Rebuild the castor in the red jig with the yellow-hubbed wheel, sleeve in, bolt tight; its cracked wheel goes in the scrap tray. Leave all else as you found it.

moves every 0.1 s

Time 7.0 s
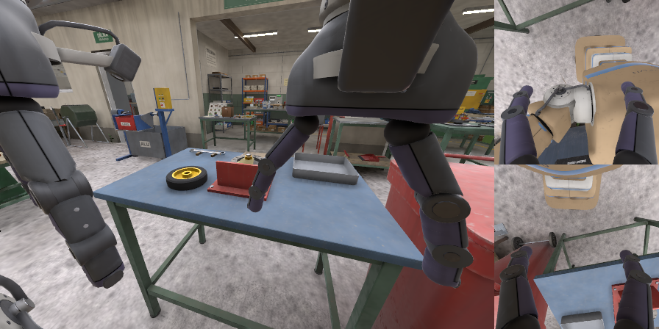C522 R518527279500600500415500552126t500426646i500574647e553490231 L462525277500600499586500449126t500575646i500426647e406486275 E531522

R500499498 L500498498
R500498498 L500497498
R500495498e499497501 L500495498e501495500
R500491498e499493500 L500491498e501490499
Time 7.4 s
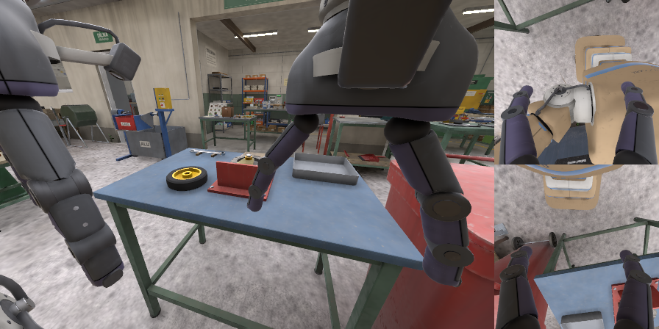C522 R518527279500600500415500552126t500426646i500574647e553491231 L462525277500600499586500449126t500575646i500426647e406486275 E531522

R500487498e499489500 L500486498e501486499
R501483498e499486500 L500482498e502483501
R501480498e498483500 L500479498e502479502
R500476498501500500500e498481500 L500476498501500500500e501478503
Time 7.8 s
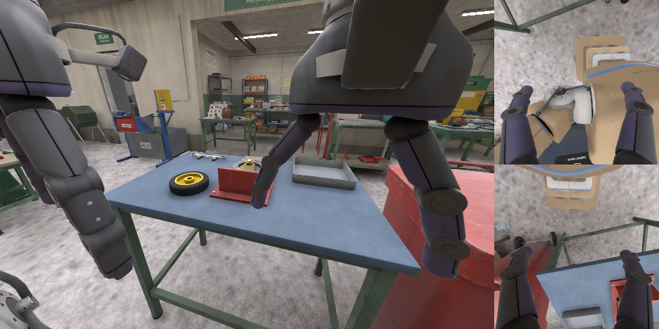C522 R519527280500600500415500552126t500426646i500574647e554492232 L463524278500600499586500449126t500575646i500426647e407487276 E531522

R500473498e497482501 L500472498e500479504
R500472499e497482502 L500472498e500480504
R501477499e498482502 L500476499e501479503
R501478498e498481501 L500477499e501478502
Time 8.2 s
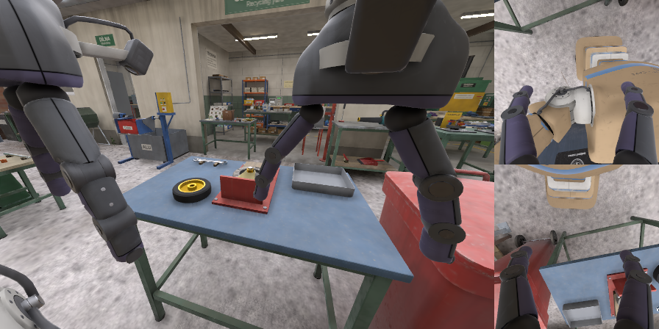C522 R520526282500600501415500552126t500426646i500574647e554493234 L464523280500600500586500449126t500575646i500426647e408487279 E531522

R501478498e498481500 L501477498e501478501
R500478498e497480500 L501477498e501478501
R500478498e497480500 L500478498e501479502
R500479498e498480499 L500479499e501479502
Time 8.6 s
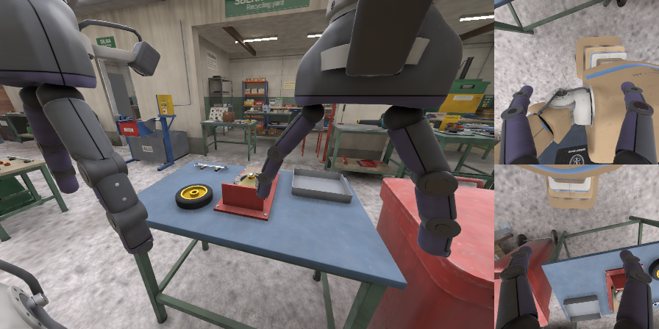C522 R521526284500600501415500552126t500426646i500574647e554493235 L465523282500600500586500449126t500575646i500426647e409487281 E531522

R500477498e497480499 L500478499e501479501
R500477497501500499500e497479498 L501477499e501479501
R499476496e497479498 L500478498e501479501
R499475495e497479498 L500477498e501479502
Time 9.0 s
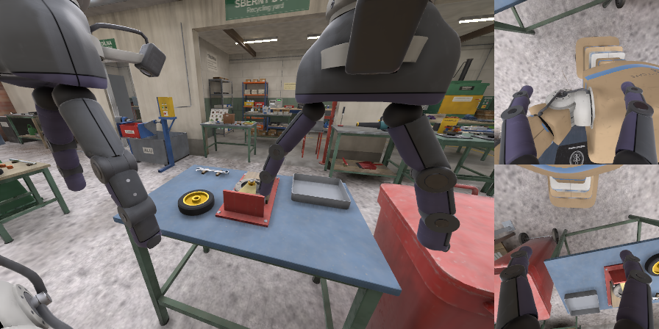C522 R521525284501600501415500552126t500426646i500574647e554493235 L465523283500600500586500449126t500575646i500426647e410487282 E531522

R499474495501500500500e498478498 L500477498e501478502
R499476496e498478498 L501478498e501478501
R499475496502500499500e497478498 L501477499e501478501
R499476496e497479498 L501478499e501479502
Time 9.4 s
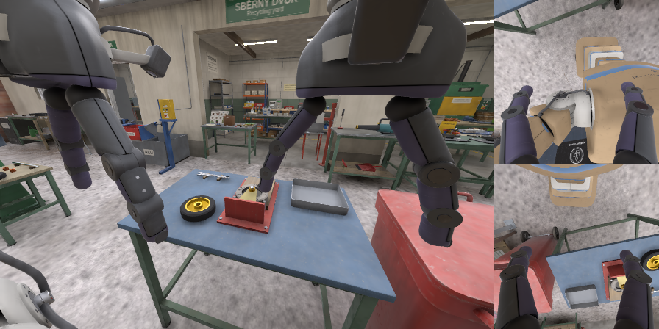C522 R522524284502600503415500552126t500426646i500574647e554492235 L466523284500600500586500449126t500575646i500426647e411487284 E531522

R499476496e498479498 L500478498e500479502
R499478496e499479499 L500479498e500479501
R500477496501500500500e499479499 L500478498e500479501
R500475496e498479499 L501476499e500479501
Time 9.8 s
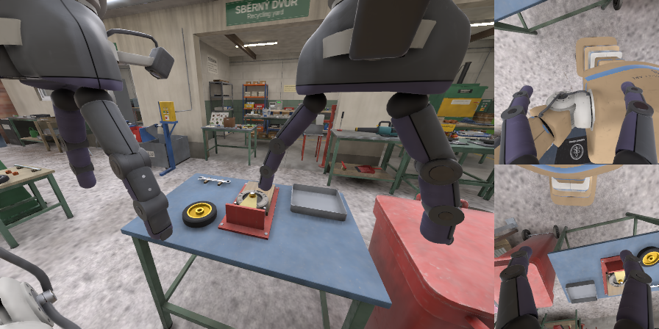C522 R522523284502600504415500552126t500426646i500574647e554492234 L467523285500600500586500449126t500575646i500426647e412487285 E531522

R500476496e498479499 L501477498e501479502
R499477497501500499500e498479499 L500479498e501479502
R499477497e498478499 L500478498e501478501
R499475497e498478499 L500477499e501478501
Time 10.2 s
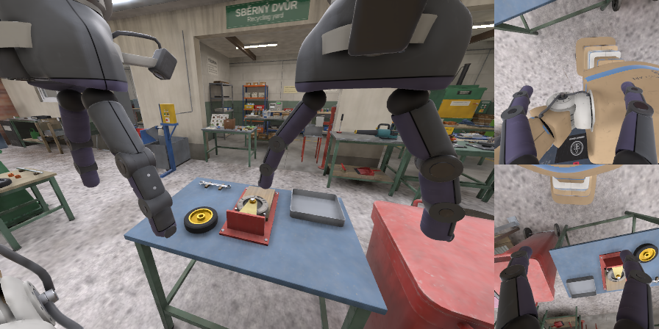C522 R522523285503600505415500552126t500426646i500574647e553492234 L467524286500600500586500449126t500575646i500426647e413487286 E531522

R500475496e499478499 L501476499e501478501
R500476496501500500500e499479500 L501477498e501479501
R500476497e499479500 L501477498500500500500e500479501
R500477497e499479500 L500478498e500479501
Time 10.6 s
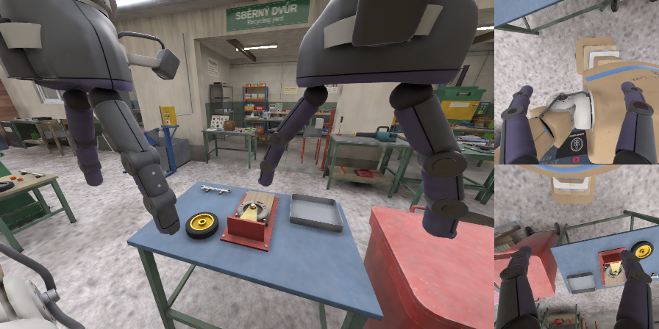C522 R522522285503600505415500552126t500426646i500574647e553491234 L468524286500600500586500449126t500575646i500426647e413487286 E531522

R500478497e499479500 L500478499e500479501
R500479497e499479500 L500479498e501479502
R500481497e499479499 L501481498e502479502
R500485497e499480499 L501485498e503480502
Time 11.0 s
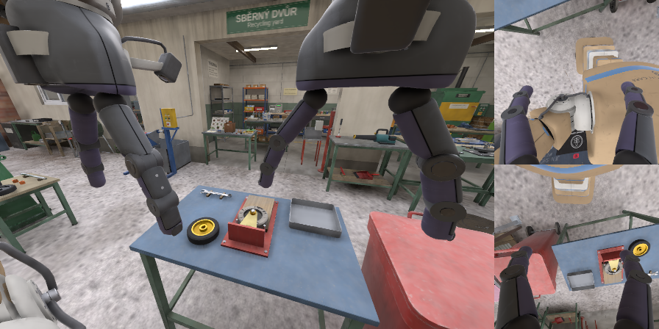C522 R522523285503600505415500552126t500426646i500574647e553491233 L468525287500600500586500449126t500575646i500426647e414486287 E531522

R501489498e499487500 L501489498e502486501
R501492498501500500500e499494501 L501493498e501493501
Re499499501 Le500499501
L500498498
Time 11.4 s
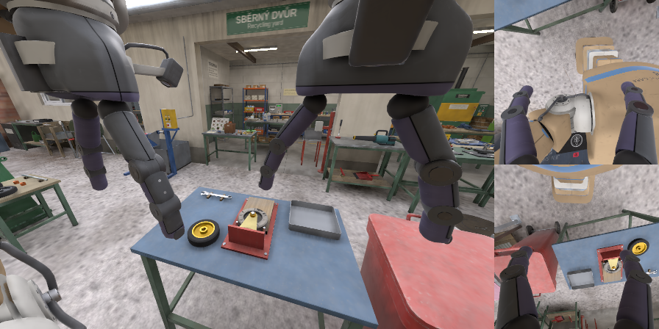C522 R522524285503600506415500552126t500426646i500574647e553489233 L468525287500600500586500449126t500575646i500426647e414485287 E531522

hold
hold
hold
L500498498499499500500
L499498498498497499500
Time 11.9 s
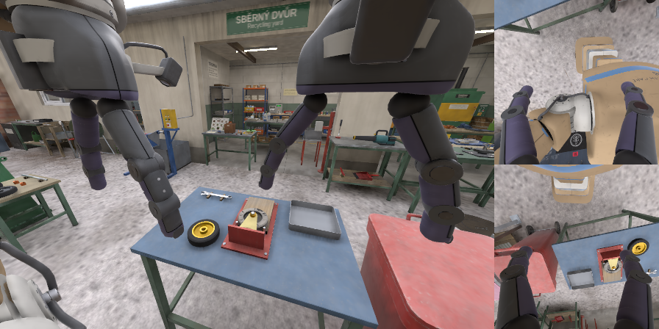C522 R522523285503600506415499552126t500426646i500574647e553489233 L468525287500600499586499450126t500575646i500426647e414485287 E531522

R500499498 L497497498497493498500e493502498
L495496497495489497500
L494495496492485495500e483506496
L493494496489481493500e479509494
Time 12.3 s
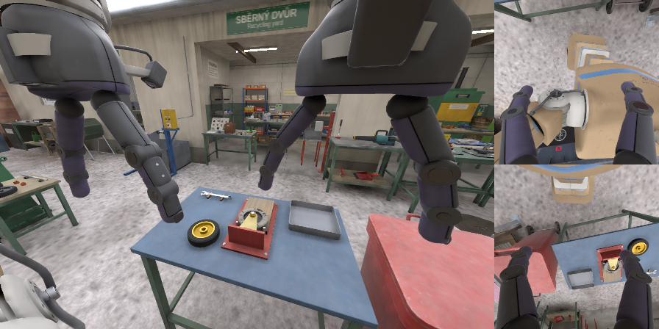C522 R522524285503600506415499552126t500426646i500574647e553489233 L466524286507599490594490466126t500575646i500426647e409487286 E531522

L493493497487478492500e475513494
L494491498484475490500e473517495
L496490500481473488500e470520495
L497487503478471486500e468524495
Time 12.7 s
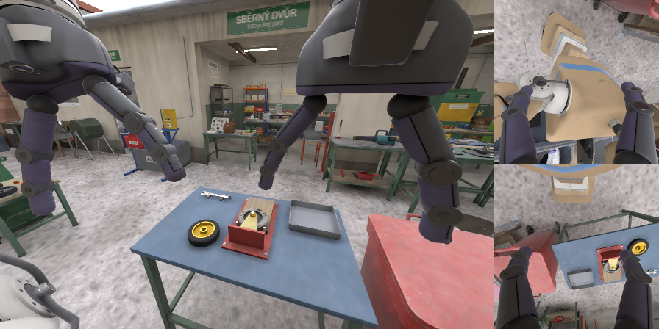C522 R522524285503600506415499552126t500426646i500574647e554489233 L464521286529591472596472508126t500575646i500426647e398494284 E531522

L497485507474470484500e467529497
L498484513471471483500e468533499
L499484520468471482500e470538501
L500485528466472482500e473541505
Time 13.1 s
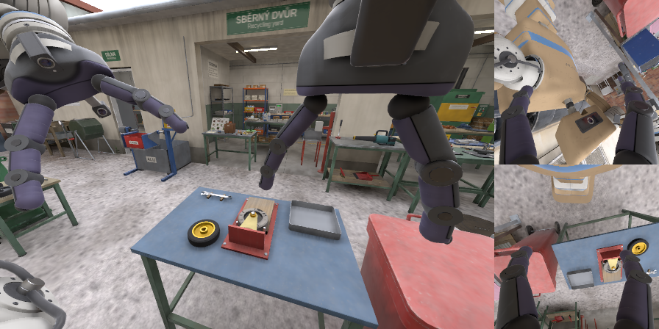C522 R522524285503600506415499552126t500426646i500574647e554489233 L464514293565563457572466560126t500575646i500426647e385507283 E531522

L501487536462474482500e477545509
L502493542460477484500e482546513
L506500548458479486500e487546517
L512509552457482490500e494546522
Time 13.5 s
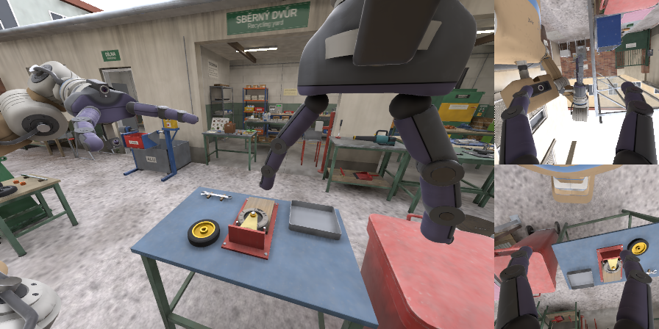C522 R522524285503600506415499552126t500426646i500574647e554489233 L467512312589519458542500591126t500575646i500426647e377527289 E531522

L520520553458485494500e501542527
L529532552459488499500e507540531
L539542547461492505500e514534535
L548550537465495511500
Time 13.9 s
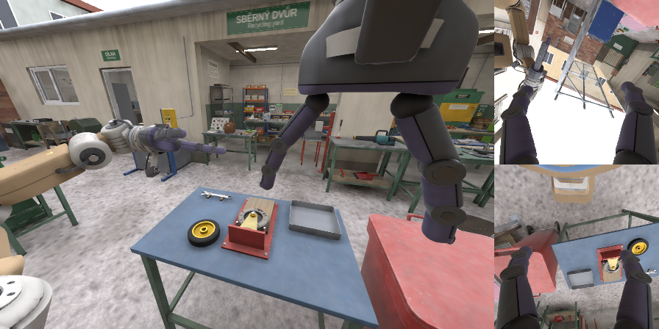C522 R522524285503600506415499552126t500426646i500574647e554489232 L480526334594498467529553580126t500575646i500426647e380544302 E531522

L553558526470497517500e527521538
Re498499502 L555564514475499522500e532509537
L553568504481500528500e535498535
L546570497486500532500e536489532
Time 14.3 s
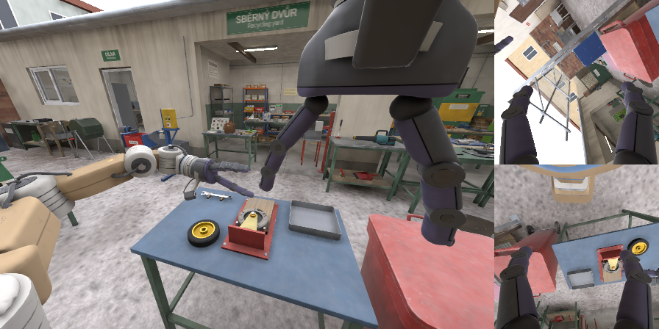C522 R522524284503600506415499552126t500426646i500574647e554489232 L502555339592518465505583556126t500575646i500426647e393549318 E531522

L535571493491500536500e538481529
L519568493497500538500e538475524
L504565497502499539500e538471519
L489556503506497538500e534470513
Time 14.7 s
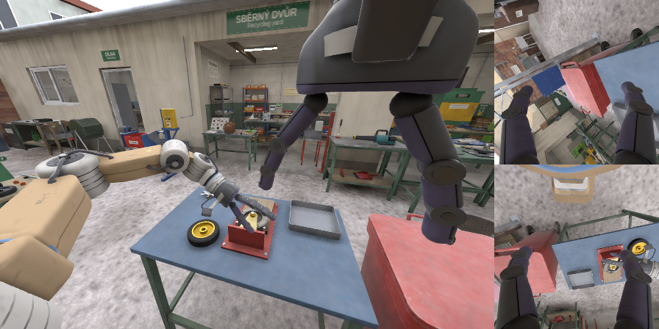C522 R522524284503600506415499552126t500426646i500574647e554489232 L507585338571561464462576553126t500575646i500426647e408540328 E531522

L476546509509496537500e533468508
L467534515510495535500e529466503
L461523520511494533500e527466500
L457512522512493530500e524468497
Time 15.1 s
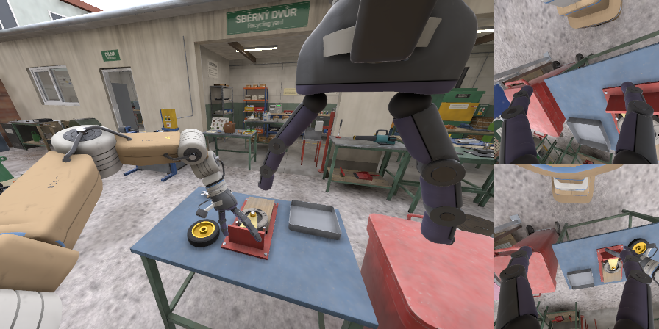C522 R522524284503600506415499552126t500426646i500574647e553489232 L492599346536591479429541557126t500575646i500426647e420527329 E531522

L458503521512494526500e520472495
L461497520511494523500e518476494
L466493517510495519500e516480495
L474492512508496514500e512485495
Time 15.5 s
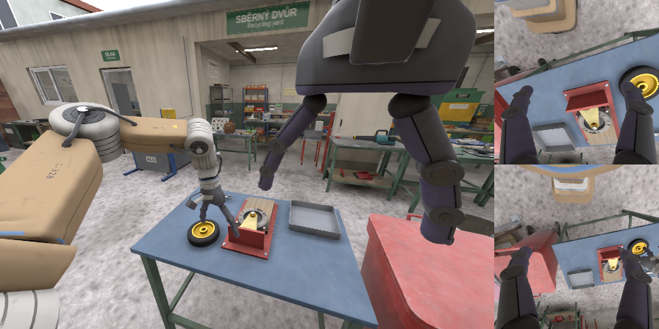C522 R522524284503600506415499552126t500426646i500574647e553489232 L475598355508600496417509554126t500575646i500426647e426517327 E531522

L481493508506497510500
L488494504503498506500
L495496501501499503500
hold
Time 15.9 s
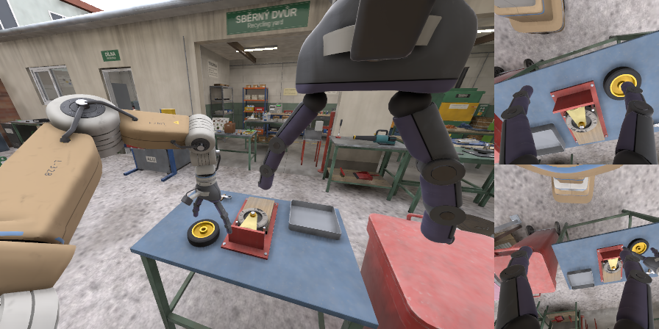C522 R522523284503600506415499552126t500426646i500574647e553489232 L470596358500600500415500552126t500575646i500426647e428513326 E531522

hold
hold
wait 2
L501498496
L501497496
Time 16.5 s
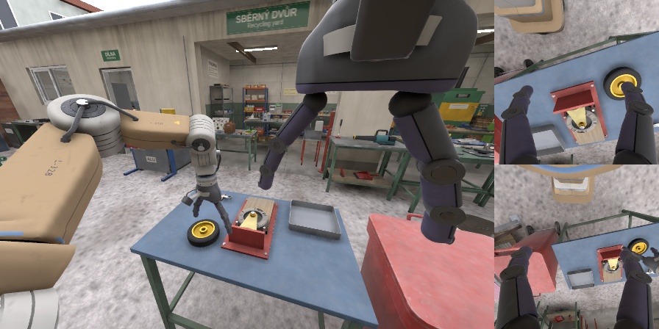C522 R522523284503600506415499552126t500426646i500574647e553489232 L470596357500600500415500552126t500575646i500426647e428513326 E531522

L501497497
hold
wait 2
B500501500
B500506501
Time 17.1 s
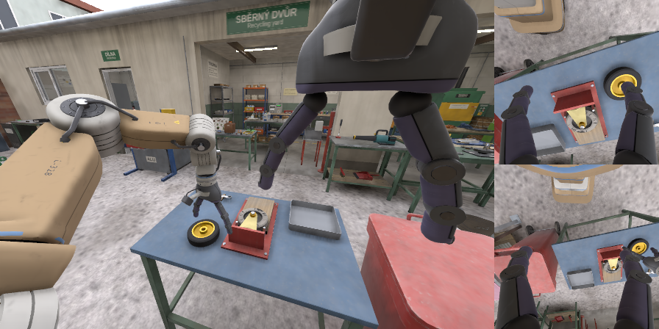C522 R522523284503600506415499552126t500426646i500574647e553489232 L470596357500600500415500552126t500575646i500426647e428513325 E531522

B500512503
B500519505
B499525507
B499531508
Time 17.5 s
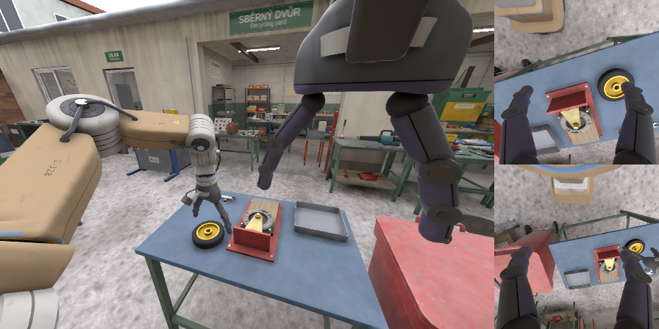C522 R521523284503600506415499552126t500426646i500574647e552489233 L470596357500600500415500552126t500575646i500426647e427513326 E531522

B499536510
B499543511
B499547512
B499551513
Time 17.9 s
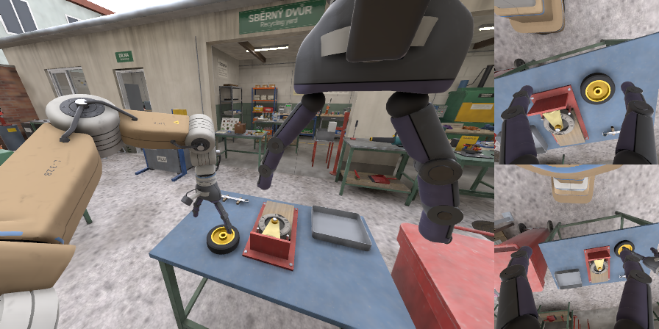C522 R521523284503600506415499552126t500426646i500574647e553489232 L470596357500600500415500552126t500575646i500426647e427513326 E531522

B499556515
B498559515
B498562516
B498565517
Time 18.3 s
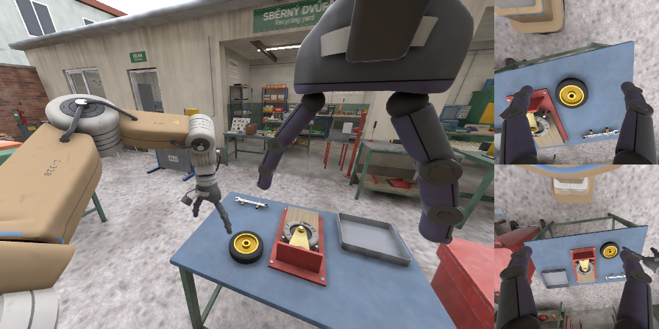C522 R521523284503600506415499552126t500426646i500574647e553489232 L470596357500600500415500552126t500575646i500426647e427513326 E531522

B498566517
B498567517
B498568518
B498566517
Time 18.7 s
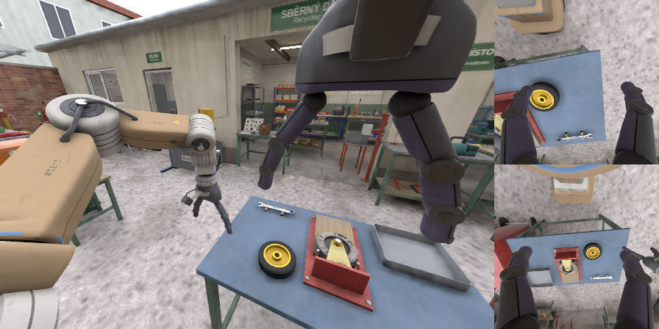C522 R521523284503600506415499552126t500426646i500574647e553489232 L470596357500600500415500552126t500575646i500426647e428513325 E531522

B498565517
B498564517
B498563516
B499558515
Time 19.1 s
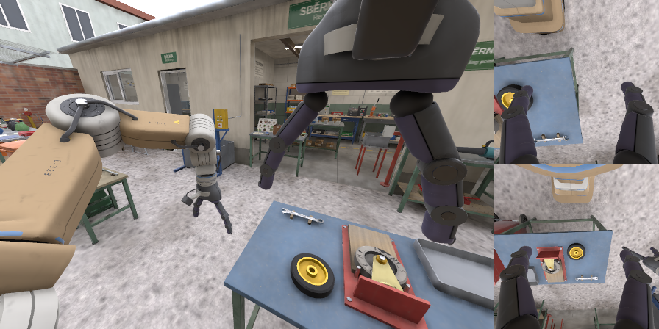C522 R522523284503600506415500552126t500426646i500574647e554489232 L470596357500600500415500552126t500575646i500426647e428513325 E531522

B499555514
R503499497500500500500 B499552514
B498547512
B499543511
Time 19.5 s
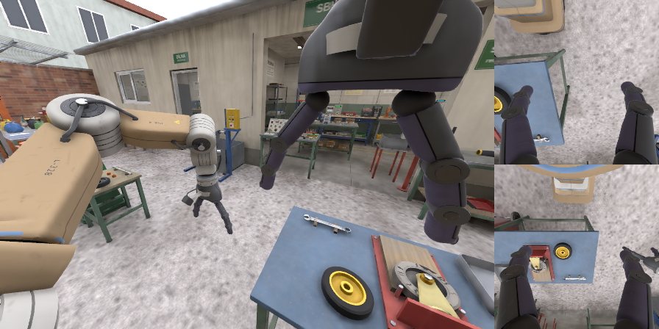C522 R522523284503600506415500552126t500426646i500574647e554489231 L471596357500600500415500552126t500575646i500426647e428513325 E531522

B499537510
B499532508
B499526506
B500519505
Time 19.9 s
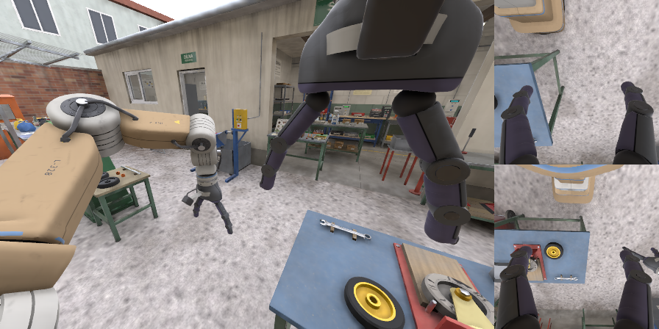C522 R522523284503600506415500552126t500426646i500574647e554489232 L471596357500600500415500552126t500575646i500426647e429513325 E531522

B500512504
hold
B500503499
B501504495
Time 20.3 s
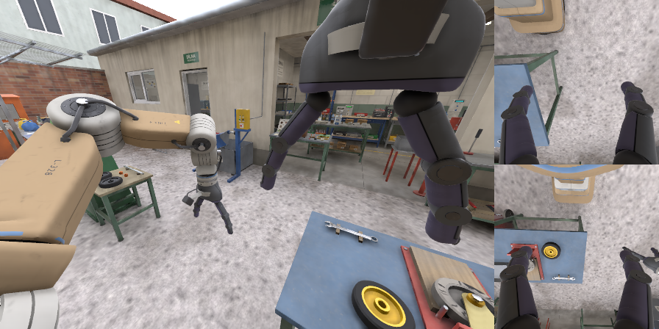C522 R522523284503600506415500552126t500426646i500574647e554489232 L471596357500600500415500552126t500575646i500426647e428513325 E531522

B501509491
B501514487
B502518484
B503523480
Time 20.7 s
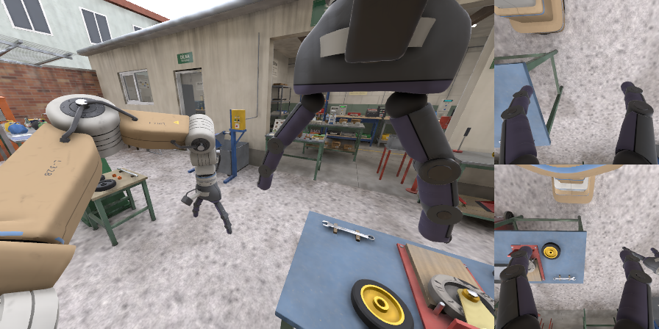C522 R521523285503600506414500552126t500426646i500574647e553490233 L470596357500600500415500552126t500575646i500426647e427513326 E531522

B503527476
B503531472
B504534470
B505539466
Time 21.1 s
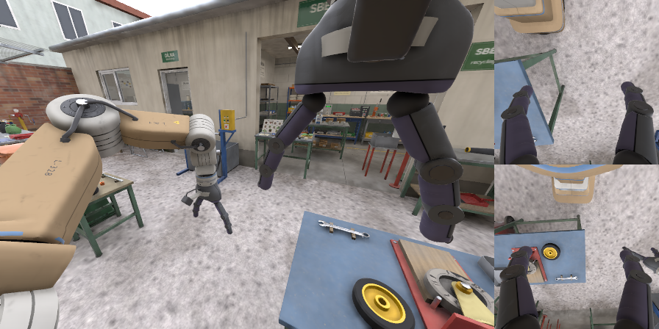C522 R521523284503600506415500552126t500426646i500574647e553489233 L470596357500600500415500552126t500575646i500426647e427513326 E531522

B505543463
B506547458
B506549457
B507553453
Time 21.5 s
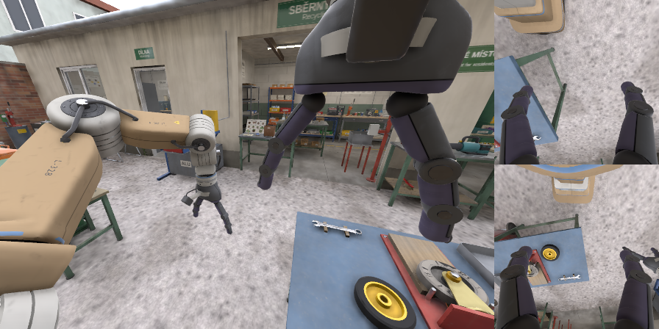C522 R521523285503600506414500552126t500426646i500574647e553490233 L470596357500600500415500552126t500575646i500426647e428513326 E531522

B507556451
B508558448
B508560446
B509564443
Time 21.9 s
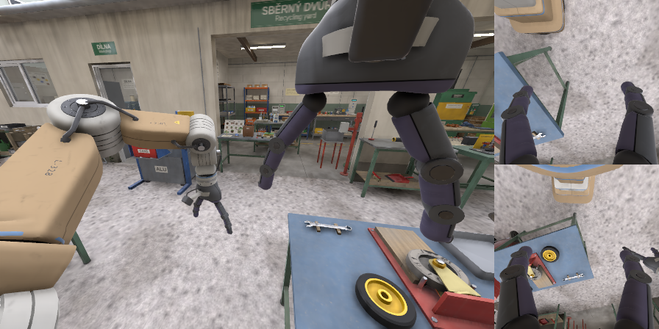C522 R522523285503600506415500552126t500426646i500574647e553489233 L470596357500600500415500552126t500575646i500426647e428513326 E531522

B509565442
B510567441
B510570438
B510571437
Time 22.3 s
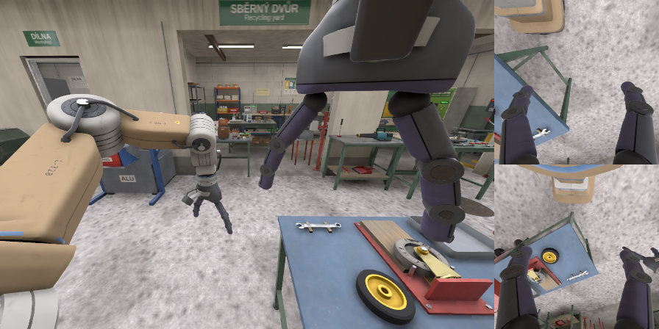C522 R522523285503600506415500552126t500426646i500574647e553489233 L470596357500600500415500552126t500575646i500426647e428513326 E531522

B510571437
B511572436
B511573435
B511575434
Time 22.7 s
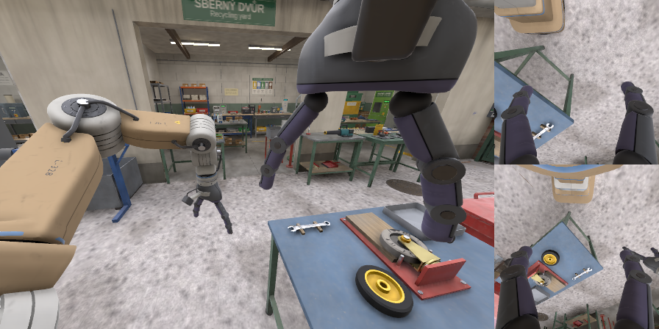C522 R522523285503600506415500552126t500426646i500574647e554489233 L471596357500600500415500552126t500575646i500426647e428513326 E531522

B511574435
B511574434
B511573435
B511572436
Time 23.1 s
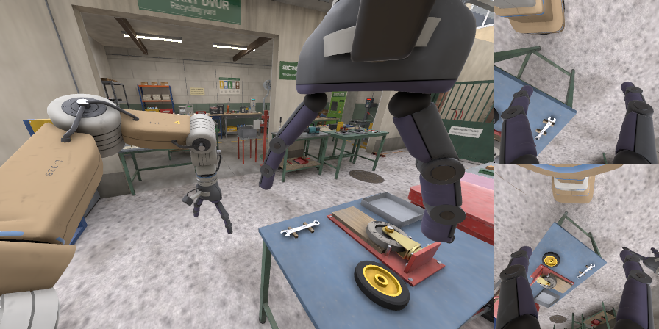C522 R522523284503600506415500552126t500426646i500574647e554489232 L471596357500600500415500552126t500575646i500426647e429513326 E531522

B511572436
B510569438
B510569439
B509567441
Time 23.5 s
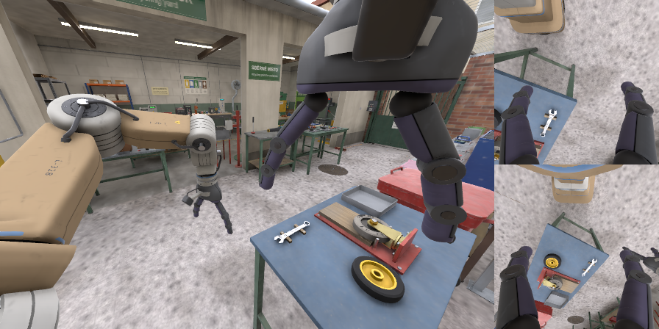C522 R522523284503600506415500552126t500426646i500574647e554489233 L471596357500600500415500552126t500575646i500426647e428513326 E531522

B509563444
B509563444
B508561446
B507557449
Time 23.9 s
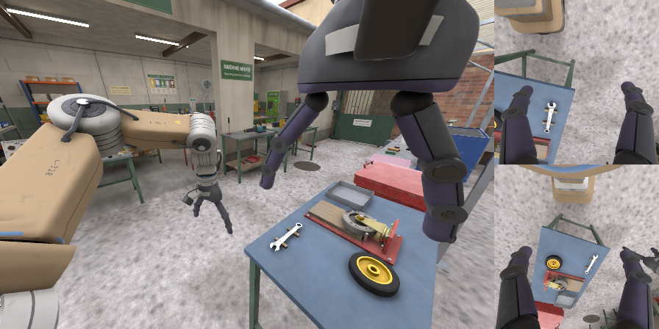C522 R522523284503600506415500552126t500426646i500574647e554489232 L471596357500600500415500552126t500575646i500426647e428513325 E531522

B507554452
B507552454
B506547458
B506544461
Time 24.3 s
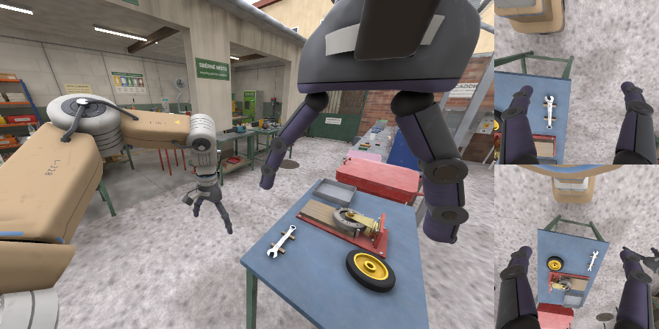C522 R522523284503600506415500552126t500426646i500574647e554489232 L471596357500600500415500552126t500575646i500426647e429513325 E531522

B505540465
B504537467
B504534470
B504530474
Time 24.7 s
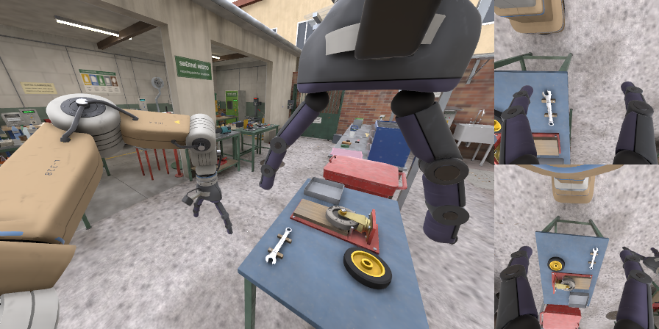C522 R522523284503600506415500552126t500426646i500574647e554489232 L471596357500600500415500552126t500575646i500426647e428513325 E531522

B503525478
B502520482
B501516485
B501512489
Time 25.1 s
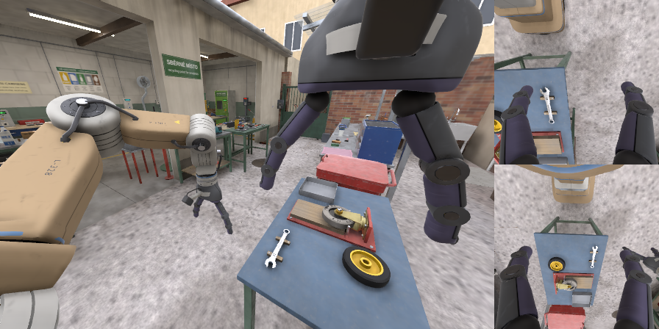C522 R522523284503600506415500552126t500426646i500574647e554489231 L471596357500600500415500552126t500575646i500426647e428513325 E531522

B501508493
hold
B500502498
B500505496
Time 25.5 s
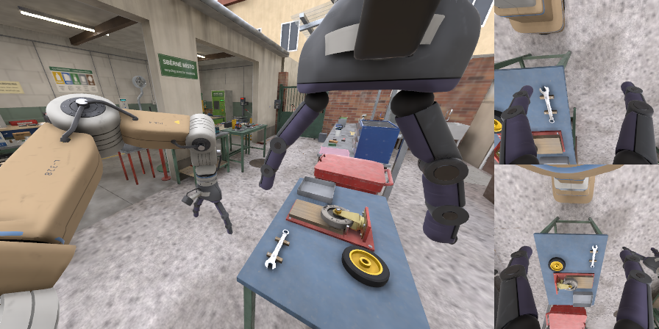C522 R522523284503600506415500552126t500426646i500574647e554489232 L471596357500600500415500552126t500575646i500426647e428513325 E531522

B499508493
B499512490
B499516487
B499519484
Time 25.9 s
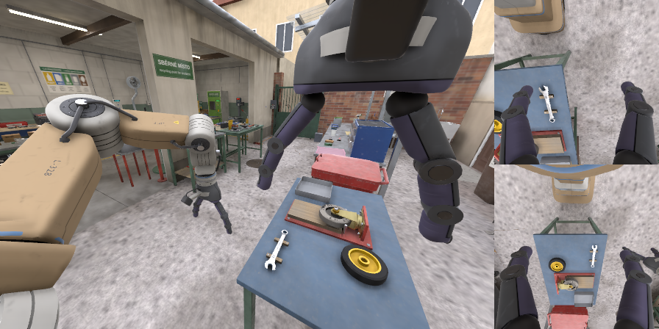C522 R521523284503600506414500552126t500426646i500574647e553489233 L470596357500600500415500552126t500575646i500426647e427513326 E531522

B498522480
B498526477
B498530474
B498533472
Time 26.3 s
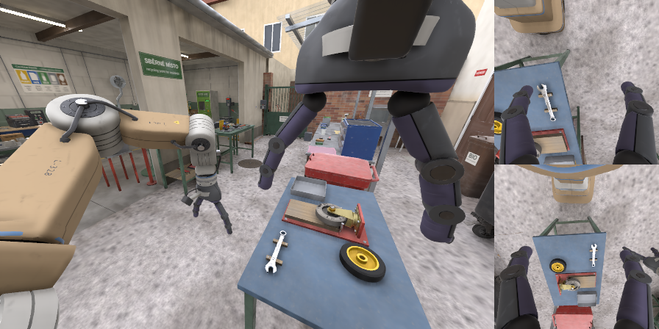C522 R521523284503600506415500552126t500426646i500574647e553489233 L470596357500600500415500552126t500575646i500426647e427513326 E531522

B498536470
B498541466
B498543463
B497545461
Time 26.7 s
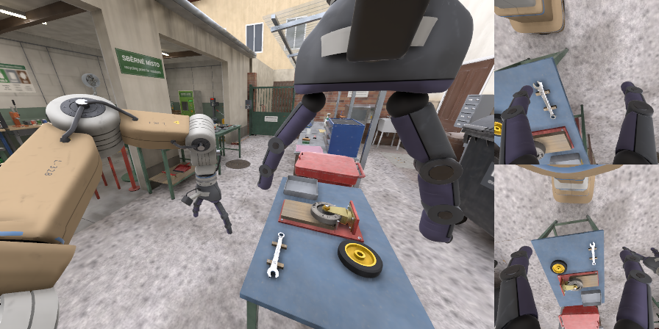C522 R521523285503600506415500552126t500426646i500574647e553489233 L470596357500600500415500552126t500575646i500426647e428513326 E531522

B497547460
B498552457
B498553455
B498556452
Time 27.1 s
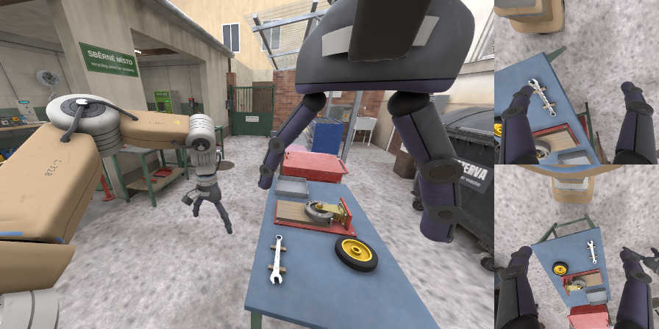C522 R522523285503600506415500552126t500426646i500574647e553489233 L470596357500600500415500552126t500575646i500426647e428513326 E531522

B497557451
B497559450
B498562448
B498564446
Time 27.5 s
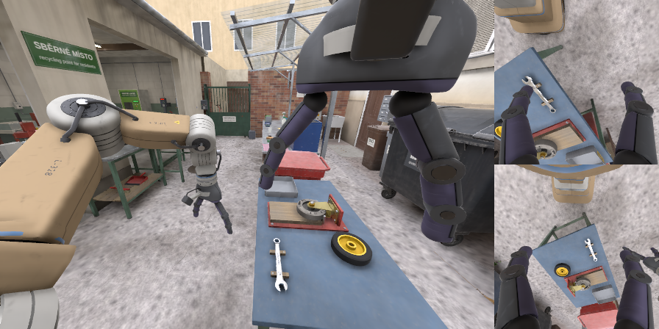C522 R522523284503600506415500552126t500426646i500574647e553489233 L470596357500600500415500552126t500575646i500426647e428513326 E531522

B498565445
B498565444
B498566443
B497568442
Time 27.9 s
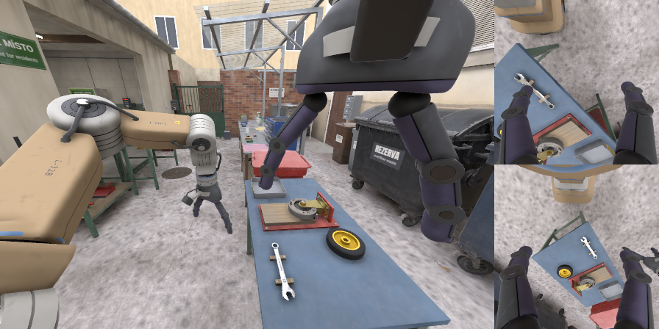C522 R522523285503600506415500552126t500426646i500574647e553489233 L470596357500600500415500552126t500575646i500426647e428513326 E531522

B497567443
B498569441
B498568442
B498568442
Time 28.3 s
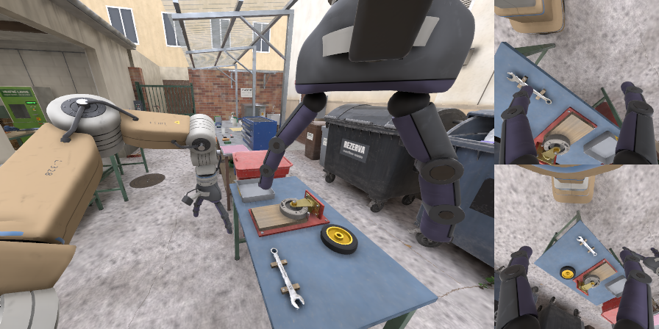C522 R522523285503600506415500552126t500426646i500574647e554489233 L470596357500600500415500552126t500575646i500426647e428513326 E531522

B498569442
B498567443
B497567443
B497565445
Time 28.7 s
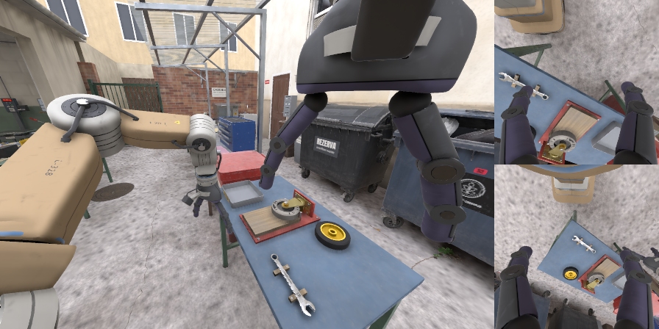C522 R522523284503600506415500552126t500426646i500574647e554489232 L471596357500600499415500552126t500575646i500426647e428513325 E531522

B498565445
B498564445
B498562447
B498560449
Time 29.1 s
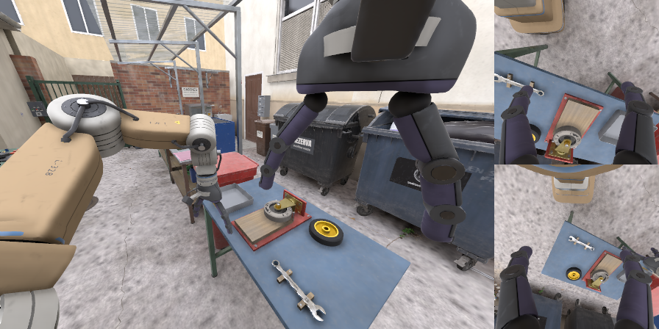C522 R522523285503600506415500552126t500426646i500574647e554489232 L471596357500600500415500552126t500575646i500426647e428513326 E531522

B498558451
B497556452
B497555453
B498553455
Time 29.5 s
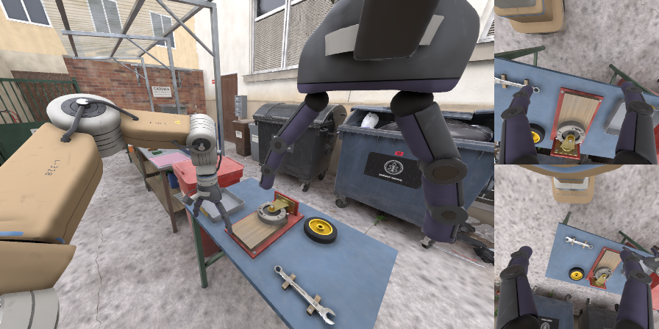C522 R522523284503600506415500552126t500426646i500574647e554489232 L471596357500600500415500552126t500575646i500426647e428513326 E531522

B498550458
B498547460
B498544462
B498543463
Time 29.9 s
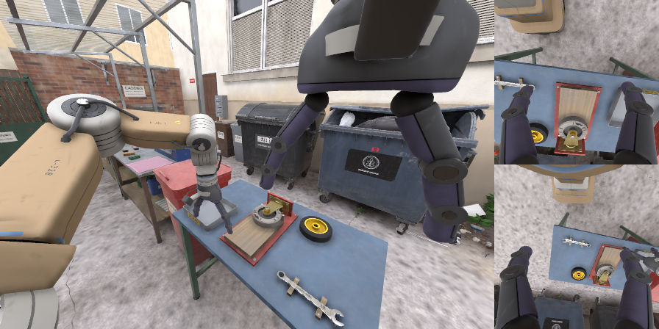C522 R522523284503600506415500552126t500426646i500574647e554489232 L471596357500600500415500552126t500575646i500426647e428513325 E531522

B497540466
B498535470
B498532473
B498529475
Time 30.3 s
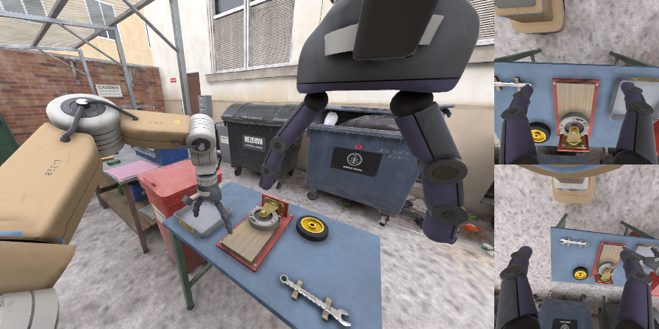C522 R522523284503600506415500552126t500426646i500574647e554489232 L471596357500600500415500552126t500575646i500426647e429513325 E531522

B498525478
B499523481
B499519484
B499515487
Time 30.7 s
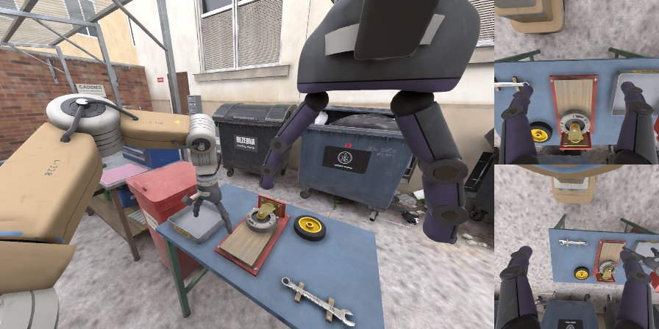C522 R522523284503600506415500552126t500426646i500574647e554489232 L471596357500600500415500552126t500575646i500426647e428513325 E531522

B499511490
B499508494
hold
B501503501
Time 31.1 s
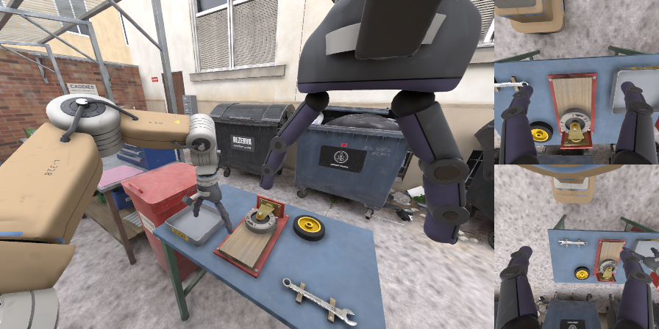C522 R522523284503600506415500552126t500426646i500574647e554489232 L471596357500600500415500552126t500575646i500426647e428513325 E531522

B504508505
B508516511
B513524518
B516532524
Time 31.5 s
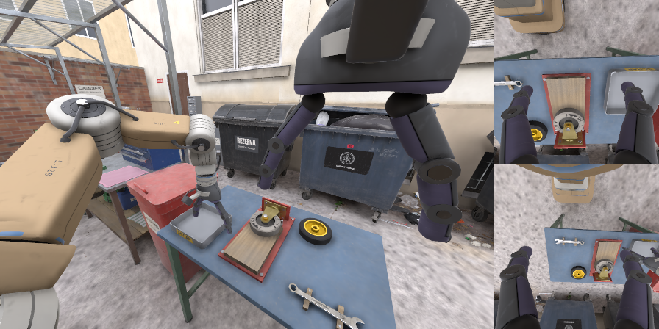C522 R521523285503600506414499552126t500426646i500574647e552490234 L470596358500600500415500552126t500575646i500426647e427513327 E531522

B519540529
B522547534
R498499498 B525551537
B527557541
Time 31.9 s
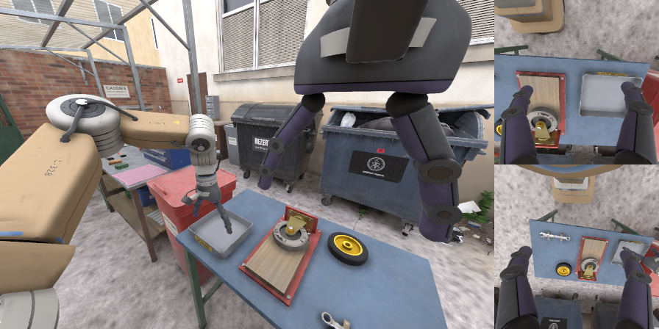C522 R521523285503600506415500552126t500426646i500574647e553490233 L470596358500600500415500552126t500575646i500426647e427513326 E531522

B528560543
B530565547
B530564547
B531565547
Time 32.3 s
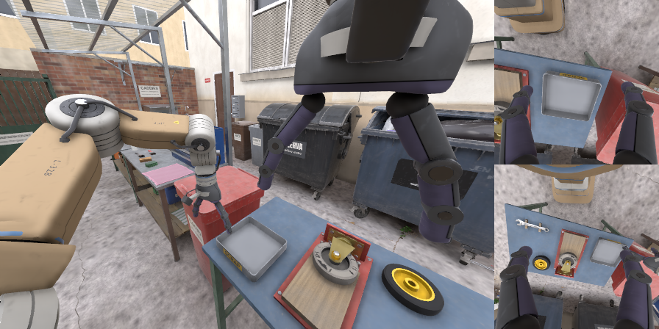C522 R521524284503600506415500552126t500426646i500574647e553489232 L470596357500600500415500552126t500575646i500426647e427513325 E531522

B530565546
B530564546
B528559543
B526555540
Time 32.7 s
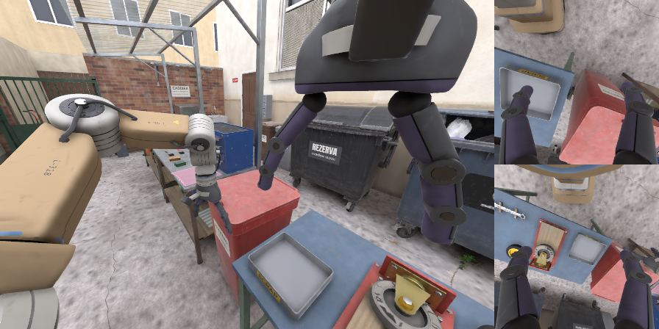C522 R521523284503600506415500552126t500426646i500574647e551489235 L470596357500600500415500552126t500575646i500426647e424513327 E531522

B523550536
B521545532
B519538528
B515531523
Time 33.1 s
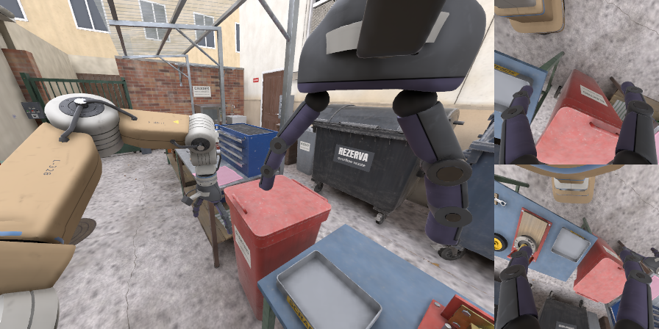C522 R522523284503600506415500552126t500426646i500574647e554489231 L471596357500600500415500552126t500575646i500426647e428513325 E531522

B511522516
B507515510
hold
hold
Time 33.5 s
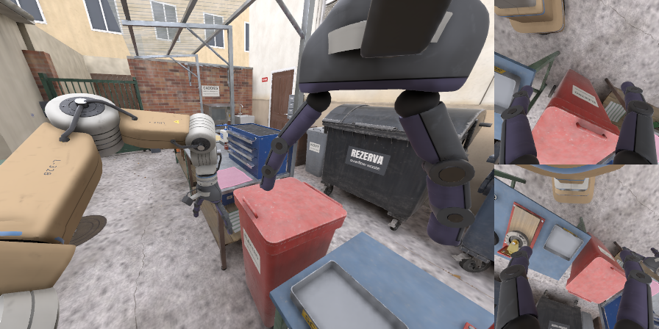C523 R522523284503600506415500552126t500426646i500574647e555489230 L471596356500600500415500552126t500575646i500426647e429513324 E531522

hold
hold
hold
hold
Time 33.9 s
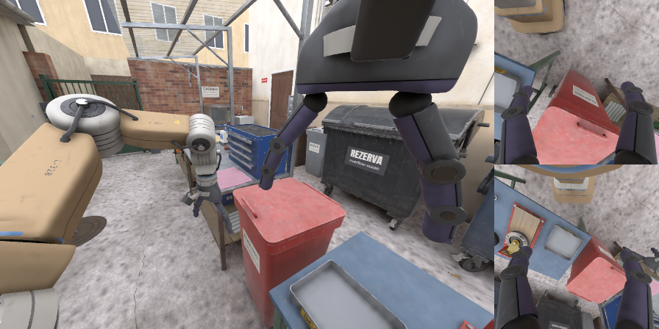C522 R522523284503600506415500552126t500426646i500574647e553489232 L470596357500600500415500552126t500575646i500426647e428513326 E531522

hold
hold
hold
hold
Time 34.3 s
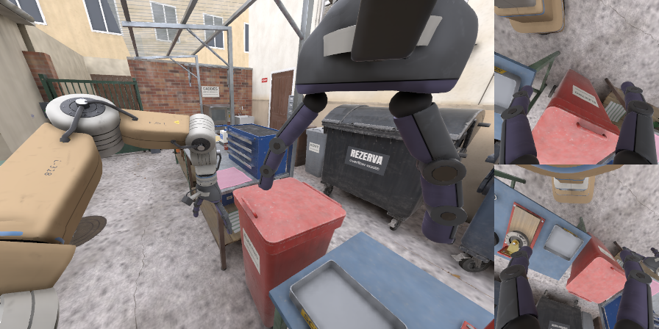C522 R522523284503600506415500552126t500426646i500574647e553489232 L470596357500600500415500552126t500575646i500426647e428513325 E531522

hold
E493502
E473509
E443519
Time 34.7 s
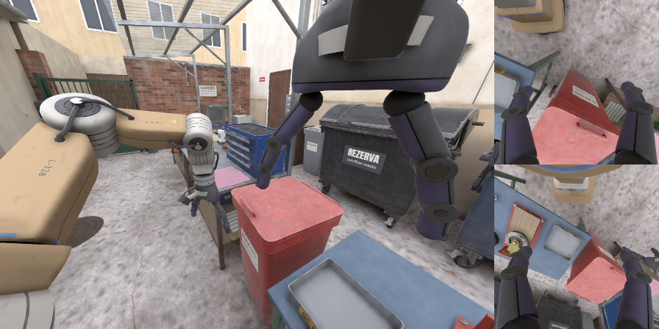C523 R520523285503600506413500549126t500426646i500574647e553489234 L467596356500600500413500550126t500575646i500426647e425513323 E530523

E409530
E378539
E357546
E347549
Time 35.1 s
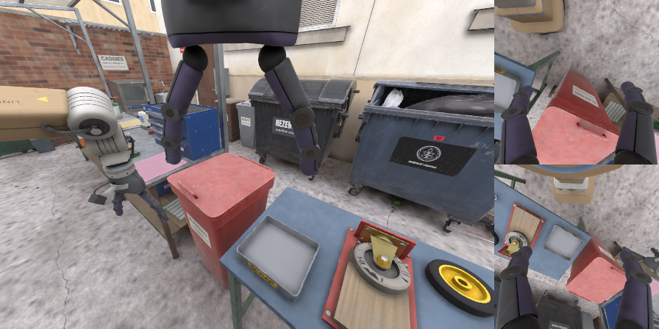C531 R493520288500600507400500507126t500426646i500574647e545486256 L414592329500600500400500507126t500575646i500426647e390509282 E504531

E348549
E359546
E381539
E413528
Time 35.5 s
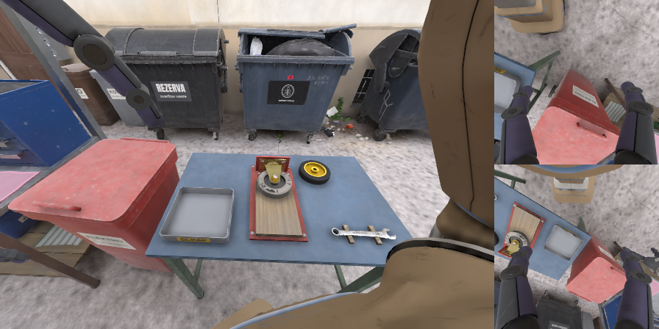C542 R459515274496600506414500449126t500426646i500574647e520481278 L371588263500600500414500449126t500575646i500426647e379505211 E469542

E449516
hold
hold
hold
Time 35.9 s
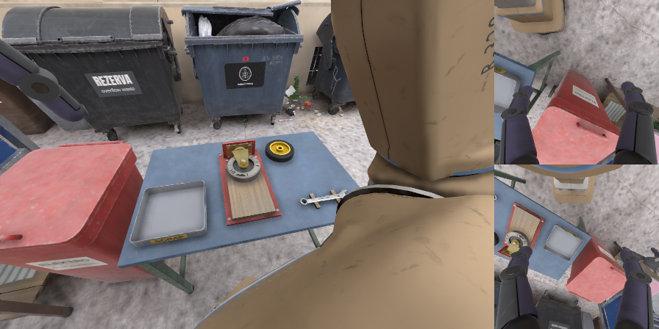C546 R452514267495600505424500434126t500426646i500574647e511480281 L367587240500600500424500435126t500575646i500426647e384504190 E459545

hold
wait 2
B501499500
B506491500
B514480500
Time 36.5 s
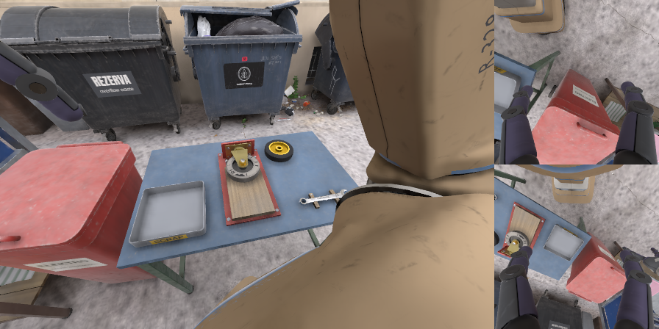C545 R452514267495600505425500434126t500426646i500574647e511480283 L367587241500600500424501435126t500575646i500426647e384504191 E459546

B519473501
B518474501
B510485500
hold
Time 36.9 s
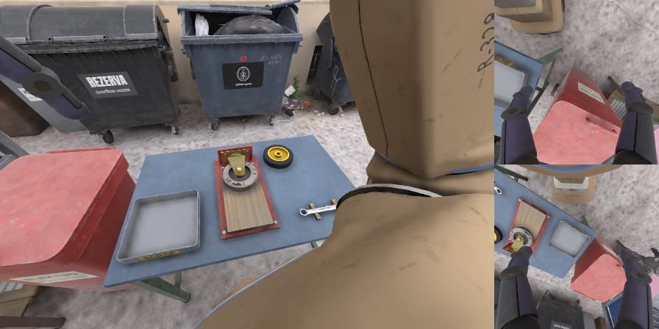C546 R452514267495600504425499434126t500426646i500574647e510480279 L366587240500600499424499435126t500575646i500426647e383504187 E459546

hold
hold
hold
hold
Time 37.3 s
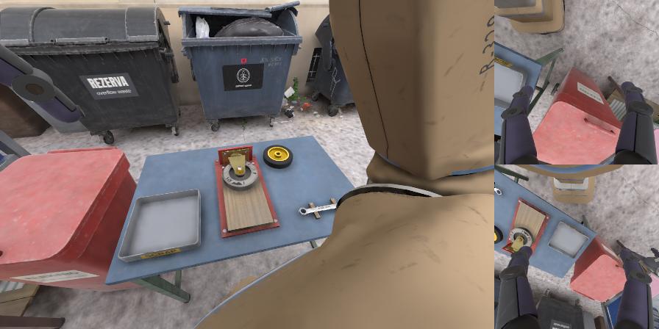C545 R451514267496600505425500434126t500426646i500574647e511480282 L366587240501600500424501435126t500575646i500426647e384504191 E459546

hold
hold
hold
hold
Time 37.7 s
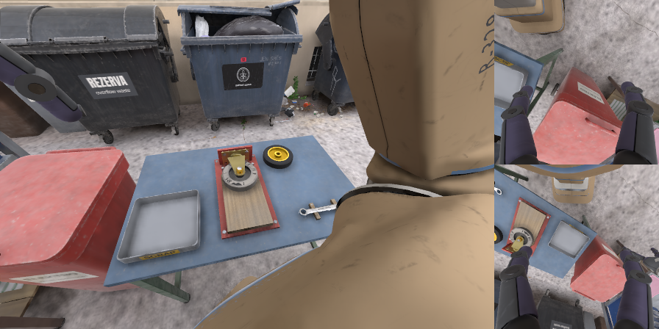C546 R451514267495600505425500434126t500426646i500574647e511480281 L366587240500600500424500435126t500575646i500426647e384504190 E459546

hold
R502502502497506499500t500509500i500491500
R502505501493513498500t500512500i500488500e494506510
R501509500490521497500t500511500i500489500e494506515
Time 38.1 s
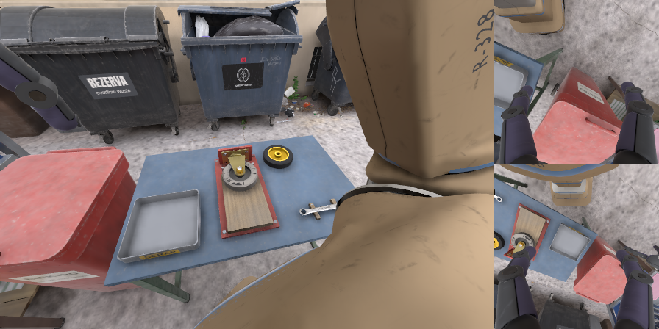C546 R451515267497600501419498441115t500434647i500565647e510481283 L367587240500600500424500435126t500575646i500426647e384504190 E459546

R500511501487528495500t500508499i500490499e497504517
R498513502484535493500t500506500i500489500
R496515504483540491500t500505500i500489500
R494515507483544490500t500506500i500488500
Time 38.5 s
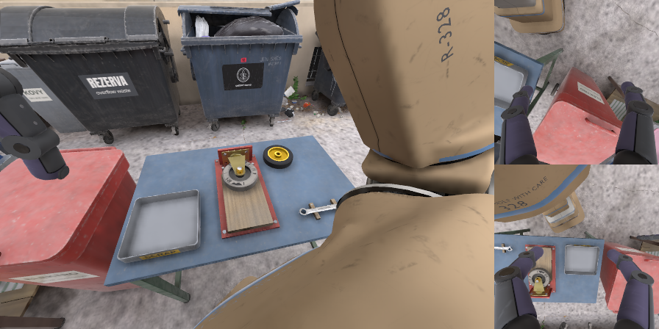C546 R450521267502598479401500487092t500443646i500552647e510482291 L367587240500600500424500435126t500575646i500426647e384504190 E459546

R492515509484544489500t500507500i500489500
R491516511485545487500t500508500i500489500
R490517513486545486500t500508500i500488500
R489517517487544486500t500508500i500488500
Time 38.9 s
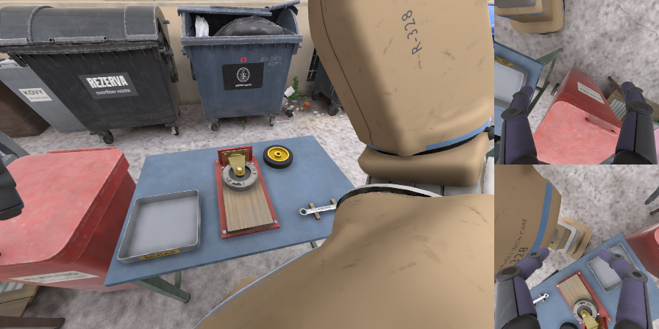C546 R445528271499590457415522547069t500453646i500539647e512484301 L367587240500600500424500435126t500575646i500426647e384504190 E459546

R488518520488544485500t500508500i500488500
R489520523489544484500t500508500i500488500
R489522525489544483500t500511500i500494500
R490524529489544483500t500512500i500494500
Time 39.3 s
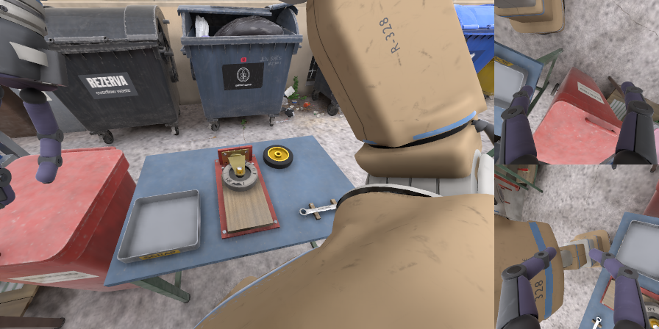C546 R439537280488583446466548581045t500464646i500525647e514488310 L367587240500600500424500435126t500575646i500426647e384504189 E459546

R491526532490544482500t500512500
R494528534491543481500t500503499i500493498
R496531536491544481500t500513496i500478492
R499532539491543481500t500505499i500494498
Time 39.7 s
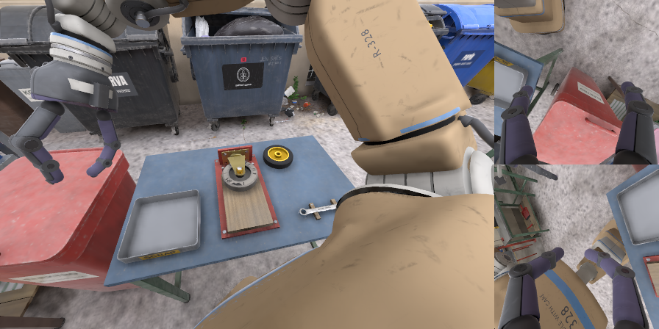C546 R435549294475580445533560573023t500475645i500515644e517493319 L367587240500600500424500435126t500575646i500426647e384504189 E459546

R502534541492543481500t500513497i500487495e506518522
R506536542492543481500t500498502i500512504
R510537544493543481500
R514539546494544480500
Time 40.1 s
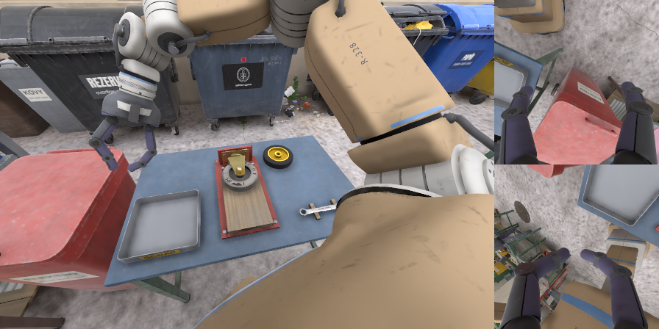C546 R436565313466582454583550526020t500480645i500516645e521500329 L366587240500600500424500435126t500575646i500426647e384504189 E459546

R518540545494543481500
R523541545495542482500
R529542547496543481500
R534542546497543481500
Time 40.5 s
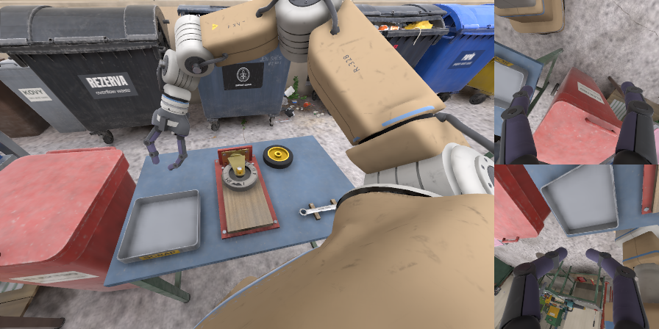C546 R444583333465588468591525467026t500478646i500521646e525507335 L366587240500600500424500435126t500575646i500426647e384504189 E459546

R540542546497544481500e509523515
R545541544499543481500
R549539542500542481500e509523512
R550535537501540483500e510522511
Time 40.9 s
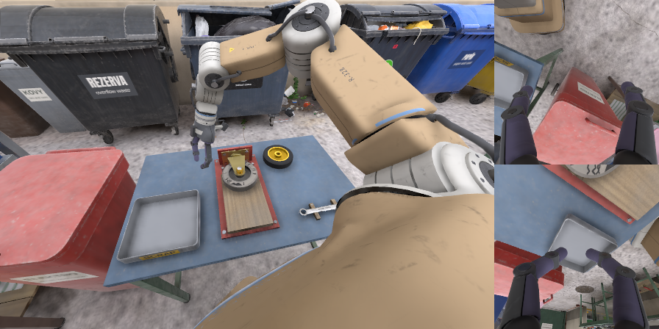C546 R463601352476596485557501418026t500478646i500521646e530516341 L366587240500600500424500435126t500575646i500426647e384504189 E459546

R551531532502537484500e508517508
R548526527503532486500e506517507
R542520521503526488500e505517506
R533514515503520490500
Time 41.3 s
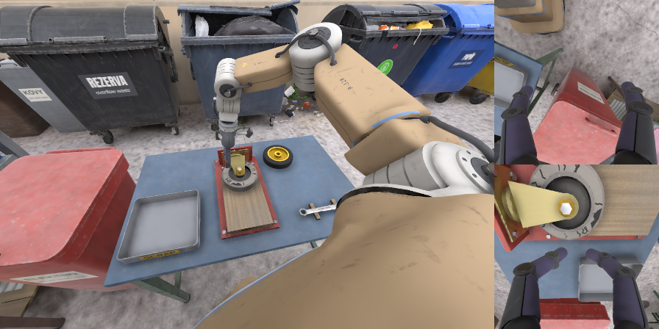C546 R483613365491600496512497401026t500478646i500521646e536523345 L366587240500600500424500435126t500575646i500426647e383504189 E459546

R527510511503516492500
R520507507502512494500
R514504504502507496500
R507501502501503498500
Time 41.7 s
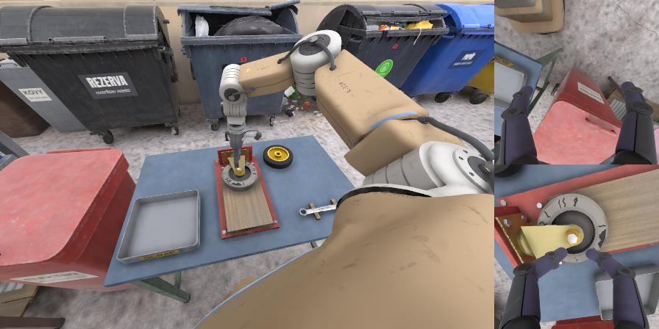C546 R491617369500600500494500400026t500478646i500521646e537525346 L366587240500600500424500435126t500575646i500426647e383504189 E459546

hold
hold
hold
hold
R501498498
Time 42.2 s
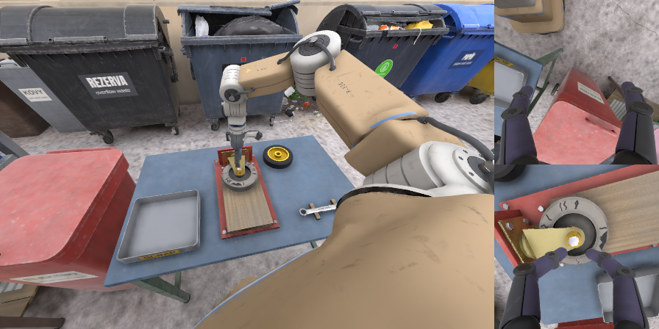C546 R492617369500600500493500400026t500478646i500521646e537525346 L366587240500600500424500435126t500575646i500426647e384504189 E459546

R502497498
hold
hold
hold
R501500499500513500500
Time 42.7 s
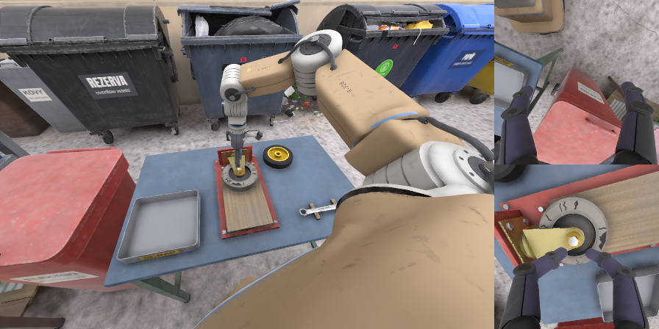C546 R492617369500600500493500400026t500478646i500521646e537525346 L366587240500600500424500435126t500575646i500426647e383504189 E459546

R501502499500528500500
R501504500500540500500
R501505500500547500500
R502506500500551500500
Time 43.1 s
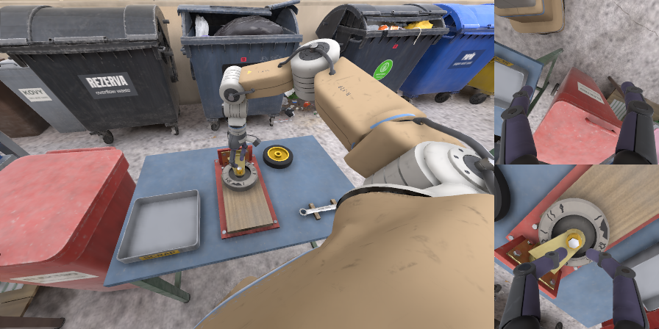C546 R492619369500600500444500417026t500478646i500521646e537529347 L366587240500600500424500435126t500575646i500426647e384504189 E459546

R502505500500552500500
R501505501500553500500e496505500
R501505500500553500500e496504500
R501505500500552500500e498507501
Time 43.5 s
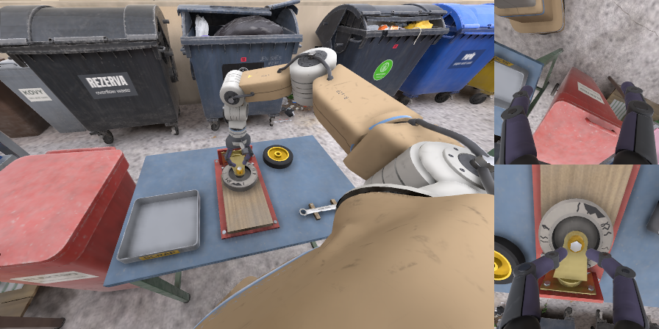C546 R492622370500600500402500479026t500478646i500521646e537532347 L366587240500600500424500435126t500575646i500426647e383504189 E459546

R501506500500552500500e496506500
R501507500500552500500e497507501
R501507500500550500500e496506501
R501510500500543500500e495508501
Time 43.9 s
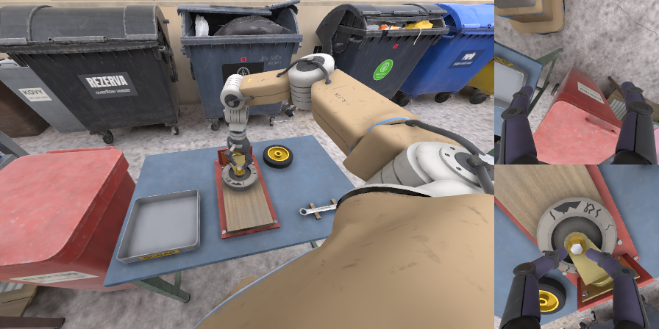C546 R492625370500600500414500551026t500478646i500521646e537535347 L366587240500600500424500435126t500575646i500426647e384504189 E459546

R501511500500534500500e494509498
R501508499500520500500
hold
R501499498501501500500
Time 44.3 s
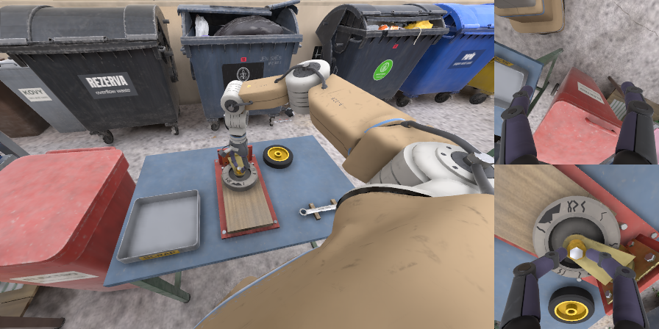C546 R492628370500600500434500575026t500478646i500521646e536537347 L366587240500600500424500435126t500575646i500426647e384504189 E459546

hold
R502499499
hold
hold
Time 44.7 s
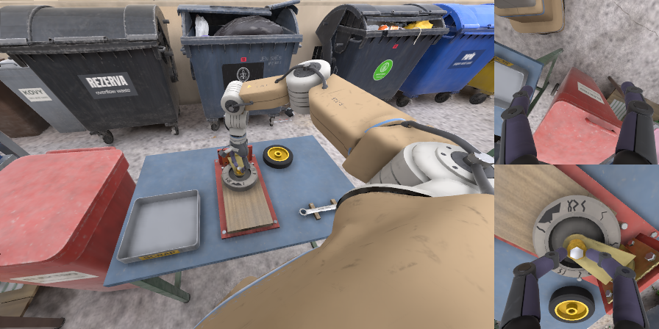C546 R492628370500600500434500575026t500478646i500521646e537537347 L366587240500600500424500435126t500575646i500426647e384504189 E459546

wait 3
Rt500505500i500495500
hold
Rt500505500i500495500
Rt500505500i500495500
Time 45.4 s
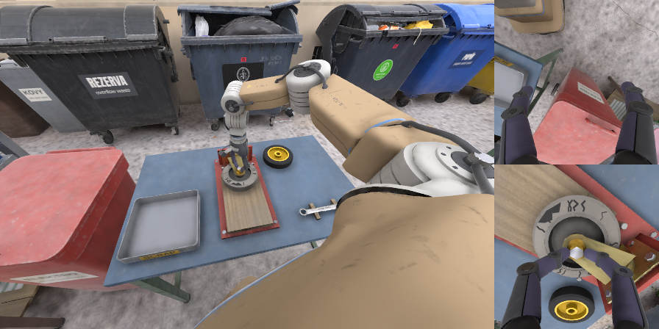C546 R492628370500600500434500575018t500483646i500518647e537537347 L366587240500600500424500435126t500575646i500426647e384504189 E459546

Rt500501500i500495500
Rt500501500i500499500
R502500499t500505498i500493497
Rt500510496i500488495
Rt500512495i500483493
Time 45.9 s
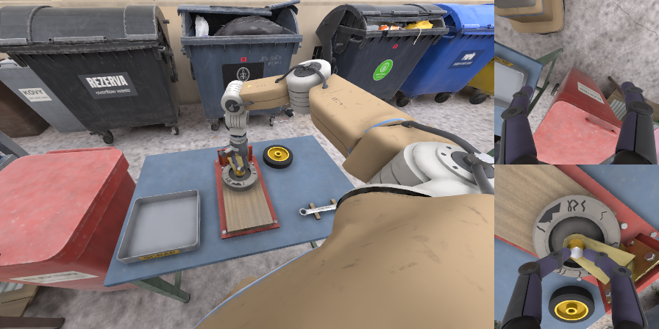C546 R492628370500600500434500575016t500484646i500517647e537537347 L366587240500600500424500435126t500575646i500426647e384504189 E459546

hold
R501499499500487500500
R501499499499464500500
R501498499499447500500
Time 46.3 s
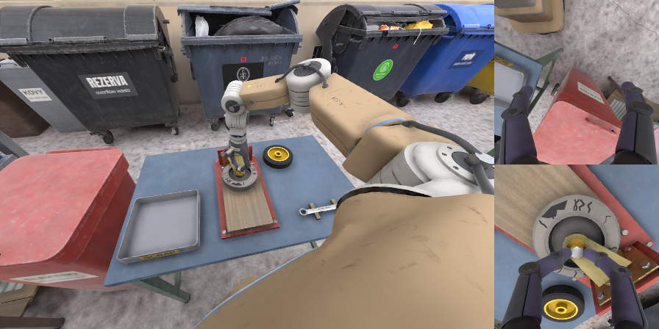C546 R492628370500600500419500558015t500485646i500517647e537536347 L366587240500600500424500435126t500575646i500426647e384504189 E459546

R501499499500441501500
R501499499500439501500e494489498
R502498499500440500500e493492498
R501499499501439500500
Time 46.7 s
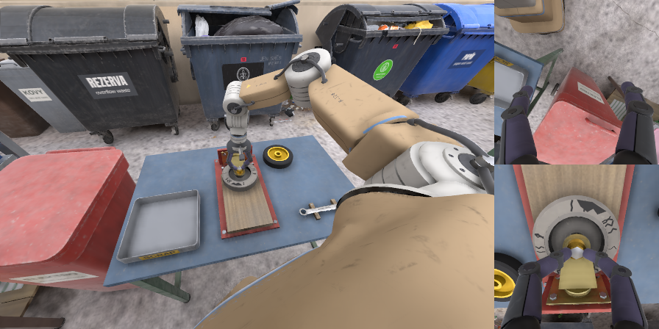C546 R493628370499600499403499476015t500485646i500517647e536533347 L366587240500600500424500435126t500575646i500426647e383504189 E459546

R501499499501440500500e497501500
R501499499501440500500
R501499499500440500500e495505499
R501499499501439500500
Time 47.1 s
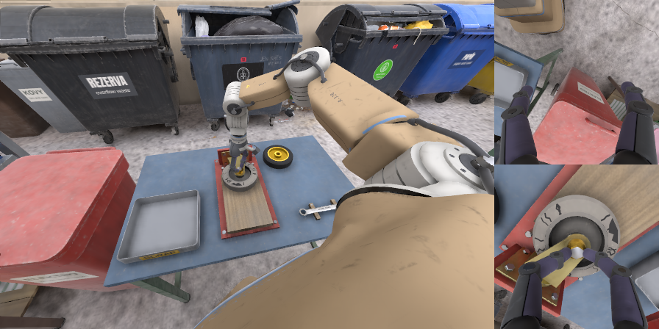C546 R492628370500600499455499411015t500485646i500516647e535533347 L366587240500600500424500435126t500575646i500426647e383504189 E459546

R501499499501439500500e496502499
R501499499501439500500e497502500
R501499499500440500500e498503501
R501499499500441501500
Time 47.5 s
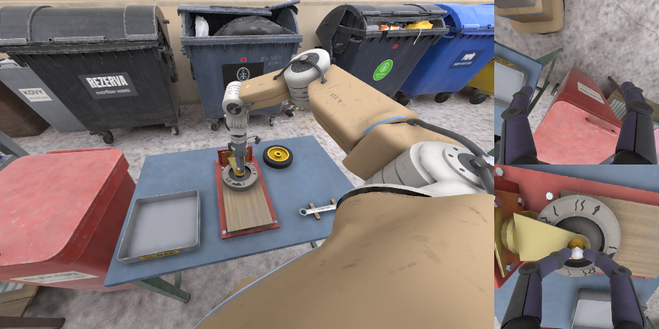C546 R492628370500600499540500408015t500485646i500516647e535533347 L366587240500600500424500435126t500575646i500426647e384504189 E459546

R501499498501440501500e499502500
R501499498501440500500
R502499499501439500500e496501499
R501499499501440501500e499502500
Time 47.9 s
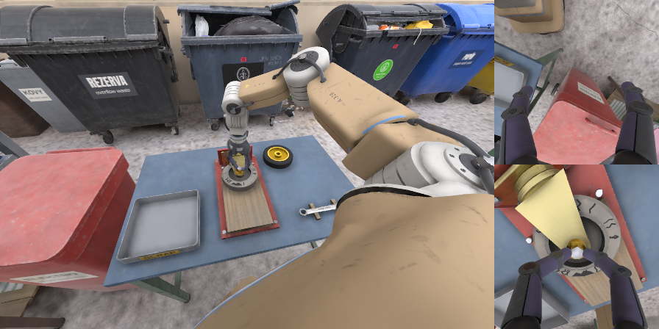C546 R492628370500600500596500472015t500485646i500516647e535532346 L366587240500600500424500435126t500575646i500426647e384504189 E459546

R502499498500440501500e499503500
R502499499500440500500
R501499499500439500500e496502500
R502499498501440501500
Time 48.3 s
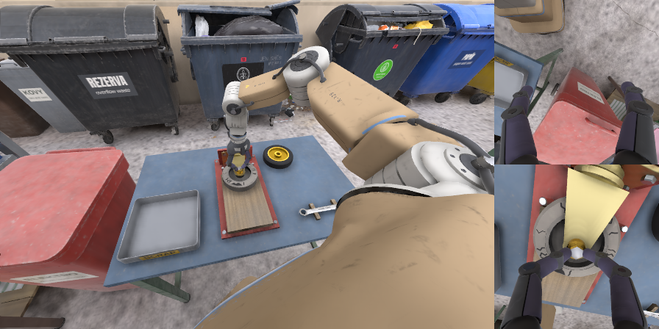C546 R492628370500600500584500555015t500485646i500516647e535532346 L366587240500600500424500435126t500575646i500426647e384504189 E459546

R502499499500439501500
R502500499500453500500
R502499499500476500500
hold
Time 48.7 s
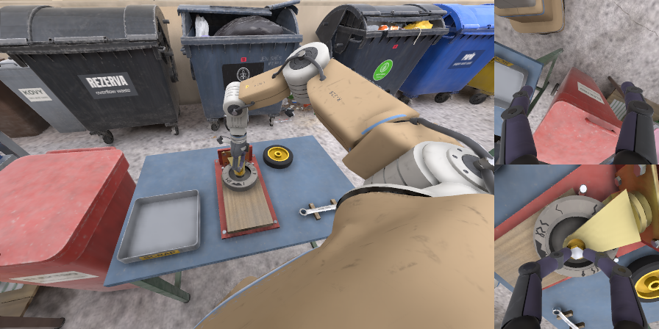C546 R493628371500600500534500594015t500485646i500516647e535530346 L366587240500600500424500435126t500575646i500426647e384504189 E459546

hold
R502500499t500508497i500487495
R502500499500505500500t500503499i500496498
R502500499500525499500t500499500i500501500
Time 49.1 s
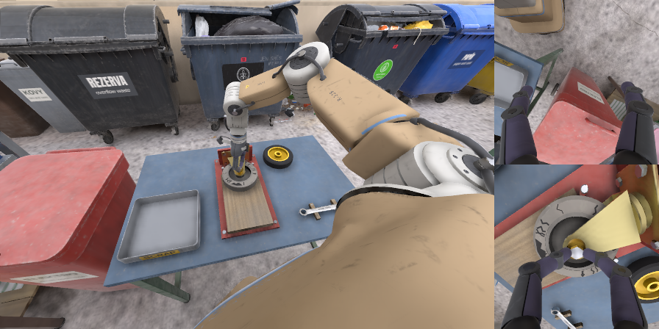C546 R492628370500600500535500594015t500485646i500517647e535530346 L366587240500600500424500435126t500575646i500426647e384504189 E459546

R502500499500547499500t500497500i500503500
R501500500500559500500t500495500i500505500
R501499500500560500500t500495500i500505500
R501499499500560500500t500495500
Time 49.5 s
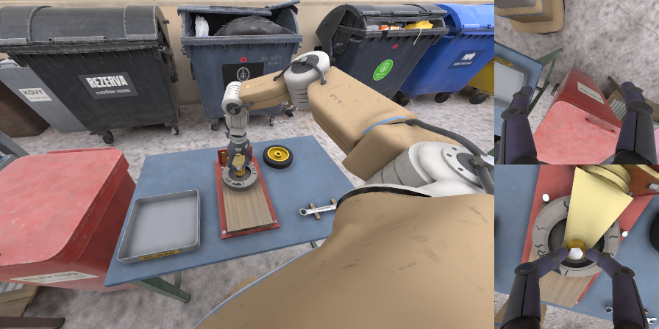C546 R493628371500600500589500545025t500479646i500521647e536534347 L366587240500600500424500435126t500575646i500426647e383504189 E459546

R501499498500561500500t500498500i500501500
R501498499500561500500
R501498499500560500500e498505499
R501499499500560500500e497502499
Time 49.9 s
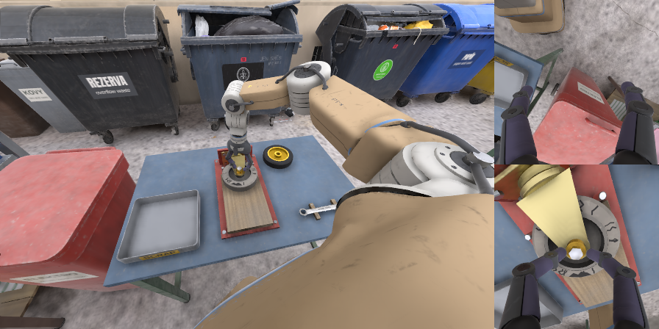C546 R493628370500600500591500459029t500477646i500522647e537538347 L366587240500600500424500435126t500575646i500426647e383504189 E459546

R501499499500560500500e496500500
R501498498500560500500e496500500
R501498499500560499500e494501499
R501499499500560499500e494502499
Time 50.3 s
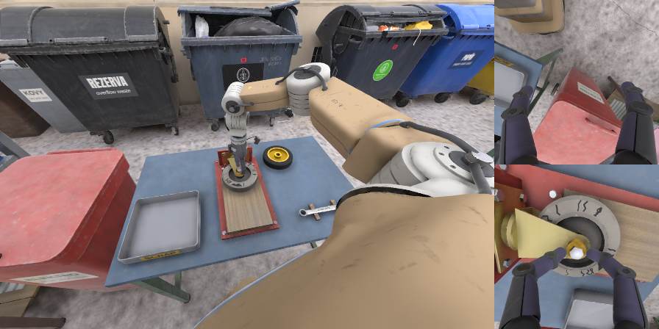C546 R492629371500600500526500404029t500477646i500522647e537538347 L366587240500600500424500435126t500575646i500426647e383504189 E459545

R501499499500560500500e496500500
R501497499500560500500
R502499498500561500500e497502499
R501500498500561500500e496500500
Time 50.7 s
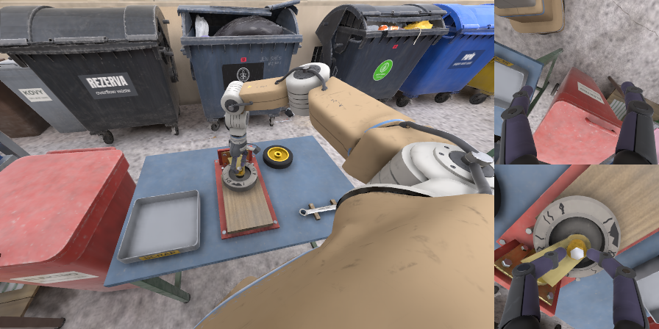C546 R493629370500600500443500418029t500477646i500522647e537538347 L366587240500600500424500435126t500575646i500426647e383504189 E459546

R501499499500561500500
R501498499500561500500e496500499
R501498499500560500500
R501498499500560500500e496501500
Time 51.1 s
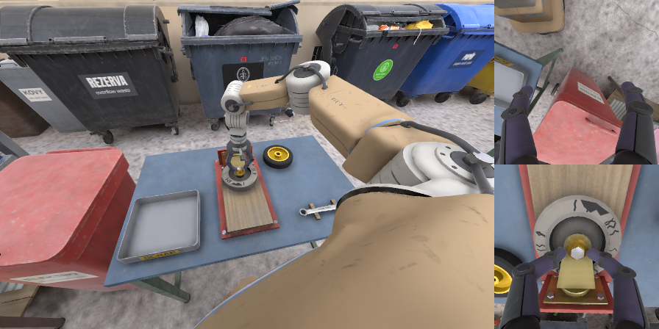C546 R492628370500600500400500492029t500477646i500522647e537538347 L366587240500600500424500435126t500575646i500426647e383504189 E459546

R501499499500561500500e496499498
R501499499500561500500
R501499499500557500500e496500499
R502499499500537500500
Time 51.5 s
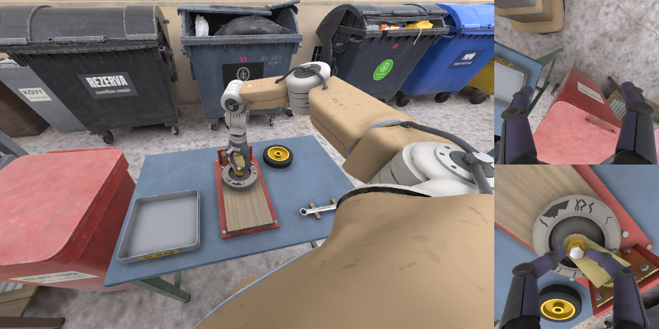C546 R493628370500600500428501570029t500477646i500522647e537538347 L366586240500600500424500435126t500575646i500426647e384504189 E459546

R501498499500515500500
hold
hold
Rt500505500i500495500
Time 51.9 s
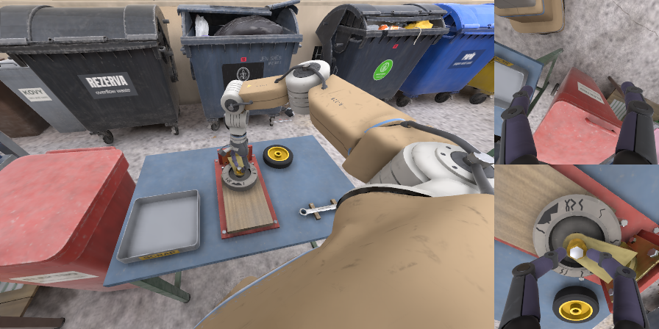C546 R493628371500600500438501579028t500477646i500522647e536537347 L366587240500600500424500435126t500575646i500426647e384504189 E459546

hold
Rt500505500i500495500
Rt500505500i500494500
Rt500505500
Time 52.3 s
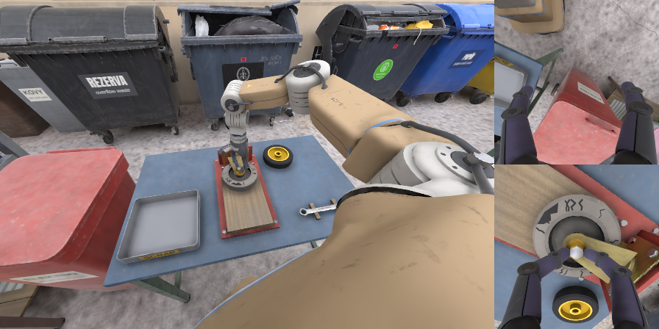C546 R493628371500600500438500578018t500483646i500517647e536537347 L366587240500600500424500435126t500575646i500426647e384504189 E459546

Rt500499500i500494500
Ri500493499
Rt500500499i500493499
Rt500503499i500496498
Rt500507498i500491497
Rt500511496i500485494
Rt500512495i500481492
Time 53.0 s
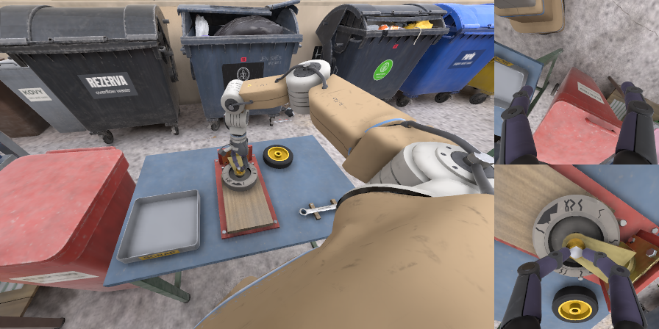C546 R492628371500600500438500578015t500483646i500515647e537537347 L366587240500600500424500435126t500575646i500426647e384504189 E459546

R502500498500496500500t500511496
R501499498500476500500
R501499497500453501500
R501499497500441500500e494489499
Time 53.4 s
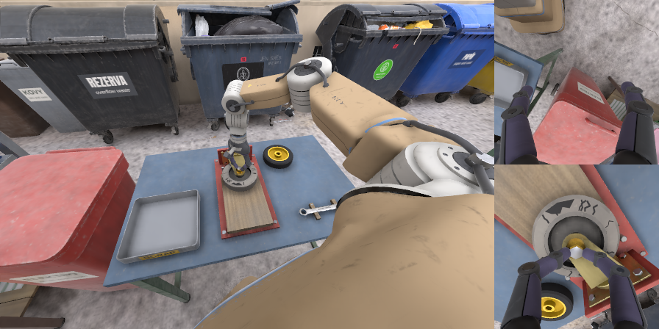C546 R492628370499600500411499545015t500484646i500515647e537536347 L366587240500600500424500435126t500575646i500426647e384504189 E459546

R501499498500440500500
R501499498500438500500
R501499498500439500500e495497499
R501499498501438500500e496502499
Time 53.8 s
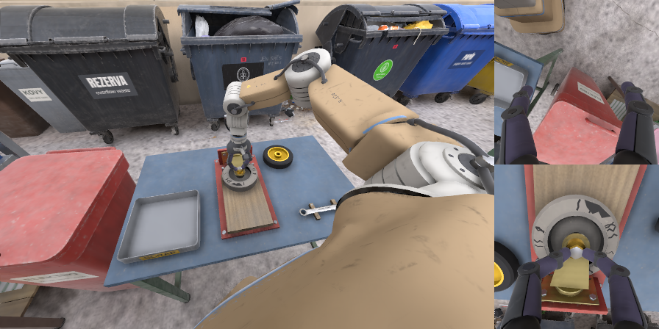C546 R492628370499600500409499459015t500484646i500515647e536532347 L366587240500600500424500435126t500575646i500426647e384504189 E459546

R502499498501438500500
R502499498501438500500e496500499
R502499499501439499500e496503500
R502499499501440499500
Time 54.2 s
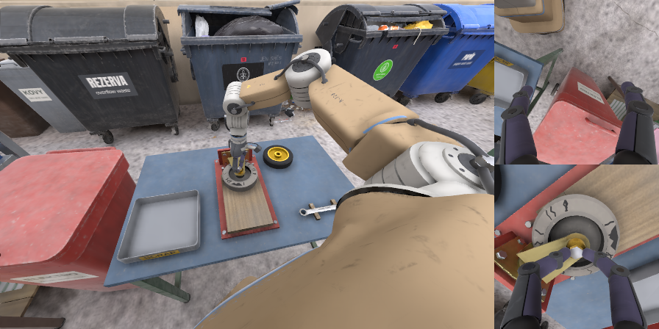C546 R492628370499600500473500404015t500484646i500515647e536533347 L366587240500600500424500435126t500575646i500426647e384504189 E459546

R501499499501439500500e494501498
R501499499501438500500e496502499
R502499499501439500500
R501499500501440500500e497501500
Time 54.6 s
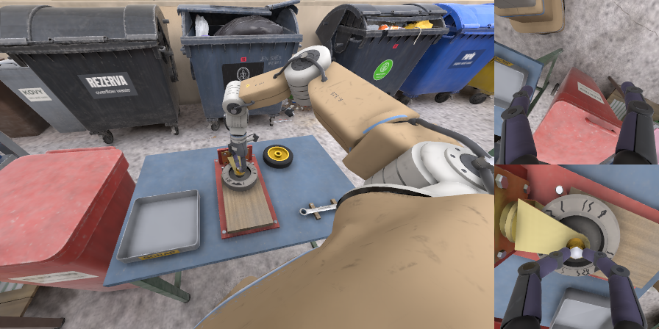C546 R492628370500600500558500418015t500484646i500515647e535532347 L366586240500600500424500435126t500575646i500426647e384504189 E459546

R501499500501440500500
R501499500501439500500e499504501
R501499499501438501500
R501500500500439501500e497502499
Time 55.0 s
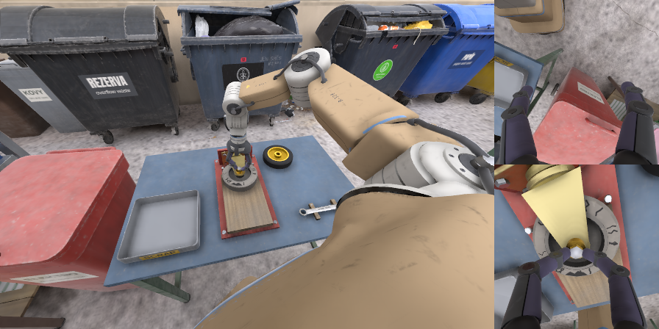C546 R492628370500600500598500481015t500484646i500515647e536532347 L366587240500600500424500435126t500575646i500426647e383504189 E459546

R500500500500438500500e496503500
R500499499501440500500
R500499499501438501500e499501500
R500499499500440501500
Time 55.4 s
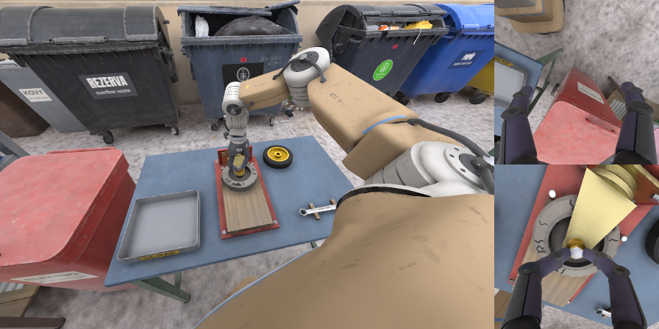C546 R492628370500600500570500572015t500484646i500515647e535532347 L366587240500600500424500435126t500575646i500426647e383504189 E459546

R500500499500442501500
R500500498500463500500
R500499498
hold
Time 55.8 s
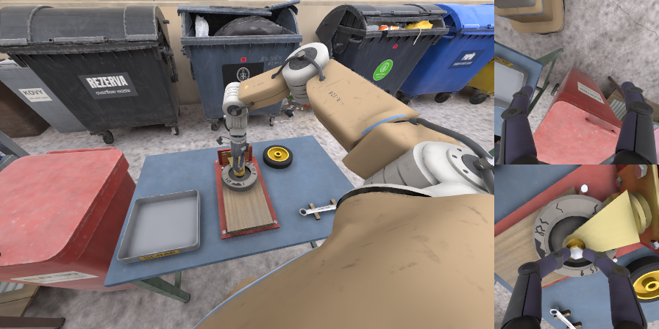C546 R492628371500600500532500595015t500484646i500515647e534530346 L366587240500600500424500435126t500575646i500426647e383504189 E459546

hold
R500500498t500507497i500485494
R500500498499505501500t500503499i500495498
R500500498499525501500t500499500i500501500
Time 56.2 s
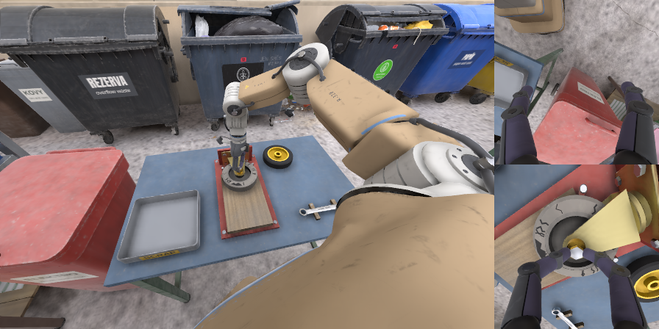C546 R492628371500600500534500594015t500484646i500516647e534530346 L366587240500600500424500435126t500575646i500426647e383504189 E459546

R500500498499547500500t500497500i500503500
R501500498499558500500t500494500i500504500
R502500498499561500500t500493500i500506499
R502500498499563500500t500497500i500505499
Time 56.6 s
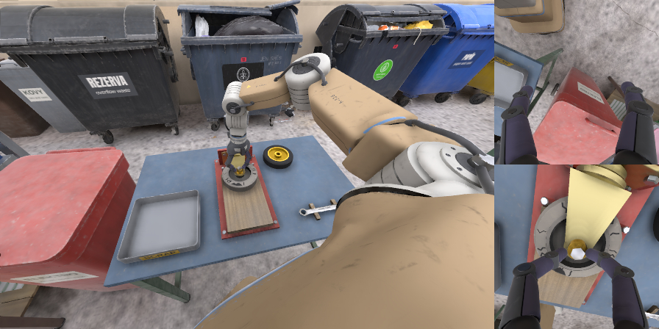C546 R492628370499600500593501536028t500477646i500522647e536534347 L366587240500600500424500435126t500575646i500426647e383504189 E459546

R502499499499562500500i500504499
R502499499500561499500i500501500
R501498499500561499500i500499500e496505499
R500498499499561500500i500498500
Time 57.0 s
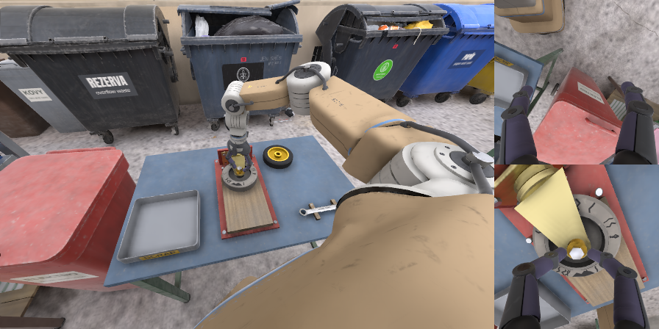C546 R492628370499600500587500451029t500477646i500523647e537538347 L366587240500600500424500435126t500575646i500426647e383504189 E459546

R501498499499562500500e497501499
R502499499499561499500e494498499
R501499499500561499500
R500498499500560500500e497501499
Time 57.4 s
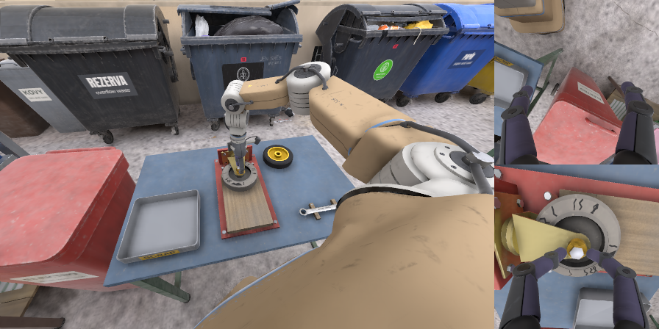C546 R492628370499600500517500401028t500477646i500522646e537538347 L366587240500600500424500435126t500575646i500426647e384504189 E459546

R501499498500561500500e497498499
R501499499499561500500
R502499499499562500500e497501500
R502499499499561499500e495500499
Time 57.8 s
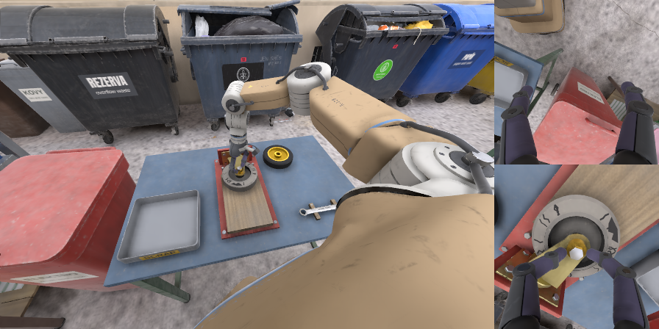C546 R492628370499600500435499424028t500477646i500522646e537538347 L366587240500600500424500435126t500575646i500426647e383504189 E459546

R501498498500561499500e495500499
R501498498500561500500e497501500
R501498499500560500500e496499500
R501500499499560500500e495500500
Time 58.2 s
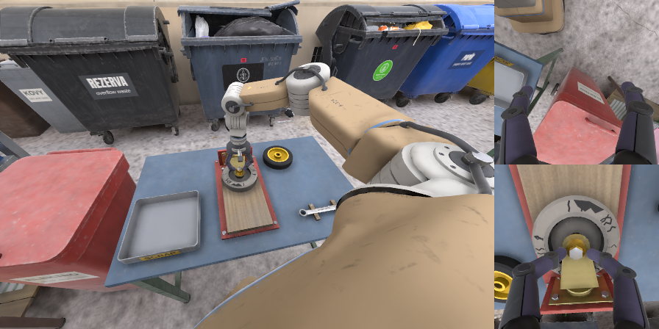C546 R492629370500600500400500502028t500477646i500522646e537538347 L366587240500600500424500435126t500575646i500426647e383504189 E459546

R501499499499561500500
R501497499500560500500e498501499
R502499499500557500500e497499500
R501499499500536500500
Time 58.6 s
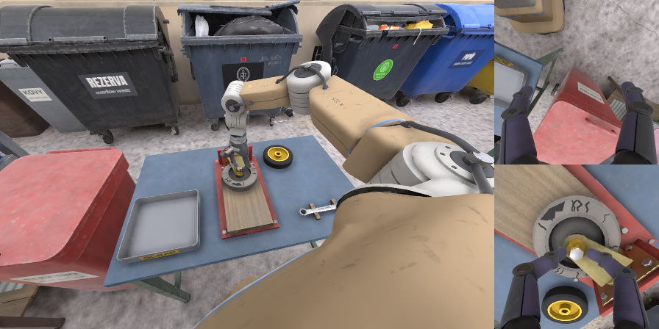C546 R492629370499600500433500575028t500477646i500522646e537538347 L366587240500600500424500435126t500575646i500426647e383504189 E459546

R501498499499515500500
hold
R501499499500500500500
Rt500504500i500495500
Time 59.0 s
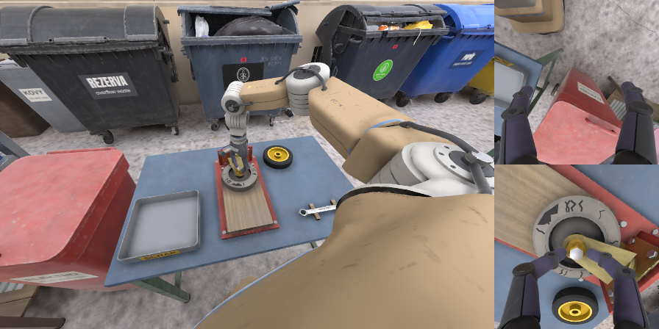C546 R492629370500600499438500578028t500478646i500522646e537539347 L366587240500600500424500435126t500575646i500426647e383504189 E459546

hold
Rt500504500i500495500
Rt500504500i500495500
Rt500504500i500495500
Rt500499500i500495500
Rt500499500i500494500
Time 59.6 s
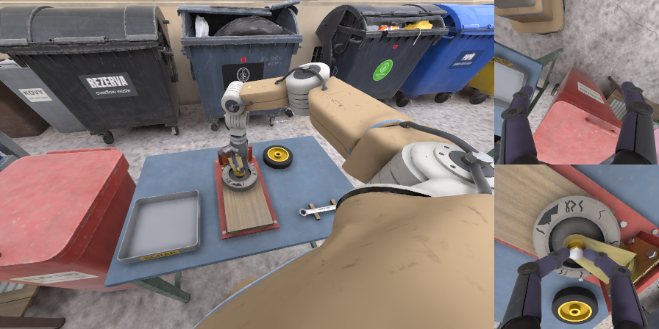C546 R492629370499600499438500578018t500482646i500516647e537538347 L366587240500600500424500435126t500575646i500426647e383504189 E459546

Rt500503499i500496498
Rt500508498i500490496
Rt500512496i500485493
R501499498500496500500t500512496i500483493
R501499498501476500500i500482493
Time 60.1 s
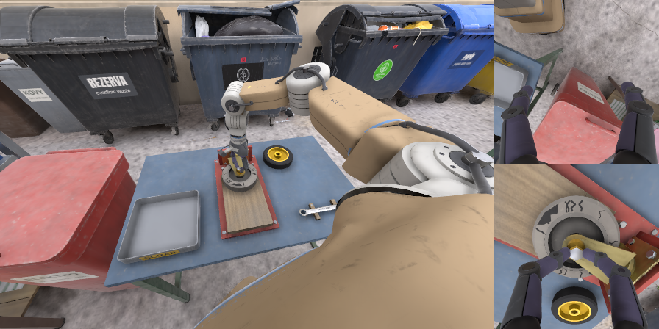C546 R492629370499600500436500577015t500484646i500516647e537538347 L366587240500600500424500435126t500575646i500426647e383504189 E459546

R501499499501454500500i500483493
R502498499501441500500e495490498
R501498499501440500500
R501498499500439500500
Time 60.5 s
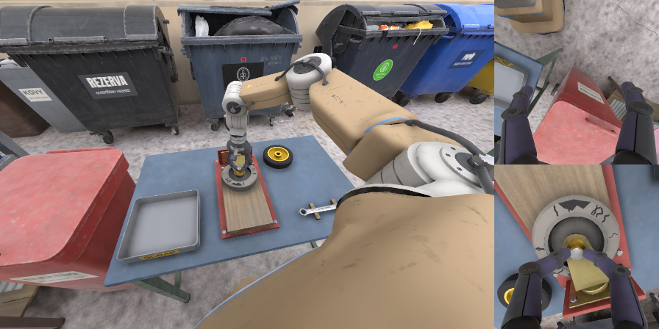C546 R492628370499600501401499513015t500484646i500515647e536534347 L366587240500600500424500435126t500575646i500426647e384504189 E459546

R501498499500439499500
R501499499501440500500e496498499
R501499499501439500500e498503500
R501498499501439500500
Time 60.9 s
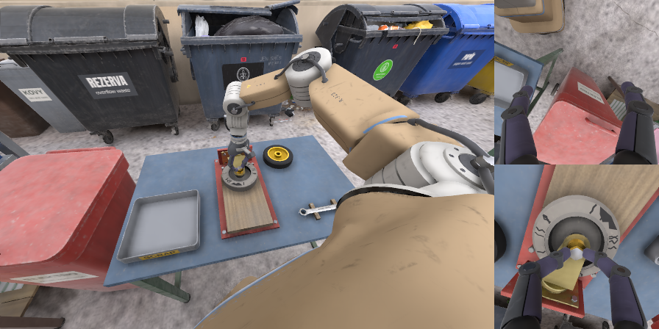C546 R492628370499600500427500432015t500484646i500515647e536533347 L366587240500600500424500435126t500575646i500426647e383504189 E459546

R501498500501439499500e495501499
R500498499501440499500e495504499
R500499499500439500500
R500499499500438500500e497500500
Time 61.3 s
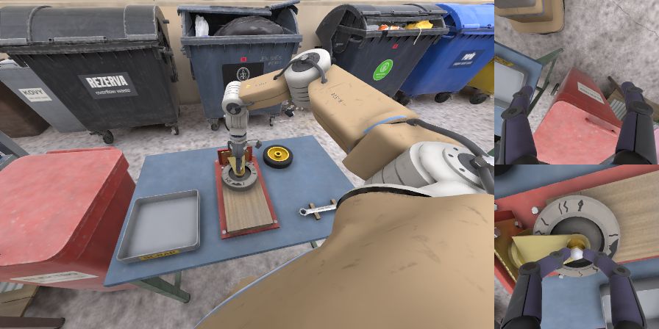C546 R492628370500600500505500400015t500484646i500516647e535532347 L366587240500600500424500435126t500575646i500426647e383504189 E459546

R500498499501438500500
R500498499501438500500e496501499
R500499499501439500500e498503500
R501499499500439500500e498503500
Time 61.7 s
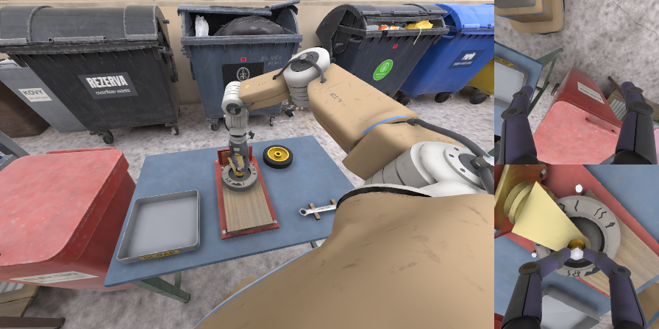C546 R492628370500600500580500441015t500484646i500516647e535532346 L366587240500600500424500435126t500575646i500426647e383504189 E459546

R500498498500438500500e498500500
R500498498500438500500e499501501
R501499498501438501500
R501499498500438501500e499503500
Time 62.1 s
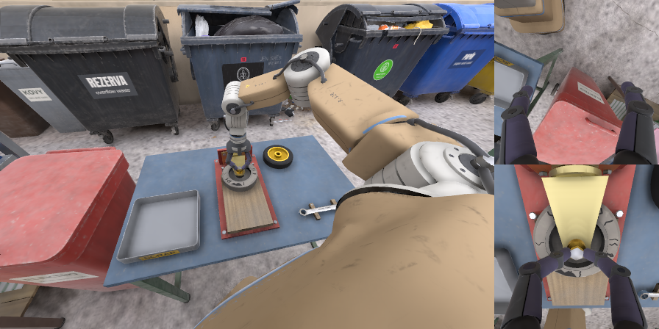C546 R492628370500600501597500525015t500485646i500516647e535532346 L366587240500600500424500435126t500575646i500426647e383504189 E459546

R501498498500439500500
R501499498500439500500
R501499498500444500500
R501498498500463500500
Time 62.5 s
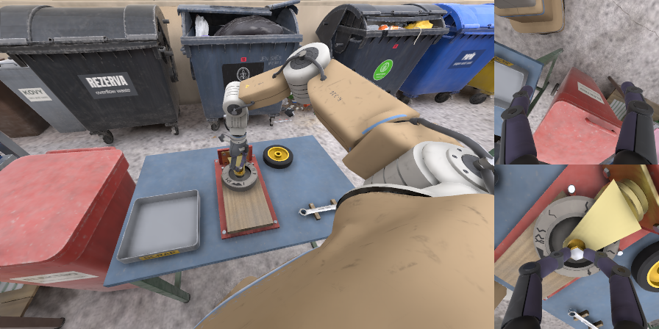C546 R492628370500600500544500590015t500485646i500516647e535530346 L366587240500600500424500435126t500575646i500426647e384504189 E459546

hold
hold
hold
R502499499t500505498i500491497
R502498499500504500500t500501500i500499500
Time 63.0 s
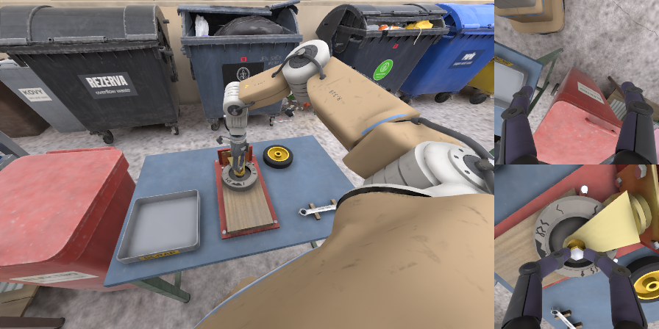C546 R492628370500600500533500594015t500485646i500516647e534529346 L366587240500600500424500435126t500575646i500426647e384504189 E459546

R502498499500524500500t500498500i500502500
R502499499499546500500t500496500i500505500
R502499500499558500500t500494499i500506499
R501499499500562500500t500495500
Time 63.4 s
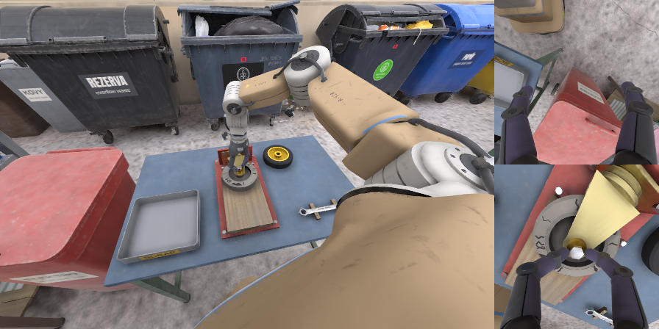C546 R492628370500600500577501563023t500480646i500520647e535532347 L366587240500600500424500435126t500575646i500426647e383504189 E459546

R501499499500561500500i500502500
R501499499500560500500
R501499499500562500500
R501499499500560500500e498507499
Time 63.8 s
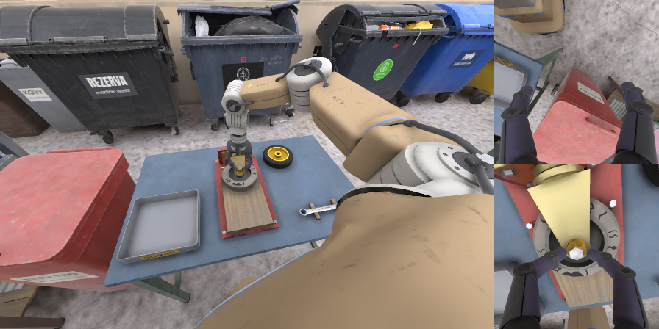C546 R493628370500600500598500480028t500477646i500523647e537537347 L366587240500600500424500435126t500575646i500426647e384504189 E459546

R501498499500560500500e497503499
R501498498500561500500e496501500
R501498498499561500500e496500499
R501499499499561500500e495500499
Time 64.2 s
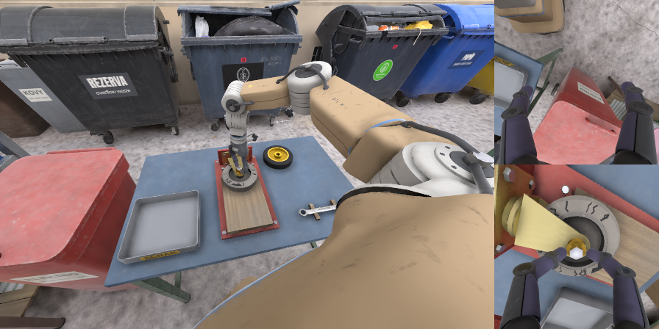C546 R492628370499600500547500412028t500477646i500522647e537538347 L366587240500600500424500435126t500575646i500426647e383504189 E459546

R501500499500560500500e496502500
R500498499500561500500e496501499
R501499499500560500500
R501498499500560500500e496500500
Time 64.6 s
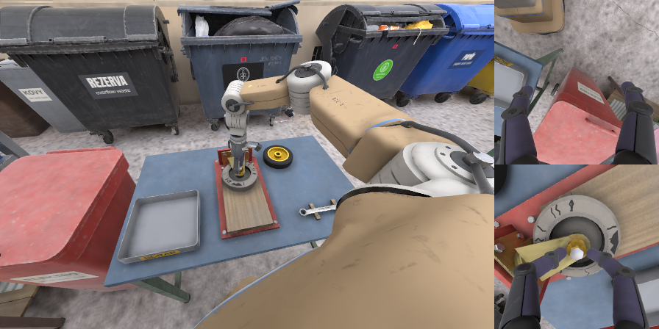C546 R492628370500600500464500407028t500477646i500522647e537538347 L366587240500600500424500435126t500575646i500426647e383504189 E459546

R501498499499562500500e495498499
R501498499499560500500e495500499
R501499499500560500500e496501499
R501499498500560500500e497502500
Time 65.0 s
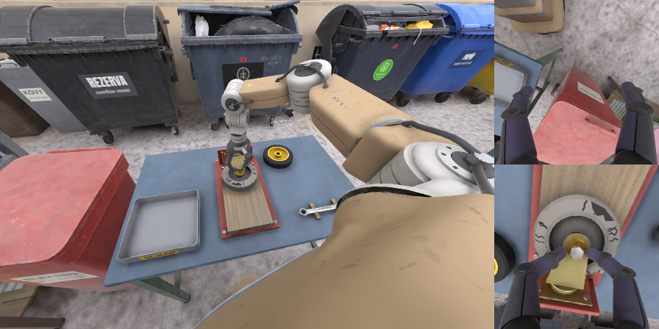C546 R492627371500600500405500469028t500477646i500522647e537537347 L366587240500600500424500435126t500575646i500426647e384504189 E459546

R501499498500562500500e496500499
R502499499499562500500e496500500
R501498499500560500500
R502499499500557500500e497500500
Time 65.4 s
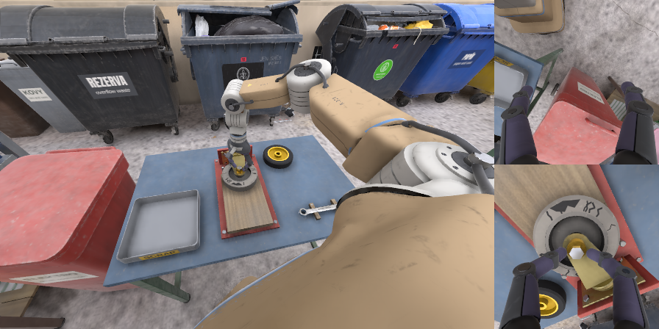C546 R492627370500600500415500553028t500477646i500522647e537537347 L366587240500600500424500435126t500575646i500426647e384504189 E459546

R501499499500538500500
hold
hold
hold
Rt500505500i500494500
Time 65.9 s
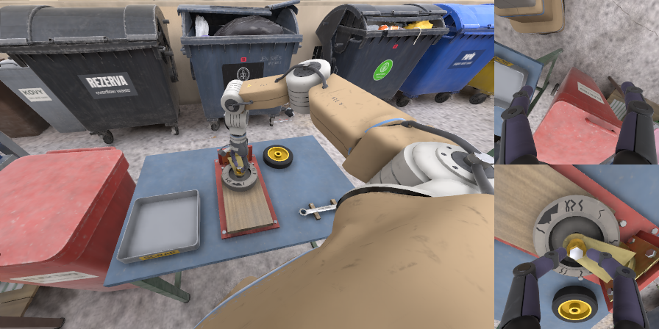C546 R492628370500600500437500578028t500477646i500522647e537537347 L366587240500600500424500435126t500575646i500426647e384504189 E459546

hold
Rt500505500i500494500
Rt500505500i500494500
Rt500505500i500494500
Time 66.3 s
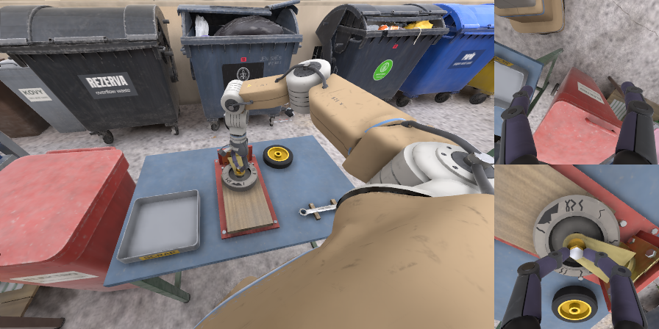C546 R492628370500600500437500578017t500483646i500516647e537537347 L366587240500600500424500435126t500575646i500426647e383504189 E459546

Rt500502499i500496498
Rt500506497i500490495
Rt500510495i500484492
R501498499500496500500t500511495i500483492
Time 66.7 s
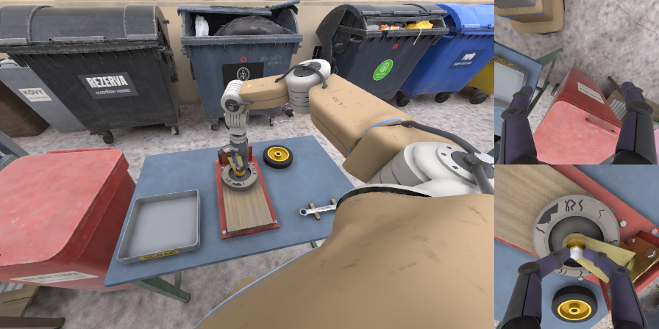C546 R492628370500600500437500577015t500484646i500515647e537537347 L366587240500600500424500435126t500575646i500426647e384504189 E459546

R502498498500476501500
R502498498500454501500t500511496i500483493
R501498498501443500500
R501498498501440500500e492489497
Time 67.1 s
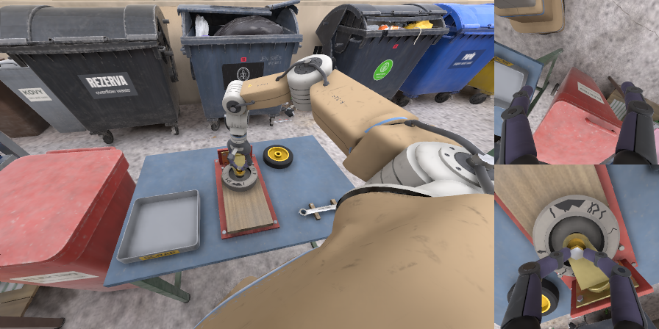C546 R492628370499600501403499524015t500485646i500516647e537535347 L366587240500600500424500435126t500575646i500426647e384504189 E459546

R501498499500439500500
R501498499500438500500e493495498
R501498499501439500500e496501499
R501498499501440500500e497502500
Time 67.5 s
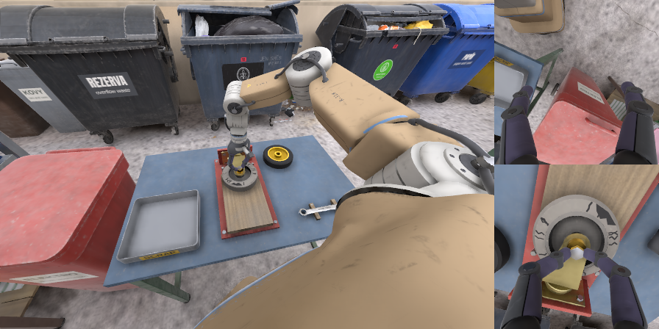C546 R492627370499600500420499440015t500485646i500516647e536532347 L366587240500600500424500435126t500575646i500426647e384504189 E459546

R502498498501440499500
R501498499501438499500e496501500
R501498499501439500500
R502498499500440500500e496502499
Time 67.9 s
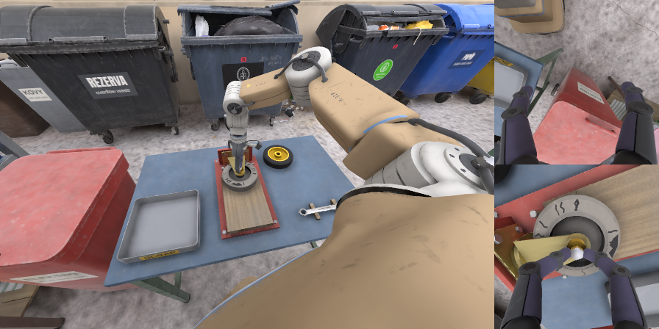C546 R492628370499600500496500400014t500485646i500516647e536532347 L366587240500600500424500435126t500575646i500426647e384504189 E459546

R502498499500440500500e497502500
R502498499501439500500e498503500
R501498499501439500500
R501498499501439500500e496500499
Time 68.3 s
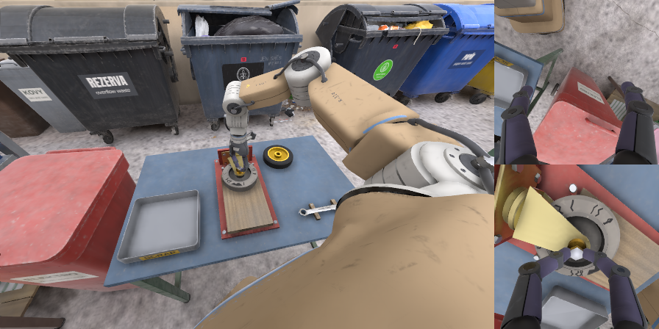C546 R492628370500600500575500433014t500484646i500515647e536532346 L366587240500600500424500435126t500575646i500426647e384504189 E459546

R501498499501440500500e498503500
R502498499500440500500e498503500
R501498499500439500500
R501498499500439500500e497500500
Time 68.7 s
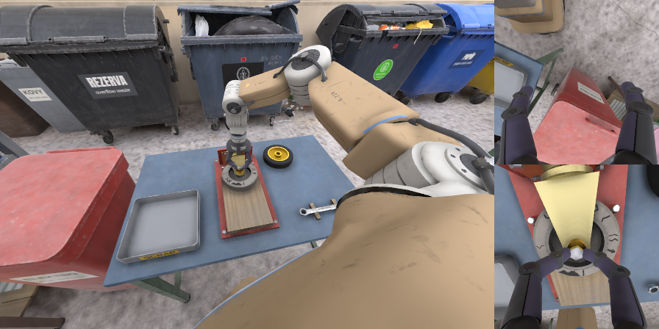C546 R493627370500600500599500514014t500484646i500515647e535531346 L366586240500600500424500435126t500575646i500426647e384504189 E459546

R501498499501439501500
R501498499500438501500e498501500
R501498499501438500500
R501498499501443500500
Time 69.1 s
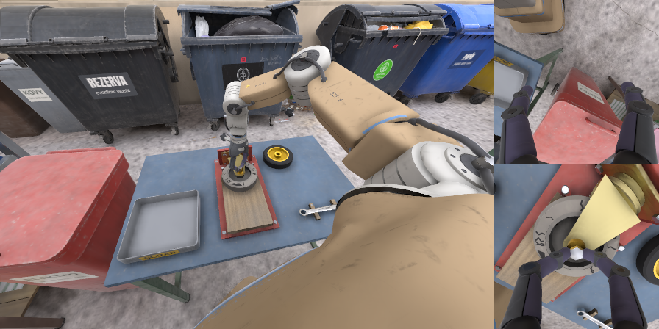C546 R492628370500600500553500585014t500484646i500515647e535531346 L366587240500600500424500435126t500575646i500426647e383504189 E459546

R501498499500464500500
R501498499500485500500
hold
hold
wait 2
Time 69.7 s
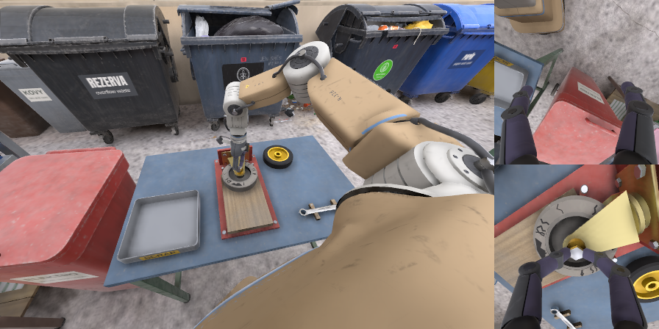C546 R492628370500600500533500594014t500484646i500515647e535530346 L366587240500600500424500435126t500575646i500426647e383504189 E459546

hold
hold
R501497499
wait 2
R501498498t500508497i500488495
R501498498499505500500t500503499i500496499
R501498499499525500500t500499500i500501500
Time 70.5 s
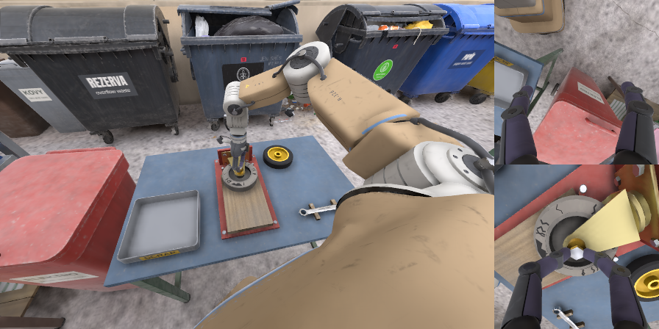C546 R492628370500600500539500592015t500484646i500516647e535530346 L366587240500600500424500435126t500575646i500426647e383504189 E459546

R501498499500546499500t500497500i500503500
R501498499500557499500t500495500i500504500
R501498499500560500500t500494500i500506500
R501499499500562500500t500496500i500505499
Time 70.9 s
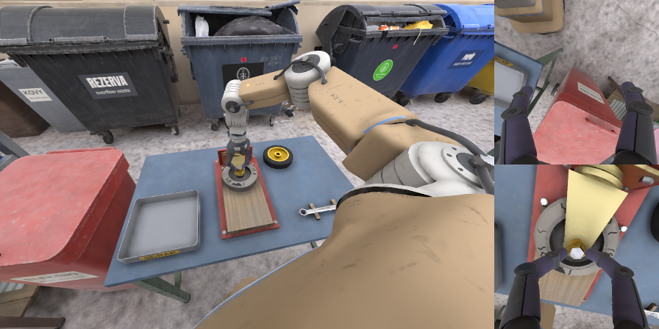C546 R492627370500600500594500535027t500478646i500521647e536534347 L366587240500600500424500435126t500575646i500426647e383504189 E459546

R501499498500562500500t500499500i500502500
R501499499500561500500
R502499499500560500500e498505500
R502499498500562499500e495501499 Le500502504
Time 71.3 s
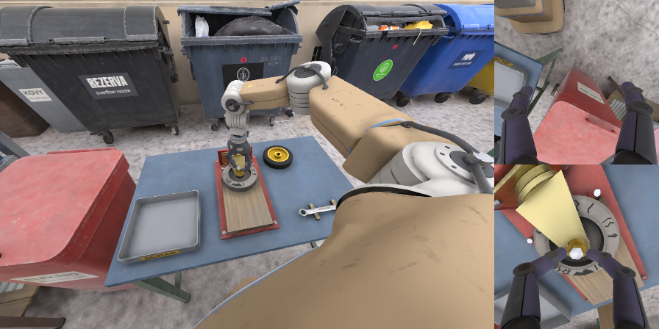C546 R492628370500600500586500449028t500478646i500522647e537538347 L366588240500600500424500435126t500575646i500426647e383505189 E459546

R500498499500560500500
R501499498500560500500e497502500
R501498499500561500500e496498499
R501499499500562500500e495498499
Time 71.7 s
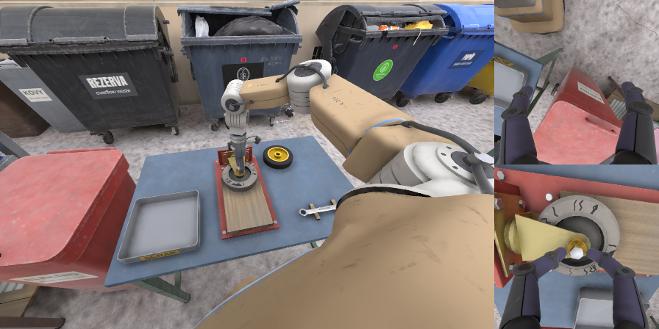C546 R492627370500600500516500401028t500478646i500522647e537537347 L366587240500600500424500435126t500575646i500426647e383504189 E459546

R501499499499561500500
R501498499499560500500e496502500
R502500499500561499500e494499499
R501498498500560499500
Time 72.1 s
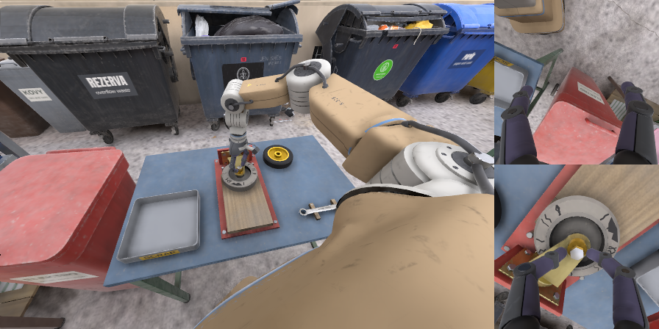C546 R492627370500600500435500424028t500478646i500522647e537537347 L366587240500600500424500435126t500575646i500426647e383504189 E459546

R500498498500561500500e496500499
R502499499500561500500e497500499
R501498499500562500500e497501498
R501499499500561500500e496500499
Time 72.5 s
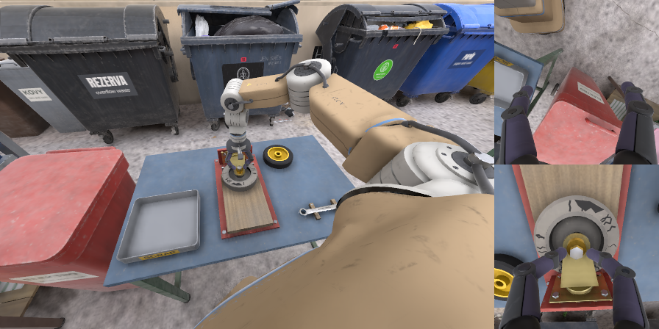C546 R492627370500600500400500503028t500478646i500522647e537537347 L366587240500600500424500435126t500575646i500426647e383504189 E459546

R501499499500562500500
R501498499500560500500e497502499
R502499499500556500500e497500500
R501498499500536500500
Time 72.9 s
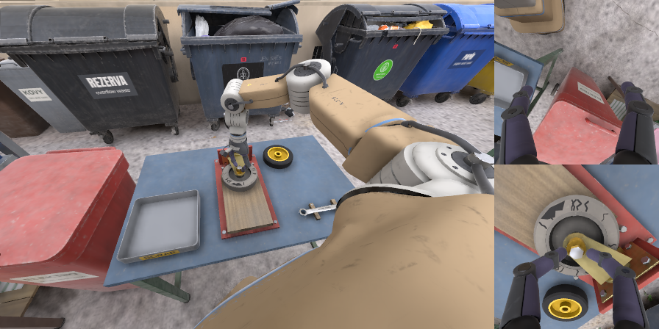C546 R492627370500600500433500574028t500478646i500522647e537537347 L366587240500600500424500435126t500575646i500426647e383504189 E459546

R501499498500515500500
hold
hold
Rt500506500i500494500
hold
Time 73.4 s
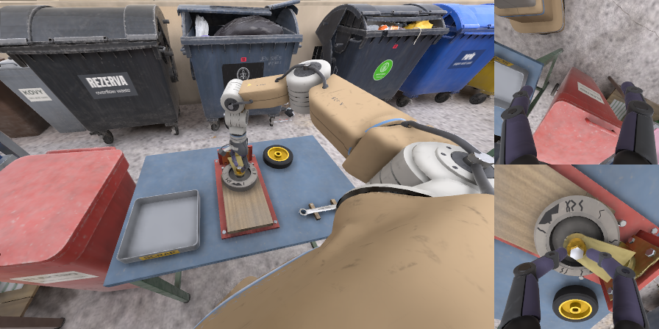C546 R492627370500600500438500578025t500479646i500521647e537537347 L366587240500600500424500435126t500575646i500426647e383504189 E459546

Rt500506500i500494500
Rt500506500i500494500
Rt500501499i500497499
Rt500505498i500492497
Rt500509496i500486494
Rt500512495i500483492
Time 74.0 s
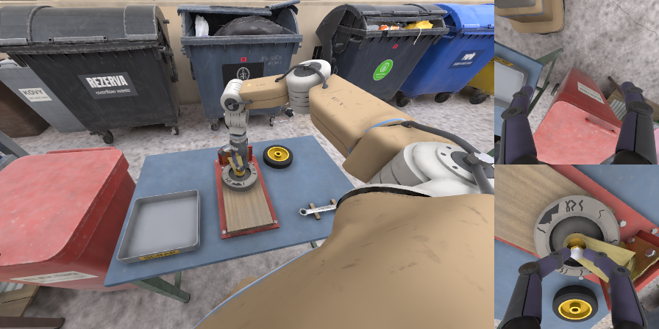C546 R492627370500600500438500578015t500484646i500516647e537537347 L366587240500600500424500435126t500575646i500426647e383504189 E459546

R501498499500496500500
R501498499500476501500i500483493
R501498499500454501500e496492499
R501498499501441501500
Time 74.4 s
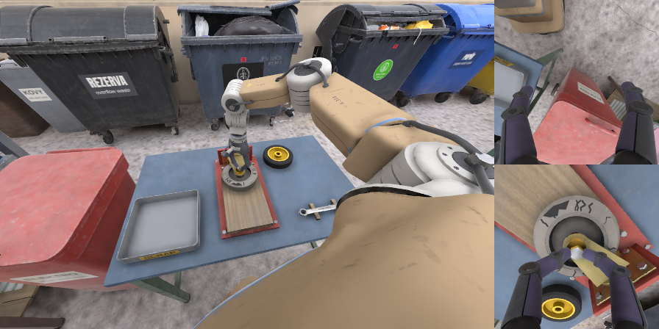C546 R492627370500600500416500554014t500485646i500515646e537536347 L366587240500600500424500435126t500575646i500426647e383504189 E459546

R501498499501438500500
R501498499500438500500
R501498499500439500500
R501498499500439500500e497499500
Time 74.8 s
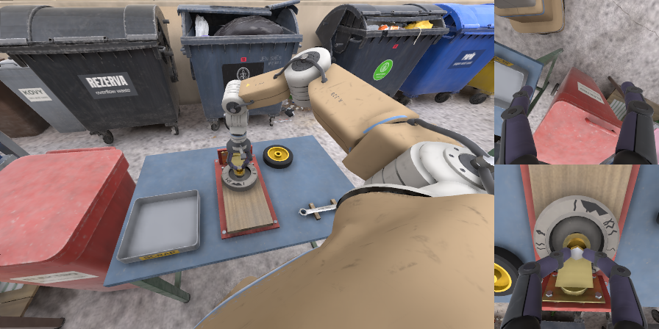C546 R492627370500600500405500468014t500485646i500515646e535532346 L366587240500600500424500435126t500575646i500426647e383504189 E459546

R501498499501440500500
R501498499500440501500e498503500
R501498499500439500500
R501498499500439500500e497502500
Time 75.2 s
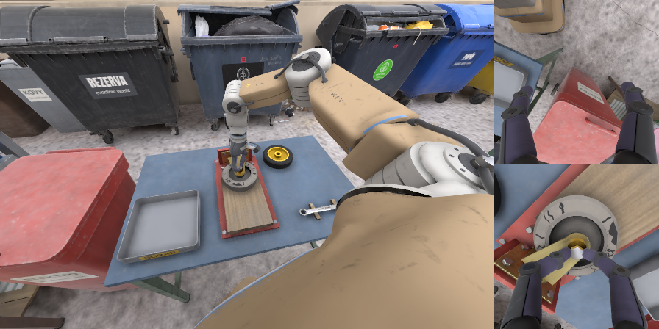C546 R492627370500600499462499407014t500485646i500515647e535532346 L366587240500600500424500435126t500575646i500426647e383504189 E459546

R501498499501438500500
R501498499501439501500e497500499
R501498499501438501500e497501499
R501498499500439500500e497503500
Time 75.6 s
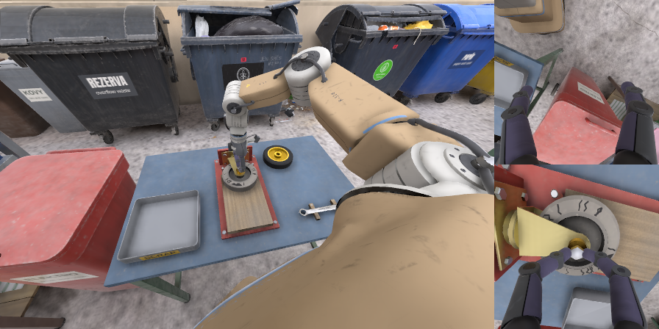C546 R492628370499600500548500412014t500485646i500515647e536532347 L366587240500600500424500435126t500575646i500426647e383504189 E459546

R501498499500439500500
R501498499500438500500e497502500
R501498499501439501500
R501498499501440501500e499502500
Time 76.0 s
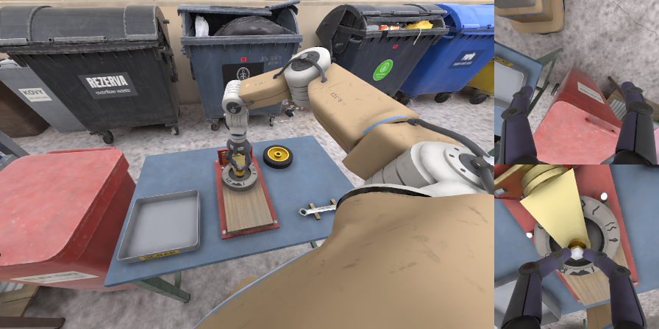C546 R492627370500600500598500482014t500485646i500515647e536532346 L366587240500600500424500435126t500575646i500426647e383504189 E459546

R501498499501440500500e496501499
R501498499500439500500e497503500
R501498499500439500500
R501498499500438500500
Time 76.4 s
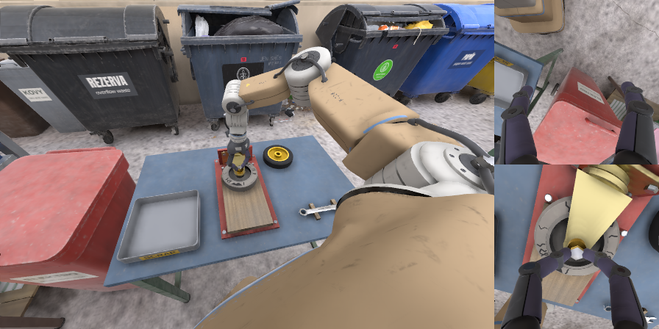C546 R492627370500600500578500563014t500485646i500515647e535532346 L366587240500600500424500435126t500575646i500426647e383504189 E459546

R501498499501442500500
R501498499500464501500
R501498499500486501500
hold
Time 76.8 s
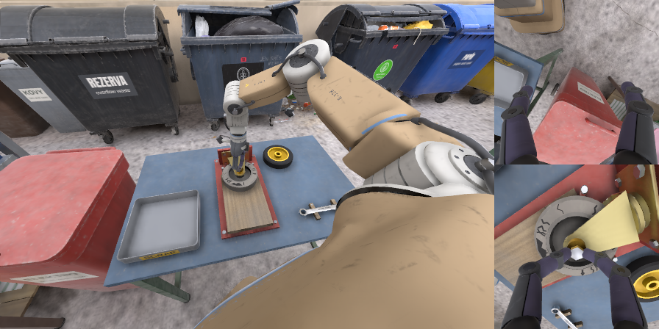C546 R492627370499600500533500595014t500485646i500515647e534529346 L366587240500600500424500435126t500575646i500426647e383504189 E459546

hold
R501498499500501499500t500509497i500487495
R502499499500505499500t500503499i500496499
R502499499500525500500t500499500i500501500
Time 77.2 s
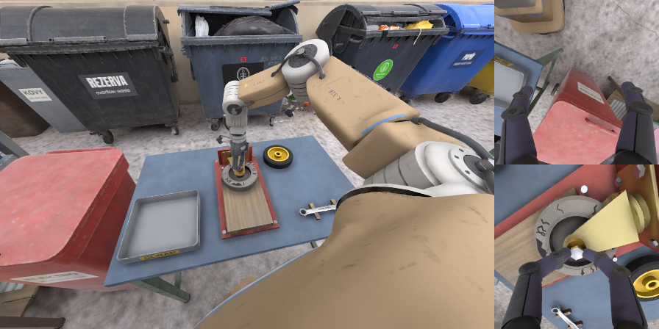C546 R492627370500600500535500594014t500484646i500515647e534529346 L366587240500600500424500435126t500575646i500426647e383504189 E459546

R502499499500547500500t500497500i500503500
R501499500500559500500t500495500i500505500
R501499499500559500500t500494500i500506500
R501499499500561500500i500504500
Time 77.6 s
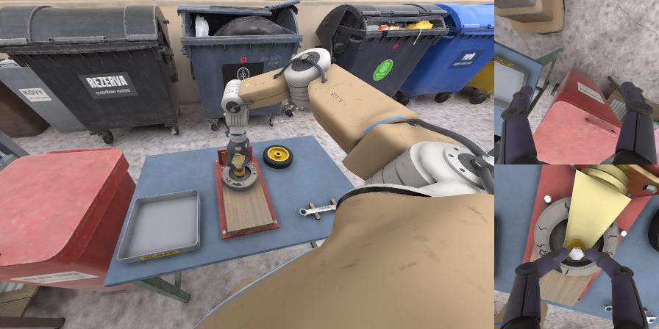C546 R492627371500600500590500544025t500479646i500520647e536533347 L366587240500600500424500435126t500575646i500426647e383504189 E459546

R501498499500560500500t500498500
R501499499500561499500
R502499499500561499500t500501500e496507500
R501499498500560500500
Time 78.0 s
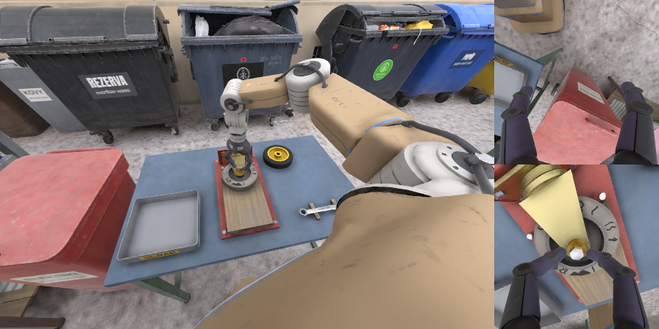C546 R492627371500600500591499459029t500477646i500522647e536536347 L366587240500600500424500435126t500575646i500426647e383504189 E459546

R501498499500560500500e497502500
R501498499500561500500e495497499
R501498499500561500500
R501499498500561500500e497501499
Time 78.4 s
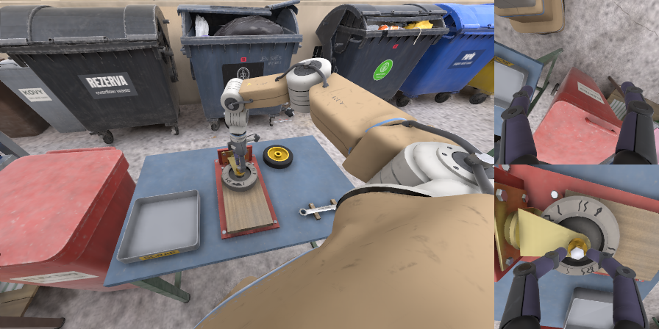C546 R492627371500600500527500404028t500478646i500522647e537537347 L366587240500600500424500435126t500575646i500426647e383504189 E459546

R502500498500560500500e497499499
R501498499500561500500
R501498499500560500500e496500499
R501499499500561500500
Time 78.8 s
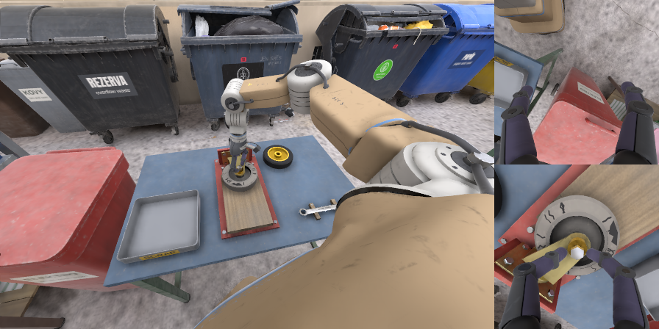C546 R493627371500600500443500418028t500478646i500522647e537537347 L366587240500600500424500435126t500575646i500426647e383504189 E459546

R500498499500561500500e495499498
R501499498499562500500e496500500
R501498499500561500500
R502499499500562500500e497502500
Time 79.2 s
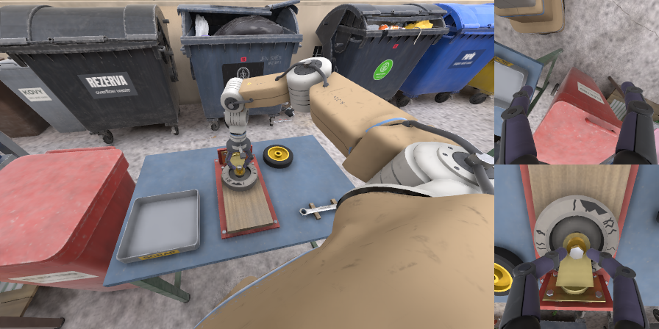C546 R492626371500600500400500491028t500478646i500522647e537536347 L366586240500600500424500435126t500575646i500426647e384504189 E459546

R502499499500562500500e496497499
R501499499500561500500
R501499498500558500500e497501499
R501498499500536500500
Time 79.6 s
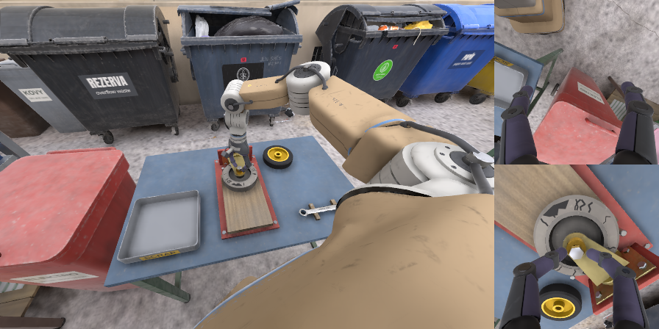C546 R493628371500600500428500570028t500478646i500522647e537537347 L366588240500600500424500435126t500575646i500426647e383505189 E459546

R501498499500515500500
hold
hold
Rt500505500i500494500
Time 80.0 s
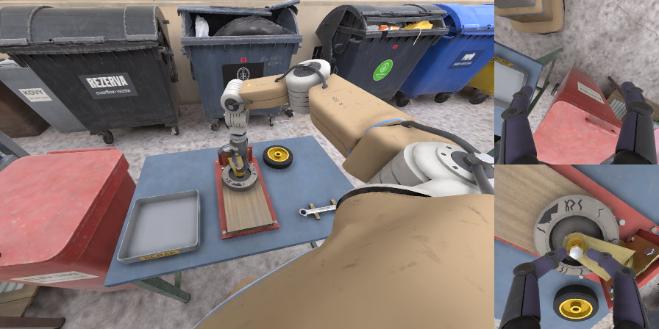C546 R492627371500600500438500579028t500478646i500522647e536537347 L366587240500600500424500435126t500575646i500426647e383504189 E459546

hold
Rt500505500i500494500
Rt500505500i500494500
Rt500501500i500494500
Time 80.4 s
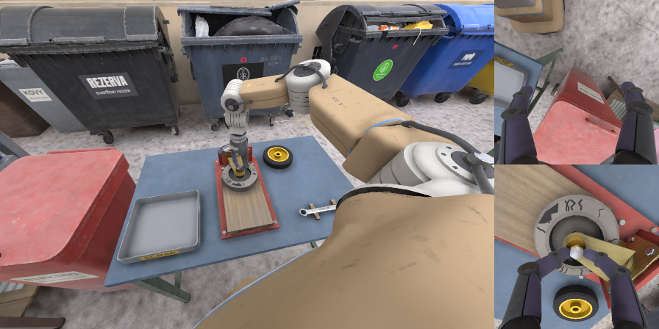C546 R492627371500600500438500579016t500483647i500516647e536537347 L366587240500600500424500435126t500575646i500426647e383504189 E459546

Rt500503499i500496498
Rt500507497i500490496
Rt500512495i500485493
R501499498500496500500t500512495i500484493
R501499498500476500500t500512495i500483493
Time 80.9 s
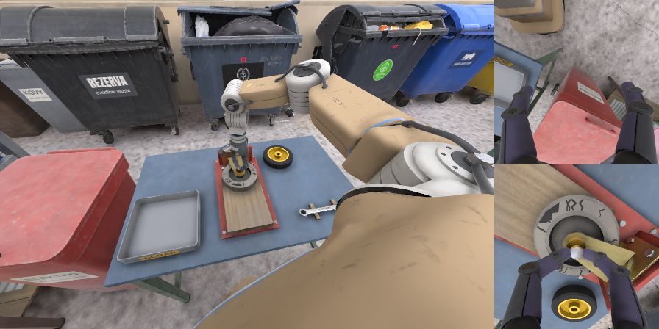C546 R492628370500600500434500575014t500484646i500515647e536537347 L366587240500600500424500435126t500575646i500426647e383504189 E459546

R501499498501455500500
R501499498501443501500e496489498
R501498498500441500500t500511496
R501498498500441500500
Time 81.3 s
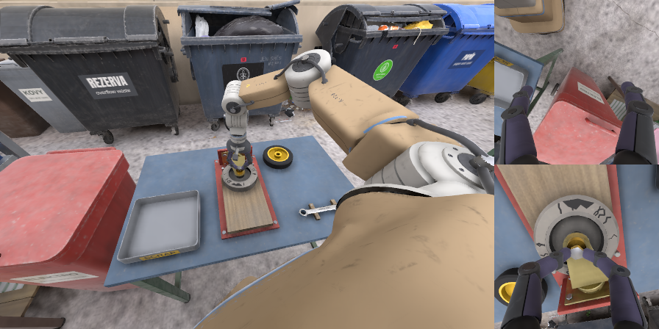C546 R492628370500600500400500505014t500484646i500515647e536533347 L366587240500600500424500435126t500575646i500426647e383504189 E459546

R501499499500441500500e496499499
R501499498500442500500e496503499
R501498498500442500500e496504499
R502498499500441500500
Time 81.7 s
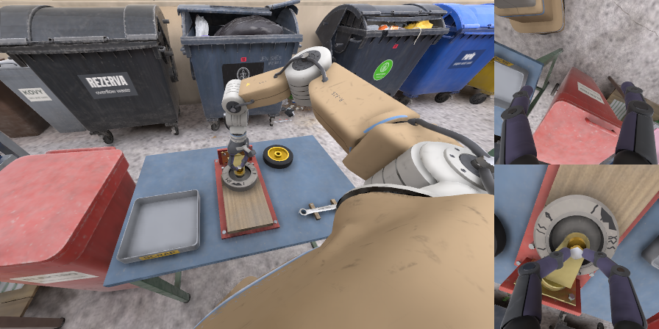C546 R492627370500600500430500429014t500484646i500515647e536532346 L366586240500600500424500435126t500575646i500426647e383504189 E459546

R502499499500441500500e497502500
R502499499501441500500
R502499499501442500500e496501499
R502498499501442500500e497502499
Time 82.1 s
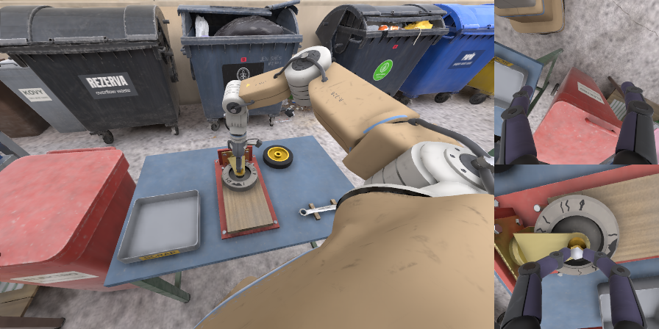C546 R492627370500600500508500400014t500484646i500515647e536531347 L366587240500600500424500435126t500575646i500426647e383504189 E459546

R502499499500442500500e496504499
R502499499500442500500
R501499499500441500500e496502500
R501498499501440500500
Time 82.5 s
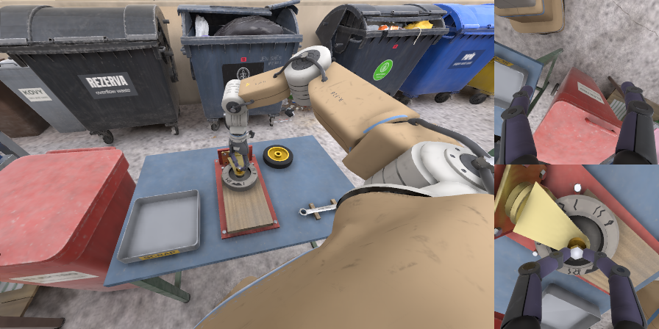C546 R492627370500600500579500439014t500484646i500515647e535532347 L366587240500600500424500435126t500575646i500426647e384504189 E459546

R502499500501440500500e496502499
R501499500500441500500e497503500
R501498499500442500500e498504500
R501499499500441500500
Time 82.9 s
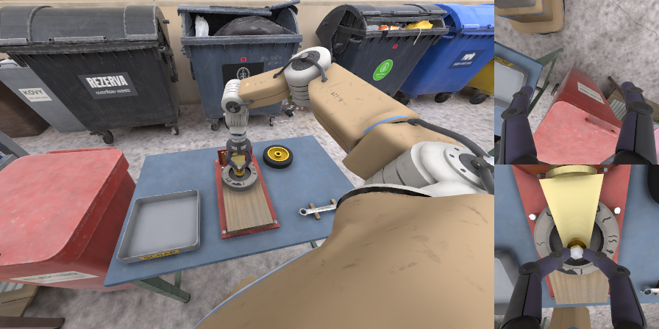C546 R492627370500600500598500520014t500484646i500515647e535532347 L366587240500600500424500435126t500575646i500426647e383504189 E459546

R501499500500441500500e497501500
R501498499500442501500
R501499499500442501500
R501499499500446500500
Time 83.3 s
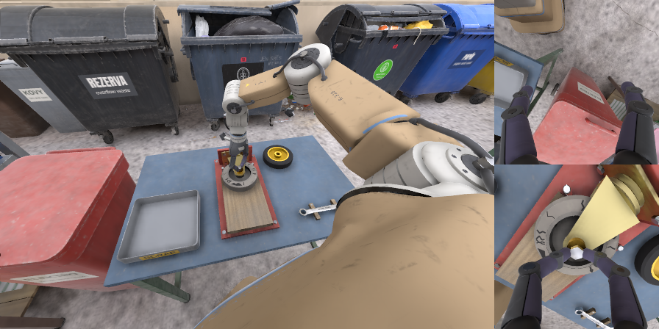C546 R492627370500600500559500580014t500484646i500515647e535531346 L366587240500600500424500435126t500575646i500426647e383504189 E459546

R500498499500453500500
R500499499500462500500e490487495
R501499499500479500500
hold
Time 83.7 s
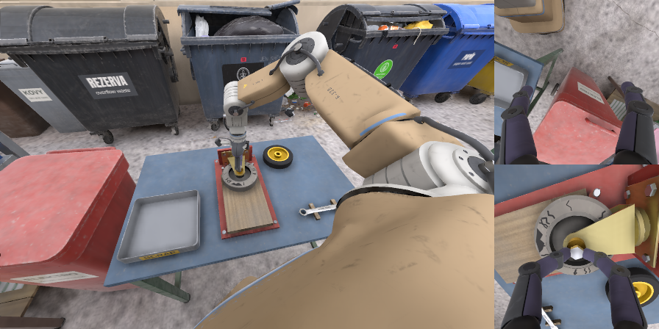C546 R492627371500600500510500599014t500484646i500515647e532526345 L366587240500600500424500435126t500575646i500426647e383504189 E459546

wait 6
Rt500507497i500490496
Rt500501500i500498500
Rt500498500i500502500
Rt500496500i500504500
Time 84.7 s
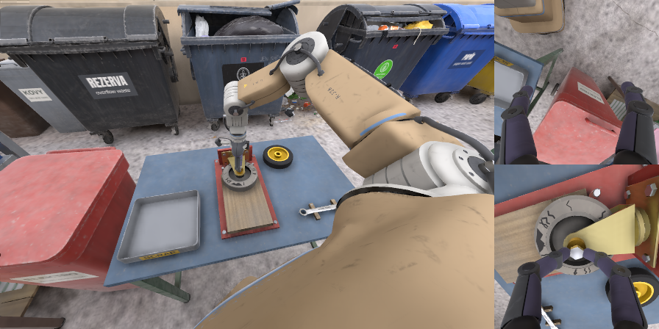C546 R492627370500600500511500599018t500482646i500517647e532526345 L366587240500600500424500435126t500575646i500426647e383504189 E459546

Rt500492500i500508500
Rt500488500i500514500
R501499499i500511500
Ri500506500
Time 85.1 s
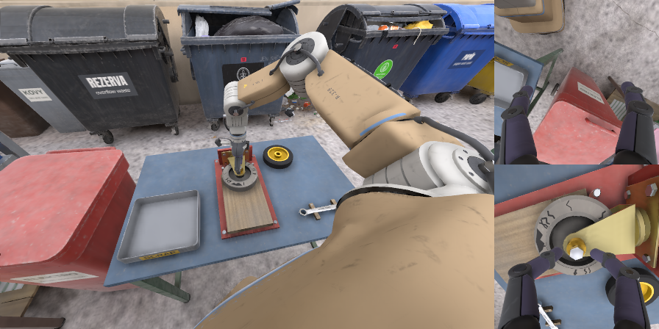C546 R492627370500600500511500599041t500471646i500529647e532526345 L366587240500600500424500435126t500575646i500426647e383504189 E459546

hold
hold
R501500499500503501500
R501504499500511501500
R501508499500518500500
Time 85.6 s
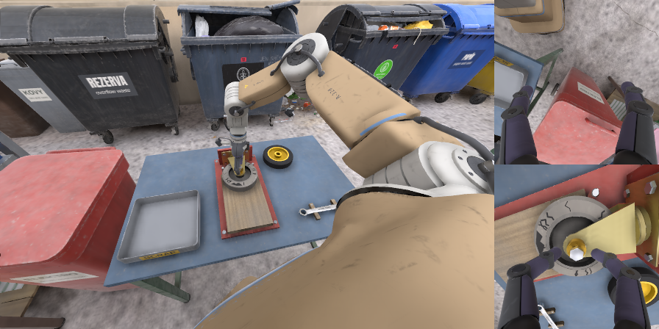C546 R492628370500600500517500599043t500470646i500529647e533527345 L366587240500600500424500435126t500575646i500426647e383504189 E459546

R501509499500521500500
R501507499500518500500
R502503499500511500500
hold
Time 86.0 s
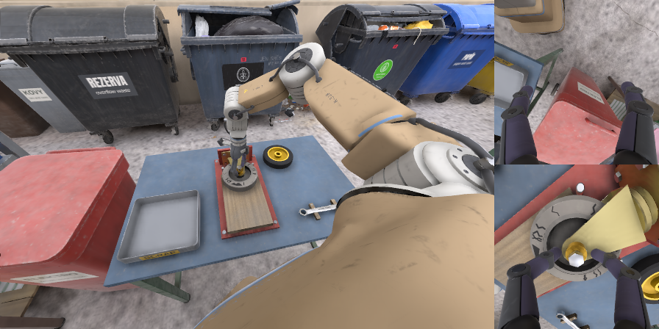C546 R492631371500600500540500591042t500470646i500529647e533530346 L366587240500600500424500435126t500575646i500426647e383504189 E459546

Ri500501500
hold
Rt500505500i500495500
hold
Rt500505500i500495500
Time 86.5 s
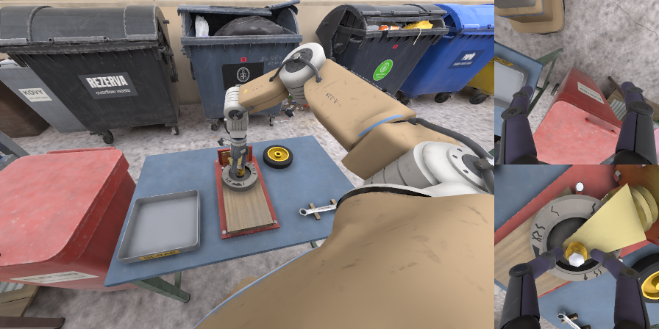C546 R492631371500600500541500591037t500474646i500527647e533530346 L366587240500600500424500435126t500575646i500426647e383504189 E459546

R501500499t500505500i500495500
Rt500505500i500495500
Rt500505500i500495500
Rt500502499i500497499
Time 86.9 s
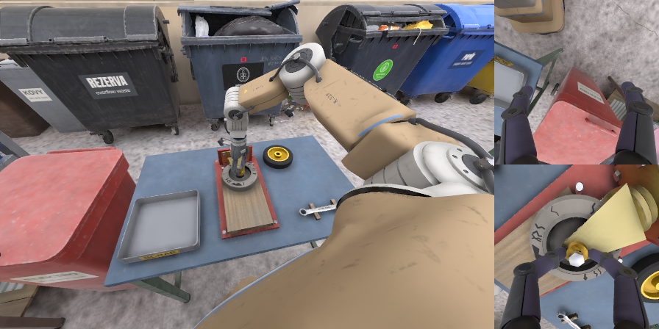C546 R492631371500600500541500591029t500478646i500524647e533530346 L366587240500600500424500435126t500575646i500426647e383504189 E459546

Rt500507497i500488496
Rt500513495i500481493
Rt500515494i500478492
R501497499
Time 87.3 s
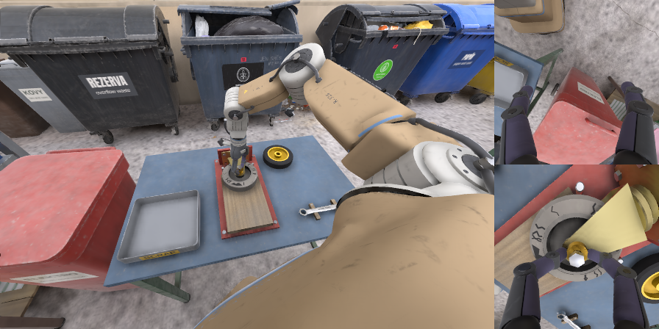C546 R492631370500600500541500591026t500479645i500522646e533531346 L366587240500600500424500435126t500575646i500426647e383504189 E459546

R501493499
R501487499501499500500
R502481499
R502474499
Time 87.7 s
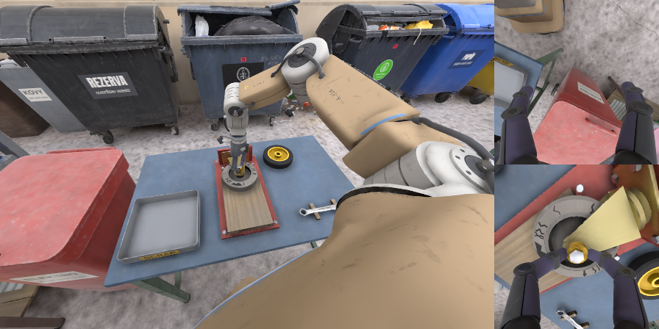C546 R493627370500600501540500592025t500479645i500522646e534528345 L366587240500600500424500435126t500575646i500426647e383504189 E459546

R501468499
R501466499
R501469499
R501476499
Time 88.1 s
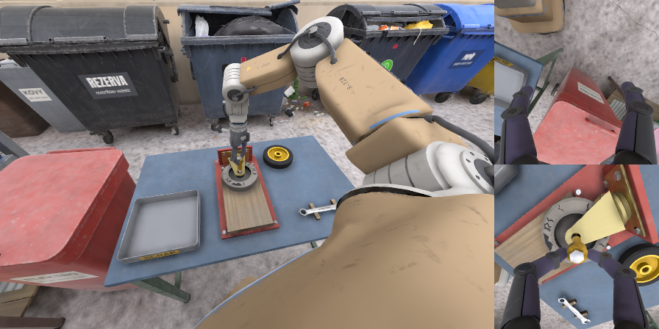C546 R493614371500600501540499592025t500479645i500522646e536520344 L366587240500600500424500435126t500575646i500426647e383504189 E459546

R501488498
hold
hold
hold
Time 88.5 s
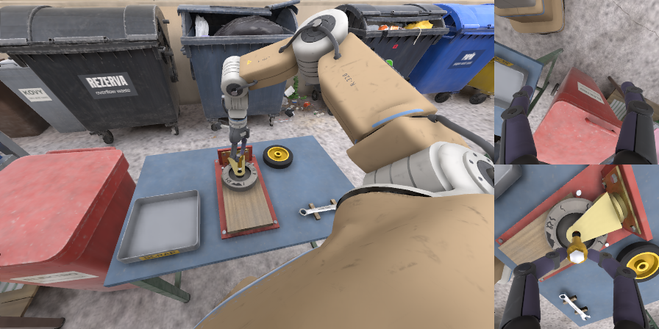C546 R493612370500600501540500592025t500479645i500522646e537518344 L366587240500600500424500435126t500575646i500426647e383504189 E459546

R501498499
R503498499500504500500
R507498499500512500500
R513498499500522500500e511510505
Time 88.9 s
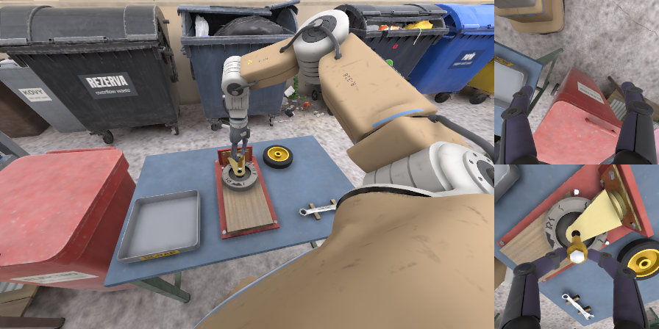C546 R494612370500600500547500589025t500479645i500522646e538518344 L366587240500600500424500435126t500575646i500426647e383504189 E459546

R521498500500533500500
R525498500500540500500
R526498500500543500500
R527498499500545500500
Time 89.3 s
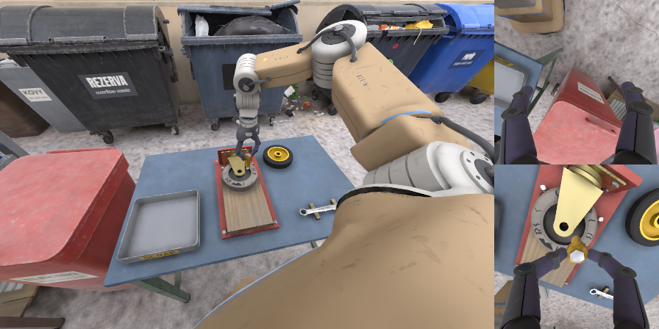C546 R503611371500600501586500552025t500479645i500521646e548522347 L366587240500600500424500435126t500575646i500426647e383504189 E459546

R526498499500545499500e519502501
R526499499500546499500
R526498499500546499500
R527498500500546499500
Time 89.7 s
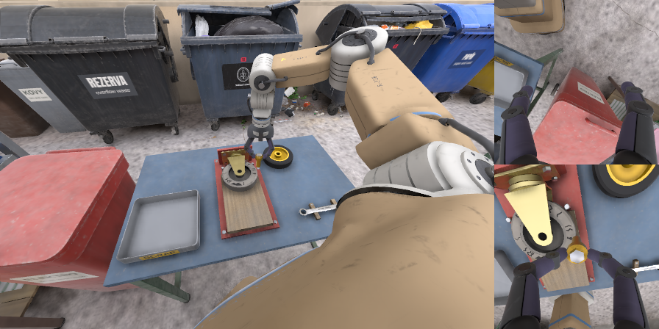C546 R514612371501600500599499487025t500479645i500521646e558524347 L366587240500600500424500435126t500575646i500426647e383504189 E459546

R526498500500545500500
R526498499500546500500
R526498499500546499500
R525499499500544499500
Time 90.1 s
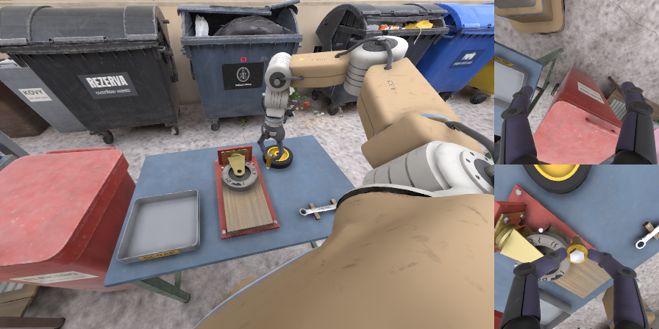C546 R524612371501600500570499429025t500479645i500521646e568527346 L366587240500600500424500435126t500575646i500426647e383504189 E459546

R525502499500542499500
R521508499500536499500
R514516499500526500500
R508525499500515500500
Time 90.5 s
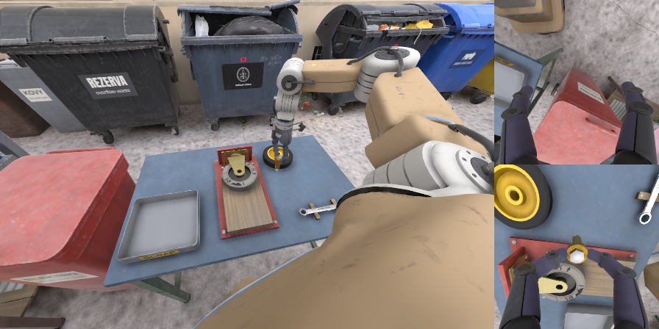C546 R533616371501600499526498403025t500479645i500521646e574531345 L366587240500600500424500435126t500575646i500426647e383504189 E459546

R504533499500507500500
R502537498
R501533498
R500525498
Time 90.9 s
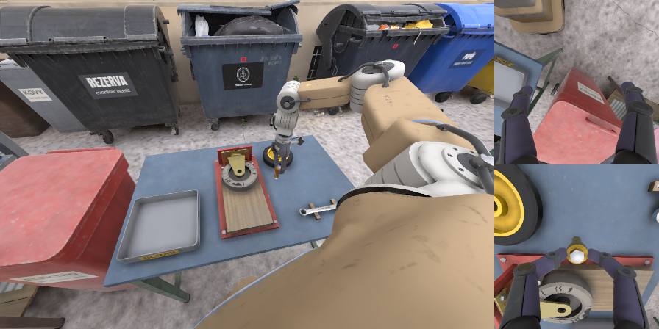C546 R534631371501600498520498402025t500479645i500521646e573537346 L366587240500600500424500435126t500575646i500426647e383504189 E459546

R500515498
R500508499
R500506499
R500507498
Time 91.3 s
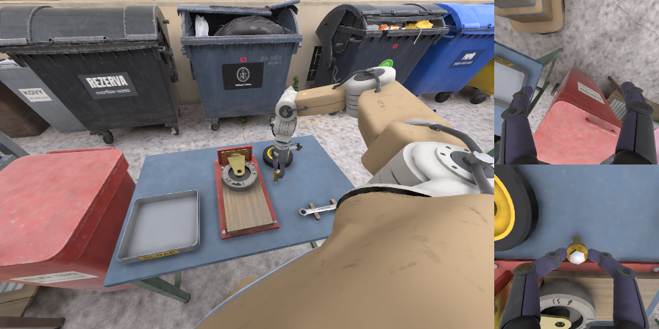C546 R534637371501600498520498402025t500479645i500521646e572540346 L366587240500600500424500435126t500575646i500426647e383504189 E459546

R500507498
R501505499
R501501499
R500499499
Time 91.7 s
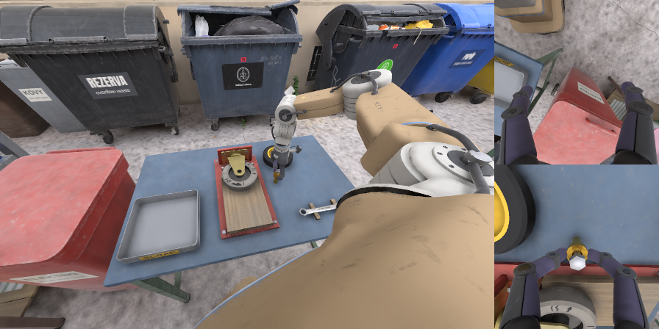C546 R534640371501600498520498402025t500480645i500522646e571541346 L366587240500600500424500435126t500575646i500426647e383504189 E459546

hold
hold
R500499499500501500500t500508498i500488497
Rt500501500i500499500
Rt500498500i500502500
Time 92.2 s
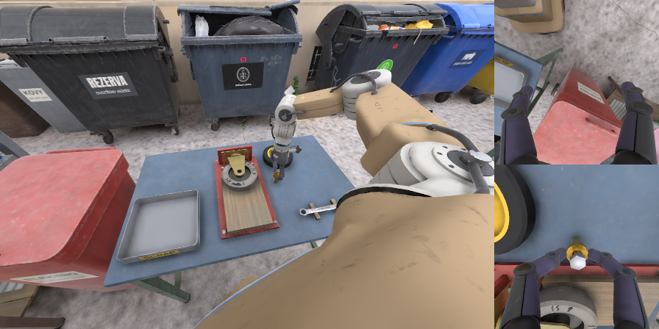C546 R534640372501600498519498402028t500478646i500523646e571541347 L366587240500600500424500435126t500575646i500426647e383504189 E459546

Rt500496500i500504500
Rt500490500i500509500
Rt500489500i500510500
Rt500493500i500506500
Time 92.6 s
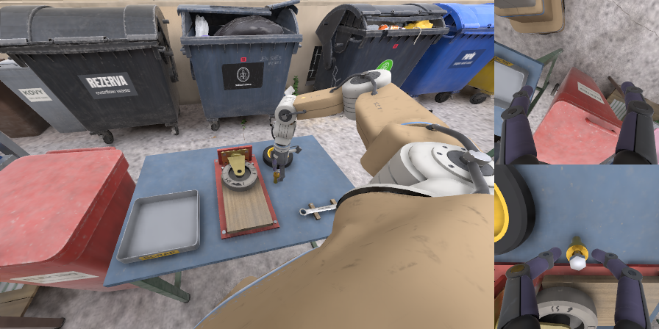C546 R534640371501600498519498402047t500468646i500532646e571542346 L366587240500600500424500435126t500575646i500426647e383504189 E459546

hold
R500494498
R500484498e500490500
R500475499
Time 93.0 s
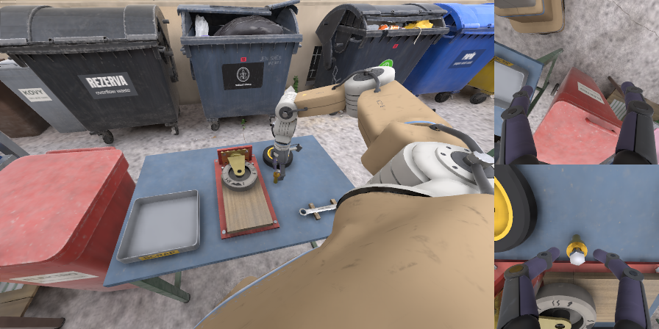C546 R534636371501600499519498402049t500467646i500532646e572540346 L366587240500600500424500435126t500575646i500426647e383504189 E459546

R500469499
R499467499500501500500
R498468499500503500500
R492474498500509502500
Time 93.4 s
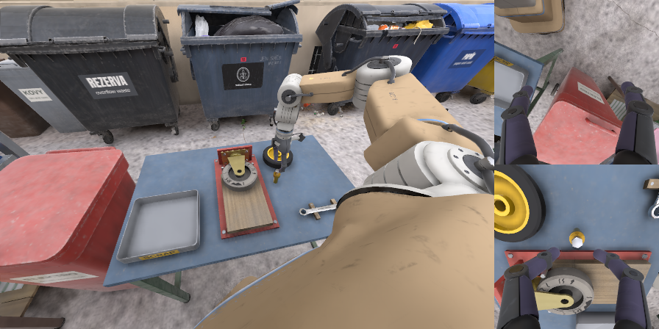C546 R533623371500600499516499401049t500467646i500532646e574534345 L366586240500600500424500435126t500575646i500426647e383504189 E459546

R482484498500520505500
R474493498500530507500
R467497498501537509500
R463497498503541510500
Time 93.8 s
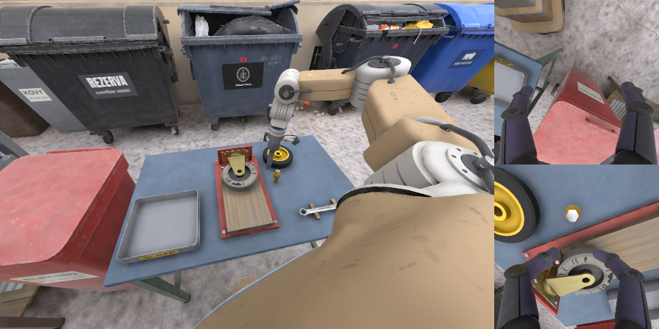C546 R521620371490599503471500404049t500467646i500532646e573534346 L366586240500600500424500435126t500575646i500426647e383504189 E459546

R461497497504543510500
R462498496506542510500e485503504
R462498496508543509500e474501506
R463497496508541507500e463501507
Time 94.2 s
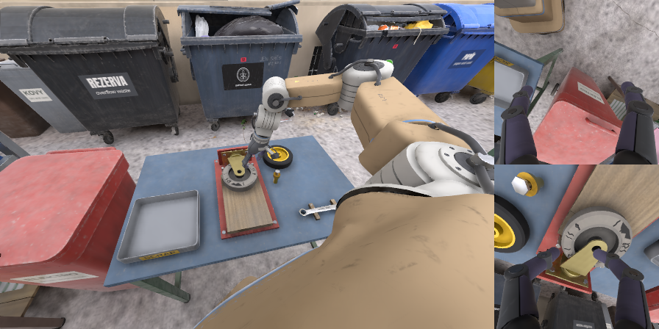C546 R504621371484596521421500439049t500467646i500532646e567537347 L366587240500600500424500435126t500575646i500426647e383505189 E459546

R464498496508539506500e453500506
R469498497508534504500e450500503
R477497498506526503500e456494500
R487498498504516502500e470493498
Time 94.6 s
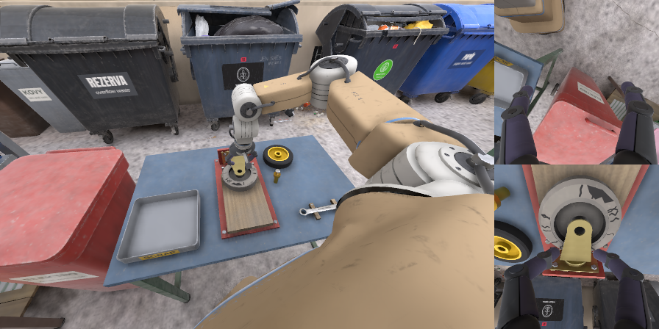C546 R493620371492593536403500478049t500467646i500532646e549535349 L366587240500600500424500435126t500575646i500426647e384504189 E459546

R495498499502507501500e484497499
hold
hold
hold
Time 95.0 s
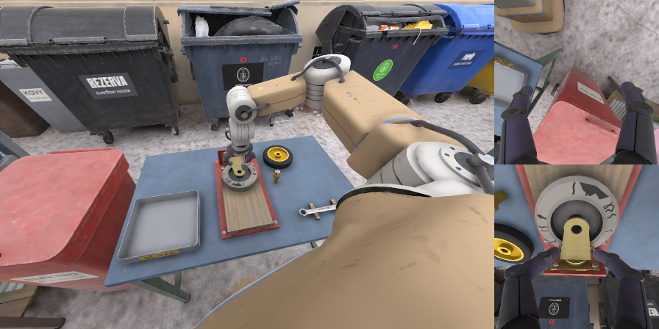C546 R492620371493593537402500481049t500467646i500532646e545535348 L366587240500600500424500435126t500575646i500426647e383504189 E459546

hold
Rt500499500i500501500
Rt500490502i500510502
Rt500468500i500532500
Rt500448490i500554491
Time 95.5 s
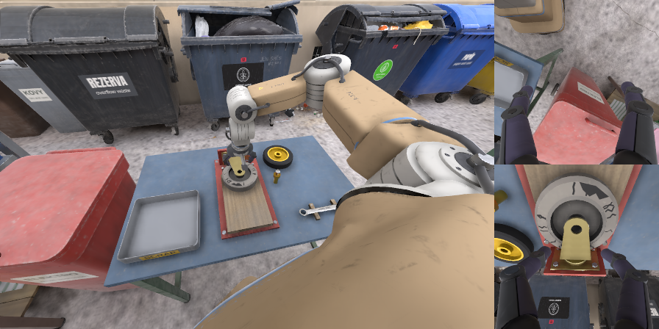C546 R492620371493593537402500481075t500453648i500545648e546535349 L366587240500600500424500435126t500575646i500426647e383504189 E459546

Rt500448481i500556481
Rt500466482i500539481
Rt500483489
Rt500491493
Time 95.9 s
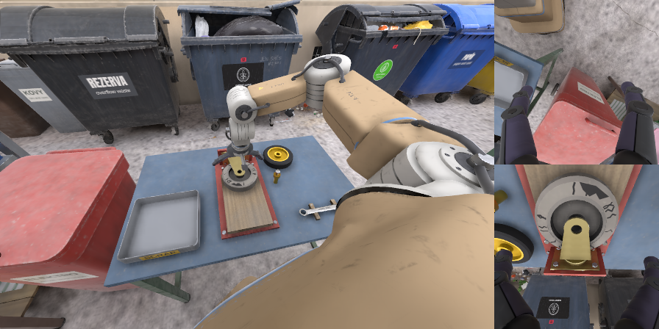C546 R492620371493593537402500481126t500401630i500600630e546535349 L366587240500600500424500435126t500575646i500426647e383504189 E459546

Rt500493493
Rt500499498
R501500499
R501507499
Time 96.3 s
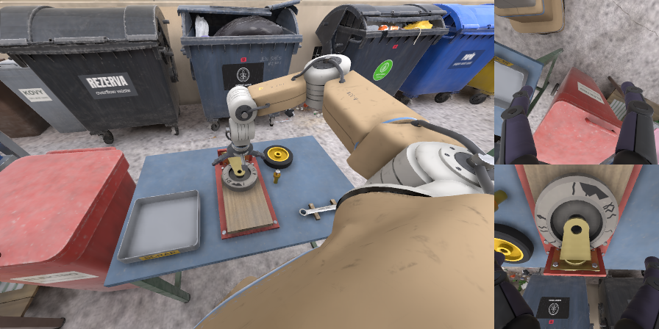C546 R492621371493593537402500481126t500399626i500601630e546535349 L366587240500600500424500435126t500575646i500426647e383504189 E459546

R502517499
R502525499
R501528499
R501527498
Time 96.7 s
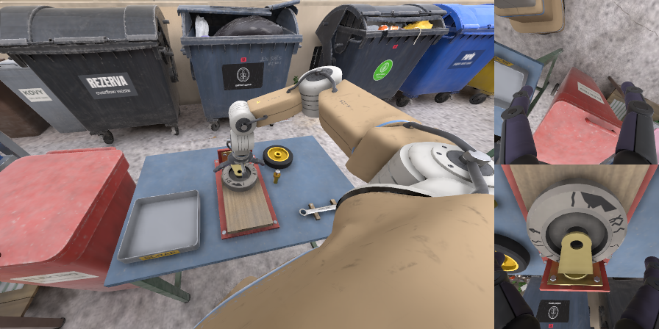C546 R492632370493593537402500481126t500399627i500601630e545540349 L366587240500600500424500435126t500575646i500426647e383504189 E459546

R501524499
R501521499
R501517499
R501510499
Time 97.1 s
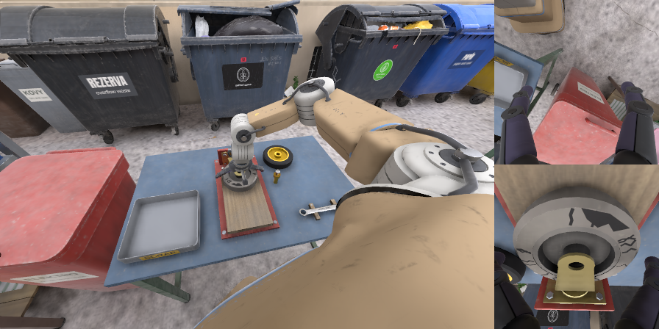C546 R492640370493593537402500481126t500399627i500601630e543546348 L366587240500600500424500435126t500575646i500426647e383504189 E459546

hold
hold
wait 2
Rt500505504i500494503
Rt500512510i500487509
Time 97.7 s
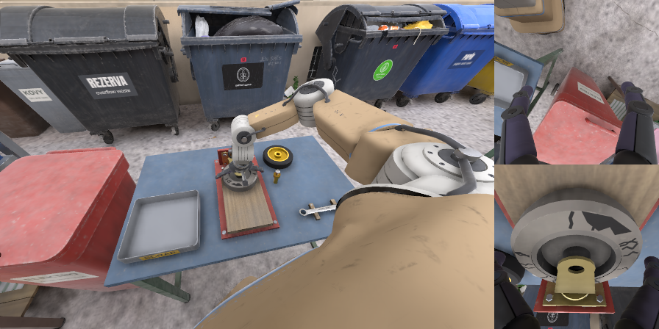C546 R492641370493593537402500481126t500400627i500599631e543547348 L366587240500600500424500435126t500575646i500426647e383504189 E459546

Rt500512510i500487509
Rt500511509i500489507
Rt500508505i500488506
Rt500518508i500470511
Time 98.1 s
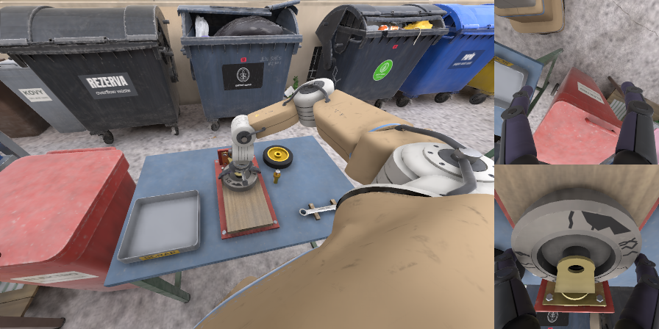C546 R492641370493593537402500481126t500411637i500589638e543547348 L366587240500600500424500435126t500575646i500426647e383504189 E459546

R501499499t500529510i500452511
R503499494i500455511
R504499489t500532510i500449510
R505498482t500534511i500446510e497497500
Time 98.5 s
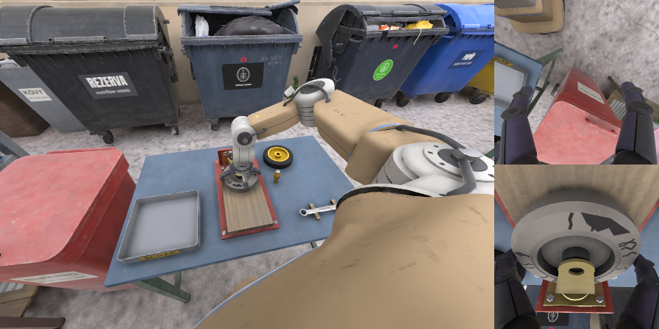C546 R493641368493593537402500481126t500414638i500585639e544547348 L366587240500600500424500435126t500575646i500426647e383504189 E459546

R505498476i500445510
R506498469
R508498463
R508498460
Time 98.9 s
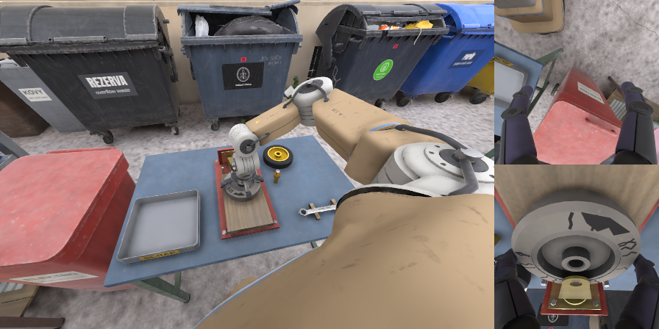C546 R496640356493593537402500481126t500414638i500585639e543546348 L366587239500600500424500435126t500575646i500426647e383504188 E459546

R508498461e483498497
R507496464t500533510i500447510e480492498
R506491470499500500500e480485497
R504476480e482470496
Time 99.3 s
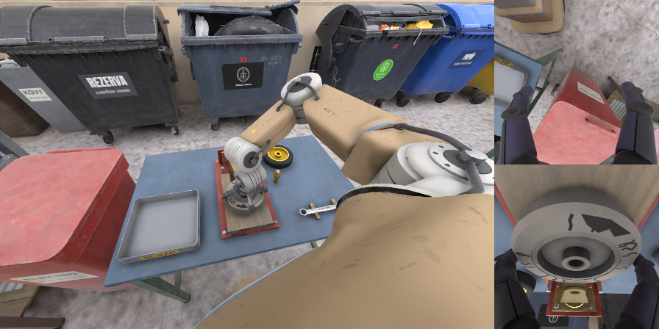C546 R498638343492593536402500480126t500414638i500584639e536544347 L366587240500600500424500435126t500575646i500426647e383504189 E459546

R501458488e486456495 Le500500504
R496453491500498499500e487451492
R486455490500495499500e486455489
R472469487500491499500e481472488
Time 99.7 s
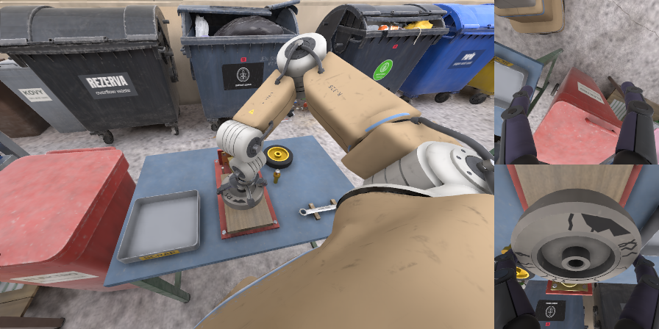C546 R494621339491593536403500476126t500414638i500584639e530526344 L366587240500600500424500435126t500575646i500426647e383504189 E459546

R457480485500487500500e474485486
R446491483500484500500e467496484
R439496481500481501500e466502483
R438498480500481501500e467505482
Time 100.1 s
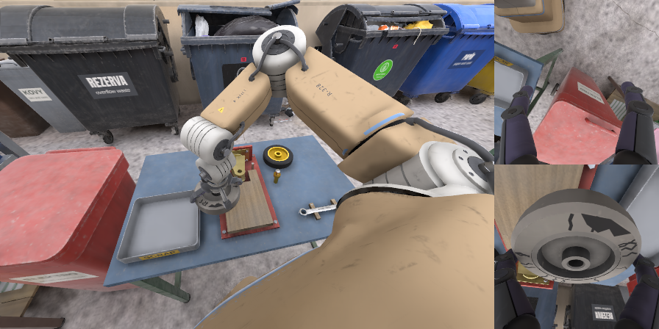C546 R471619332483593533412501453126t500414638i500585639e517523337 L366587240500600500424500435126t500575646i500426647e384504189 E459546

R438498481500481501500t500530510i500450510e469510482
R439498481500481501500t500527510i500456511
R438497481500481502500t500524509i500459510
R438497482500481502500t500523509i500462511
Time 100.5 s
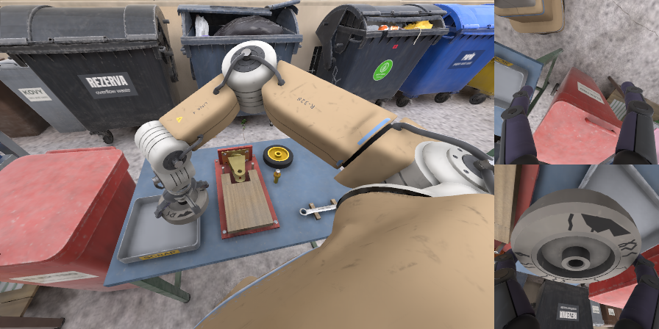C546 R445620324475593527427501431126t500413638i500585639e504527329 L367587240500600500424500435126t500575646i500426647e384504189 E459546

R440498483500481501500t500521509i500465511
R450504485500484501500t500525510i500460511
R464511489500488502500t500534511i500448510
R480517494500493502500i500446510
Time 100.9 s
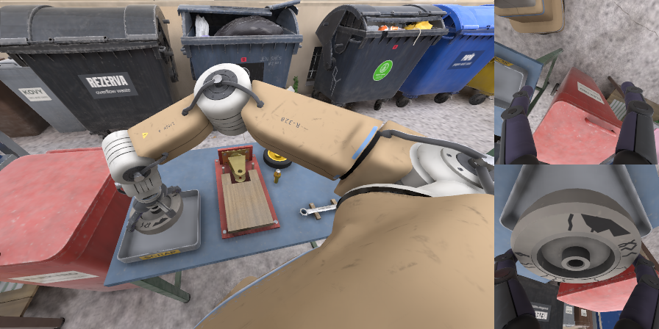C546 R425624318470593521443500418126t500414638i500584639e494532318 L367587240500600500424500435126t500575646i500426647e384504189 E459546

R492518499t500534511i500445510e492514490
R500511501e496509495
R502502500e499503499
hold
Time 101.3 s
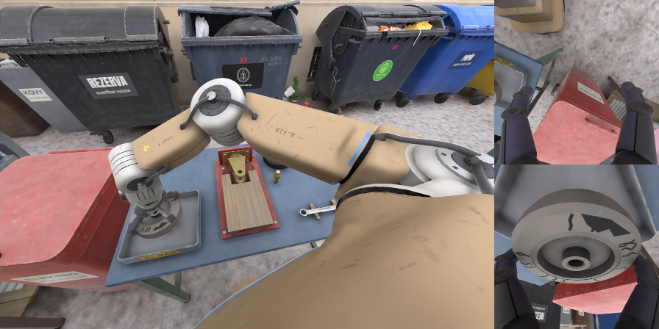C546 R424629318469593520444500417126t500414638i500584639e492537316 L367588240500600500424500435126t500575646i500426647e384504189 E459546

hold
Rt500533510i500447510
hold
R502496501
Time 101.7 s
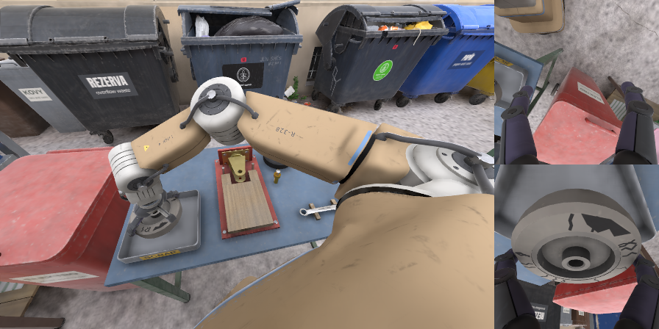C546 R424629318469593521444500417126t500414638i500585639e492537316 L367587240500600500424500435126t500575646i500426647e384504189 E459546

R503496501
hold
hold
Rt500528510i500453511
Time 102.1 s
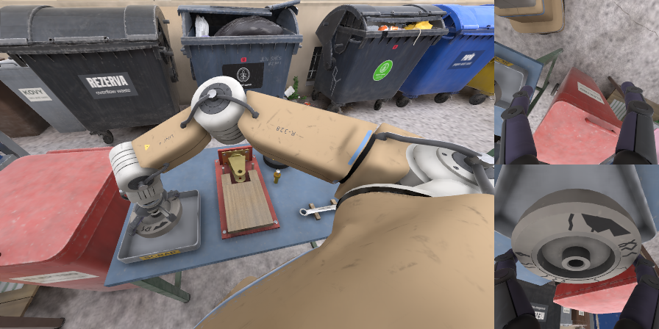C546 R424629318469593521444500417126t500414638i500585639e492537316 L367587240500600500424500435126t500575646i500426647e384504189 E459546

Rt500525509i500457510
R502502500501500501500t500522509i500462511
R502512501502500502500t500521508i500465510e501516501
R502522501502500503500t500520508i500466510e500525501
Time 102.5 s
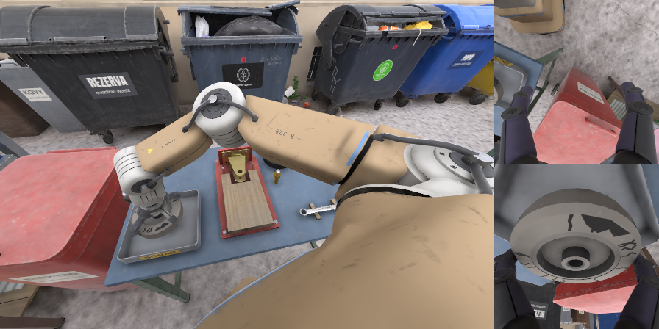C546 R424633319468592522444500417126t500413637i500585639e492539316 L367587240500600500424500435126t500575646i500426647e384504189 E459546

R502527501t500524509i500461510
R502526500501500502500t500533511i500448510
R502523499t500535511i500446509e499525495
R502517499i500446509e500523496
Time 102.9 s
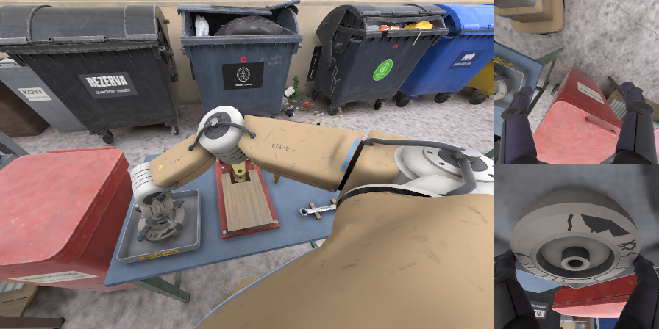C546 R424644319466591523444500417126t500414638i500584639e492549316 L367586240500600500424500435126t500575646i500426647e384504189 E459546

R502511500e500516496
R502506500e499508496
R502501499
hold
hold
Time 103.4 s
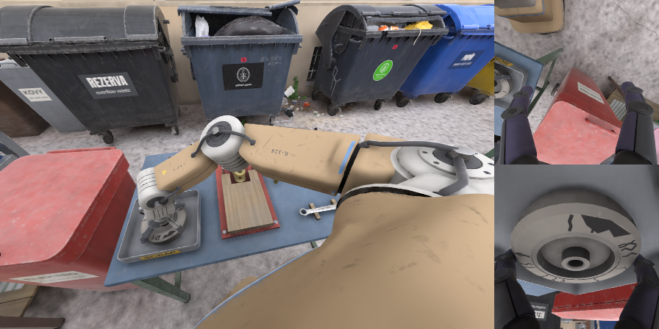C546 R424648319466591523444500417126t500414638i500584639e493553315 L367587240500600500424500435126t500575646i500426647e384504189 E459546

R502499499t500518508i500470510
Rt500502501i500497502
Rt500498499i500502499
Rt500497497i500503498
R502499500t500492493i500509495
Rt500491492i500512493
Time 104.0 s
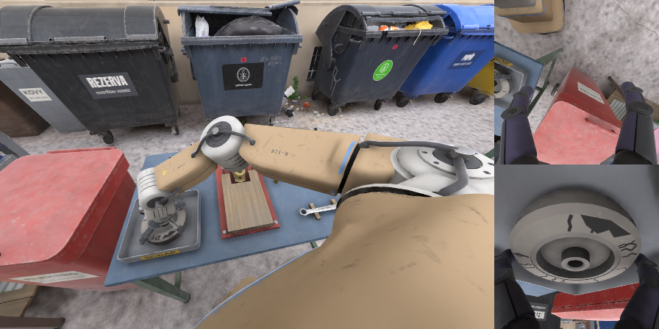C546 R424648319466591523444500417126t500408634i500590636e493554315 L367587240500600500424500435126t500575646i500426647e384504189 E459546

Rt500493495i500509495
Rt500498499i500503498
R502493500
R502483499
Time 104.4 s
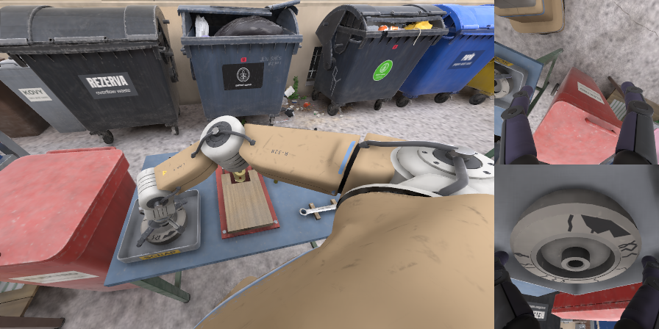C546 R424647319466591523444500417126t500402629i500598632e493553315 L367587240500600500424500435126t500575646i500426647e384504189 E459546

R502472499
R502467499500500499500i500501500
R503462500
R504459501
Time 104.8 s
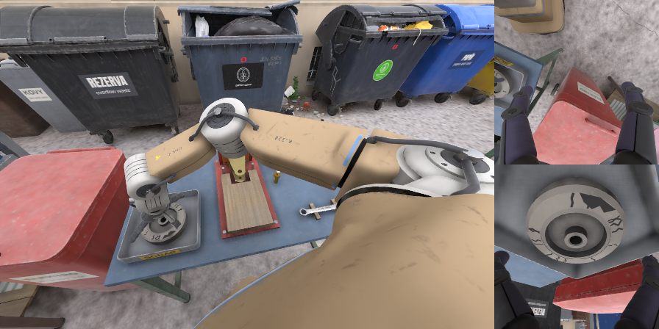C546 R424635319466591523444500417126t500402629i500599631e493545318 L367587240500600500424500435126t500575646i500426647e384504189 E459546

R509461506500502500500
R519473514500504500500e511480515
R531485523499507500500e520486523
R543494532499509499500e527493529
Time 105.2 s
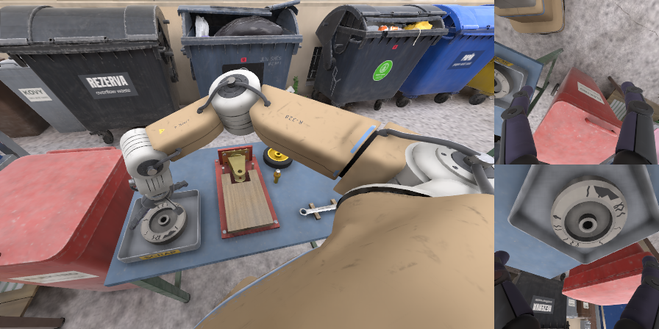C546 R431623324467591525440500420126t500402629i500599632e499535326 L367587240500600500424500435126t500575646i500426647e384504190 E459546

R550498538499511499500e536495532
R553499541500511499500
R553500540500511499500
R553500540500511499500
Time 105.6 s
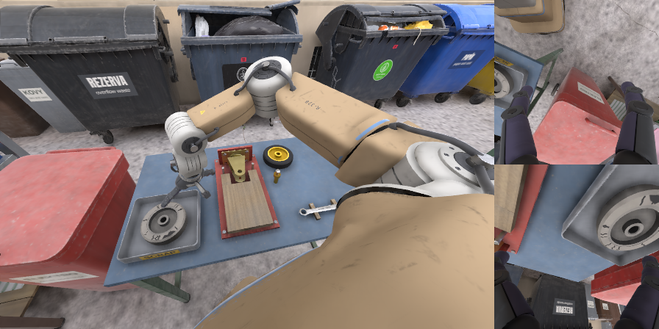C546 R452623341472591529428500431126t500402629i500599632e516534339 L367587240500600500424500435126t500575646i500426647e384504189 E459546

R553499539500511499500
R554499540500512499500e545496517
R553499540499512500500e546496514
R551499540499511500500
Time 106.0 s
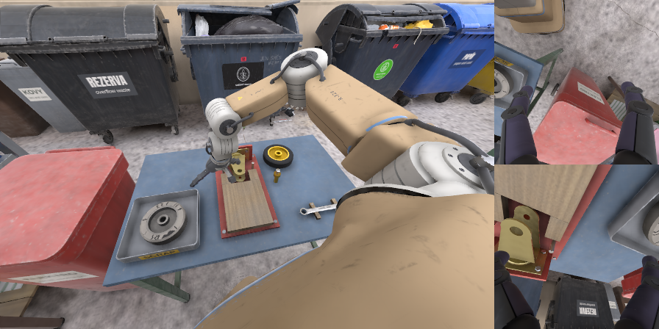C546 R473622357477592533417500443126t500402629i500599632e535532347 L366586240500600500424500435126t500575646i500426647e384504189 E459546

R552499541500511499500
R553501540500512499500
R551499539500512500500
R551498539500511500500e536499499
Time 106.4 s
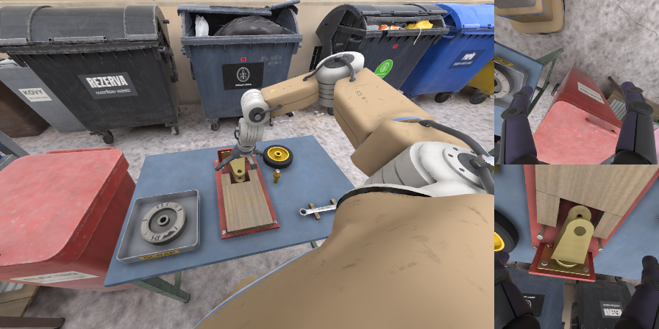C546 R495623375483592535409500458126t500402629i500599632e555534349 L366587240500600500424500435126t500575646i500426647e383504189 E459546

R550498539500511499500
R552499540500511499500
R552499540500511499500
R553499540500512500500
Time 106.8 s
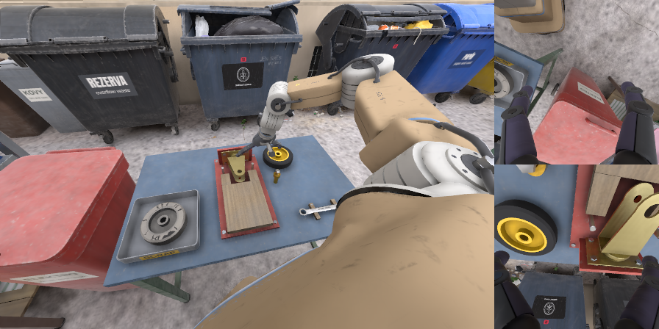C546 R517623392490593536404500473126t500402629i500599632e569534347 L366587240500600500424500435126t500575646i500426647e383504189 E459546

R551499539500512500500
R548499537500511500500
R543498533501510499500
R530498523501507499500e496500501
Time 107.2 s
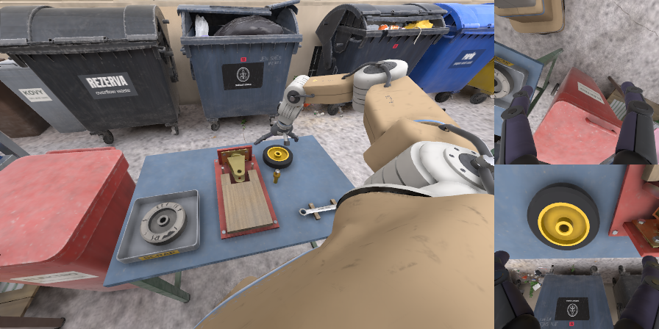C546 R537624408495593537401500488126t500402629i500599632e575537345 L366587240500600500424500435126t500575646i500426647e383504189 E459546

R519498513
R508497505501502500500
R502498500
hold
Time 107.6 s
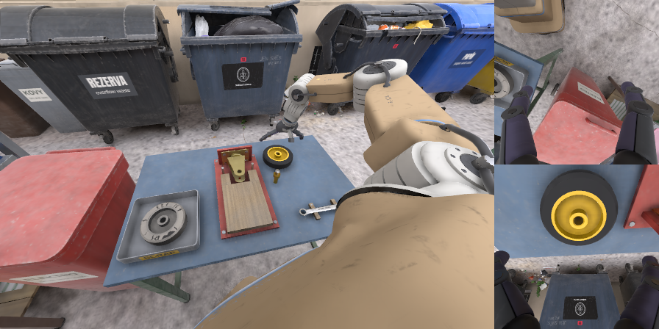C546 R542624412497593537400500492126t500402629i500599632e575536345 L366587240500600500424500435126t500575646i500426647e383504189 E459546

hold
R500498498
hold
R499498497
R498498496
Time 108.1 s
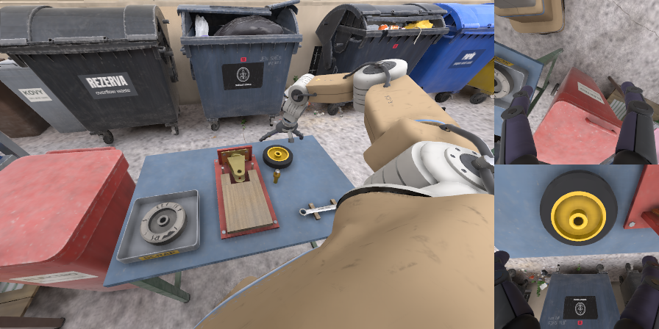C546 R541624411497593538400500492126t500402629i500599632e575536345 L366587240500600500424500435126t500575646i500426647e383504189 E459546

R499498497
hold
hold
R500510499t500496497i500504497
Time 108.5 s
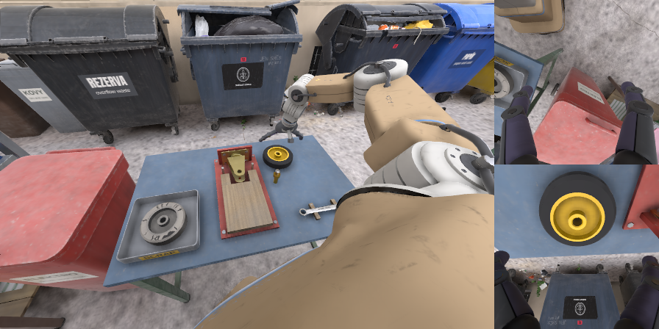C546 R541624411497593538400500492126t500402629i500599631e575536345 L366587240500600500424500435126t500575646i500426647e383504189 E459546

R500523499499500500500
R500531498
R500533498
R500532498
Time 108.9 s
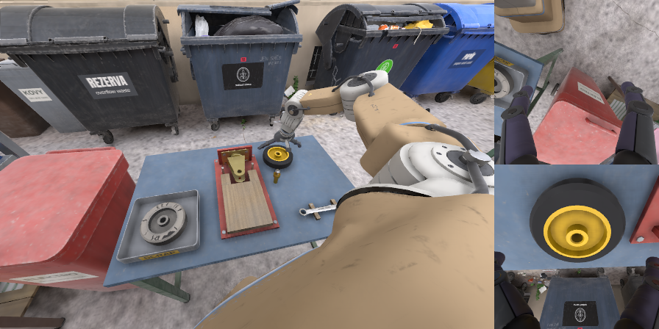C546 R541638411497593537400500492126t500399627i500602629e571542346 L366587240500600500424500435126t500575646i500426647e383504189 E459546

R500529498
R500525498
R500521498
R500511498
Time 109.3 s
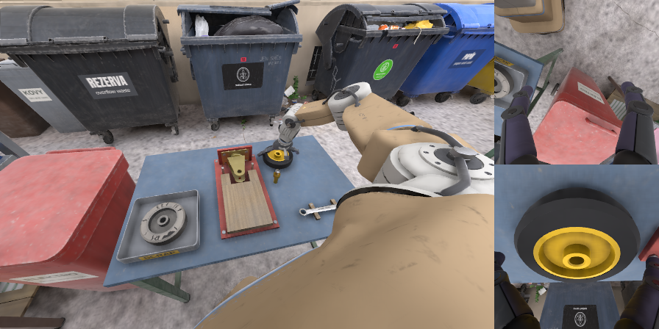C546 R541648411497593537400500492126t500399626i500602629e567549347 L366587240500600500424500435126t500575646i500426647e383504189 E459546

hold
R501498499
hold
hold
Rt500506505i500493504
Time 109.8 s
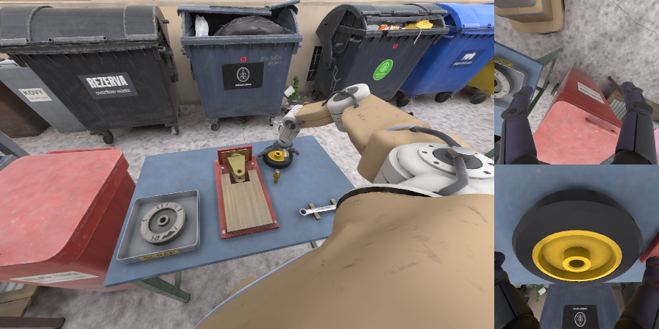C546 R541649411497593537400500492126t500399626i500602629e567550347 L366587240500600500424500435126t500575646i500426647e383504189 E459546

Rt500512510i500487508
Rt500512509i500488507
Rt500511508i500489507
Rt500504503i500495503
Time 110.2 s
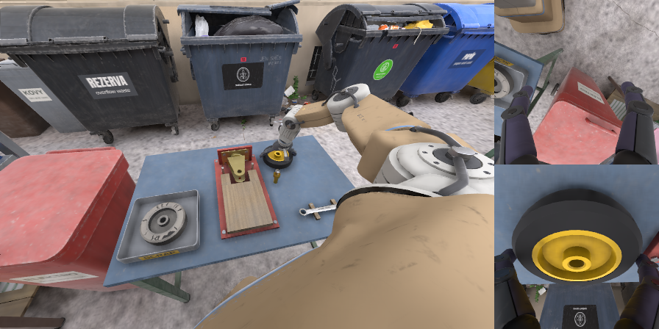C546 R541649411497593537400500492126t500412637i500590637e567550347 L366587240500600500424500435126t500575646i500426647e383504189 E459546

Rt500499500i500499500
Rt500509505i500481509
Rt500524510i500459513
R501497498t500536511i500442511
R501492499t500534510
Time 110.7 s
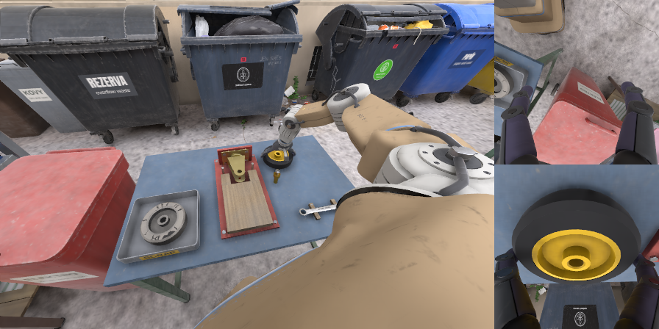C546 R541648411497593537400500492126t500415639i500585638e567550347 L366587240500600500424500435126t500575646i500426647e383504189 E459546

R501484499t500534510i500444510
R499471499i500443510
R498459498t500534510
R497447494
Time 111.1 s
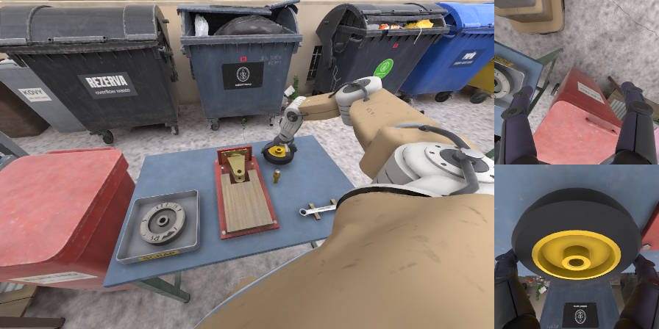C546 R541639410497593537400500492126t500415639i500585639e571544346 L366587239500600500424500435126t500575646i500426647e383504188 E459546

R495444490
R488454480500499500500
R481468469500498500500t500532510i500447510
R473482456500498499500t500528510i500453511
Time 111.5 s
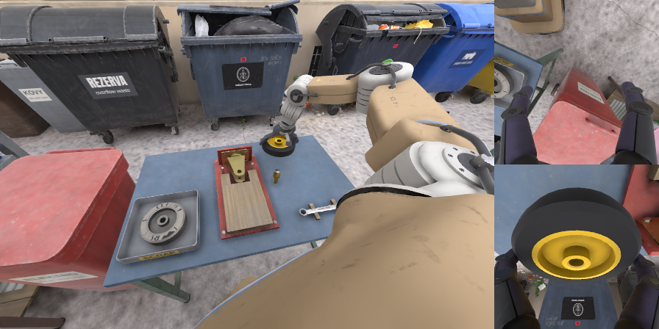C546 R537622403497593537400500491126t500415639i500585639e577537344 L366587239500600500424500435126t500575646i500426647e383504188 E459546

R468490447500498500500t500526509i500457511
R465495442499497500500t500524509i500461511e488495504
R465497443499497500500t500522508i500464511e480493506
R465497443499497500500t500521508i500465511e472495508
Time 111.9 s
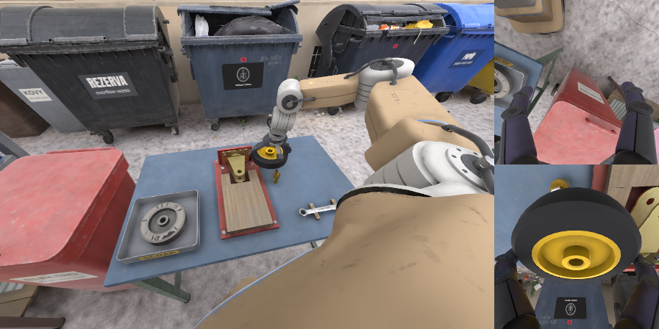C546 R523620382496593537401500488126t500414638i500585639e574535345 L366587240500600500424500435126t500575646i500426647e383504189 E459546

R465497441499496500500i500466511e462495509
R465497441t500532511i500449511e452488508
R465497442499497500500t500535510i500445510e440478504
R467498444499497500500t500535511i500444510e435481499
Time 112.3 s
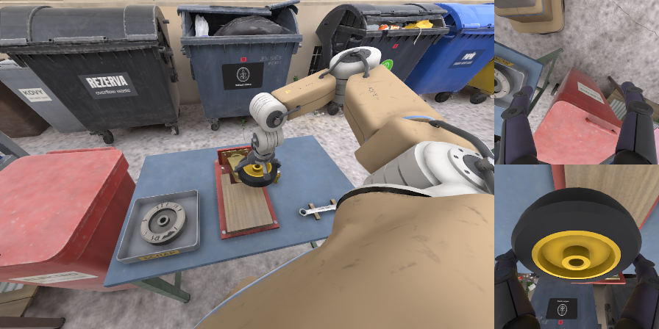C546 R509620358494593537401500484126t500415639i500585639e556530348 L366587240500600500424500435126t500575646i500426647e383504189 E459546

R471502448499497500500e433485492
R478513459e444497491
R486522473499498500500
R494525485
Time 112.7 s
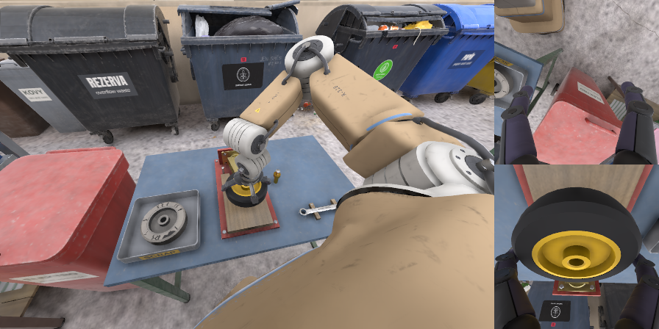C546 R499626342493593537402500481126t500415639i500585639e533528346 L366587240500600500424500435126t500575646i500426647e384504189 E459546

R499521493t500530510i500451511
R501511498500500500500t500528509i500455511
Rt500526509i500458511
Rt500524509i500461511
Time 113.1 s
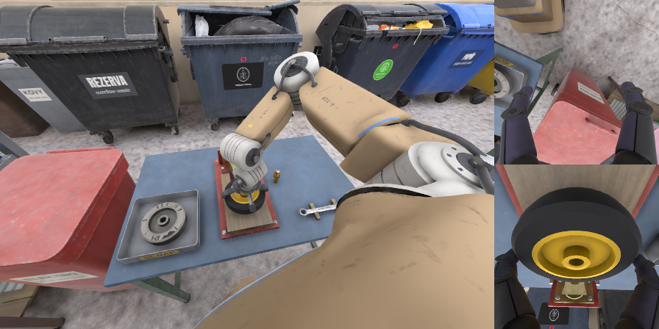C546 R498633340493593536402500481126t500415639i500585639e530534345 L366587240500600500424500435126t500575646i500426647e383504189 E459546

Rt500531510i500451511
Rt500533510i500448510
hold
Rt500534510i500446510
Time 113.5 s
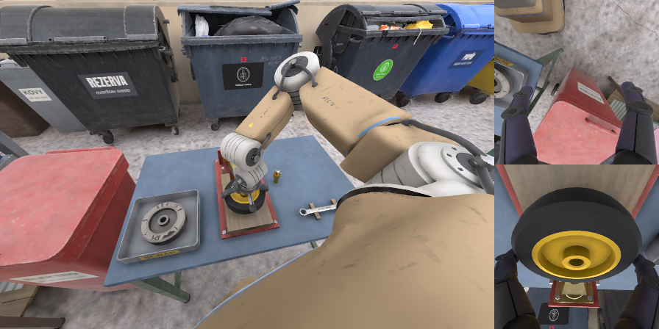C546 R498633340493593536402500480126t500415639i500585639e530534345 L366587240500600500424500435126t500575646i500426647e383504189 E459546

R501497500i500445510
hold
hold
Rt500530510i500451511
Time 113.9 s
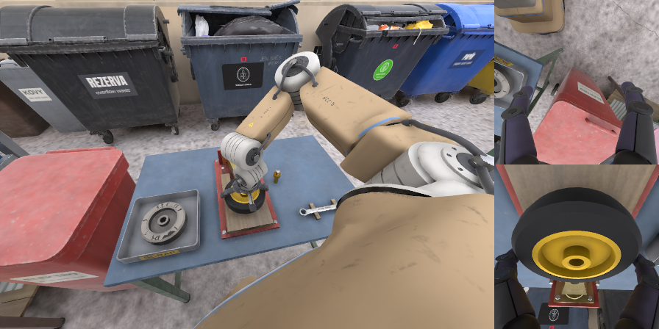C546 R498633341493593536402500480126t500415639i500585639e531534345 L366587240500600500424500435126t500575646i500426647e383504189 E459546

Rt500527509i500456511
R501502499501500501500t500523509i500462511
R502511500504500501500t500522508i500465511
R502515501505499501500t500521508i500467511
R500512503503499501500t500520508i500468510
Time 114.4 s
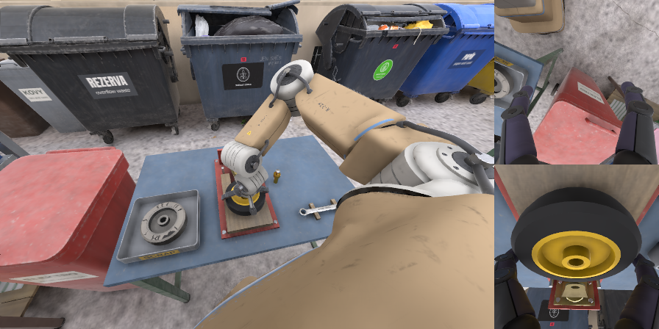C546 R498637341492591540402500480126t500415638i500585639e528538345 L366587240500600500424500435126t500575646i500426647e383504189 E459546

R500507506501500501500t500526509i500460511
R499503509t500534511i500447511
R498499511t500535511i500445510
R497498515e513503504
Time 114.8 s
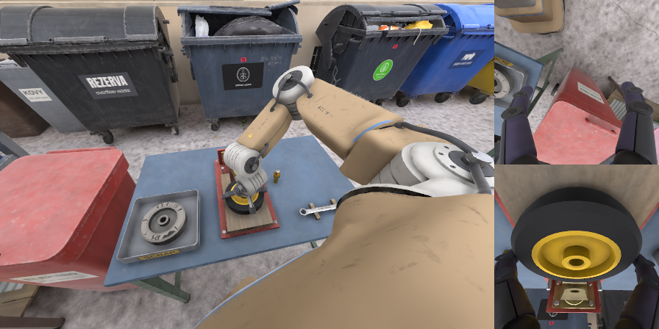C546 R498640345491591541402499480126t500415639i500585639e531540346 L366587240500600500424500435126t500575646i500426647e383504189 E459546

R496498521i500445510e516504504
R496498528
R495499534
R494498536t500535510
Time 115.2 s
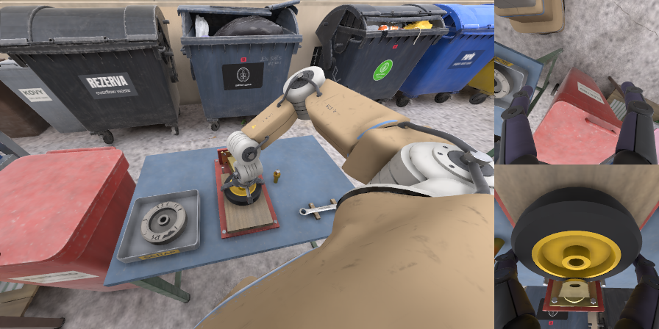C546 R495640356491591540402500480126t500415639i500585638e538541348 L366587240500600500424500435126t500575646i500426647e383504190 E459546

R494498534
R494498530
R497498521
R499498511
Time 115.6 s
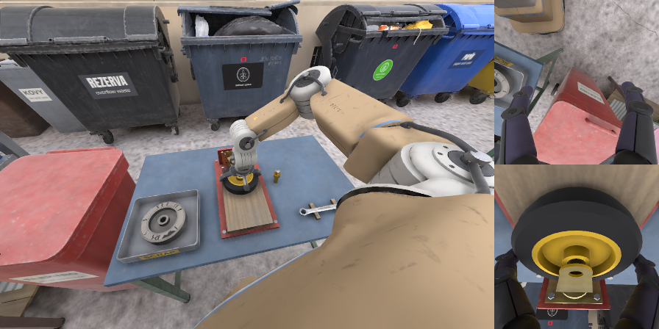C546 R493640367491591541402500480126t500415639i500585638e540541348 L366587240500600500424500435126t500575646i500426647e383504189 E459546

Rt500531510i500451511
Rt500528509i500456511
Rt500525509i500460511
R500498500t500523509i500465511
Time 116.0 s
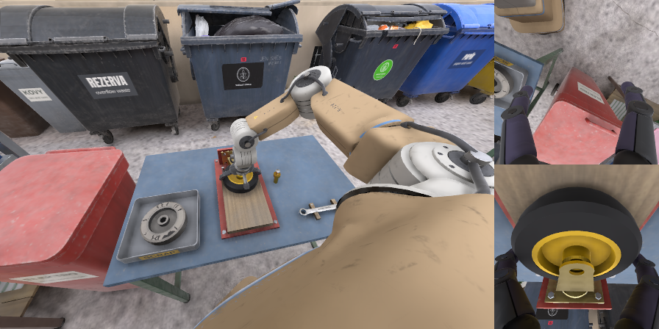C546 R493640368491591541402499480126t500415638i500585638e541541348 L366587240500600500424500435126t500575646i500426647e383504189 E459546

R500498502t500522509i500466511
R499498505t500521509i500467511
R499498506t500522509
R499498505t500533511i500451511
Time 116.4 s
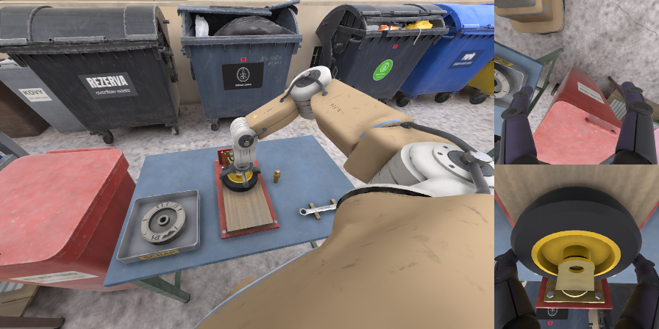C546 R492640370491591541402500480126t500414638i500585639e540541348 L366587240500600500424500435126t500575646i500426647e383504189 E459546

Rt500536511i500447511
R500498501t500536510i500446510
hold
hold
R501497498t500535510i500445510
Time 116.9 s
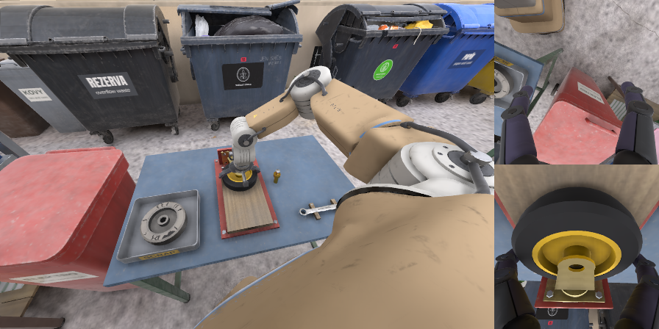C546 R492640370491591541402500480126t500416639i500585638e540541348 L366587240500600500424500435126t500575646i500426647e383504189 E459546

hold
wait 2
R501499499t500521508i500467511 Lt500491500i500510500
Rt500503502i500495503 Lt500488500i500512500
Rt500498499i500502499 Lt500489500i500511500
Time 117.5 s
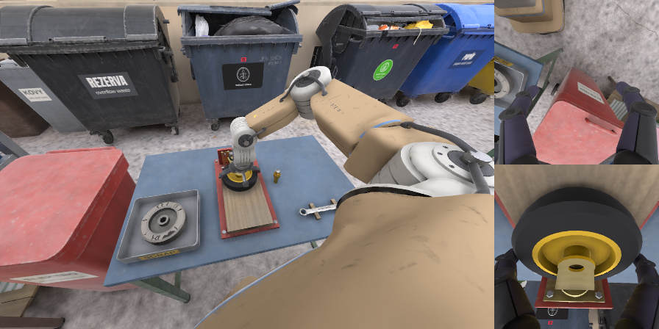C546 R492640370491591541402500480126t500414638i500587638e540541348 L366587240500600500424500435111t500564646i500437647e383504189 E459546

Rt500497497i500503498 Lt500492500i500511500
Rt500491492i500508496 Lt500494500i500511500
R501498499t500483485i500514491 Lt500495500i500511500
Rt500487490 Lt500494500i500511500
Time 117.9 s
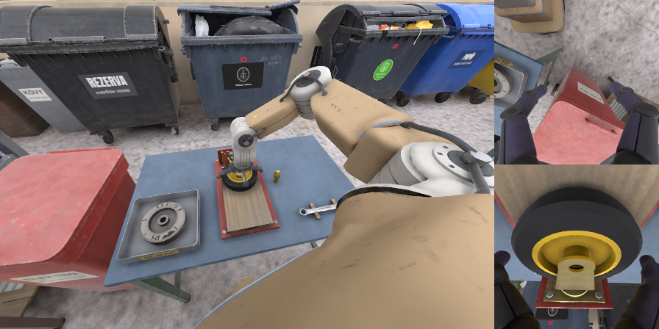C546 R492640370491591541402500480126t500402628i500598631e540541348 L366587240500600500424500435090t500556647i500449647e383504189 E459546

Rt500494496i500507496 Lt500493500i500511500
Rt500497498i500503498 Lt500492500i500511500
Lt500492500i500511500
Lt500492500i500511500
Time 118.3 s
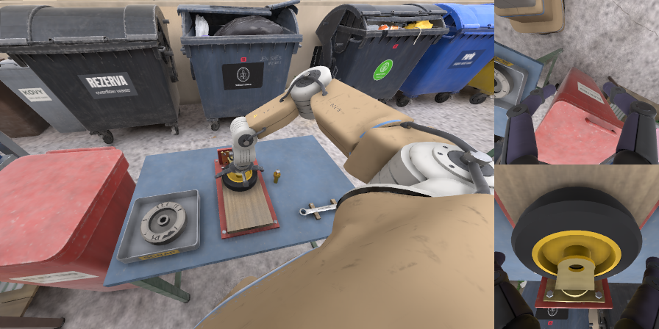C546 R492640370491591541402500480126t500399627i500602629e540541348 L366587240500600500424500435067t500546647i500463647e383504189 E459546

Lt500492500i500505500
Lt500493500i500505500
Lt500489500
Lt500494499i500513497
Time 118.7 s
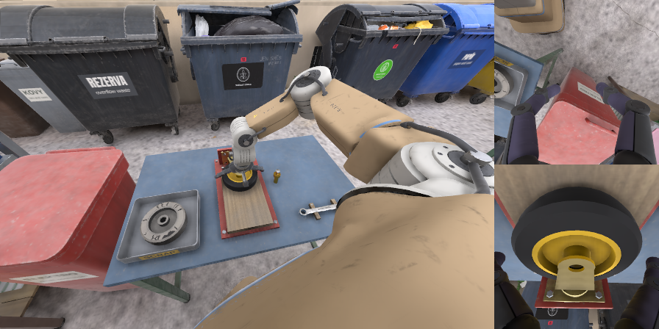C546 R492640370491591541402500480126t500399627i500602629e540541348 L366587240500600500424500435049t500535647i500469647e383504189 E459546

Lt500498499i500501499
R501495499 L503499501500498500500t500498500i500498500
R501486500 L506500505500492500500
R501476500 L510501509500486500500
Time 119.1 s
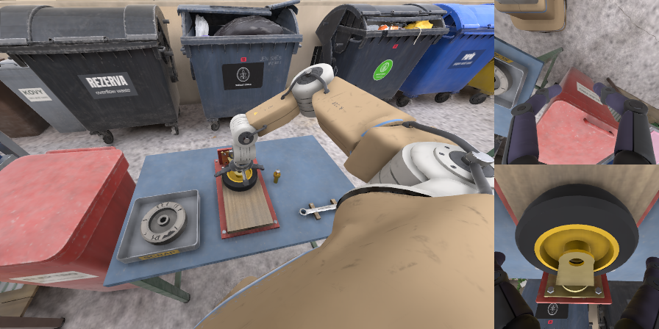C546 R492636371491591541402499480126t500399627i500602629e541540348 L368587241500600500429500429046t500532646i500470646e383504190 E459546

R500467500 L512501511500482500500
R501461497500499500500 L515502514500479500500
R500458490498496499500 L517503517501474500500
R501457480494492498500e508471497 L520503520501470500500
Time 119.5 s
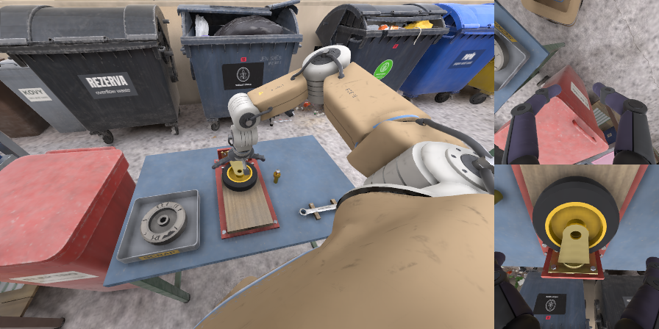C546 R492620368490592539403499476126t500399627i500602629e545531348 L374588248500600500457500410046t500532646i500470646e383506195 E459546

R500458467489487496500 L520503521500469500500e505500522
R500460457486482494500 L521504521500469499500e508497524
R499462453484480493500e499470492 L521504520501469499500e507500522
R499464453485481492500e493468489 L518503518501471500500
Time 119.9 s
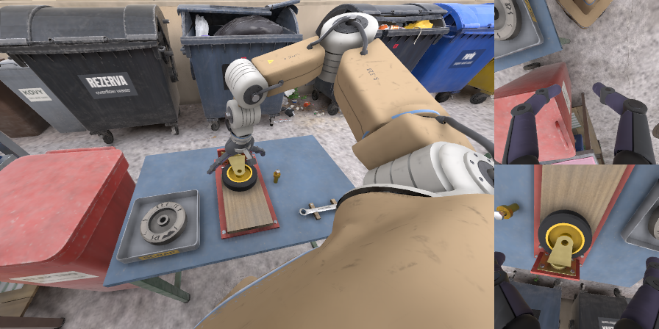C546 R492604350490598518412500453126t500399627i500602629e548518346 L382590257500600500500500400046t500532646i500470646e385505203 E459546

R498464454486481491500e487468487 L515502515500475500500
R498469460488483491500e485471486 L512502512500481500500
R498477470491488493500e486479489 L510501509501485500500
R499485479493492495500 L508501507501488500500
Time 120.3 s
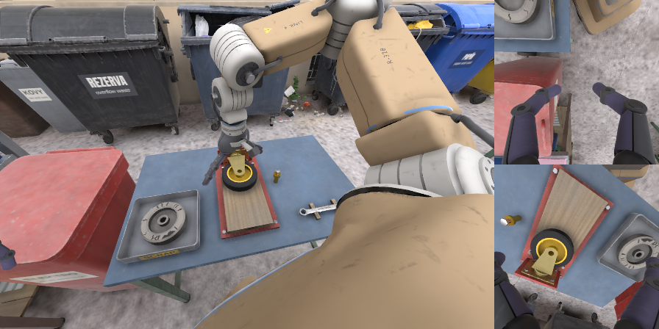C546 R491593336499600503424501436126t500399627i500602629e544506340 L387592262500600500527500404046t500532646i500470646e387507209 E459546

R500493489
L502499500500498500500
L501498499
hold
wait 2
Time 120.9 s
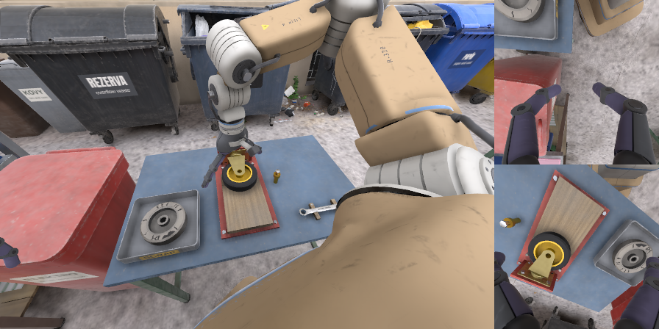C546 R491593334500600500425500434126t500399627i500602629e542506340 L387592263500600500531500405046t500532646i500470646e387507210 E459546

L499499498
R500499498
L500499498
hold
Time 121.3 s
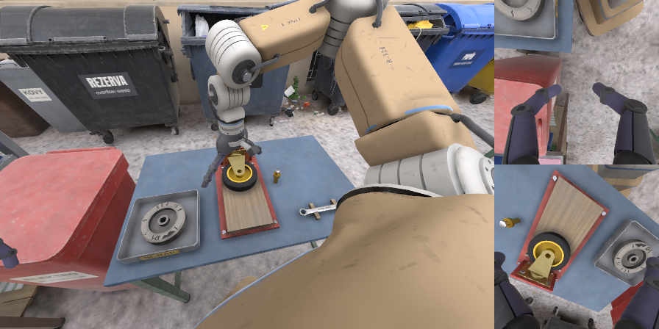C546 R491593334500600500425500434126t500399627i500602629e542506340 L387592263500600500531500405046t500532646i500470646e387507210 E459546

hold
hold
B500499496
B501495489
B502491480
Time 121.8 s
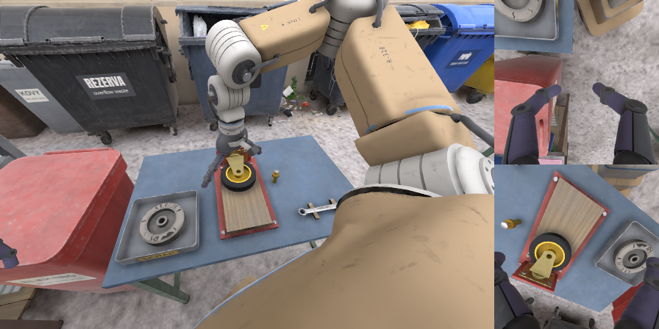C546 R491593334500600501425500434126t500399627i500602629e543506340 L387592263500600500530500405046t500532646i500470646e388507211 E459546

B503488470
B503484461
B504480453
B505477445
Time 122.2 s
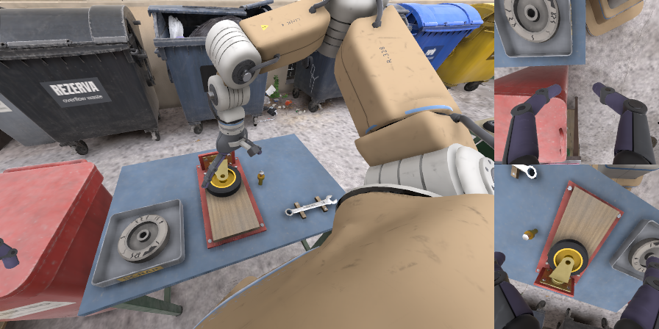C546 R491593334500600501425500434126t500399627i500602629e543506340 L387592263500600500530500405046t500532646i500470646e387507210 E459546

B505474437
R502499500 B505470430
B505468425
B505467422
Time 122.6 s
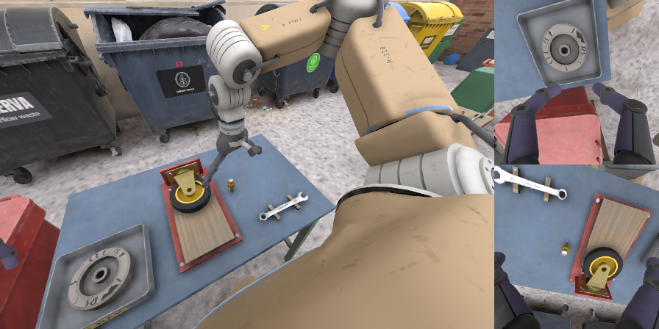C546 R491593334500600500425500434126t500399627i500602629e543506340 L387592263500600500530500405046t500532646i500470646e387507210 E459546

B506466418
B506465417
B506464415
B505465417
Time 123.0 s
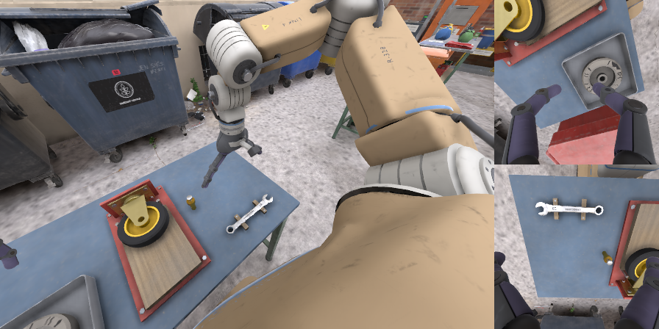C546 R491593334500600500425500434126t500399627i500602629e543506340 L387592263500600500530500405046t500532646i500470646e387507210 E459546

B505466417
B505466419
B506468424
B505470429
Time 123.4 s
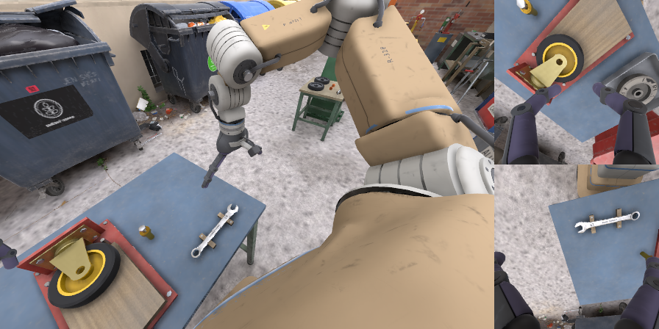C546 R491593334500600500425500434126t500399627i500602629e542506340 L387592263500600500530500405046t500532646i500470646e387507210 E459546

B505472434
B504474440
B504478448
B504482456
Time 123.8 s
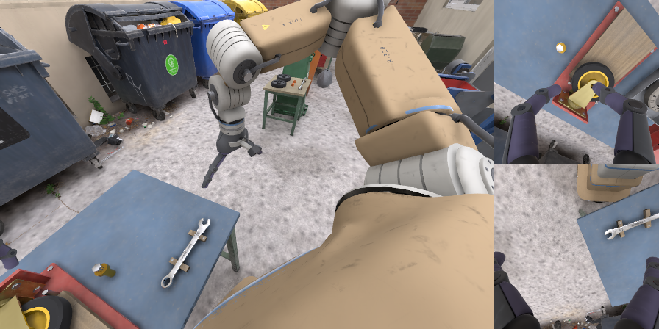C546 R491593334500600500425500434126t500399627i500602629e542506339 L387592263500600500530500405046t500532646i500470646e387507209 E459546

B503486465
B502489474
B501493484
hold
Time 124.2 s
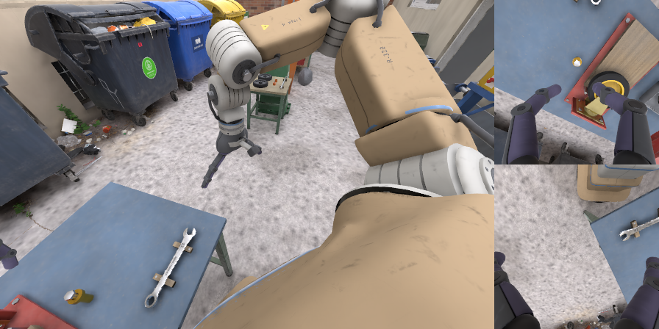C546 R491593334500600500425500434126t500399627i500602629e542506339 L387592263500600500531500405046t500532646i500470646e387507209 E459546

hold
hold
hold
hold
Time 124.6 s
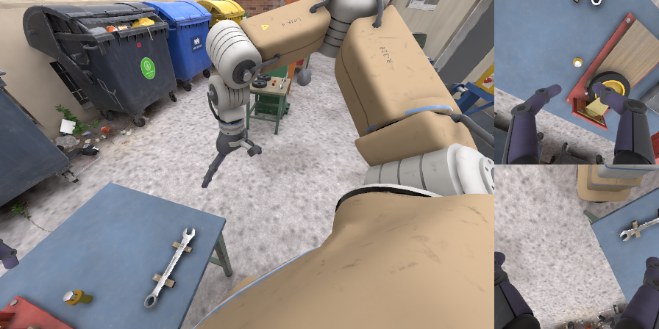C546 R491593334500600500425500434126t500399627i500602629e542506340 L387592263500600500531500405046t500532646i500470646e387507210 E459546

hold
E506501
E524502
E552504
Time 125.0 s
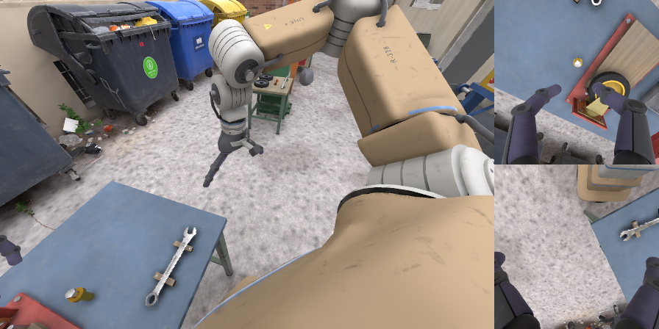C546 R494593334500600500423500436126t500399627i500602629e545506339 L388592266500600500528500404046t500532646i500470646e387507213 E460546

E585505
E615507
E639509
E657510
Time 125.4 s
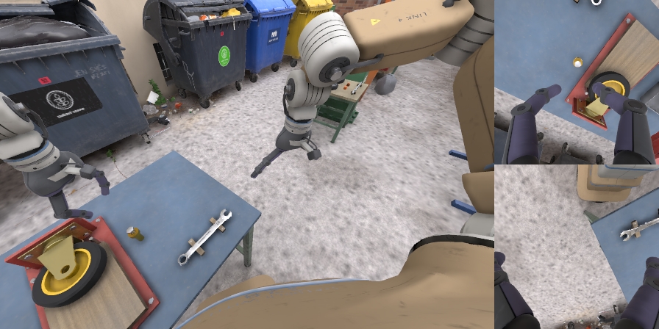C547 R537592328500600500404500473126t500399627i500602629e586505312 L412591308500600500487500401046t500532646i500470646e390507261 E484547

E665511
E664511
E654510
E637509
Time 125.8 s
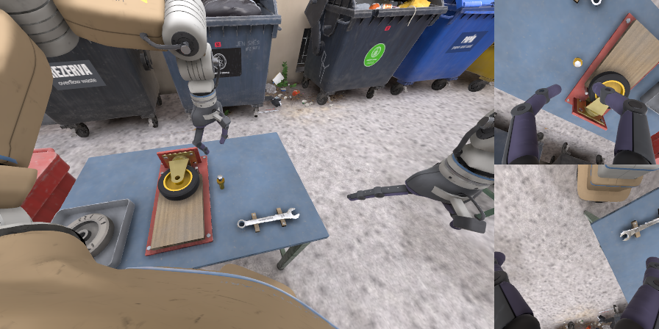C550 R592591283500600500409500541126t500399627i500602629e618504239 L483590347500600500426500432046t500532646i500470646e435506325 E524550

E612507
E580505
E547503
hold
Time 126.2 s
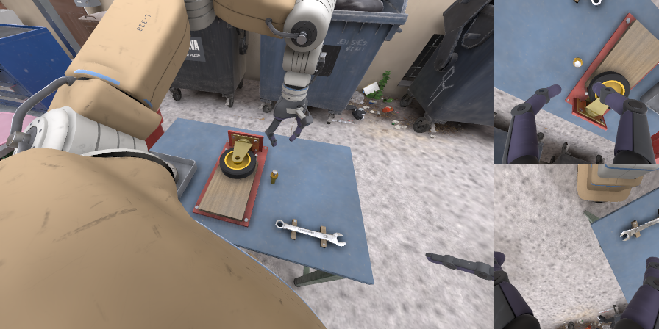C551 R605591243500600500432500573126t500399627i500602629e612504192 L530590345500600500406500466046t500532646i500470646e478505343 E547551

hold
hold
hold
hold
hold
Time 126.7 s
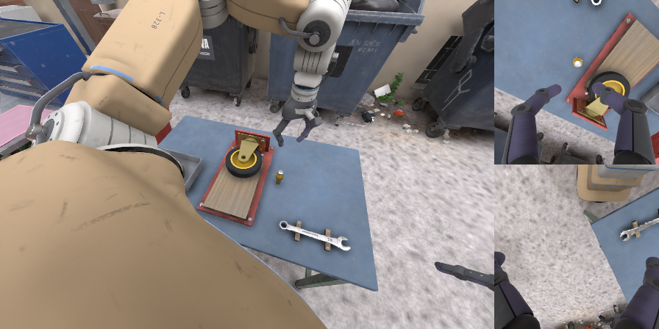C552 R605591240500600500434500575126t500399627i500602629e611504189 L534590344500600500405500469046t500532646i500470646e481505344 E549551

L498508499
L498519500
L497533501
L496542502500499500500
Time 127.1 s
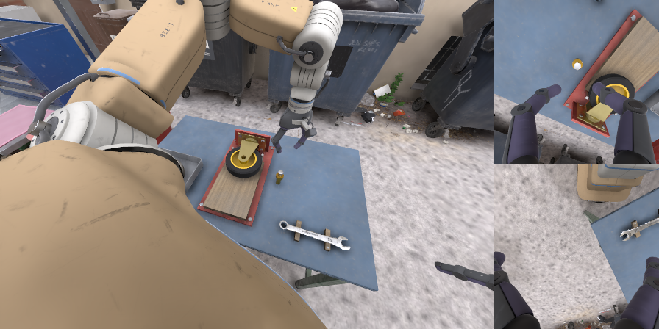C552 R605591240500600500434500575126t500399627i500602629e611504189 L533600345500600500405500469046t500532646i500469646e482510346 E549551

L496545501
L496543501
L497533501e506519503
L498522500
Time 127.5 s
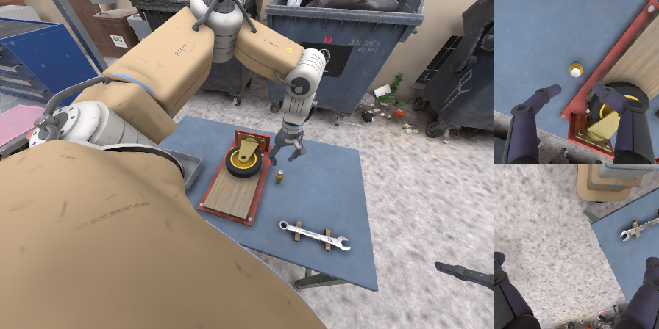C552 R605591240500600500434500575126t500399627i500602629e611503189 L532617345499600500405499468046t500532646i500469646e484520348 E549551

L498510499
hold
hold
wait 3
L500498499
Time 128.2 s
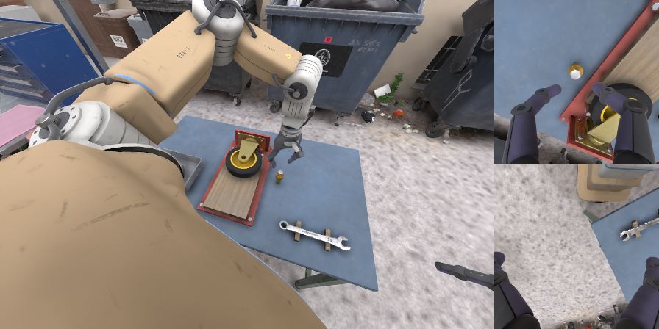C552 R605591240500600500434500575126t500399627i500602629e611503189 L532619345500600500405500468046t500532646i500469646e484522349 E549551

hold
hold
hold
L500510498
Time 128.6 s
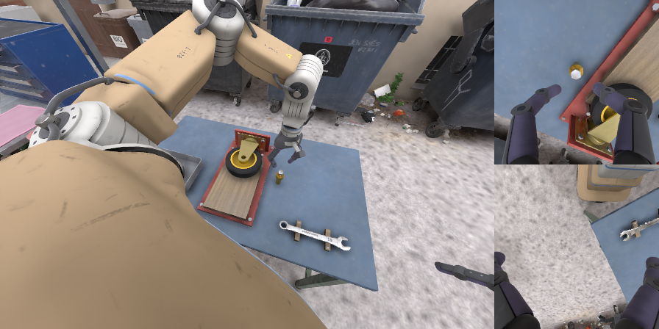C552 R605591240500600500434500575126t500399627i500602629e611504189 L532619345500600500405500468046t500532646i500469646e484522348 E549551

L500520498500499500500
L500525498
L500523498
L500522499
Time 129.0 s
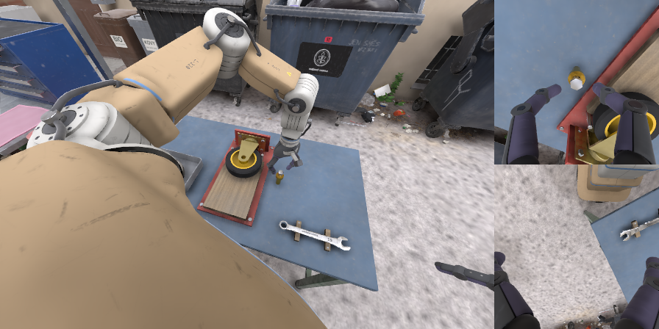C552 R605591240500600500434500575126t500399627i500602629e611504189 L533629345499600500405499468046t500532646i500469646e487528348 E549551

L499520499
L498519499
L499517499
L499509500
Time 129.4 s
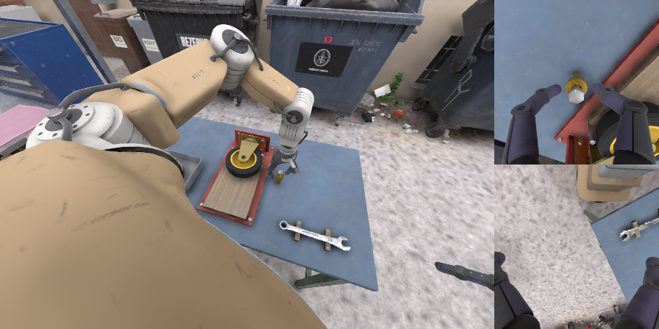C552 R605591240500600500434500575126t500399627i500602629e611503189 L533637344499600500405499468046t500532646i500469646e489534348 E549551

hold
hold
hold
Lt500495500i500505500
hold
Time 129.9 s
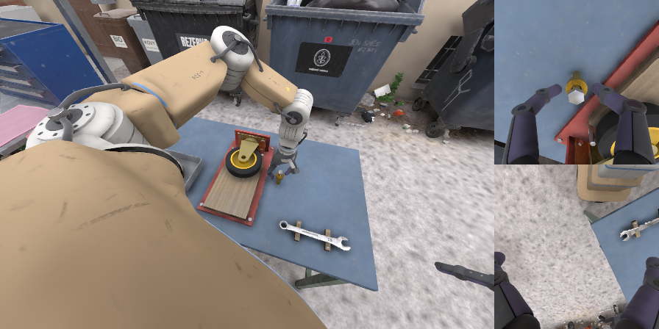C552 R605591240500600500434500575126t500399627i500602629e611503189 L533638345500600500405500468041t500529646i500472646e488535348 E549551

Lt500494500i500505500
Lt500494500i500505500
Lt500494500i500504500
Lt500494500i500504500
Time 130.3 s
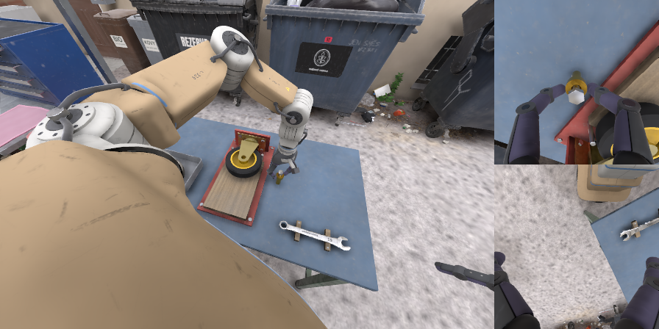C552 R605591240500600500434500575126t500399627i500602629e611503189 L533638345500600500405500468030t500522646i500476647e488535348 E549551

Lt500499500i500501500
Lt500494497i500510497
Lt500489496i500518494
Lt500484494i500523491
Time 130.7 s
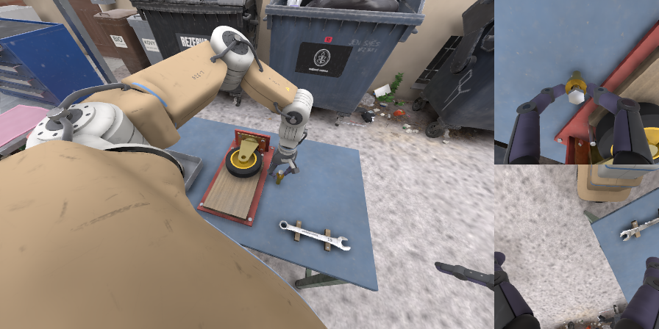C552 R605591240500600500434500575126t500399627i500602629e611504189 L532638345500600500405500468026t500521646i500478646e488535348 E549551

L499495499
L499489499e501493499
L499484499i500522492e500489499
L499480499e498487500
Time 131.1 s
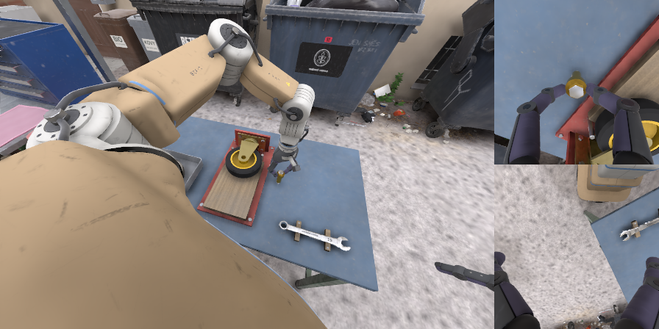C552 R605590240500600500434500575126t500399627i500602629e611503189 L532633345500600500405500468026t500521646i500478646e488532348 E549551

L499473498e498484499
L499462499e494477500
L499456499e493474499
L497455499500500500500e492474498
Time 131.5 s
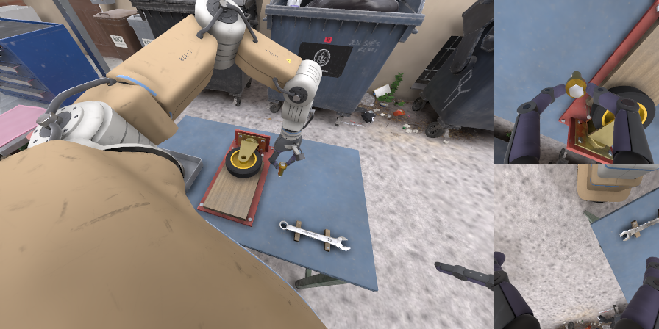C552 R605591240500600500434500575126t500399627i500602629e611504189 L532619345500600500405500468026t500521646i500478646e485523349 E549551

L492463502500502500500e489478499
L482475508500504500500e482485503
L471488514500506500500e475493507
L462496519500508500500e466498510
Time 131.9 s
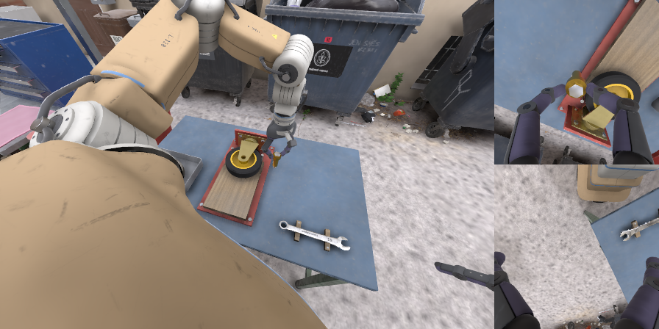C552 R605591240500600500434500575126t500399627i500602629e611504189 L524610349501600500403501474026t500521646i500478646e476516350 E549551

L457499522500509500500e464501509
L455500523500510501500
L456500522500510500500e460509507
L457500521500509500500e460511505
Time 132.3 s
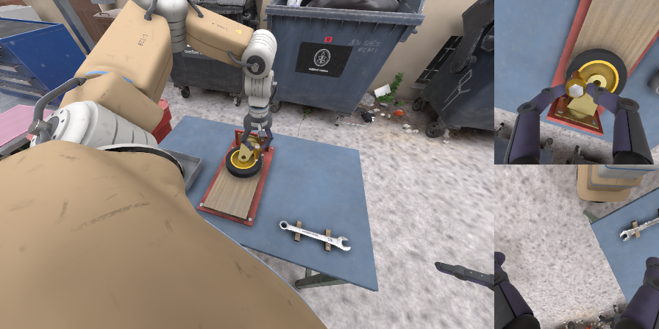C552 R605590240500600500434500575126t500399627i500602629e611503189 L506611359501600500401501488026t500521646i500478646e459518354 E549551

L461500519501508501500
L471499514501506501500
L483498508500504500500
L492498502
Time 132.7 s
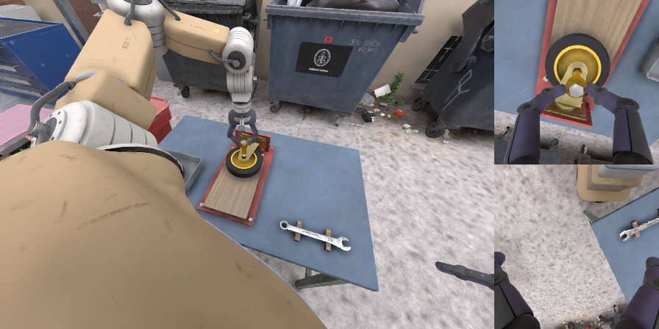C552 R605590240501600500434500575126t500399627i500602629e612503189 L496611364501600499400501496026t500521646i500478646e447520354 E549551

L498498499
L500498498501500501500
hold
hold
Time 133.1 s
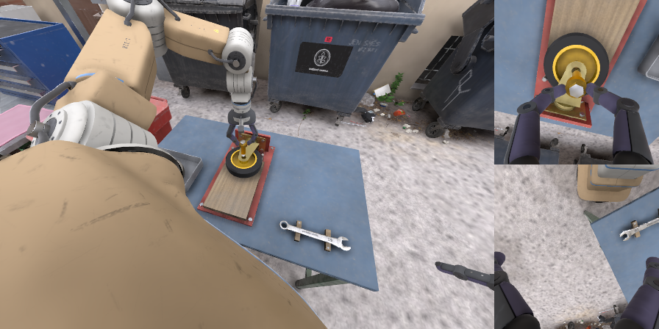C552 R605590240500600500434500575126t500399627i500602629e611503189 L495611364500600500400500496026t500521646i500478646e446520354 E549551

hold
L500498499
L500500499
L500502499499500500500
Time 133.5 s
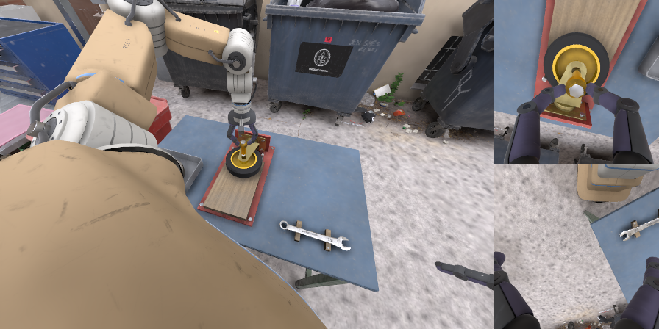C552 R605590240501600500434500575126t500399627i500602629e611503189 L495612364500600500400500496026t500521646i500478646e447520354 E549551

L501503500
L501504500499500500500
L500503499499500500500
L500503498
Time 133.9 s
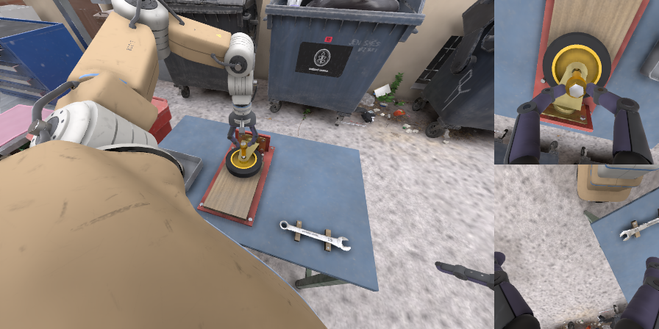C552 R605590240501600500434500575126t500399627i500602629e611503189 L496614365500600498400500496026t500521646i500478646e448522354 E549551

L500503498
L500504499
L499503499
L499503499
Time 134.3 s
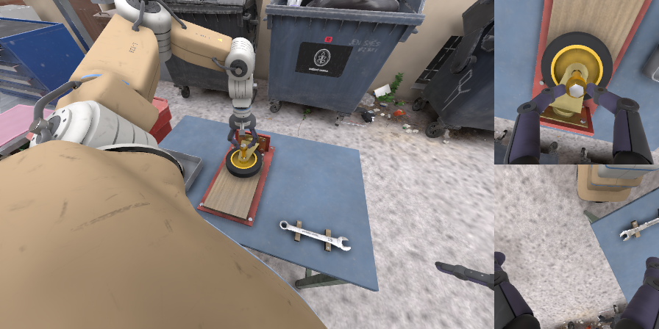C552 R605590240501600500434500575126t500399627i500602629e611503189 L496617365500600498400500496026t500521646i500478646e448523355 E549551

L500504498
L500504499
L500503499
L499503498e501509502
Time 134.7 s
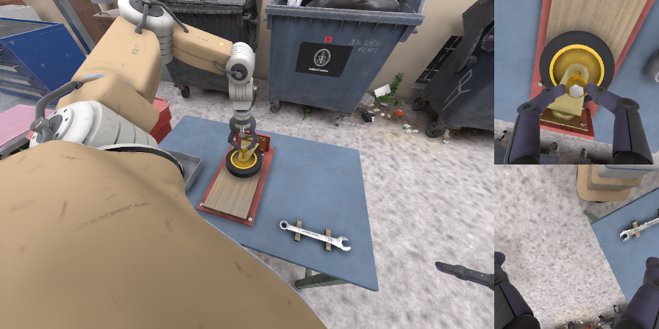C552 R605590240501600500434500575126t500399627i500602629e611503189 L496619365500600498400500496026t500521646i500478646e449524355 E549551

L500504498e501509502
L500504499e503504501
L500504499
L500503498
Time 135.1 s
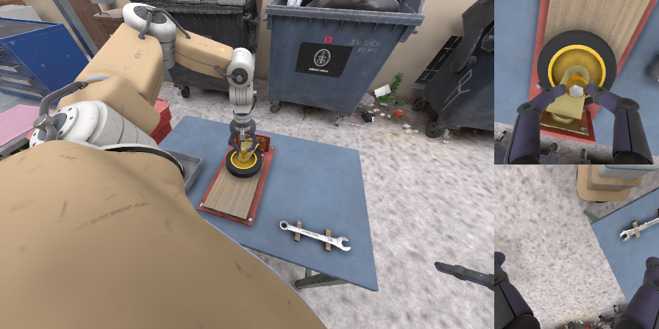C552 R605591240500600500434500575126t500399627i500602629e612504189 L496622365500600498400500496026t500521646i500478646e449527355 E549551

L500503498
L500503499
L500503499
L499503499
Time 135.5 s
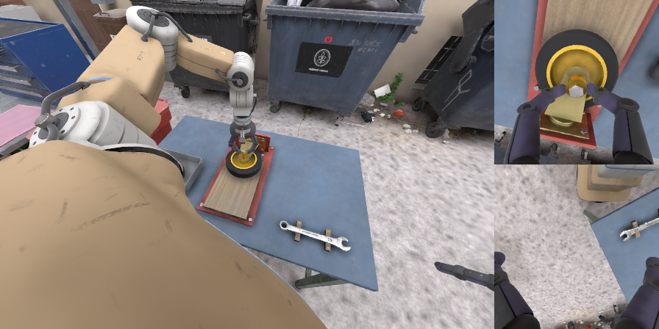C552 R605591240501600500434500575126t500399627i500602629e612504189 L496624365500600498400500496026t500521646i500478646e449528356 E549551

L500503498
L500504498
L500504499e502509501
L499504499
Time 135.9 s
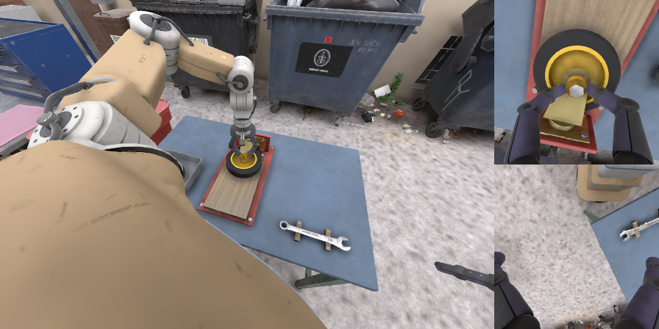C552 R605591240500600500434500575126t500399627i500602629e612504189 L496626365500600498400500496025t500521646i500479646e450530356 E549551

L499504499
L500504499
L500504499
L500503498
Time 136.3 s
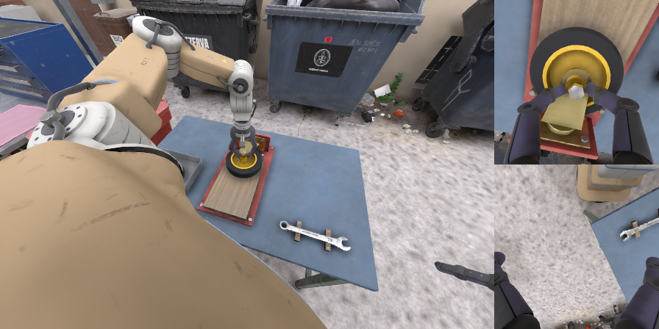C552 R605591240501600500434500575126t500399627i500602629e611504189 L496629365500600498400500496025t500520646i500479646e450532356 E549551

hold
hold
L500498499
hold
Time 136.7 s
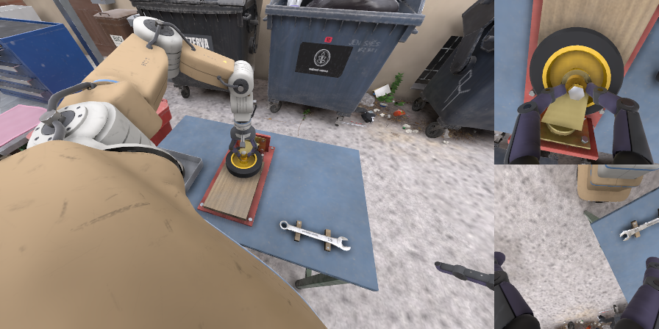C552 R605591240500600500434500575126t500399627i500602629e612504189 L496629365500600498400500496025t500520646i500479646e450532356 E549551

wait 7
Lt500490497i500514495
Lt500498499i500504499
Lt500502500i500499500
Lt500503500i500497500
Lt500503500i500497500
hold
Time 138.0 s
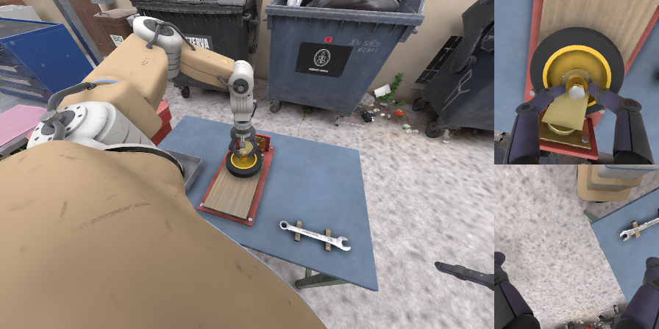C552 R605591240500600500434500575126t500399627i500602629e611504189 L496629365500600498400500496031t500524646i500476646e450532356 E549551

hold
Lt500501500i500499500
L499498498500497500500t500501500
L499497498500490500500
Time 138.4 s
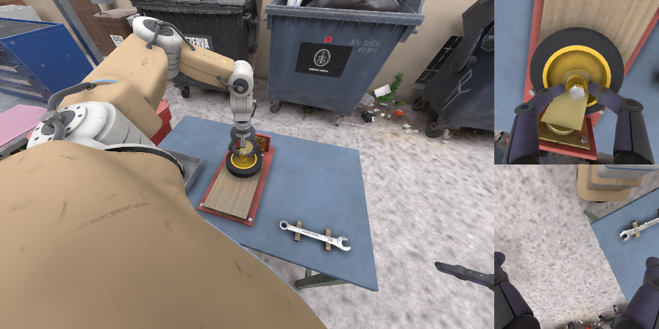C552 R605591240500600500434500575126t500399627i500602629e611504189 L496629365500600498400500492035t500526646i500475646e450532356 E549551

L500495498500480500500
L500494498500468500500
L500494498501459500500
L499494498501454501500
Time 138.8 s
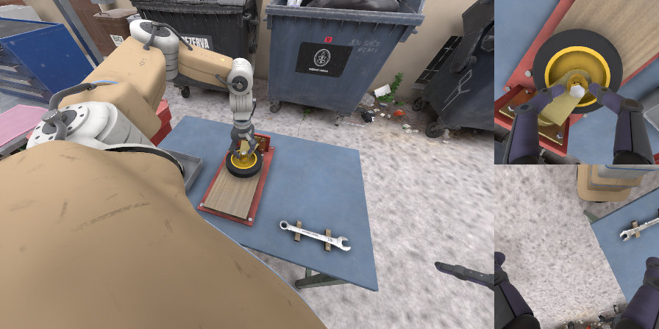C552 R605591240500600500434500575126t500399627i500602629e612504189 L496627365501600499415500447035t500526646i500475646e448533356 E549551

L499494498500453501500e502500500
L500494497500457501500e502498501
L500495497500464500500e502498500
L500497498500480500500e503500500
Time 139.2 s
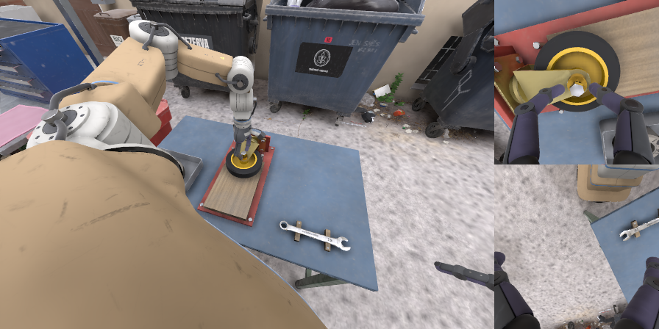C552 R605591240500600500434500575126t500399627i500602629e611504189 L496626364500600499457500410035t500526646i500475646e448533356 E549551

L499498499
hold
hold
Lt500495500i500504500
hold
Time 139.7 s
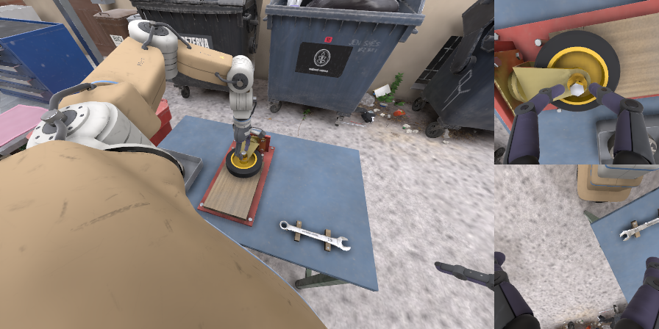C552 R605591240501600500434500575126t500399627i500602629e611504189 L496626364500600499459499409033t500525646i500475646e448533356 E549551

Lt500495500i500504500
Lt500495500i500504500
Lt500495500i500504500
Lt500495500i500504500
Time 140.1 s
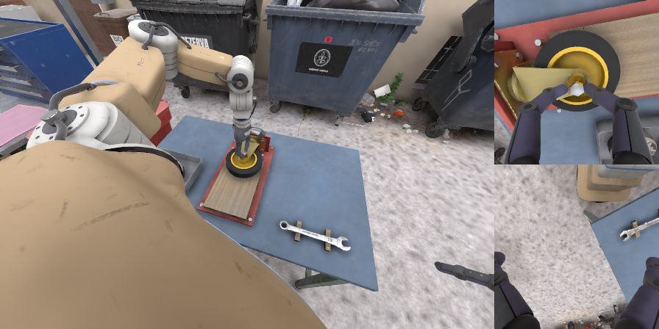C552 R605591240500600500434500575126t500399627i500602629e612504189 L496626364500600499459499409021t500518646i500480646e448533356 E549551

Lt500499500i500504500
Lt500501500i500504501
Li500504501
Lt500498500i500501500
Lt500493498i500507497
Lt500489496i500512494
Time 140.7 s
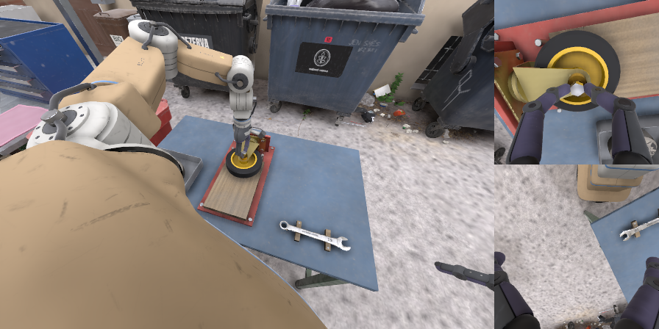C552 R605591240500600500434500575126t500399627i500602629e611504189 L496626364500600499459499409016t500517646i500485647e448533356 E549551

L500498498501507500500t500488495i500516493
L500497498501528500500
L499496498501549500500
L499496498501559501500t500489496
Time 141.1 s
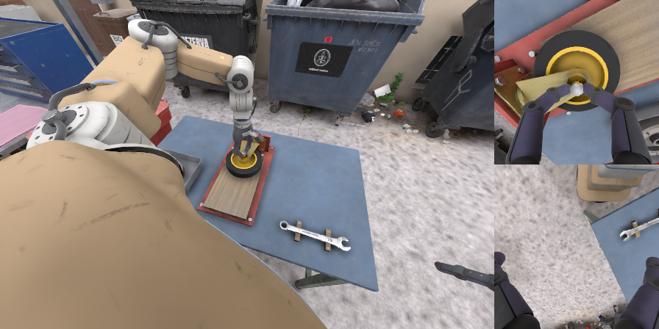C552 R605591240500600500434500575126t500399627i500602629e611504189 L496626364500600500429500429014t500516646i500485646e448532356 E549551

L499496498501561501500i500516493e504492500
L500496498500560500500
L500497498500559500500
L499497498500559500500
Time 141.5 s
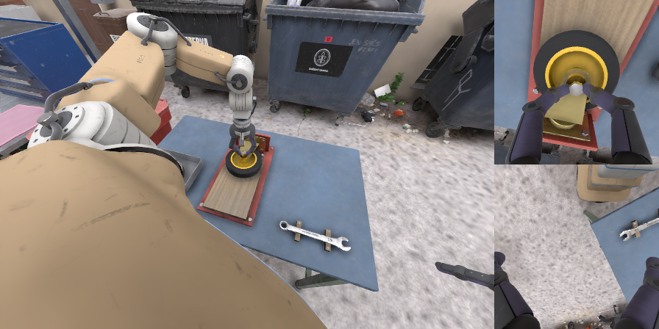C552 R605590240501600500434500575126t500399627i500602629e611503188 L496625364500600500400500509014t500515646i500485647e448530356 E549551

L499496498501559501500
L499497498501560501500
L499497498500560501500
L499497498500559500500
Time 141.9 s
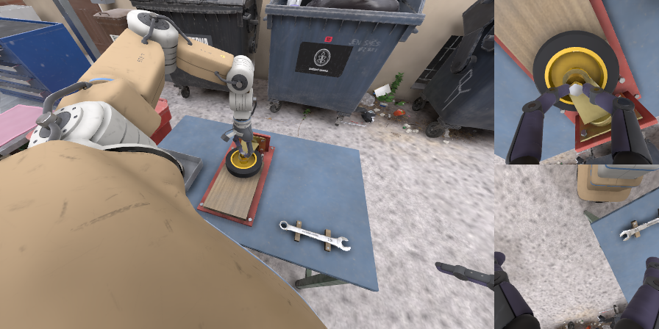C552 R605590240500600500434500575126t500399627i500602629e611503188 L496625364500600500442500581014t500515646i500485647e449529356 E549551

L499497498500559500500
L499497498501559500500e503500500
L499497498501560501500
L499497498501560501500
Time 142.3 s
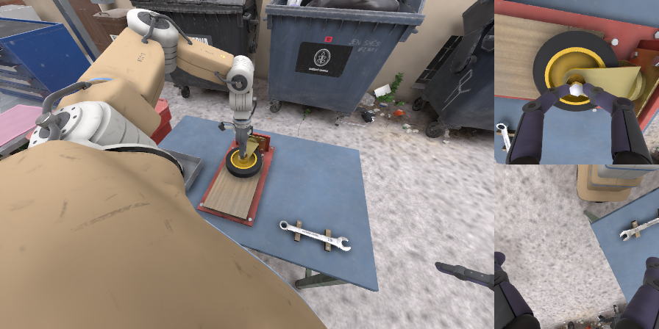C552 R605590240501600500434500575126t500399627i500602629e611503188 L496625364500600500523500597014t500515646i500485646e449529356 E549551

L499497499500560500500e503501500
L498497499500559500500
L498497499501560500500
L499497499501560500500
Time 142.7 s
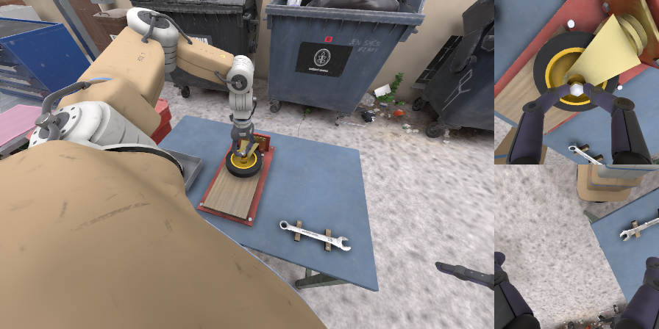C552 R605590240500600500434500575126t500399627i500602629e611503188 L496625364500600500589500546014t500516646i500485646e449529356 E549551

L499497499501560501500e501504501
L499497499501560501500
L499497499500559500500
L499497499500561500500
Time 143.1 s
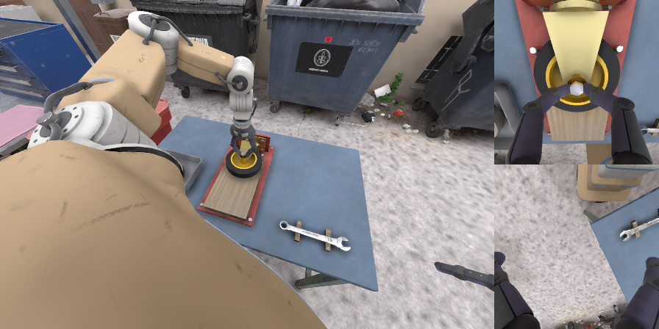C552 R605591240500600500434500575126t500399627i500602629e611504189 L496626364500600500592500462014t500516646i500485646e449530356 E549551

L499497499501559500500
L500497499501561500500
L500497499500553500500
L500497499500532500500
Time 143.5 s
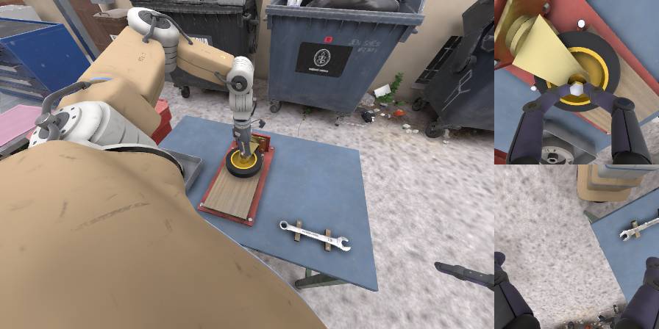C552 R605591240501600500434500575126t500399627i500602629e611504189 L496626364500600500535500406014t500516646i500485646e449528356 E549551

hold
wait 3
L500496498
hold
L500496498
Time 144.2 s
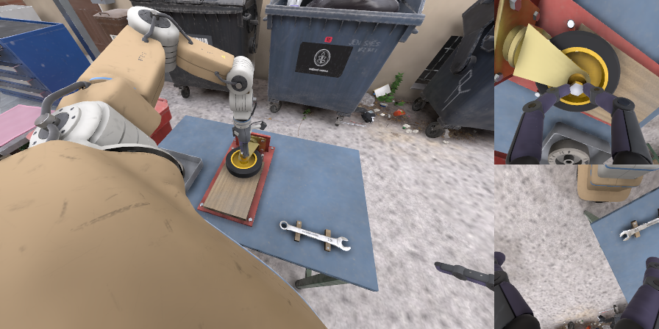C552 R605591240501600500434500575126t500399627i500602629e612504188 L496626364500600500526500403014t500516646i500485646e449528355 E549551

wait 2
L500495498t500492497i500510496
L500495498500496500500t500498499i500502499
L500495498500476500500t500502500i500499500
L499496499500454500500t500504500i500497500
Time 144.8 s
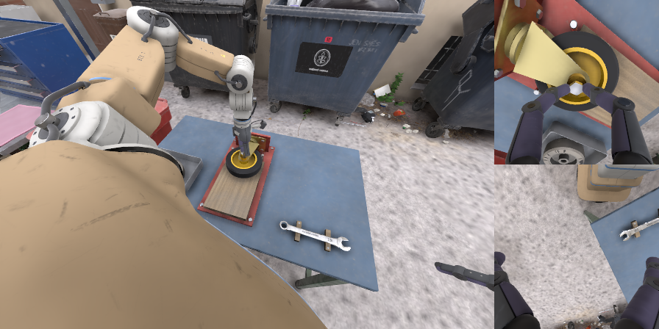C552 R605591240501600500434500575126t500399627i500602629e612504188 L496625364500600500538500408017t500517646i500483647e449528356 E549551

L499498499500441500500t500506500i500495500
L499499499500439500500i500495500
L499499499500438500500
L499499498500439500500i500499500
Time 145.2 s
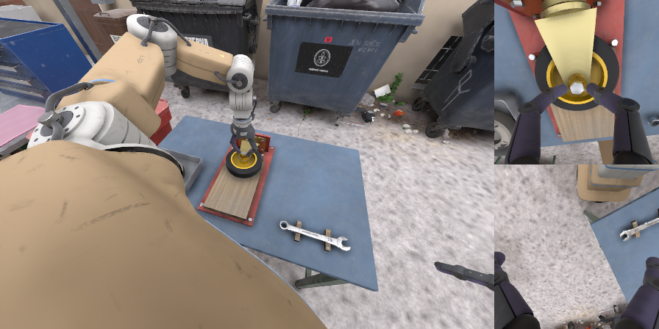C552 R605591240500600500434500575126t500399627i500602629e612504189 L496625364500600500595500469027t500522646i500478647e448531356 E549551

L500498498500439500500e504504500
L500498498500440500500
L500498499500440500500
L499499499500439500500e501503501
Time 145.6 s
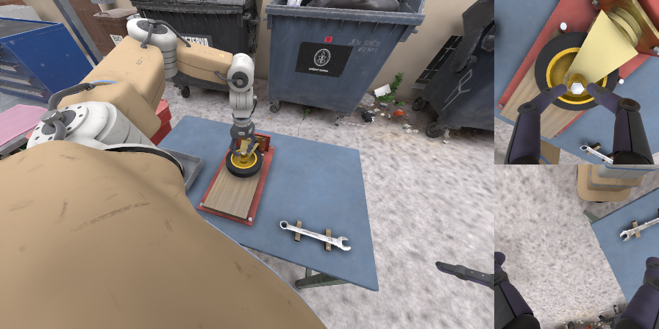C552 R605590240501600500434500575126t500399627i500602629e611503189 L496624364500600500585500553028t500522646i500478647e448532356 E549551

L499499499500439499500
L500498498500439499500
L500498498500438500500e503499501
L500499498499439500500
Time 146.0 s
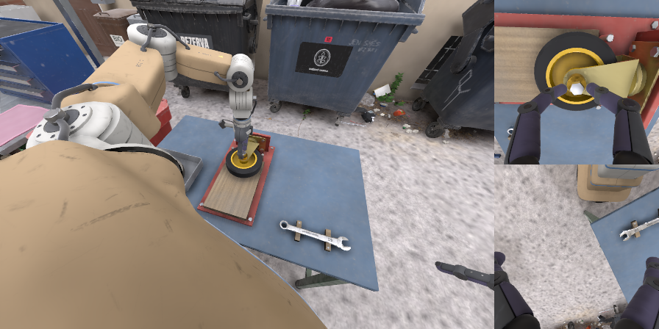C552 R605590240500600500434500575126t500399627i500602629e612504189 L496625364500600500513500599028t500522646i500478647e447534356 E549551

L500498499500439500500e504500500
L499499499500440500500
Re500501501 L500498499500439499500e502499500
L500498499500439499500e502497500
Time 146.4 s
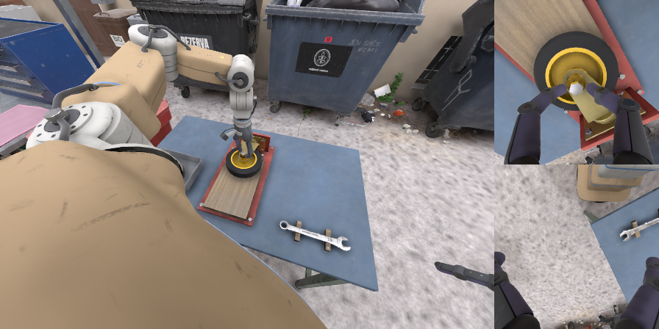C552 R605591240500600500434500575126t500399627i500602629e611504189 L496625364500600500432500573028t500522646i500478647e447534356 E549551

L500498499500440500500
L500498498500439500500
L500498498500439500500e502497501
L499499498500439499500
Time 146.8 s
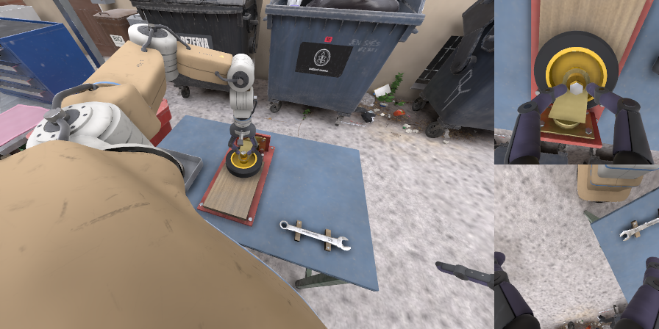C552 R605590240501600500434500575126t500399627i500602629e611503189 L496624364499600500400499494028t500522646i500478647e448534356 E549551

L500498499500440499500e502499500
L499498499500442500500
L500498499500463500500
L500499498500486500500
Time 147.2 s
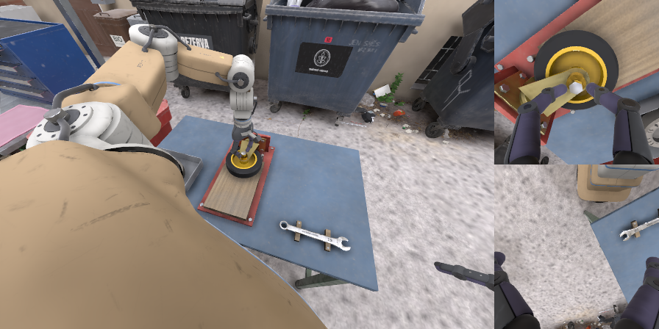C552 R605591240500600500434500575126t500399627i500602629e612504189 L496625364499600500428500431028t500522646i500478647e448534356 E549551

hold
hold
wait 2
L499499499
L499500499
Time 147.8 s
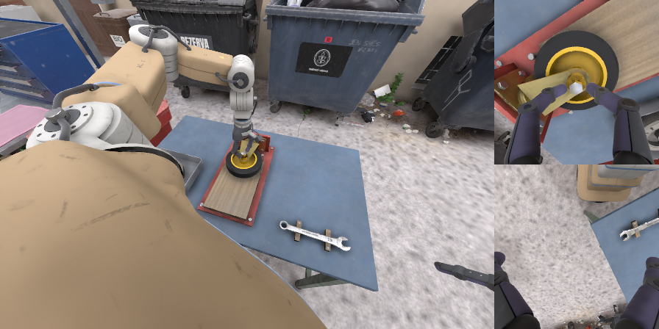C552 R605591240500600500434500575126t500399627i500602629e612504189 L496625364499600500432500427028t500522646i500478647e448535356 E549551

hold
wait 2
Lt500495500i500506500
hold
Lt500495500i500506500
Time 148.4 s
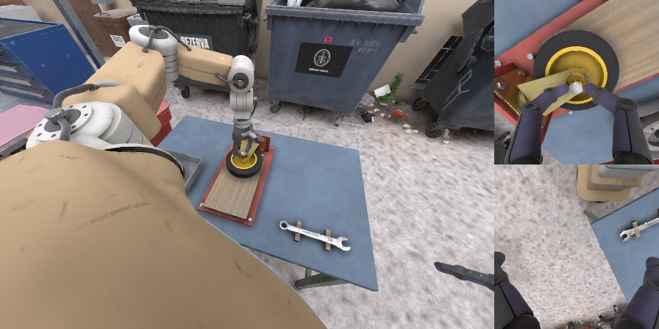C552 R605591240500600500434500575126t500399627i500602629e612504189 L496625364499600500432500427020t500519646i500482647e448535356 E549551

Lt500495500i500506500
Lt500495500i500501499
Lt500499500i500504499
Lt500495498i500510496
Lt500492496i500516494
Lt500489495i500519492
hold
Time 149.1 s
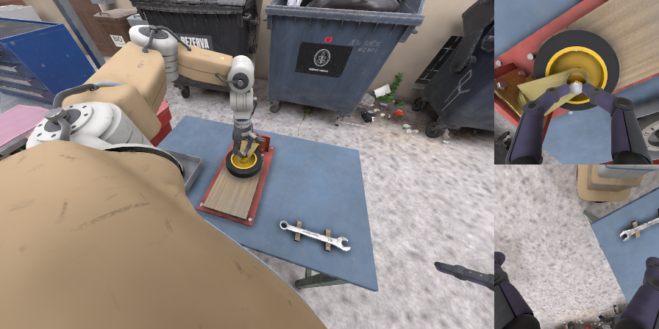C552 R605591240500600500434500575126t500399627i500602629e612504189 L496625364499600500432500427014t500515646i500484647e448535356 E549551

L500498498500513499500
L500499499500537499500
L500499499500554500500e502495501
L500498498500559500500
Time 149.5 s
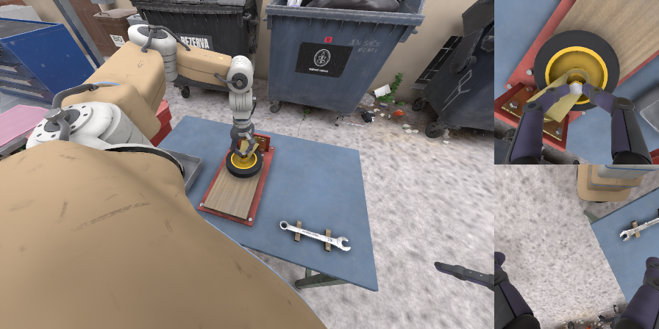C552 R605591240501600500434500575126t500399627i500602629e612504189 L496625364500600500407500463014t500515646i500484647e447534356 E549551

L500498498501562500500
L500499498501561500500e504496500
L500499498501562500500
L499498498501560500500
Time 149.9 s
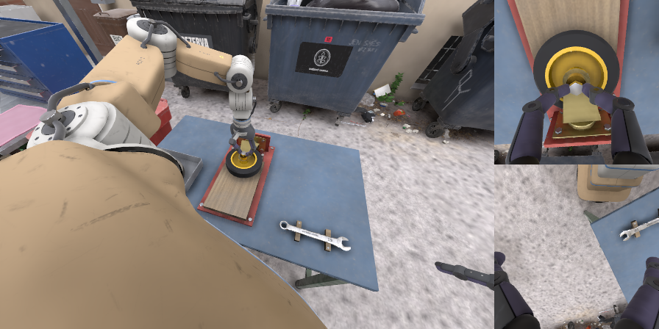C552 R605590240501600500434500575126t500399627i500602629e611503189 L496625364501600500412500548014t500515646i500485647e448532356 E549551

L499499498501561500500e504494500
L499499498501562501500
L499499498501562501500
L499499498501561501500
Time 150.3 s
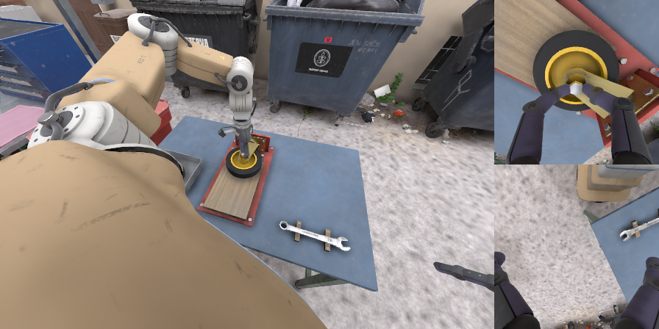C552 R605591240500600500434500575126t500399627i500602629e612504189 L496626364501600500470500595014t500515646i500485647e448531356 E549551

L499498498501562500500
L499499498500561500500
L498499499501561500500
L499498499501560500500i500516494e503502500
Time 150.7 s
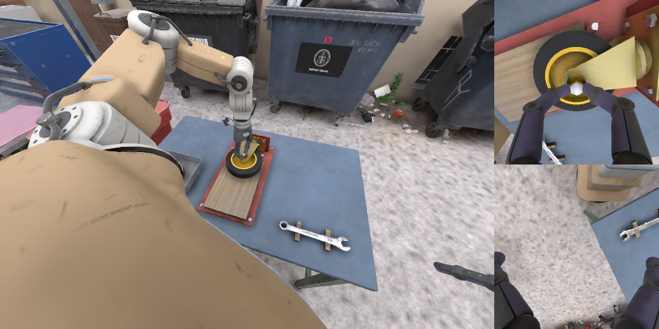C552 R605591240500600500434500575126t500399627i500602629e612504189 L496626364501600500564500577014t500516646i500485646e449529356 E549551

L499499499501561500500
L499499499501562500500
L499498499501560500500
L499499499501561500500e503502500
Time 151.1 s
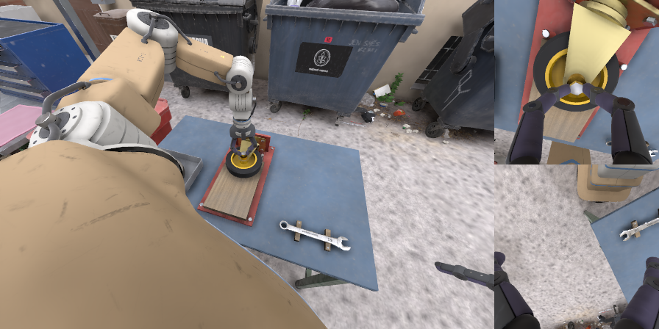C552 R605591240501600500434500575126t500399627i500602629e611504189 L496626364501600500600499501014t500516646i500485647e449529356 E549551

L499499499501561500500
L499498499501562500500
L500499499501560500500
L500499499501562500500
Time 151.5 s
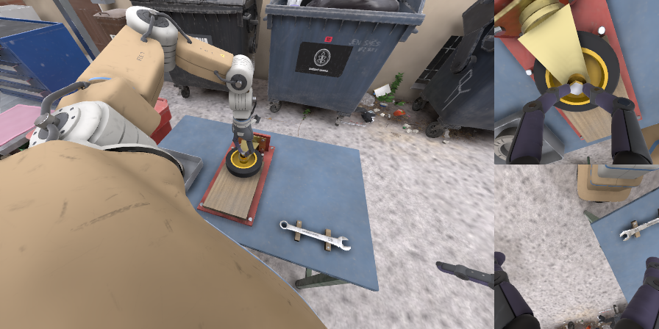C552 R605590240501600500434500575126t500399627i500602629e611503189 L496625364500600500565500424014t500516646i500485647e449528356 E549551

L500498499500549500500
L500498499500525500500
hold
hold
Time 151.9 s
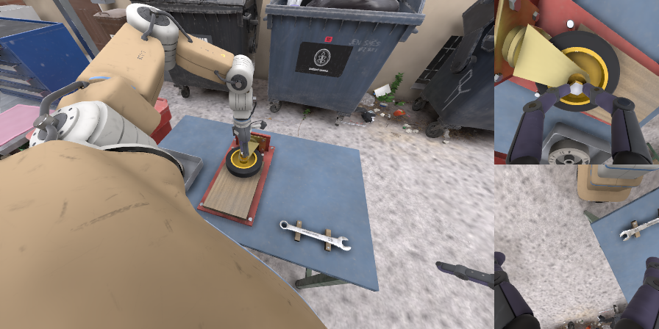C552 R605590240501600500434500575126t500399627i500602629e611503189 L496625364500600500525500403014t500516646i500485647e450527356 E549551

L500499499t500491497i500512496
L500499499501495500500t500497499i500504499
L500499499500475500500t500501500i500499500
L499499499500453500500t500503500i500497500
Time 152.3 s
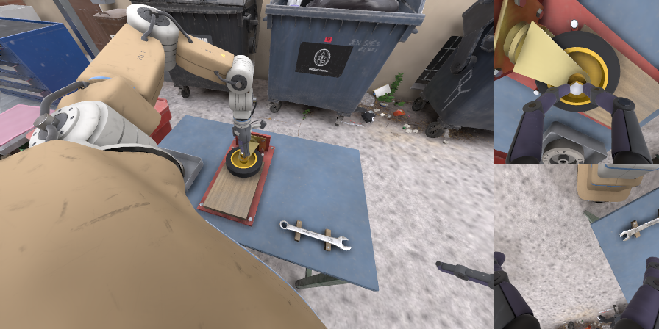C552 R605590240501600500434500575126t500399627i500602629e611503189 L496625364500600500539500408016t500517646i500484647e449528356 E549551

L499499499500442500500t500505500i500495500e500504501
L499499498500440500500t500506500i500494500
L500498498500439500500t500505500
L500499498499438499500t500502500i500498500
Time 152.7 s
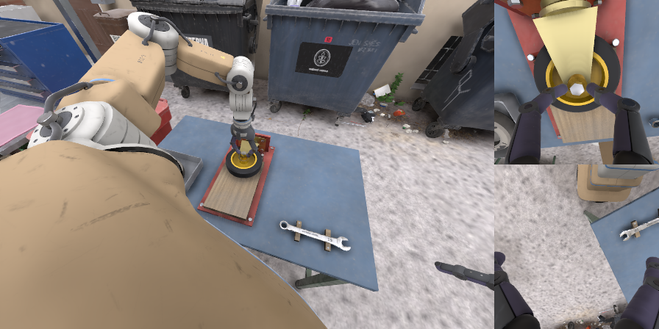C552 R605591240500600500434500575126t500399627i500602629e612504189 L496626364500600500595500468028t500523646i500478647e449530356 E549551

L500498499500439499500t500499500e502503500
L499498499500440500500
L499498498500439500500
L499499498499440500500
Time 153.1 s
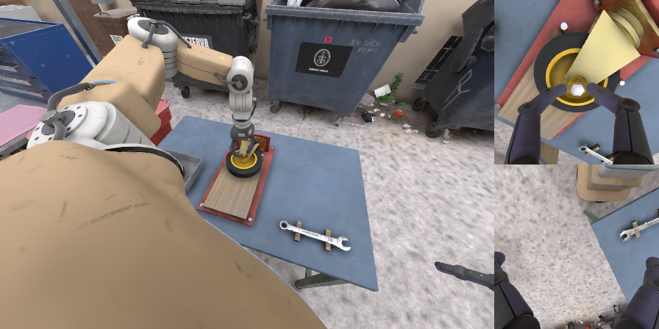C552 R605591240500600500434500575126t500399627i500602629e612504189 L496626364500600500584500554028t500522646i500478647e448532356 E549551

L500499499499439500500
L500499499500438500500e502502501
L500498499500439500500
L500498498500440499500
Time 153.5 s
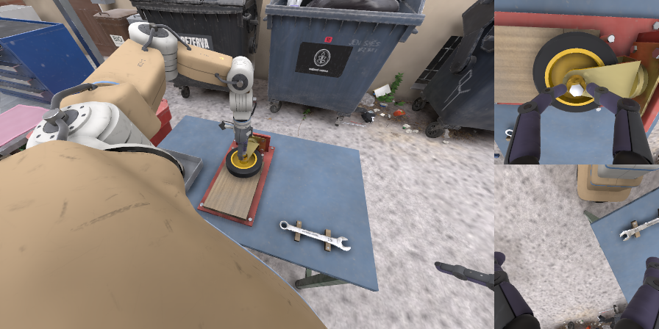C552 R605591240500600500434500575126t500399627i500602629e612504189 L496626364500600500512500599028t500522646i500478647e448534356 E549551

L500498498500440500500
L499498499500439500500e502501501
Re500500501 L500499499499440499500e503497500
L500498499499439499500
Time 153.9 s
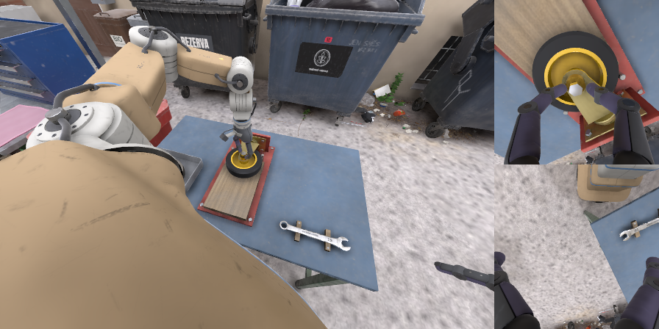C552 R605591240500600500434500575126t500399627i500602629e612504189 L496626364500600500432500573028t500522646i500478647e447535356 E549551

L500498498499438500500
L499498499500439500500e502501500
L499499499500440500500e504495500
L500498498500439500500
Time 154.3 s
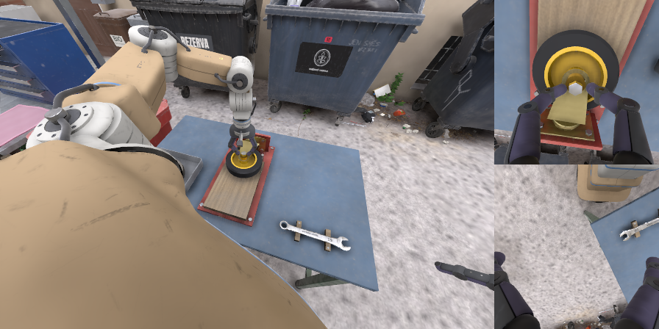C552 R605591240500600500434500575126t500399627i500602629e612503189 L496626364500600500400500494028t500522646i500478647e447535356 E549551

L500498498500439499500
L500499498500443499500
L500498499500463500500
hold
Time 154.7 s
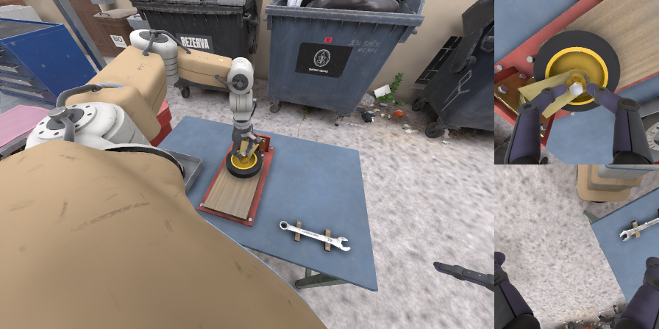C552 R605591240500600500434500575126t500399627i500602629e612504189 L496626364500600501431500428028t500522646i500478647e447537356 E549551

L500499499500498500500
hold
Lt500495500i500506500
L499498498
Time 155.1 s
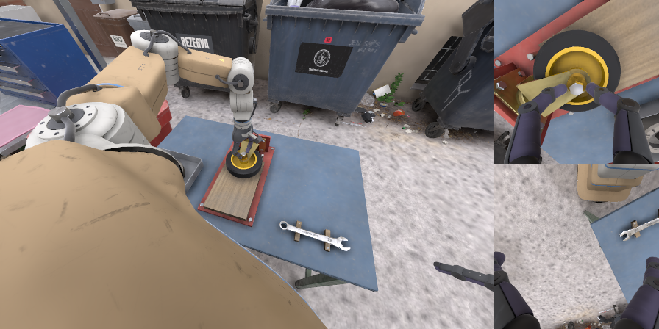C552 R605591240500600500434500575126t500399627i500602629e612504189 L496627364500600500432500426026t500521646i500479647e447537356 E549551

Lt500494500i500506500
Lt500495500i500506500
Lt500495500i500502499
Lt500497499i500506498
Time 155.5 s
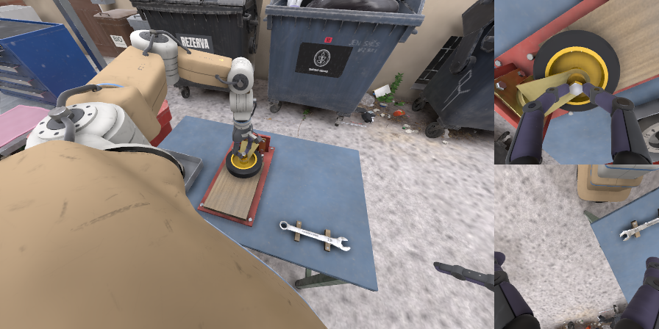C552 R605591240500600500434500575126t500399627i500602629e612504189 L496626364500600500432500426016t500516647i500483648e447537356 E549551

Lt500493497i500512495
Lt500490495i500518492
L500498499500504500500t500489495i500519492
L499498499500524500500
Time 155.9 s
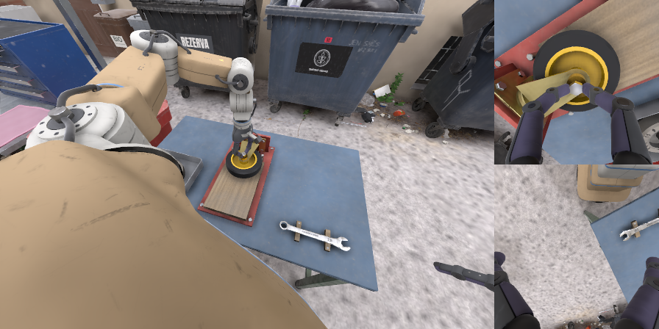C552 R605591240500600500434500575126t500399627i500602629e612504189 L496627364500600500431500428014t500515646i500484647e447537356 E549551

L499498499500547499500e501495499
L499498498500558499500
L499498498501561500500
L499498498501561501500
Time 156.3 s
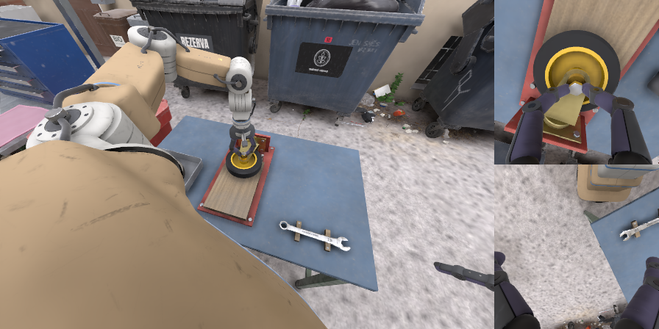C552 R605591240500600500434500575126t500399627i500602629e611504189 L496626364501600500400501494014t500515646i500484647e447535356 E549551

L500498498501562501500e505494501
L499498498501562500500
L499498498501562500500
L499498498501560501500e507495500
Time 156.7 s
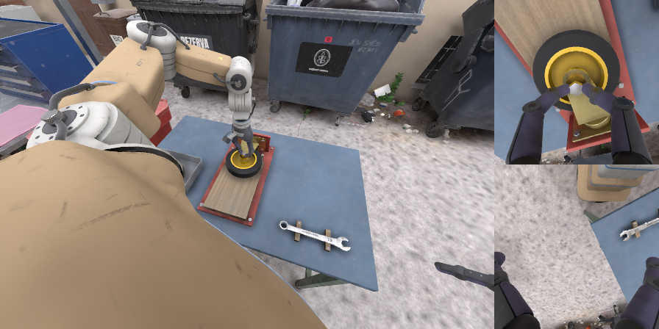C552 R605591240501600500434500575126t500399627i500602629e611503189 L496626364501600500432501574014t500515646i500485647e447533356 E549551

L499498498501561501500
L499499498501561500500
L498499498501562500500e504494500
L498499498501561501500
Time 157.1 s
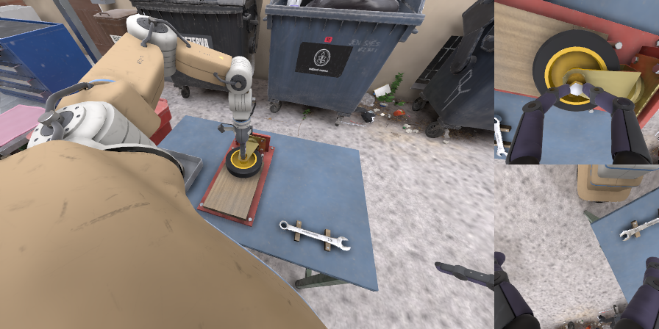C552 R605591240500600500434500575126t500399627i500602629e611504189 L496626364501600500514500599014t500516646i500485646e448531356 E549551

L498499499501560501500
L498499499501560500500t500488495i500516494e502502500
L498498499501562500500
L498499499501560500500
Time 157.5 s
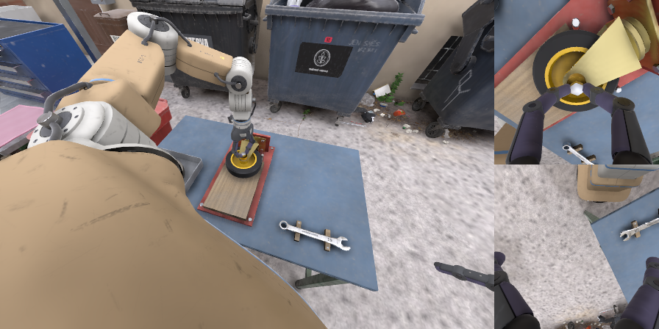C552 R605591240500600500434500575126t500399627i500602629e611504189 L496626364501600499585500552014t500516646i500486646e448530356 E549551

L499499499501560500500e503500500
L499499499501560500500
L499499499501562500500
L499499499501561500500e500502501
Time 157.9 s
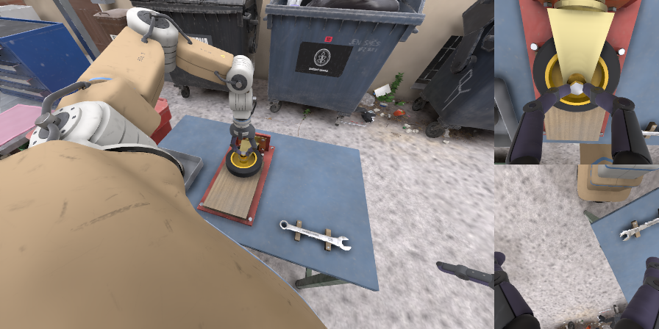C552 R605590240501600500434500575126t500399627i500602629e611503189 L496625364500600499595500468014t500516646i500486646e449529356 E549551

L499499499501561499500
L499499499501562499500
L500499499501557500500
L500499499501536500500
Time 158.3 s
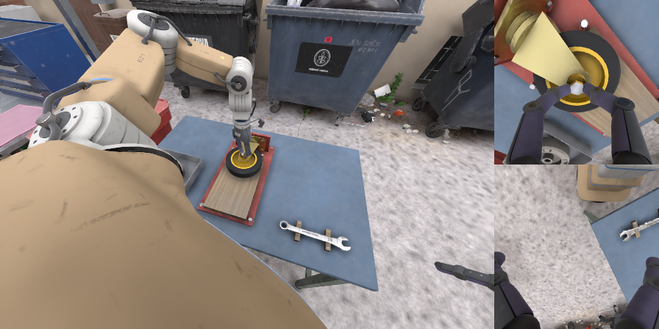C552 R605591240500600500434500575126t500399627i500602629e611503189 L496626364500600500538500407014t500516646i500486646e449529356 E549551

L500499499500514500500
hold
hold
Lt500490496i500511496
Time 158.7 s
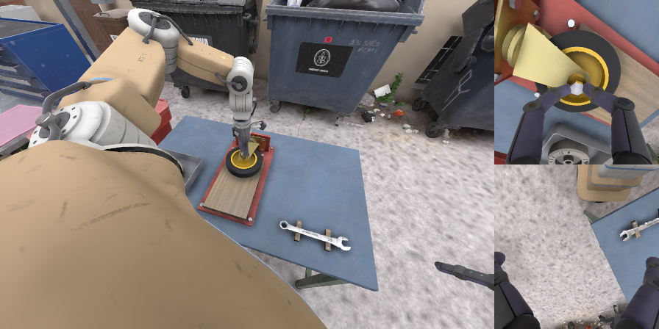C552 R605591240500600500434500575126t500399627i500602629e611503189 L496626364500600500526500404014t500516646i500486646e449529356 E549551

L500499498500496499500t500497499i500504499
L500499498499476499500t500501500i500499500
L500499498499454499500t500503500i500497500
L499499498499443500500t500505500i500496500
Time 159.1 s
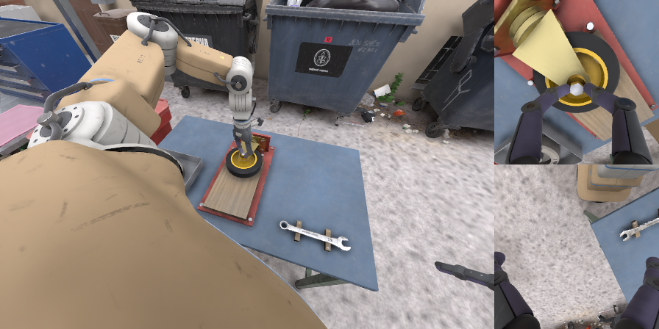C552 R605591240500600500434500575126t500399627i500602629e611503189 L496626364501600500564499424019t500519646i500483646e448530356 E549551

L499499498499439500500t500506500i500494500
L499499499499439500500t500503500i500494500e503504500
L500498499499439500500i500497500
L500498499499440500500
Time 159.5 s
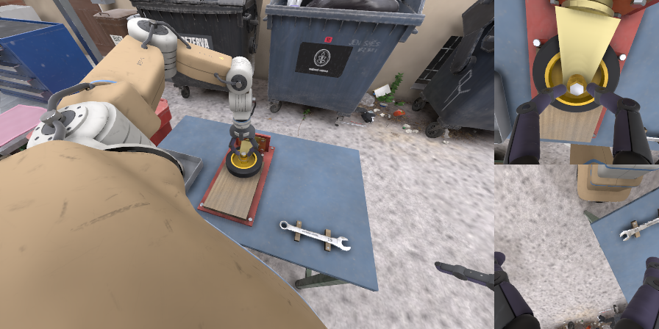C552 R605591240501600500434500575126t500399627i500602629e611503189 L496626364501600499600499501029t500523646i500477646e448532356 E549551

L499499498499438500500i500501500
L500499498500439500500e503502500
L500498499500439501500
L500498499499438500500
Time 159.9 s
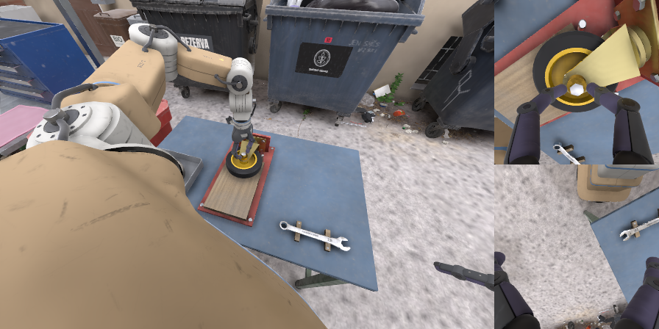C552 R605591240500600500434500575126t500399627i500602629e612504189 L496627364500600500562500578028t500523646i500478646e447534356 E549551

L499499498499438500500
L499498499499440500500
L499498499499439500500
L500498499499440500500e502502501
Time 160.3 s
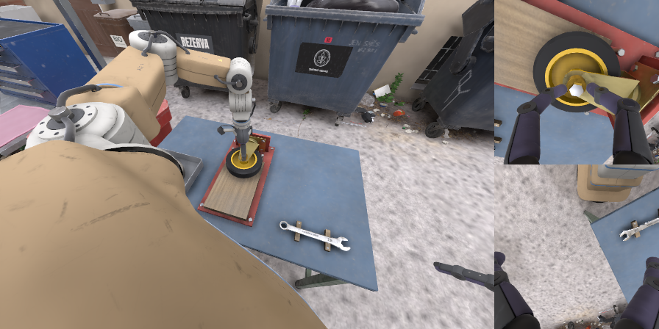C552 R605591240500600500434500575126t500399627i500602629e612504189 L496627364501600500480501598028t500523646i500478646e446537356 E549551

L500498498499439500500
Re499501502 L500498498500439500500e504497500
L500499499499439500500
L500498499499439500500
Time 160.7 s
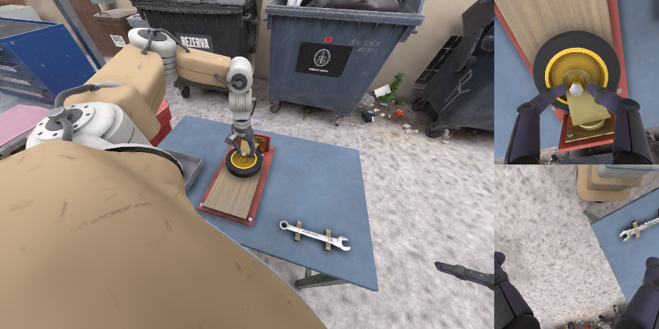C552 R605590240501600500434500575126t500399627i500602629e611503189 L496626364501600500412501547028t500523646i500478646e446536356 E549551

Re500501503 L499498499499440500500e503502500
Re500501503 L499499498499439500500e504497500
L500499498499440500500
L500498498499440500500
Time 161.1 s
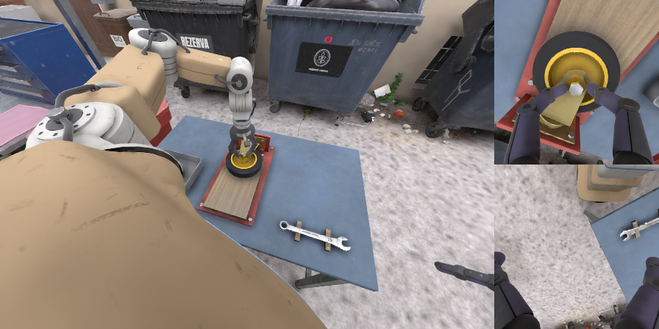C552 R605591240501600500434500575126t500399627i500602629e611503189 L496626364501600499407501462028t500523646i500478646e447536356 E549551

L500498499500443500500e502503501
L499498499500464500500
L500498499500486500500
hold
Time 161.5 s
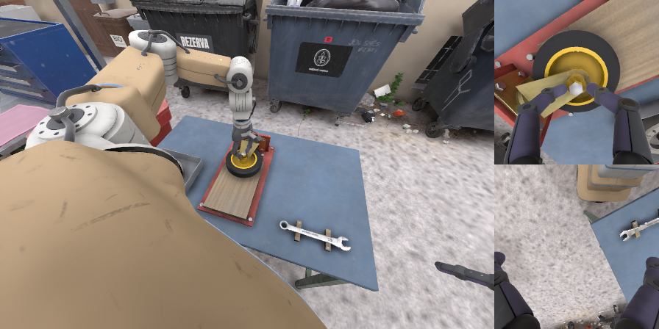C552 R605590240501600500434500575126t500399627i500602629e611503189 L496626364501600500432500427028t500523646i500478646e446537356 E549551

hold
Lt500494500i500504501
hold
Lt500494500i500505500
Lt500494500i500506500
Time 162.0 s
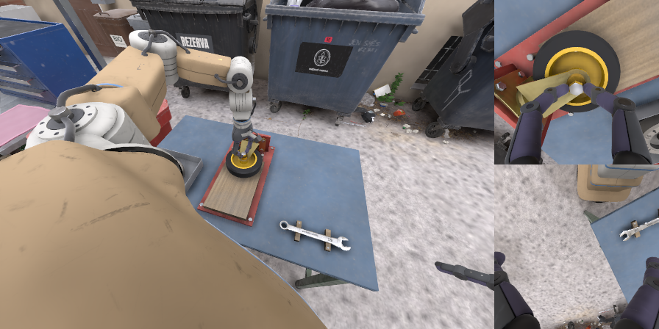C552 R605590240501600500434500575126t500399627i500602629e611503189 L496626364501600500432500427018t500517646i500482647e447537356 E549551

Lt500499500i500506500
Lt500497499i500504499
Lt500493497i500509496
Lt500488495i500515493
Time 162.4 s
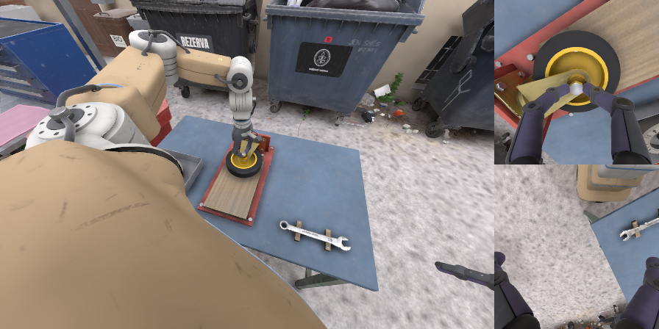C552 R605590240500600500434500575126t500399627i500602629e611503189 L496626364501600500432500427015t500516646i500484647e447537356 E549551

L499499498500504500500t500487495i500517493
L499499498500524500500i500517493
L499499498501547501500
L500499499501559501500e507495500
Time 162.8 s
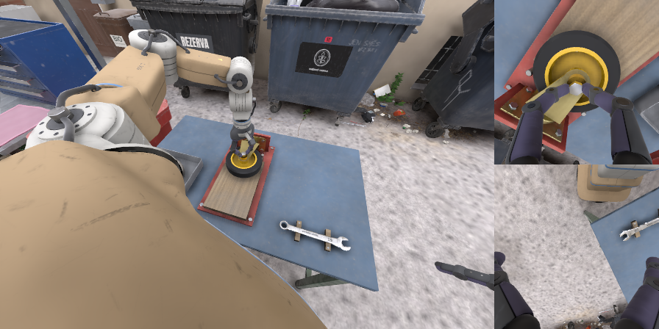C552 R605590240501600500434500575126t500399627i500602629e611503189 L496626364500600500407500463015t500515646i500483647e447536356 E549551

L500499499501561500500
L500499498500561500500
L500499498500560501500
L500499498501561501500e505494501
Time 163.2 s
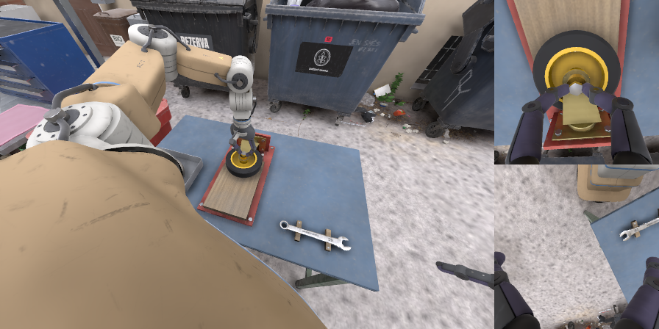C552 R605590240501600500434500575126t500399627i500602629e611503188 L496626364500600500412501548015t500515646i500483647e447534356 E549551

L499499498501561500500
L499499498501561500500
L499499498501560501500
L499499498501561501500e508495500
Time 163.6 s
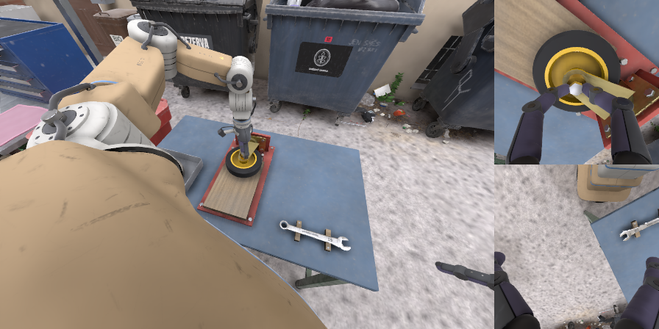C552 R605590240500600500434500575126t500399627i500602629e611503189 L496626364500600500480500598015t500515646i500484647e447533356 E549551

L499499498501561500500
L499499498501562500500
L499499498501562500500e505495500
L499499498501562500500
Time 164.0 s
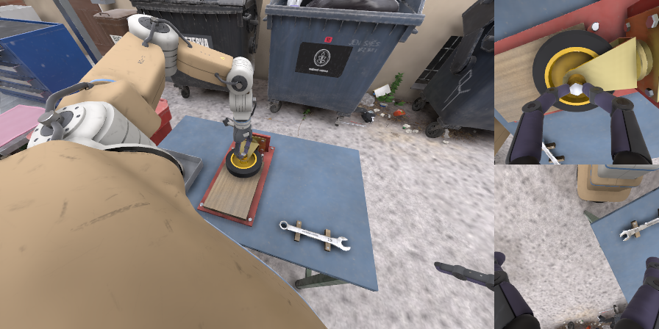C552 R605591240500600500434500575126t500399627i500602629e611504189 L496627364501600500564500577015t500515647i500484647e448531356 E549551

L499499498501561500500
L499499498501560500500
L499499499501561500500
L499499499501562500500e503501500
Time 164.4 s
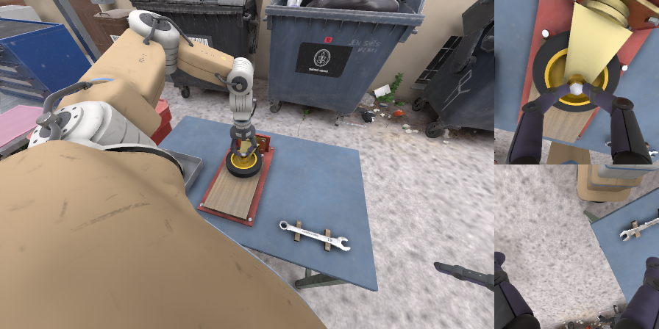C552 R605591240500600500434500575126t500399627i500602629e611504189 L496627364500600500600500501015t500515647i500484647e449530356 E549551

L499499499501562500500
L499499499501562500500
L499500499501560500500
L499500499500560500500
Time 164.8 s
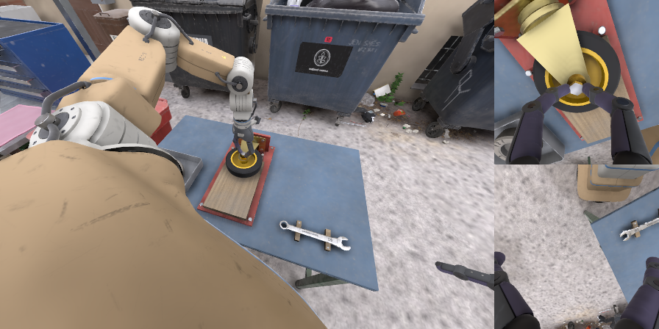C552 R605590240501600500434500575126t500399627i500602629e611503189 L496626364500600500565500424015t500515647i500484647e450528356 E549551

L499499499500557500500
L499499499500537499500
L499500499500515499500
hold
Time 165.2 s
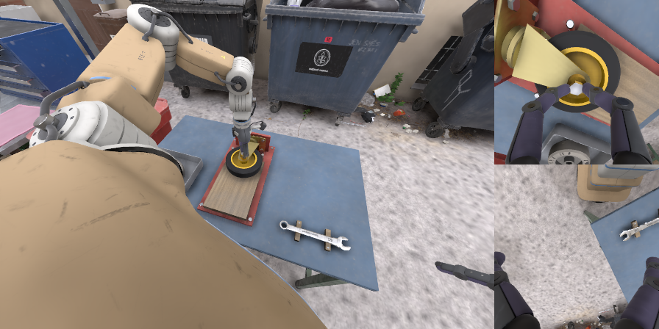C552 R605590240500600500434500575126t500399627i500602629e611503189 L496626364501600500525500403015t500515647i500484647e450528356 E549551

hold
L500499499500500500500
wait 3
L500498499500500500500
hold
hold
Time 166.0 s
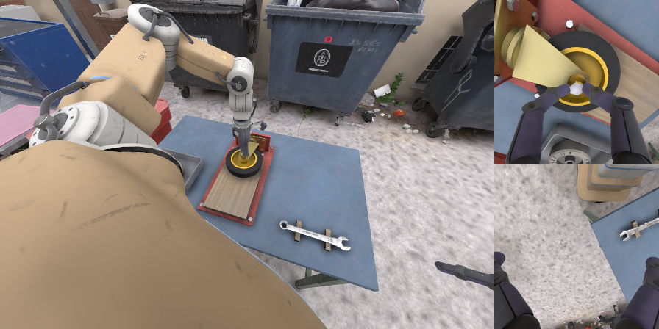C552 R605590240500600500434500575126t500399627i500602629e611503189 L496626364500600500525500403015t500515647i500484647e450527356 E549551

hold
L499499499t500488495
L499499499500499500500t500494498i500508497
L499500499500494500500t500501500i500499500
L499500499500475500500t500502500i500497500e500509501
L499500499500454500500t500504500i500495500
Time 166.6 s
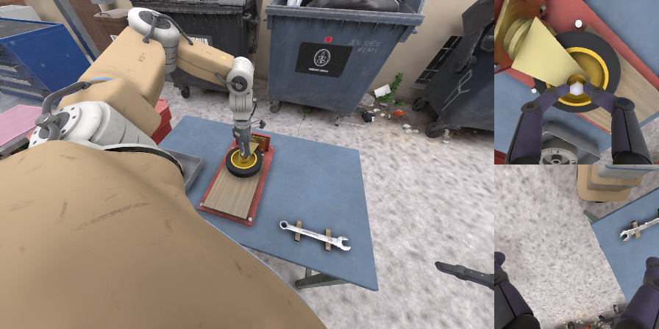C552 R605590240500600500434500575126t500399627i500602629e611503189 L496626364500600500547500412018t500517647i500482647e449529356 E549551

L499500499499442500500t500507500i500493500
L500499499499439500500t500507499i500493500
L499499499500439500500t500505499i500498500
L500499499500439500500t500501500i500501500e503503500
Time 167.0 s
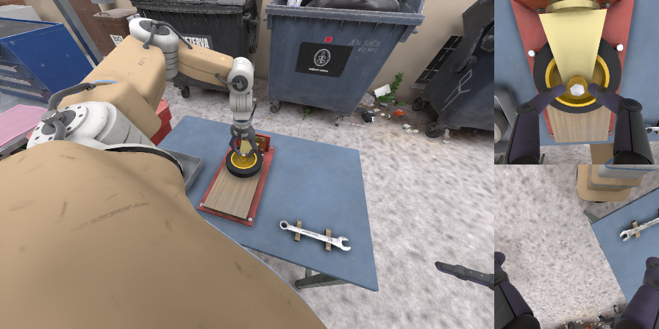C552 R605590240500600500434500575126t500399627i500602629e611503189 L496627364500600500598500479032t500525646i500476647e448532356 E549551

L499498498500438500500t500499500
L500498498500438500500t500498500
L499499498500439500500e502503500
L499499499500440500500
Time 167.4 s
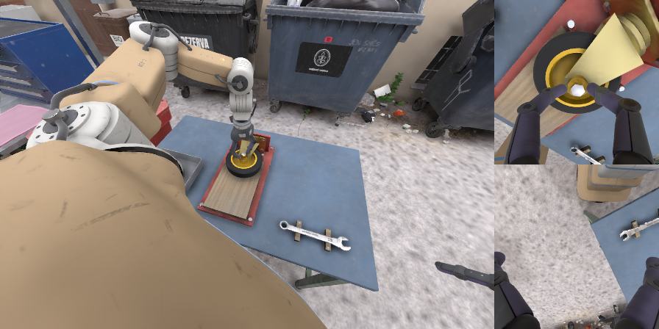C552 R605590240501600500434500575126t500399627i500602629e611503189 L495627364500600500578500562029t500523646i500478647e448533356 E549551

L500498499500440500500
L500498499500439500500
L500498498500440500500
Re500501502 L499498498500438500500e502502500
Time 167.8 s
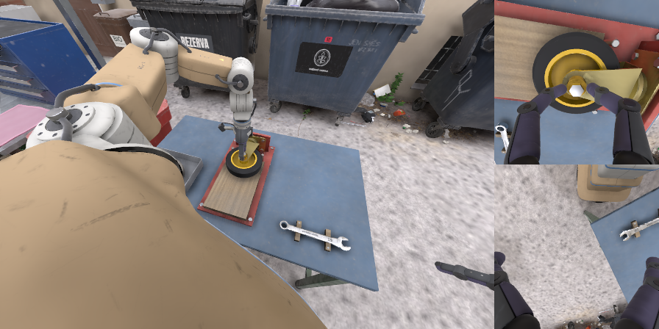C552 R605590240500600500434500575126t500399627i500602629e611503189 L495627364500600500502500600028t500523646i500478647e447536356 E549551

L500499499500440500500
L500498499500439500500e503501500
L500498498500439500500e503499501
L500498498500438500500e503497501
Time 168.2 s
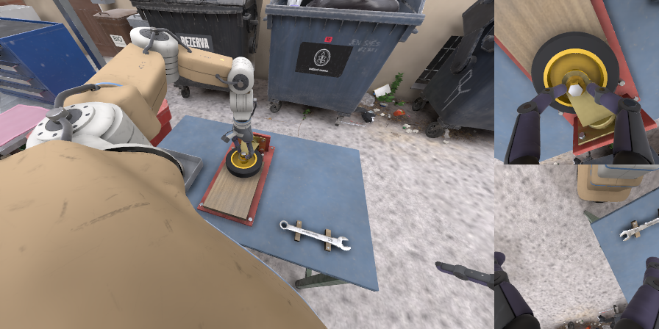C552 R605590240501600500434500575126t500399627i500602629e611503189 L495626364499600500424499565028t500523646i500478647e448536356 E549551

L500499499500439499500
L500499499500439499500e501501500
L499498498500439500500
L500498499500439500500e504497500
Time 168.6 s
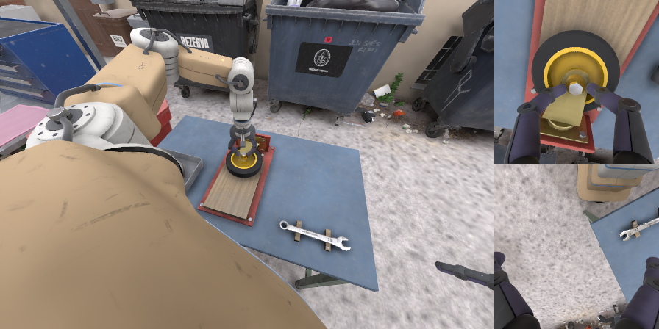C552 R605590240500600500434500575126t500399627i500602629e611503189 L496627364499600500401500483028t500523646i500478647e448536356 E549551

L500499499500439500500
L500498499500443499500
L499499498500464499500
L499499498500486500500
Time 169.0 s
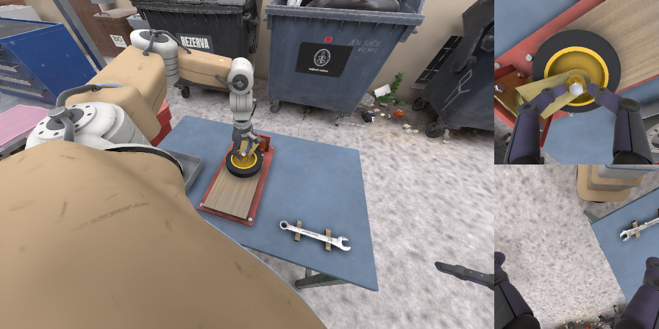C552 R605590240500600500434500575126t500399627i500602629e611503189 L496627364500600500432500427028t500523646i500478647e447536356 E549551

hold
L500498499500500500500
Lt500495500i500505500
hold
Lt500495500i500505500
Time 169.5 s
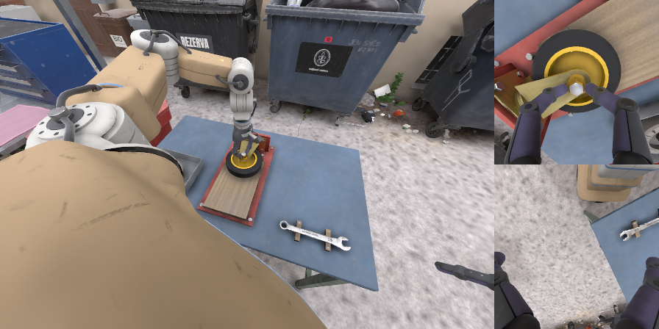C552 R605590240500600500434500575126t500399627i500602629e611503189 L496627364500600500432500426023t500520646i500480647e447537356 E549551

Lt500499500i500504499
Lt500496498i500509497
Lt500496498
L499499498500504500500t500494498i500509497
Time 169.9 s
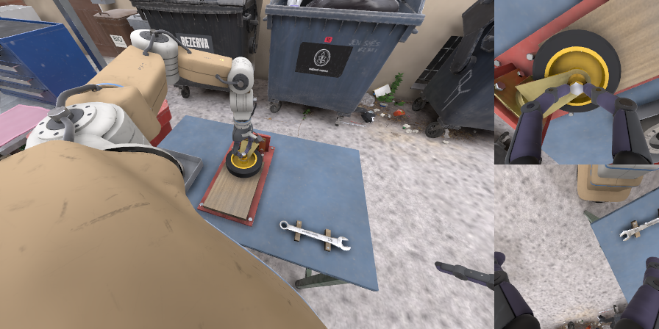C552 R605590240500600500434500575126t500399627i500602629e611503189 L496626364500600500432500426017t500517645i500484646e447536356 E549551

L499498498500524500500t500494498i500509497e503495500
L499498498500547500500t500494498i500511496
L499498498500558500500t500493498i500512496
L499498498500560500500t500492497i500514495
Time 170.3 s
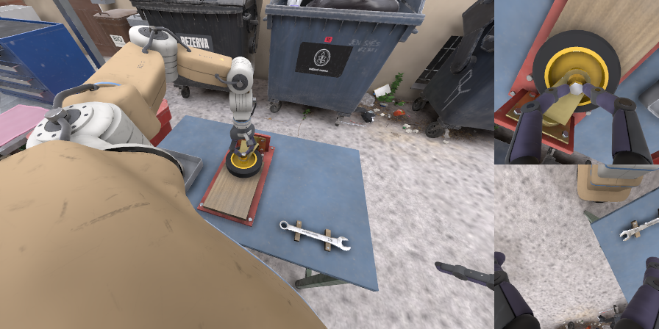C552 R605590240500600500434500575126t500399627i500602629e611503189 L496626364500600500404500473016t500516645i500483646e447535356 E549551

L499498498501560500500t500492497i500515494e506494499
L499498499501561500500t500491497i500517494
L499498499501561501500
L499498499501561501500
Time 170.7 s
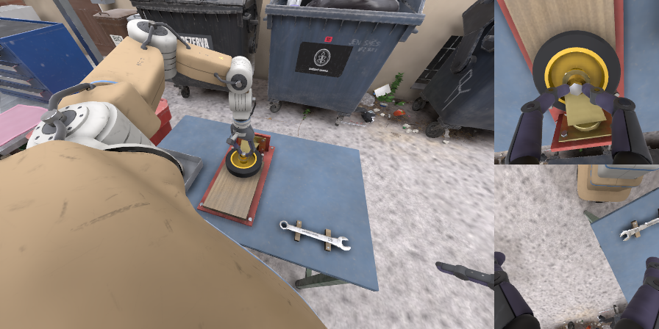C552 R605590240501600500434500575126t500399627i500602629e611503189 L496626364500600500418500557015t500515645i500483646e448533356 E549551

L499498499501561500500
L499498499501561500500e504495500
L499498499501560500500
L500498499501561501500
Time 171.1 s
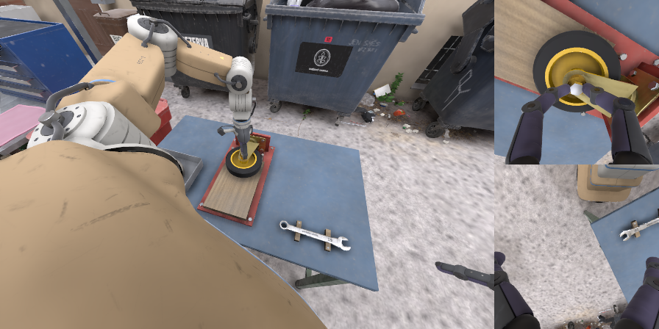C552 R605590240500600500434500575126t500399627i500602629e611503189 L496626364501600500492501600015t500516646i500484646e448531356 E549551

L500498499501561500500e506493500
L499498499501561500500e503496500
L499498499501562500500
L499498499501561500500
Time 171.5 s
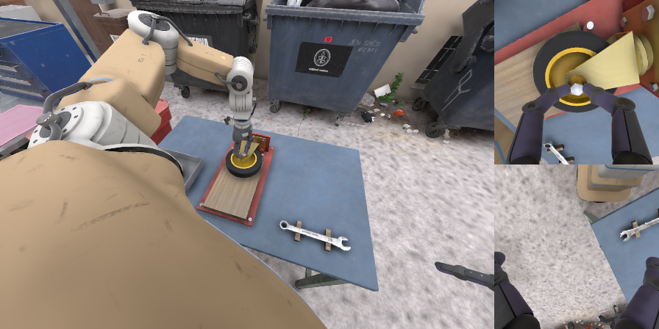C552 R605590240500600500434500575126t500399627i500602629e611503189 L495626364500600499571500571015t500516646i500485646e449530356 E549551

L500498499501562500500e501502501
L500498499501561500500
L500499499501561499500
L500498498501561499500i500514494
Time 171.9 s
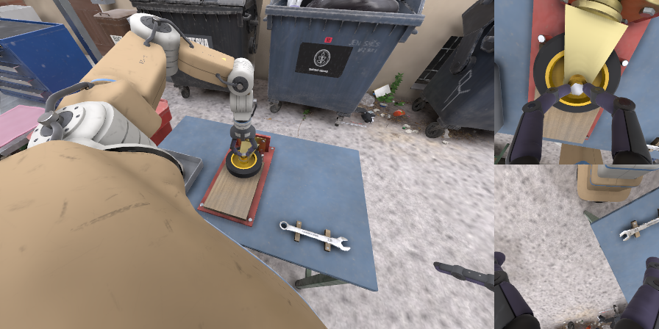C552 R605591240500600500434500575126t500399627i500602629e612504189 L496627364500600500599500489015t500517646i500485646e449531356 E549551

L499498498500560500500e501501500
L500498498500562500500
L499498498500562500500
L499498498500557500500
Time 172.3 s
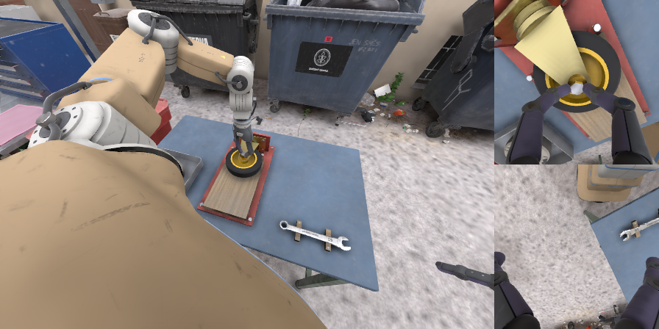C552 R605590240501600500434500575126t500399627i500602629e611503188 L496626364500600500565500424016t500517646i500484646e449529356 E549551

L499498498500537500500
L499498498500514500500
hold
hold
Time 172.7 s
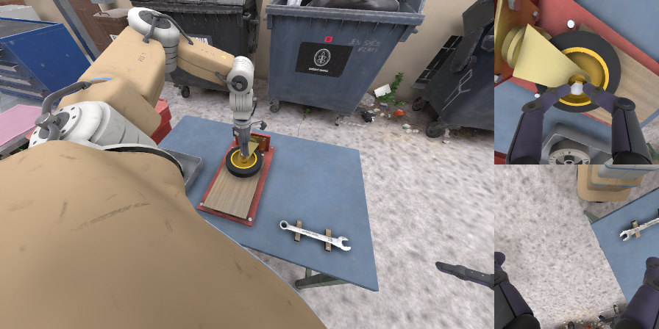C552 R605590240501600500434500575126t500399627i500602629e611503188 L496626364500600500525500403015t500517646i500484646e449529356 E549551

L499499498t500492497i500511496
L498499498500495499500t500497499i500504499
L498499498499475499500t500501500i500499500
L499499498499453500500t500503500i500497500
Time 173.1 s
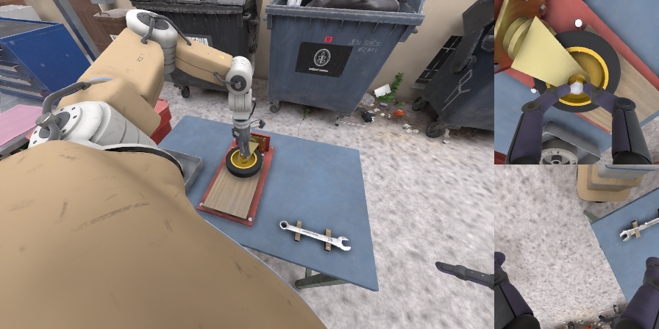C552 R605590240500600500434500575126t500399627i500602629e611503189 L495626364501600500547499412017t500518646i500483646e448529356 E549551

L499499498499441501500t500505500i500495500
L500499499500439500500e504503500
L500499499500439500500i500497500
L500498499500438500500t500501500
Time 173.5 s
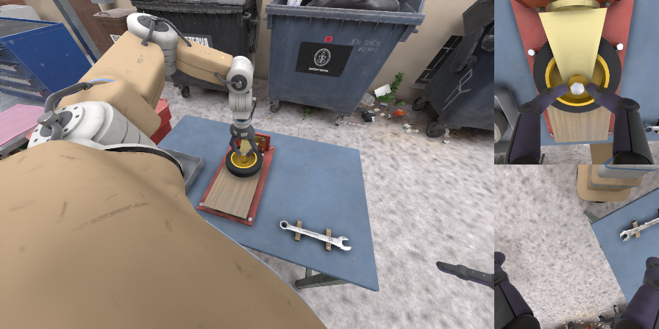C552 R605590240501600500434500575126t500399627i500602629e611503189 L495626364500600500598500479026t500522646i500479646e448530356 E549551

L500498499499438500500
L500498499500439500500
L499499498500439500500
L500498498500439500500e503502500
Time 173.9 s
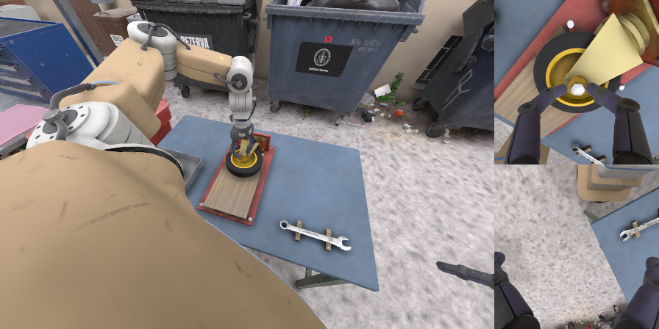C552 R605590240500600500434500575126t500399627i500602629e611503189 L495626364500600500578500563027t500522646i500479646e447533356 E549551

L500498499499439500500
L500498499499439500500
L499499499500439500500
L499499499500440500500
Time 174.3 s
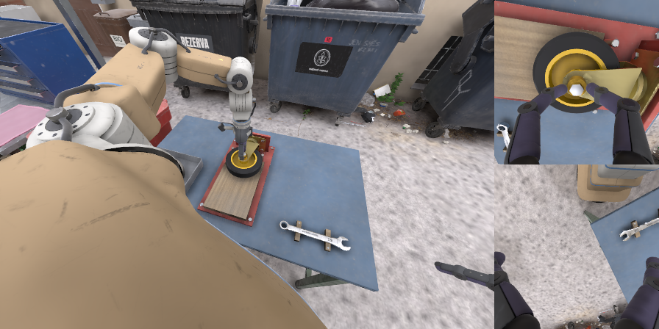C552 R605591240500600500434500575126t500399627i500602629e611503189 L495626364500600500502500600027t500522646i500479646e447536356 E549551

Re500501501 L500499498499439500500e503498500
L500498498499439500500
Re500501502 L500497498500439500500e503498500
L499498498500439500500
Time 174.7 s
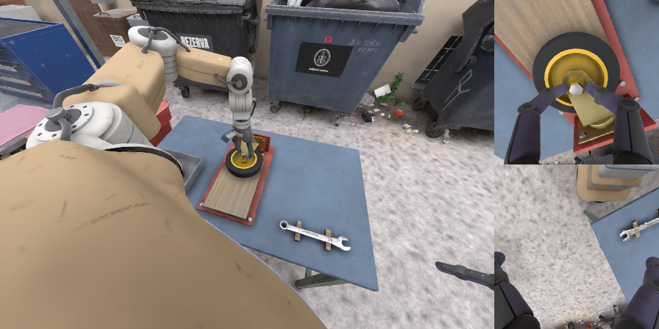C552 R605590240501600500434500575126t500399627i500602629e611503189 L495626364500600500424500565027t500522646i500479646e447535356 E549551

L500499499499439500500e503499500
L499499499499440500500
L500498499499439500500e502500501
L500498499500440500500
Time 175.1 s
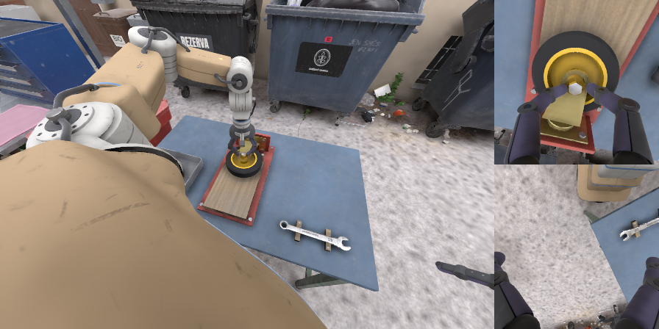C552 R605590240501600500434500575126t500399627i500602629e611504189 L495626364500600499401500484027t500522646i500479646e447536356 E549551

L500499499500439500500e503498500
L500499498500442500500
L500498498500464500500
hold
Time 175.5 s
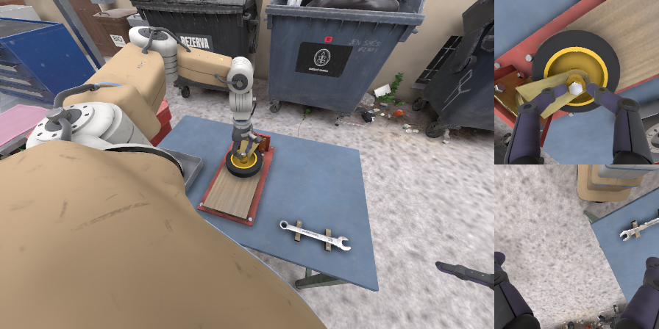C552 R605590240501600500434500575126t500399627i500602629e611503189 L495626364500600500432500427027t500522646i500479646e447535356 E549551

L499498499500498500500
hold
Lt500495500i500505500
hold
Lt500495500i500505500
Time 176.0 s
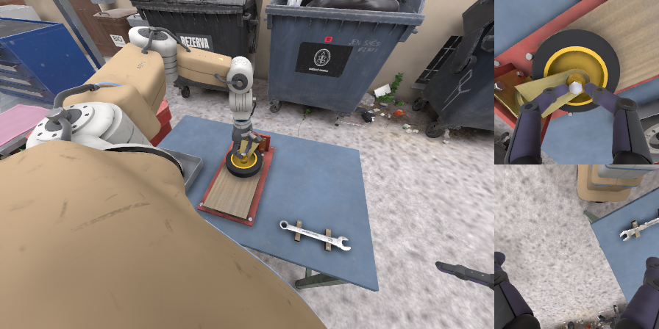C552 R605590240501600500434500575126t500399627i500602629e611503189 L495626364500600500432500426021t500519646i500481647e447535356 E549551

Lt500495500i500505500
Lt500495500i500505500
Lt500499500i500506500
Lt500497499i500504499
Lt500493497i500510496
Lt500488495i500516493
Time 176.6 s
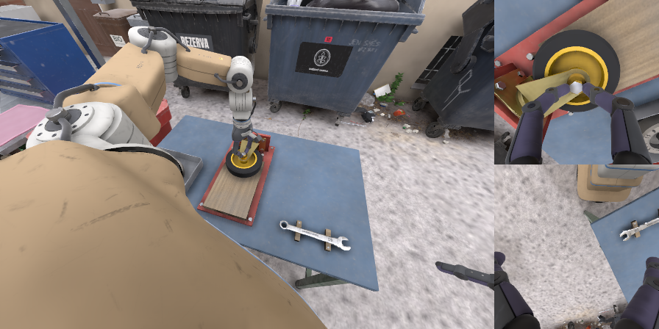C552 R605590240500600500434500575126t500399627i500602629e611503189 L496626364500600500432500427016t500516647i500483647e447535356 E549551

Lt500487495i500518493
L499499498500504500500i500518493
L500499498500524500500e503496501
L500499499500547500500
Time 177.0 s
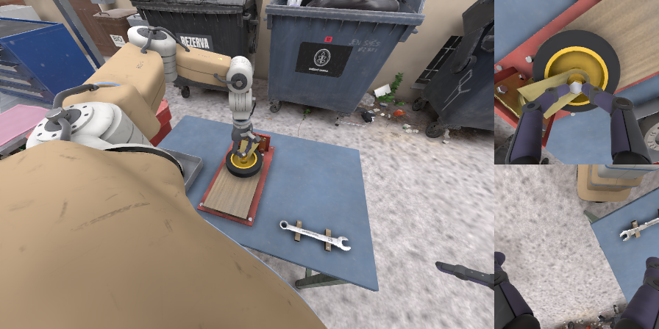C552 R605590240501600500434500575126t500399627i500602629e611503189 L496626364501600500423501436015t500515646i500483647e447535356 E549551

L500499499500559501500
L500499499500560501500e506494501
L500499498500561500500
L500499498501561500500
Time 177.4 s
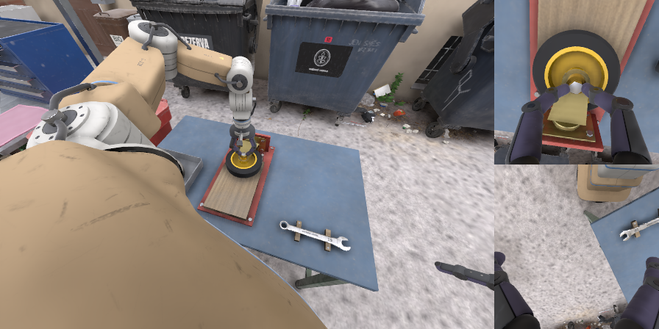C552 R605591240500600500434500575126t500399627i500602629e611503189 L496626364501600499401501517015t500515646i500483647e448533356 E549551

L500499498501562500500
L499499498501562500500e505494500
L499499498501561501500
L499499497501562501500
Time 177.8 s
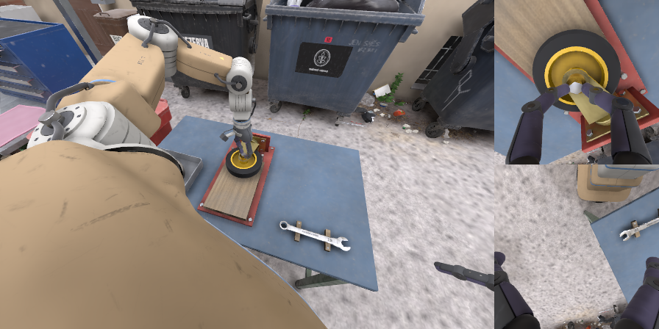C552 R605591240500600500434500575126t500399627i500602629e612504189 L496627364501600500451501587015t500515646i500483647e448531356 E549551

L499499498501562500500
L498499498501560500500
L498499498501562500500
L498499498501562500500
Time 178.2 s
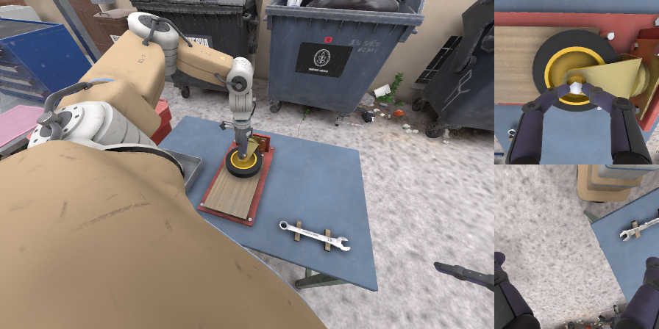C552 R605591240500600500434500575126t500399627i500602629e611504189 L496627364501600499536500593015t500515647i500483647e449530356 E549551

L498499499501562500500e503502500
L498499499501561500500
L498499499502561500500
L499499499502561500500e503502500
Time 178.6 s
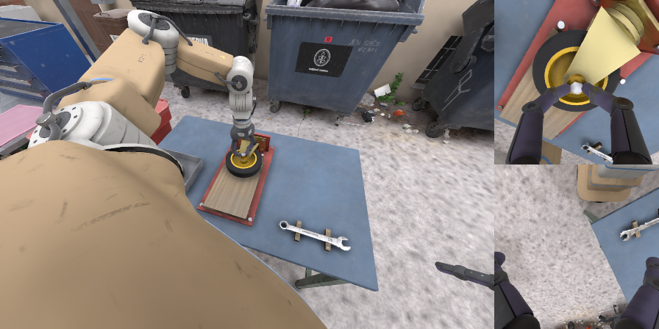C552 R605590240500600500434500575126t500399627i500602629e611503189 L496626364500600499595500531015t500515647i500483647e449529356 E549551

L499499499501562500500
L499499499501562500500
L499499500501561500500
L499499500501561499500e499503501
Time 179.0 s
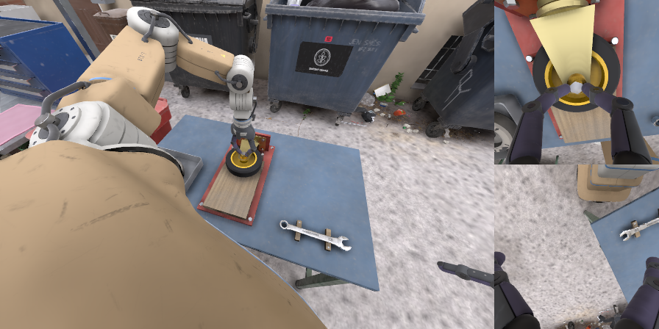C552 R605589240501600500434500575126t500399627i500602629e611503189 L496625364500600500584500446015t500515647i500483647e449528356 E549551

L499499500500562499500
L499499500500557500500
L500499499501538500500
hold
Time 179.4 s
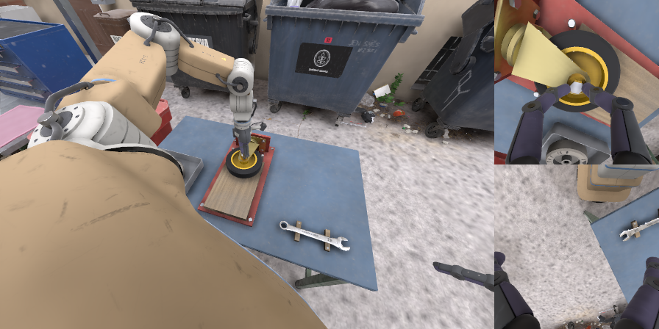C552 R605591240500600500434500575126t500399627i500602629e612504189 L496627364500600500525500403015t500515647i500483647e449530356 E549551

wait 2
Lt500494498i500509497
Lt500499500i500500501
Lt500502500i500498500
Lt500504500i500495500
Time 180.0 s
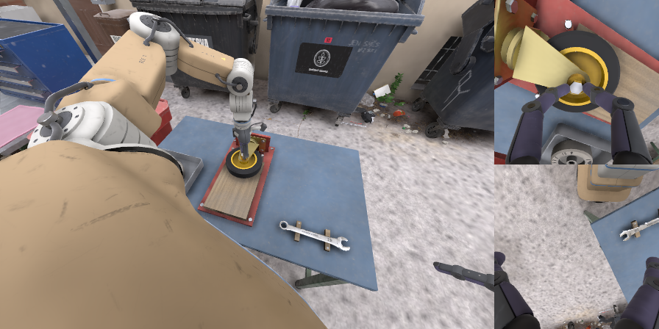C552 R605591240500600500434500575126t500399627i500602629e612504189 L496627364500600500523500403019t500517647i500482647e449530356 E549551

Lt500510499i500490499
Lt500510499
Lt500506499i500496500
Lt500501500
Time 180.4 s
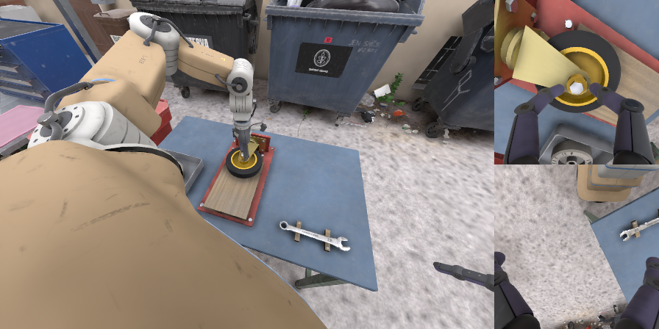C552 R605591240501600500434500575126t500399627i500602629e612504189 L496627364500600500523500403036t500527646i500474647e449530356 E549551

L499492499t500498500i500501500
L499483499500498500500
L501475497500492500500
L503473494499484500500
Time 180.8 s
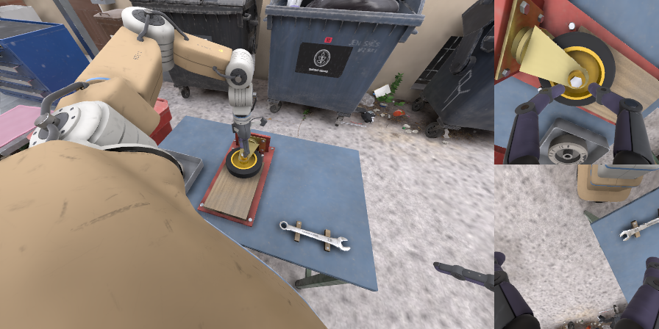C552 R605591240501600500434500575126t500399627i500602629e612504189 L496620364500600500530500405034t500525646i500475647e448528355 E549551

L510479486499475500500
L521489473500468500500
L531496460500463501500e535496500
L538498451500457501500e546495498
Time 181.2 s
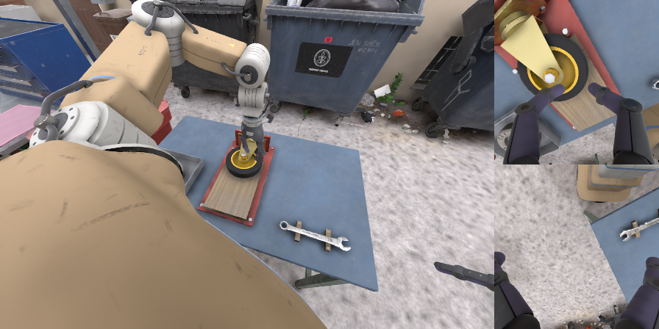C552 R605591240501600500434500575126t500399627i500602629e612503189 L506616352500600500570500429034t500525646i500475647e455525355 E549551

L541498448499454501500e553496494
L543498445499451500500e558494489
L541499446499451501500e560496483
L542499446499451501500e559500479
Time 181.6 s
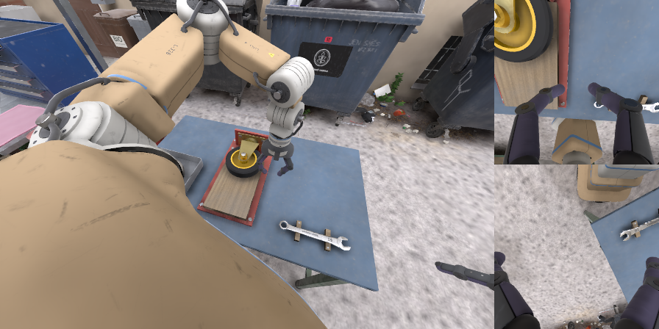C552 R605590240501600500434500575126t500399627i500602629e611503189 L523616330498600500600502490034t500525646i500475647e478522351 E549551

L542499446499451500500e556498473
L541499446499450500500e553500469
L541498446499450500500e550503465
L541498447499451500500e547503460
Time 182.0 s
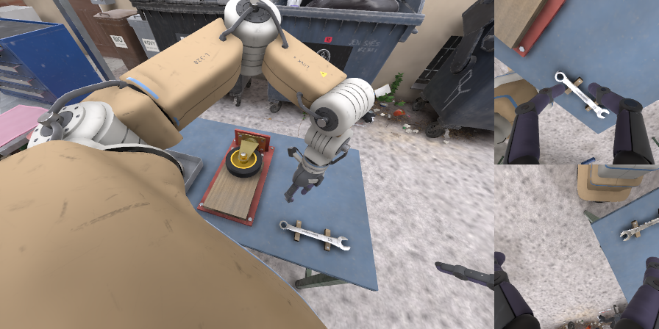C552 R605590240500600500434500575126t500399627i500602629e611503189 L541616308498600499582502557034t500525646i500475647e500522339 E549551

L539501449499454500500e542508459
L537506453499456500500e536514461
L528515463499465500500
L519527476499476499500
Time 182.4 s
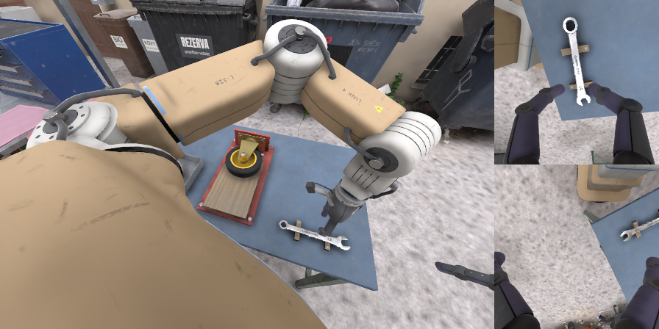C551 R605590240500600500434500575126t500399627i500602629e611503189 L555620290498600497539504592034t500525646i500475647e516527323 E549551

L510533487500486499500
L503532495
L499521499500499499500
L498509501
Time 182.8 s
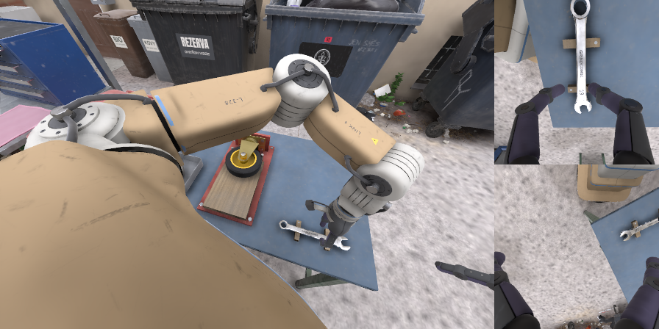C552 R605590240500600500434500575126t500399627i500602629e611503189 L557632288499600497531503595034t500525646i500475647e519537318 E549551

hold
hold
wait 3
L498499501
L498499502
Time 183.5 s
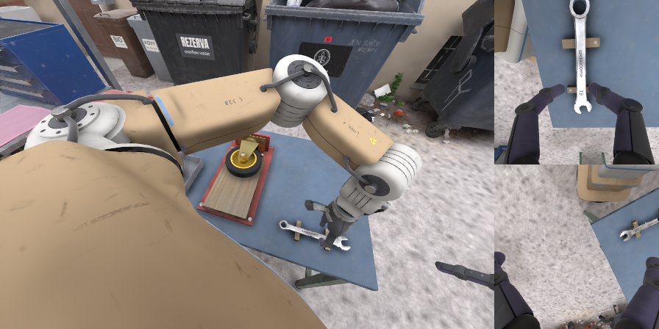C552 R605590240500600500434500575126t500399627i500602629e611503189 L557632288499600497531503595034t500525646i500475647e519537318 E549551

hold
hold
hold
L498510502500499500500
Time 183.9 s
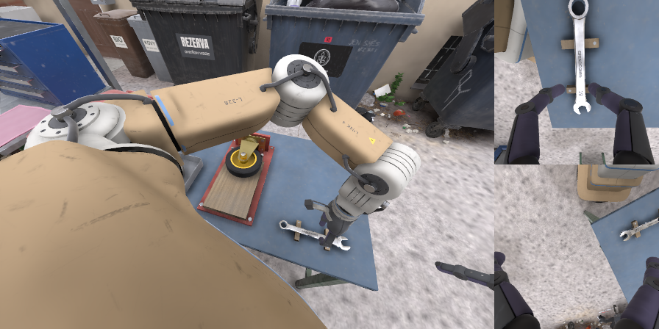C552 R605590240500600500434500575126t500399627i500602629e611503189 L557632288499600497531503595034t500525646i500475647e519537319 E549551

L498521503
L498526503500499500500
L499525503
L499522502
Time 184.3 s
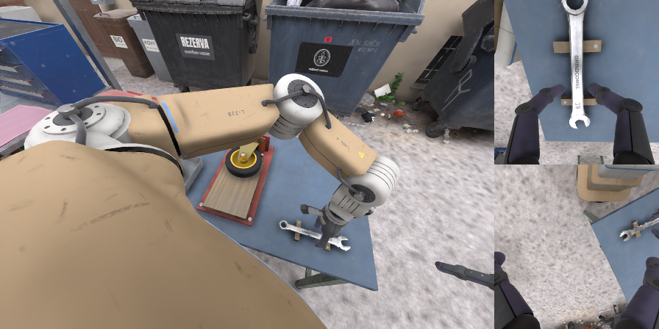C552 R605590240500600500434500575126t500399627i500602629e611503189 L557643290499600497530504595034t500525646i500475647e519544317 E549551

L498518500
L498510500
hold
hold
L498499500
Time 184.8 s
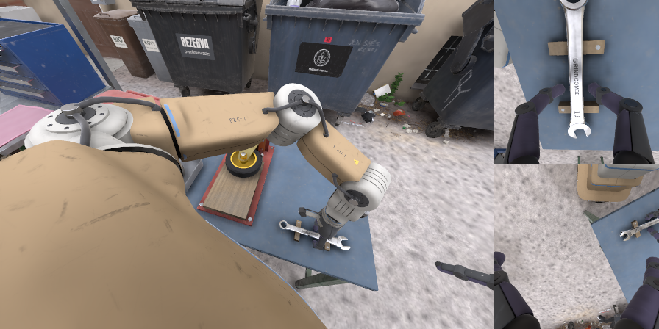C552 R605590240500600500434500575126t500399627i500602629e611503189 L557647290499600497530503595034t500525646i500475647e519548316 E549551

hold
hold
L499498500500499500500t500495500i500505500
hold
Lt500495500i500505500
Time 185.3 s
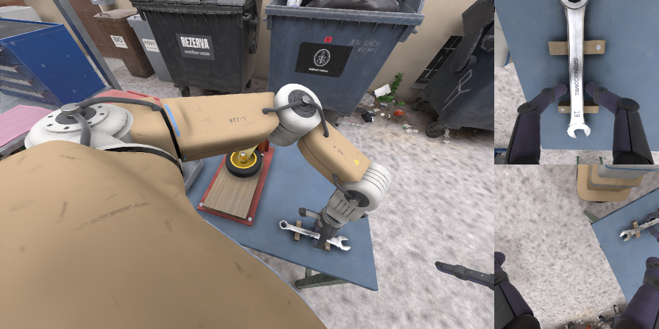C552 R605590240500600500434500575126t500399627i500602629e611503189 L557647290499600497529503596025t500521646i500479647e519548316 E549551

Lt500495500i500505500
Lt500495500i500505500
Lt500495500i500505500
Lt500501500i500502500
Lt500497499i500505498
Lt500493497i500510496
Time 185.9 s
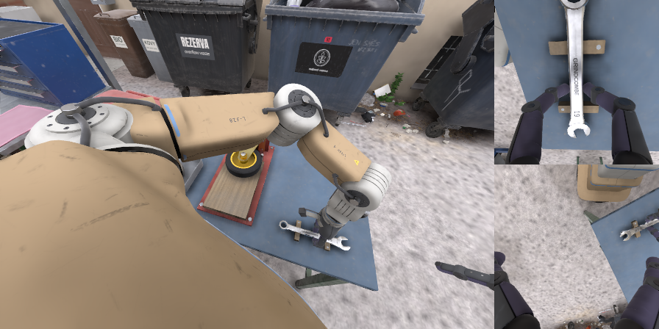C551 R605590240500600500434500575126t500399627i500602629e611503189 L557647290499600497529503596018t500517646i500483647e519548316 E549551

Lt500490496i500513495
hold
Li500513495
L498494500
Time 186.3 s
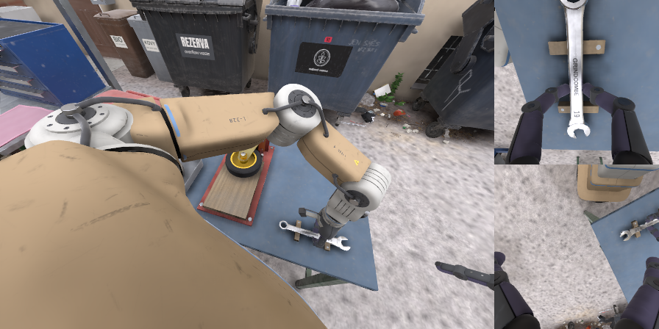C552 R605590240500600500434500575126t500399627i500602629e611503189 L557647290499600497529503596015t500515646i500484646e519548316 E549551

L498489500
L499484500
L499480499
L498469500
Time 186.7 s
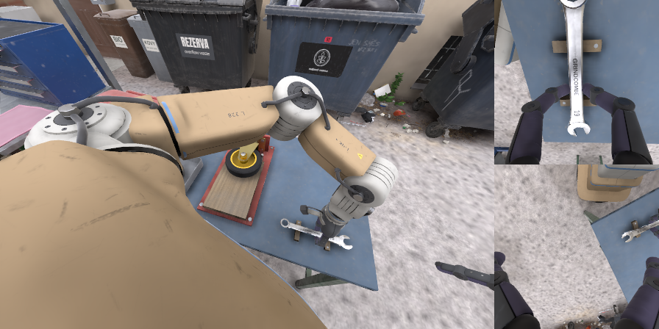C552 R605590240500600500434500575126t500399627i500602629e611503189 L557642290499600497529503596015t500515646i500484646e519545318 E549551

L498460499e499473505
Re500500501 L497455501e498468504
L495456502e495469506
L490460506500499500500e492468508
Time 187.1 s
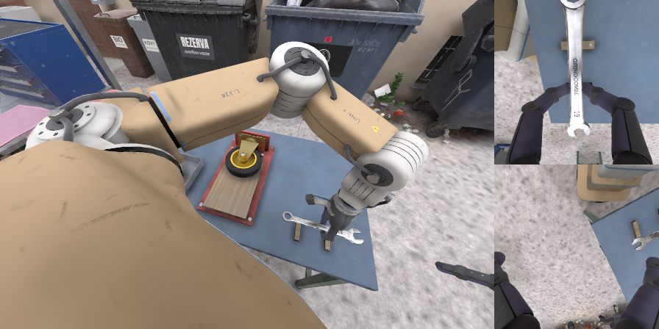C551 R605590240500600500434500575126t500399627i500602629e611503189 L557624290500600497529503596015t500515646i500484646e517531321 E549551

L482469511500497500500e488474513
L473479518500495500500e481481523
L465489523500494501500
L460494528500494501500
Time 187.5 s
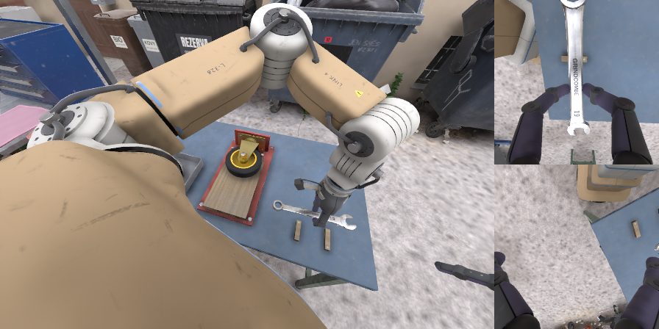C551 R605590240500600500434500575126t500399627i500602629e611503189 L547616297500600497523503597015t500515646i500484646e509523330 E549551

L457497529500493500500
L456499530500493500500
L455499530501493501500
L455499530501493501500
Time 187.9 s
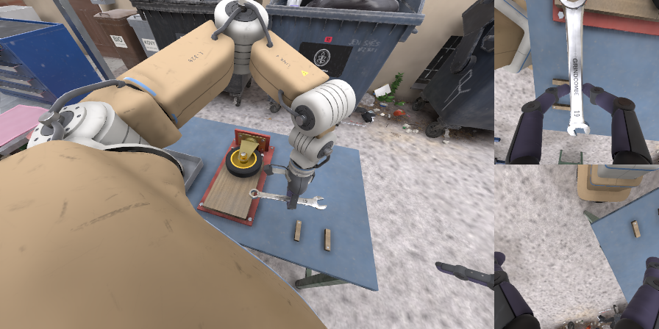C552 R605590240500600500434500575126t500399627i500602629e611503189 L529615309500600498513502599015t500515646i500484646e494523344 E549551

L456498530500492500500e454499524
L457498529500493500500e453500520
L457499529501493501500e452501517
L457499529501493501500e449502513
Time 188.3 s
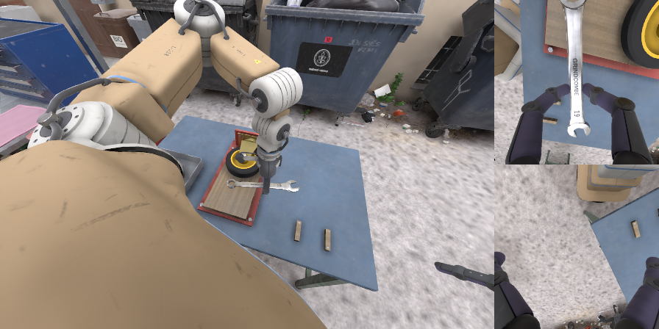C552 R605591240500600500434500575126t500399627i500602629e611503189 L512616322501600498503502600015t500515646i500484646e474524353 E549551

L456498530500492501500e445503509
L457498529500493500500
L456498530501493500500
L457499529501493501500
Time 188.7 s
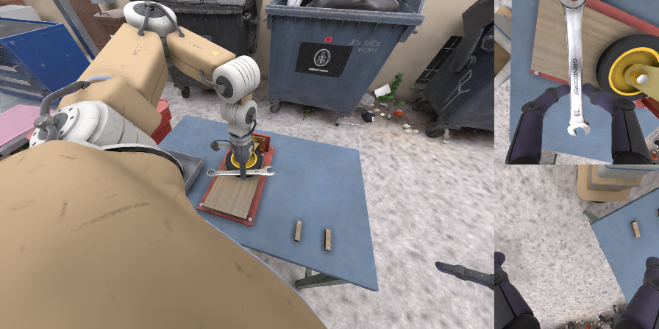C552 R605590240500600500434500575126t500399627i500602629e611503189 L494615334501600499492502600015t500515646i500484646e448526355 E549551

L457498529501492501500
L457498529501492501500
L459499528501493501500
L462502525501494501500
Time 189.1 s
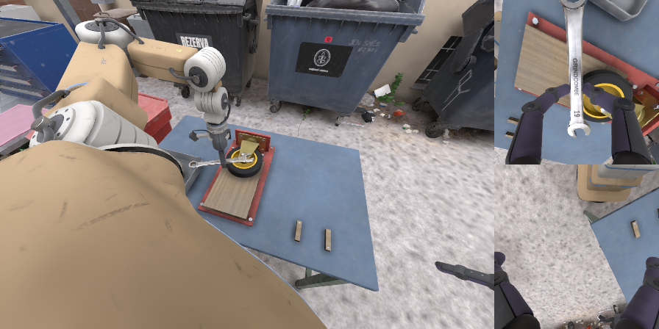C552 R605590240500600500434500575126t500399627i500602629e612503189 L476615347501600499481501598015t500515646i500484646e426532350 E549551

L467505522501494500500
L479510514
L488515507501498501500
L496518502
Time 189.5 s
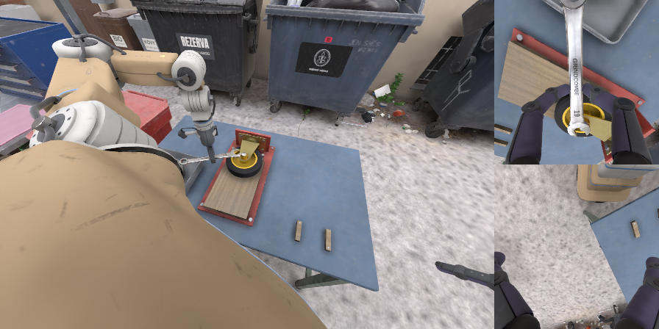C552 R606590240501600500434500575126t500399627i500602629e612503189 L466620354501600499476501597015t500515646i500484646e417537345 E549551

L499517500
L500511499
hold
hold
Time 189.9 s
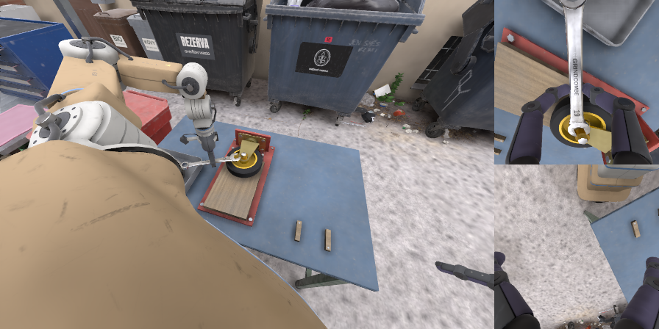C552 R606590240500600500434500575126t500399627i500602629e612503189 L466626354500600499475501597015t500515646i500484646e417538346 E549551

hold
hold
hold
L501497497
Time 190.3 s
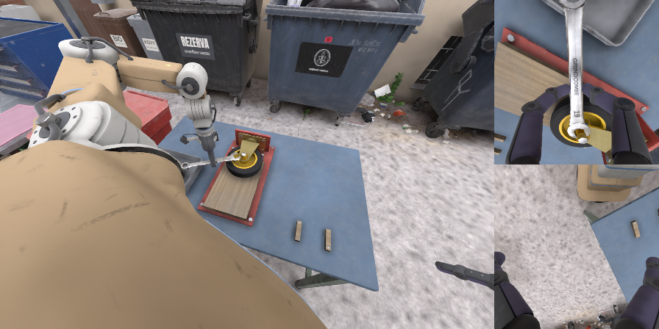C552 R606590240501600500434500575126t500399627i500602629e612503189 L466626354500600499475501597015t500515646i500484646e417538346 E549551

L502497497
hold
hold
hold
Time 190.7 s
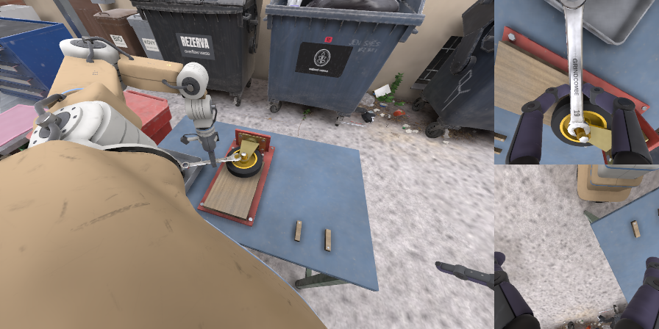C552 R606590240501600500434500575126t500399627i500602629e612503189 L466626354500600500475501597015t500515646i500484646e418537346 E549551

L500498499
L501498501500501499500
L503499502500501498500
L503499503499502497500
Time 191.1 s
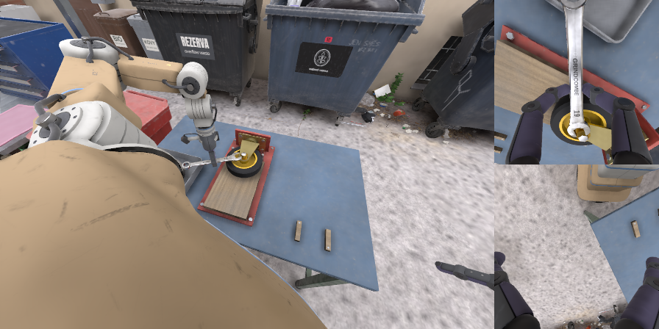C552 R606590240501600500434500575126t500399627i500602629e612503189 L467626354502600499476501597015t500515646i500484646e417537346 E549551

L503499503
L504499503499502498500
L505499502
L504498502
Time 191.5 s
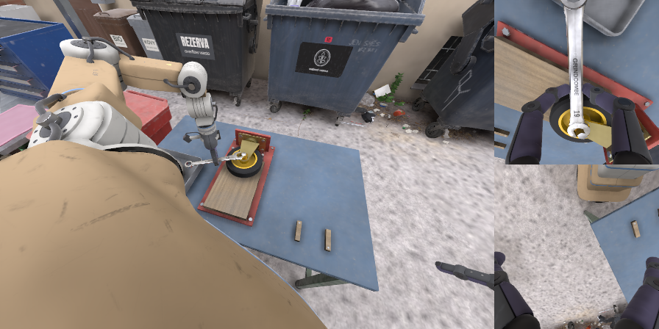C552 R606590240501600500434500575126t500399627i500602629e612503189 L469627356504600498479503598015t500515646i500484646e418537346 E549551

L505498502
L505498501
L505499501500500499500
L505498501
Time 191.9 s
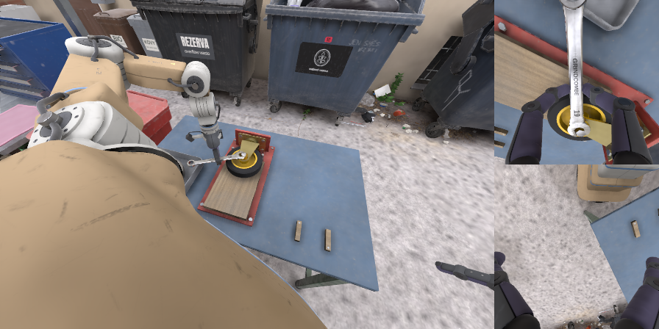C552 R606590240500600500434500575126t500399627i500602629e612503189 L471627357505600498479503598015t500515646i500484646e420537347 E549551

Re500501502 L505498501e508495504
L505498501
L505498502
hold
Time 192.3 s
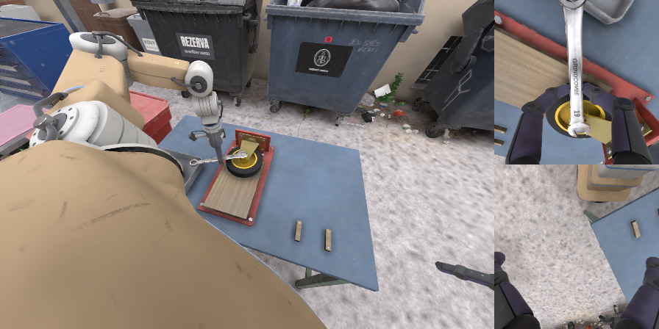C552 R606590240501600500434500575126t500399627i500602629e612503189 L473627358505600497479504598015t500515646i500484646e422536349 E549551

hold
L499498506501509500500
L498498514501519500500t500488495i500519492
L499498519501524500500t500488495i500522490
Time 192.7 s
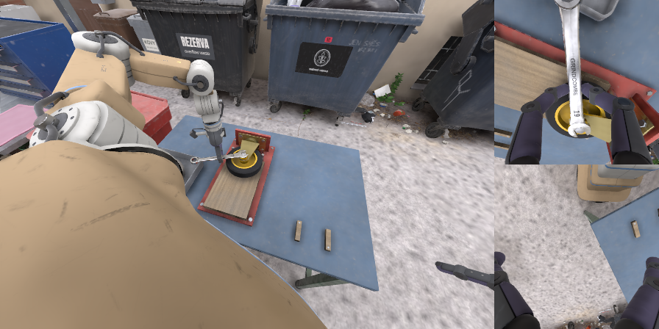C552 R606590240501600500434500575126t500399627i500602629e612503189 L473627361505600497492503600015t500514645i500482647e423535349 E549551

L501498521501525500500
L503498521501525500500t500490496
L504498521501525500500
L506498520501525500500
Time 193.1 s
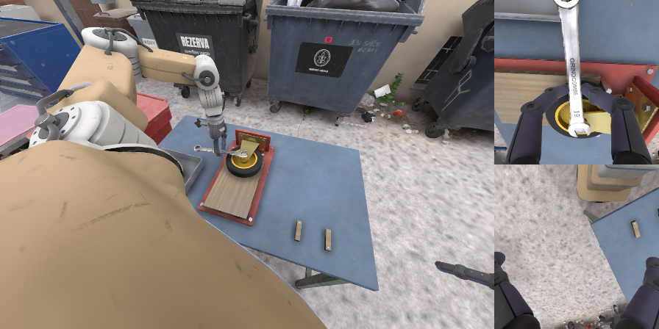C552 R606590240501600500434500575126t500399627i500602629e612503189 L473627370503600495527504596014t500513645i500482647e428534351 E549551

L508497519501525500500
L510497518501524500500
L510497516501522500500
L507497510501514500500
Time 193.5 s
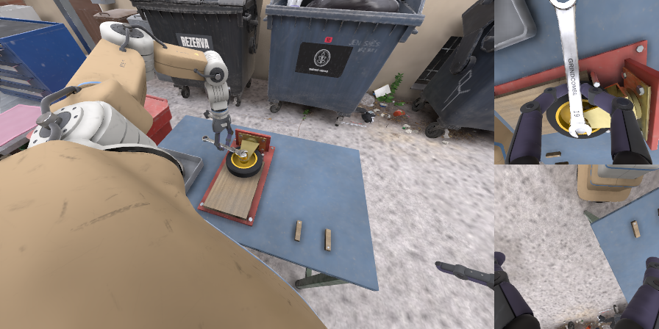C552 R606590240501600500434500575126t500399627i500602629e612503189 L476627377501600494557504582014t500512645i500481647e436533354 E549551

L505497505
hold
Lt500493497
L502498503502501499500t500495498i500519493
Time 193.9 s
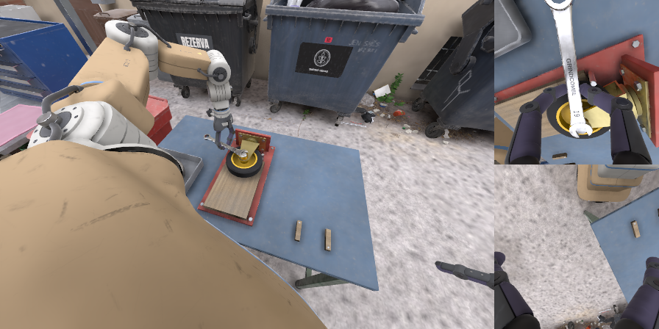C552 R606590240501600500434500575126t500399627i500602629e612503189 L477627378500600494561504579015t500512645i500480647e437533354 E549551

L500499509503504500500t500498499i500507498
L497500516505507500500t500501500i500499500
L495501521506508501500i500502499
L495501521505508501500
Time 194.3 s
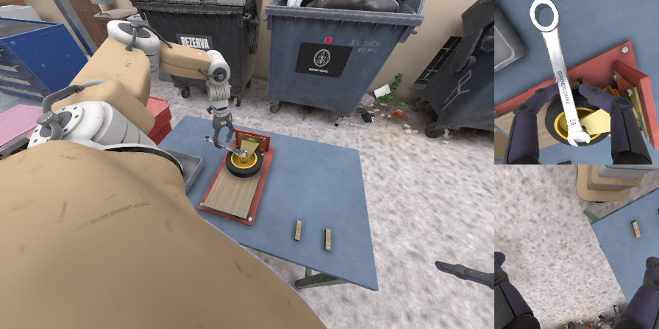C551 R606590240500600500434500575126t500399627i500602629e612503189 L475628383499600499568501573030t500512644i500465649e438533355 E549551

L495501522505508502500
L496501522505507502500i500516497e512505502
L497500521504507503500i500519497e513504503
L499497521504508503500i500522496e515502503
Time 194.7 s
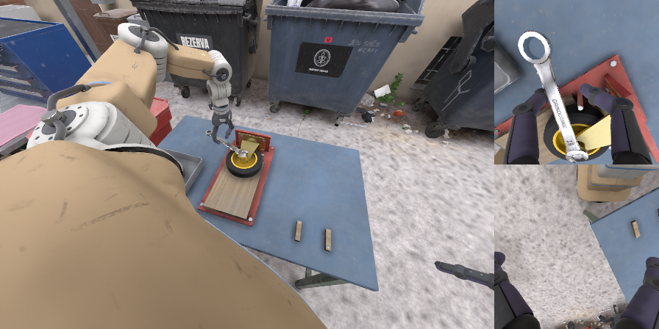C552 R606590240501600500434500575126t500399627i500602629e612503189 L473629392495600504575501566027t500512645i500468648e441534355 E549551

L501494521505508503500i500522496
L503493521505508503500i500522495
L504491520505508503500i500521495
L507490519505509503500i500520495
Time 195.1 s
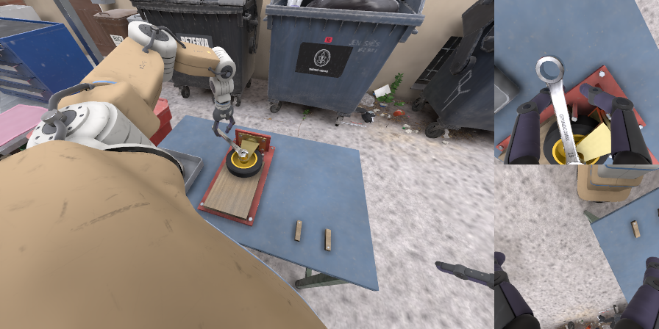C552 R606590240501600500434500575126t500399627i500602629e612503189 L473628400492599511582500558020t500512645i500476647e446534356 E549551

L511489518505510502500i500519495
L515490516504511502500i500519495
L518492513502511501500e522503501
L521493511501512500500i500519494
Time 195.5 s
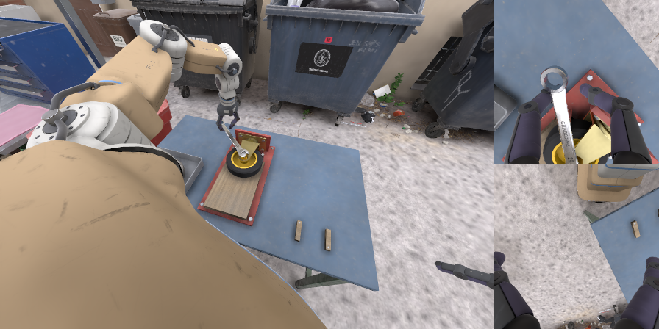C552 R606590240501600500434500575126t500399627i500602629e612503189 L478626405492598515589500546018t500512645i500477647e452534357 E549551

L523495509501512500500
L524495508501513500500i500519494
L525495507500514500500i500520494
L527494506500514500500
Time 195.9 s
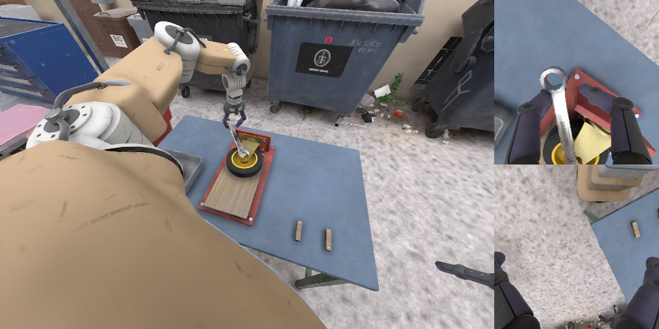C552 R606590240501600500434500575126t500399627i500602629e612503189 L486626408494598516595501530019t500512645i500477647e459534357 E549551

L528494505501514500500
L528495504501515500500i500521494
L528495502501515499500i500522494
L529494501500515499500
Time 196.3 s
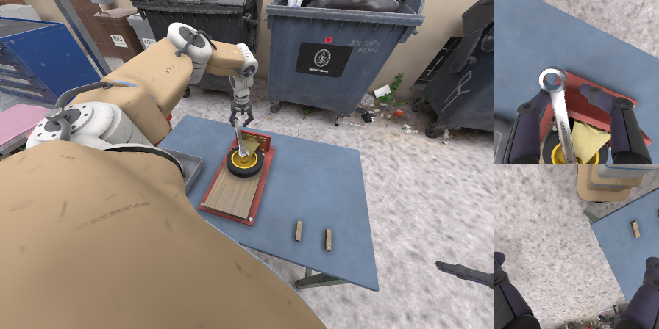C552 R606590240501600500434500575126t500399627i500602629e612503189 L494626409498598518599500512020t500512645i500475647e466535356 E549551

L529494499500515500500i500524493
L530494498501515500500i500525492
L530494497501515500500i500527492e521506496
L528494497500514500500i500528491e522508494
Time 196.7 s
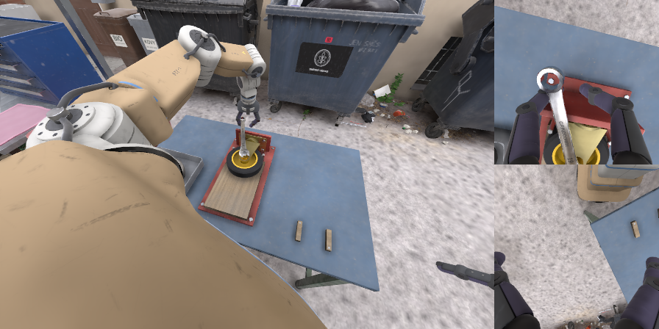C552 R606590240501600500434500575126t500399627i500602629e613503189 L502626408501598518600501493023t500512645i500473648e471536355 E549551

L522494497i500530491e518506495
L516493498501505499500i500531490e511501498
L513493498i500532490
Li500533489
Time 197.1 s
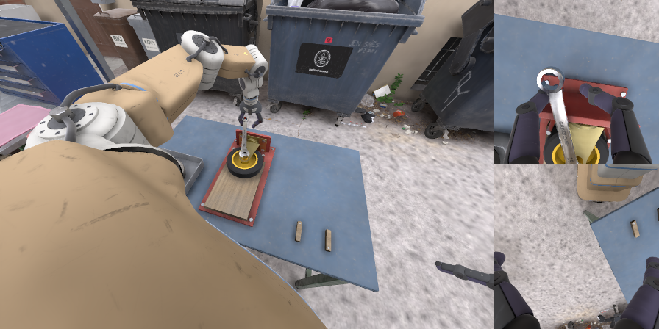C552 R606591240501600500434500575126t500399627i500602629e613504189 L504627408502598518599500489022t500512645i500473647e473538355 E549551

Li500534489
Li500535488
Li500535488
L517493497500504500500i500536487
L521493496500507500500i500536487
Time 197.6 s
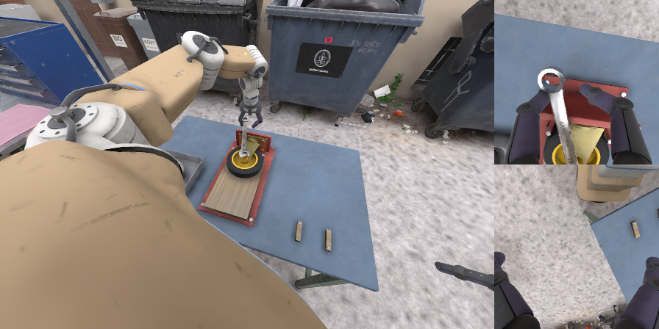C552 R606591240501600500434500575126t500399627i500602629e613504189 L505626408502598517599500489021t500512645i500475647e474538354 E549551

L521494495500508500500i500536486
L518494495501508500500i500537486
L517493496501507500500
L517493496i500538486
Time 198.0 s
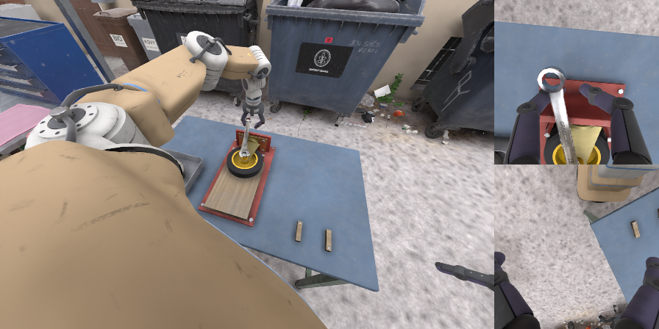C552 R606591240501600500434500575126t500399627i500602629e613504188 L508627407503598517598500481020t500512645i500476647e476538354 E549551

L518493495500505500500i500538485
L518493495500505499500
L517493495501505499500
L517493495501505500500
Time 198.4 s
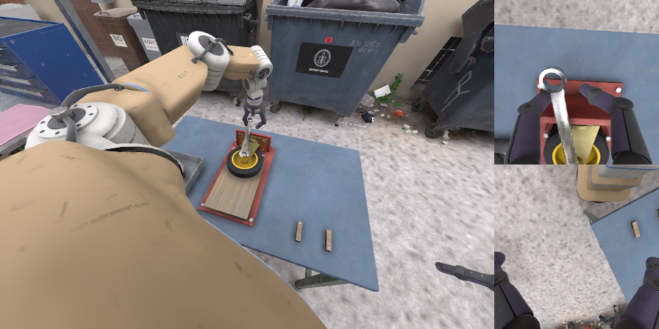C552 R607591240501600500434500575126t500399627i500602629e613504188 L509627407504598517598500478019t500512645i500477647e476538353 E549551

L518493495500505500500
L518493494500505500500
L517494494501505500500
L517494494501505500500
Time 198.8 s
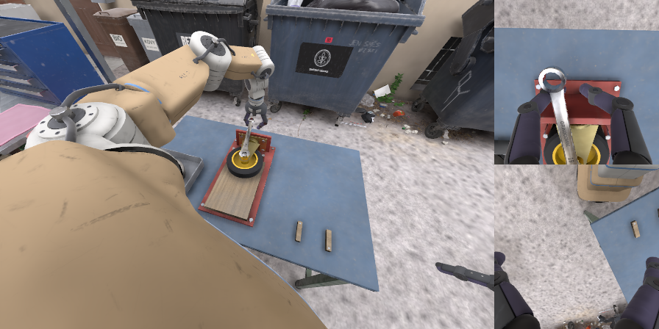C552 R607591240501600500434500575126t500399627i500602629e613504188 L511627406504598517597501475019t500512645i500477647e477538353 E549551

L518493494500505499500
L518493494500505499500
L518493494501506500500
L518493494
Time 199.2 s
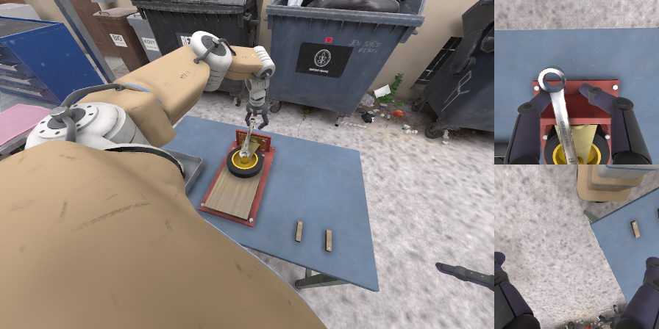C552 R607591240501600500434500575126t500399627i500602629e613504188 L512627406504599517596500471019t500512645i500477647e478538353 E549551

hold
hold
hold
L516493494500504499500
L518493493
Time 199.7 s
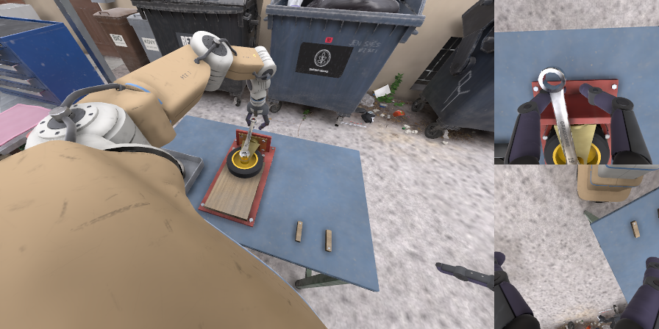C552 R607591240501600500434500575126t500399627i500602629e613504188 L513626406505599516595500470019t500512645i500476647e478538353 E549551

L519493493501505500500
L519494493501505500500i500538485
L518493493501505500500
L517493493500505500500
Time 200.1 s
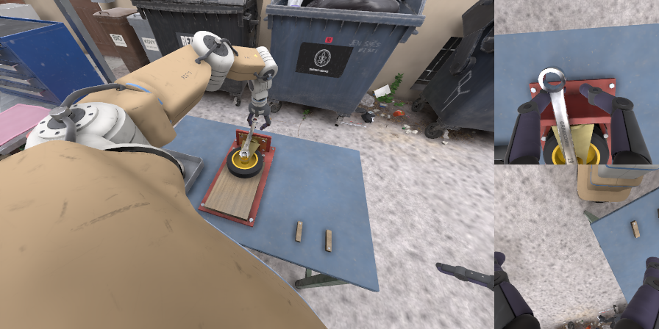C552 R607591240501600500434500575126t500399627i500602629e613504188 L514627405505598517595500467019t500512645i500476647e479538352 E549551

L518493493500505500500
L518494493
L518493493501504499500
L517493493i500538484
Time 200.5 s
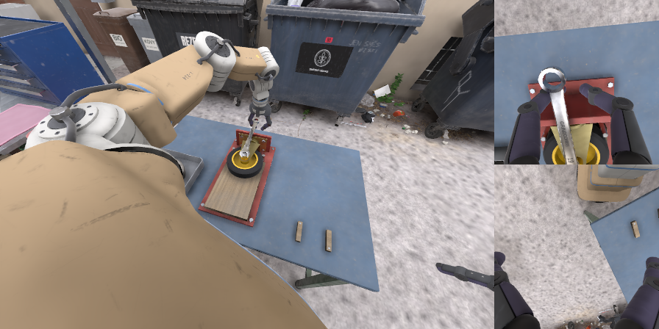C552 R607591240501600500434500575126t500399627i500602629e613504188 L515627405506598516594500465019t500512645i500476647e480538352 E549551

hold
hold
L516493493
L518493492500504500500
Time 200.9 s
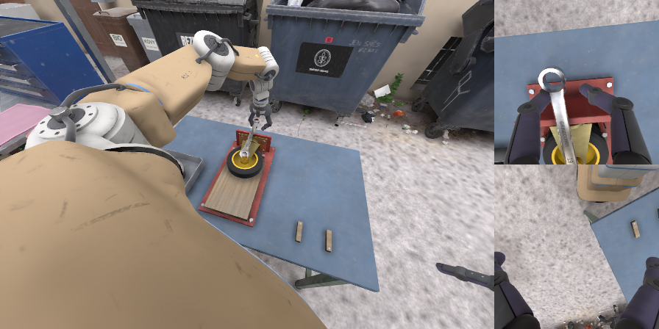C552 R607591240501600500434500575126t500399627i500602629e613504188 L516626404506598516594500465019t500512645i500476647e480538352 E549551

L519493492500505500500
L519494492501505500500
L518494491501505500500
L518493491
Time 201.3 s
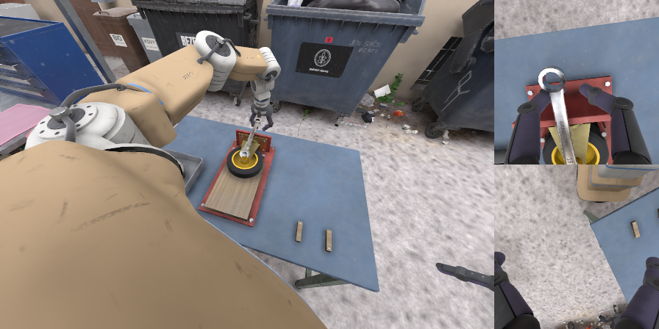C552 R607591239501600500434500575126t500399627i500602629e613504188 L517627404506598516592501462019t500512645i500476647e480538352 E549551

L519493491500505500500
L519493491500505499500
L519493491501505499500
hold
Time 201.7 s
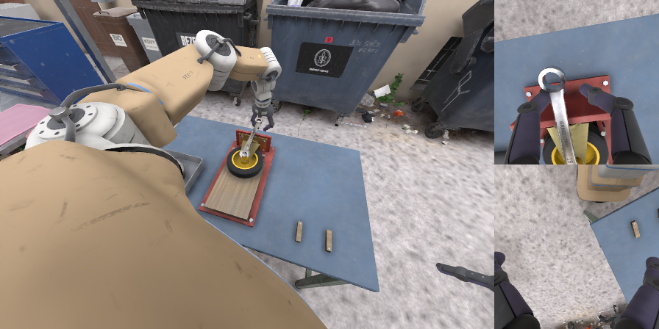C552 R607591239501600500434500575126t500399627i500602629e613504187 L518626403507598516591500459019t500512645i500476647e481537352 E549551

hold
L516493492500503500500
hold
hold
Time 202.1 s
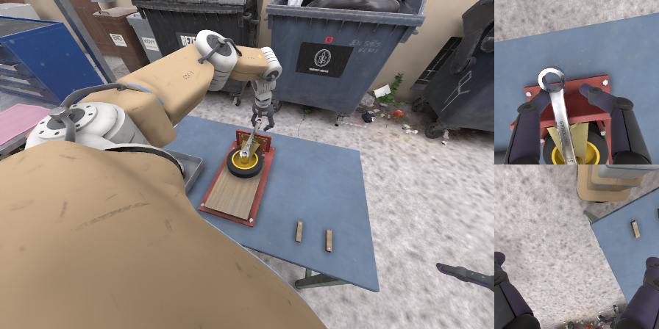C552 R607591239501600500434500575126t500399627i500602629e613504187 L518626403507599516591500459019t500512645i500476647e481537352 E549551

hold
L517494492
L519494491501504499500
L520493490501505499500
L519493490500505500500
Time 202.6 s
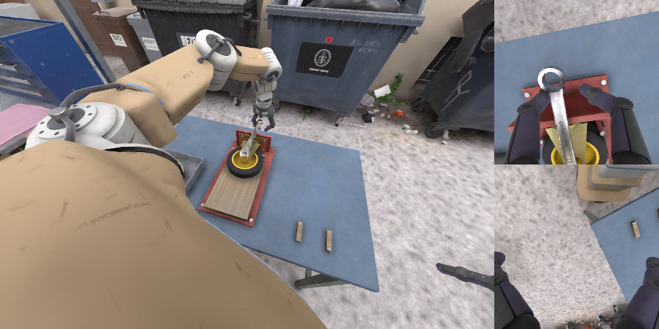C552 R607591239501600500434500575126t500399627i500602629e614504187 L519626402507598516590500457020t500512645i500476647e481537352 E549551

L519493490500505500500
L519493490
L519493490501505499500
L519493490
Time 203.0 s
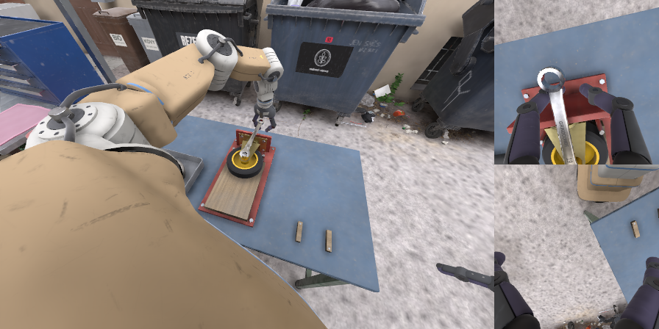C552 R607591239501600500434500575126t500399627i500602629e613504187 L520627402508598516589500455021t500512645i500475647e481537351 E549551

L519493490500505500500i500540483
hold
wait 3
L518493491
L519493490
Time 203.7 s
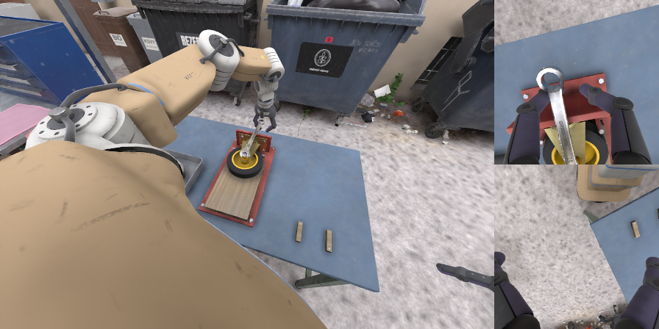C552 R607591239501600500434500575126t500399627i500602629e614504187 L521626401507599515589500454021t500512645i500475647e483537351 E549551

hold
hold
hold
L513494493501501499500t500515501i500532487
L508494495501499499500t500516501i500531487
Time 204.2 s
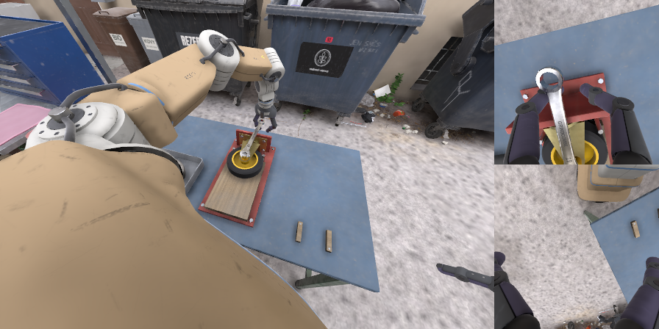C552 R607591239501600500434500575126t500399627i500602629e614504187 L521626401508598515589500454026t500516645i500473646e482537351 E549551

L504494496501498500500i500530487
L499495498501497500500i500528488
L496496499500497500500t500502500i500525490
L494496500500496500500i500521493
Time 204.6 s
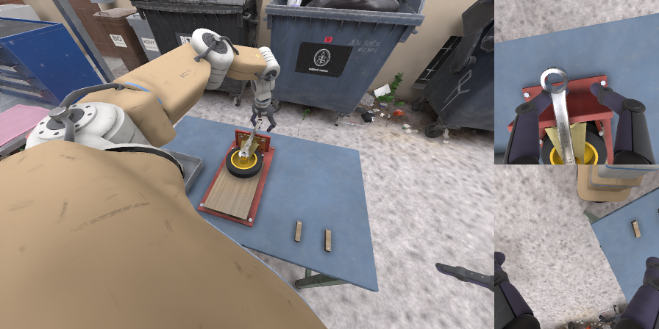C552 R606591239500600500434500575126t500399627i500602629e612504188 L518626403508598516591499459029t500528646i500483642e478537352 E549551

L492497500500496500500i500515496
L490497500501496500500i500509498
L490494500501496500500i500503500
L491490500500496501500i500496503
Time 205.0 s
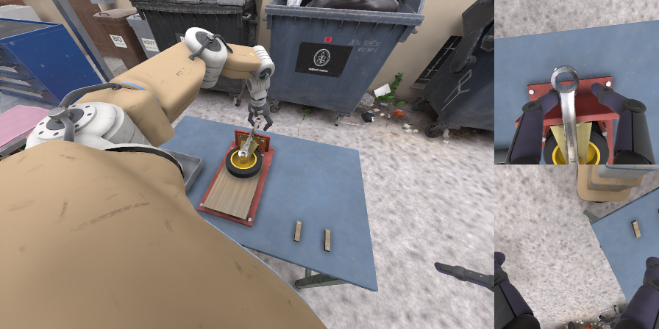C552 R605591240500600500434500575126t500399627i500602629e611504188 L513625404508598517593499464020t500529646i500493640e473536354 E549551

L492484497i500491504
L492481491i500488504
L490486480499500500500i500487503
L487493468497500501500i500488503
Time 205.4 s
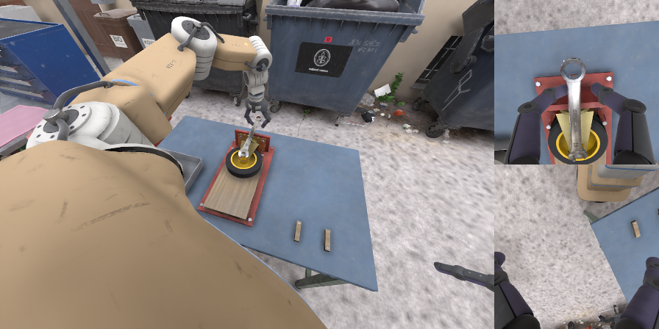C552 R605591240500600500434500575126t500399627i500602629e611504188 L510620401507598516594499466033t500529646i500479645e467532355 E549551

L485497461496500502500i500490502
L485499460496500502500i500495501
L488502469497500501500
L493506480497500501500
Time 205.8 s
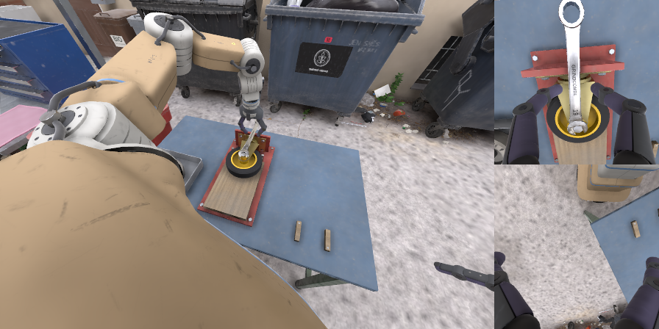C552 R605591240500600500434500575126t500399627i500602629e612504189 L505620387505599513594500466041t500529646i500471647e456530356 E549551

L497511490
L499512495
L499508498
hold
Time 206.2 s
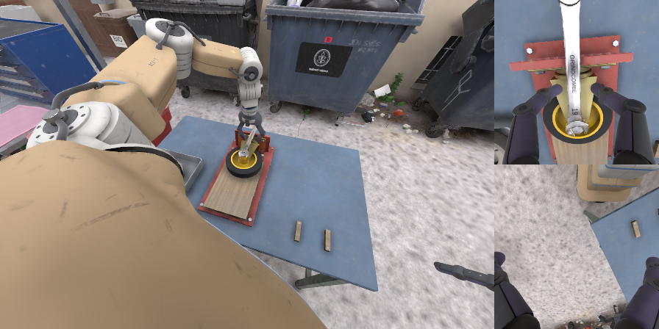C552 R605591240500600500434500575126t500399627i500602629e611504189 L504625385504599510594500466041t500529646i500471647e456533356 E549551

hold
hold
L499498500t500496501i500506500
L499499502500500501500
L499499502t500495500i500506500
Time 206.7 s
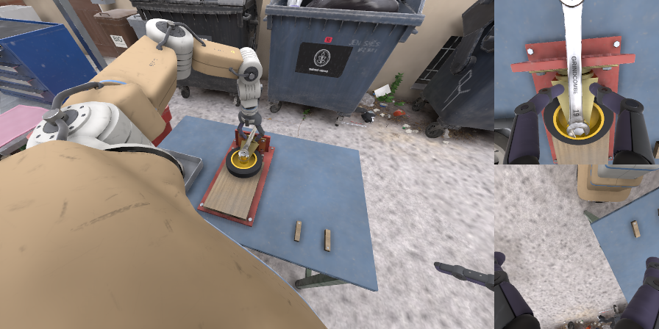C552 R605591240501600500434500575126t500399627i500602629e612504189 L503625385503599510594500466034t500526646i500475647e457533356 E549551

Lt500494500i500506500
Lt500494500i500506500
Lt500495500i500506500
Lt500494500i500506500
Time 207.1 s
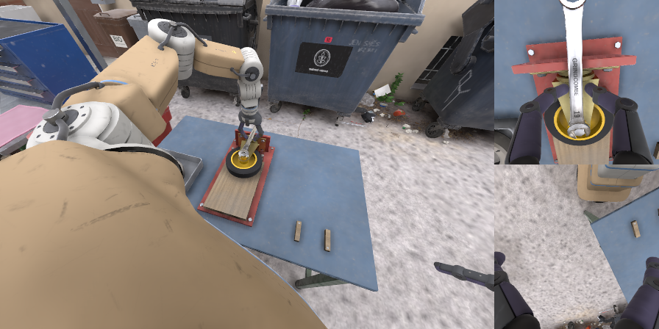C552 R605591240501600500434500575126t500399627i500602629e611504189 L503625386503599510594501466021t500519646i500482647e457533356 E549551

Lt500494500i500506500
Lt500494500i500501500
Lt500497498i500506497
Lt500494497i500512495
Lt500492496i500517493
Li500515494
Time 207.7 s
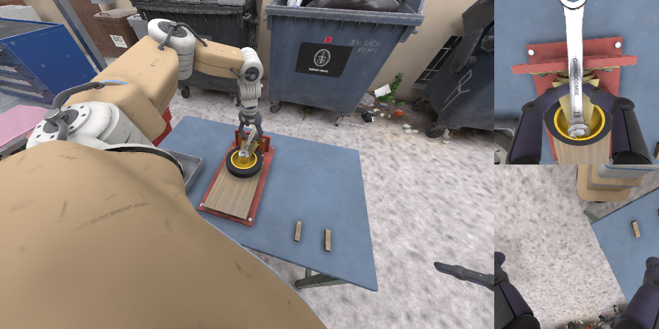C552 R605591240501600500434500575126t500399627i500602629e612504189 L503625386503599510594501466015t500516646i500484647e457533356 E549551

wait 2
L500497499
L500496500
L500494502
L500492505
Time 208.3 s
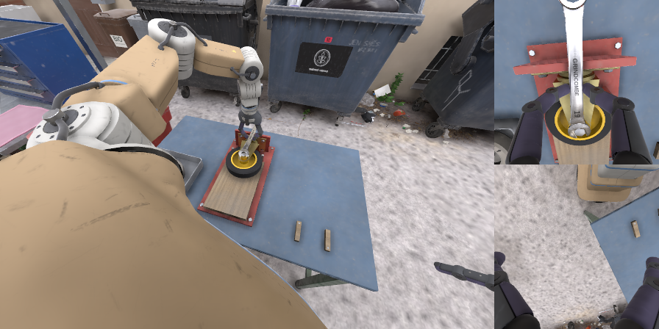C552 R605591240501600500434500575126t500399627i500602629e612504189 L503624386503599510594501466015t500516646i500484647e457533356 E549551

L501490507
L501486507
L501481507500499500500
L502478505500498500500
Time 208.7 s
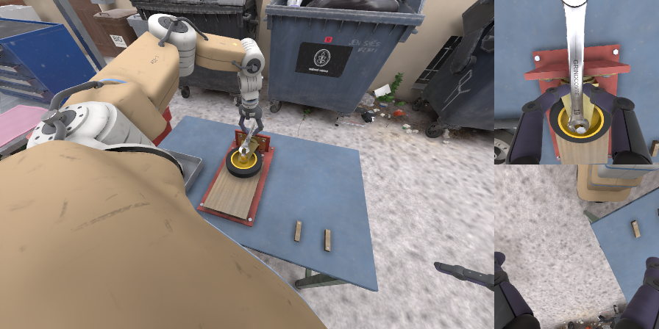C552 R605591240501600500434500575126t500399627i500602629e611504189 L504620390503599510594500466015t500516646i500484647e459530356 E549551

L504478500500496500500
L510484486500492501500
L517491471500487501500e512495498
L521496460499483501500e516494497
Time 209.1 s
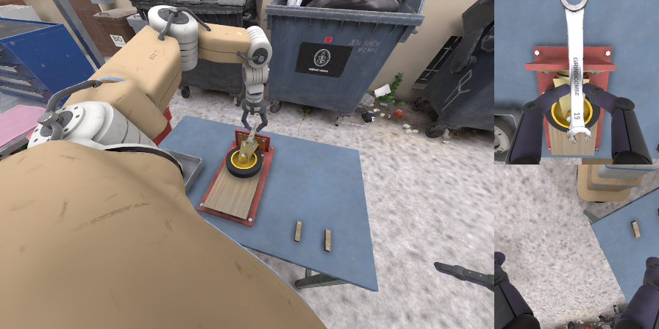C552 R605591240501600500434500575126t500399627i500602629e612504188 L508614386501599510597501477015t500516646i500484647e461527355 E549551

L520498458498482500500e519492496
L513498471499488500500
hold
L500498498499499500500
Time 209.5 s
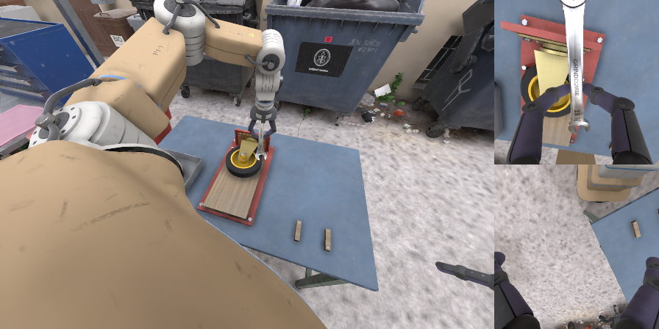C552 R605590240500600500434500575126t500399627i500602629e611503189 L514613375499600510600501494015t500516646i500484647e465524355 E549551

hold
hold
hold
hold
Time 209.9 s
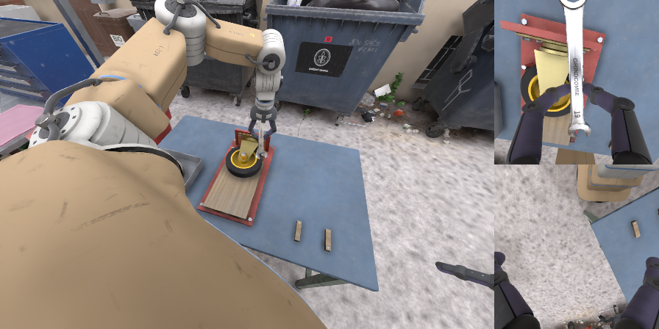C552 R605590240501600500434500575126t500399627i500602629e611503188 L514613375499600509600501495015t500516646i500484647e466524354 E549551

hold
L498498499
hold
L499498498
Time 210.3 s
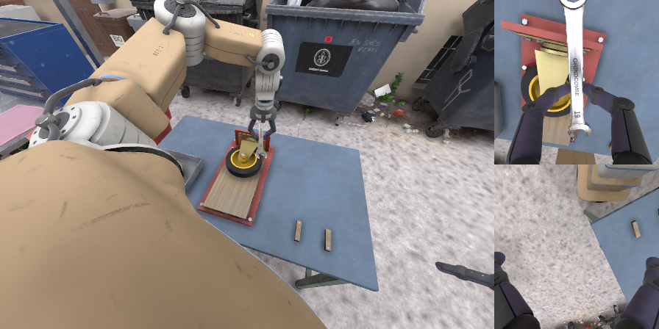C552 R605590240500600500434500575126t500399627i500602629e611503188 L513613375499600509600501495015t500516646i500484647e465524354 E549551

hold
hold
L509498481500492500500e513496497
L518498462499484500500e522495495
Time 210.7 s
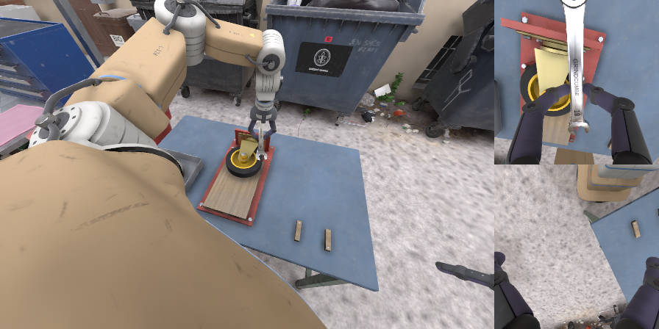C552 R605590240501600500434500575126t500399627i500602629e611503188 L515613372499600508600501498015t500516646i500484647e467524354 E549551

L524498453499480500500e529492492
L524498452498480500500e530494491
L522498454498480500500e529496490
L522498454498480500500e532495487
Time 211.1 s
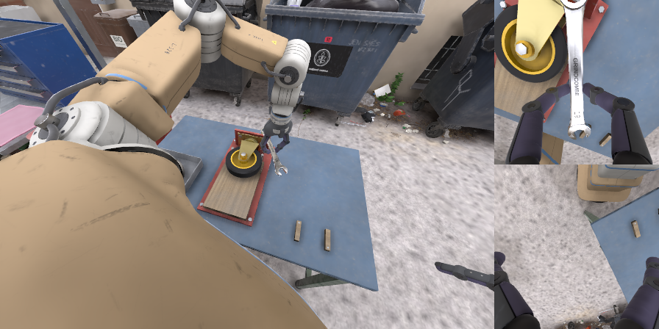C552 R605590240500600500434500575126t500399627i500602629e611503189 L525613353497600506596501527015t500516646i500484647e478521351 E549551

L522499455498480500500e531495486
L523498454498480499500
L522498455498480499500e530501484
L522498454498479500500e531499481
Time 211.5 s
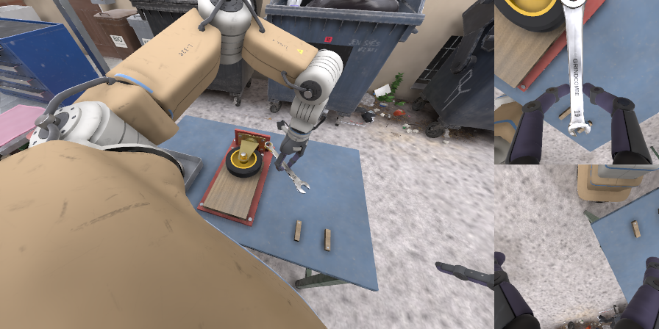C552 R605590240500600500434500575126t500399627i500602629e611503189 L534613334496600503585502553015t500516646i500484647e490520345 E549551

L522498455498480500500e530500480
L522498454498480499500e529504480
L521499456499480499500e528504478
L521499456499480499500e527500475
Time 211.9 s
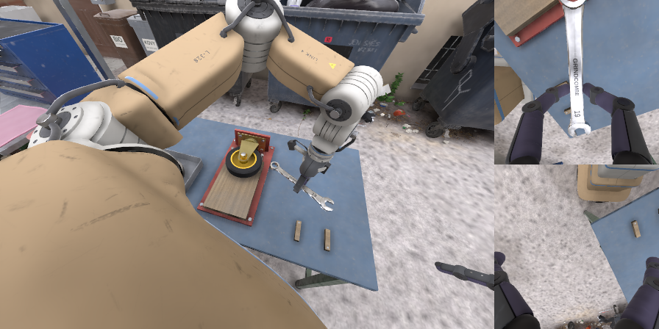C552 R605590240500600500434500575126t500399627i500602629e611503189 L544613316496600501566502575015t500516646i500484647e502521336 E549551

L521498456499480499500e526501473
L521498456499480498500e524505474
L519503459499482499500e522509475
L517508464498484499500
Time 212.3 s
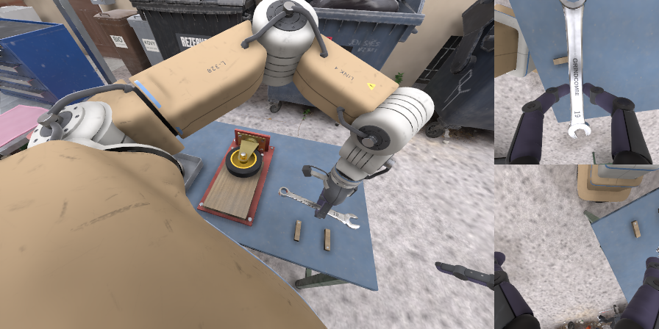C552 R605590240500600500434500575126t500399627i500602629e611503189 L553614298497600499543502590015t500516646i500484647e513522325 E549551

L512514474499488499500t500491496i500513495
L508518483500492498500
L504524491500495499500
L501528496
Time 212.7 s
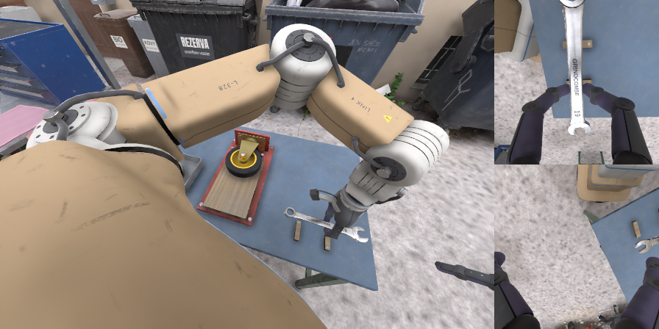C551 R605590240500600500434500575126t500399627i500602629e611503189 L558622290498600498530503595015t500516646i500484647e518529319 E549551

L499532498
L499533499
L498529500500500499500
L498523501
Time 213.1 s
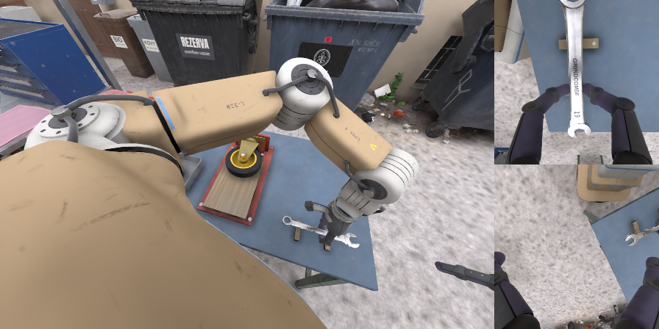C552 R605590240500600500434500575126t500399627i500602629e611503189 L558636289498600498530503595015t500516646i500484647e520539316 E549551

L498513501
hold
hold
hold
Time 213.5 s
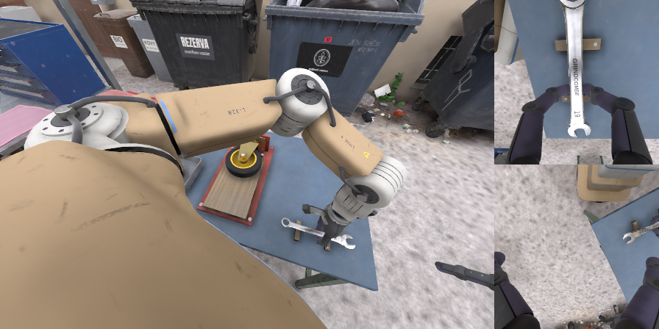C552 R605590240500600500434500575126t500399627i500602629e611503189 L558640289499600498530503595015t500516646i500484647e520542316 E549551

hold
hold
L498498501
hold
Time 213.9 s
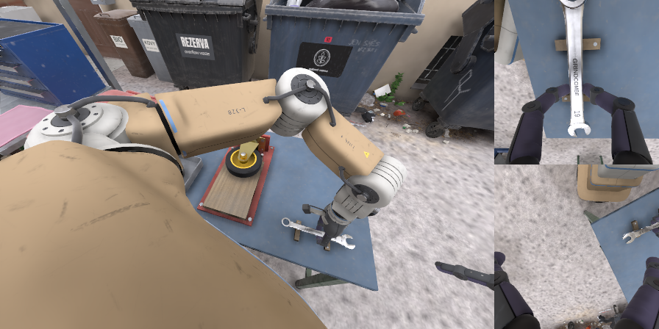C552 R605590240500600500434500575126t500399627i500602629e611503189 L558640289499600498530503595015t500516646i500484647e520542316 E549551

hold
L498498500
hold
L498499500
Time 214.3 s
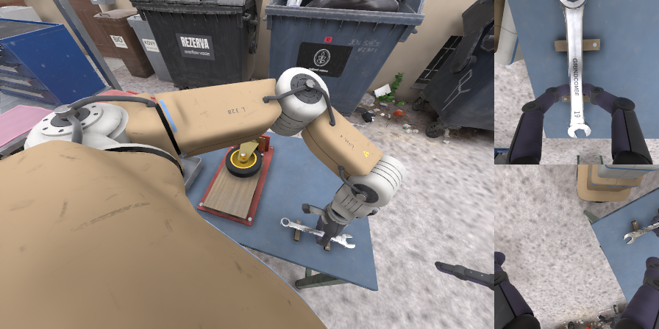C552 R605590240500600500434500575126t500399627i500602629e611503189 L558640289499600498530503595015t500516646i500484647e520542317 E549551

L498505500499500499500
L498511501498500499500
L498512501
L498511501499500499500
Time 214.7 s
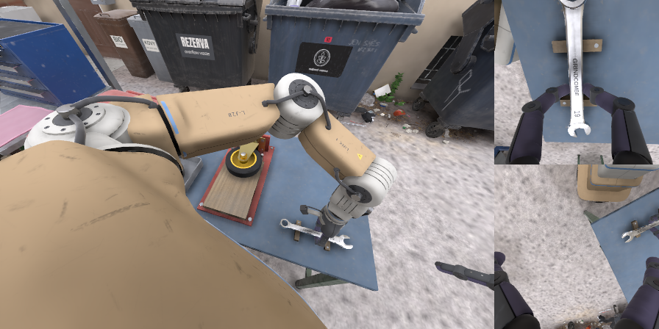C552 R605590240500600500434500575126t500399627i500602629e611503189 L557644290499600496530504595015t500516646i500484647e519545317 E549551

L498508500
L498506500
L499503500
hold
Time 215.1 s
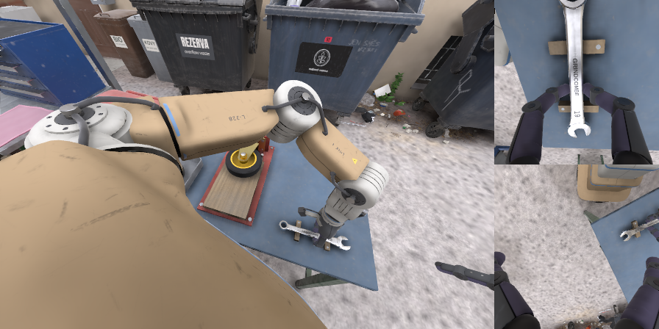C552 R605590240500600500434500575126t500399627i500602629e611503189 L557647290500600495530504595015t500516646i500484647e519547317 E549551

hold
hold
L498499500t500495498i500507498
Lt500499500i500501500
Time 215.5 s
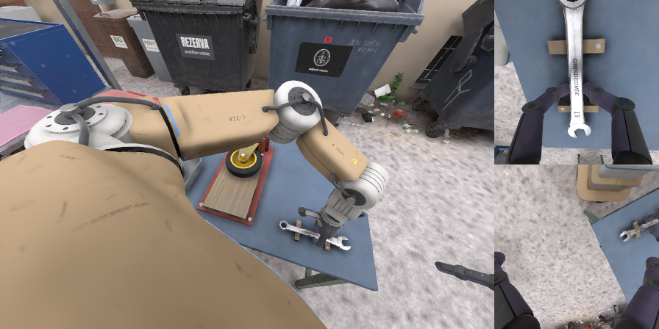C552 R605590240500600500434500575126t500399627i500602629e611503189 L558647290500600495530504595015t500516646i500484647e519547317 E549551

Lt500502500i500498500
Lt500504500i500496500
Lt500509500i500492500
Li500493500
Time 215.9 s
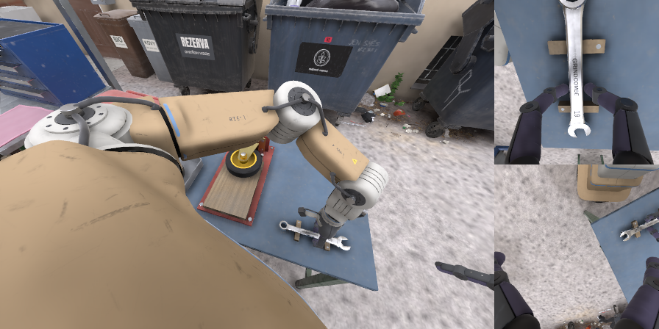C552 R605590240500600500434500575126t500399627i500602629e611503189 L557647290500600495530504595025t500521646i500479647e519547317 E549551

hold
hold
hold
hold
L498492500
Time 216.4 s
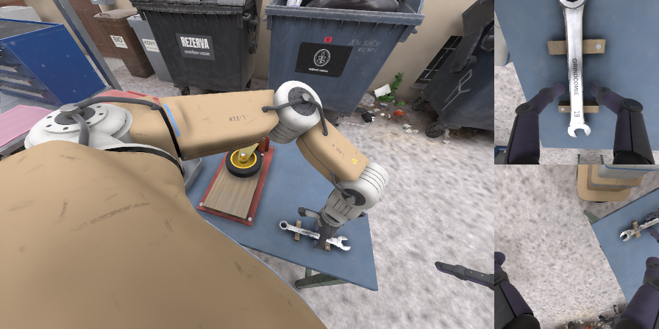C552 R605590240500600500434500575126t500399627i500602629e611503189 L557647290500600495530504595034t500526646i500475647e519547317 E549551

L498481499
L499469499
L498458499500501500500
L498449500
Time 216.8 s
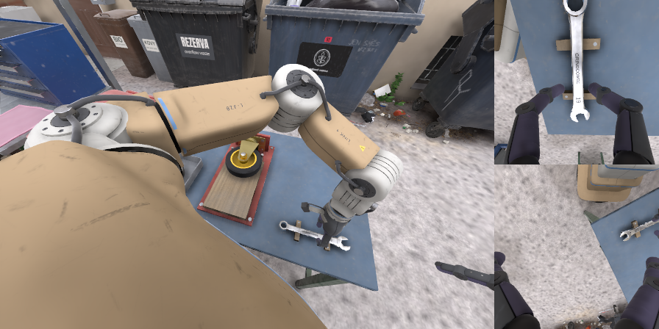C552 R605590240500600500434500575126t500399627i500602629e611503189 L557636289501600496530504595034t500526646i500475647e518539320 E549551

L498443500500500500500
L498446500
L498459500e496470499
L498476500
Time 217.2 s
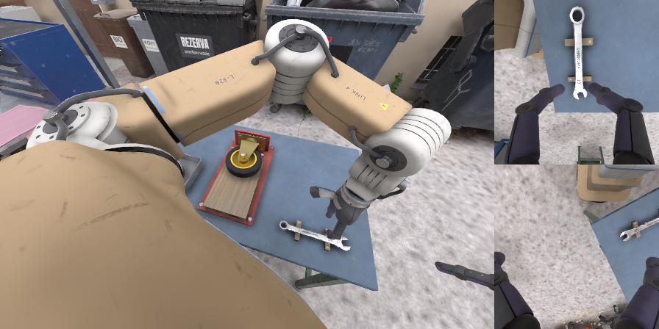C552 R605590240500600500434500575126t500399627i500602629e611503189 L557615289501600496530504595034t500526646i500475647e516526322 E549551

L499488500
hold
hold
hold
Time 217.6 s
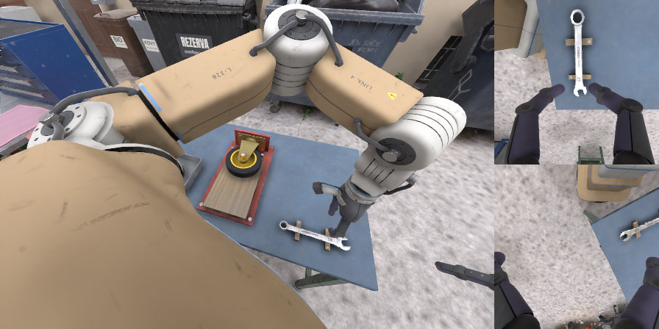C552 R605590240500600500434500575126t500399627i500602629e611503189 L557613289500600496530504595034t500526646i500475647e516523321 E549551

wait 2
L498500500
hold
L498499500
hold
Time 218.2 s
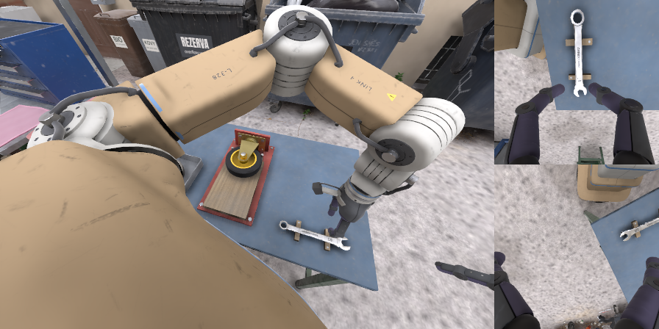C552 R605590240500600500434500575126t500399627i500602629e611503189 L557613289500600496530504595034t500526646i500475647e516523321 E549551

hold
hold
hold
hold
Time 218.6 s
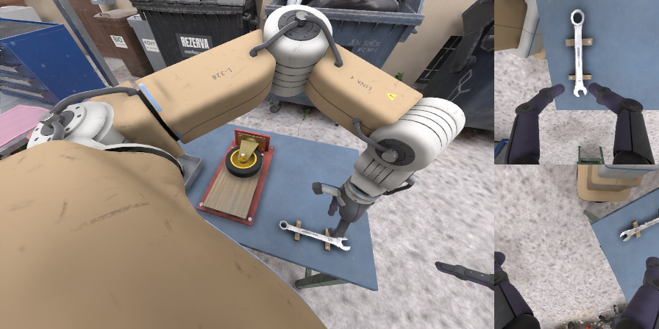C552 R605590240500600500434500575126t500399627i500602629e611503189 L557613289500600496530504595034t500526646i500475647e516523321 E549551

hold
hold
hold
hold
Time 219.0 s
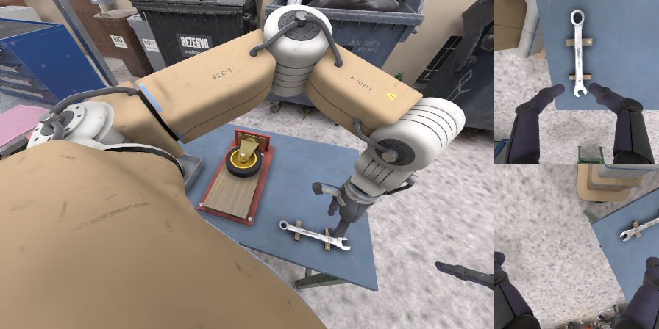C552 R605590240500600500434500575126t500399627i500602629e611503189 L557613289500600496530504595034t500526646i500475647e516523321 E549551

done
